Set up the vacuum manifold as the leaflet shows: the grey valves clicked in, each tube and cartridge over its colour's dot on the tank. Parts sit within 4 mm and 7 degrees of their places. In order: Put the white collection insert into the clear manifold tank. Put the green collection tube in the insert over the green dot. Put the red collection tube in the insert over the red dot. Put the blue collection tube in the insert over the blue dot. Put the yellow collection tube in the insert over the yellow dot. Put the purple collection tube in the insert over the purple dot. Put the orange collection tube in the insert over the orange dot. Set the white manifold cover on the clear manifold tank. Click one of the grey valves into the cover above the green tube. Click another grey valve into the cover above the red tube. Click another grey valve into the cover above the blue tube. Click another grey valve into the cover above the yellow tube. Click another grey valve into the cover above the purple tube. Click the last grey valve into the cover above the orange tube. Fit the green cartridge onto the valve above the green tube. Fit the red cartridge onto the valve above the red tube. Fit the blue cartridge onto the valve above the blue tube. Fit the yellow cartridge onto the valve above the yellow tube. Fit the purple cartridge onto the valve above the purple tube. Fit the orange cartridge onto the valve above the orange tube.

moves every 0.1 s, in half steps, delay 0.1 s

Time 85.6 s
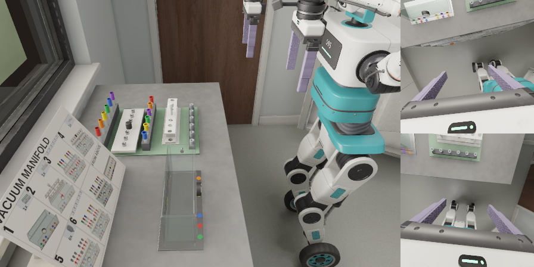C537 R544610527500600500502500600128e584555589 L568602450500600500502500600128e629548408

hold
R500494500 L500494500
R500480500e500482500 L500480500e500482500
R500468500e499466502 L500468500e500466500
R500466500e499462502 L500466500e501462498
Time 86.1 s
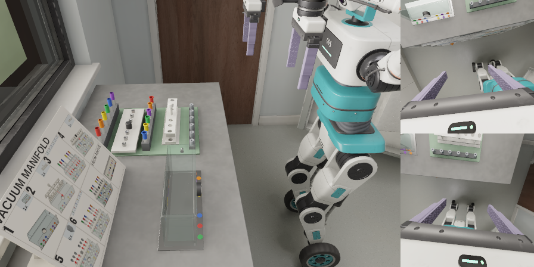C537 R544607527500600500502500600128e584554589 L568599450500600500502500600128e629547408

R500476500e499474502 L500476500e501474498
Re500488500
hold
hold
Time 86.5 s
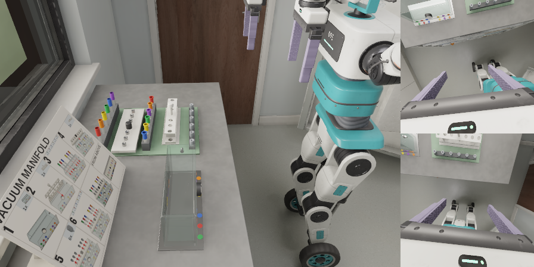C537 R544603527500600500502500600128e584548589 L568595450500600500502500600128e629541408

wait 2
B500500503
B500500510
B500500518
B500500527
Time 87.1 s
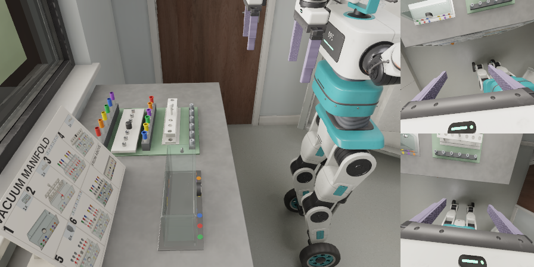C537 R544603525500600500501500600128e583548588 L569595449500600500500500600128e630541407

L501500498 B500500536
R501500498 B500500544
B500500550
L501500498 B500500557
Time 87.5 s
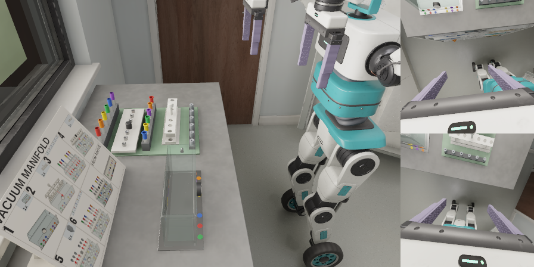C537 R543603514500600500490500600128e576548580 L576595440500600500490500599128e642541405

B500500563
R499500497 B500500568
B500500573
B500500576
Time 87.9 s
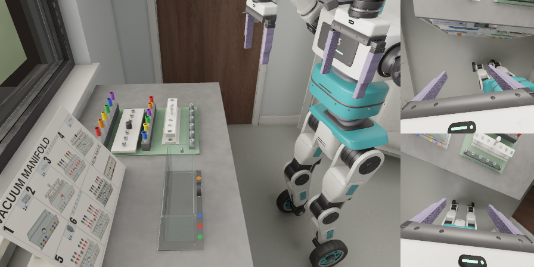C537 R546603493500600500472500596128e566548564 L593595427500600500471500596128e664541405

B500500579
L502500501 B500500580
B500500581
B500500580
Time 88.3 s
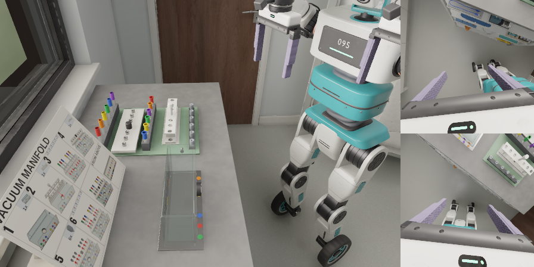C537 R556603468500600500449500586128e558548542 L617595415500600500449500586128e691541411

B500500579
B500500577
B500500574
B500500570
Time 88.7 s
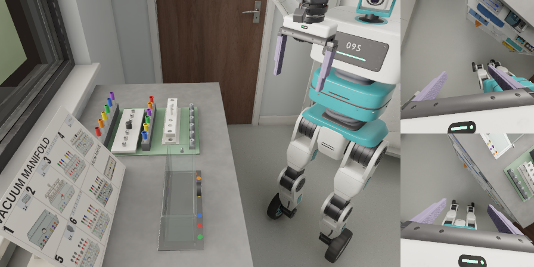C537 R571603446500600500430500571128e555548518 L643595409500600500430500571128e716541423

B500500564
R499500502 B500500558
B500500552
B500500546
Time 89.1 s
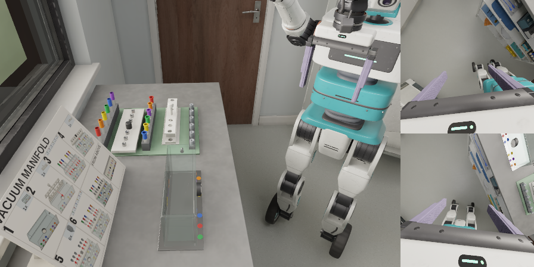C537 R587603431500600500417500556128e557548499 L665595409500600500417500556128e733541437

B500500538
L498500499 B500500529
B500500521
R497500501 B500500512
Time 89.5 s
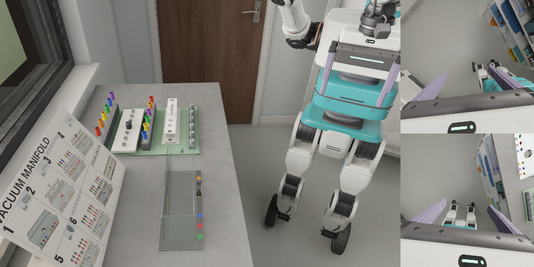C537 R598603424500600500411500546128e560548487 L678595411500600500411500546128e743541447

L497500501 B501500504
B507500500
L498500499 B517500500
B529500500
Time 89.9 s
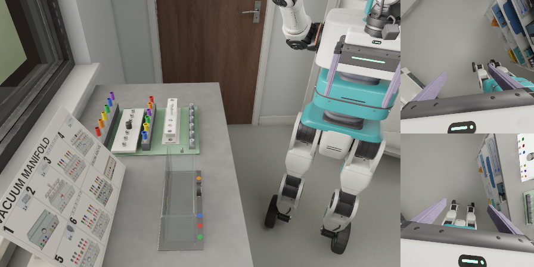C537 R600603422500600500410500544128e560548484 L680594411500600500410500544128e743541448

B539500500
B548500500
B555500500
B561500500
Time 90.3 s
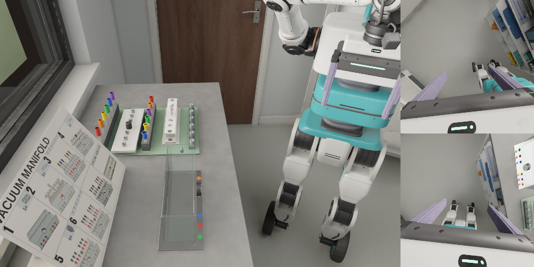C537 R593603407500600500410500544128e553548470 L673594397500600500410500544128e736541434

B564500500
B566500500
B565500499
B563500499
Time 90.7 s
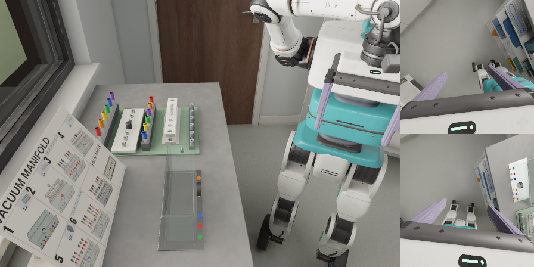C537 R580603382500600500410500544128e541548445 L660595371500600500410500544128e724541409

B560500500
B555500500
B547500500
B538500500
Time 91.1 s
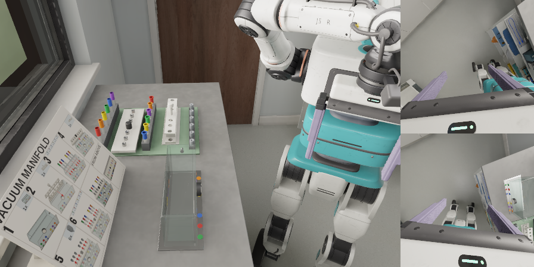C537 R568603358500600500410500544128e529548421 L648595347500600500410500544128e712541385

B529500500
B519500500
hold
B501500495
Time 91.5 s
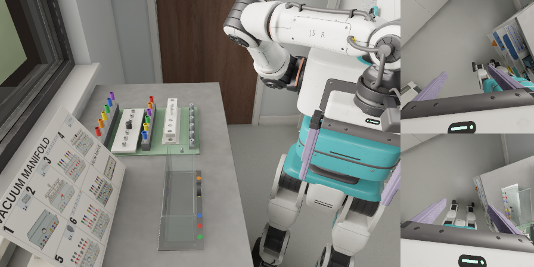C537 R562603346500600500410500544128e523548409 L642595335500600500410500544128e706541372

B499500484
B500500472
R494502499 B500500461
L497500498 B501500451
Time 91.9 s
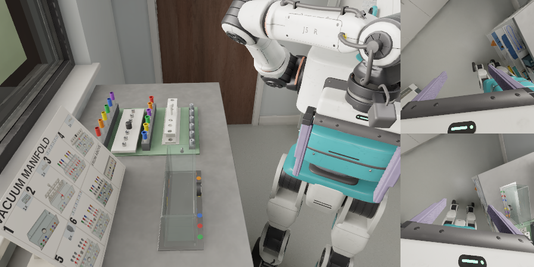C537 R558603349500600500412500548128e522548413 L638595334500600500412500548128e703541368

B501500442
B500500435
B500500429
L499500502 B500500426
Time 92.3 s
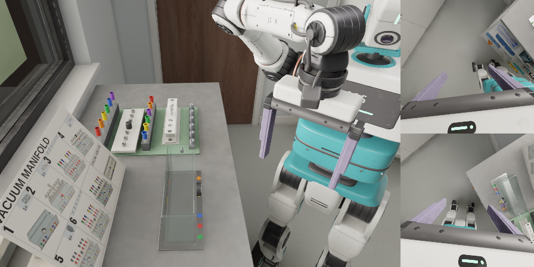C537 R543603360500600500422500562128e518548430 L618595332500600500422500562128e689541355

R499500502 B500500424
B500500424
B500500426
B500500430
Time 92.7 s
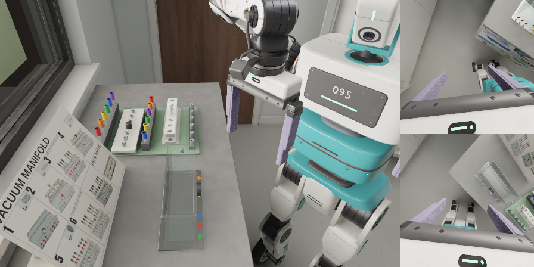C537 R525603379500600500438500579128e517548453 L593595334500600500438500579128e666541340

B500500436
B500500444
B500500453
R501500498 B500500463
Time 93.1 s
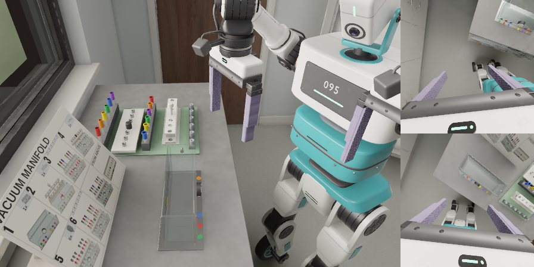C537 R515603398500600500455500589128e521548472 L572595341500600500455500589128e645541332

L501500498 B500500473
R501500498 B500500485
R502500497 L504500498
hold
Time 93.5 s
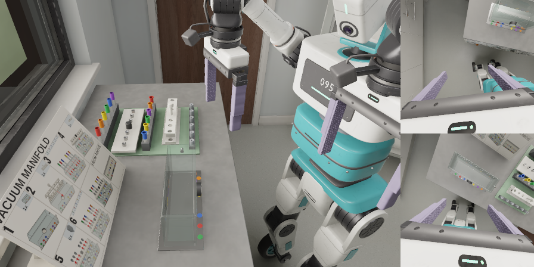C537 R511603407500600500463500593128e524548480 L563595345500600500463500593128e636541330

hold
hold
R499500502
hold
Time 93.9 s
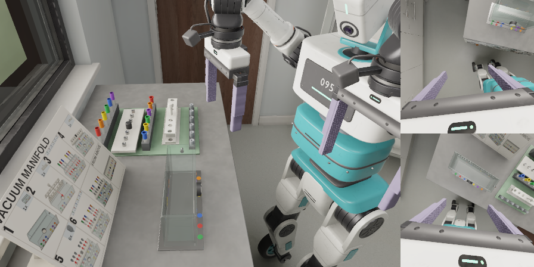C537 R512603407500600500463500593128e525548480 L564595345500600500463500593128e636541330

hold
R490508522500502500460
R479518548500504500460
R469526574500506500460
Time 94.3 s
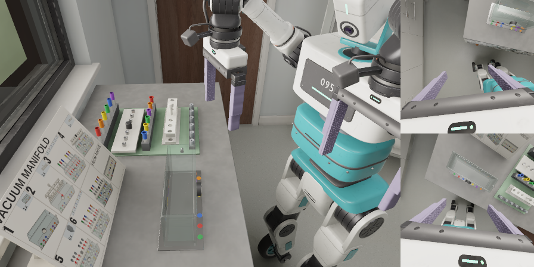C537 R510604410500600500464500593128e524548482 L564595345500600500463500593128e636541330

R463530589500508500500e486512584
R460532595500510500460e492516587
R459534596501510498460e493522586
R458534598503508499460e496526583
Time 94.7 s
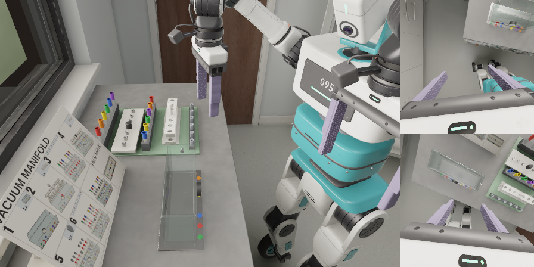C537 R502611429500600499470501595073e521551500 L564595345500600500463500593128e636541330

R458534598502508501473e500528581
R459534596500510500500e506532579
R459534596501510498500e509534574
R458534598503510499500e512536569
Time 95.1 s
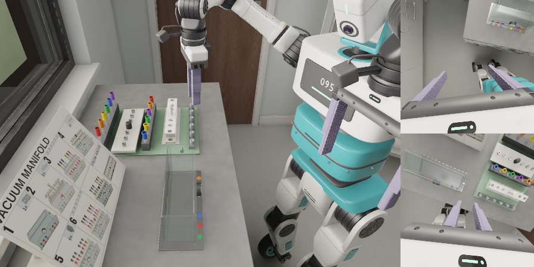C537 R493619450500600499477501597036e520558518 L564595345500600500463500593128e636541330

R459534596502510501500e516534564
R459534596502508501500
R459532596502508501500
R458534598502510501500
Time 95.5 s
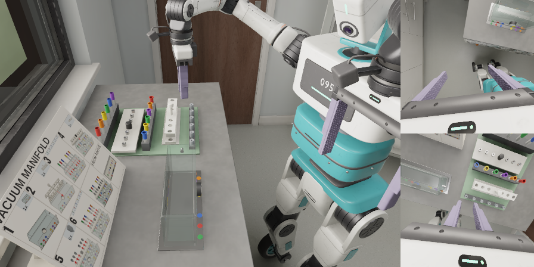C537 R483626472500600500483500599036e524566533 L564595345500600500463500593128e636541330

R458536598500510500500
R460540595500510500500e519530539
R462546591502510501500
R466556580502510501500
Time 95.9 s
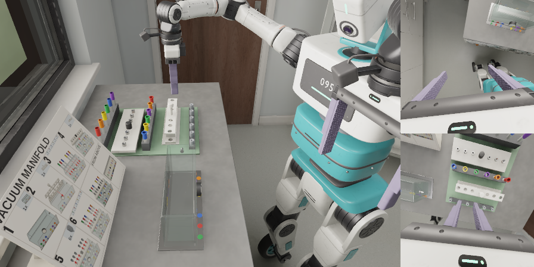C537 R474635493500600499491501600036e528575544 L564594345500600500463500593128e636541330

R472568565502510501500
R482564540502508501500
R492550518
R497526505502502501500
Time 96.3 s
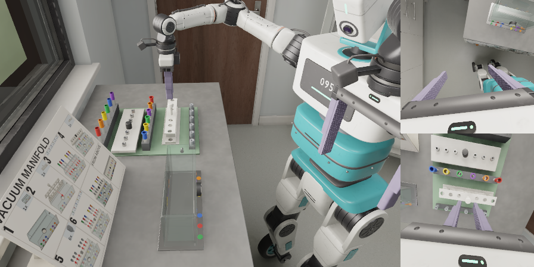C537 R469648505500600500497500600036e530582548 L564595345500600500463500593128e636541330

R500508500
hold
R500500500
R498504499
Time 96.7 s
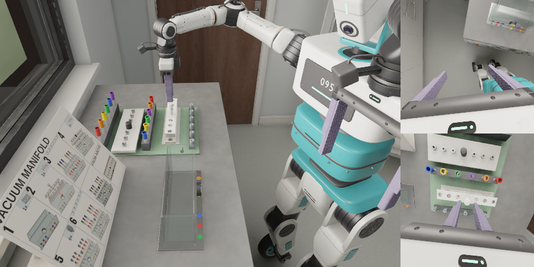C537 R469650505500600501497499600036e530583549 L564595345500600500463500593128e636541330

R500522500498500499500
R500540500
R500548500
R500546500e498524503
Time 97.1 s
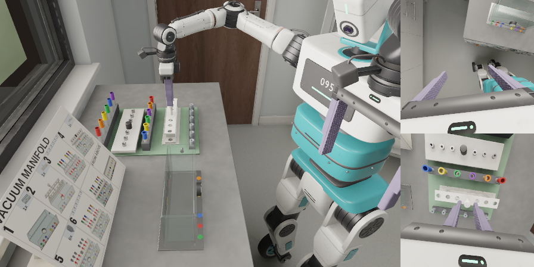C537 R469656505501600500497500600036e530584549 L564595345500600500463500593128e636541330

R500528500
hold
hold
R500498500499500502464
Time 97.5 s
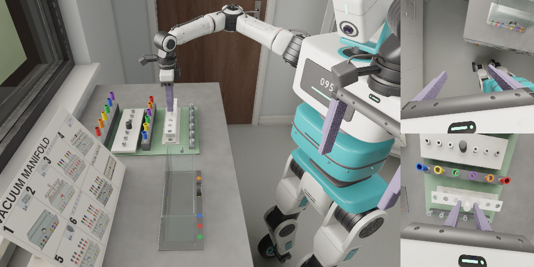C537 R469661505500600500497500600036e529587549 L564595345500600500463500593128e636541330

R500500500
hold
hold
hold
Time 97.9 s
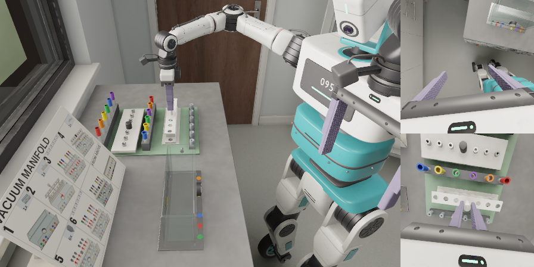C537 R469661505500600499497501600021e530587549 L564595345500600500463500593128e636541330

hold
R500496500
R500476500
R498448499
R500418496
R502400488
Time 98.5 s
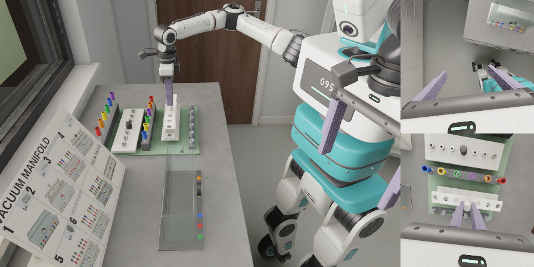C537 R469654505500600499498501600021e530586549 L564595345500600500463500593128e636541330

R504398472e488458477
R505404455
R508420433
R512438415
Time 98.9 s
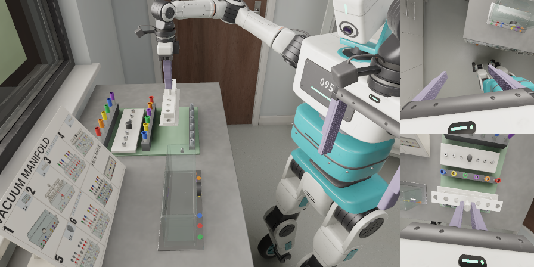C537 R470632498500600499498501600021e528579545 L564595345500600500463500593128e636541330

R514460402
R514478395
R515488393e471470438
R515492393e472468431
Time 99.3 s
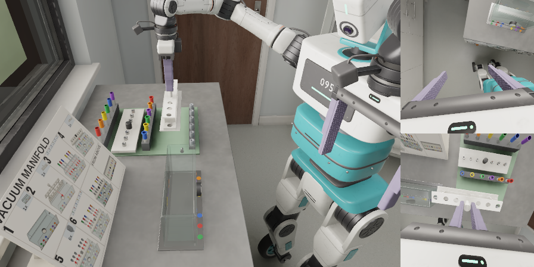C537 R473625476500600500498500600021e522572534 L564595345500600500463500593128e636541330

R516494392500502500500e474474428
R514496391e475480423
R514496391e478484421
R515494393e483486417
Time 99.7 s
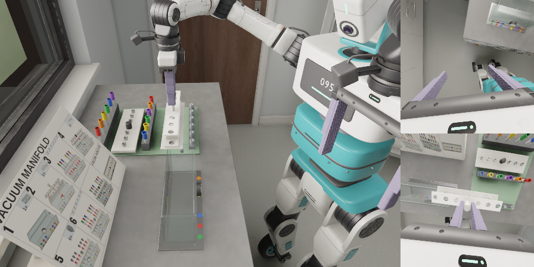C537 R476624452500600500499500600021e516566518 L564594345500600500463500593128e636541330

R515494393e488488412
R515494393e491490410
R516494392e496494406
R515496393e503500403
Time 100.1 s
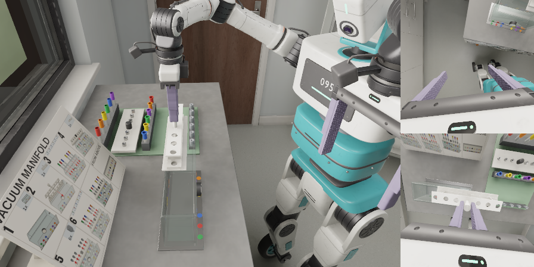C537 R480623428500600500499500600021e513563498 L564594345500600500463500593128e636541330

R514500395e508504401
R512504401e513510408
R510512425e511512428
R506516453
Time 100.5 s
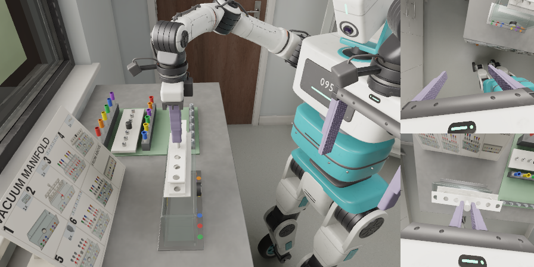C537 R483623406500600500498500600021e515564476 L564595345500600500463500593128e636541330

R503510479
R501502494
hold
hold
R500506500
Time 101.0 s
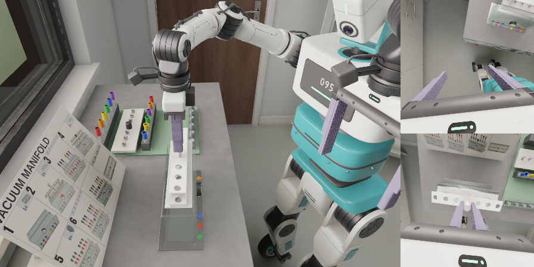C537 R484625402500600500498500600021e516566469 L564595345500600500463500593128e636541330

R498514499
R497518501
R499518502
R499518502
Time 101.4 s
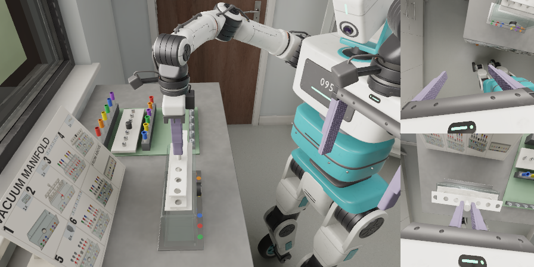C537 R484628402500600500498500600021e515567470 L564595345500600500463500593128e636541330

R500518500
R500510500
hold
hold
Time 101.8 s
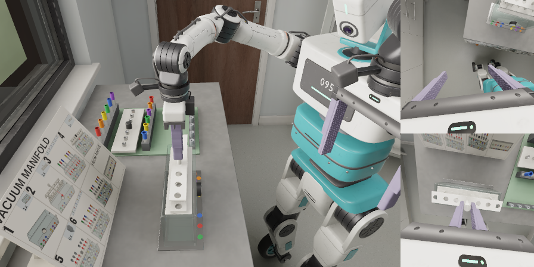C537 R484632402500600500498500600021e514568470 L564595345500600500463500593128e636541330

R502498501499498502500
hold
R500498500500500500500
hold
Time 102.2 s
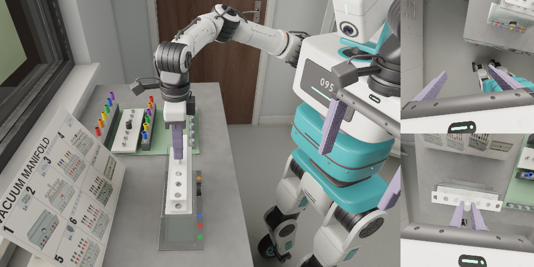C537 R484632402499600499498501600021e514568471 L564595345500600500463500593128e636541330

R501500498
hold
hold
R500522500
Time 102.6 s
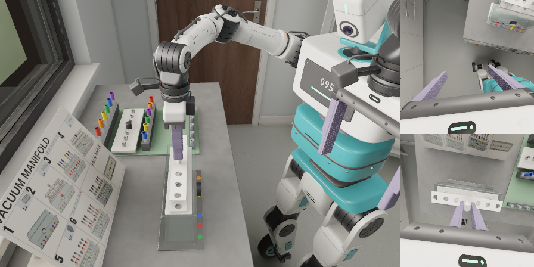C537 R484632402499600500498500600021e514568471 L564595345500600500463500593128e636541330

R500546500
R500564500e491520504
R500570500
R502574501
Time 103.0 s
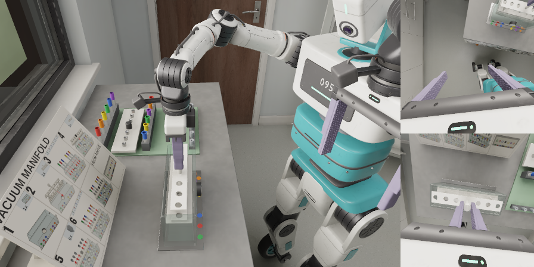C537 R484643402500600500498500600021e512572471 L564595345500600500463500593128e636541330

R499570502
R499556502
R500538500
R500526500
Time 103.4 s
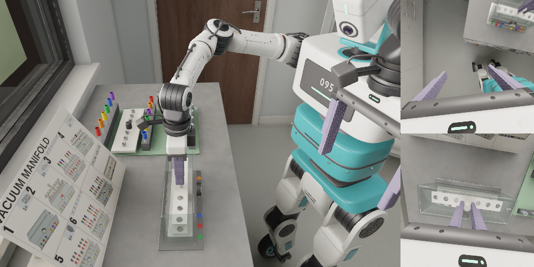C537 R484657402500600500498500600021e510578472 L564595345500600500463500593128e636541330

R502520501
hold
R500502500
hold
hold
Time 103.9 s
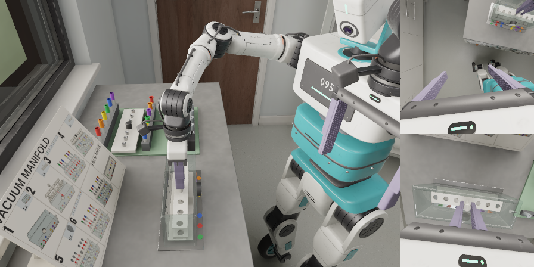C537 R484660402499600500498500600021e509581472 L564595345500600500463500593128e636541330

R501504498500500500512
hold
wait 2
R500500500
hold
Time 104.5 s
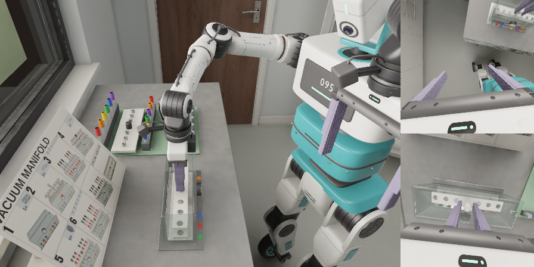C537 R484660402499600500498500600033e509581472 L564595345500600500463500593128e636541330

R499486502e504484498
R500462500
R495442504500500500495
R488434516501500503500
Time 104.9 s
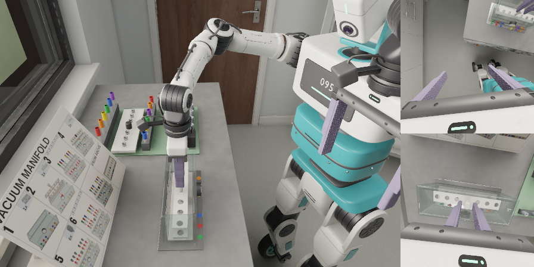C537 R484655402499600499498501600033e510578472 L564595345500600500463500593128e636541330

R471444539501500507500
R451466566500500512500
R435486585499500513500e493484572
R431496589499500513500e495488573
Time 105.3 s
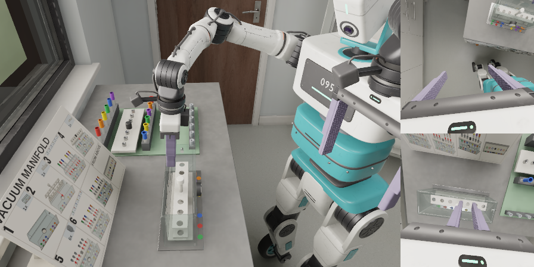C537 R475645412493600499498500600028e510573480 L564595345500600500463500593128e636541330

R432500590500500512500e497496570
R433502589500500512500e499502566
R433506589502500513500e501506563
R433506589502500513500e502510561
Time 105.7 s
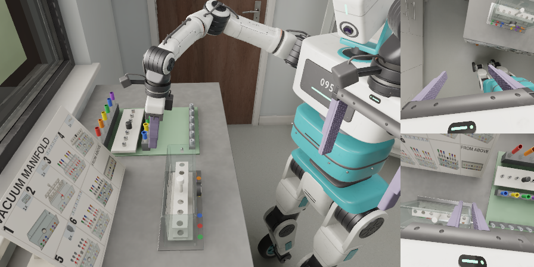C537 R460645432483599499498501600028e509571496 L564595345500600500463500593128e636541330

R433504589500500512500e507508561
R432504590500500512500e507512557
R433504589500500512500e508512551
R435506590500500512500e508512546
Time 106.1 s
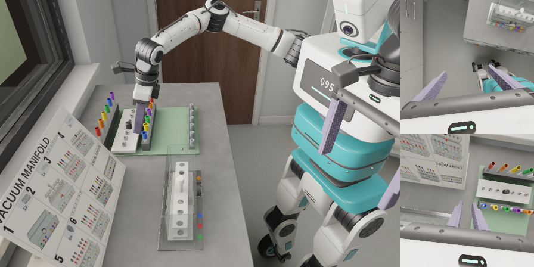C537 R445646452475597499497501600028e510574509 L564595345500600500463500593128e636541330

R433504589501500514500e509514544
R433502589501500514500e508516539
R432504590500500512500e506518533
R432504590500502512500e506520529
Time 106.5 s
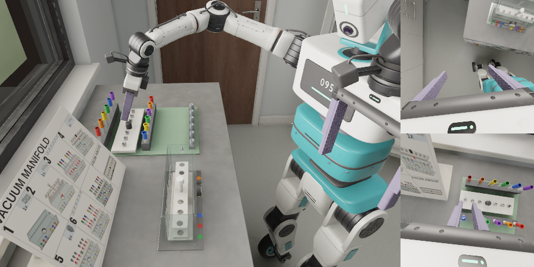C537 R431647471466594499497500600028e512577518 L564595345500600500463500593128e636541330

R433504589499500513500e504522525
R434504587499500513500e504518518
R434506587501500514500
R435510585501500514500
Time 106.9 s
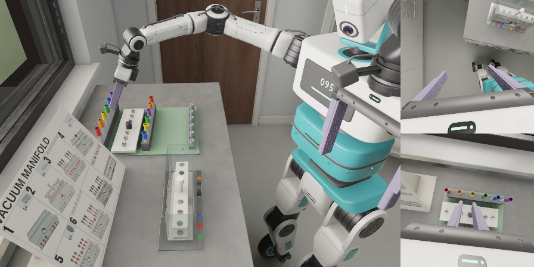C537 R416648491457590498497501600028e513581523 L564595345500600500463500593128e636541330

R445516572499500513500
R461520552500502509500
R480516528501502505500
R491508508
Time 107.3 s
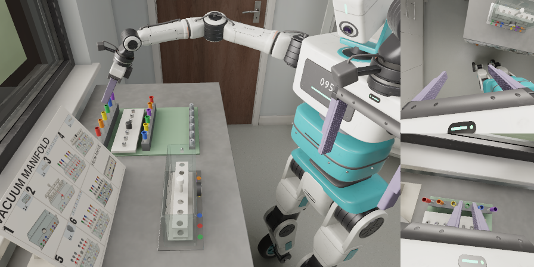C537 R405652505451587498498501600028e512587524 L564594345500600500463500593128e636541330

hold
hold
hold
R502520497
R503540495
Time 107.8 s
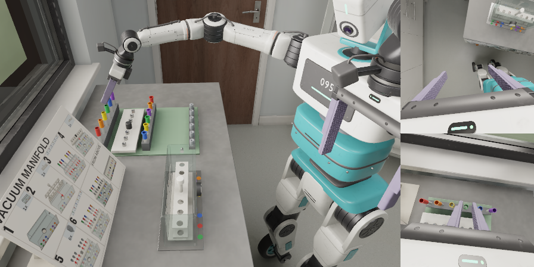C537 R405652505450587499498500600028e511588524 L564595345500600500463500593128e636541330

R502548497
R500542500
R500526500
hold
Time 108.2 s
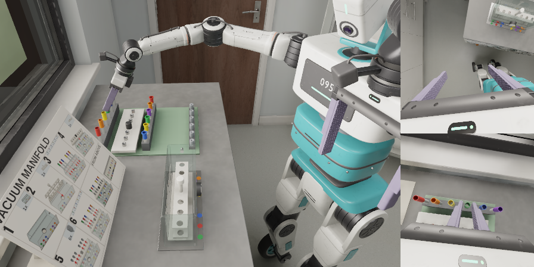C537 R405661504450587499498500600028e511592524 L564595345500600500463500593128e636541330

hold
R500498500500498500497
hold
hold
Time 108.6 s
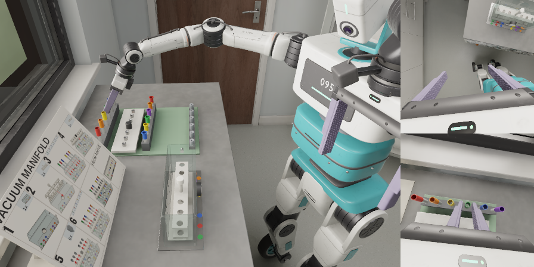C537 R405662504450587499497500600028e511593524 L564595345500600500463500593128e636541330

hold
hold
R500500500500500500497
hold
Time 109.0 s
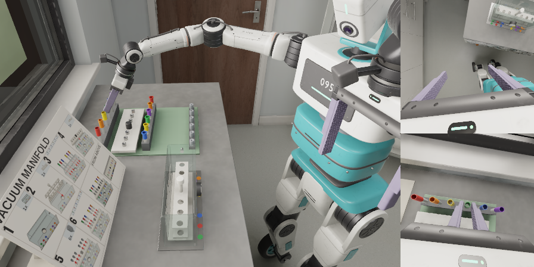C537 R405662504450587498497500600025e511593524 L564595345500600500463500593128e636541330

R500500500500500500497
hold
R500500500500500500497
hold
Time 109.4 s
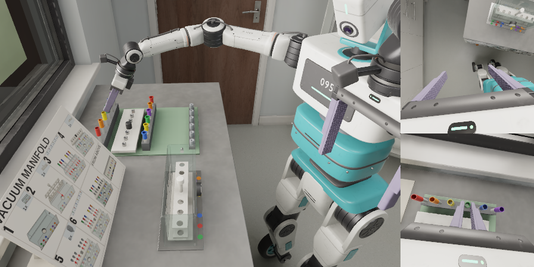C537 R405662504450587498497500600019e511593524 L564595345500600500463500593128e636541330

R500500500500500500497
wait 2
R500496500
R500476500e499482497
R501452498
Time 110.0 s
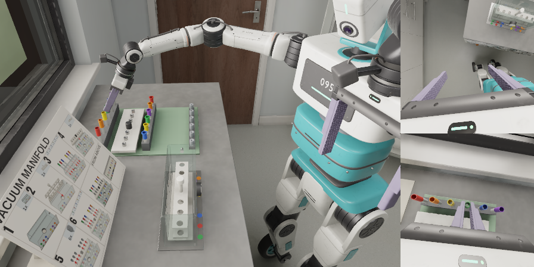C537 R405662504450587498497500600015e511593524 L564595345500600500463500593128e636541330

R507434495500498500500
R516430493500494500500
R536438481500484500500
R562452468501476498500
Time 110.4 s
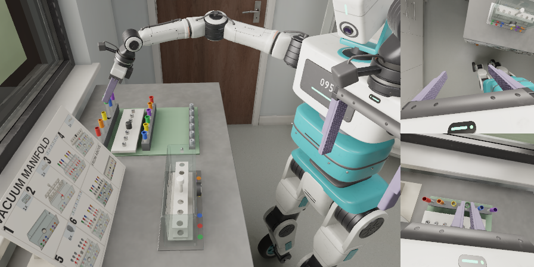C537 R407649503450586497495500600015e513586526 L564595345500600500463500593128e636541330

R581462459500470500500
R591468453498468499500e548486564
R593474445499468497500
R591478437499470497500
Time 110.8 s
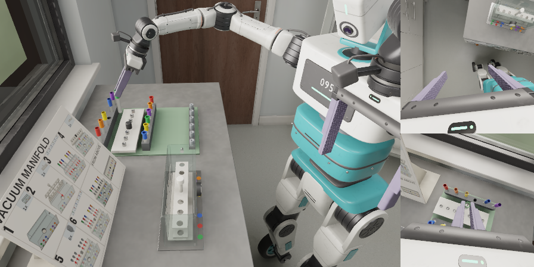C537 R423640495451586487474500597015e522582540 L564594345500600500463500593128e636541330

R584480426498474499500
R574482418501476498500
R565484410501472498500e499488495
R558486406499470497500e492484486
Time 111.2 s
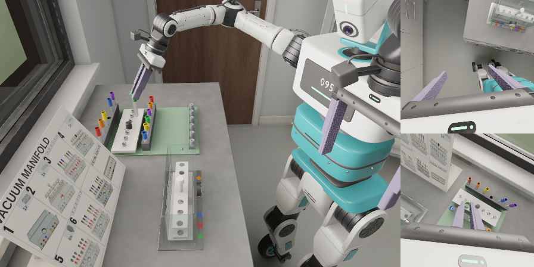C537 R441635480455586478455499590015e527582546 L564595345500600500463500593128e636541330

R553488403498466499500e485484478
R550488400498464499500e480482470
R547488398498464499500
R543488396500466500500
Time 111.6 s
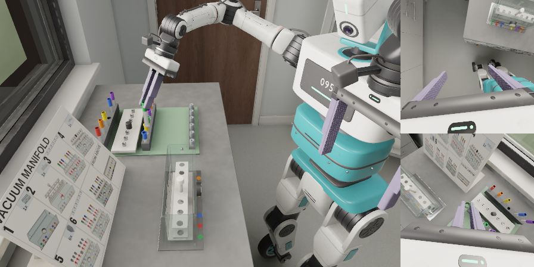C537 R453632459462587467435500576015e524578541 L564595345500600500463500593128e636541330

R540490394500468500500
R538490393498470499500e468480438
R535490394498470499500e472478436
R534488395500470500500
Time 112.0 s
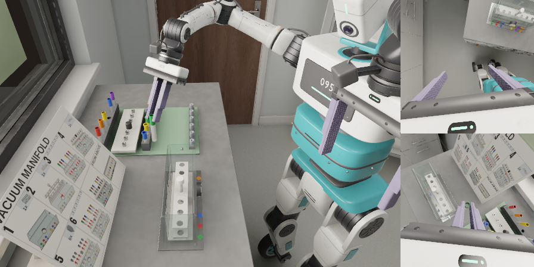C537 R463630436471587459418500557015e518574529 L564595345500600500463500593128e636541330

R534490395500472500500
R534490395500472500500
R535490394498472499500e480494422
R535488394497470501500e485494418
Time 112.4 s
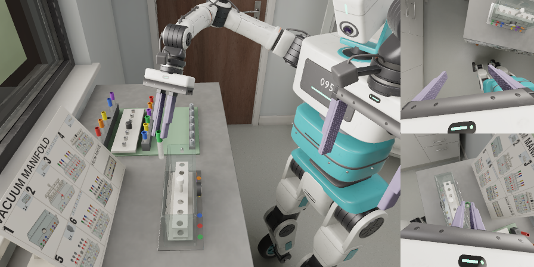C537 R471627413481587455407500538015e512572513 L564595345500600500463500593128e636541330

R536490396499470502500e487502414
R535492398500470500500e491508410
R534496404500468500500e496512410
R530500411497468501500e499516417
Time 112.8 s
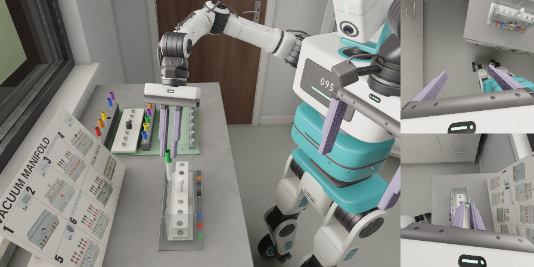C537 R479625390493587452401500516015e509572493 L564595345500600500463500593128e636541330

R522508432497478501500
R516514456499488502500
R507510479
hold
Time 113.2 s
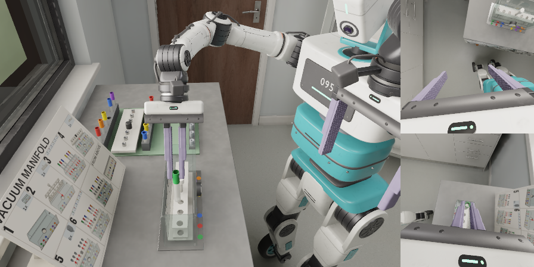C537 R484627374501587451400500498015e509575478 L564595345500600500463500593128e636541330

hold
hold
R498524499
R498552499498502499500
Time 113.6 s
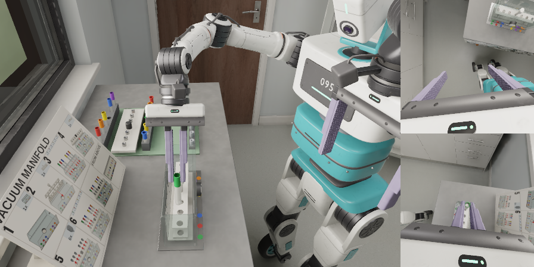C537 R485627374501587450400500498015e509575478 L564595345500600500463500593128e636541330

R497570501
R497574501e493528505
R500566500
R503552499
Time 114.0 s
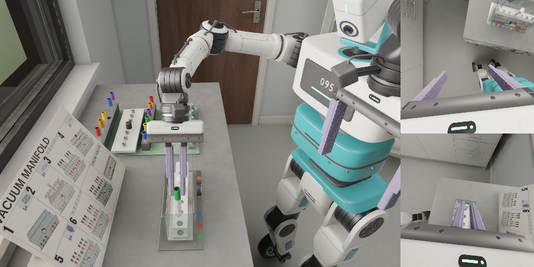C537 R484641374501586450400500499015e507582479 L564595345500600500463500593128e636541330

R500546500
R499544502
R500544500
R500542500
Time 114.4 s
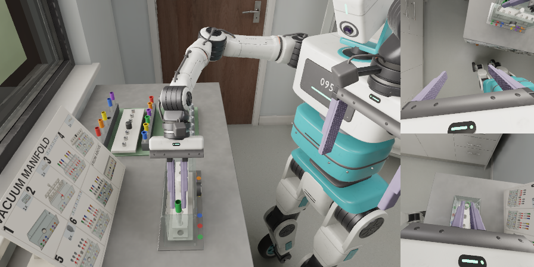C537 R484652374501586450400500499015e506587479 L564595345500600500463500593128e636541330

R500534500
R500524500
R500512500
R500504500
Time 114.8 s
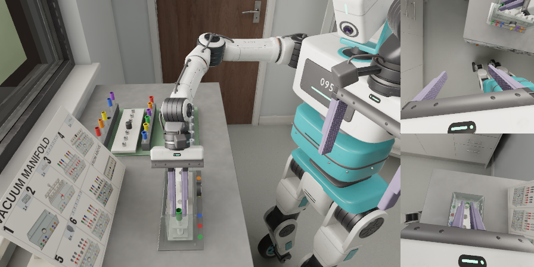C537 R484660374501586450400500499015e506591479 L564595345500600500463500593128e636541330

hold
hold
R500502500500500500507
hold
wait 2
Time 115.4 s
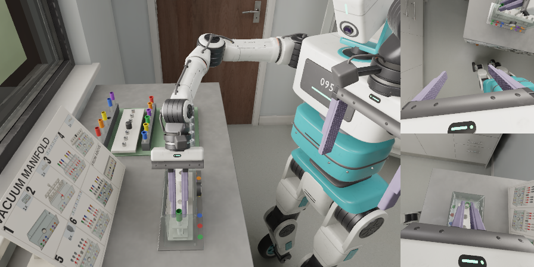C537 R484660374501586449400500499022e506591479 L564595345500600500463500593128e636541330

R500486500
R500464500e503474499
R496444502500500500506
R492436509500504500500
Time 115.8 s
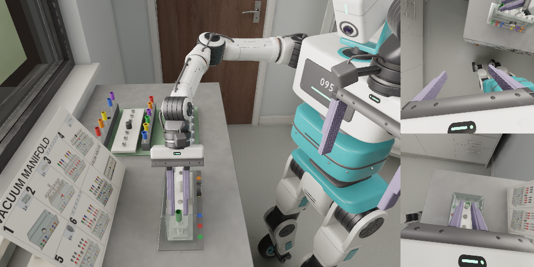C537 R484657374501586449400500499022e506589479 L564595345500600500463500593128e636541330

R475444527501512498500
R455462550501518498500
R441480568500524500500e499482555
R432492579500528500500e500482560
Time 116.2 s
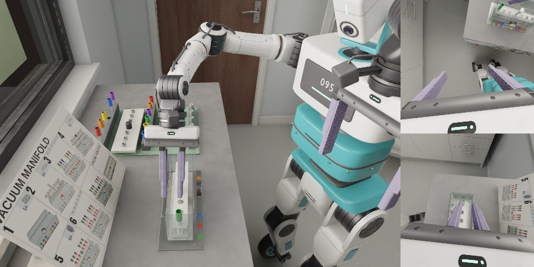C537 R479645380497587450400501507028e506583484 L564595345500600500463500593128e636541330

R430500582500528500500
R430502582500528500500
R430506582502526501500
R431504580502524501500e505500544
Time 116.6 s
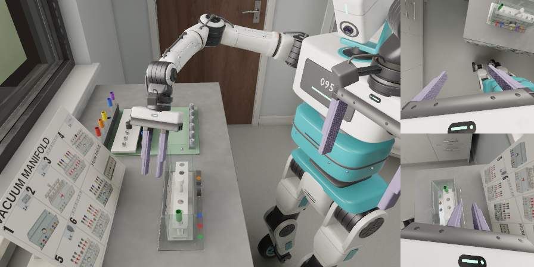C537 R463644397486586451404500528028e506581497 L564595345500600500463500593128e636541330

R431506580500524500500e505500540
R430504582500524500500e505500535
R432504583500524500500
R432502583500524500500
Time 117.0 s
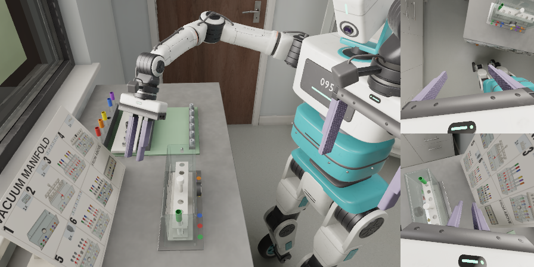C537 R448645415478586455411500545028e507582506 L564595345500600500463500593128e636541330

R432504583502524501500
R430506582502524501500
R431506580500526500500e501506510
R430504582500526500500e500504504
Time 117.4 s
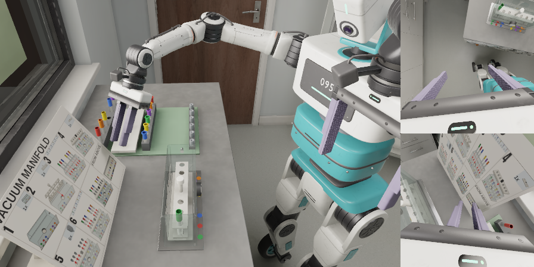C537 R433646433470586460420500560028e508584512 L564595345500600500463500593128e636541330

R432502583500524500500e498506499
R432504583500526500500
R433508581502528501500
R435512578502528501500
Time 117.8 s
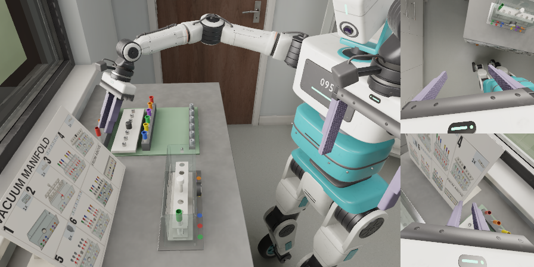C537 R418647452463587466433501575028e508586512 L564595345500600500463500593128e636541330

R447516564502524501500
R464520544502516501500
R479516525
R491508511499502502500
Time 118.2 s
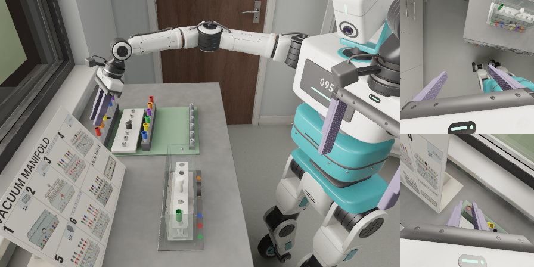C537 R406651465458587473447500585028e506591507 L564595345500600500463500593128e636541330

hold
R500500500
hold
hold
hold
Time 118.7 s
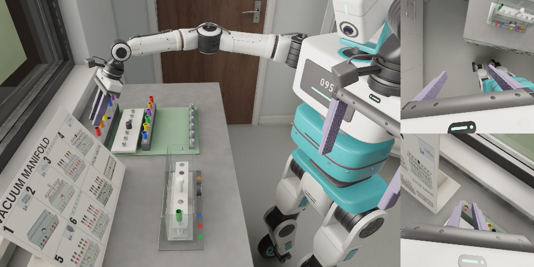C537 R405652467457586473448500585028e506592507 L564595345500600500463500593128e636541330

R498500499
hold
hold
hold
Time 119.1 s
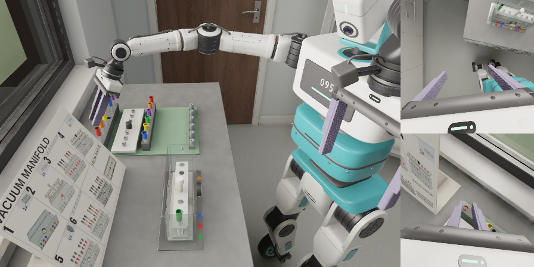C537 R405652467457586473448500585028e506592506 L564595345500600500463500593128e636541330

R503520499
R504542498503502499500
R501548498
R501542498
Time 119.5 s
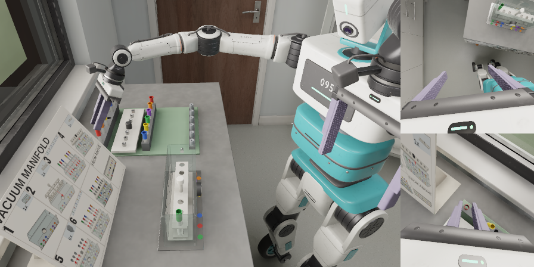C537 R405657466457587475448500586028e506594506 L564595345500600500463500593128e636541330

R500524500e498504496
hold
R500498500
R500502500500498500497
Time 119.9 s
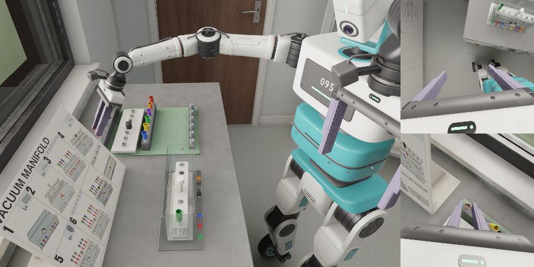C537 R405662466457587475449500586028e505595506 L564595345500600500463500593128e636541330

R500500500
hold
R500500500500502500497
hold
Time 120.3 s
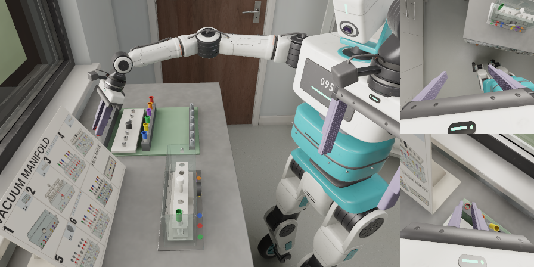C537 R405662466457587475448500585022e505595506 L564595345500600500463500593128e636541330

R500500500500500500497
hold
R500500500500500500497
hold
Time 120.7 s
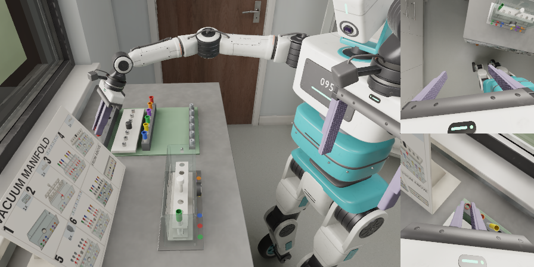C537 R405662466457587475448500586016e505595506 L564595345500600500463500593128e636541330

R500500500500500500497
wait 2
R500496500
R500476500
R500454500
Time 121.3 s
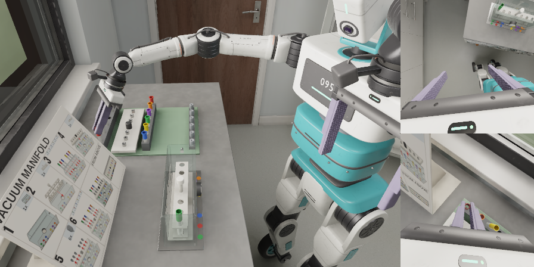C537 R405661466457587475448500586015e505595506 L564595345500600500463500593128e636541330

R504438498500498500500
R511432493500494500500
R532438477500486500500
R557448461500480500500
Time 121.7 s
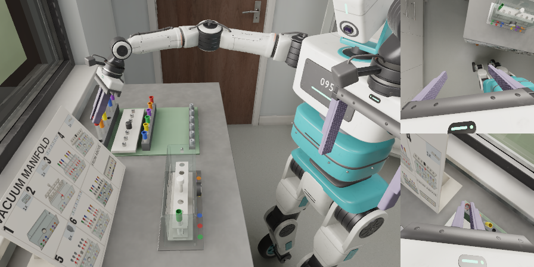C537 R407647465458587473446499584015e506590507 L564595345500600500463500593128e636541330

R574458450500474500500e520464550
R583468444498472499500e519468543
R585476440499472497500
R584478437501474498500
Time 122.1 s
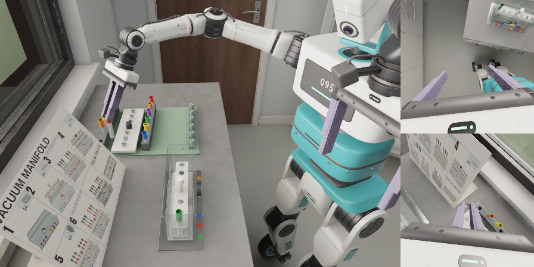C537 R424639454464587466431499572015e510582518 L564595345500600500463500593128e636541330

R583478432501476498500
R578478427498476499500
R573480424498476499500e500484491
R571482423499474497500e498482483
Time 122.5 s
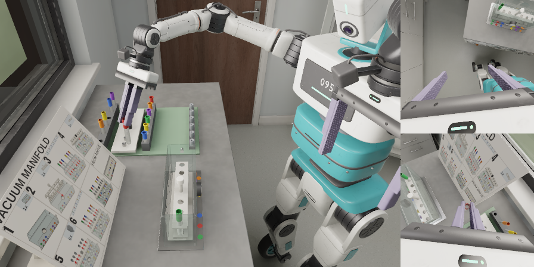C537 R441634439470587460419499558015e512579521 L564595345500600500463500593128e636541330

R569482420501472498500e494486474
R565482418500472500500e493490468
R565484415498474499500e491490460
R563484414498474499500e491490456
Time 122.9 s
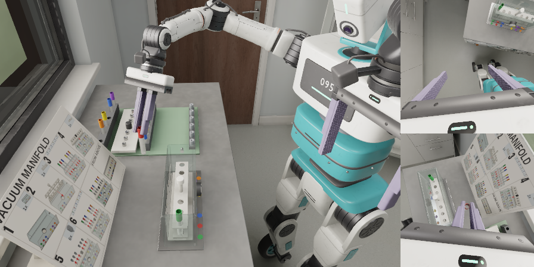C537 R456630421479587455409499540015e511576516 L564595345500600500463500593128e636541330

R561484413500474500500e490490448
R558484414500474500500e491492442
R558486414498474499500e492494440
R558486414498474499500
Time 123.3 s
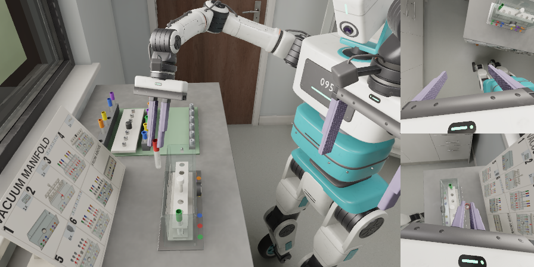C537 R470627402489587452402499522015e509573504 L564595345500600500463500593128e636541330

R556490417500472500500
R552496424500472500500
R538504441500480500500
R524512461500490500500e502502469
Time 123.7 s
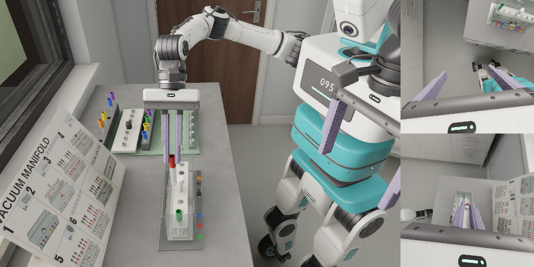C537 R482625385499587451400500501015e508574490 L564595345500600500463500593128e636541330

R513510482
R505502496497498501500
hold
hold
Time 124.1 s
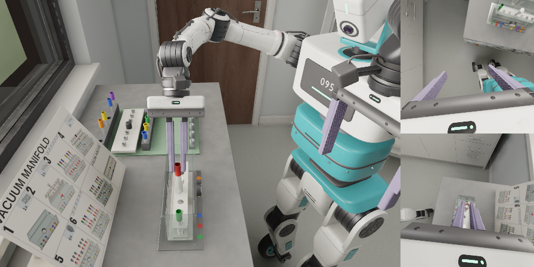C537 R485627381501587450400500498015e509574486 L564595345500600500463500593128e636541330

R497526501
R497552501
R497570501
R497574501e493528501
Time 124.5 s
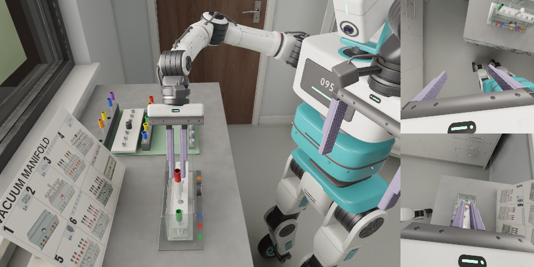C537 R484634382501587450400500498015e508577487 L564595345500600500463500593128e636541330

R499568502
R500554500
R500546500
R500544500
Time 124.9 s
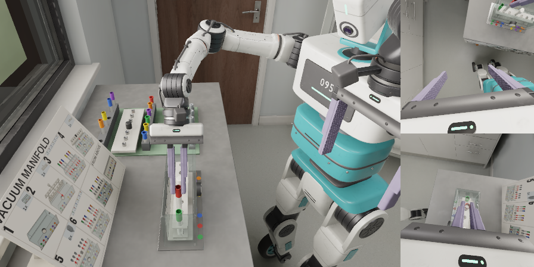C537 R484648382501587450400500498015e506583487 L564595345500600500463500593128e636541330

R500544500
R500542500
R500534500e499508495
R500524500e499504497
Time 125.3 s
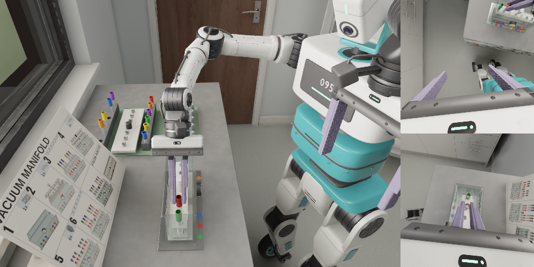C537 R484657382501587450400500498015e505588487 L564595345500600500463500593128e636541330

R500510500
hold
hold
R500502500501500498500
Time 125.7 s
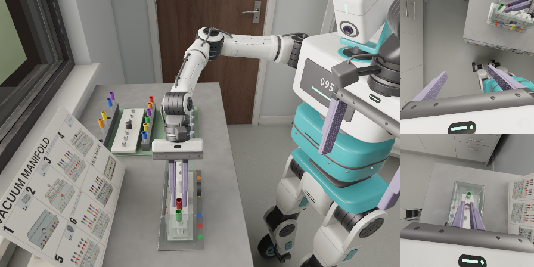C537 R484659382501587450400500498015e505589486 L564595345500600500463500593128e636541330

hold
hold
hold
R500502500500500500507
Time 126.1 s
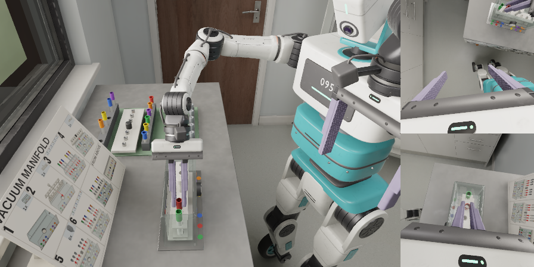C537 R484659382501587450400500498015e505589486 L564595345500600500463500593128e636541330

hold
hold
hold
hold
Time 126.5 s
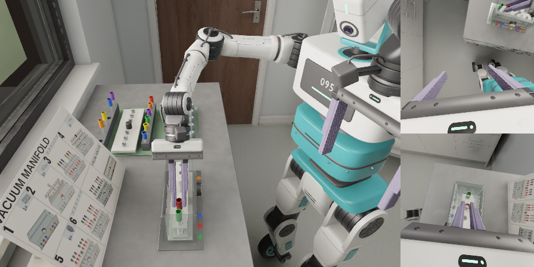C537 R484660382501587450400500498022e505589486 L564595345500600500463500593128e636541330

R500498500
hold
R500480500
R500458500500502500506
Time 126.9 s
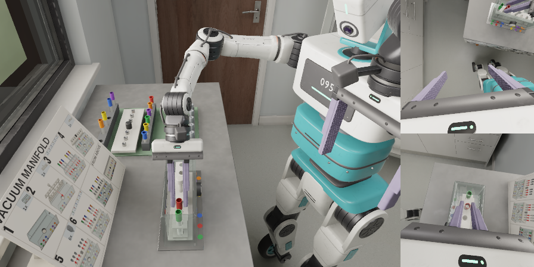C537 R484659382501587450400500498022e505589486 L564595345500600500463500593128e636541330

R496440507500504500500
R488434516500508500500
R477448536500514500500e506466531
R466472556500520500500e506472547
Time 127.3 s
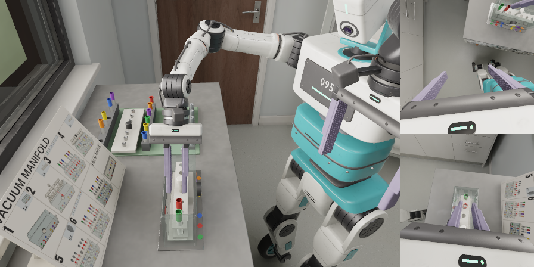C537 R482646384499587450400500503028e506584489 L564595345500600500463500593128e636541330

R454486573500528500500e506478559
R448494583500532500500
R445500588500534500500
R443502592501532498500
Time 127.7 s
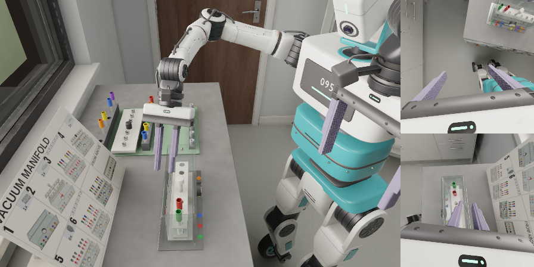C537 R472644401488586451403500525028e507579501 L564595345500600500463500593128e636541330

R445502593501530498500e515496559
R445504593502530501500e517496556
R444504595502528501500e518500554
R444506595500528500500e516502548
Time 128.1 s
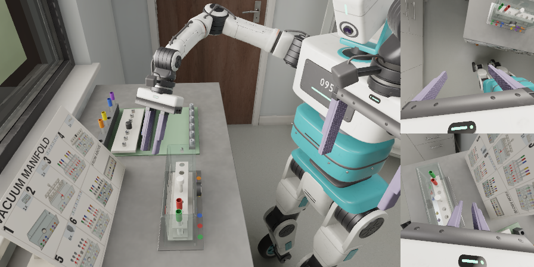C537 R459644421477587456411500546028e510578515 L564595345500600500463500593128e636541330

R442504594500530500500
R444504595502530501500
R446504596503530499500
R446504596500530500500e514504531
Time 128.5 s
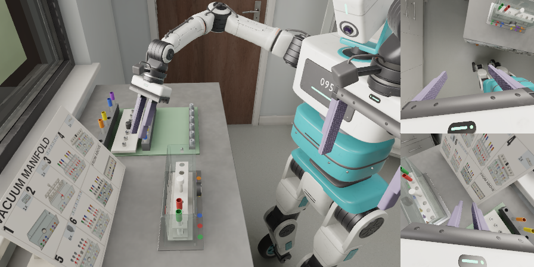C537 R447645442468587462424500565028e514580526 L564595345500600500463500593128e636541330

R444504595500530500500e515502527
R444502595500530500500e512506523
R446502596502530501500e510508519
R446504596502530501500e506504513
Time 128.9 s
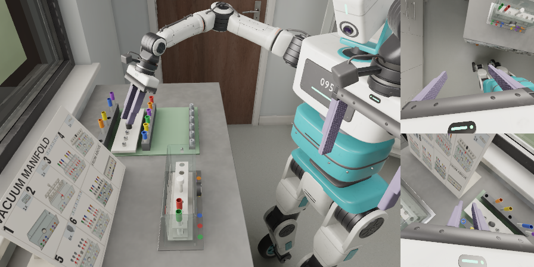C537 R434646463460587470441501581028e517581532 L564595345500600500463500593128e636541330

R446504596500530500500
R446504596500528500500
R446504596502528501500
R446504596502530501500
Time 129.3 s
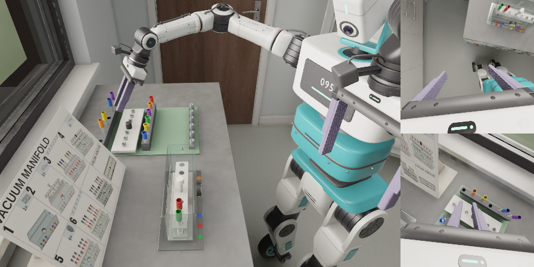C537 R422647484455587480460501592028e518583535 L564595345500600500463500593128e636541330

R447504594500532500500e490502485
R447504594500532500500e487504479
R451506587502532501500e484506472
R457512579502532501500
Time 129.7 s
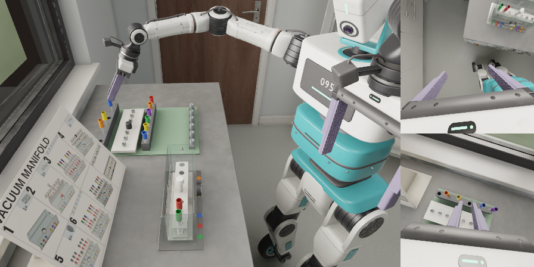C537 R410648505452587491482501598028e516585532 L564595345500600500463500593128e636541330

R465516561502524501500
R476520542502514501500
R487514523
R495506509
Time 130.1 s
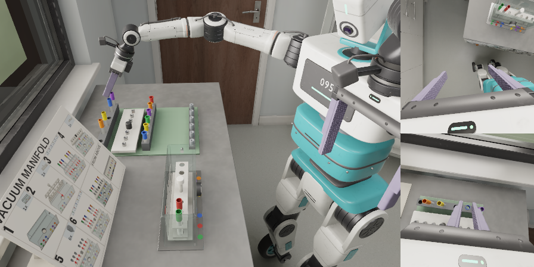C537 R404651516451587499498500600028e512588525 L564595345500600500463500593128e636541330

hold
hold
R500520500499500502500
R500540500
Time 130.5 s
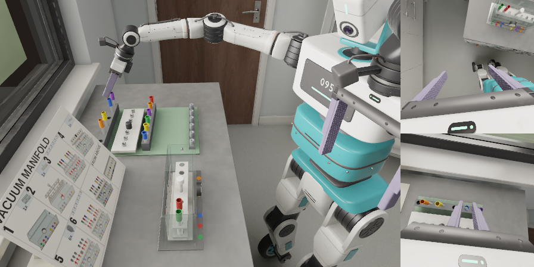C537 R404652517450587499498500600028e512589525 L564595345500600500463500593128e636541330

R502548501
R500542500
R500524500
hold
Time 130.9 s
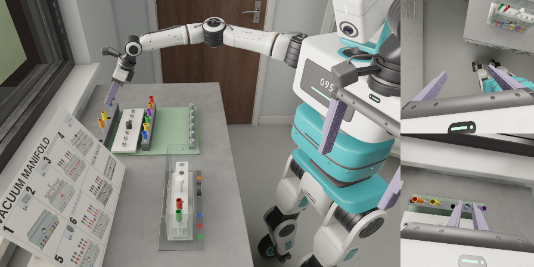C537 R404662517450587499498500600028e512593526 L564595345500600500463500593128e636541330

hold
R500500500500500500497
hold
R500500500
R500500500500500500497
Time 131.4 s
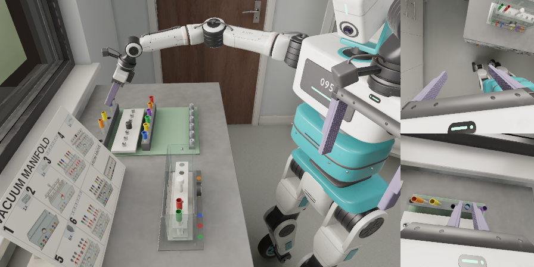C537 R404662517450587498498500600025e512593526 L564595345500600500463500593128e636541330

hold
R500500500500500500497
hold
R500500500500500500497
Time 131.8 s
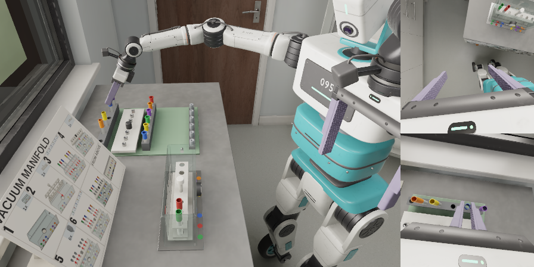C537 R404662517450586498498500600019e512593526 L564595345500600500463500593128e636541330

hold
R500500500500500500497
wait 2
R500496500
R500476500
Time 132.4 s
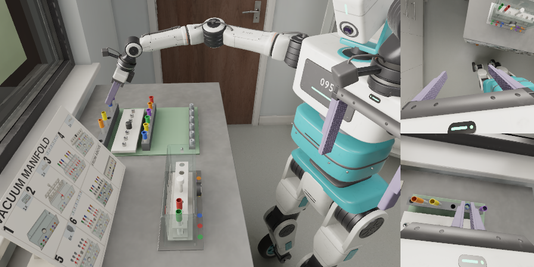C537 R404662517450587498498500600015e512593526 L564595345500600500463500593128e636541330

R501450498
R504432493500498500500e507464504
R510430483500492500500
R523442460500484500500
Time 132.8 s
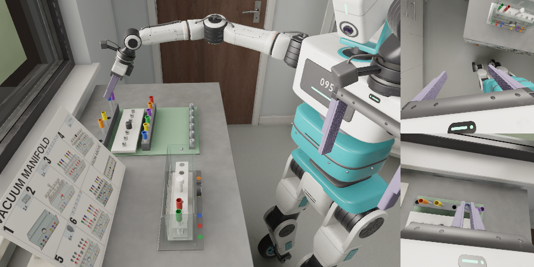C537 R404652516450586498497500600015e512589526 L564594345500600500463500593128e636541330

R536460440500478500500
R545472425500470500500
R549478413500464500500e520484525
R553480406500464500500e515484518
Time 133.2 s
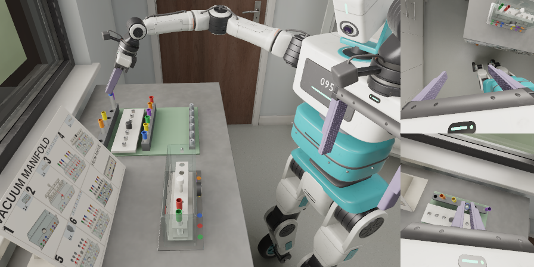C537 R411642504450586490481500598015e517584533 L564595345500600500463500593128e636541330

R558482402499466497500e512486511
R560484403499466497500
R560486403498466499500
R558486402498468499500
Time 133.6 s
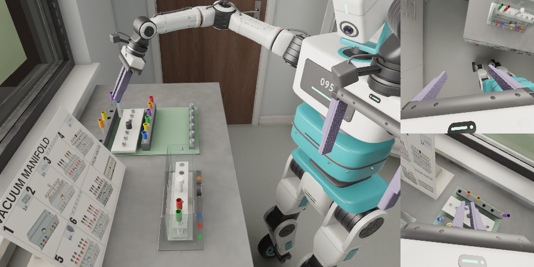C537 R424638483455586478455500590015e519580536 L564594345500600500463500593128e636541330

R559484400500468500500e497486489
R561484401500468500500e495484485
R560484403498468499500e492488482
R560484403499468497500e489488475
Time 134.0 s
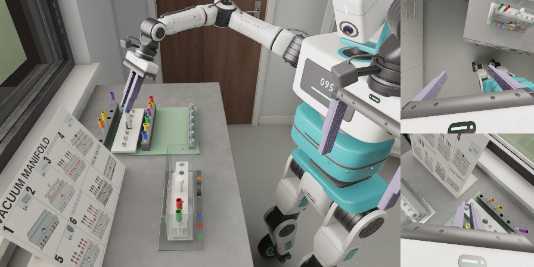C537 R437635462461586468435499576015e519578534 L564595345500600500463500593128e636541330

R560484403500468500500e486488471
R562484404500466500500e485488466
R562484404498466499500e483488461
R562484404498468499500
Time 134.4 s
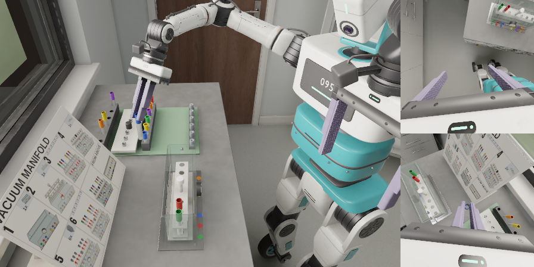C537 R451631441471586459418500558015e516575528 L564595345500600500463500593128e636541330

R562484404500468500500
R562486404500468500500
R560484403498468499500e484488440
R561484406498466499500e486488437
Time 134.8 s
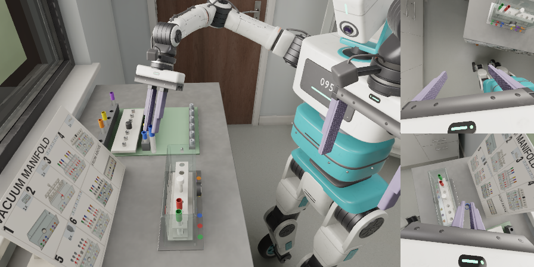C537 R465628420482587453407500536015e512574517 L564595345500600500463500593128e636541330

R560484407500466500500e487494435
R556490417500466500500e487502435
R549496426498466499500e490506441
R537506443498476499500
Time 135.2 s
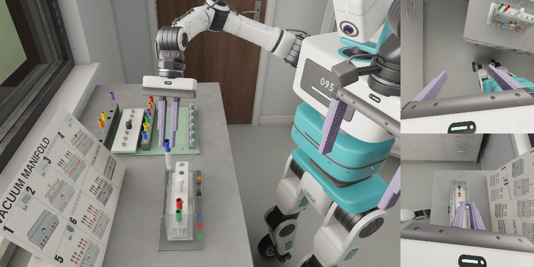C537 R478625400495587451401500511015e510572503 L564595345500600500463500593128e636541330

R527512460500488500500
R514510480
R503504495497498501500
hold
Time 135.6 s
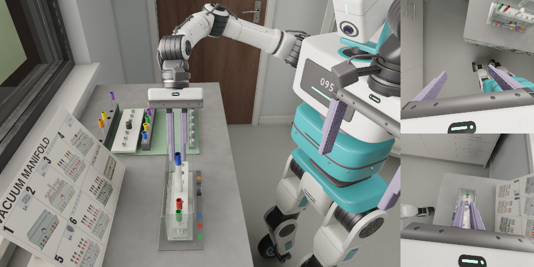C537 R484627390501587450400500499015e508573495 L564595345500600500463500593128e636541330

R499500502500500500500
hold
R500502500
R500524500
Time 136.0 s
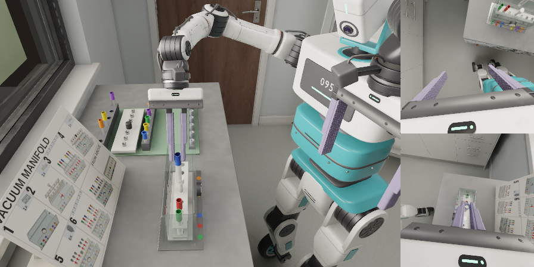C537 R484627390501586450400500498015e508574495 L564595345500600500463500593128e636541330

R498550499502500501500
R498570499e494522499
R500574500
R501566503
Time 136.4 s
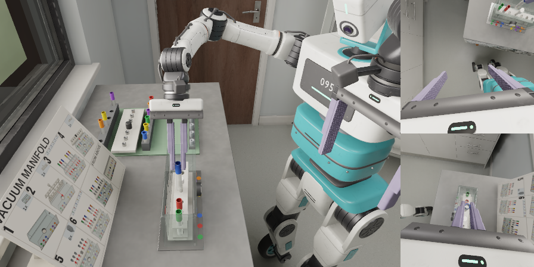C537 R484636390501587450400500498015e507577495 L564595345500600500463500593128e636541330

R499552502
R500546500
R501544498
R500544500
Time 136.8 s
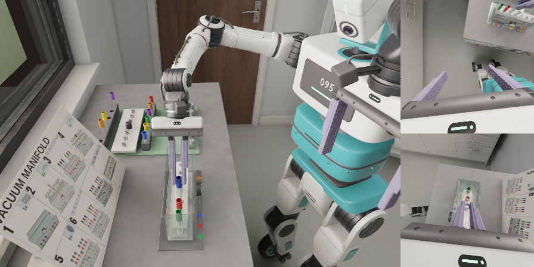C537 R484649390501587450400500498015e506583495 L564595345500600500463500593128e636541330

R500542500e498512496
R500534500
R500524500
hold
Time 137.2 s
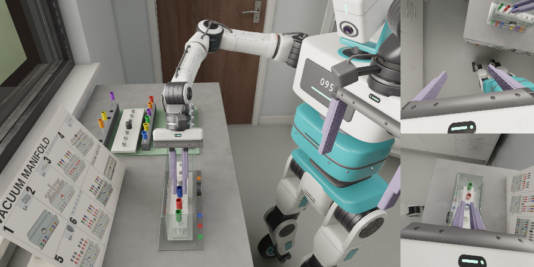C537 R484658390501587450400500498015e505586495 L564594345500600500463500593128e636541330

hold
R500500500
hold
R500500500500500500507
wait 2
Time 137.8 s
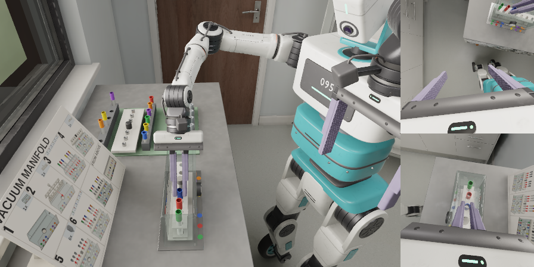C537 R484659390501587450400500498015e505587495 L564595345500600500463500593128e636541330

hold
R500496500
R500476500
R499450502500502500506
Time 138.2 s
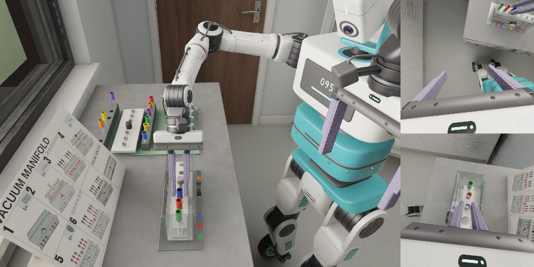C537 R484659390501587450400500498022e505587495 L564595345500600500463500593128e636541330

R491436511500506500500
R480436523500510500500
R465456542500518500500e509472533
R452478560500526500500e509478544
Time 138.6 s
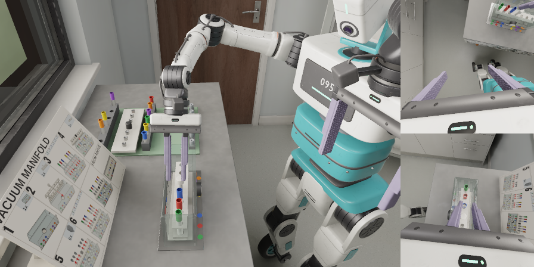C537 R481645394497587450400500504028e506582498 L564595345500600500463500593128e636541330

R441492575500532500500e511488554
R435498582500534500500e512492555
R430502587500534500500e513498554
R429502588500532500500e512502548
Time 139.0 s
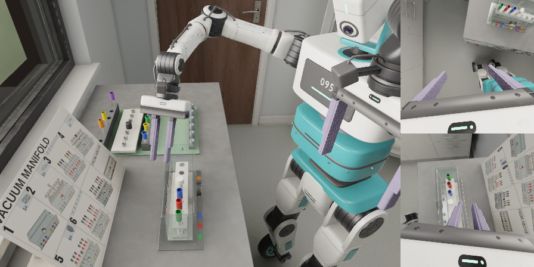C537 R467644411486587452404500528028e509578509 L564595345500600500463500593128e636541330

R428504590501532498500e512504544
R428506590501532498500e512506539
R430506591502530501500e513506537
R430504591502530501500e512506532
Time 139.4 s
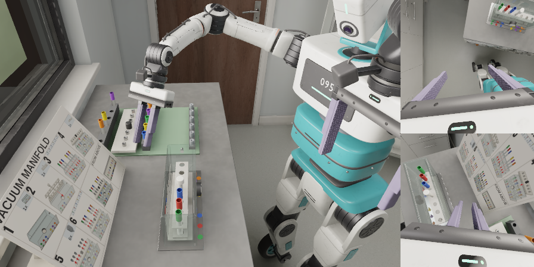C537 R451645430475587457414501551028e511579519 L564595345500600500463500593128e636541330

R430504591500532500500e510506527
R430506591500532500500e509506521
R430504591502530501500e505506515
R430504591502530501500e502506508
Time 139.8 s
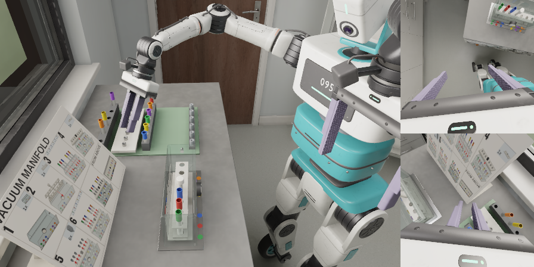C537 R436646450466587464428501569028e514581525 L564595345500600500463500593128e636541330

R429506593502532501500e501506503
R430506594500532500500e497508498
R431506592500532500500
R432506590502534501500
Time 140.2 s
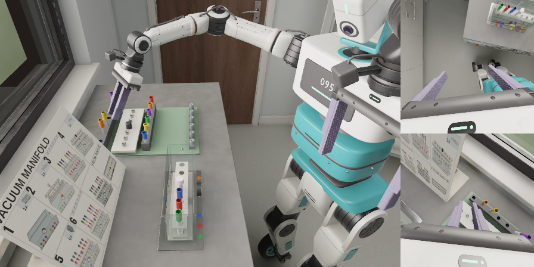C537 R420647471459587473446501584028e513583526 L564594345500600500463500593128e636541330

R437508582502534501500
R445510572501532503500
R457518556501524503500
R469522538502514501500
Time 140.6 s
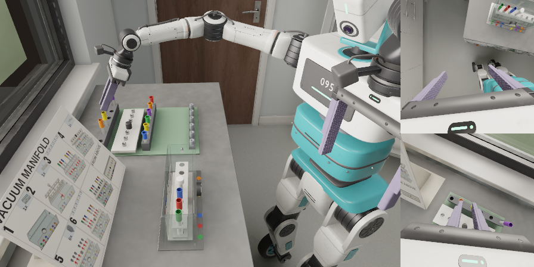C537 R407649488453587484468500595028e511586522 L564595345500600500463500593128e636541330

R484514521
hold
hold
hold
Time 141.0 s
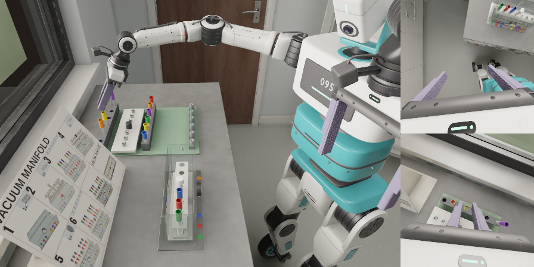C537 R404651492453587486472500596028e509589519 L564595345500600500463500593128e636541330

R500522500499502502500
R501542498e501510505
R500550500
R499542497
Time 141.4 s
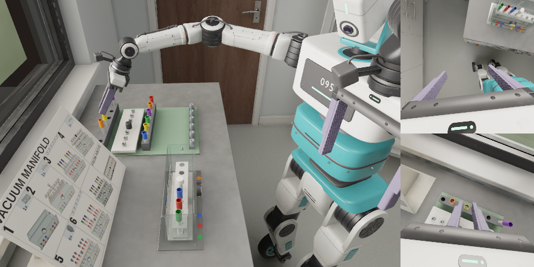C537 R404657492452587487473500596028e509590519 L564595345500600500463500593128e636541330

R500526500
hold
hold
R500500500500500500497
hold
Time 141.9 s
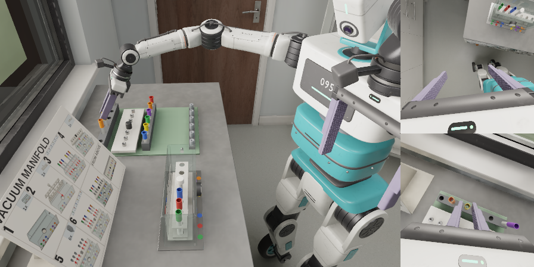C537 R404662492452587486473500596028e509593519 L564595345500600500463500593128e636541330

hold
R501500498500500500497
hold
R502500501500500500497
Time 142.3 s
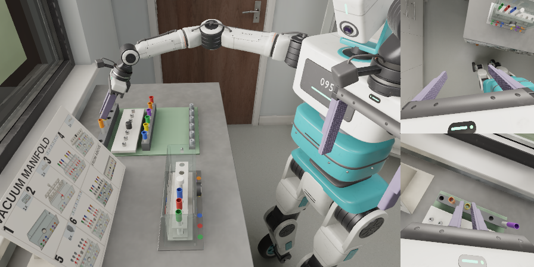C537 R404662491452587486473500596022e509593519 L564595345500600500463500593128e636541330

hold
R499500502500500500497
hold
R501500498500500500497
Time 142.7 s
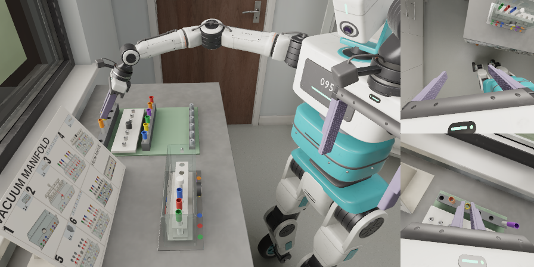C537 R404662492452587486473500596016e509593519 L564595345500600500463500593128e636541330

hold
R500500500500500500497
hold
hold
R500496500
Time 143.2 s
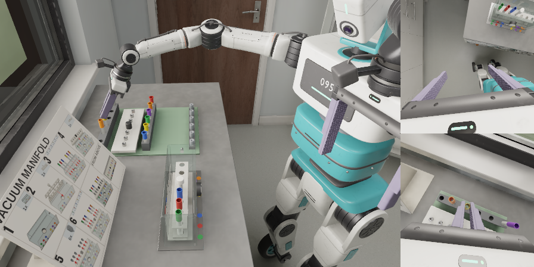C537 R404662492452587486473500596014e509593519 L564595345500600500463500593128e636541330

R500476500
R500452500500498500500
R504436498500496500500
R511432493500492500500
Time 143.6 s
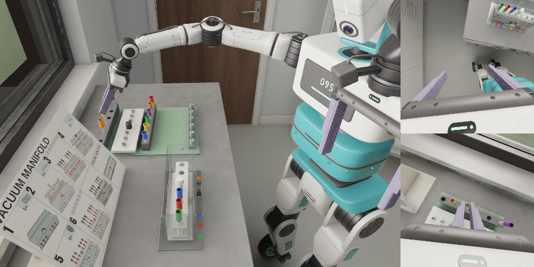C537 R405655492452587486472500596014e509590520 L564595345500600500463500593128e636541330

R530440480500486500500e517462526
R548452468500478500500
R564464456498470499500
R575470449498466499500
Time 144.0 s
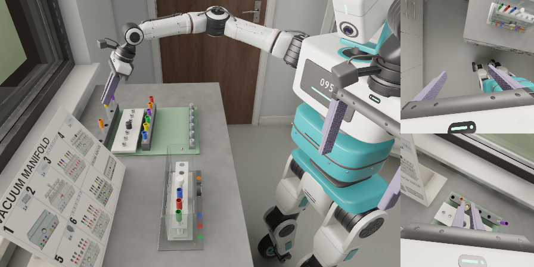C537 R412643486454586480459500591014e513583525 L564595345500600500463500593128e636541330

R583474444500466500500
R586476438501466498500
R584476433499468497500e520490525
R582478429498470499500e517488519
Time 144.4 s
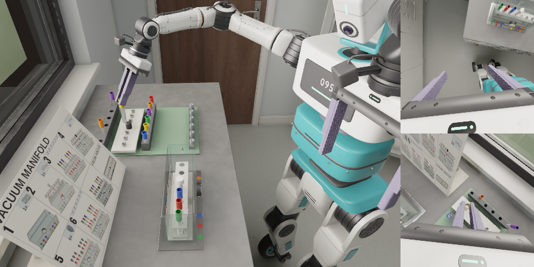C537 R431637474460586469438500578014e519581536 L564595345500600500463500593128e636541330

R578480427498470499500e509488508
R575482425499468497500
R572482419501466498500
R571482416500464500500
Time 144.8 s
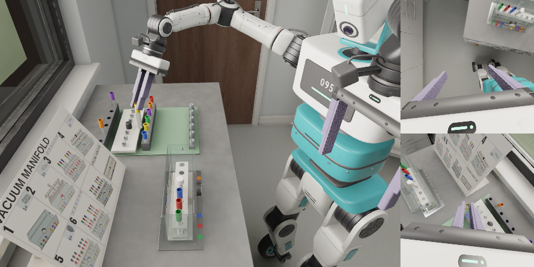C537 R448632458469586460421500562014e522579538 L564595345500600500463500593128e636541330

R569482415498464499500e488486477
R566484413499464497500e484482468
R564482412500466500500e481484461
R562484411500468500500e480490459
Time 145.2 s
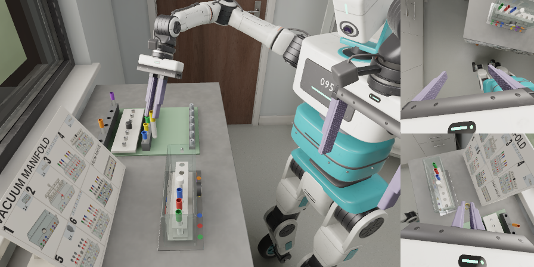C537 R463628439481587454408500538014e519576533 L564594345500600500463500593128e636541330

R561486413498466499500e480488454
R561486417498466499500
R553488427500466500500
R547496437500468500500
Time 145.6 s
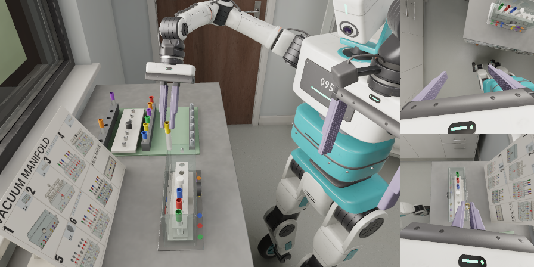C537 R476625420493586450401500514014e515573523 L564595345500600500463500593128e636541330

R538506450498478499500
R525512464498488499500
R513510482500494500500
hold
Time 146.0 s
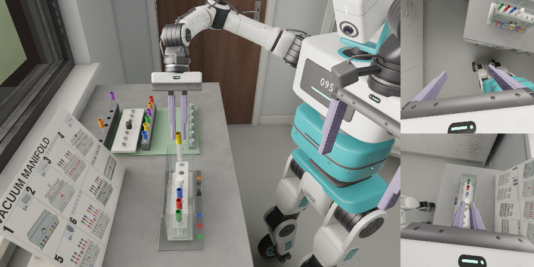C537 R484627411501587450400500499014e511574514 L564595345500600500463500593128e636541330

R500500500
hold
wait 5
R499526502e500504504
R499554502e497514505
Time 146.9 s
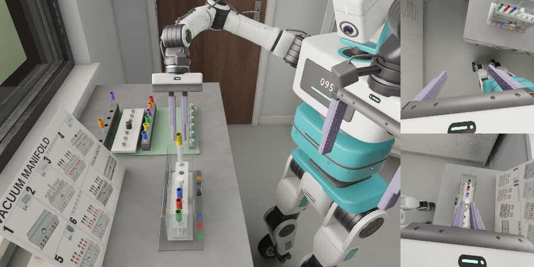C537 R484627410501586450400500499014e511574514 L564595345500600500463500593128e636541330

R499572502e494524503
R499574502e492530502
R501564503e494526503
R500552500e494522499
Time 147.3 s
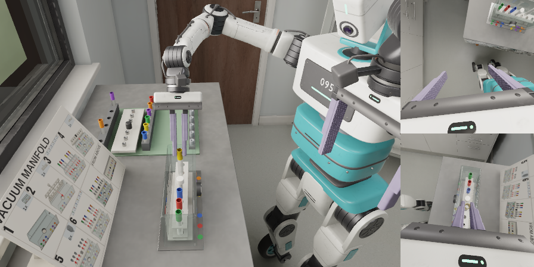C537 R484643411501587450400500498014e510579515 L564595345500600500463500593128e636541330

R500546500e495518497
R500546500e497514498
R500544500
R500542500
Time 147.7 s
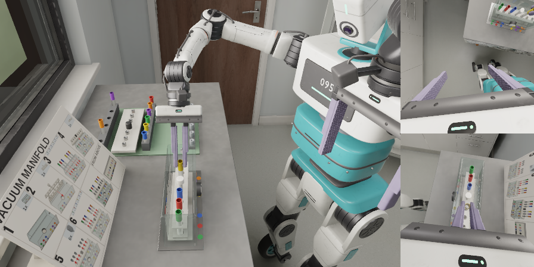C537 R484653411501587450400500499014e509583514 L564595345500600500463500593128e636541330

R500532500
R500524500
R500512500
hold
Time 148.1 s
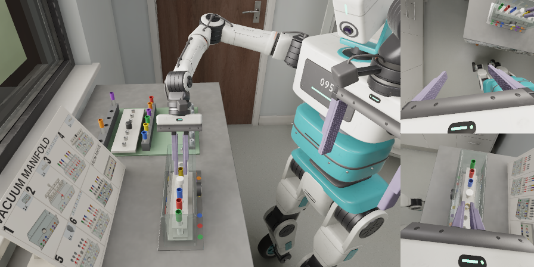C537 R484659411501587450400500498015e508586514 L564595345500600500463500593128e636541330

hold
R499502502500500500507
hold
hold
R500502500
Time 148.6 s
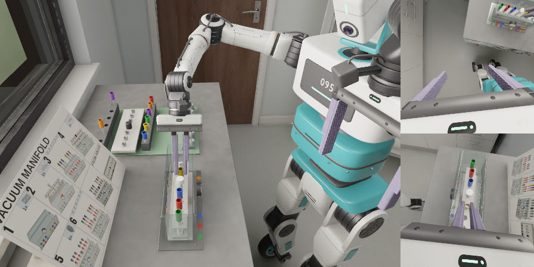C537 R484659411501586450400500498014e508586514 L564595345500600500463500593128e636541330

hold
hold
R500486500
R500464500
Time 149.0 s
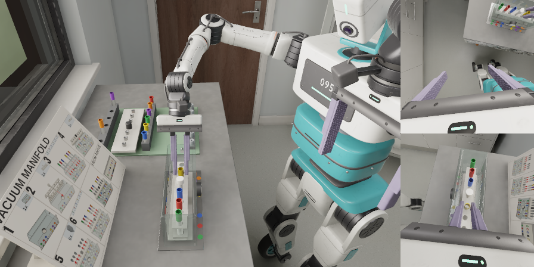C537 R484660411501586450400500498021e508586514 L564595345500600500463500593128e636541330

R497444505500502500506
R491434511500506500500e510466510
R481444526500512500500
R467466546500520500500
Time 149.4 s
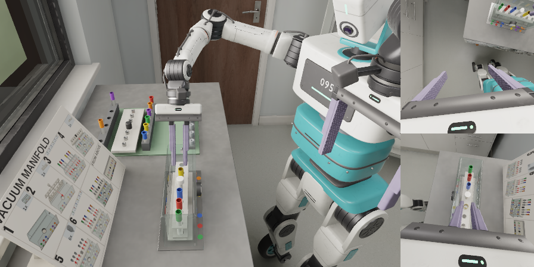C537 R483649412500586450400500501021e510582516 L564595345500600500463500593128e636541330

R458484561498526499500
R450492571497532501500
R445498577497534501500
R441500584498534499500e527502550
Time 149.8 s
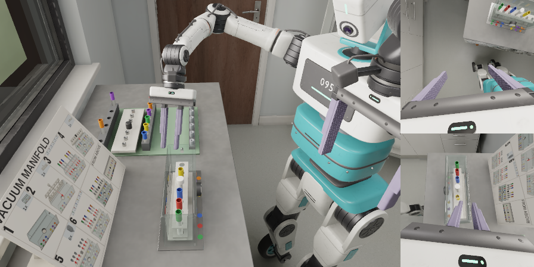C537 R474644425490586450402500520027e514580526 L564595345500600500463500593128e636541330

R438502589500534500500e527502545
R437504591499534502500e526506543
R437506591499534502500
R439504592499532502500
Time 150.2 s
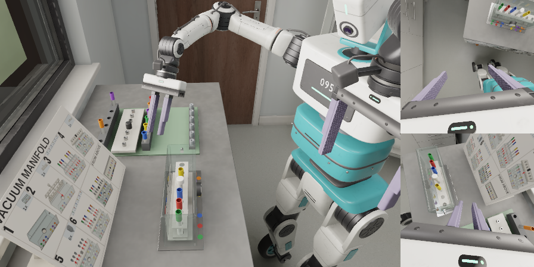C537 R460644443477585453410500544027e520582536 L564595345500600500463500593128e636541330

R438504593500532500500
R438504593499532502500
R439504592499532502500e513502517
R439504592499534502500
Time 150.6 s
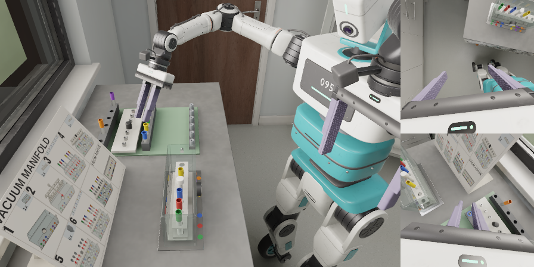C537 R446645464465584459424501565027e524585543 L564595345500600500463500593128e636541330

R437502591499534502500
R439506594502532501500
R439504594501532503500
R438504593499534502500e499498497
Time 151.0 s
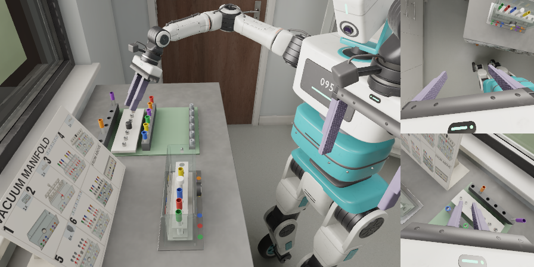C537 R433646484456584468442501582027e526586546 L564595345500600500463500593128e636541330

R440504593499534502500
R440502593501532503500
R440504593501532503500
R441504591501534503500
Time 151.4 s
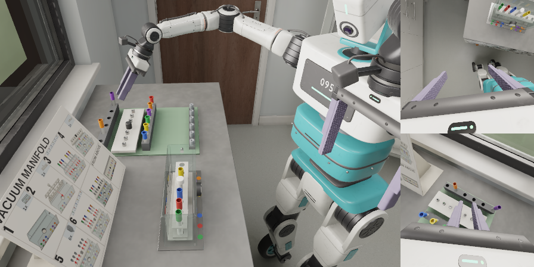C537 R419647505448583480464501593027e525587544 L564595345500600500463500593128e636541330

R445508584501536503500
R453510574501534503500e474502469
R463512562501526503500e477502471
R472518546501518503500
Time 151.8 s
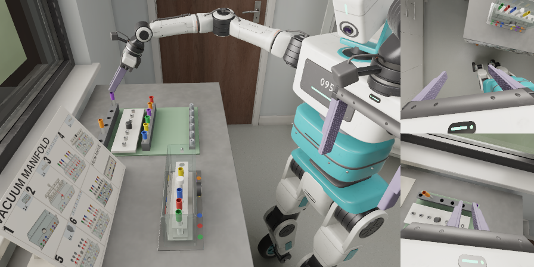C537 R408649523444583493489501599027e520588538 L564594345500600500463500593128e636541330

R482518527
R492508509502504501500
hold
R500498500
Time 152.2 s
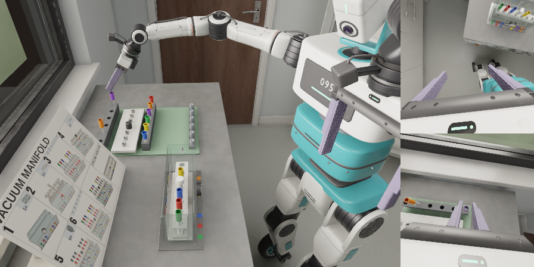C537 R403652530443582498498500600027e517590535 L564595345500600500463500593128e636541330

hold
R500512500
R498532499500498500500
R498544499
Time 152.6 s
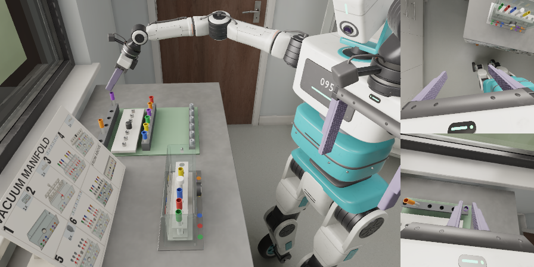C537 R403652530443582499498500600027e517590535 L564595345500600500463500593128e636541330

R500546500
R500534500
R500516500
hold
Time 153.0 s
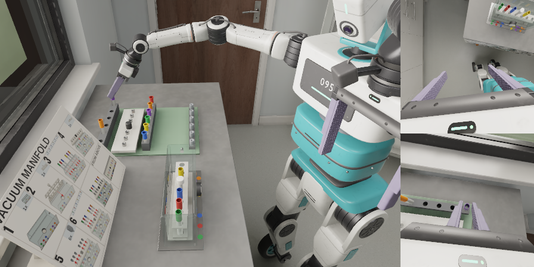C537 R403661530443582499497500600027e516594534 L564595345500600500463500593128e636541330

hold
R500500500500500500497
hold
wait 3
R501500498500500500497
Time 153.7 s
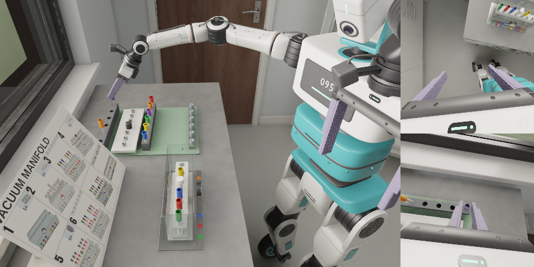C537 R403662530443582498497500600024e516594534 L564595345500600500463500593128e636541330

hold
R502500501500500500497
hold
R499500502500500500497
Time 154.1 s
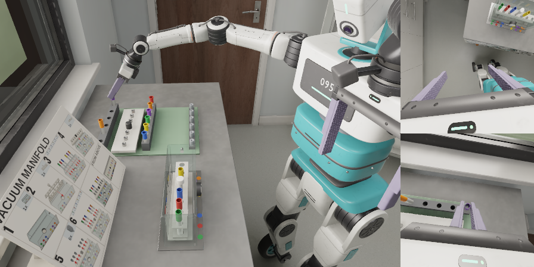C537 R403662529443582498497500600018e516594534 L564595345500600500463500593128e636541330

hold
R500500500500500500497
hold
hold
R500488500
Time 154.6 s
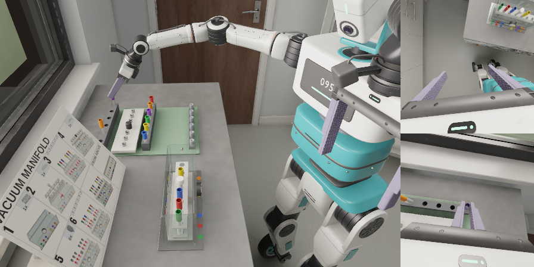C537 R403662530443582498497500600015e516594534 L564595345500600500463500593128e636541330

R500466500
R502444497500498500500
R504432493500496500500e507466504
R512436479500490500500
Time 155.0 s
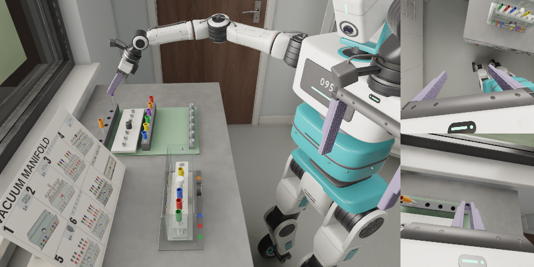C537 R403655529443582498497500600015e517592535 L564595345500600500463500593128e636541330

R526450458500484500500
R539466444500478500500
R543474437500470500500
R547480430500464500500
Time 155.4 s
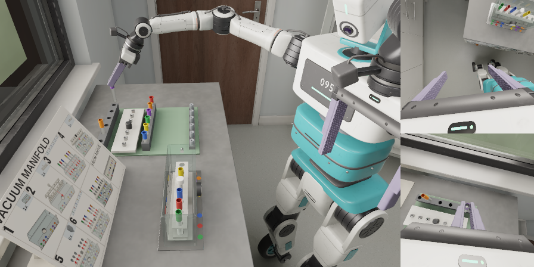C537 R409644521443582492485500599015e521586540 L564595345500600500463500593128e636541330

R553482420498464499500
R558482414499464497500e519496520
R560482410501466498500e517490514
R560484410500466500500
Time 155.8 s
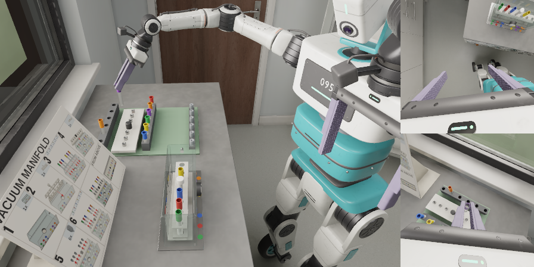C537 R420639505447582477460500592015e526586546 L564594345500600500463500593128e636541330

R562484411498466499500
R562484411498466499500
R562484411498466499500
R564484412498466499500e498492496
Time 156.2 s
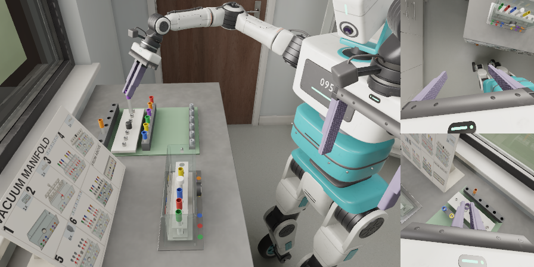C537 R434636485454582465438499578015e529585548 L564595345500600500463500593128e636541330

R564484412501466498500e493484489
R564482412501466498500e491488488
R565484410498466499500e487490483
R564484412498466499500e484488479
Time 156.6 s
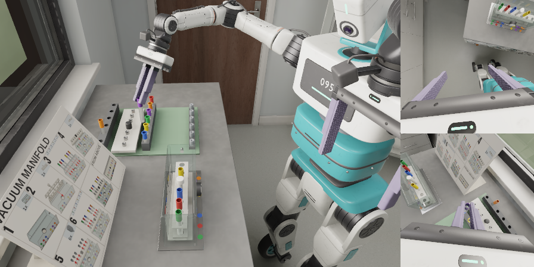C537 R448632466465582455420499560015e527583546 L564595345500600500463500593128e636541330

R564484412500466500500e482486476
R564484412500466500500e481484473
R566484413498466499500e478484467
R564484417498466499500e477486464
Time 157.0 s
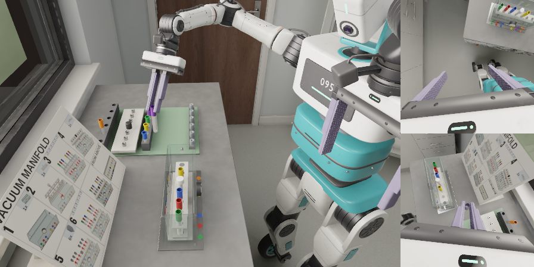C537 R463628446478582447407499538015e524580541 L564594345500600500463500593128e636541330

R562486420498466499500e475486458
R556488426500466500500
R548492435500468500500
R541500448498474499500
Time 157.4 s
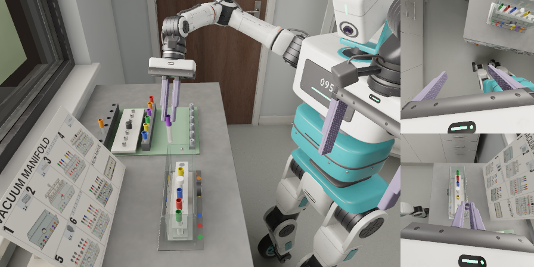C537 R476625429492582443401500513015e518577532 L564595345500600500463500593128e636541330

R532510461498482499500
R518512476500490500500
R509506489
hold
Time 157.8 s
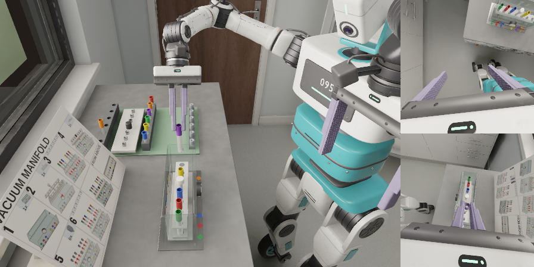C537 R483627420501582443400500498015e515577526 L564595345500600500463500593128e636541330

hold
hold
R497526501498500499500
R497552501498502499500e498518508
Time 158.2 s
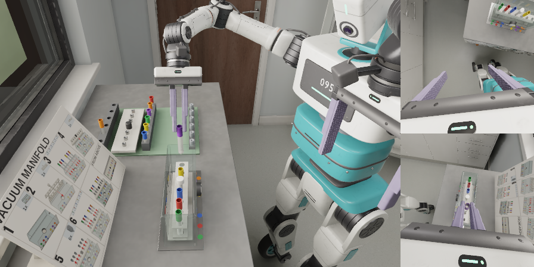C537 R484627419501582443400500498015e515577526 L564595345500600500463500593128e636541330

R499570502498502499500e498520508
R499574502e495526504
R500568500e495526501
R500554500e496518500
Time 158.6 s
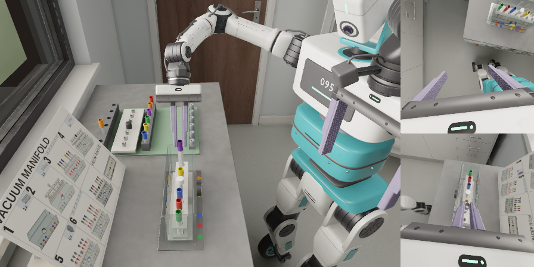C537 R483642420501581442400501498015e514582527 L564595345500600500463500593128e636541330

R500544500e497514501
R499544502
R500544500
R500542500
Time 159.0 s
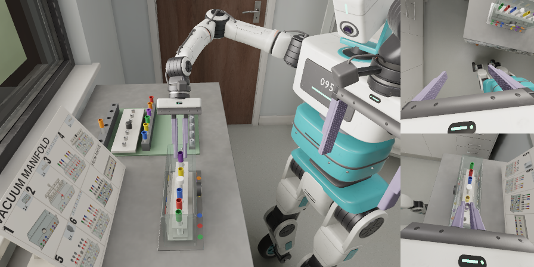C537 R483653420501581442400500499015e513586527 L564595345500600500463500593128e636541330

R500534500
R500524500
R500514500
hold
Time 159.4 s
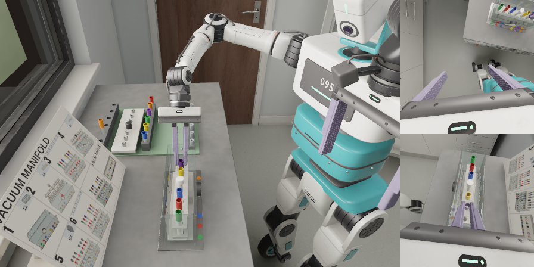C537 R483659420501581442400500499015e512589526 L564595345500600500463500593128e636541330

hold
hold
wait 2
R500500500500500500507
hold
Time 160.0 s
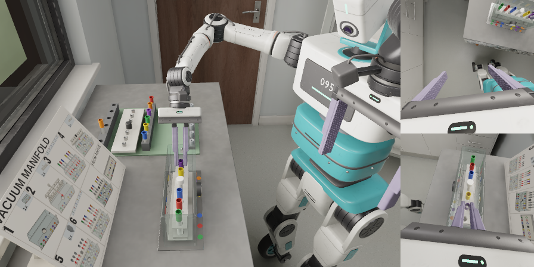C537 R483659420501581442400500499015e512589526 L564595345500600500463500593128e636541330

hold
hold
R500488500
R500464500
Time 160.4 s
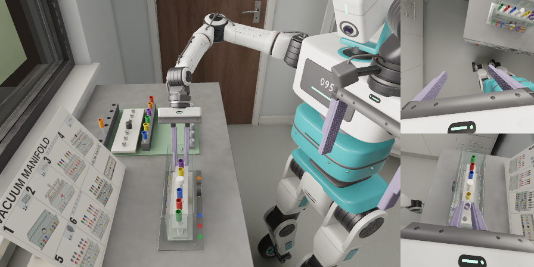C537 R483659420501581442400501499022e512589526 L564595345500600500463500593128e636541330

R495444504502496501506e504472500
R490436510506492501500
R480448519512488500500
R468472528515484502500
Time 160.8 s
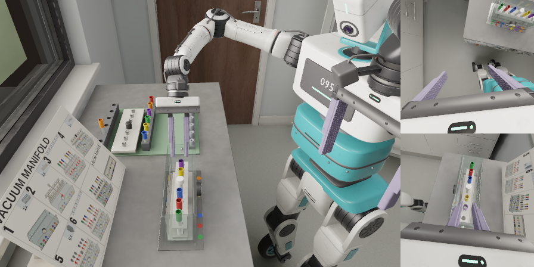C537 R482649421502582443400500496028e513585526 L564594345500600500463500593128e636541330

R462488534517480503500
R464496535521476503500
R463500537523472504500
R458502538524472507500
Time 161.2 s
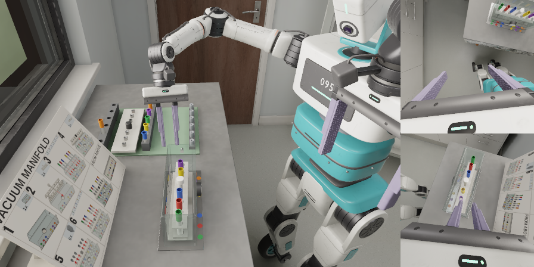C537 R475645428509589456402500481028e511582520 L564595345500600500463500593128e636541330

R453504542526474508500e489484447
R448506546525472509500
R443504548522472510500
R439506550521472512500
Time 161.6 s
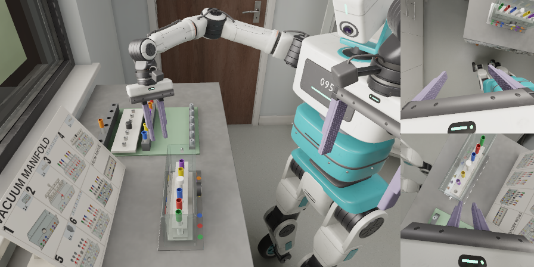C537 R464645437511596475408500460028e508580509 L564595345500600500463500593128e636541330

R438506552522472515500
R436506551522472515500
R435506550521474516500
R435506550521474516500e501500466
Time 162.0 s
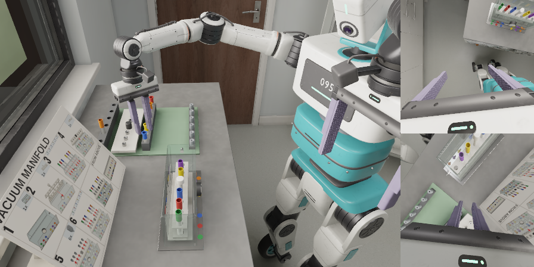C537 R451646448506599492419500441028e506581499 L564595345500600500463500593128e636541330

R434506552520472518500e499498469
R433504549517472519500
R433504549517472519500
R433504549516472521500
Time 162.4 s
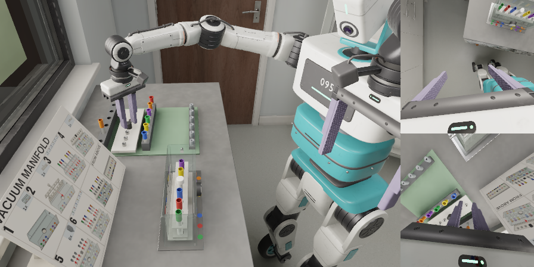C537 R436647459494600506433500426028e506582492 L564595345500600500463500593128e636541330

R435502546515472522500
R436502544513472521500
R439504539512472523500
R443504536512472523500
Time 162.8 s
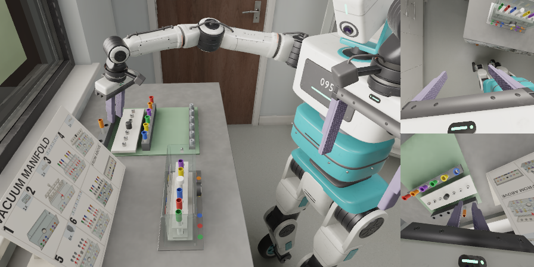C537 R422648469477596513451500413028e506584493 L564595345500600500463500593128e636541330

R450504531509474521500
R456506528507476520500e505496540
R460510526505480519500
R464516523504486514500
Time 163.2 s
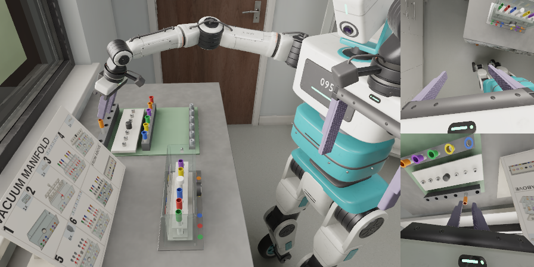C537 R411649476459590514469500405028e506584500 L564595345500600500463500593128e636541330

R475516516502490508500
R487510506
hold
hold
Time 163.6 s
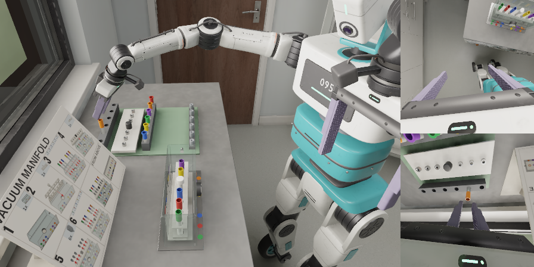C537 R405652480452587512477500403028e506587503 L564595345500600500463500593128e636541330

hold
R500498500
hold
R500498500
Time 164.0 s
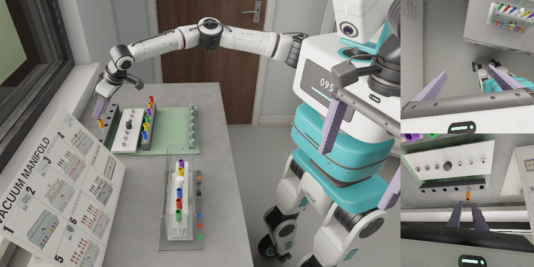C537 R405652480451587512477500403028e506587503 L564595345500600500463500593128e636541330

hold
hold
hold
hold
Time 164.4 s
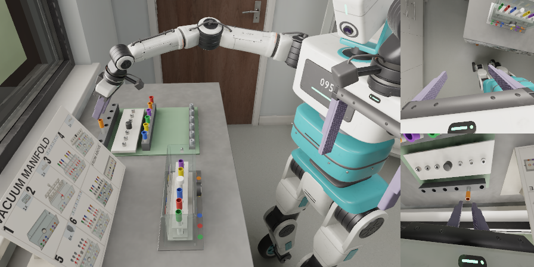C537 R405652480451587512476500403028e506587503 L564595345500600500463500593128e636541330

R504520500
R507542499
R504550500
R502544501
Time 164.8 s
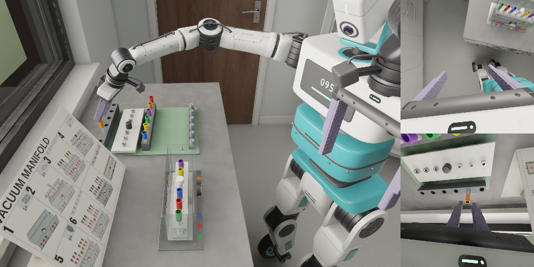C537 R406656479451587512477500403028e506588504 L564595345500600500463500593128e636541330

R500526500
hold
hold
R500498500500500500497
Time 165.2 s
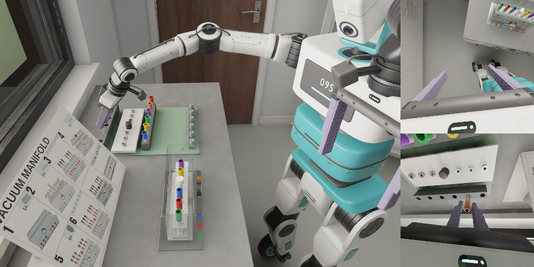C537 R406662480452587512476500403028e505591504 L564595345500600500463500593128e636541330

hold
R500500500
R500500500500500500497
hold
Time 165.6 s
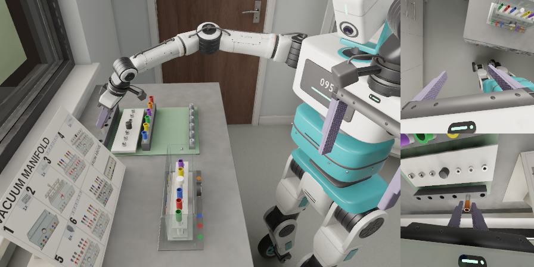C537 R406662480452587512476500403025e505591504 L564595345500600500463500593128e636541330

R500500500500500500497
hold
R500500500500500500497
hold
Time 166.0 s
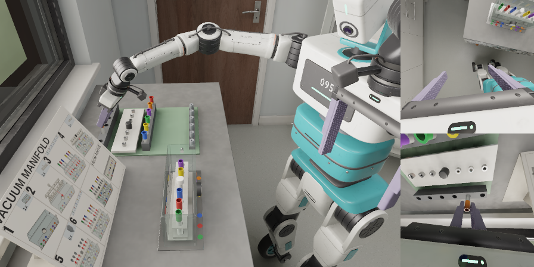C537 R406662480452587512476500403019e505591504 L564595345500600500463500593128e636541330

R500500500500500500497
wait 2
R500496500
R500476500
R501452498
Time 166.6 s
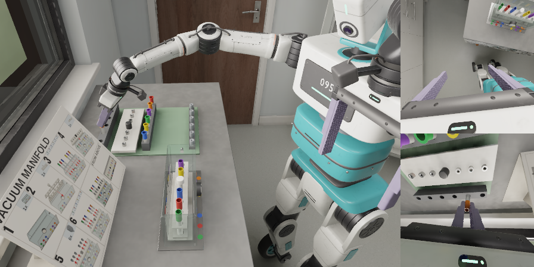C537 R406662480452587512476500403015e505591504 L564595345500600500463500593128e636541330

R506434497500504500500e505460499
R514430492500510500500
R530442480500516500500
R545458470500522500500
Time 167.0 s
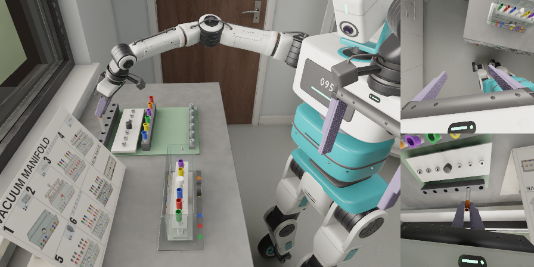C537 R408649479452587513473500404015e507583504 L564594345500600500463500593128e636541330

R552470465500530500500
R557476464500536500500
R565478459500538500500
R570476454501538498500
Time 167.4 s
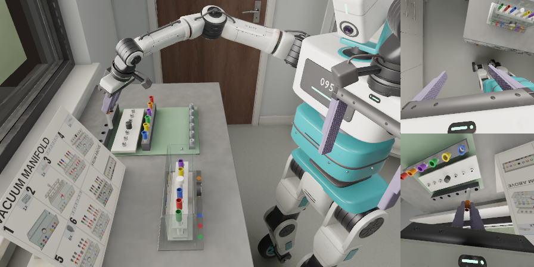C537 R419642472455586523453499412015e508576502 L564595345500600500463500593128e636541330

R577476450501538498500e508470454
R582478445498538499500
R585478445498538499500
R585478443501538498500
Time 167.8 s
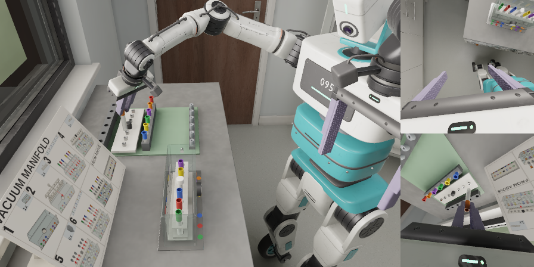C537 R435636461463586535430499428015e510570493 L564595345500600500463500593128e636541330

R585478443501538498500
R585478443500538500500e514484443
R585478445498538499500e515484442
R585476445499540497500e516492440
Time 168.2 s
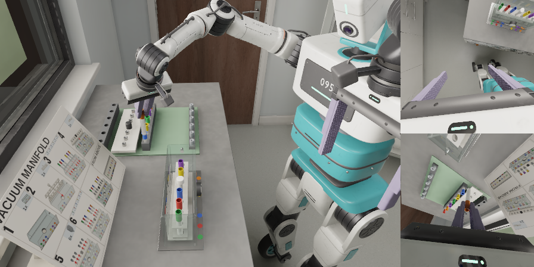C537 R454631448475586544413499451015e512567482 L564595345500600500463500593128e636541330

R581480447501540498500e517498443
R574484450500538500500e515502446
R564488456500536500500e514504455
R556494463499532497500e511508460
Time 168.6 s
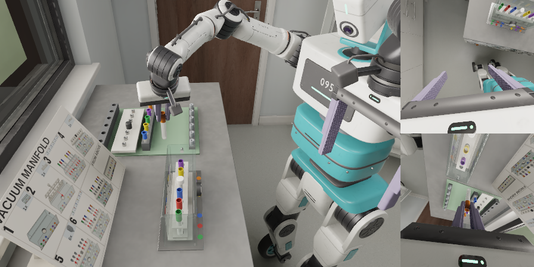C537 R472627437488586549402499479015e516566470 L564595345500600500463500593128e636541330

R545504470499524497500
R534510476500516500500
R521508487500508500500
hold
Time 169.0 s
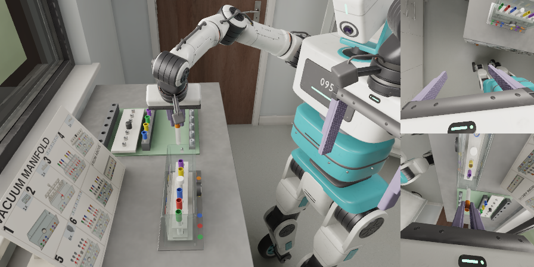C537 R482627430498586550400500497015e517567463 L564595345500600500463500593128e636541330

R500500500
hold
R498504499
R498526499
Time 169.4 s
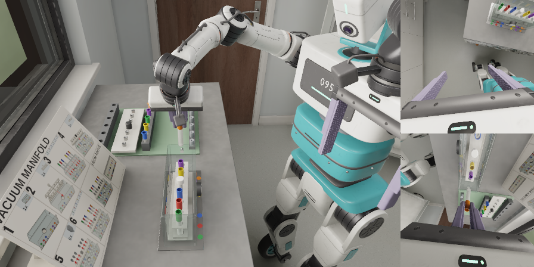C537 R483627430499587550400500499015e517567463 L564595345500600500463500593128e636541330

R498550499
R500568500
R500574500e490526501
R500566500
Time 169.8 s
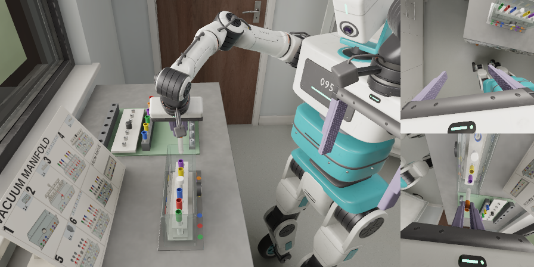C537 R483637429499587550400500498015e515572463 L564595345500600500463500593128e636541330

R500552500
R500546500
R500544500
R500544500
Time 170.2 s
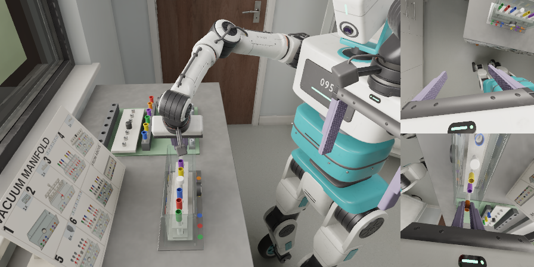C537 R483649429499586550400500498015e514577463 L564595345500600500463500593128e636541330

R500542500
R500534500
R500524500
R500514500
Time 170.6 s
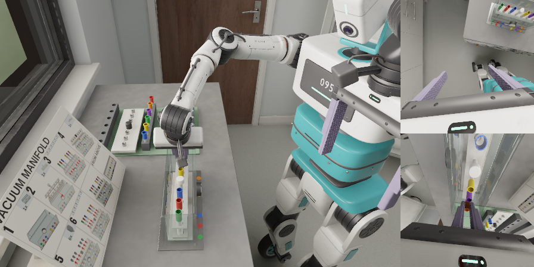C537 R483658429499586550400500498015e513582463 L564595345500600500463500593128e636541330

hold
hold
hold
hold
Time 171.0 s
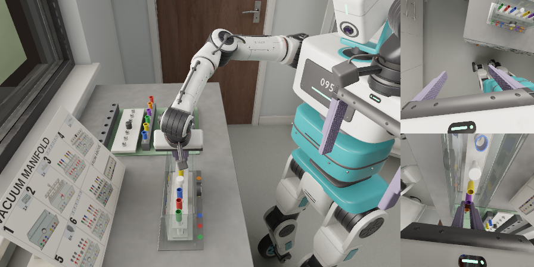C537 R483660429499586550400500498015e512583463 L564595345500600500463500593128e636541330

hold
hold
hold
R500502500500498500507
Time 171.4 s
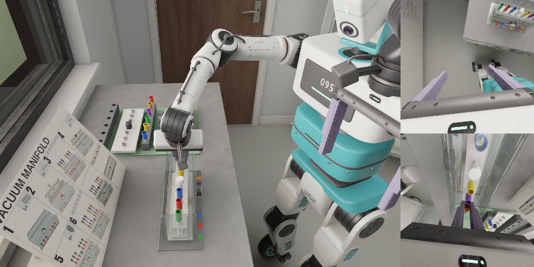C537 R483660429499586550400500498015e512583462 L564595345500600500463500593128e636541330

Re502494497
hold
hold
hold
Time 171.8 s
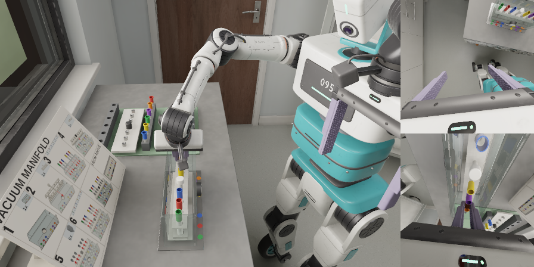C537 R483660429498586551400500498015e513582462 L564595345500600500463500593128e636541330

hold
R500490500
R500468500
R497450501498504499513
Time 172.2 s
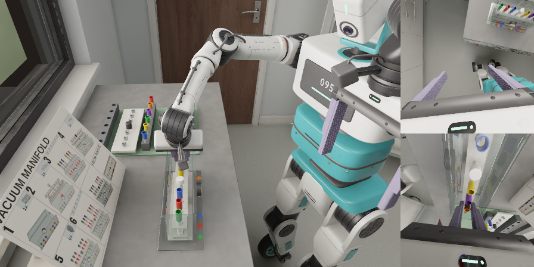C537 R483659429499586550400500498022e513582462 L564595345500600500463500593128e636541330

R493440508496508500500
R488446516493514501500
R480470528493518501500
R473490535491522500500e491490536
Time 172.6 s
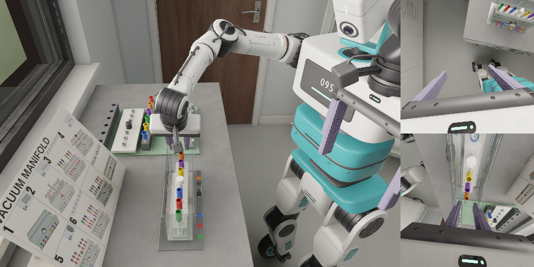C537 R482648431501588547400500504035e513576466 L564595345500600500463500593128e636541330

R472500537488528500500
R474504534486532504500
R470508536485534505500
R467510539485534505500
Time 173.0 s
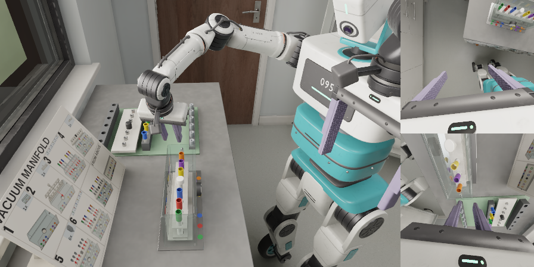C537 R476647439509592539403500524035e510575475 L564595345500600500463500593128e636541330

R464512544485534505500
R459514548487532506500
R457514551489532507500e496504551
R455516550488534509500e497504549
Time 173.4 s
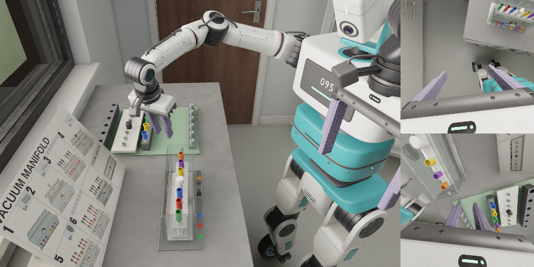C537 R468649448514596525412500548035e507577488 L564595345500600500463500593128e636541330

R454516552488534509500e498510552
R453516554488532509500e499510550
R453514554490532510500
R453514554491534511500
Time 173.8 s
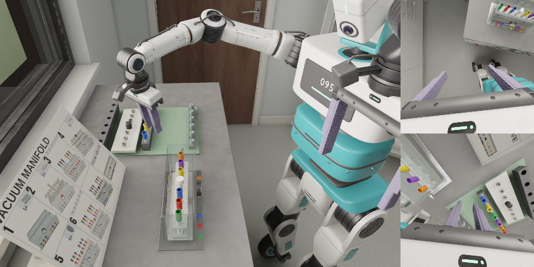C537 R458653460512598513427500569035e507579498 L564594345500600500463500593128e636541330

R451516553490534513500
R450516555492532514500
R452514556492532514500
R453514554494532515500e504506530
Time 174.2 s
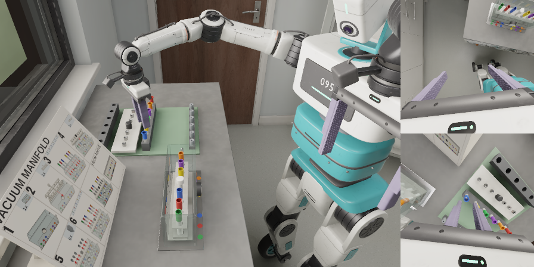C537 R447656472505600504447500585035e507582507 L564595345500600500463500593128e636541330

R452514551495534513500e506506522
R454512548495534513500e504508518
R460514546497532514500
R465514542498532515500
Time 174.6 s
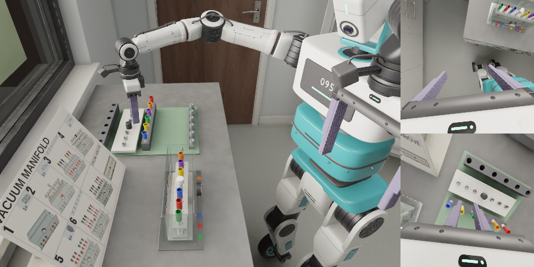C537 R437659483496600499471500596035e508584513 L564595345500600500463500593128e636541330

R468514537498528515500
R470518533498524512500
R473524531500518509500
R479522525501512505500
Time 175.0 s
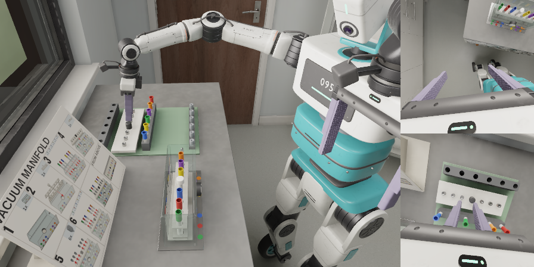C537 R429663491485599499492500600035e509586517 L564595345500600500463500593128e636541330

R489512512501506503500
hold
hold
hold
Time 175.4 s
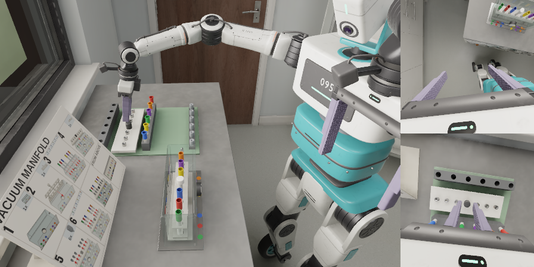C537 R426666494483599500498500600035e509588517 L564595345500600500463500593128e636541330

R502522501
R502542501
R499548502
R498542499
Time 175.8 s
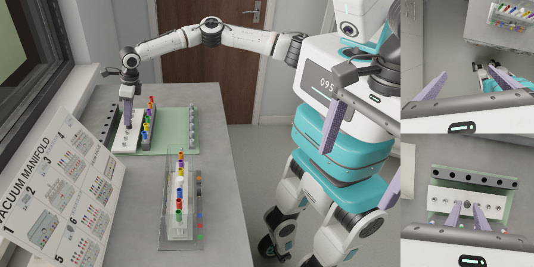C537 R427672495483599500498500600035e509590517 L564595345500600500463500593128e636541330

R500526500
R500508500
Re499494497
R500500500500500500465
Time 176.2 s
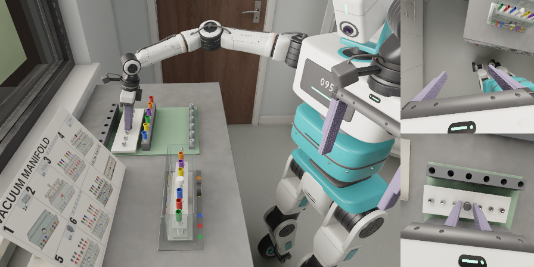C537 R426676495483598500498500600035e508593516 L564595345500600500463500593128e636541330

hold
hold
hold
hold
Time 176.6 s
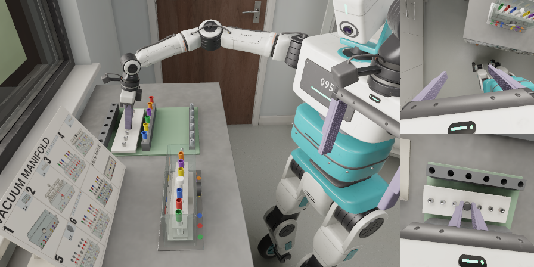C537 R426676495483598500498500600023e508592516 L564595345500600500463500593128e636541330

hold
R500496500
R500476500
R500450500
R502420497
R507402492
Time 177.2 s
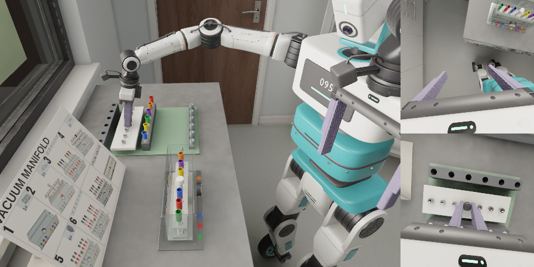C537 R426672495483599500497500600023e508590517 L564595345500600500463500593128e636541330

R512398479e509448500
R519404467e512448500
R531416449e513452501
R540432433e511458497
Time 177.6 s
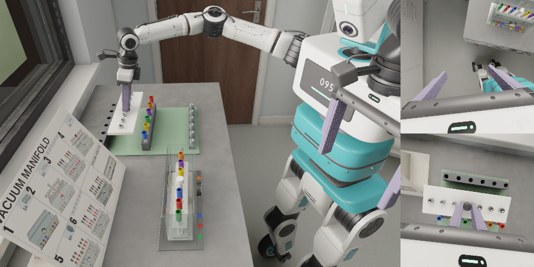C537 R429651491483598500498499600023e511580518 L564594345500600500463500593128e636541330

R547454421e510464494
R551470414e508470491
R552484412e504476484
R553490411e503480479
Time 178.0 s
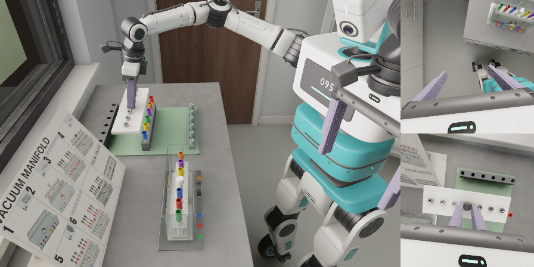C537 R439640474482598500498499600023e513572517 L564595345500600500463500593128e636541330

R555494412498500499500e500482475
R555494412e499482469
R553494411e498482462
R553494411e498482455
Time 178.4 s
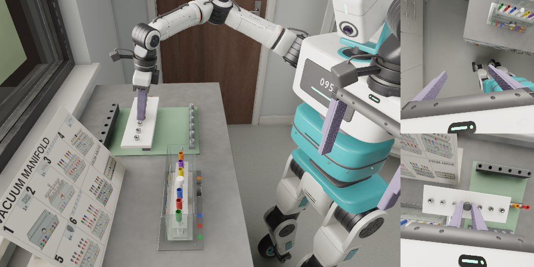C537 R451639455483598500498500600023e513567511 L564595345500600500463500593128e636541330

R555494412e500484452
R556494410e500486447
R553494411e500488443
R553494411e502488439
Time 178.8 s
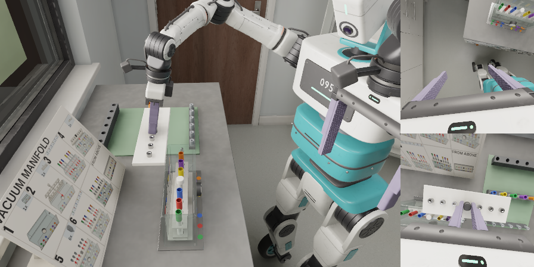C537 R463638435483598500498500600023e513564500 L564595345500600500463500593128e636541330

R555494412e506488437
R555494412e508492433
R551498414e511496433
R547504421e512500435
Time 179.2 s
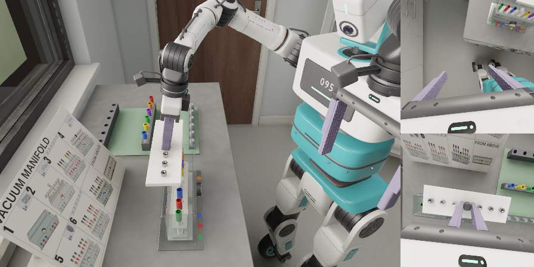C537 R475637416483599500498500600023e514562485 L564595345500600500463500593128e636541330

R536510440e509504452
R524514463e504506468
R510510483
R503502495
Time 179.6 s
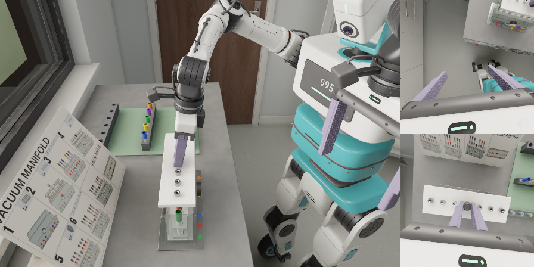C537 R483640402483599500498500600023e516563474 L564595345500600500463500593128e636541330

hold
hold
R501506503
R501514503
R501514503
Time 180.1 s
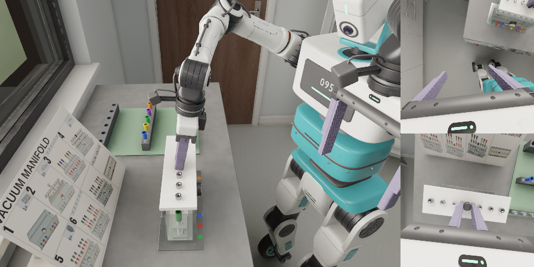C537 R484641402483599500498500600023e516563473 L564595345500600500463500593128e636541330

R500510500
R500510500
R500510500
R500510500
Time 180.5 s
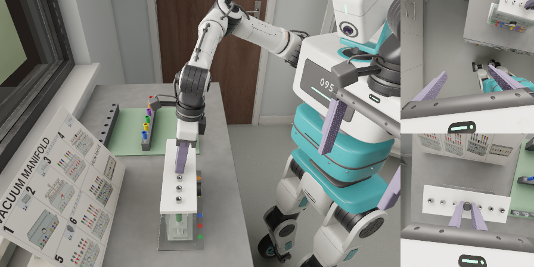C537 R483645402483599500498500600023e515565473 L564595345500600500463500593128e636541330

R502508501
R502504501
hold
hold
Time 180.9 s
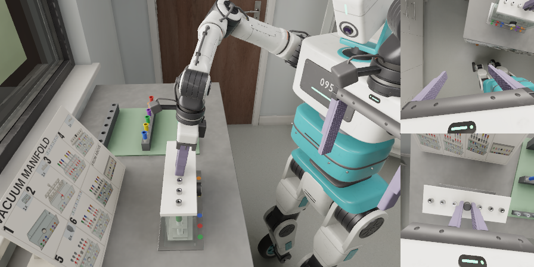C537 R483646402483598500498500600023e515565473 L564595345500600500463500593128e636541330

hold
hold
hold
hold
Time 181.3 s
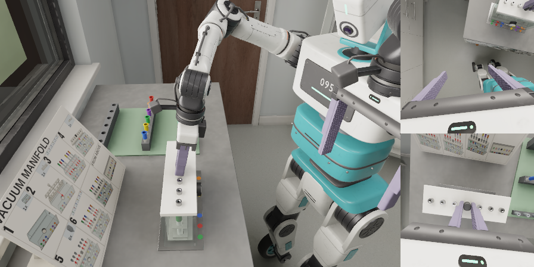C537 R483646402483598500498500600023e515565473 L564595345500600500463500593128e636541330

hold
hold
hold
R500502500500502500512
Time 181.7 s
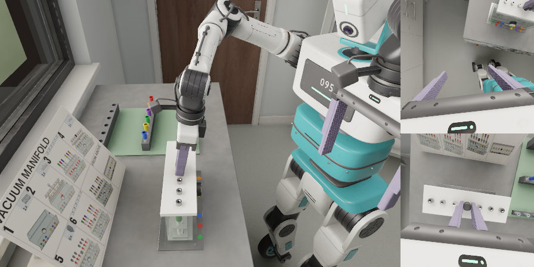C537 R483646402483598500498500600023e515565473 L564595345500600500463500593128e636541330

hold
hold
hold
R500502500
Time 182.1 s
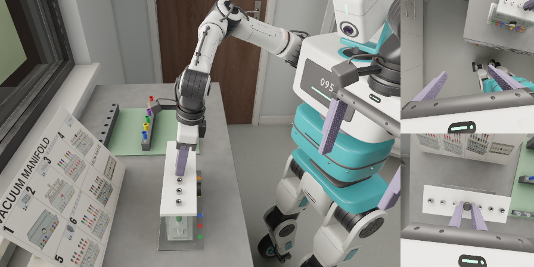C537 R484647402483598500499500600031e515565473 L564595345500600500463500593128e636541330

hold
R500492500
R500470500
R505454507500496500495
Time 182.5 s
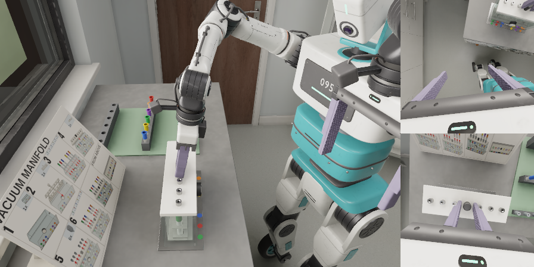C537 R484646402483599500499500600035e515565473 L564595345500600500463500593128e636541330

R515454527500486500500e508468539
R526466547500476500500
R535486564500470500500
R543502575500466500500
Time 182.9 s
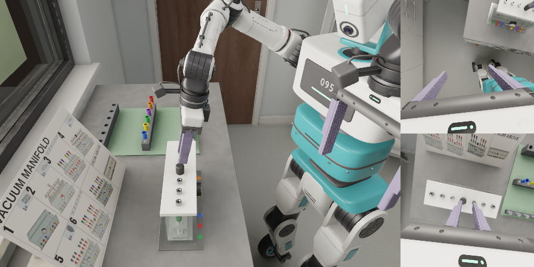C537 R487637407482598498489500599030e516560481 L564595345500600500463500593128e636541330

R544512585501466498500
R540516592501468498500e508502603
R532518597501466498500e513510606
R521520600501466498500e517522608
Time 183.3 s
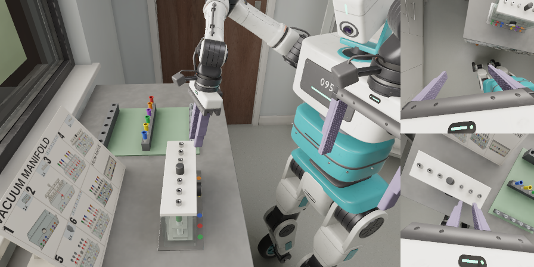C537 R495639426483598493464500593030e516559504 L564595345500600500463500593128e636541330

R505520600501468498500
R492522599503468499500
R481524598503468499500
R475532592503468499500
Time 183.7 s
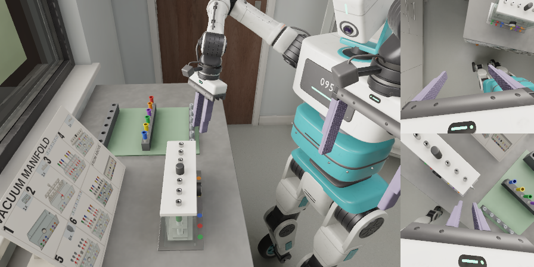C537 R497643447485598489441501581030e520566528 L564595345500600500463500593128e636541330

R475546580503466499500e529550567
R480562564503464499500e522546550
R484574544500466500500e512554535
R491576527502470501500e504548521
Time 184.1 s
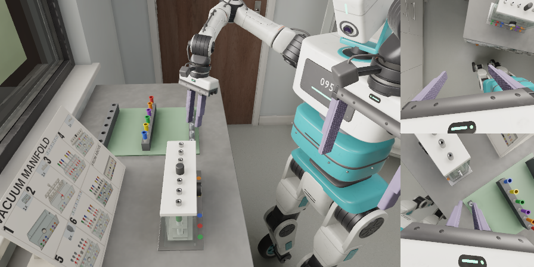C537 R492653465489598486423501563030e526578544 L564594345500600500463500593128e636541330

R495562513502476501500e497530505
R498542503500486500500e498514503
R500520500500494500500
hold
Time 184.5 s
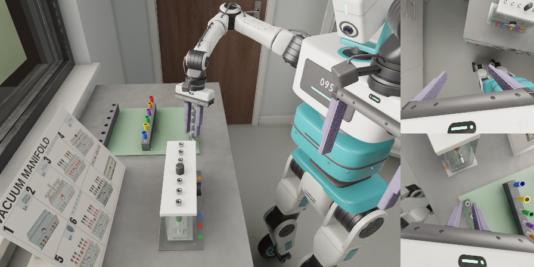C537 R491667469492598484413501548030e527585546 L564594345500600500463500593128e636541330

hold
R499520502
R497540501501500503500
R497546501e494524499
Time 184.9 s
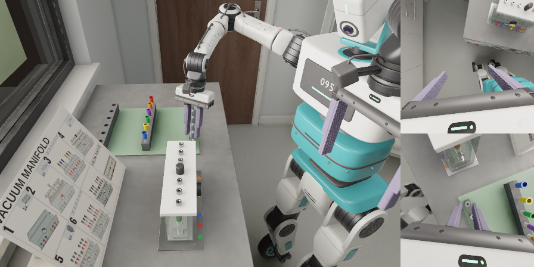C537 R491669469492599485412500548030e526586546 L564595345500600500463500593128e636541330

R500540500
R500526500
hold
hold
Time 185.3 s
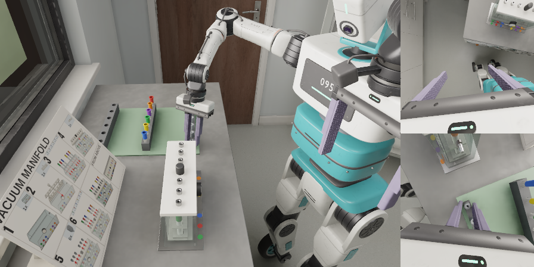C537 R490678469491598485412499548030e525590545 L564595345500600500463500593128e636541330

R500498500500502500470
hold
R500500500500500500500
hold
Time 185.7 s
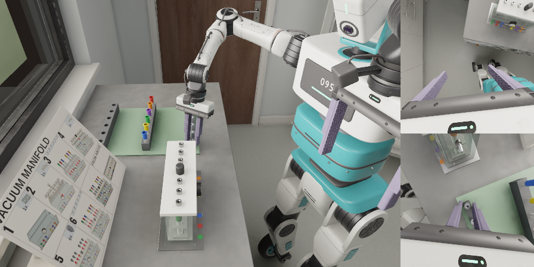C537 R490677469491598485413499548030e525590545 L564595345500600500463500593128e636541330

hold
hold
R500496500
R500476500
R500448500500498500500
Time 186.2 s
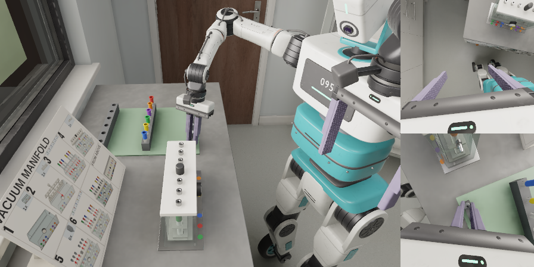C537 R490677469491598485412499548017e525590545 L564595345500600500463500593128e636541330

R501422498500492500500
R503404495500488500500
R506396485501486498500
R512398475501486498500e496460486
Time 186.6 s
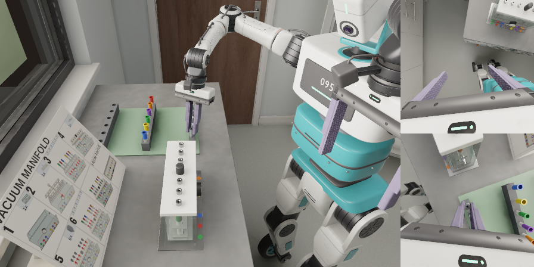C537 R491661468491598484410499544017e527586547 L564595345500600500463500593128e636541330

R520408456500486500500e488454472
R527422437500486500500e478454458
R530448418500488500500e467454440
R531470405500488500500e462458425
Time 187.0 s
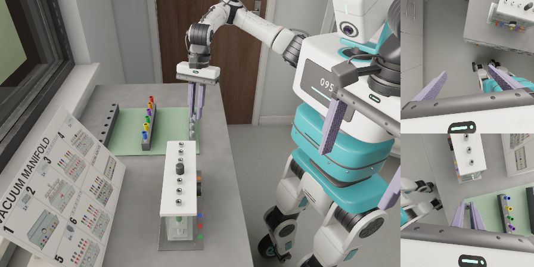C537 R495641459493598484406499534017e524577541 L564595345500600500463500593128e636541330

R520482396498490499500e462464414
R506488393498490499500e464470406
R495490391498488499500
R488490392498486499500
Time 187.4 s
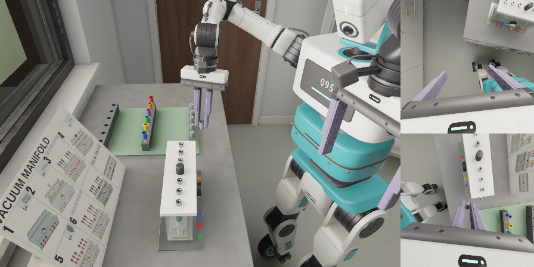C537 R499636437495599484403499526017e516569522 L564595345500600500463500593128e636541330

R481490392497486501500
R475490394499486502500e485494397
R472490396499488502500e492498397
R467492396499488502500e498510395
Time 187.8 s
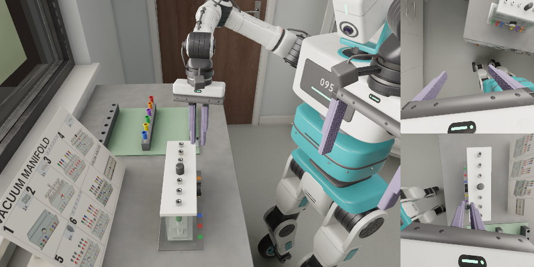C537 R496634413498599484401500515017e511567498 L564594345500600500463500593128e636541330

R464494397498488503500e506514393
R466494398498488503500e515516389
R468496403499488502500e523524387
R468500410499488502500e532530387
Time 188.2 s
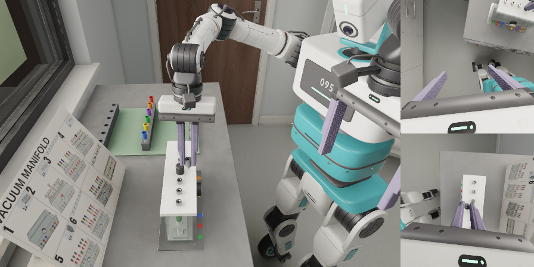C537 R490632390499599483400500506017e513570473 L564595345500600500463500593128e636541330

R473508430498490503500
R482516451498494503500
R487512474
hold
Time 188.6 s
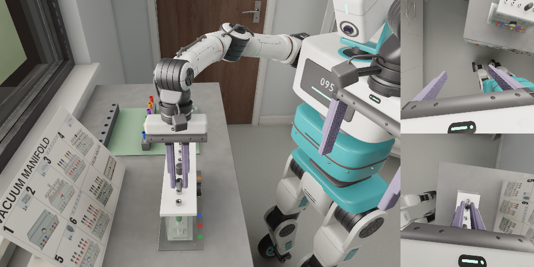C537 R485634374500599483400500499017e520576452 L564595345500600500463500593128e636541330

hold
hold
hold
hold
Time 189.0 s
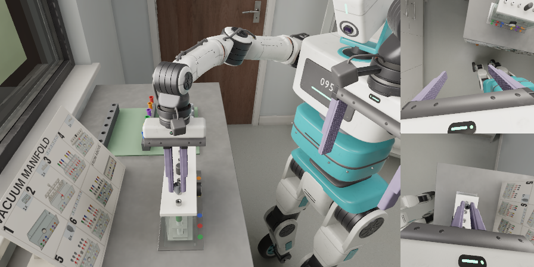C537 R484634373499598482400499499017e520577451 L564595345500600500463500593128e636541330

R500514500501500498500
R500526500
R501528498
R500522500
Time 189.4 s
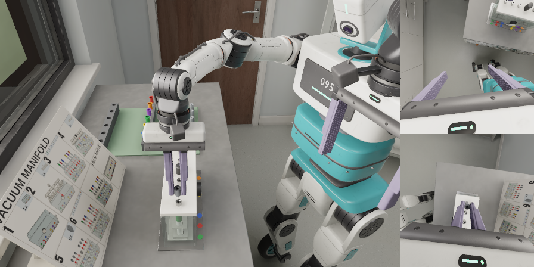C537 R484638373500599483400500498017e520579450 L564595345500600500463500593128e636541330

R500520500
R500520500
R500522500
R500524500
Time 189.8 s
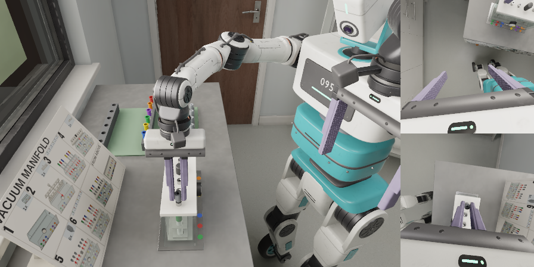C537 R485642373500598483400500499017e519581451 L564594345500600500463500593128e636541330

R500530500
R500536500
R500536500
hold
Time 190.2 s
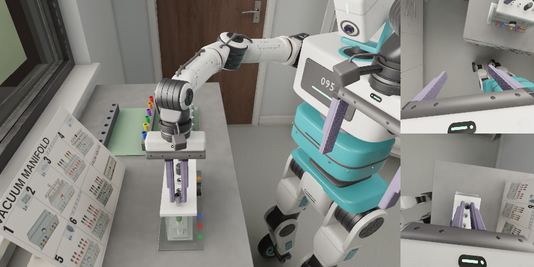C537 R485643373500598482400499499017e518582452 L564594345500600500463500593128e636541330

hold
R500516500
R500504500504498498512
R500502500
hold
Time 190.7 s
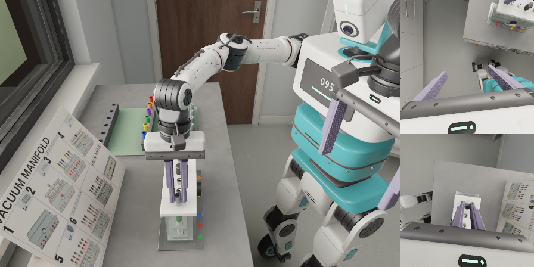C537 R484643373501598482400500498017e518582452 L564595345500600500463500593128e636541330

hold
R500496500
R500478500
R501458507
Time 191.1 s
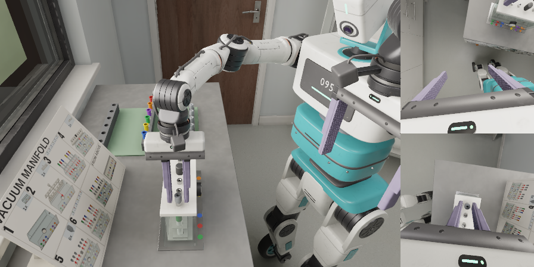C537 R485643373501599483400500498029e519582451 L564595345500600500463500593128e636541330

R508456534e486458549
R517466567
R522482591
R527494598
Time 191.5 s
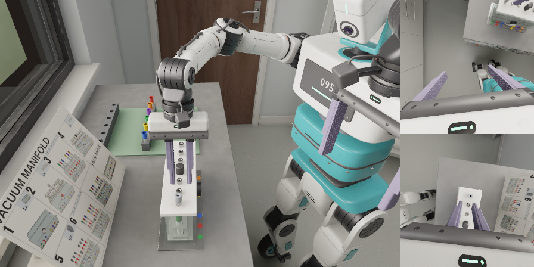C537 R487635383500599483400500498029e515574461 L564595345500600500463500593128e636541330

R529504599
R528508601e488486610
R526510600e497490606
R526512600e502498605
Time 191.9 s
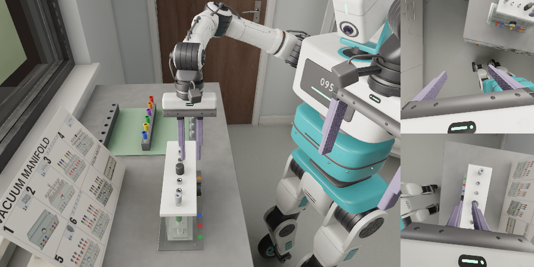C537 R492635405500598483400499498029e510570487 L564595345500600500463500593128e636541330

R525512602e508504603
R522512602e514508600
R520512603e520514599
R516512601e525518597
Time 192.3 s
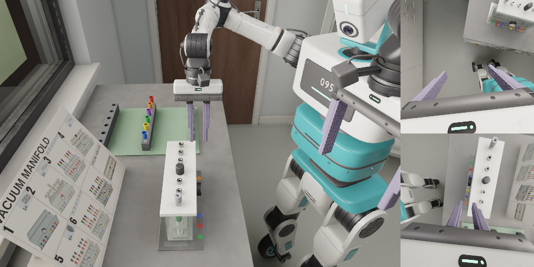C537 R497638427500598482400500498029e511570510 L564595345500600500463500593128e636541330

R513514602e532522594
R508516603e536528590
R500516601e541532586
R491518601e545532579
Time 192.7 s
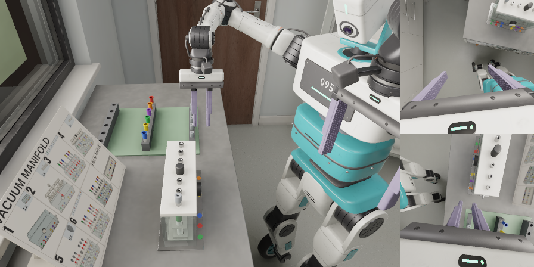C537 R499641449500598482400500498029e518576531 L564595345500600500463500593128e636541330

R481522598
R473528593
R470544584
R472560574
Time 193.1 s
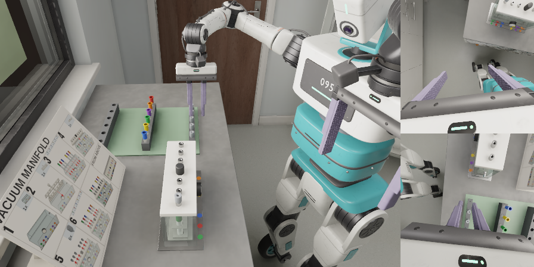C537 R495646470501598482400500498029e528584547 L564595345500600500463500593128e636541330

R478574554
R485582535
R492570518
R497550505
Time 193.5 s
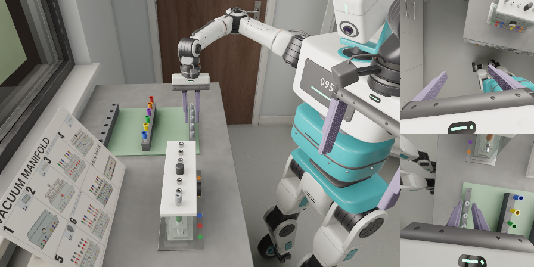C537 R490663481501599483400501498029e533591553 L564595345500600500463500593128e636541330

R499526502
R500508500
hold
hold
R501520498499498502500e498496496
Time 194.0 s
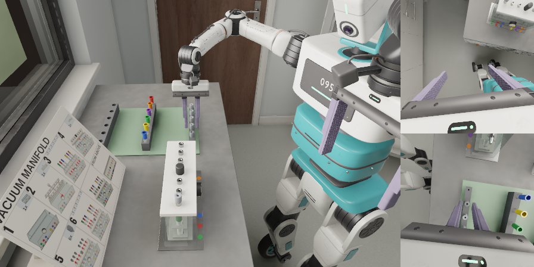C537 R490668481501599483400500498029e533593553 L564595345500600500463500593128e636541330

R501540498
R500546500
R500542500
R500526500
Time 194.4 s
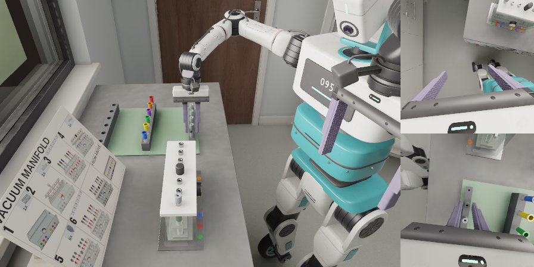C537 R490674481500598483400500497029e533593553 L564595345500600500463500593128e636541330

hold
hold
R500500500500500500471
hold
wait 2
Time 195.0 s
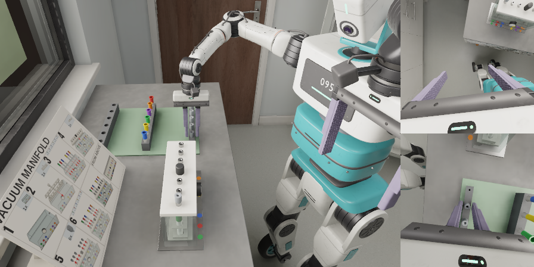C537 R490678481500598483400500497029e532594553 L564595345500600500463500593128e636541330

hold
hold
R500494500
R500474500
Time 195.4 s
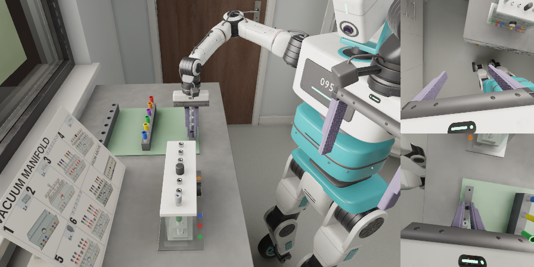C537 R490678481500598483400500497016e532594553 L564595345500600500463500593128e636541330

R500452496
R508432477
R516422456
R524428433
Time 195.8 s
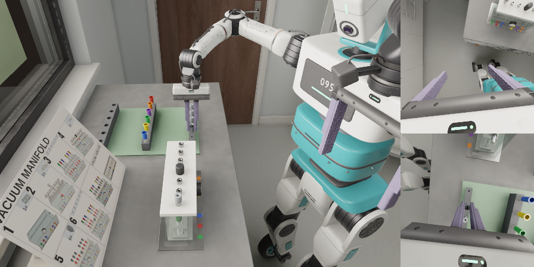C537 R491668479500598482400499497016e533592553 L564594345500600500463500593128e636541330

R530442418e462460458
R533454410
R533462406
R537470403
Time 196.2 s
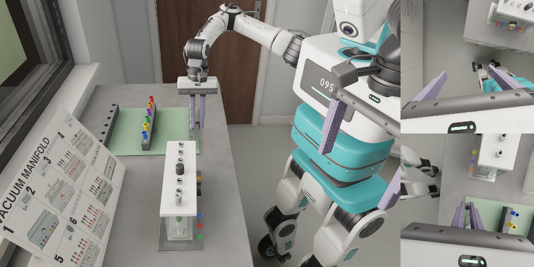C537 R497655463500599483400499497016e525584544 L564595345500600500463500593128e636541330

R535472402e459462426
R533472401e463462419
R529470401e469464413
R522470400e474468409
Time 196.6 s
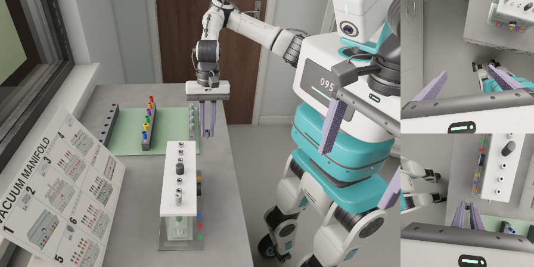C537 R505648441500599483400500497016e515576527 L564594345500600500463500593128e636541330

R516470399e479472408
R505470399e484478406
R493470399e490482405
R478470402
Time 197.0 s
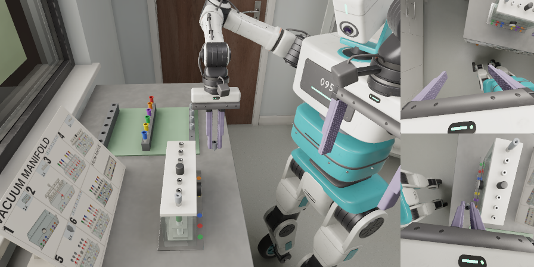C537 R509641419500599483400500497016e511570505 L564595345500600500463500593128e636541330

R462474405497502501500
R445476415
R431478424
R425484430e512512410
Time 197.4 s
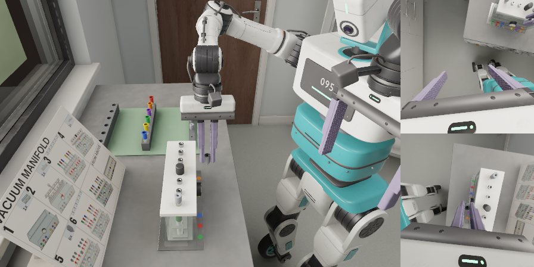C537 R501635398501599483400501498016e510569484 L564595345500600500463500593128e636541330

R427490433e519514410
R441500450
R461510468
R477510487
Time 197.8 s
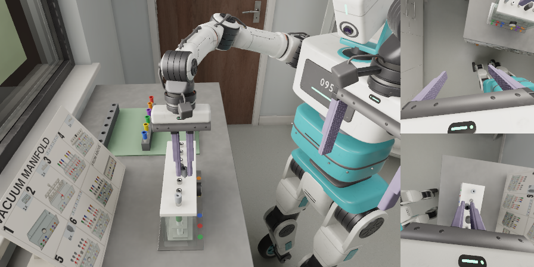C537 R487633384501598483400501498016e514573465 L564595345500600500463500593128e636541330

hold
R497500501
hold
R500502500
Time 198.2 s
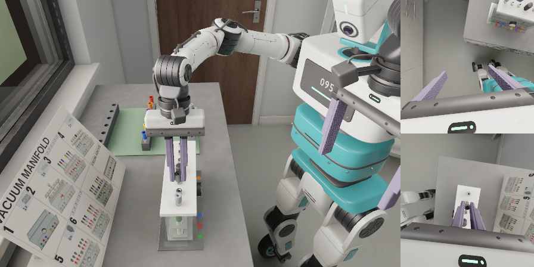C537 R484634382500598482400500498016e515575463 L564595345500600500463500593128e636541330

R500512500502500501500
R499524502
R500526500
R500522500
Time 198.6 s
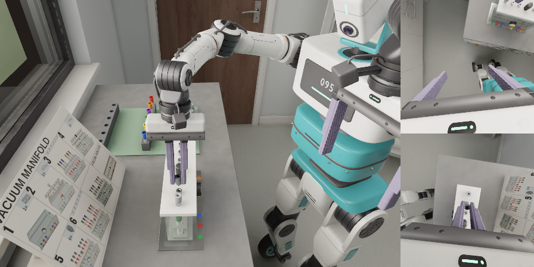C537 R484638382500599483400499498016e514576463 L564595345500600500463500593128e636541330

R500520500
R500520500
R500520500
R500522500
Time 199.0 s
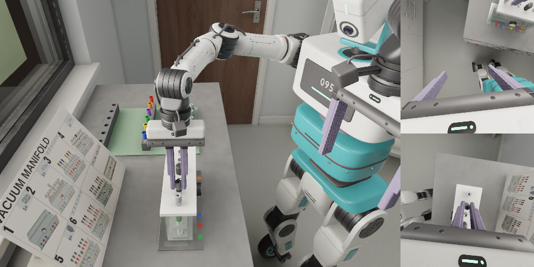C537 R484642382500599483400499498016e513578463 L564595345500600500463500593128e636541330

R500528500
R500534500
R500534500
R500532500504500498500
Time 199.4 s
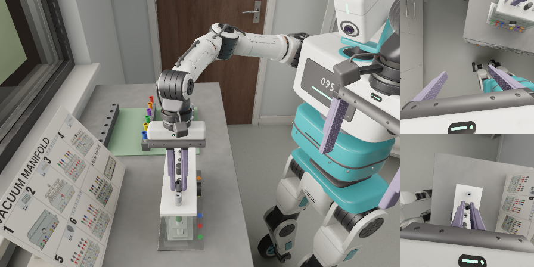C537 R484643382499598482400498498016e513579464 L564594345500600500463500593128e636541330

hold
hold
R500512500
R500502500501500498513e502494497
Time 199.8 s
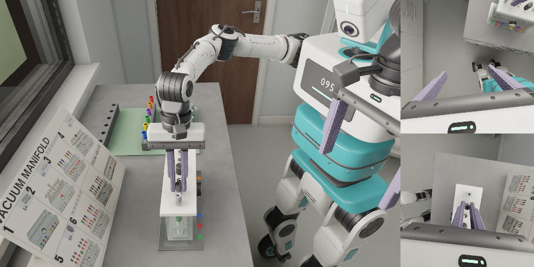C537 R484644382499598482400499498016e513580463 L564594345500600500463500593128e636541330

R500500500
hold
hold
R500496500
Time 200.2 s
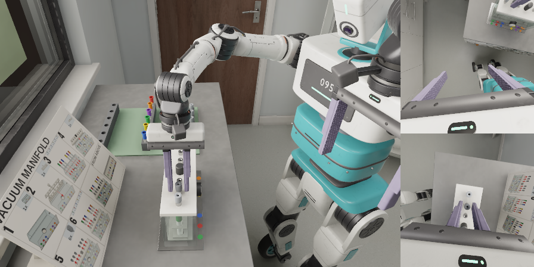C537 R484644382500598483400500498029e513579463 L564595345500600500463500593128e636541330

R499476502502500501500
R501454510
R505456544503500499500
R505472584503500499500e480470583
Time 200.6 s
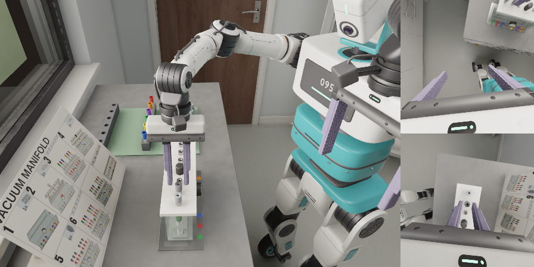C537 R485637384500599484400499498029e514576463 L564595345500600500463500593128e636541330

R504490606504500500500e480474604
R506504611505500499500e486484605
R507512610505500499500
R507514610505500499500
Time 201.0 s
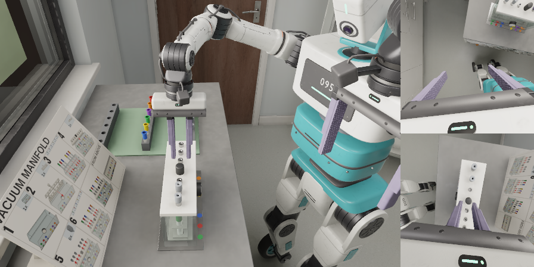C537 R485636407499599487400499498029e510571484 L564595345500600500463500593128e636541330

R507514612505500499500
R507516612505500499500e511504598
R507516610505500499500e518502593
R507516610505498499500
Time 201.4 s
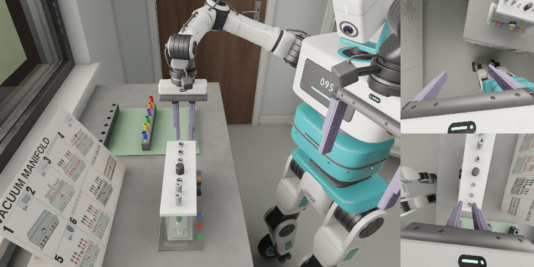C537 R487639431499599490400499498029e510572507 L564594345500600500463500593128e636541330

R507516610505498499500
R506516611505500499500
R506514611505500499500
R507514610505500499500e542520577
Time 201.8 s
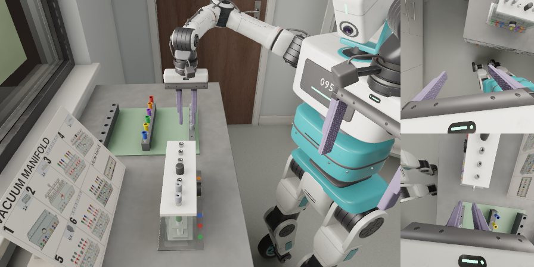C537 R488642455500600492400500498029e516576527 L564595345500600500463500593128e636541330

R508516608506500501500e547524575
R506522607506500501500e548530569
R506536602505500499500
R507552594505500499500
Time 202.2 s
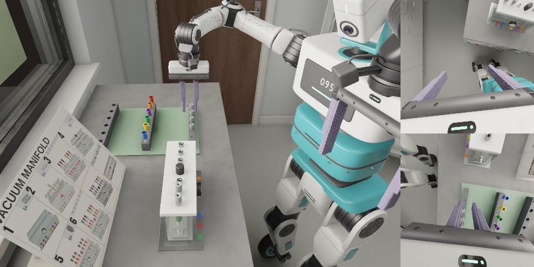C537 R489647479499600496400499498029e526582545 L564595345500600500463500593128e636541330

R504572574507500499500
R502582549
R500572528504500500500
R500552512504500500500
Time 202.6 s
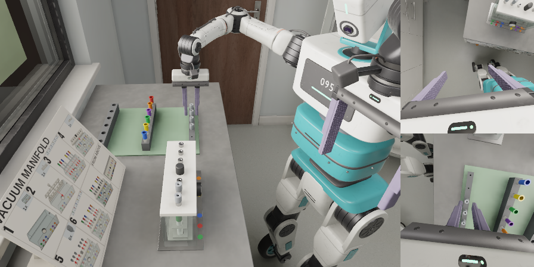C537 R490662493500600499400500498029e534591554 L564595345500600500463500593128e636541330

R501528503
hold
hold
hold
R500520500
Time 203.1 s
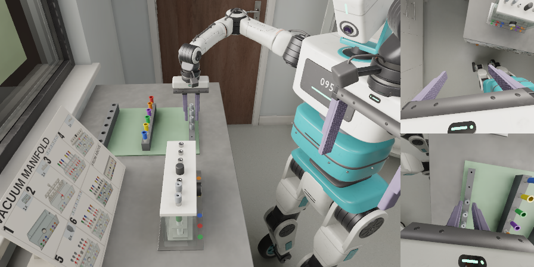C537 R490668494500600501400500498029e534592554 L564595345500600500463500593128e636541330

R501540498
R501548498498500499500
R500542500e498502499
R500524500e498498499
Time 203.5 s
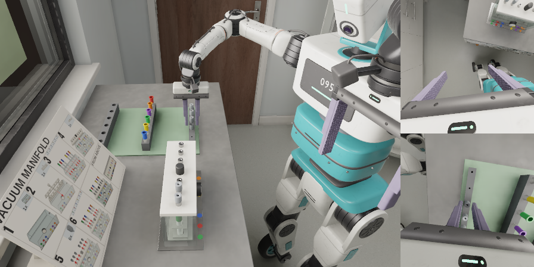C537 R490675494500600500400500498029e533594554 L564595345500600500463500593128e636541330

R498506499
hold
R500500500499500502471
hold
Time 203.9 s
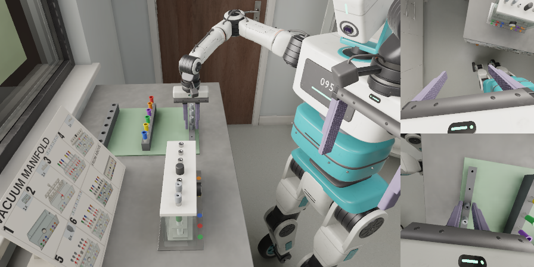C537 R490678494500600500400500498029e533593553 L564595345500600500463500593128e636541330

R499500502500500500500
hold
R500500500
hold
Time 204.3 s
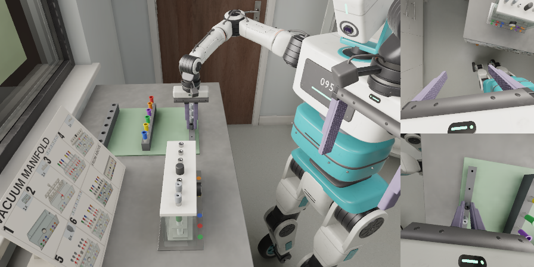C537 R490678494500600500400500498016e533593553 L564595345500600500463500593128e636541330

R500496500
R500476500
R500450500
R502422497
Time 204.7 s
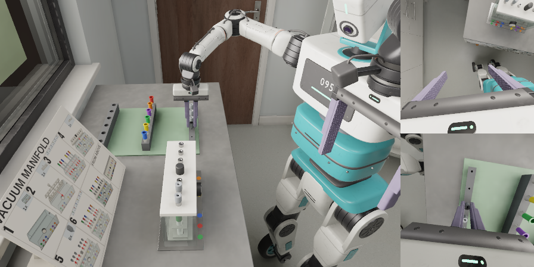C537 R490674494500600500400500497016e534593554 L564595345500600500463500593128e636541330

R500402491
R498398476
R496402459e473458471
R496416438e461448455
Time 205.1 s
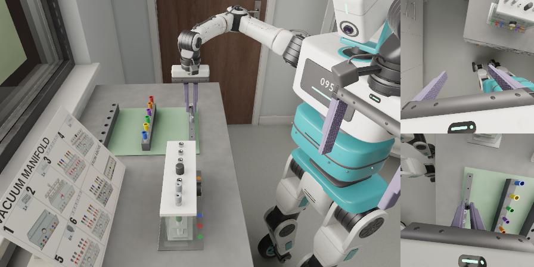C537 R490653490499600499400499497016e533590553 L564595345500600500463500593128e636541330

R494430421
R493452406
R494468398
R494480393e453462416
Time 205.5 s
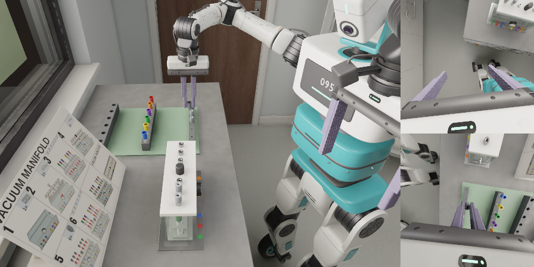C537 R489640472500600500400500497016e524579541 L564595345500600500463500593128e636541330

R492486392e459464410
R492490392
R492490392
R492490392
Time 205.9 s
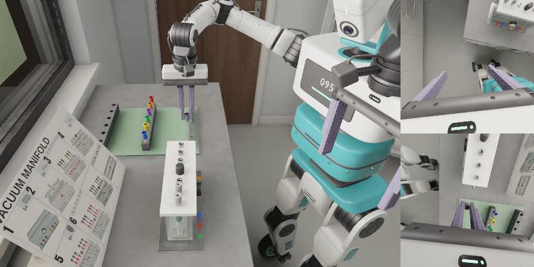C537 R487636448500600501400500497016e515572521 L564595345500600500463500593128e636541330

R492490392e480486397
R493490390e490484396
R493488390
R492488392
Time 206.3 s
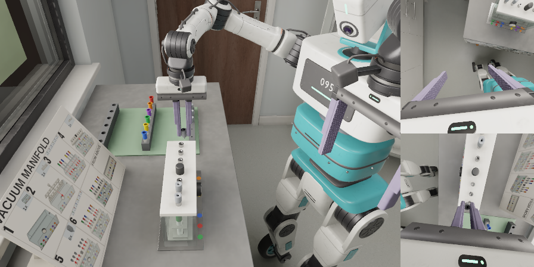C537 R486634424500600501400500498016e510568498 L564595345500600500463500593128e636541330

R492490392
R490494396499502502500
R492500401
R494508425
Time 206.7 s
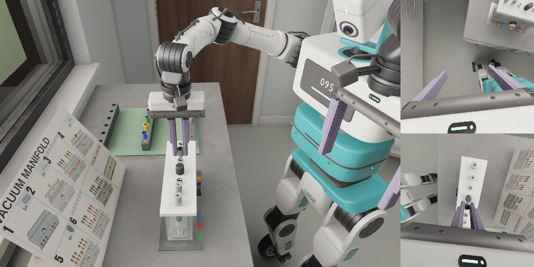C537 R485632401500600500400500498016e512571473 L564595345500600500463500593128e636541330

R495514451e520512445
R495510476
hold
hold
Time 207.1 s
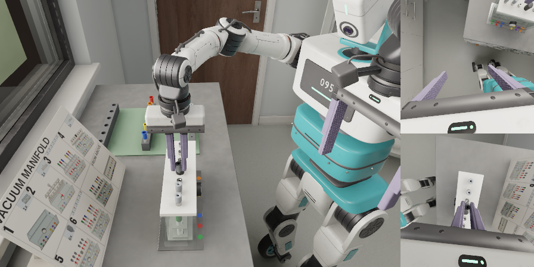C537 R484634391500600500400500499016e517574459 L564595345500600500463500593128e636541330

hold
hold
R500514500
R500526500
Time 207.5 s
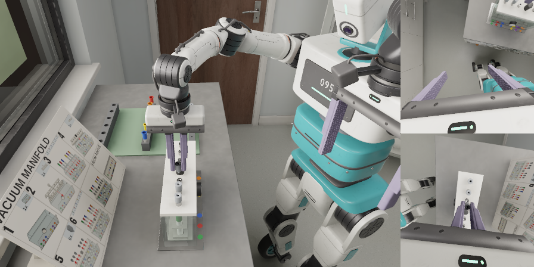C537 R484634392500600500400500498016e517574459 L564595345500600500463500593128e636541330

R499528502501498498500
R500522500
R500520500500500500500
R500520500
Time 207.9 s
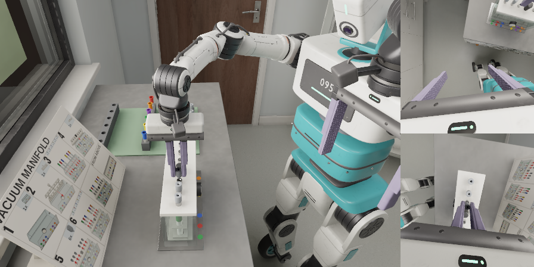C537 R484640391500600500400500498016e516576459 L564595345500600500463500593128e636541330

R500520500
R500524500
R500530500
R500536500
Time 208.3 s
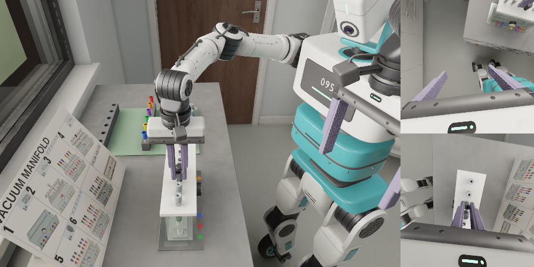C537 R484642392499600500400499498016e515578460 L564594345500600500463500593128e636541330

R500536500
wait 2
R500514500
R500504500501500498513
R500502500
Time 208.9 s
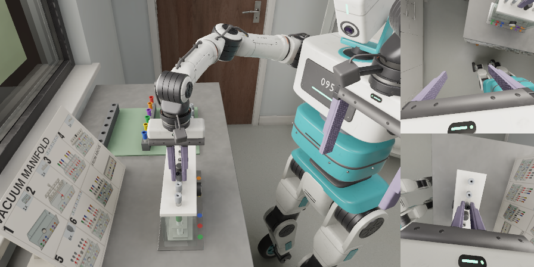C537 R484644392499600500400499498016e515578460 L564595345500600500463500593128e636541330

hold
hold
R500496500
R502474501500498500500e505482499
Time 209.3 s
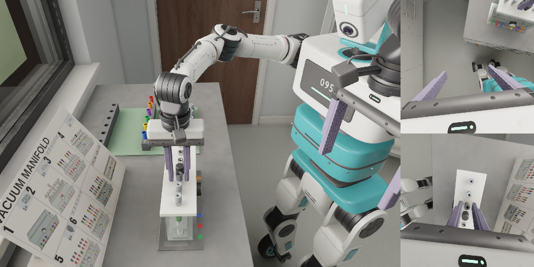C537 R484644392500600500400500498029e515578460 L564595345500600500463500593128e636541330

R502454508500496500500e506472506
R506458533500490500500e493470540
R514474561498480499500e480470580
R519488580496472500500
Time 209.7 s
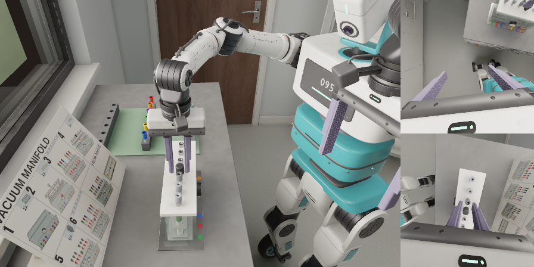C537 R485637395500600500400500494029e515574464 L564595345500600500463500593128e636541330

R522500591496468500500
R523508596497466498500
R525512602498468496500
R525514602498470496500e502510614
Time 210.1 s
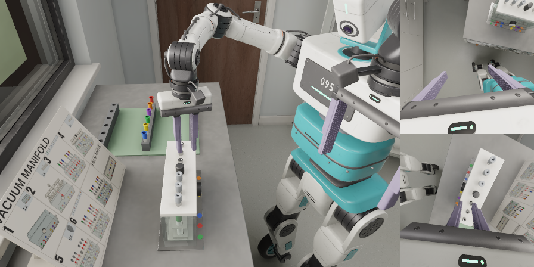C537 R489636414500600496404499471029e509571489 L564595345500600500463500593128e636541330

R524516603498470496500e511512610
R524516603498470496500e518518607
R523518605498468496500e522524602
R520518606499468497500
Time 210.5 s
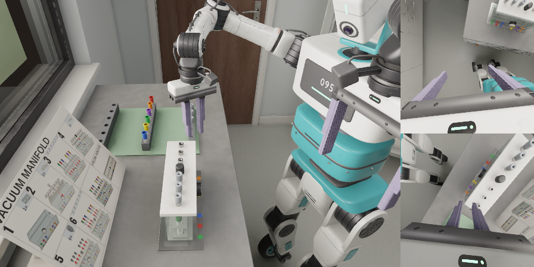C537 R494639436503600493413499450029e511574514 L564595345500600500463500593128e636541330

R519518605499466497500
R516520601499466495500
R510520600499466495500
R504522601499470497500
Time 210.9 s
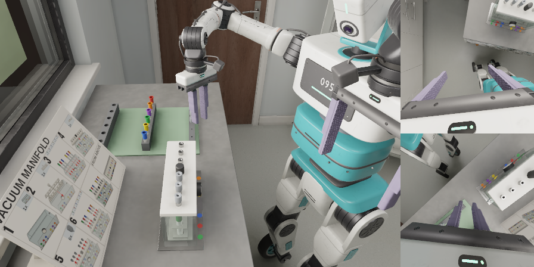C537 R498643459506599492429499430029e519581535 L564595345500600500463500593128e636541330

R501524604499476497500
R492526603499476497500
R482528600499474497500
R473536595500472496500
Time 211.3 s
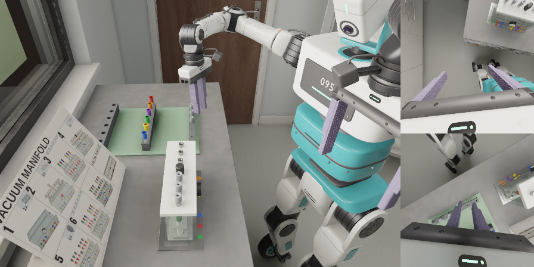C537 R498648482510599492445499417029e530589551 L564595345500600500463500593128e636541330

R469544591500468496500
R473554576499468497500
R477560561499470497500
R485556538501476498500
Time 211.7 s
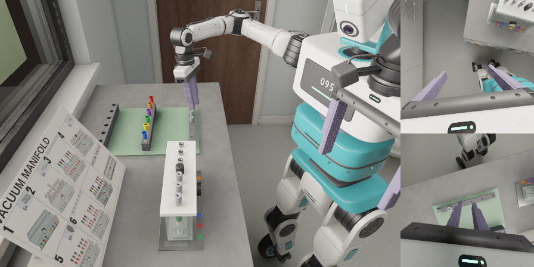C537 R492658501515599494465499406029e537594556 L564595345500600500463500593128e636541330

R493546517500484500500e499500497
R497526505
R499508502502498501500
hold
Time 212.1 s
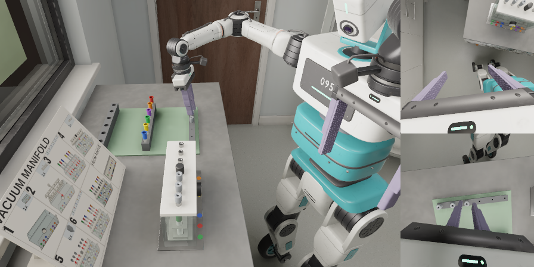C537 R490667506517598495477499403029e537595556 L564594345500600500463500593128e636541330

hold
R501520498
R501540498499502502500
R501546498
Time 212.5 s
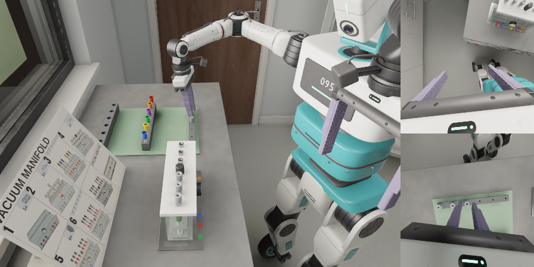C537 R490669507517599496477500403029e537595556 L564595345500600500463500593128e636541330

R500540500
R500524500
R500508500
hold
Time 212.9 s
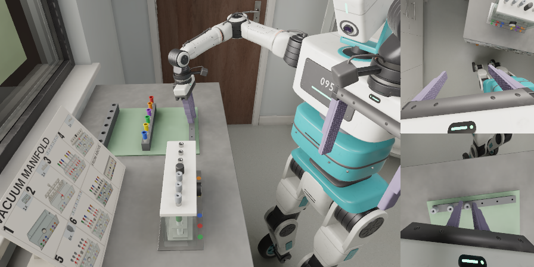C537 R490678506516599496476500403029e536597556 L564595345500600500463500593128e636541330

R500500500500500500471
hold
hold
hold
hold
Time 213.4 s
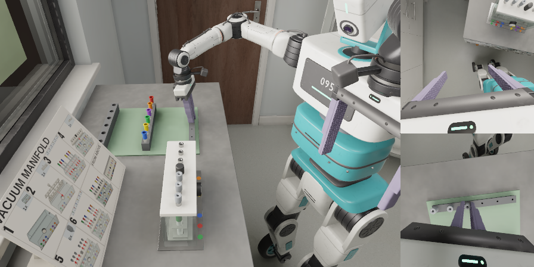C537 R490678506516599496476500403016e536597556 L564595345500600500463500593128e636541330

hold
R500496500
R499476497500502500500
R500454491500506500500
R508444470500510500500
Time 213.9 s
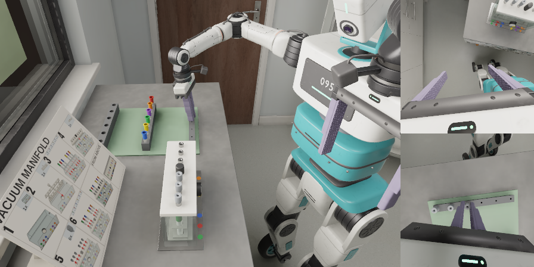C537 R490674506516599495475500403016e537597556 L564595345500600500463500593128e636541330

R514444448501518498500
R515448433499526497500
R518454428498532499500e480480482
R521456418500536500500
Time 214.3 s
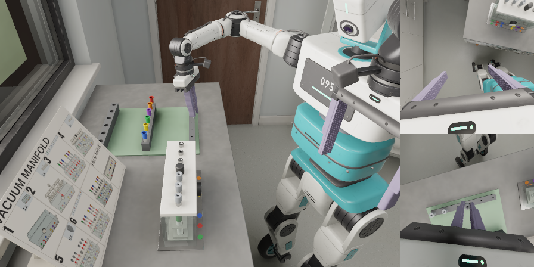C537 R493662494516599493460500408016e534594554 L564595345500600500463500593128e636541330

R521456411500536500500
R519456405498534499500
R514456402498532499500
R509456404498532499500e457466446
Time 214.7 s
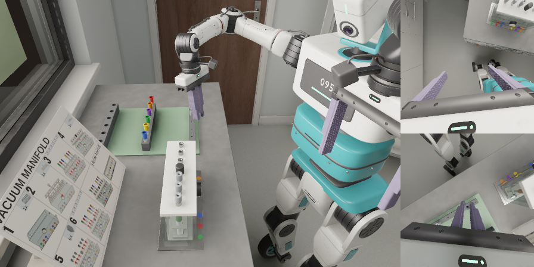C537 R498653475513599490438500422016e528589548 L564595345500600500463500593128e636541330

R502454404498534499500e460460441
R495456403498534499500e461460434
R488456404500534500500
R481456404499534502500
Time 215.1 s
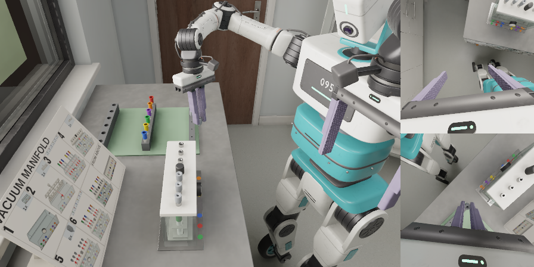C537 R498643453510599487420500440016e519581534 L564594345500600500463500593128e636541330

R476456406499532502500
R470456407497532501500
R466460410498532499500
R464466413499534502500e488470415
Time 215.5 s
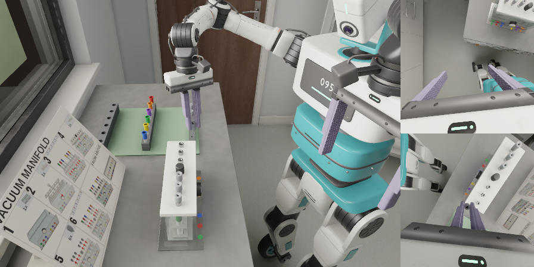C537 R492633433507599485408500462016e512574516 L564595345500600500463500593128e636541330

R467474417499536502500e495472419
R470488428499534502500
R475508442499532502500
R483526461499526502500
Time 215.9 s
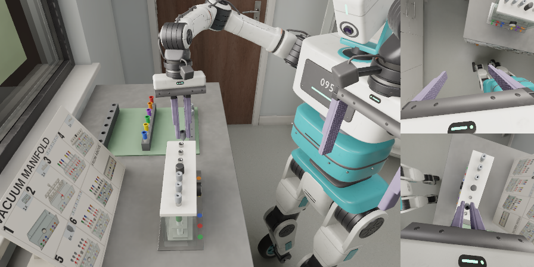C537 R485629415502599484401500487016e510569498 L564595345500600500463500593128e636541330

R490534478499518502500
R497524494498510499500
R500510500
hold
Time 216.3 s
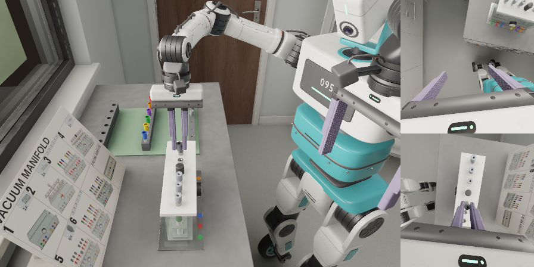C537 R484634411500599483400500499016e509571493 L564595345500600500463500593128e636541330

hold
R500512500501498503500
R500524500
R500526500
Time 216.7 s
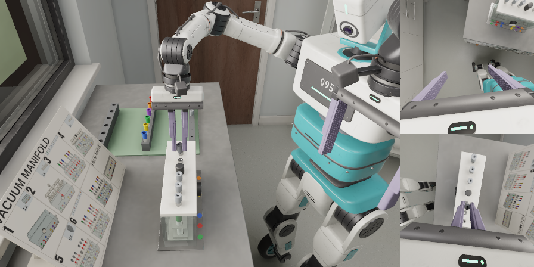C537 R484636411499599483400499498016e509572493 L564595345500600500463500593128e636541330

R500522500
R502520501e499502502
R500520500
R500518500
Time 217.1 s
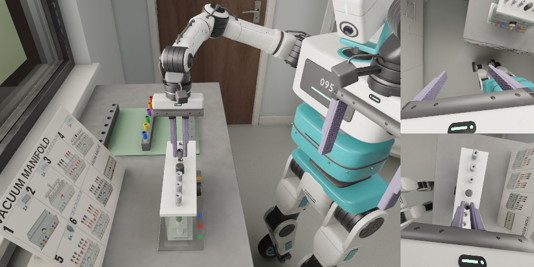C537 R484641411499599483400499498016e508573494 L564595345500600500463500593128e636541330

R500522500
R500528500
R500534500
hold
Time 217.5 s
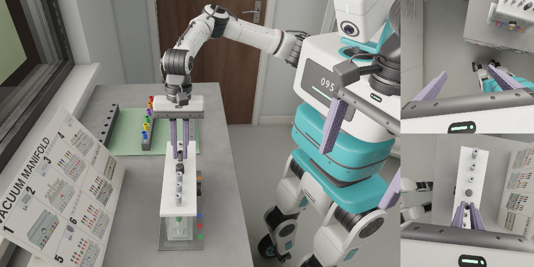C537 R484643411499598482400498498016e508574494 L564594345500600500463500593128e636541330

hold
hold
R500512500
R500502500501500498513
R500500500
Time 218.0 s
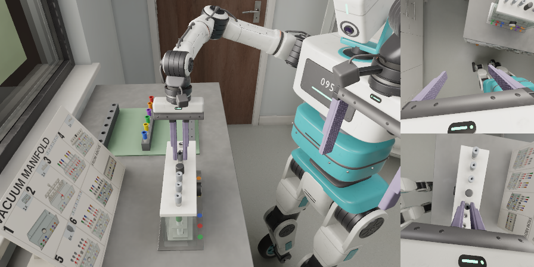C537 R484644411499598482400499498016e508575494 L564595345500600500463500593128e636541330

hold
hold
hold
hold
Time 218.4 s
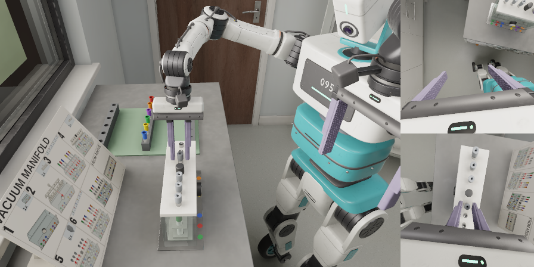C537 R484644411500598483400499498029e508575494 L564594345500600500463500593128e636541330

R500496500
R502476501500498500500
R501458505500494500500
R506460529500488500500e508480526
R512474551500482500500e508486551
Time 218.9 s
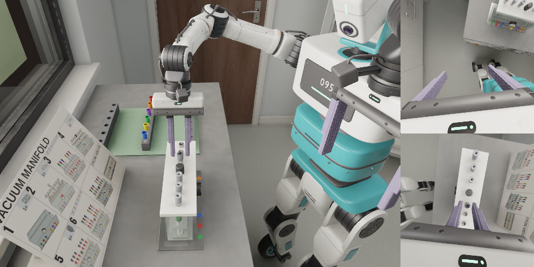C537 R484639412500598483400499496029e508573494 L564595345500600500463500593128e636541330

R517490563498474499500e507500561
R517500563498466499500
R519508568498464499500
R521512576498464499500
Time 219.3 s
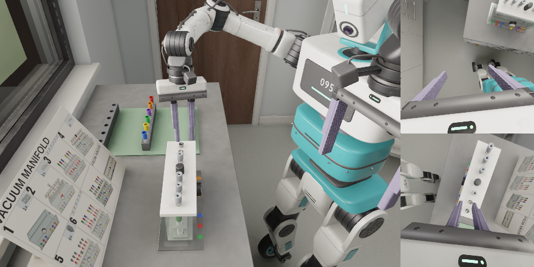C537 R487636424503598482403499477029e510573507 L564595345500600500463500593128e636541330

R522516586501464498500
R525518590501464498500
R525520593499464497500e529524579
R524520594499464497500e534524577
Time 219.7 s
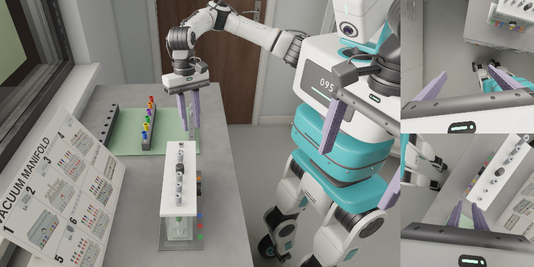C537 R492639442508598483413499451029e514578524 L564595345500600500463500593128e636541330

R523520593499464497500e537524569
R521520588499464497500e538524563
R517520583501464498500
R514520581501464498500
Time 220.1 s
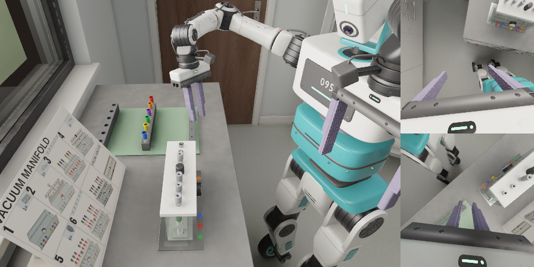C537 R497643463514598484429499430029e522584540 L564595345500600500463500593128e636541330

R511520578499464497500
R508520576498464499500
R504524583500468500500
R500528590501472498500
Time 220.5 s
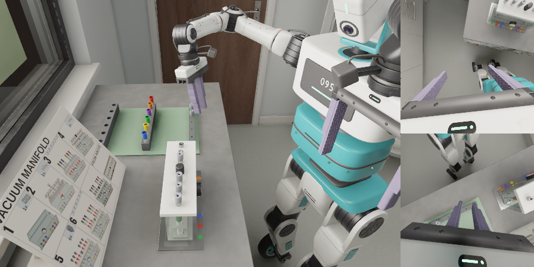C537 R499648480519597488451499413029e529589550 L564595345500600500463500593128e636541330

R490534594501472498500
R483538594501468498500
R476538587501464498500
R472538578501464498500
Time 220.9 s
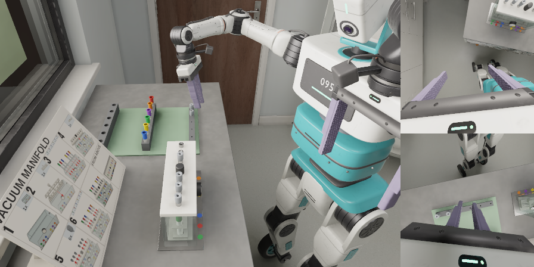C537 R497655500523597492471499404029e537594556 L564595345500600500463500593128e636541330

R474536566501466498500
R478534554500470500500
R483534541502478501500
R488532530502486501500
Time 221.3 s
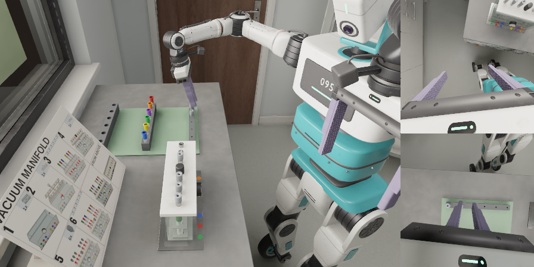C537 R492663515526597498496499400029e538596557 L564595345500600500463500593128e636541330

R492520514
R497508505500498500500
hold
hold
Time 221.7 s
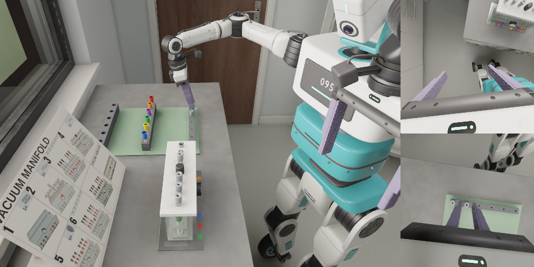C537 R490667519526597500503499400029e537596557 L564595345500600500463500593128e636541330

hold
hold
R500520500502500501500
R500540500e495498497 Le499500502
R500546500
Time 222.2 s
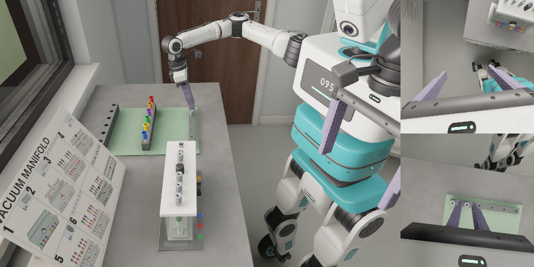C537 R490669519525597500503500400029e537597557 L564595345500600500463500593128e636541330

R498540499
R500526500
hold
hold
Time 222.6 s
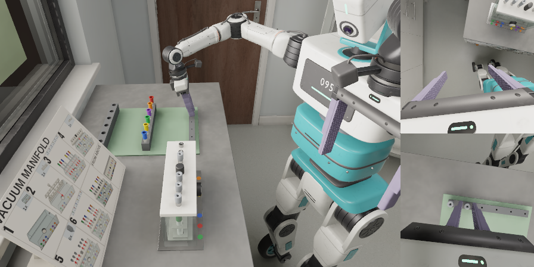C537 R490677519526597501503500400029e536597556 L564595345500600500463500593128e636541330

R501500498500502500471
hold
R500500500500500500500
hold
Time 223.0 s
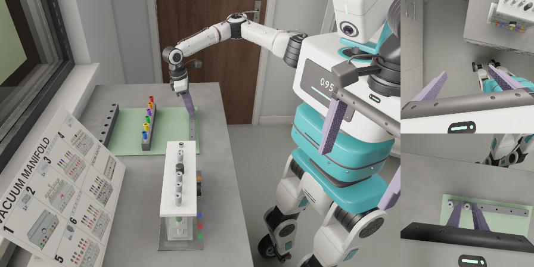C537 R490677519525597501502500400029e536597556 L564595345500600500463500593128e636541330

hold
hold
R500496500
R501474498500504500500
R504452493500508500500
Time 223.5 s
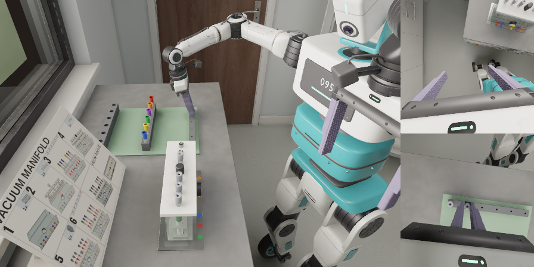C537 R490677519525597501502500400017e536597556 L564595345500600500463500593128e636541330

R511442476500516500500
R517444462500524500500
R522448448501530498500
R526452439499536497500
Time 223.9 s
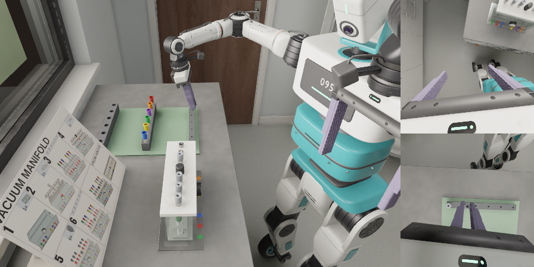C537 R492666514524597498490500400017e538596557 L564595345500600500463500593128e636541330

R526452425498538499500
R529452417500538500500
R520454408500536500500e473478478
R509458404498534499500e466472471
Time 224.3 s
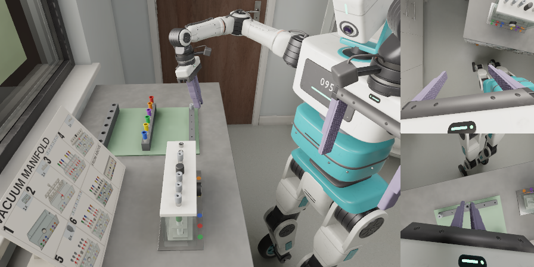C537 R498655499523597491463500407017e537594556 L564595345500600500463500593128e636541330

R499466412498534499500
R495472424498534499500
R491474423498536499500
R487474421498538499500
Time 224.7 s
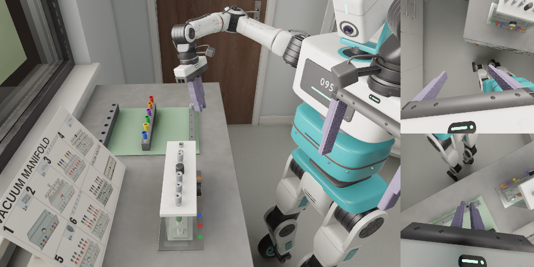C537 R499647480520597486441500419017e529589550 L564595345500600500463500593128e636541330

R482474418500538500500
R480476415500538500500
R477476411499538502500e466468446
R474476409499538502500
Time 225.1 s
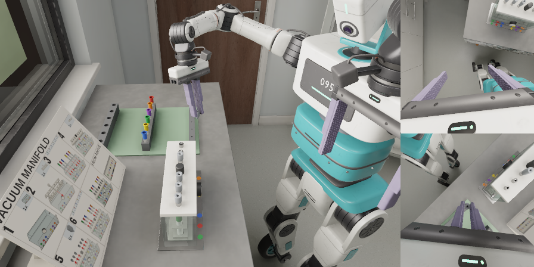C537 R495641462516597481421501439017e521584540 L564595345500600500463500593128e636541330

R472474408498538499500
R472476408498538499500
R473478413499538502500
R477480420499538502500e483472437
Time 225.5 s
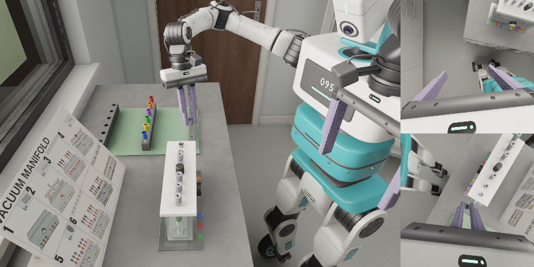C537 R490636441510597477407501465017e514578525 L564595345500600500463500593128e636541330

R480484431499536502500e489474446
R481492441499532502500e491482451
R484502452499524502500e492490458
R488508461500516500500
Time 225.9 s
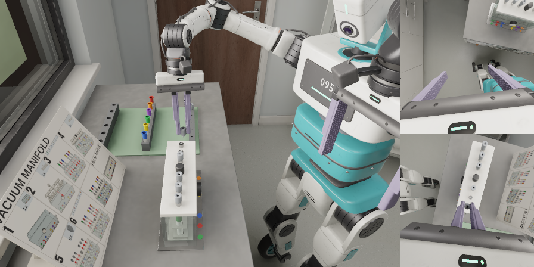C537 R485633425503597475400500491017e511573512 L564595345500600500463500593128e636541330

R492508477
hold
R500500500497500501500
R502500501
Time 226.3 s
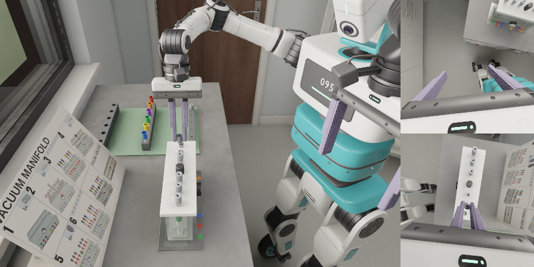C537 R483634420501597475400500498017e510572507 L564595345500600500463500593128e636541330

R502500501500500500500
R500502500
R500514500
R502526501
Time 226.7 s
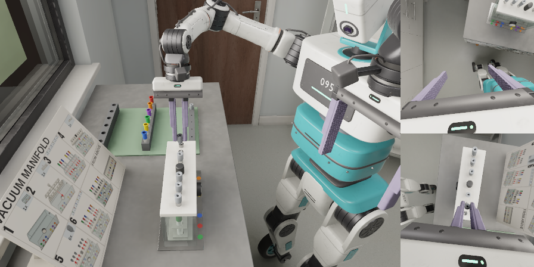C537 R484634420501597474400500498017e510573507 L564595345500600500463500593128e636541330

R502526501
R500520500
R500520500
R500520500
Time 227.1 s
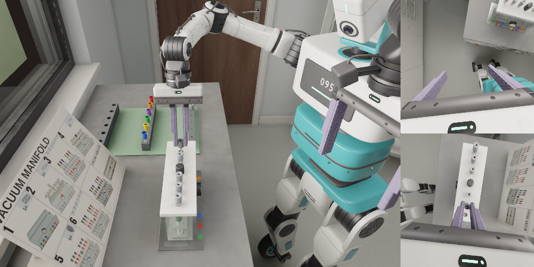C537 R484639420501597475400500498017e509575508 L564595345500600500463500593128e636541330

R500520500
R500522500
R500530500
R500534500e498506496
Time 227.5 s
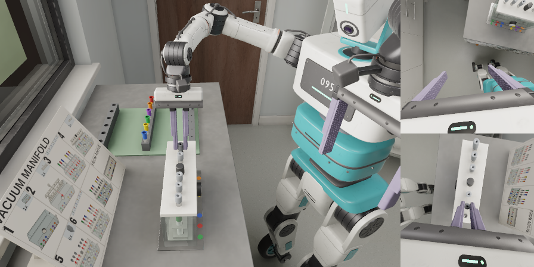C537 R484642420500597474400500498017e509576508 L564594345500600500463500593128e636541330

R500530500
hold
hold
R500514500
R500504500503500499512
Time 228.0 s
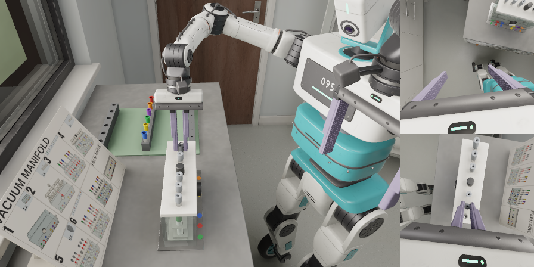C537 R484643420500596473400500498017e509576508 L564594345500600500463500593128e636541330

R500502500
hold
hold
R500496500
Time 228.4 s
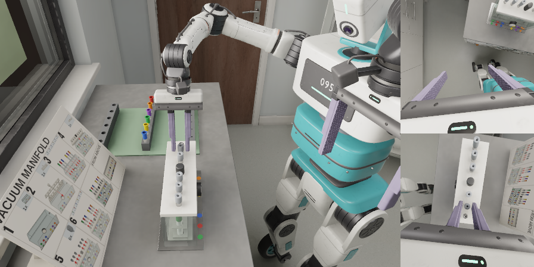C537 R484644420500597474400500498029e509576508 L564595345500600500463500593128e636541330

R501474503500498500500
R501454507500494500500
R501462531500486500500
R503482555498478499500
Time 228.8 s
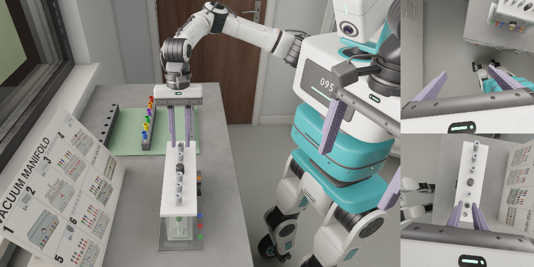C537 R484638421501597475400500496029e510575508 L564594345500600500463500593128e636541330

R505498567498472499500e514510556
R507508568498466499500e514512552
R507514573498462499500
R506520582498462499500
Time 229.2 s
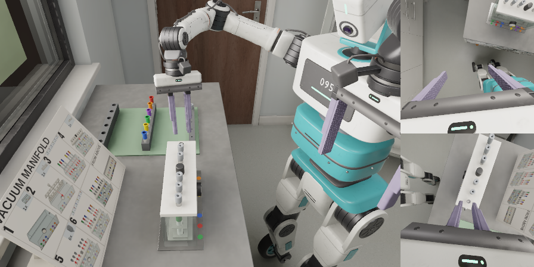C537 R485637434506596474403500476029e512577520 L564595345500600500463500593128e636541330

R506524591498462499500
R506528598500462500500
R507530601501462498500e530522556
R507528601499462497500
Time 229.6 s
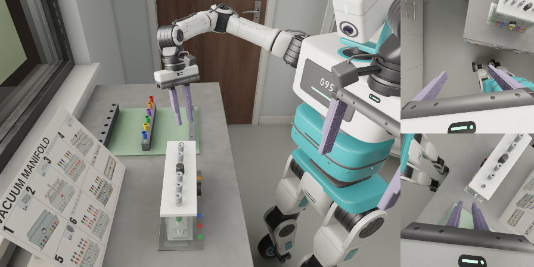C537 R486642454514596475414499449029e517584533 L564594345500600500463500593128e636541330

R505528600498462499500
R507530601500460500500
R507528601501460498500
R504528601499462497500
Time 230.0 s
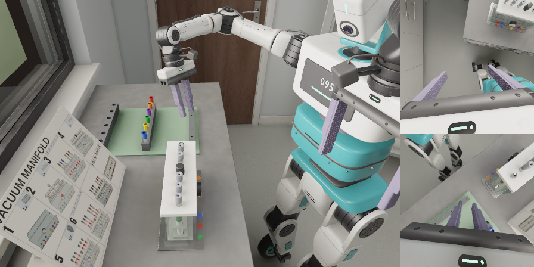C537 R487648476522595480432499426029e524589544 L564595345500600500463500593128e636541330

R504530601499462497500
R506528602501462498500
R506528602501462498500e528504523
R505528600500462500500
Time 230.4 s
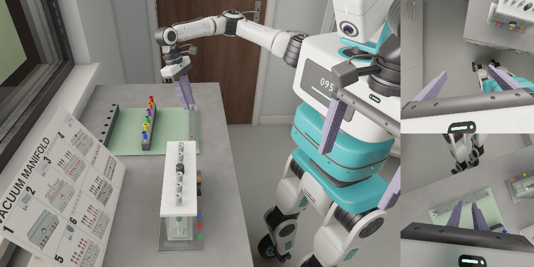C537 R488654498528595486456500410029e531593551 L564595345500600500463500593128e636541330

R504526594500462500500
R505526588501462498500
R503526575501464498500
R503526564501468498500
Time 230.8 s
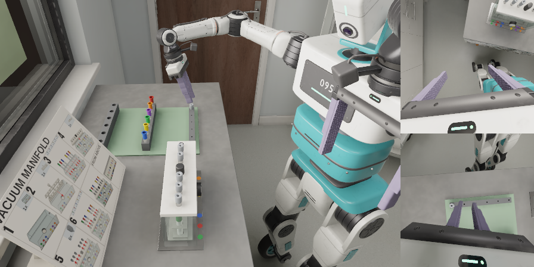C537 R489660519532595494483500401029e536595555 L564594345500600500463500593128e636541330

R504528550501476498500
R502530538501486498500
R500520521502494501500
R499506506
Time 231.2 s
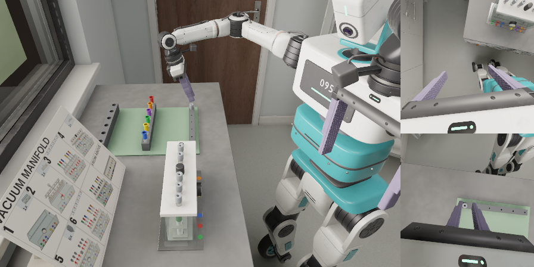C537 R490667531534594500501500400029e537597557 L564595345500600500463500593128e636541330

hold
R500500500500500500500
R500500500
R500504500
R501520498
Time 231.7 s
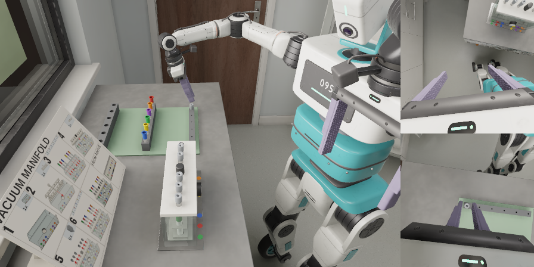C537 R490667532533594501502500400029e537597557 L564595345500600500463500593128e636541330

R501538498499500497500
R500544500
R498542499
R498524499
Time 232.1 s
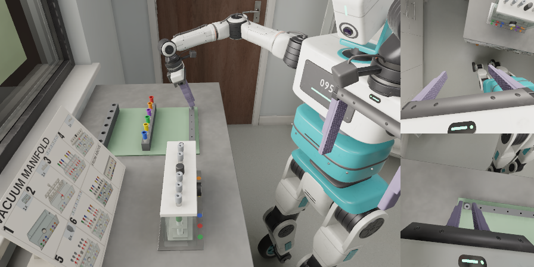C537 R490674532535594501502500400029e536598556 L564595345500600500463500593128e636541330

R500508500
hold
R500500500500500500471
hold
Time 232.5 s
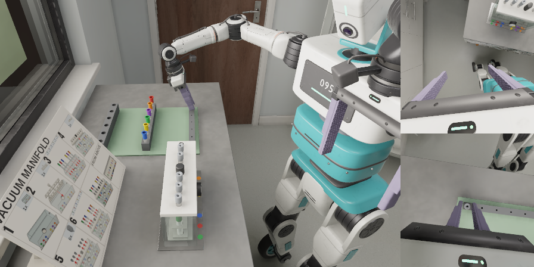C537 R490677532535594501502500400029e536598556 L564595345500600500463500593128e636541330

hold
hold
R500496500
R501476498500504500500
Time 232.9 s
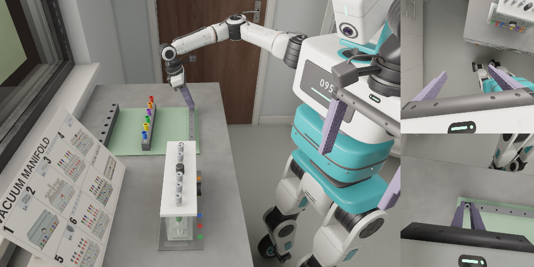C537 R490677532535594501502500400017e536598555 L564595345500600500463500593128e636541330

R500454491500508500500
R498446467499512502500
R497450448500518500500e492484493
R497460441501526498500
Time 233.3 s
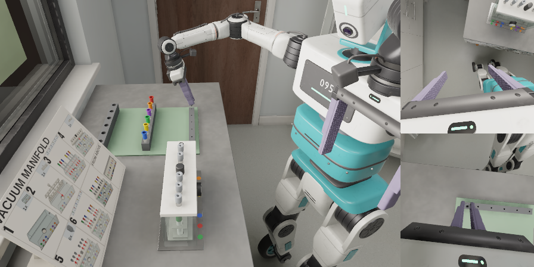C537 R490669528534594498497499400017e537597556 L564594345500600500463500593128e636541330

R496468438501534498500
R497470432500538500500
R497470425499538502500
R495468416498538499500
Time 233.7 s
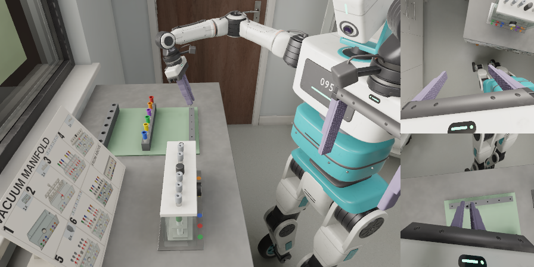C537 R489661515533594491473500404017e534595554 L564595345500600500463500593128e636541330

R494468409498538499500
R493468406500538500500e482486483
R493466406500538500500e480480479
R493466406498538499500
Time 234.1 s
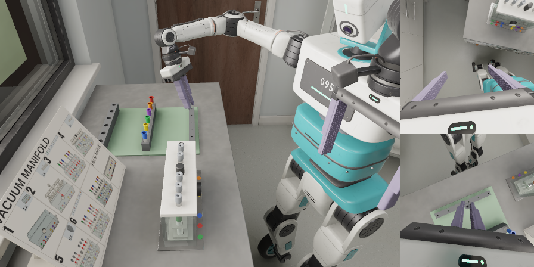C537 R488654495529594482447500415017e530593551 L564595345500600500463500593128e636541330

R493468406498538499500
R495466407500538500500
R494466409499538502500
R492466408497538501500e477478468
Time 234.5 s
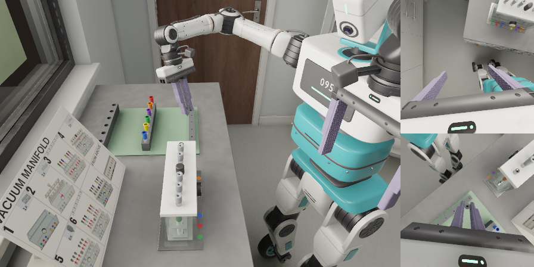C537 R487647475523594475425501434017e525589545 L564595345500600500463500593128e636541330

R492468408498538499500e475474463
R492468408500538500500e474474457
R491468410500538500500e476472454
R493470415500538500500
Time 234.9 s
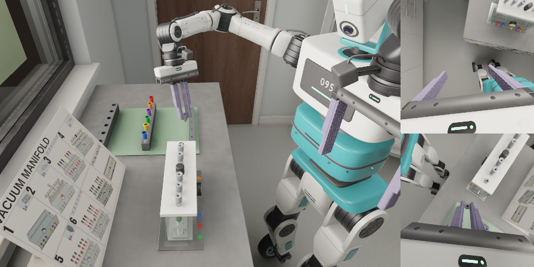C537 R486640454514594469409500458017e519584536 L564595345500600500463500593128e636541330

R492474424497538501500
R494480434497536501500
R494486441498532499500
R494496450500524500500
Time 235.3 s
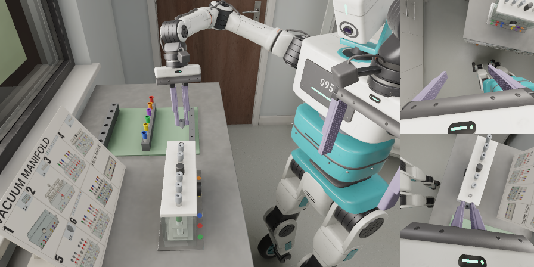C537 R484634437505594466401500485017e515578527 L564595345500600500463500593128e636541330

R496504459500516500500
R499506477500508500500
Re500492496
hold
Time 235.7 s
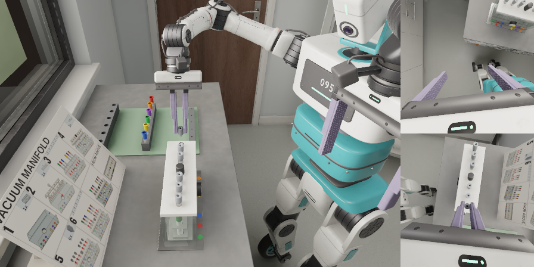C537 R483634429501594466400500498017e513576520 L564595345500600500463500593128e636541330

hold
hold
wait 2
R499502502
hold
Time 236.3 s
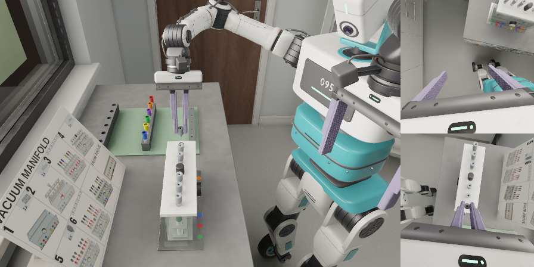C537 R484634429501594466400500498017e513576521 L564595345500600500463500593128e636541330

hold
hold
R500512500504502500500
R500524500506502501500
R501526498
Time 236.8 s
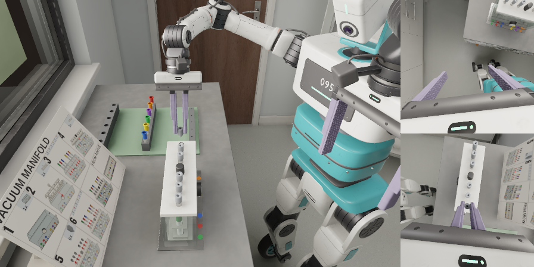C537 R483635429501594467400500498017e513576520 L564595345500600500463500593128e636541330

R500520500
R501518503
R502518501
R501520498
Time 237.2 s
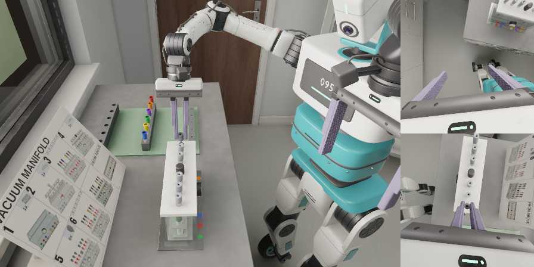C537 R484640429500595469400500499017e512577520 L564595345500600500463500593128e636541330

R500522500
R500528500
R500532500
R500530500
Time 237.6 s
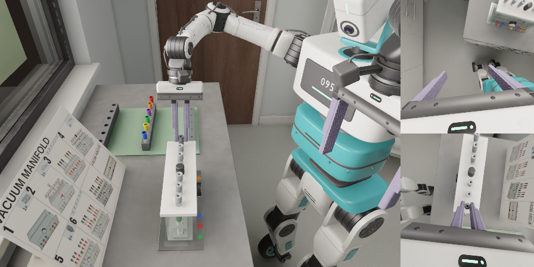C537 R484642429499595468400499499017e512579520 L564594345500600500463500593128e636541330

R500524500504500498500
hold
hold
R500514500
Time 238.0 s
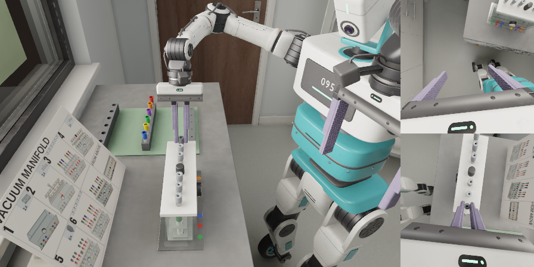C537 R484643429499595468400499499017e512579520 L564595345500600500463500593128e636541330

R500504500503500499512
R500500500
hold
hold
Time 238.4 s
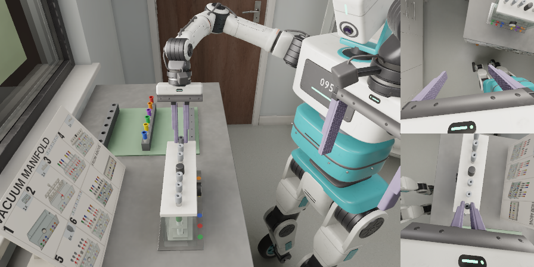C537 R484643429500595469400499499017e512579520 L564595345500600500463500593128e636541330

hold
hold
R500496500500500500504
R499476502e504484500
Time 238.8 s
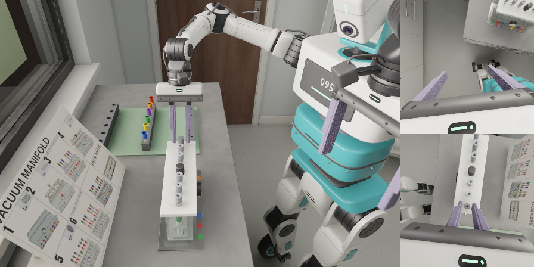C537 R484643429500595469400499499033e512579520 L564594345500600500463500593128e636541330

R495456509
R477464540
R457486575498500499500
R448508592e520518553
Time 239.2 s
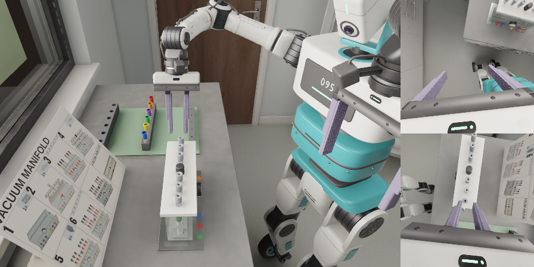C537 R480636435500595469400499499033e513576522 L564595345500600500463500593128e636541330

R447522594498498499500
R449528590
R448532592500500500500
R449534593
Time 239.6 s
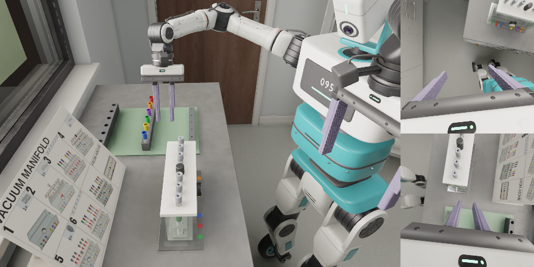C537 R468641455501595467400500498033e517582532 L564595345500600500463500593128e636541330

R449534593499500502500e513518526
R449532590e509512517
R449532590
R450536589500500500500
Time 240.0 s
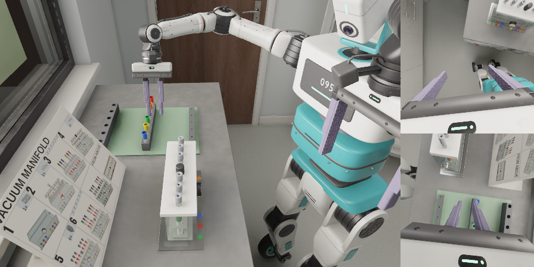C537 R457648475501594466400500498033e520586538 L564595345500600500463500593128e636541330

R453538582
R465538561499500502500
R477532540
R489518519
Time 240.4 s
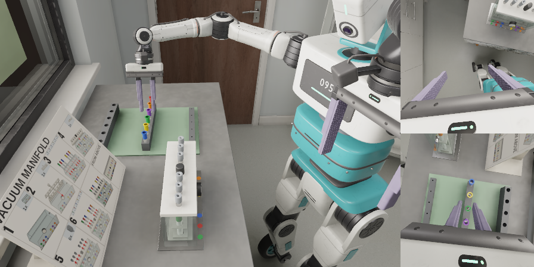C537 R448656491501594465400500497033e519591538 L564594345500600500463500593128e636541330

R495506504
hold
hold
R499522497
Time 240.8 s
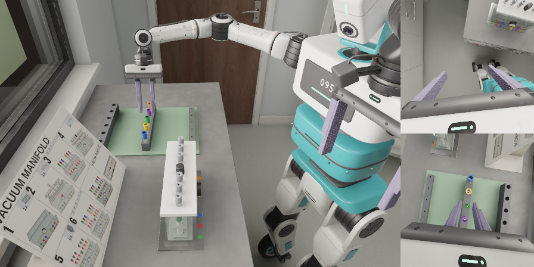C537 R447658492500594466400499498033e519592538 L564595345500600500463500593128e636541330

R499542497501500498500e495506493
R499550497
R499542497
R500526500
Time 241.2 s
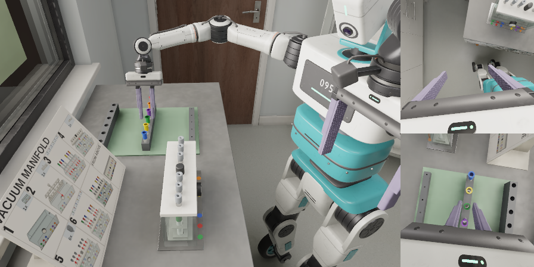C537 R447666492501594466400500497033e518594536 L564595345500600500463500593128e636541330

hold
R500500500
R500500500500500500497
R500500500
hold
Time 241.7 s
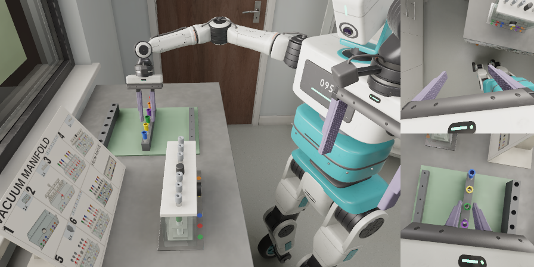C537 R447668492501594466400500498033e517595536 L564595345500600500463500593128e636541330

R500500500500500500497
R500500500500500500497
R500500500500500500497
R500500500500500500497
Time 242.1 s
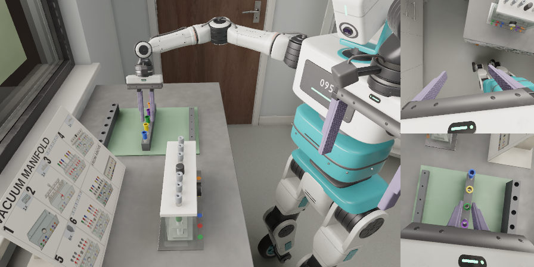C537 R447668492501594466400500498025e517595536 L564595345500600500463500593128e636541330

R500500500500500500497
R500500500500500500497
R500500500500500500497
R500500500500500500497
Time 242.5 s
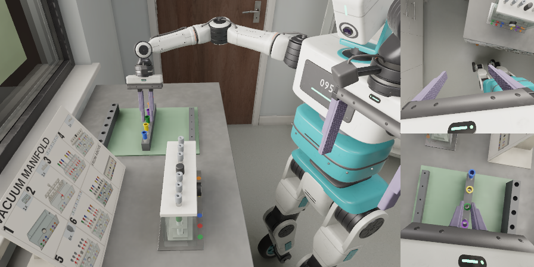C537 R447668492501594466400500498019e517595536 L564595345500600500463500593128e636541330

R500500500500500500497
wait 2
R500496500
R500476500
R500450500
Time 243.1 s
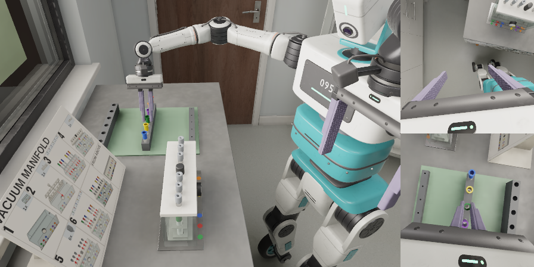C537 R447668492501594466400500498018e518595536 L564595345500600500463500593128e636541330

R501432498
R502420497
R506410485e502464497
R510404466e500460491
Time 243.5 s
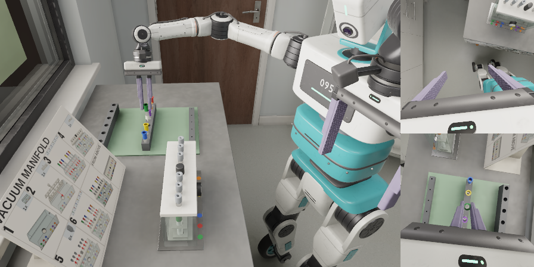C537 R447652491501594466400500498018e518591537 L564595345500600500463500593128e636541330

R517412443e497464485
R524428426e495468481
R527446412
R529460404
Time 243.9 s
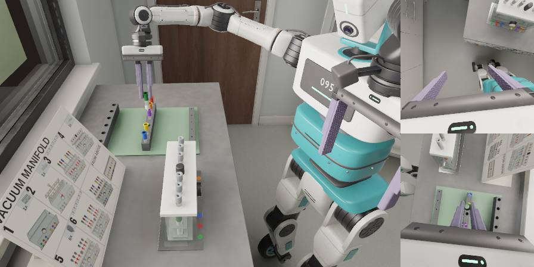C537 R451634478501594466400500498018e518583534 L564595345500600500463500593128e636541330

R531472398500500500500
R532480396e488480465
R532482396e488480461
R532482396e486480453
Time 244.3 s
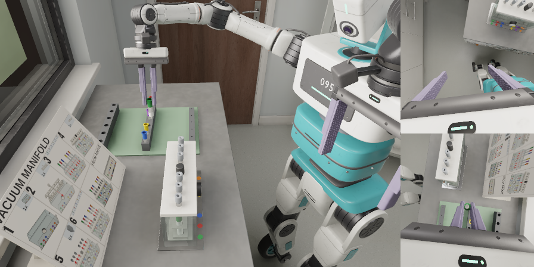C537 R458628456500594467400500498018e515578527 L564595345500600500463500593128e636541330

R533482394e483480444
R532482396e485480441
R532482396e487480438
R532482396e491482435
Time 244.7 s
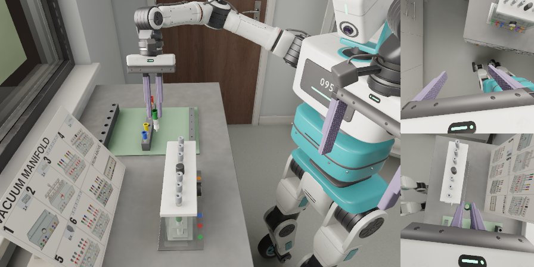C537 R466624433501594467400500498018e512574515 L564595345500600500463500593128e636541330

R532482396e494482430
R532482396e497484425
R532480396e502484420
R532482396e506486416
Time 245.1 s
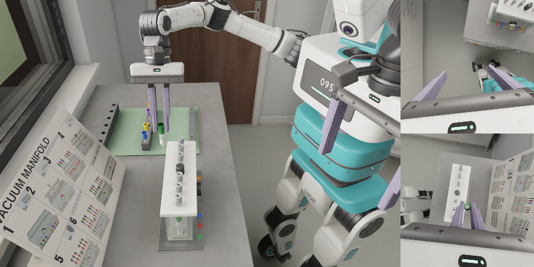C537 R473620410501594467400500498018e510569499 L564595345500600500463500593128e636541330

R532482396
R532484396500502500500
R531488398
R529492404
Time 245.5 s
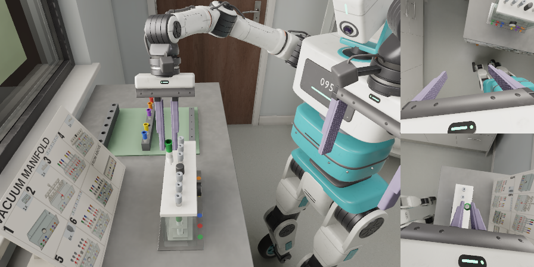C537 R480616387501594467400500498018e512567478 L564595345500600500463500593128e636541330

R521502427497500501500e525502431
R513510452
R506508478
R502504492
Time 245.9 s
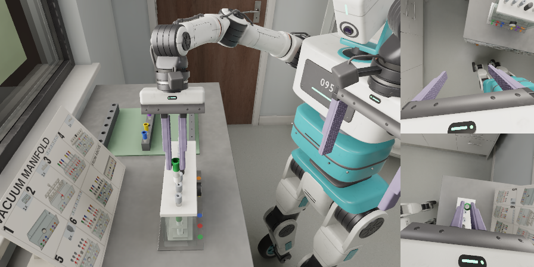C537 R485617373501594466400500498018e518568462 L564595345500600500463500593128e636541330

hold
hold
R499512502
R497522501
R498524499499500502500
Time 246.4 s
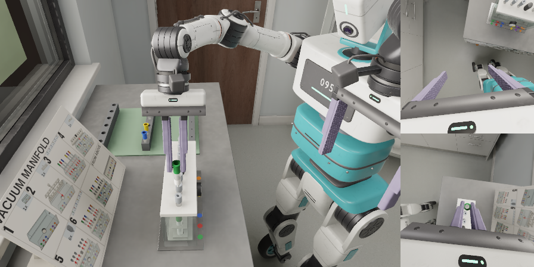C537 R485618373501594466400500498018e518569461 L564595345500600500463500593128e636541330

R501522498
R500520500
R499518502
R499516502
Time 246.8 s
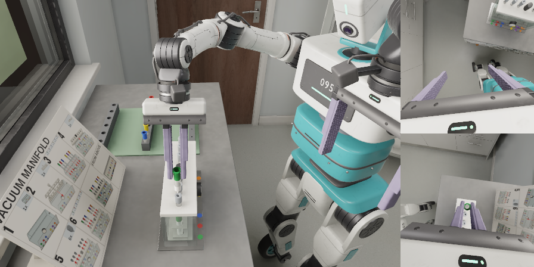C537 R485623372500594466400499498018e516571463 L564595345500600500463500593128e636541330

R500516500
R501516498
R500516500
R500510500
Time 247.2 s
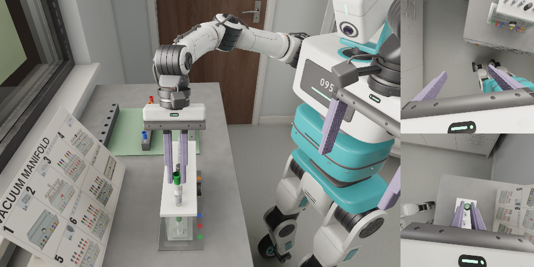C537 R485627372500594466400499498018e515572464 L564595345500600500463500593128e636541330

R500504500
hold
hold
R500502500501500498514
hold
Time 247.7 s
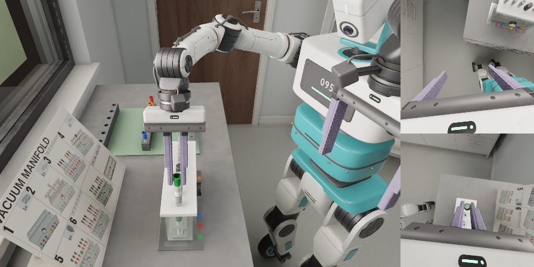C537 R485628373500594466400499498018e515573464 L564595345500600500463500593128e636541330

hold
hold
hold
hold
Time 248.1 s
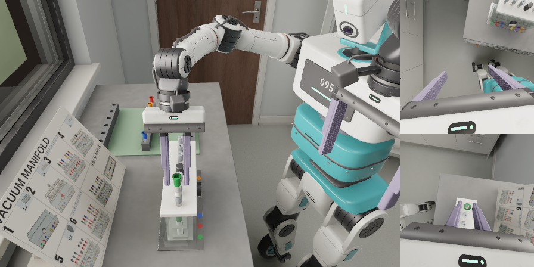C537 R485628373501594466400500498032e515573464 L564595345500600500463500593128e636541330

R500488500
R500464500
R496454519
R487464555502500501500e492472546
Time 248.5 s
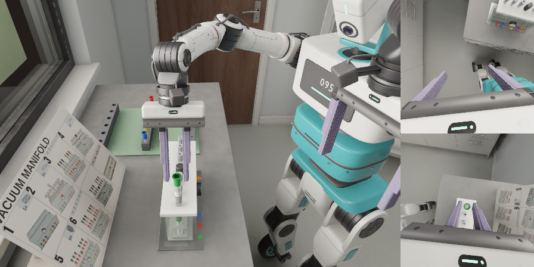C537 R485623373501594466400500498032e516572463 L564595345500600500463500593128e636541330

R477482586503500502500e483476575
R476502599504500500500e479490589
R477516602e480502592
R476522603503498499500e485506591
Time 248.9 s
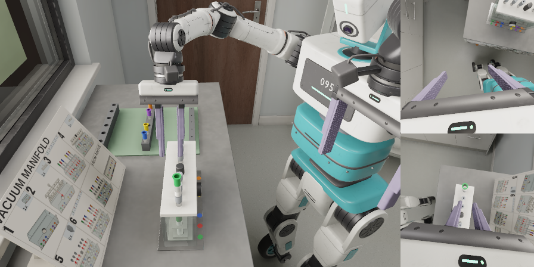C537 R480621391500595468400499499032e512568478 L564595345500600500463500593128e636541330

R476524603505498499500e491510585
R477524602e496512580
R477526602504500500500e500514581
R477524602504500500500e505514576
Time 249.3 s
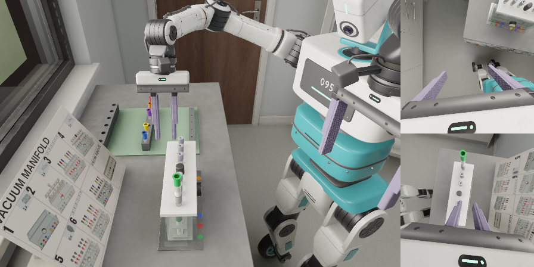C537 R474626414500595470400499498032e510570497 L564595345500600500463500593128e636541330

R477524602e506516570
R477524602503500499500e511520570
R477526602505500499500e514518563
R477524602e516518560
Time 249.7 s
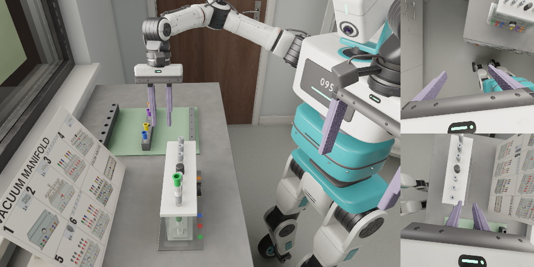C537 R469632436500596472400499498032e512574515 L564595345500600500463500593128e636541330

R475524601504500500500e517518556
R475526601504500500500e519520552
R477524602504500500500e519518548
R477524602504500500500e522520547
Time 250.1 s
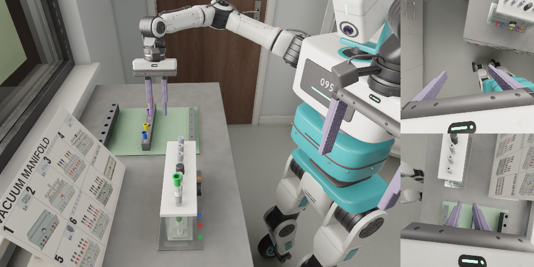C537 R463637459500597475400500498032e515578527 L564595345500600500463500593128e636541330

R477524602e520518541
R477526602504500500500
R474524602504500500500
R475524601504500500500
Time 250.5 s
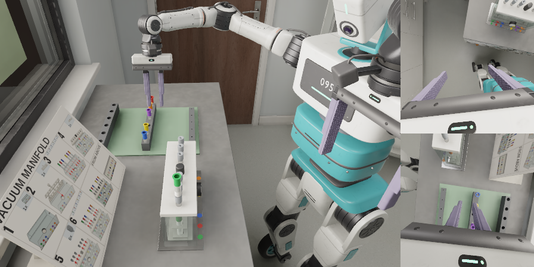C537 R458642481500597477400499498032e520582537 L564595345500600500463500593128e636541330

R475524601504500500500
R477524602504500500500e512508516
R477524602
R476524599504500500500
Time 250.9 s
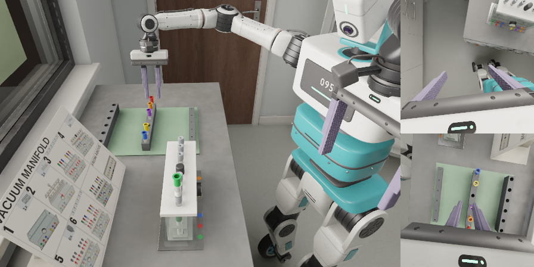C537 R452648504500598479400500497032e523586542 L564595345500600500463500593128e636541330

R476528599
R476530595504500500500
R482532580
R488530553503500502500
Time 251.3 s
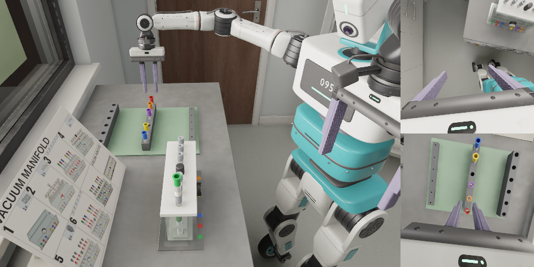C537 R447654525501598481400500497032e522589542 L564595345500600500463500593128e636541330

R491522527
R496510511
hold
hold
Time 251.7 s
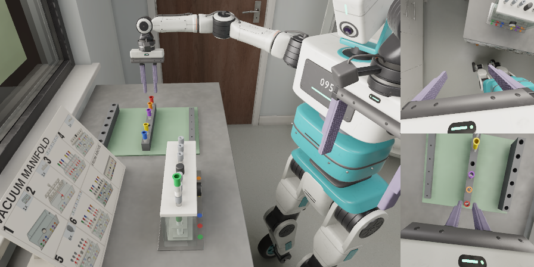C537 R446658530500598482400500497032e521591541 L564595345500600500463500593128e636541330

R499522497
R499544497503502499500e497510498
R499552497e495512497
R499544497e497512498
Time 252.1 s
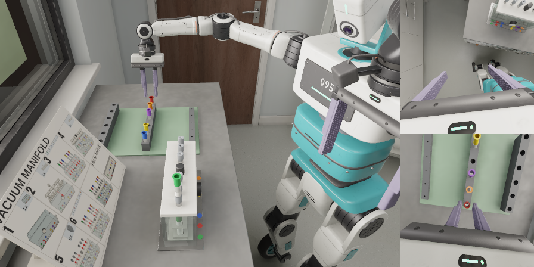C537 R446664530500599483400500498032e521592541 L564594345500600500463500593128e636541330

R500526500e500506500
hold
hold
R500500500500500500497
hold
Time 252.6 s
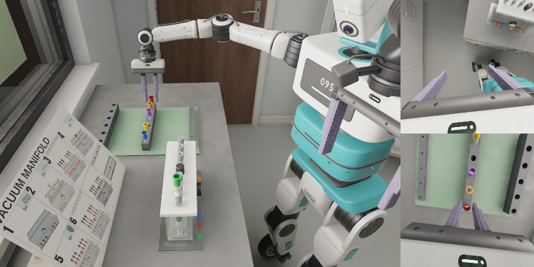C537 R446669530500599484400500498032e520594540 L564595345500600500463500593128e636541330

hold
R502500501500500500497
hold
R500500500500500500497
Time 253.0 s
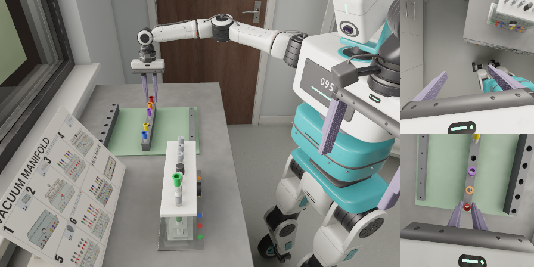C537 R446669530500599483400500498026e520594540 L564595345500600500463500593128e636541330

hold
R500500500500500500497
hold
R500500500500500500497
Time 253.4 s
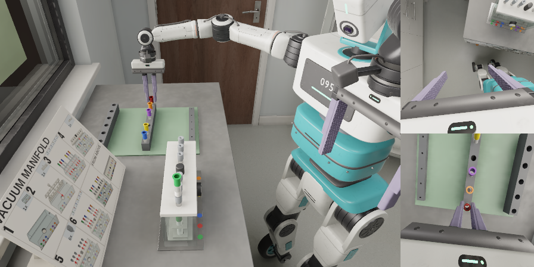C537 R446669530500599483400500498020e520594540 L564595345500600500463500593128e636541330

hold
R500500500500500500497
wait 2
R500496500
R500476500
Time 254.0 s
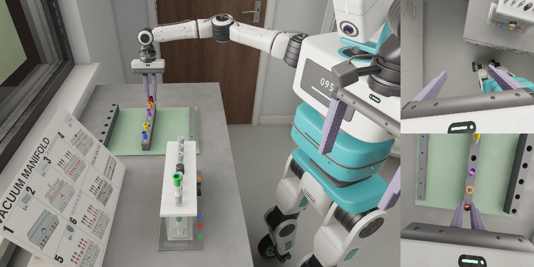C537 R446669530500599483400500498018e520594540 L564595345500600500463500593128e636541330

R500454500
R500436500
R499426497
R502414485
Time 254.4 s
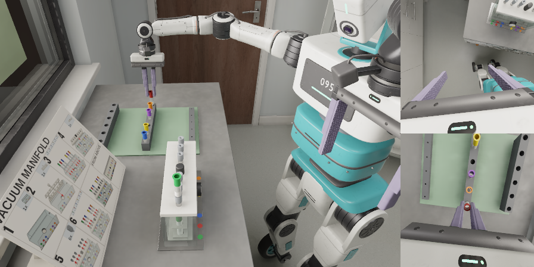C537 R446660530500599483400500498018e521591541 L564595345500600500463500593128e636541330

R507408472
R514414451e506460497
R518428432
R520444417
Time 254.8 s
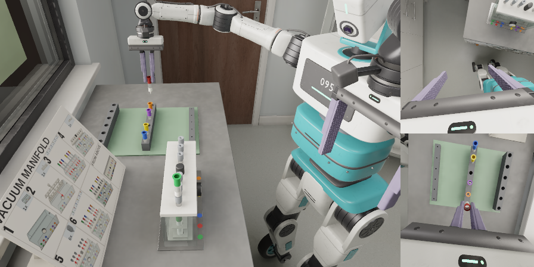C537 R447641524500599483400499498018e522584540 L564595345500600500463500593128e636541330

R523460407
R526474402
R525482399
R523484398e492486482
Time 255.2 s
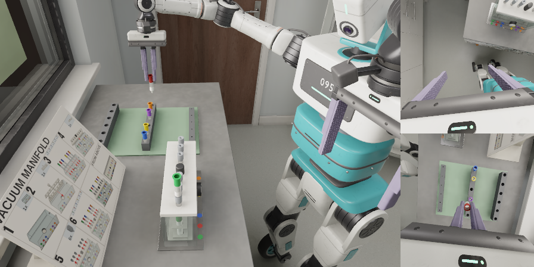C537 R453631504500599484400500498018e522580539 L564595345500600500463500593128e636541330

R526486398e489480475
R525486399e487480470
R525486399e485484466
R525486399e482482460
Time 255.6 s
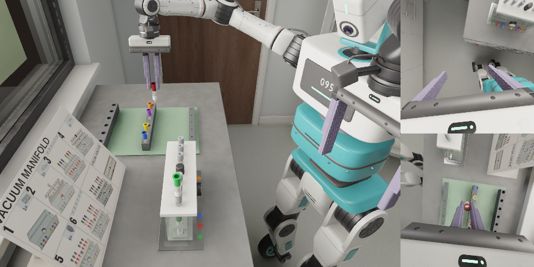C537 R458628482500599484400500498018e520576534 L564595345500600500463500593128e636541330

R526486398e482482455
R526486398e482482451
R525486399e484482447
R525486399e484480440
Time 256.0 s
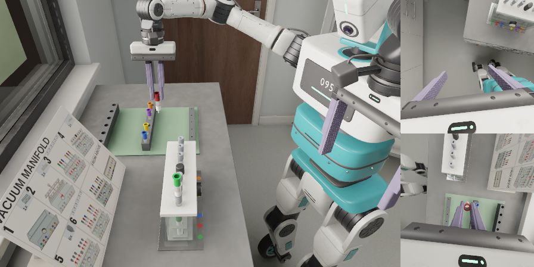C537 R464625459500599484400500498018e516572523 L564595345500600500463500593128e636541330

R523486398e485482434
R523486398e488484431
R525486399e491484426
R526484398e495486424
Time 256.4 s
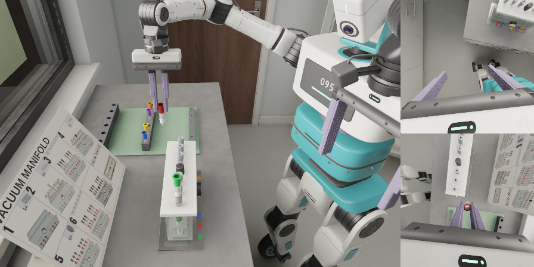C537 R470622437500599484400500498018e512568509 L564595345500600500463500593128e636541330

R526484398e498488418
R525486399e502490416
R525486399e508492413
R525486399e513496408
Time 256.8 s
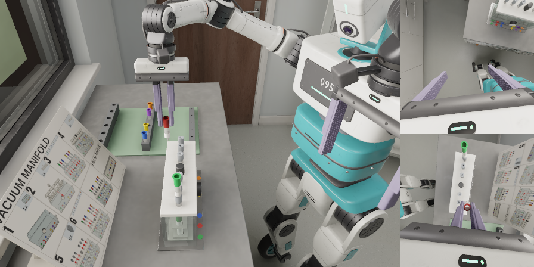C537 R476618415500599484400500498018e512565490 L564595345500600500463500593128e636541330

R525488399e520500403
R523492403e526504402
R522498409e531510405
R517506429
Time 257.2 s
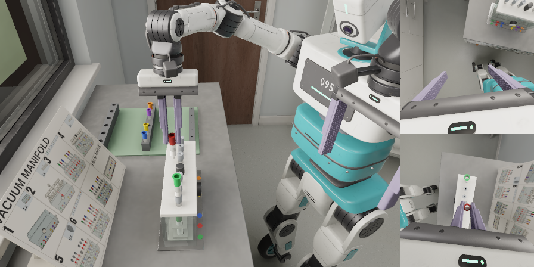C537 R482616393501599484400500498018e517565468 L564595345500600500463500593128e636541330

R510512455
R503510479
hold
hold
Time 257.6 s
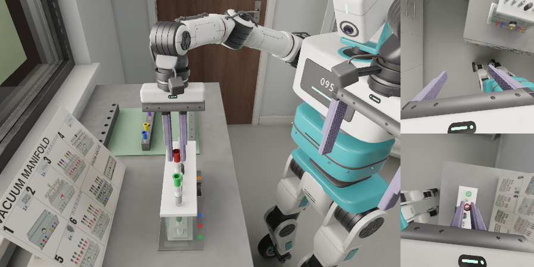C537 R484618382501599484400500498018e521568456 L564595345500600500463500593128e636541330

hold
R500510500
R499522502497502501500
R499524502
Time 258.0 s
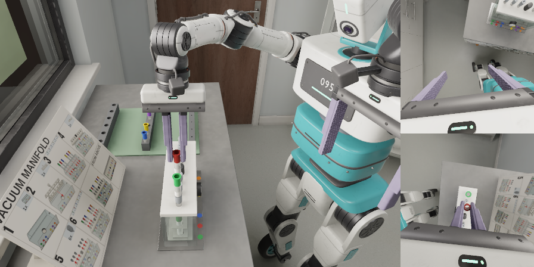C537 R485618382500599484400500498018e520568457 L564595345500600500463500593128e636541330

R500520500
R501518498
R500518500
R500516500
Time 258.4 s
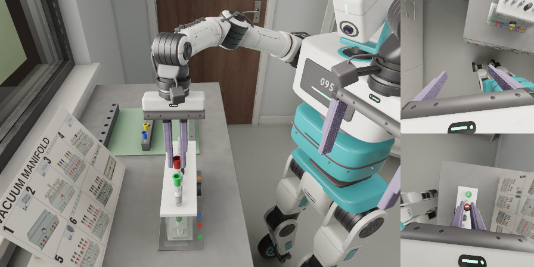C537 R484623382500598482400500499018e518569460 L564595345500600500463500593128e636541330

R500516500
R500516500
R499516502
R499510502
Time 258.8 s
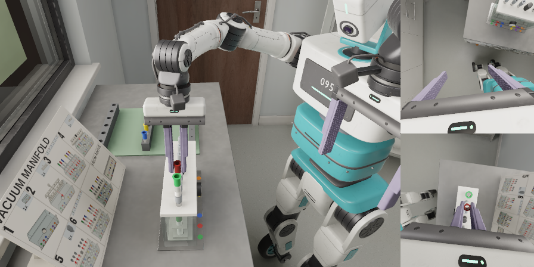C537 R484627382500598482400500499018e517571461 L564595345500600500463500593128e636541330

R500504500
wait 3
R500500500500500500514
hold
hold
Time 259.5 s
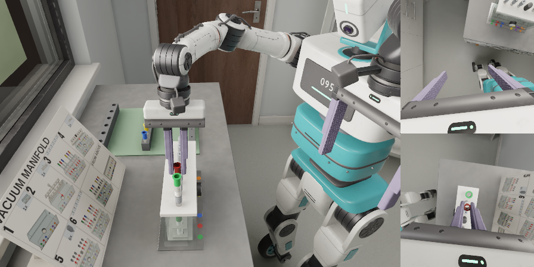C537 R484628382500598482400500499018e517571461 L564595345500600500463500593128e636541330

hold
hold
hold
R500496500
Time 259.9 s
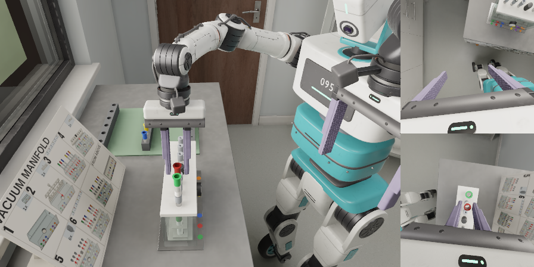C537 R484628382500598482400500499032e517571461 L564595345500600500463500593128e636541330

R500474500
R499456506
R484466539e496478528
R466490575e479482569
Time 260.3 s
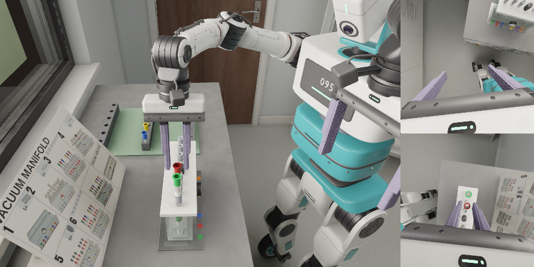C537 R484623382500598482400500499032e518570461 L564595345500600500463500593128e636541330

R460512595e470496589
R459530596500498500500e471508592
R462538596e476514587
R460540595e482518584
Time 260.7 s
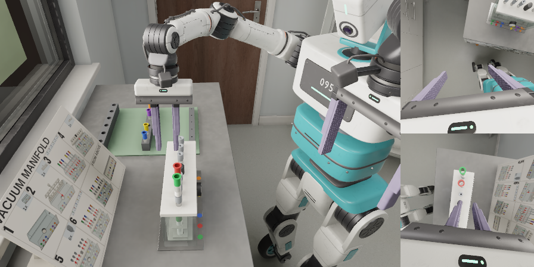C537 R476625401500598482400499498032e512568478 L564595345500600500463500593128e636541330

R459542596e487520580
R460542595e492520574
R462542596e495522569
R460542595e499526566
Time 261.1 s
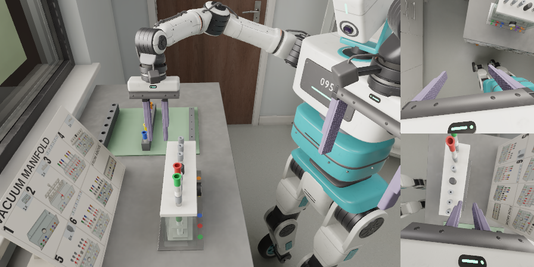C537 R467634422500598482400499498032e509572496 L564595345500600500463500593128e636541330

R460542595e500526560
R460542595e503526555
R460542595e505526551
R461542593e507526545
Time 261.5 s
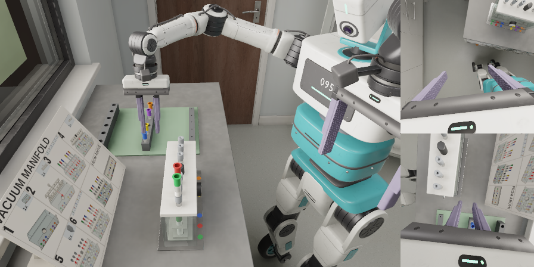C537 R458643443500598482400499498032e509578510 L564595345500600500463500593128e636541330

R462544591e504526537
R463546585e504524530
R473542563
R484536539
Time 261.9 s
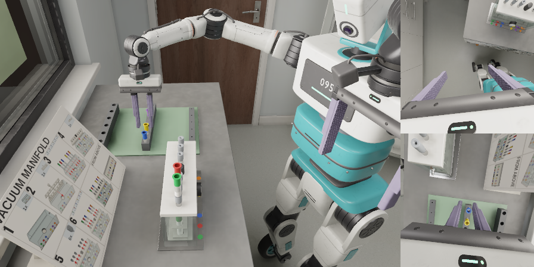C537 R450653462500598482400500498032e510584519 L564594345500600500463500593128e636541330

R492520518
hold
R500500500
hold
R500504500
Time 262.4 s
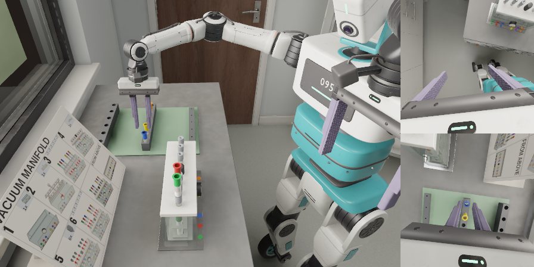C537 R447658468500598482400499498032e510586521 L564595345500600500463500593128e636541330

R501522498
R501542498501498498500
R501550498
R498544499
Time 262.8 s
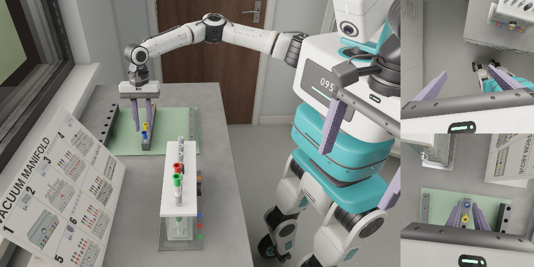C537 R448663468500599483400500498032e510588520 L564595345500600500463500593128e636541330

R500526500
hold
hold
R500500500500500500497
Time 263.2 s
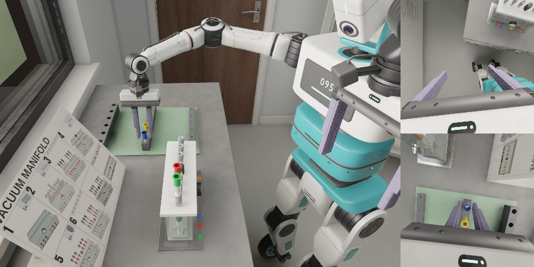C537 R448669467501599483400500497032e509591520 L564595345500600500463500593128e636541330

hold
R500500500
hold
R500500500500500500497
hold
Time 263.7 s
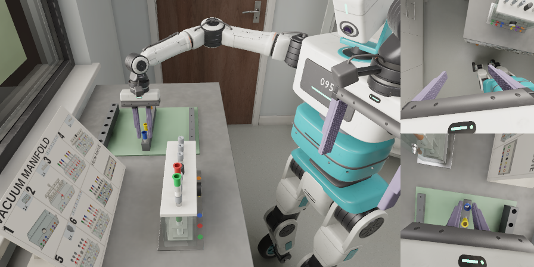C537 R448669467501599483400500497026e509591520 L564595345500600500463500593128e636541330

R500500500500500500497
hold
R500500500500500500497
hold
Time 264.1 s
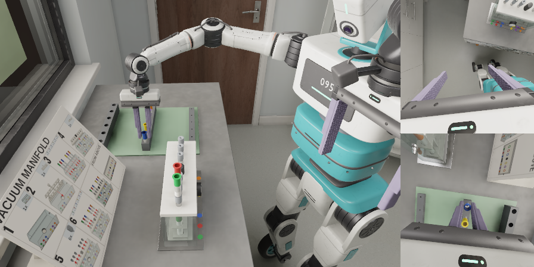C537 R448669467501599483400500497020e509591520 L564595345500600500463500593128e636541330

R500500500500500500497
hold
R500500500500500500497
hold
R500496500
R500476500
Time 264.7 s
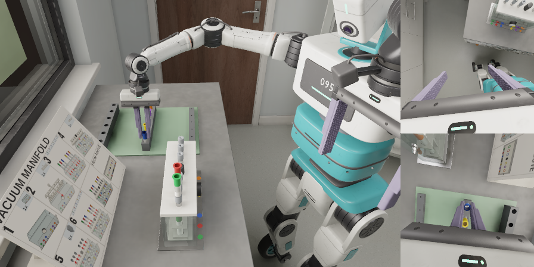C537 R448669467501599483400500497018e509591520 L564595345500600500463500593128e636541330

R500452500
R500432500e504470500
R502422497e505462496
R506412485e505460491
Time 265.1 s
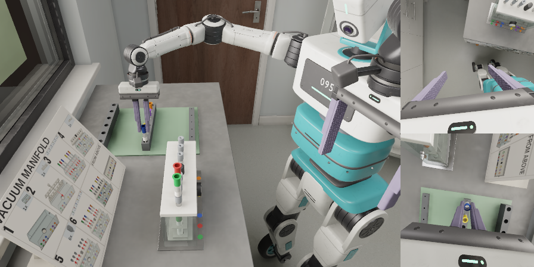C537 R448659467501598483400500497018e510587520 L564595345500600500463500593128e636541330

R513406473e505460487
R521410455e503460479
R528422438e502462471
R536436421e500466463
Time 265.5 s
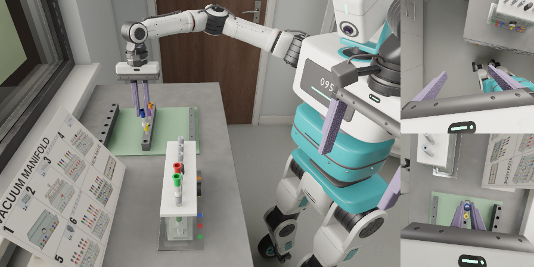C537 R450640462500598483400500497018e511579517 L564595345500600500463500593128e636541330

R541452413e499472458
R543464409e498476455
R545470406e498478451
R545472404e498480446
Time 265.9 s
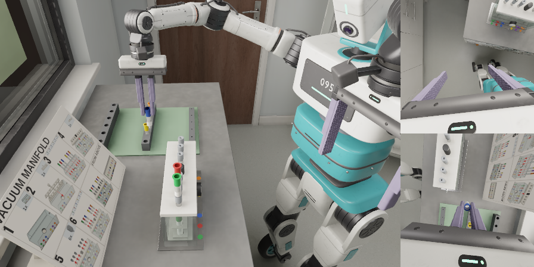C537 R459628443500599483400500497018e511572508 L564595345500600500463500593128e636541330

R545476406e500482443
R545476406e503482437
R545474404e506482432
R543474405e509484427
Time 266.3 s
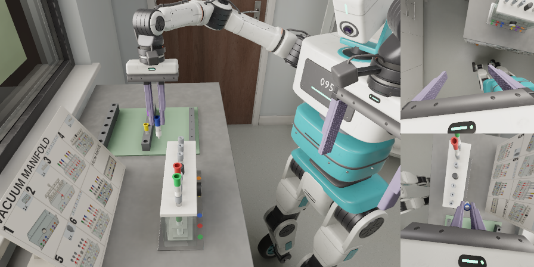C537 R469623422501599483400500497018e511567495 L564595345500600500463500593128e636541330

R545476406e513486425
R544480407e517490425
R541484413499502502500e519494426
R532496431e516500444
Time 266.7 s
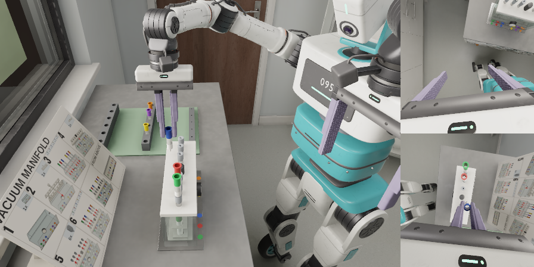C537 R479617402501599483400500497018e514564478 L564595345500600500463500593128e636541330

R521508455e509504464
R508508477498500499500e503504483
R501504494
hold
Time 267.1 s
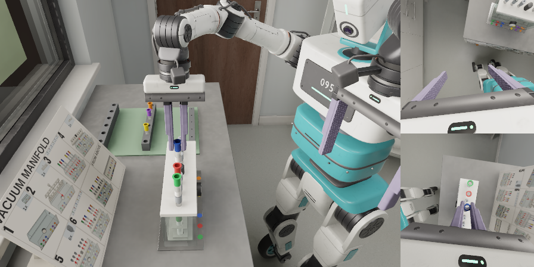C537 R484618391500599483400500498018e516565469 L564595345500600500463500593128e636541330

hold
R500510500
R500522500
R499526502
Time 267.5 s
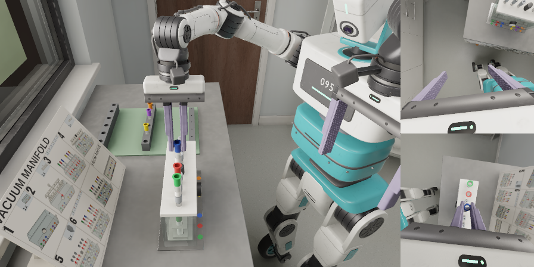C537 R484618391500598483400500498018e516565469 L564595345500600500463500593128e636541330

R499522502
R499518502
R500516500
R500516500
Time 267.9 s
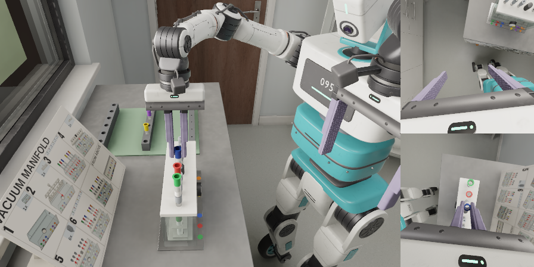C537 R484623391500599483400500498018e515567471 L564595345500600500463500593128e636541330

R500518500
R500518500
R500516500
R500510500
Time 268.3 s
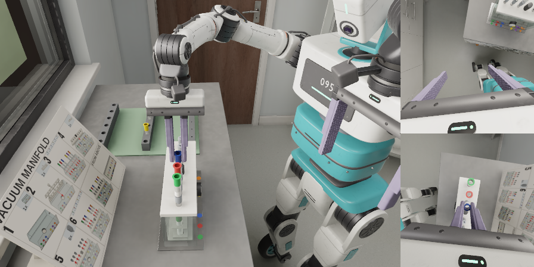C537 R484627391500599483400500498018e514569471 L564595345500600500463500593128e636541330

hold
hold
R500502500500500500514
hold
hold
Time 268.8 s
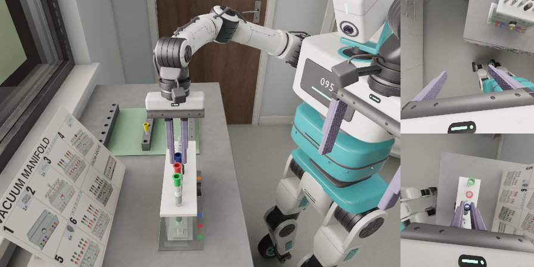C537 R484628391500598483400500498018e513569472 L564595345500600500463500593128e636541330

hold
hold
hold
R500486500
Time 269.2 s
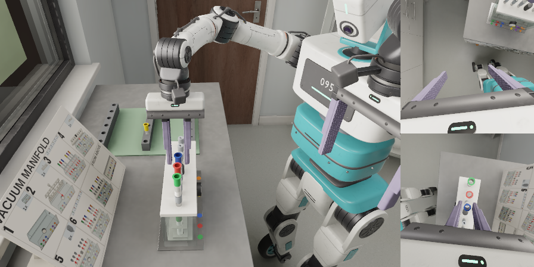C537 R484629391500599483400500498032e513569472 L564595345500600500463500593128e636541330

R500464500e511480493
R493458517
R481472549503500499500
R468494576504500500500
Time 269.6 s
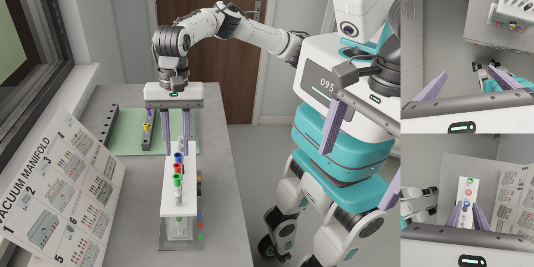C537 R483622394500599483400500498032e515566472 L564595345500600500463500593128e636541330

R463516589506500501500
R464530592507500499500e487506567
R464536592e488508565
R463536589504500500500e491514564
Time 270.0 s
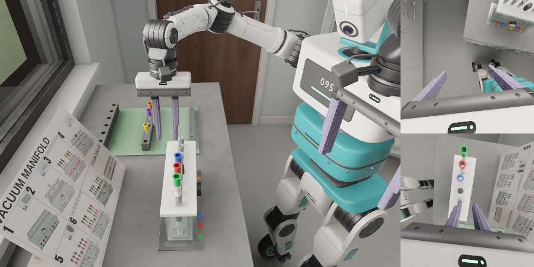C537 R475626413500599487400500498032e511567485 L564595345500600500463500593128e636541330

R465538590506500501500e493518561
R465538590507500499500e497518558
R463538589e497518554
R463538589504500500500
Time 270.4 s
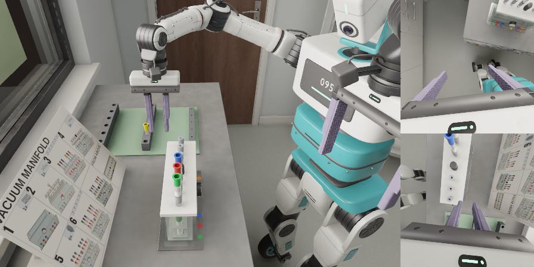C537 R467634433500600491400500498032e510570499 L564594345500600500463500593128e636541330

R463536589504500500500
R466538589505500499500
R463538589507500499500e504518537
R463538589506500501500e505516535
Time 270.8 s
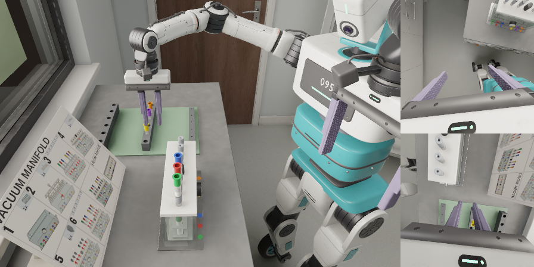C537 R459642452500600494400500498032e510576511 L564595345500600500463500593128e636541330

R463538589506500501500e506518533
R465540586e504522530
R467540582504500500500e502522524
R473540568506500501500e500522516
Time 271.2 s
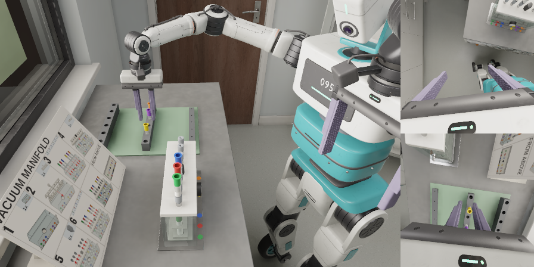C537 R451651472500600497400500498032e511580518 L564594345500600500463500593128e636541330

R481536545e500516509
R489526524
R497512510
hold
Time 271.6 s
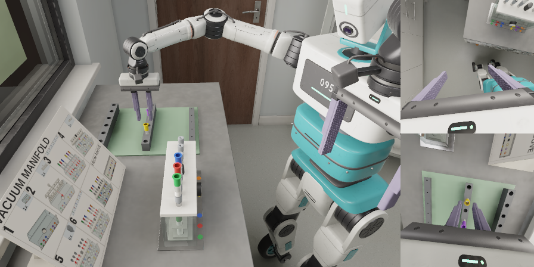C537 R447658480500600499400500498032e511584520 L564595345500600500463500593128e636541330

hold
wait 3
R499498497
hold
hold
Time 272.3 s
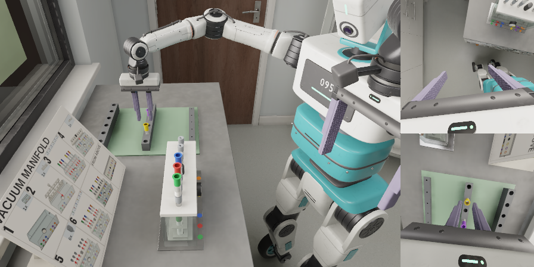C537 R447658480500600500400500498032e511584521 L564595345500600500463500593128e636541330

hold
R500522500
R501544503501498498500
R501554503
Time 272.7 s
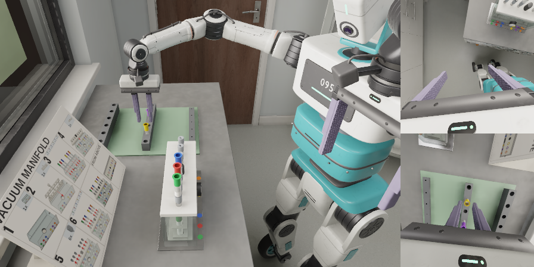C537 R447661480500600500400500497032e511584520 L564595345500600500463500593128e636541330

R500546500
R500526500
R500508500
hold
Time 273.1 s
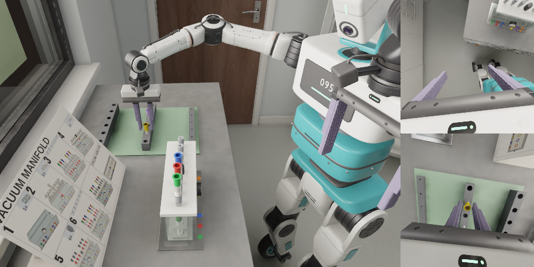C537 R447669481500600500400500497032e510589520 L564595345500600500463500593128e636541330

R500500500500500500497
hold
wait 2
R500498500500502500497
hold
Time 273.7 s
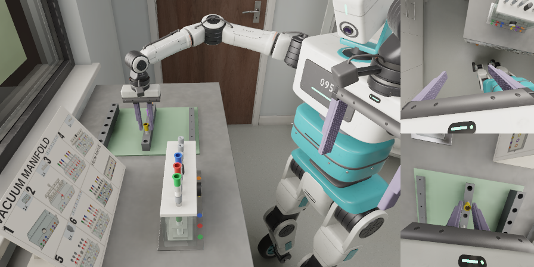C537 R447669481500600500400500497029e510589520 L564595345500600500463500593128e636541330

R500500500500500500497
hold
R500500500500500500497
hold
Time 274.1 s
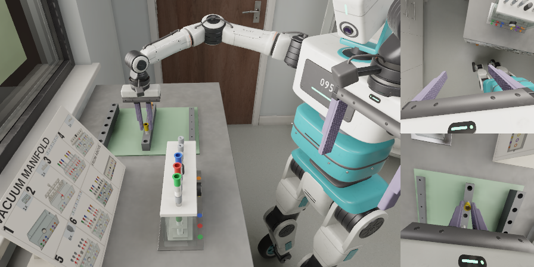C537 R447669481500600500400500497023e510589520 L564595345500600500463500593128e636541330

R500500500500500500497
hold
R500500500500500500497
hold
R500496500
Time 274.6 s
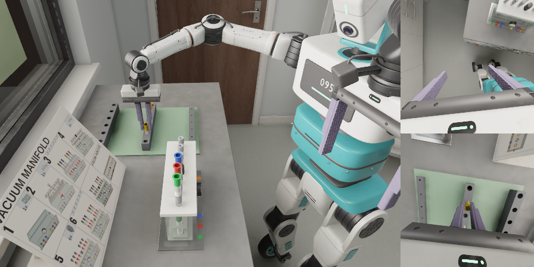C537 R447669481500600500400500498018e510589520 L564595345500600500463500593128e636541330

R500476500
R498452499
R501432498e505466499
R504422493
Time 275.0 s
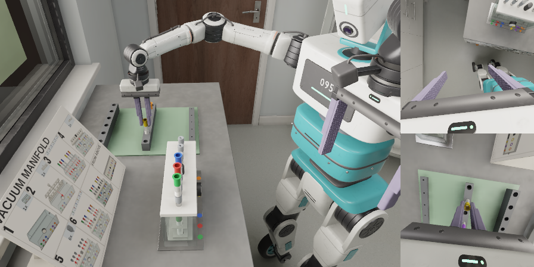C537 R447662480500600500400500498018e510587520 L564595345500600500463500593128e636541330

R513416473
R524416454
R535424435
R542438423e502462469
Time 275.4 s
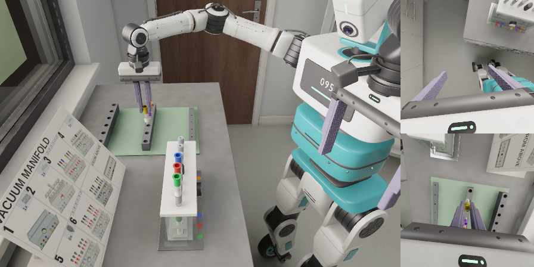C537 R451643473500600500400500498018e511579518 L564595345500600500463500593128e636541330

R544450415e500464463
R546456411e499470458
R547460409500500500500e497474452
R547462409e499474449
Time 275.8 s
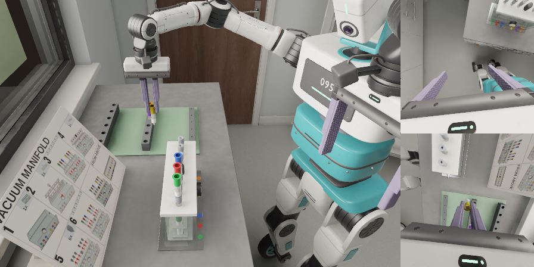C537 R461632454500600500400500498018e511571511 L564595345500600500463500593128e636541330

R548462408e501474445
R547462409e502476439
R547462409e506478437
R547462409e508480433
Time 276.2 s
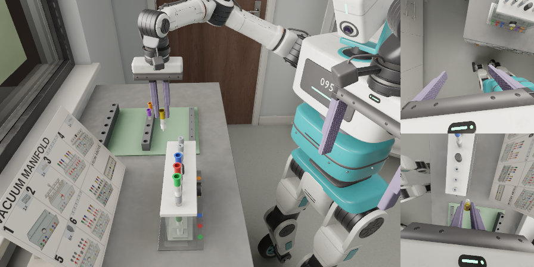C537 R472624435500600501400500498018e512565499 L564595345500600500463500593128e636541330

R546466411e510482430
R544472415e514486432
R536486433e512492447
R524500454
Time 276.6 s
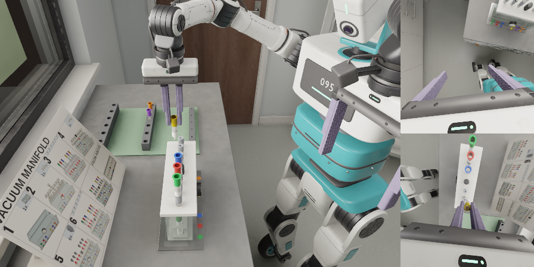C537 R482617416500600501400500498018e514561483 L564595345500600500463500593128e636541330

R510506478
hold
hold
R500500500
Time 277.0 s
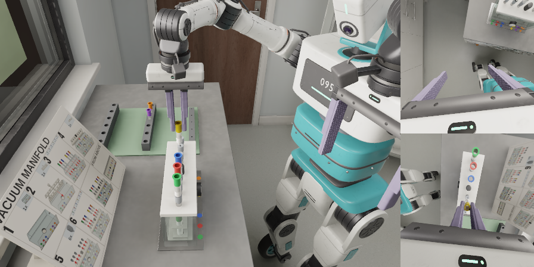C537 R484618411500600501400500498018e515561478 L564595345500600500463500593128e636541330

R500502500
R500512500
R500522500500502500500
R500524500
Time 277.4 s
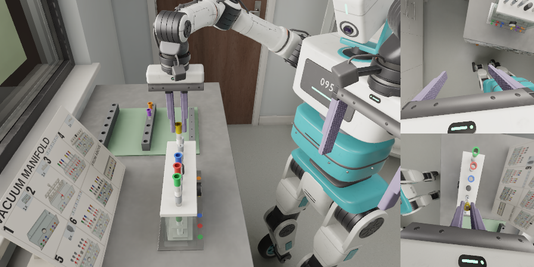C537 R484619411500600500400500498018e515562479 L564595345500600500463500593128e636541330

R500522500
R500518500
R502516501
R500516500
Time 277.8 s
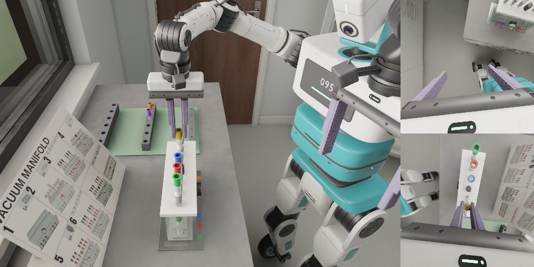C537 R484624411500600500400500498018e514564480 L564595345500600500463500593128e636541330

R500516500
R500518500
R500516500
R500510500
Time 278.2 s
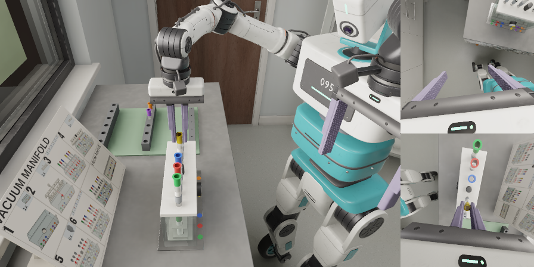C537 R484628411500600500400500498018e513565480 L564595345500600500463500593128e636541330

hold
hold
R500502500500500500514
hold
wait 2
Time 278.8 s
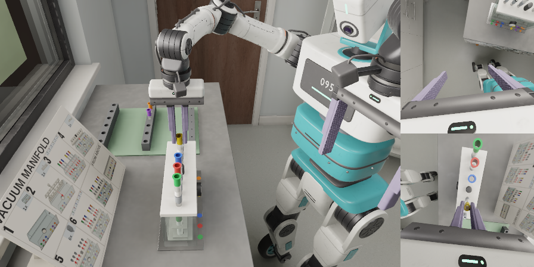C537 R484628411500600500400500499021e513566481 L564595345500600500463500593128e636541330

hold
hold
R500486500
R500464500e510482494
R492458518e511478513
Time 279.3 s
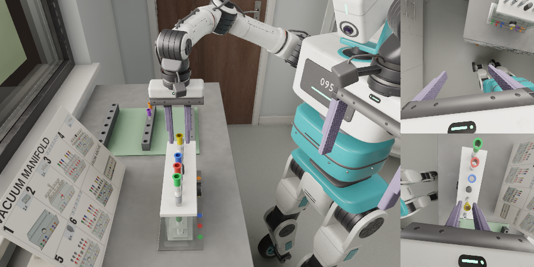C537 R484628411500600500400500499032e513566480 L564595345500600500463500593128e636541330

R478472554e501486542
R467496582e493500569
R464518595e491510580
R463530597e493516581
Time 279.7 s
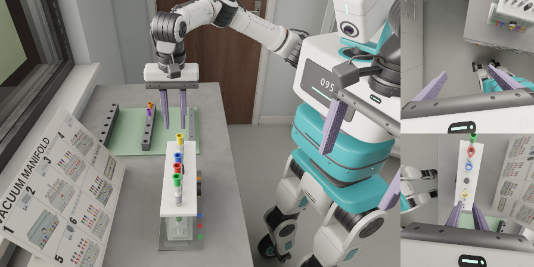C537 R480622422500600500400500499032e513563488 L564595345500600500463500593128e636541330

R463534594e496520576
R464536592e499524571
R465538593e503526568
R464538595e506524563
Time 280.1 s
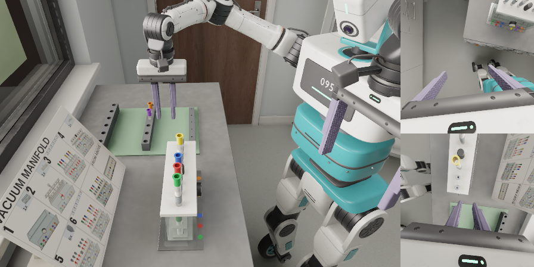C537 R472629442500600500400500498032e512567506 L564595345500600500463500593128e636541330

R463536594e508524560
R463536594e510526556
R464538592e511526550
R464538592e511526545
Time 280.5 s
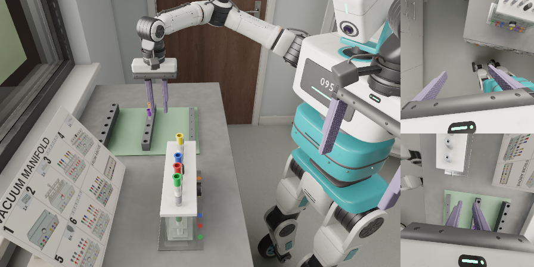C537 R463637463500600500400500498032e513573519 L564595345500600500463500593128e636541330

R463536594e511524541
R464538592500498500500e511524536
R464538592e512526532
R465538590e508526526
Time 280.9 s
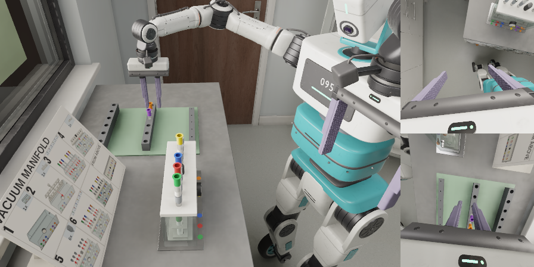C537 R455646483500600500400500498032e516578528 L564595345500600500463500593128e636541330

R467542587e506520517
R472542574
R481538549
R488526525
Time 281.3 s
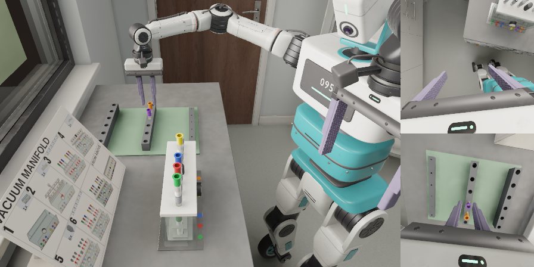C537 R448655502501600500400501497032e517583532 L564595345500600500463500593128e636541330

R494510510
hold
hold
hold
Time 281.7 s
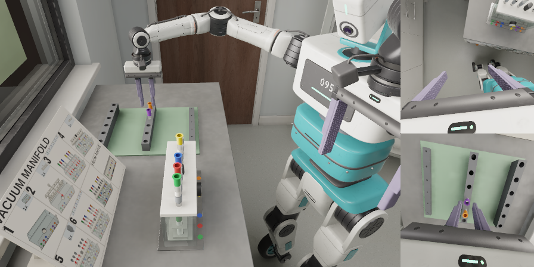C537 R446658505500600500400500497032e516585532 L564595345500600500463500593128e636541330

R500522500
R501544498
R501552498502500501500
R500544500
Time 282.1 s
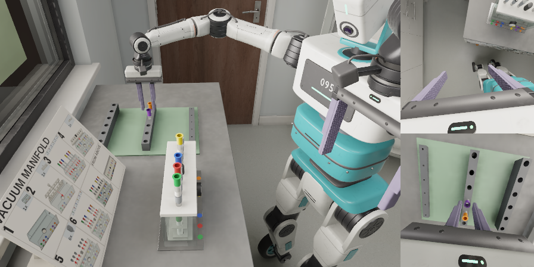C537 R447664505500600500400500498032e516587532 L564595345500600500463500593128e636541330

R502526501
hold
hold
R498500499499500502497
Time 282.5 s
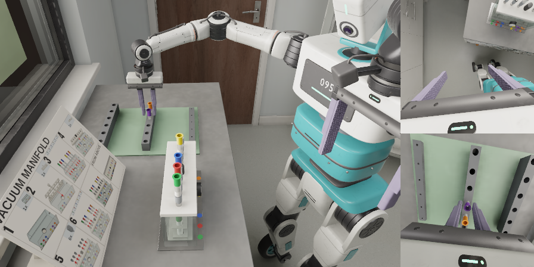C537 R447669505500600501400500498032e516589533 L564595345500600500463500593128e636541330

hold
hold
R500498500500500500497
hold
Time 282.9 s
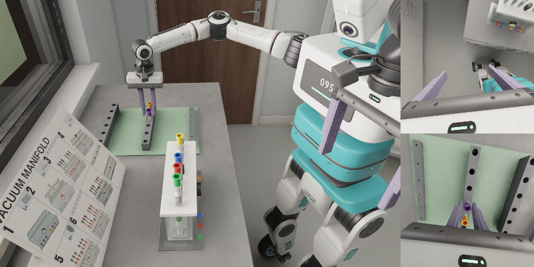C537 R447669505499600500400499498026e516589533 L564595345500600500463500593128e636541330

R500500500500500500497
hold
R500500500500500500497
hold
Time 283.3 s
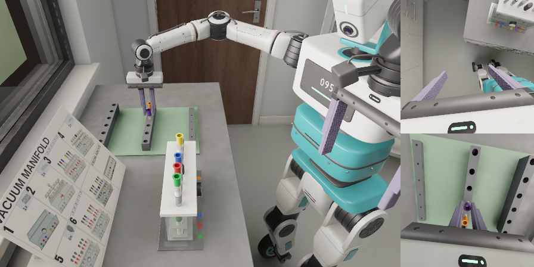C537 R447669505499600500400499498020e516589533 L564595345500600500463500593128e636541330

R500500500500500500497
hold
R500500500500500500497
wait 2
R500496500
R500476500
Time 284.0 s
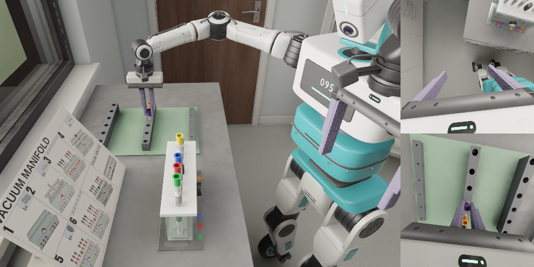C537 R447669505499600500400499498018e516589533 L564595345500600500463500593128e636541330

R501452498
R503436495e500470496
R506428485
R517430459
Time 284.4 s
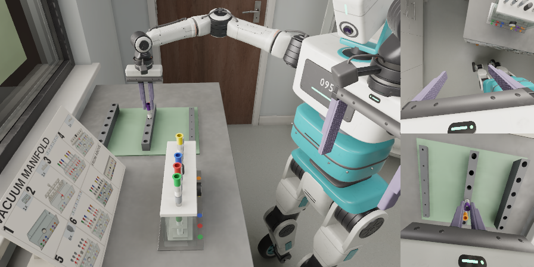C537 R447660505499600500400499498018e517586533 L564595345500600500463500593128e636541330

R530436432
R537446415
R540452410e493470475
R540458410e492468470
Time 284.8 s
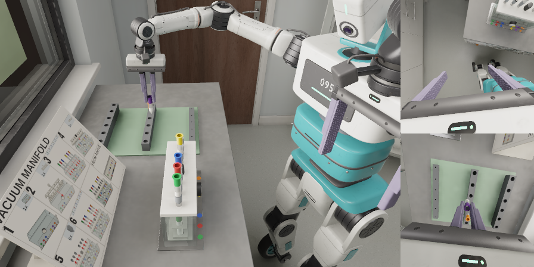C537 R452645492498600500400498498018e517580532 L564595345500600500463500593128e636541330

R538460409
R539460407499502497500
R539460407
R539460407e491470451
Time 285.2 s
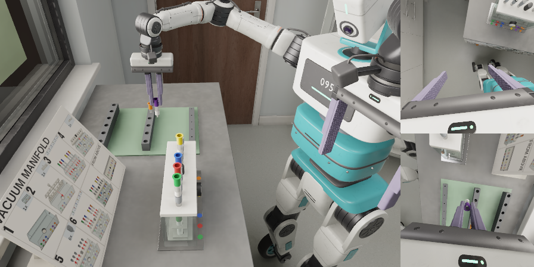C537 R461636472499600501400499498018e515574524 L564595345500600500463500593128e636541330

R541460408e493468448
R541460408e495470444
R539460407e495474440
R537460406e498474435
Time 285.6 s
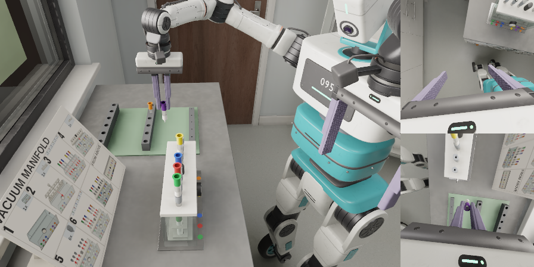C537 R470627452499600501400499499018e514567512 L564595345500600500463500593128e636541330

R539462407e502476432
R540464410e504478429
R537470415e506482432
R528486431e506490446
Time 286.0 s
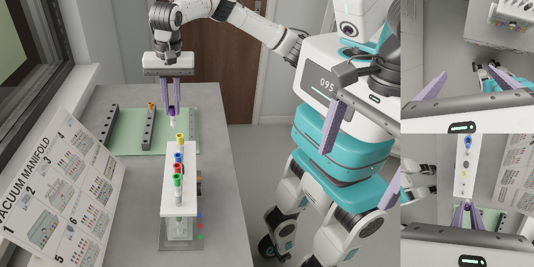C537 R479619431500600501400500499018e514561497 L564595345500600500463500593128e636541330

R520502454
R508506477
hold
R500500500
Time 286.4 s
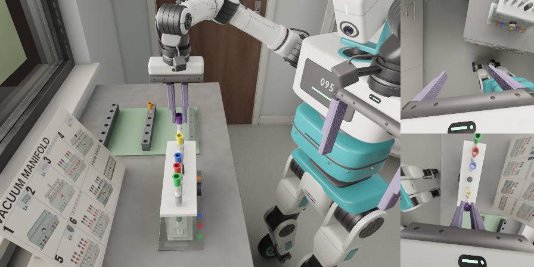C537 R484618420500600501400500499018e514560488 L564595345500600500463500593128e636541330

hold
hold
hold
R499500502
hold
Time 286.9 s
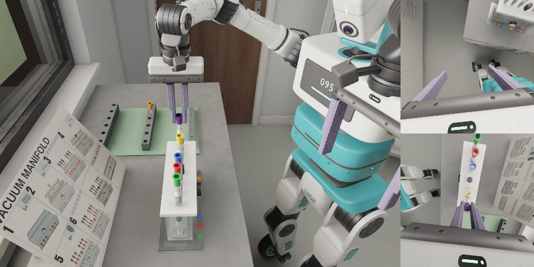C537 R484618420500600500400500498018e514560488 L564595345500600500463500593128e636541330

hold
hold
R500512500
R500524500
R500526500
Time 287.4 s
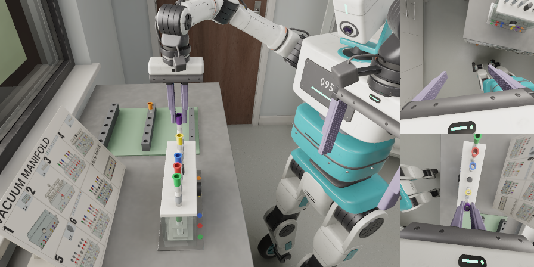C537 R484619420500600500400500498018e514561488 L564595345500600500463500593128e636541330

R500522500
R500518500
R500516500
R500516500
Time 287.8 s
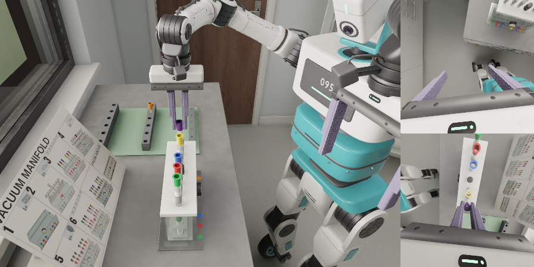C537 R484624420500600501400500498018e513563489 L564595345500600500463500593128e636541330

R500518500
R500518500
R500516500
hold
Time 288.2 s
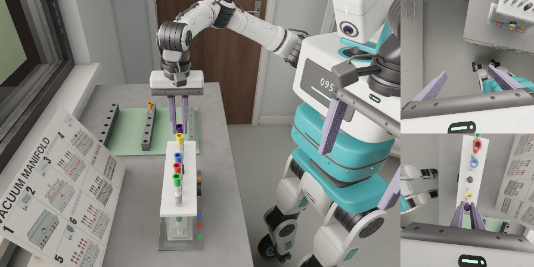C537 R484627420500600501400500498018e512565490 L564595345500600500463500593128e636541330

R500502500
hold
hold
R500502500500500500514
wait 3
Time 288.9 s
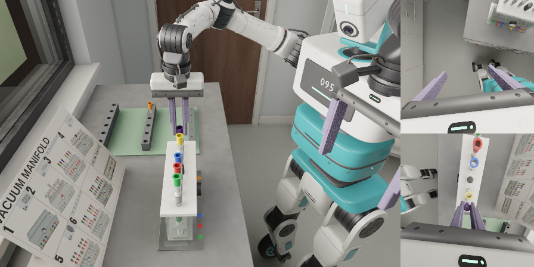C537 R484628420500600500400500499021e512565490 L564595345500600500463500593128e636541330

hold
hold
R500486500
R500464500e511480497
R491458520
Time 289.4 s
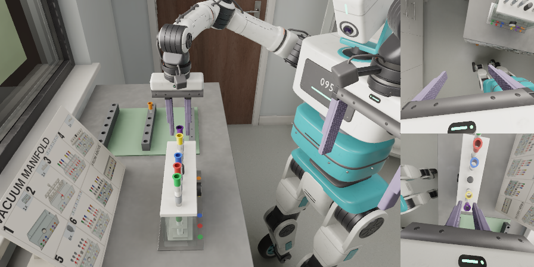C537 R484627420500600500400500499032e512565490 L564595345500600500463500593128e636541330

R479472557
R467496587
R462518598e500514581
R464530599e504518578
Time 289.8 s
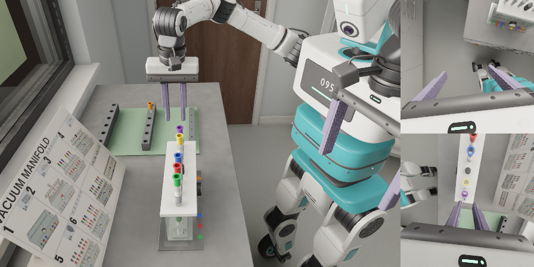C537 R479622431499600500400499499032e513563498 L564595345500600500463500593128e636541330

R465534598500498500500e506522575
R464536595e507526568
R463538597e507528561
R463538597e510528559
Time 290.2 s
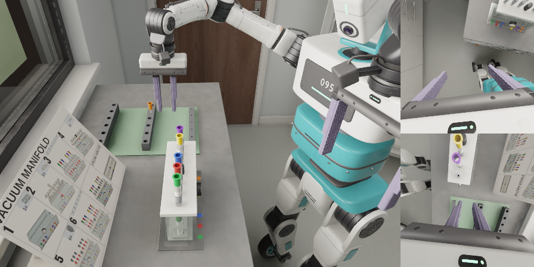C537 R471629453499600500400499498032e514568515 L564595345500600500463500593128e636541330

R463538597e514526556
R463536597e513526549
R463536597e514526545
R463538597e512528539
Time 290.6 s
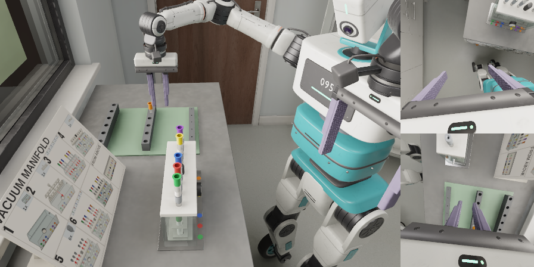C537 R463637474500600499400500498032e517574527 L564595345500600500463500593128e636541330

R463538597e512526535
R463538597e510522527
R463538597
R465538593
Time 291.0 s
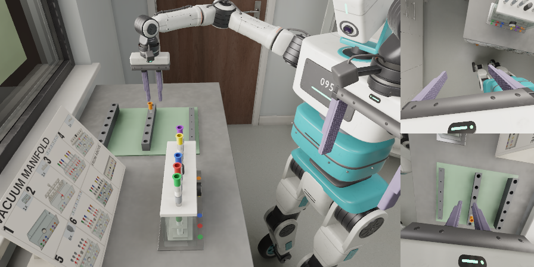C537 R455646495500600500400500498032e519580535 L564595345500600500463500593128e636541330

R467540590
R471540575
R479538553
R489528528
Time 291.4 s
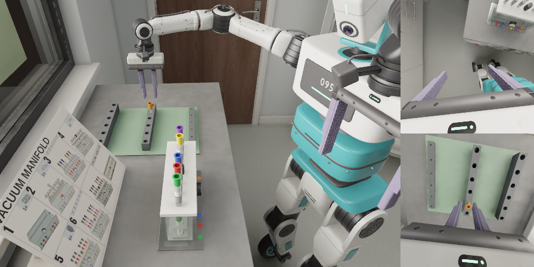C537 R448654514500600499400500498032e519585537 L564595345500600500463500593128e636541330

hold
R499502502
hold
hold
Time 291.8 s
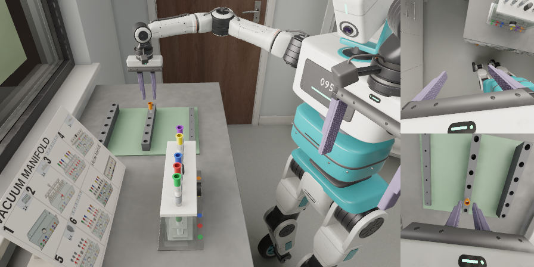C537 R446658518500600500400500498032e519587537 L564595345500600500463500593128e636541330

R499520497
R499542497e495510497
R501550498e495510497
R500544500
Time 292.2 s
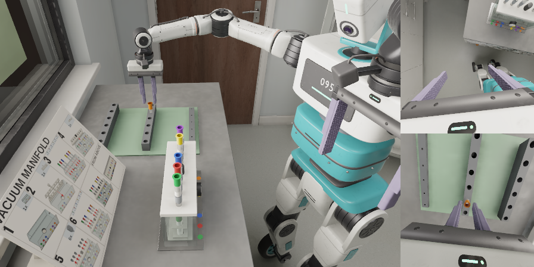C537 R446664518500600500400500498032e519588537 L564594345500600500463500593128e636541330

R500526500
R500506500500500500500
hold
R500500500500500500497
hold
R500500500
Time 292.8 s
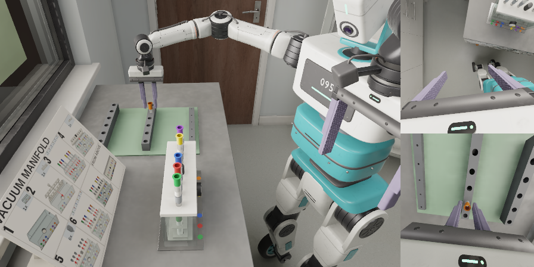C537 R446669518500600500400500498032e518590537 L564595345500600500463500593128e636541330

hold
R500500500500500500497
R500500500
R500500500500500500497
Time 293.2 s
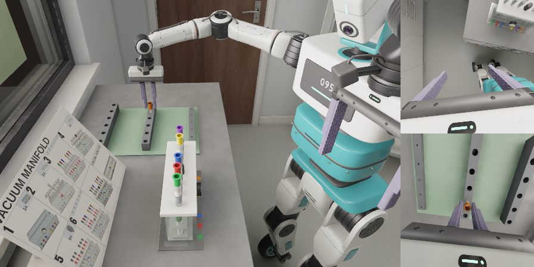C537 R446669518500600500400500498026e518590537 L564595345500600500463500593128e636541330

hold
R500500500500500500497
hold
R500500500500500500497
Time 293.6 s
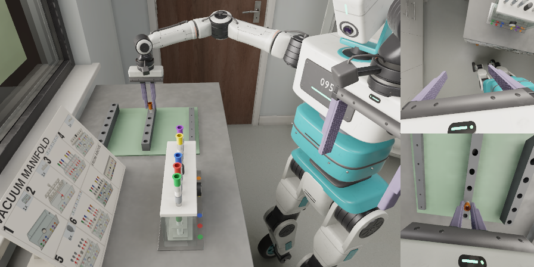C537 R446669518500600500400500498020e518590537 L564595345500600500463500593128e636541330

hold
R500500500500500500497
hold
R500496500
R500474500
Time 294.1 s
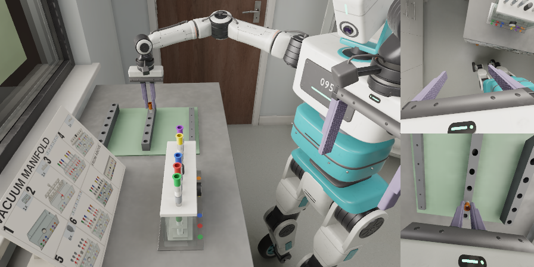C537 R446669518500600500400500498018e518590537 L564595345500600500463500593128e636541330

R501450498
R502434492
R507428483
R519430455e504468498
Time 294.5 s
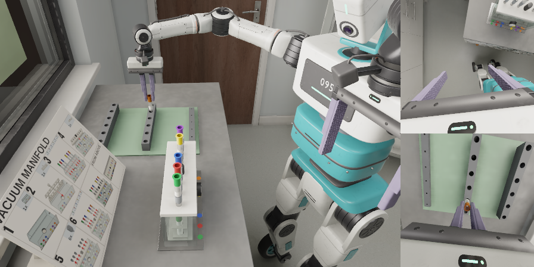C537 R447657517500600500400500498018e519587537 L564595345500600500463500593128e636541330

R530436427e503468495
R536446412e500472491
R539454407e497472485
R538458404
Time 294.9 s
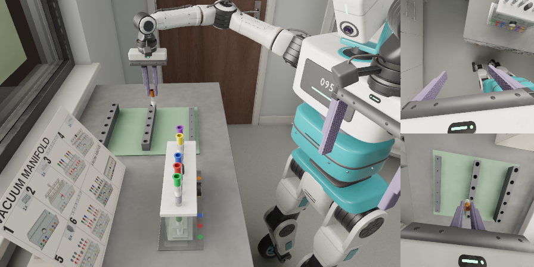C537 R453644501499600500400499498018e520581537 L564595345500600500463500593128e636541330

R538460404
R538460404
R540460405e488470461
R541460404e488468456
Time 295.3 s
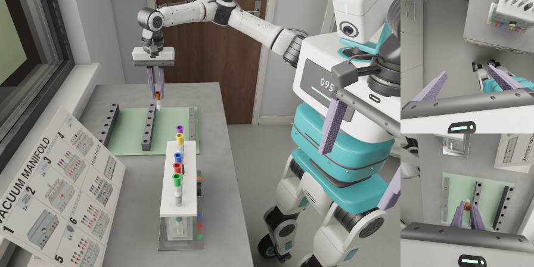C537 R462635480499600500400499498018e518575531 L564595345500600500463500593128e636541330

R541460404e487472454
R538462404e487470446
R538462404e490470441
R539460403e493470436
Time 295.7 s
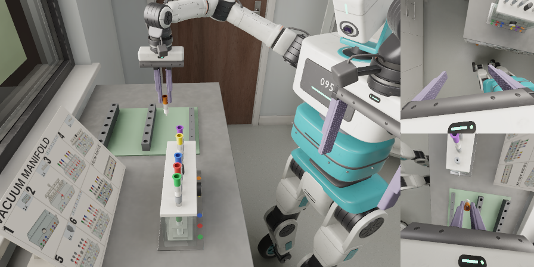C537 R471626459500600501400500498018e516568520 L564594345500600500463500593128e636541330

R538460404e495472433
R537464406e496474431
R537472411e497478432
R531486430
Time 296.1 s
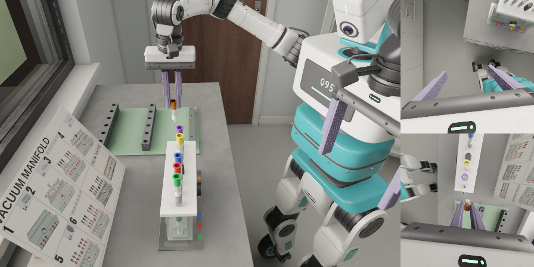C537 R480618438500600501400500498018e515562506 L564594345500600500463500593128e636541330

R521500452
R509504475
hold
hold
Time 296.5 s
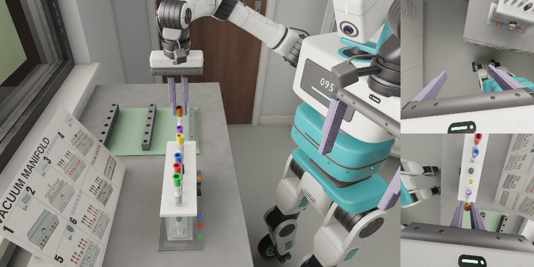C537 R484617429500600500400500498018e514560497 L564595345500600500463500593128e636541330

R499514502
R499526502500502500500
R499526502
R499522502
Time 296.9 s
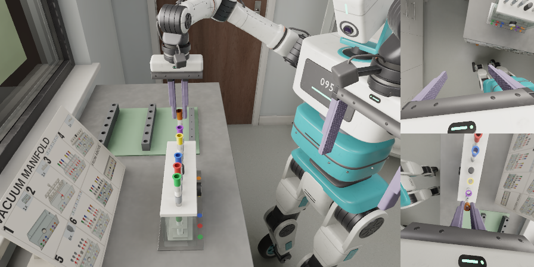C537 R484621429500600500400500499018e514561497 L564595345500600500463500593128e636541330

R500518500
R500518500
R500518500
R500518500
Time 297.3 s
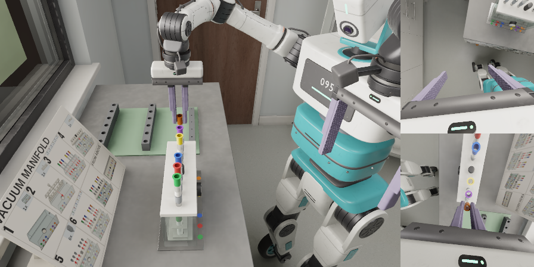C537 R483625429500600500400500499018e513563498 L564595345500600500463500593128e636541330

R500516500e500500500
R500516500
hold
hold
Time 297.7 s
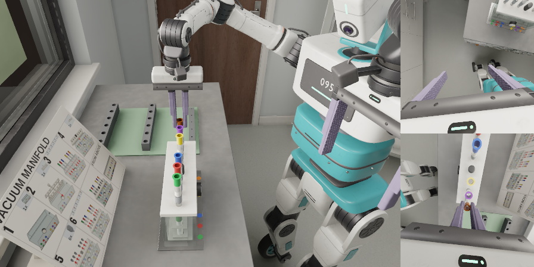C537 R483628429500600500400500499018e513564499 L564595345500600500463500593128e636541330

R500504500
hold
R500504500500500500515
hold
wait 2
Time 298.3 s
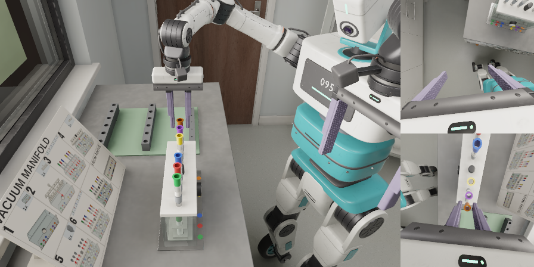C537 R484629429499600500400499499033e512564499 L564595345500600500463500593128e636541330

R500496500500500500512
R500474500
R500448504
R500432528
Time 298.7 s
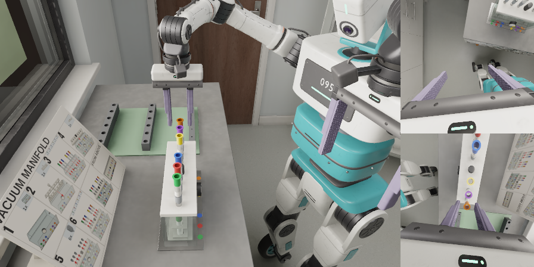C537 R483625430499600500400499499045e513564499 L564595345500600500463500593128e636541330

R501428556e519474539
R499438578e522480559
R501456588e520492566
R500480573501500498500e514502556
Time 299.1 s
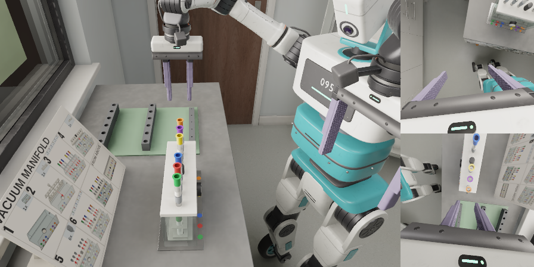C537 R483611443499600500400499499045e516559506 L564595345500600500463500593128e636541330

R499500550e509506540
R500506525
hold
hold
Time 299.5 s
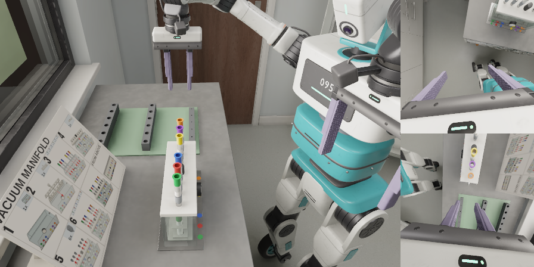C537 R483610452500600500400500499045e519560516 L564595345500600500463500593128e636541330

hold
hold
hold
hold
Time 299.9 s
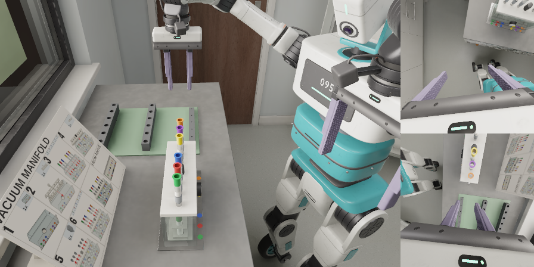C537 R483610452500600500400500499045e519560516 L564595345500600500463500593128e636541330

hold
hold
hold
hold
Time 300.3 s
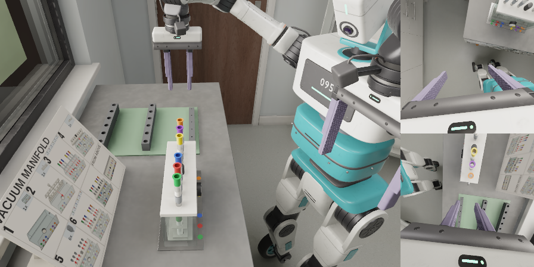C537 R483610452500600500400500499045e519560516 L564595345500600500463500593128e636541330

done
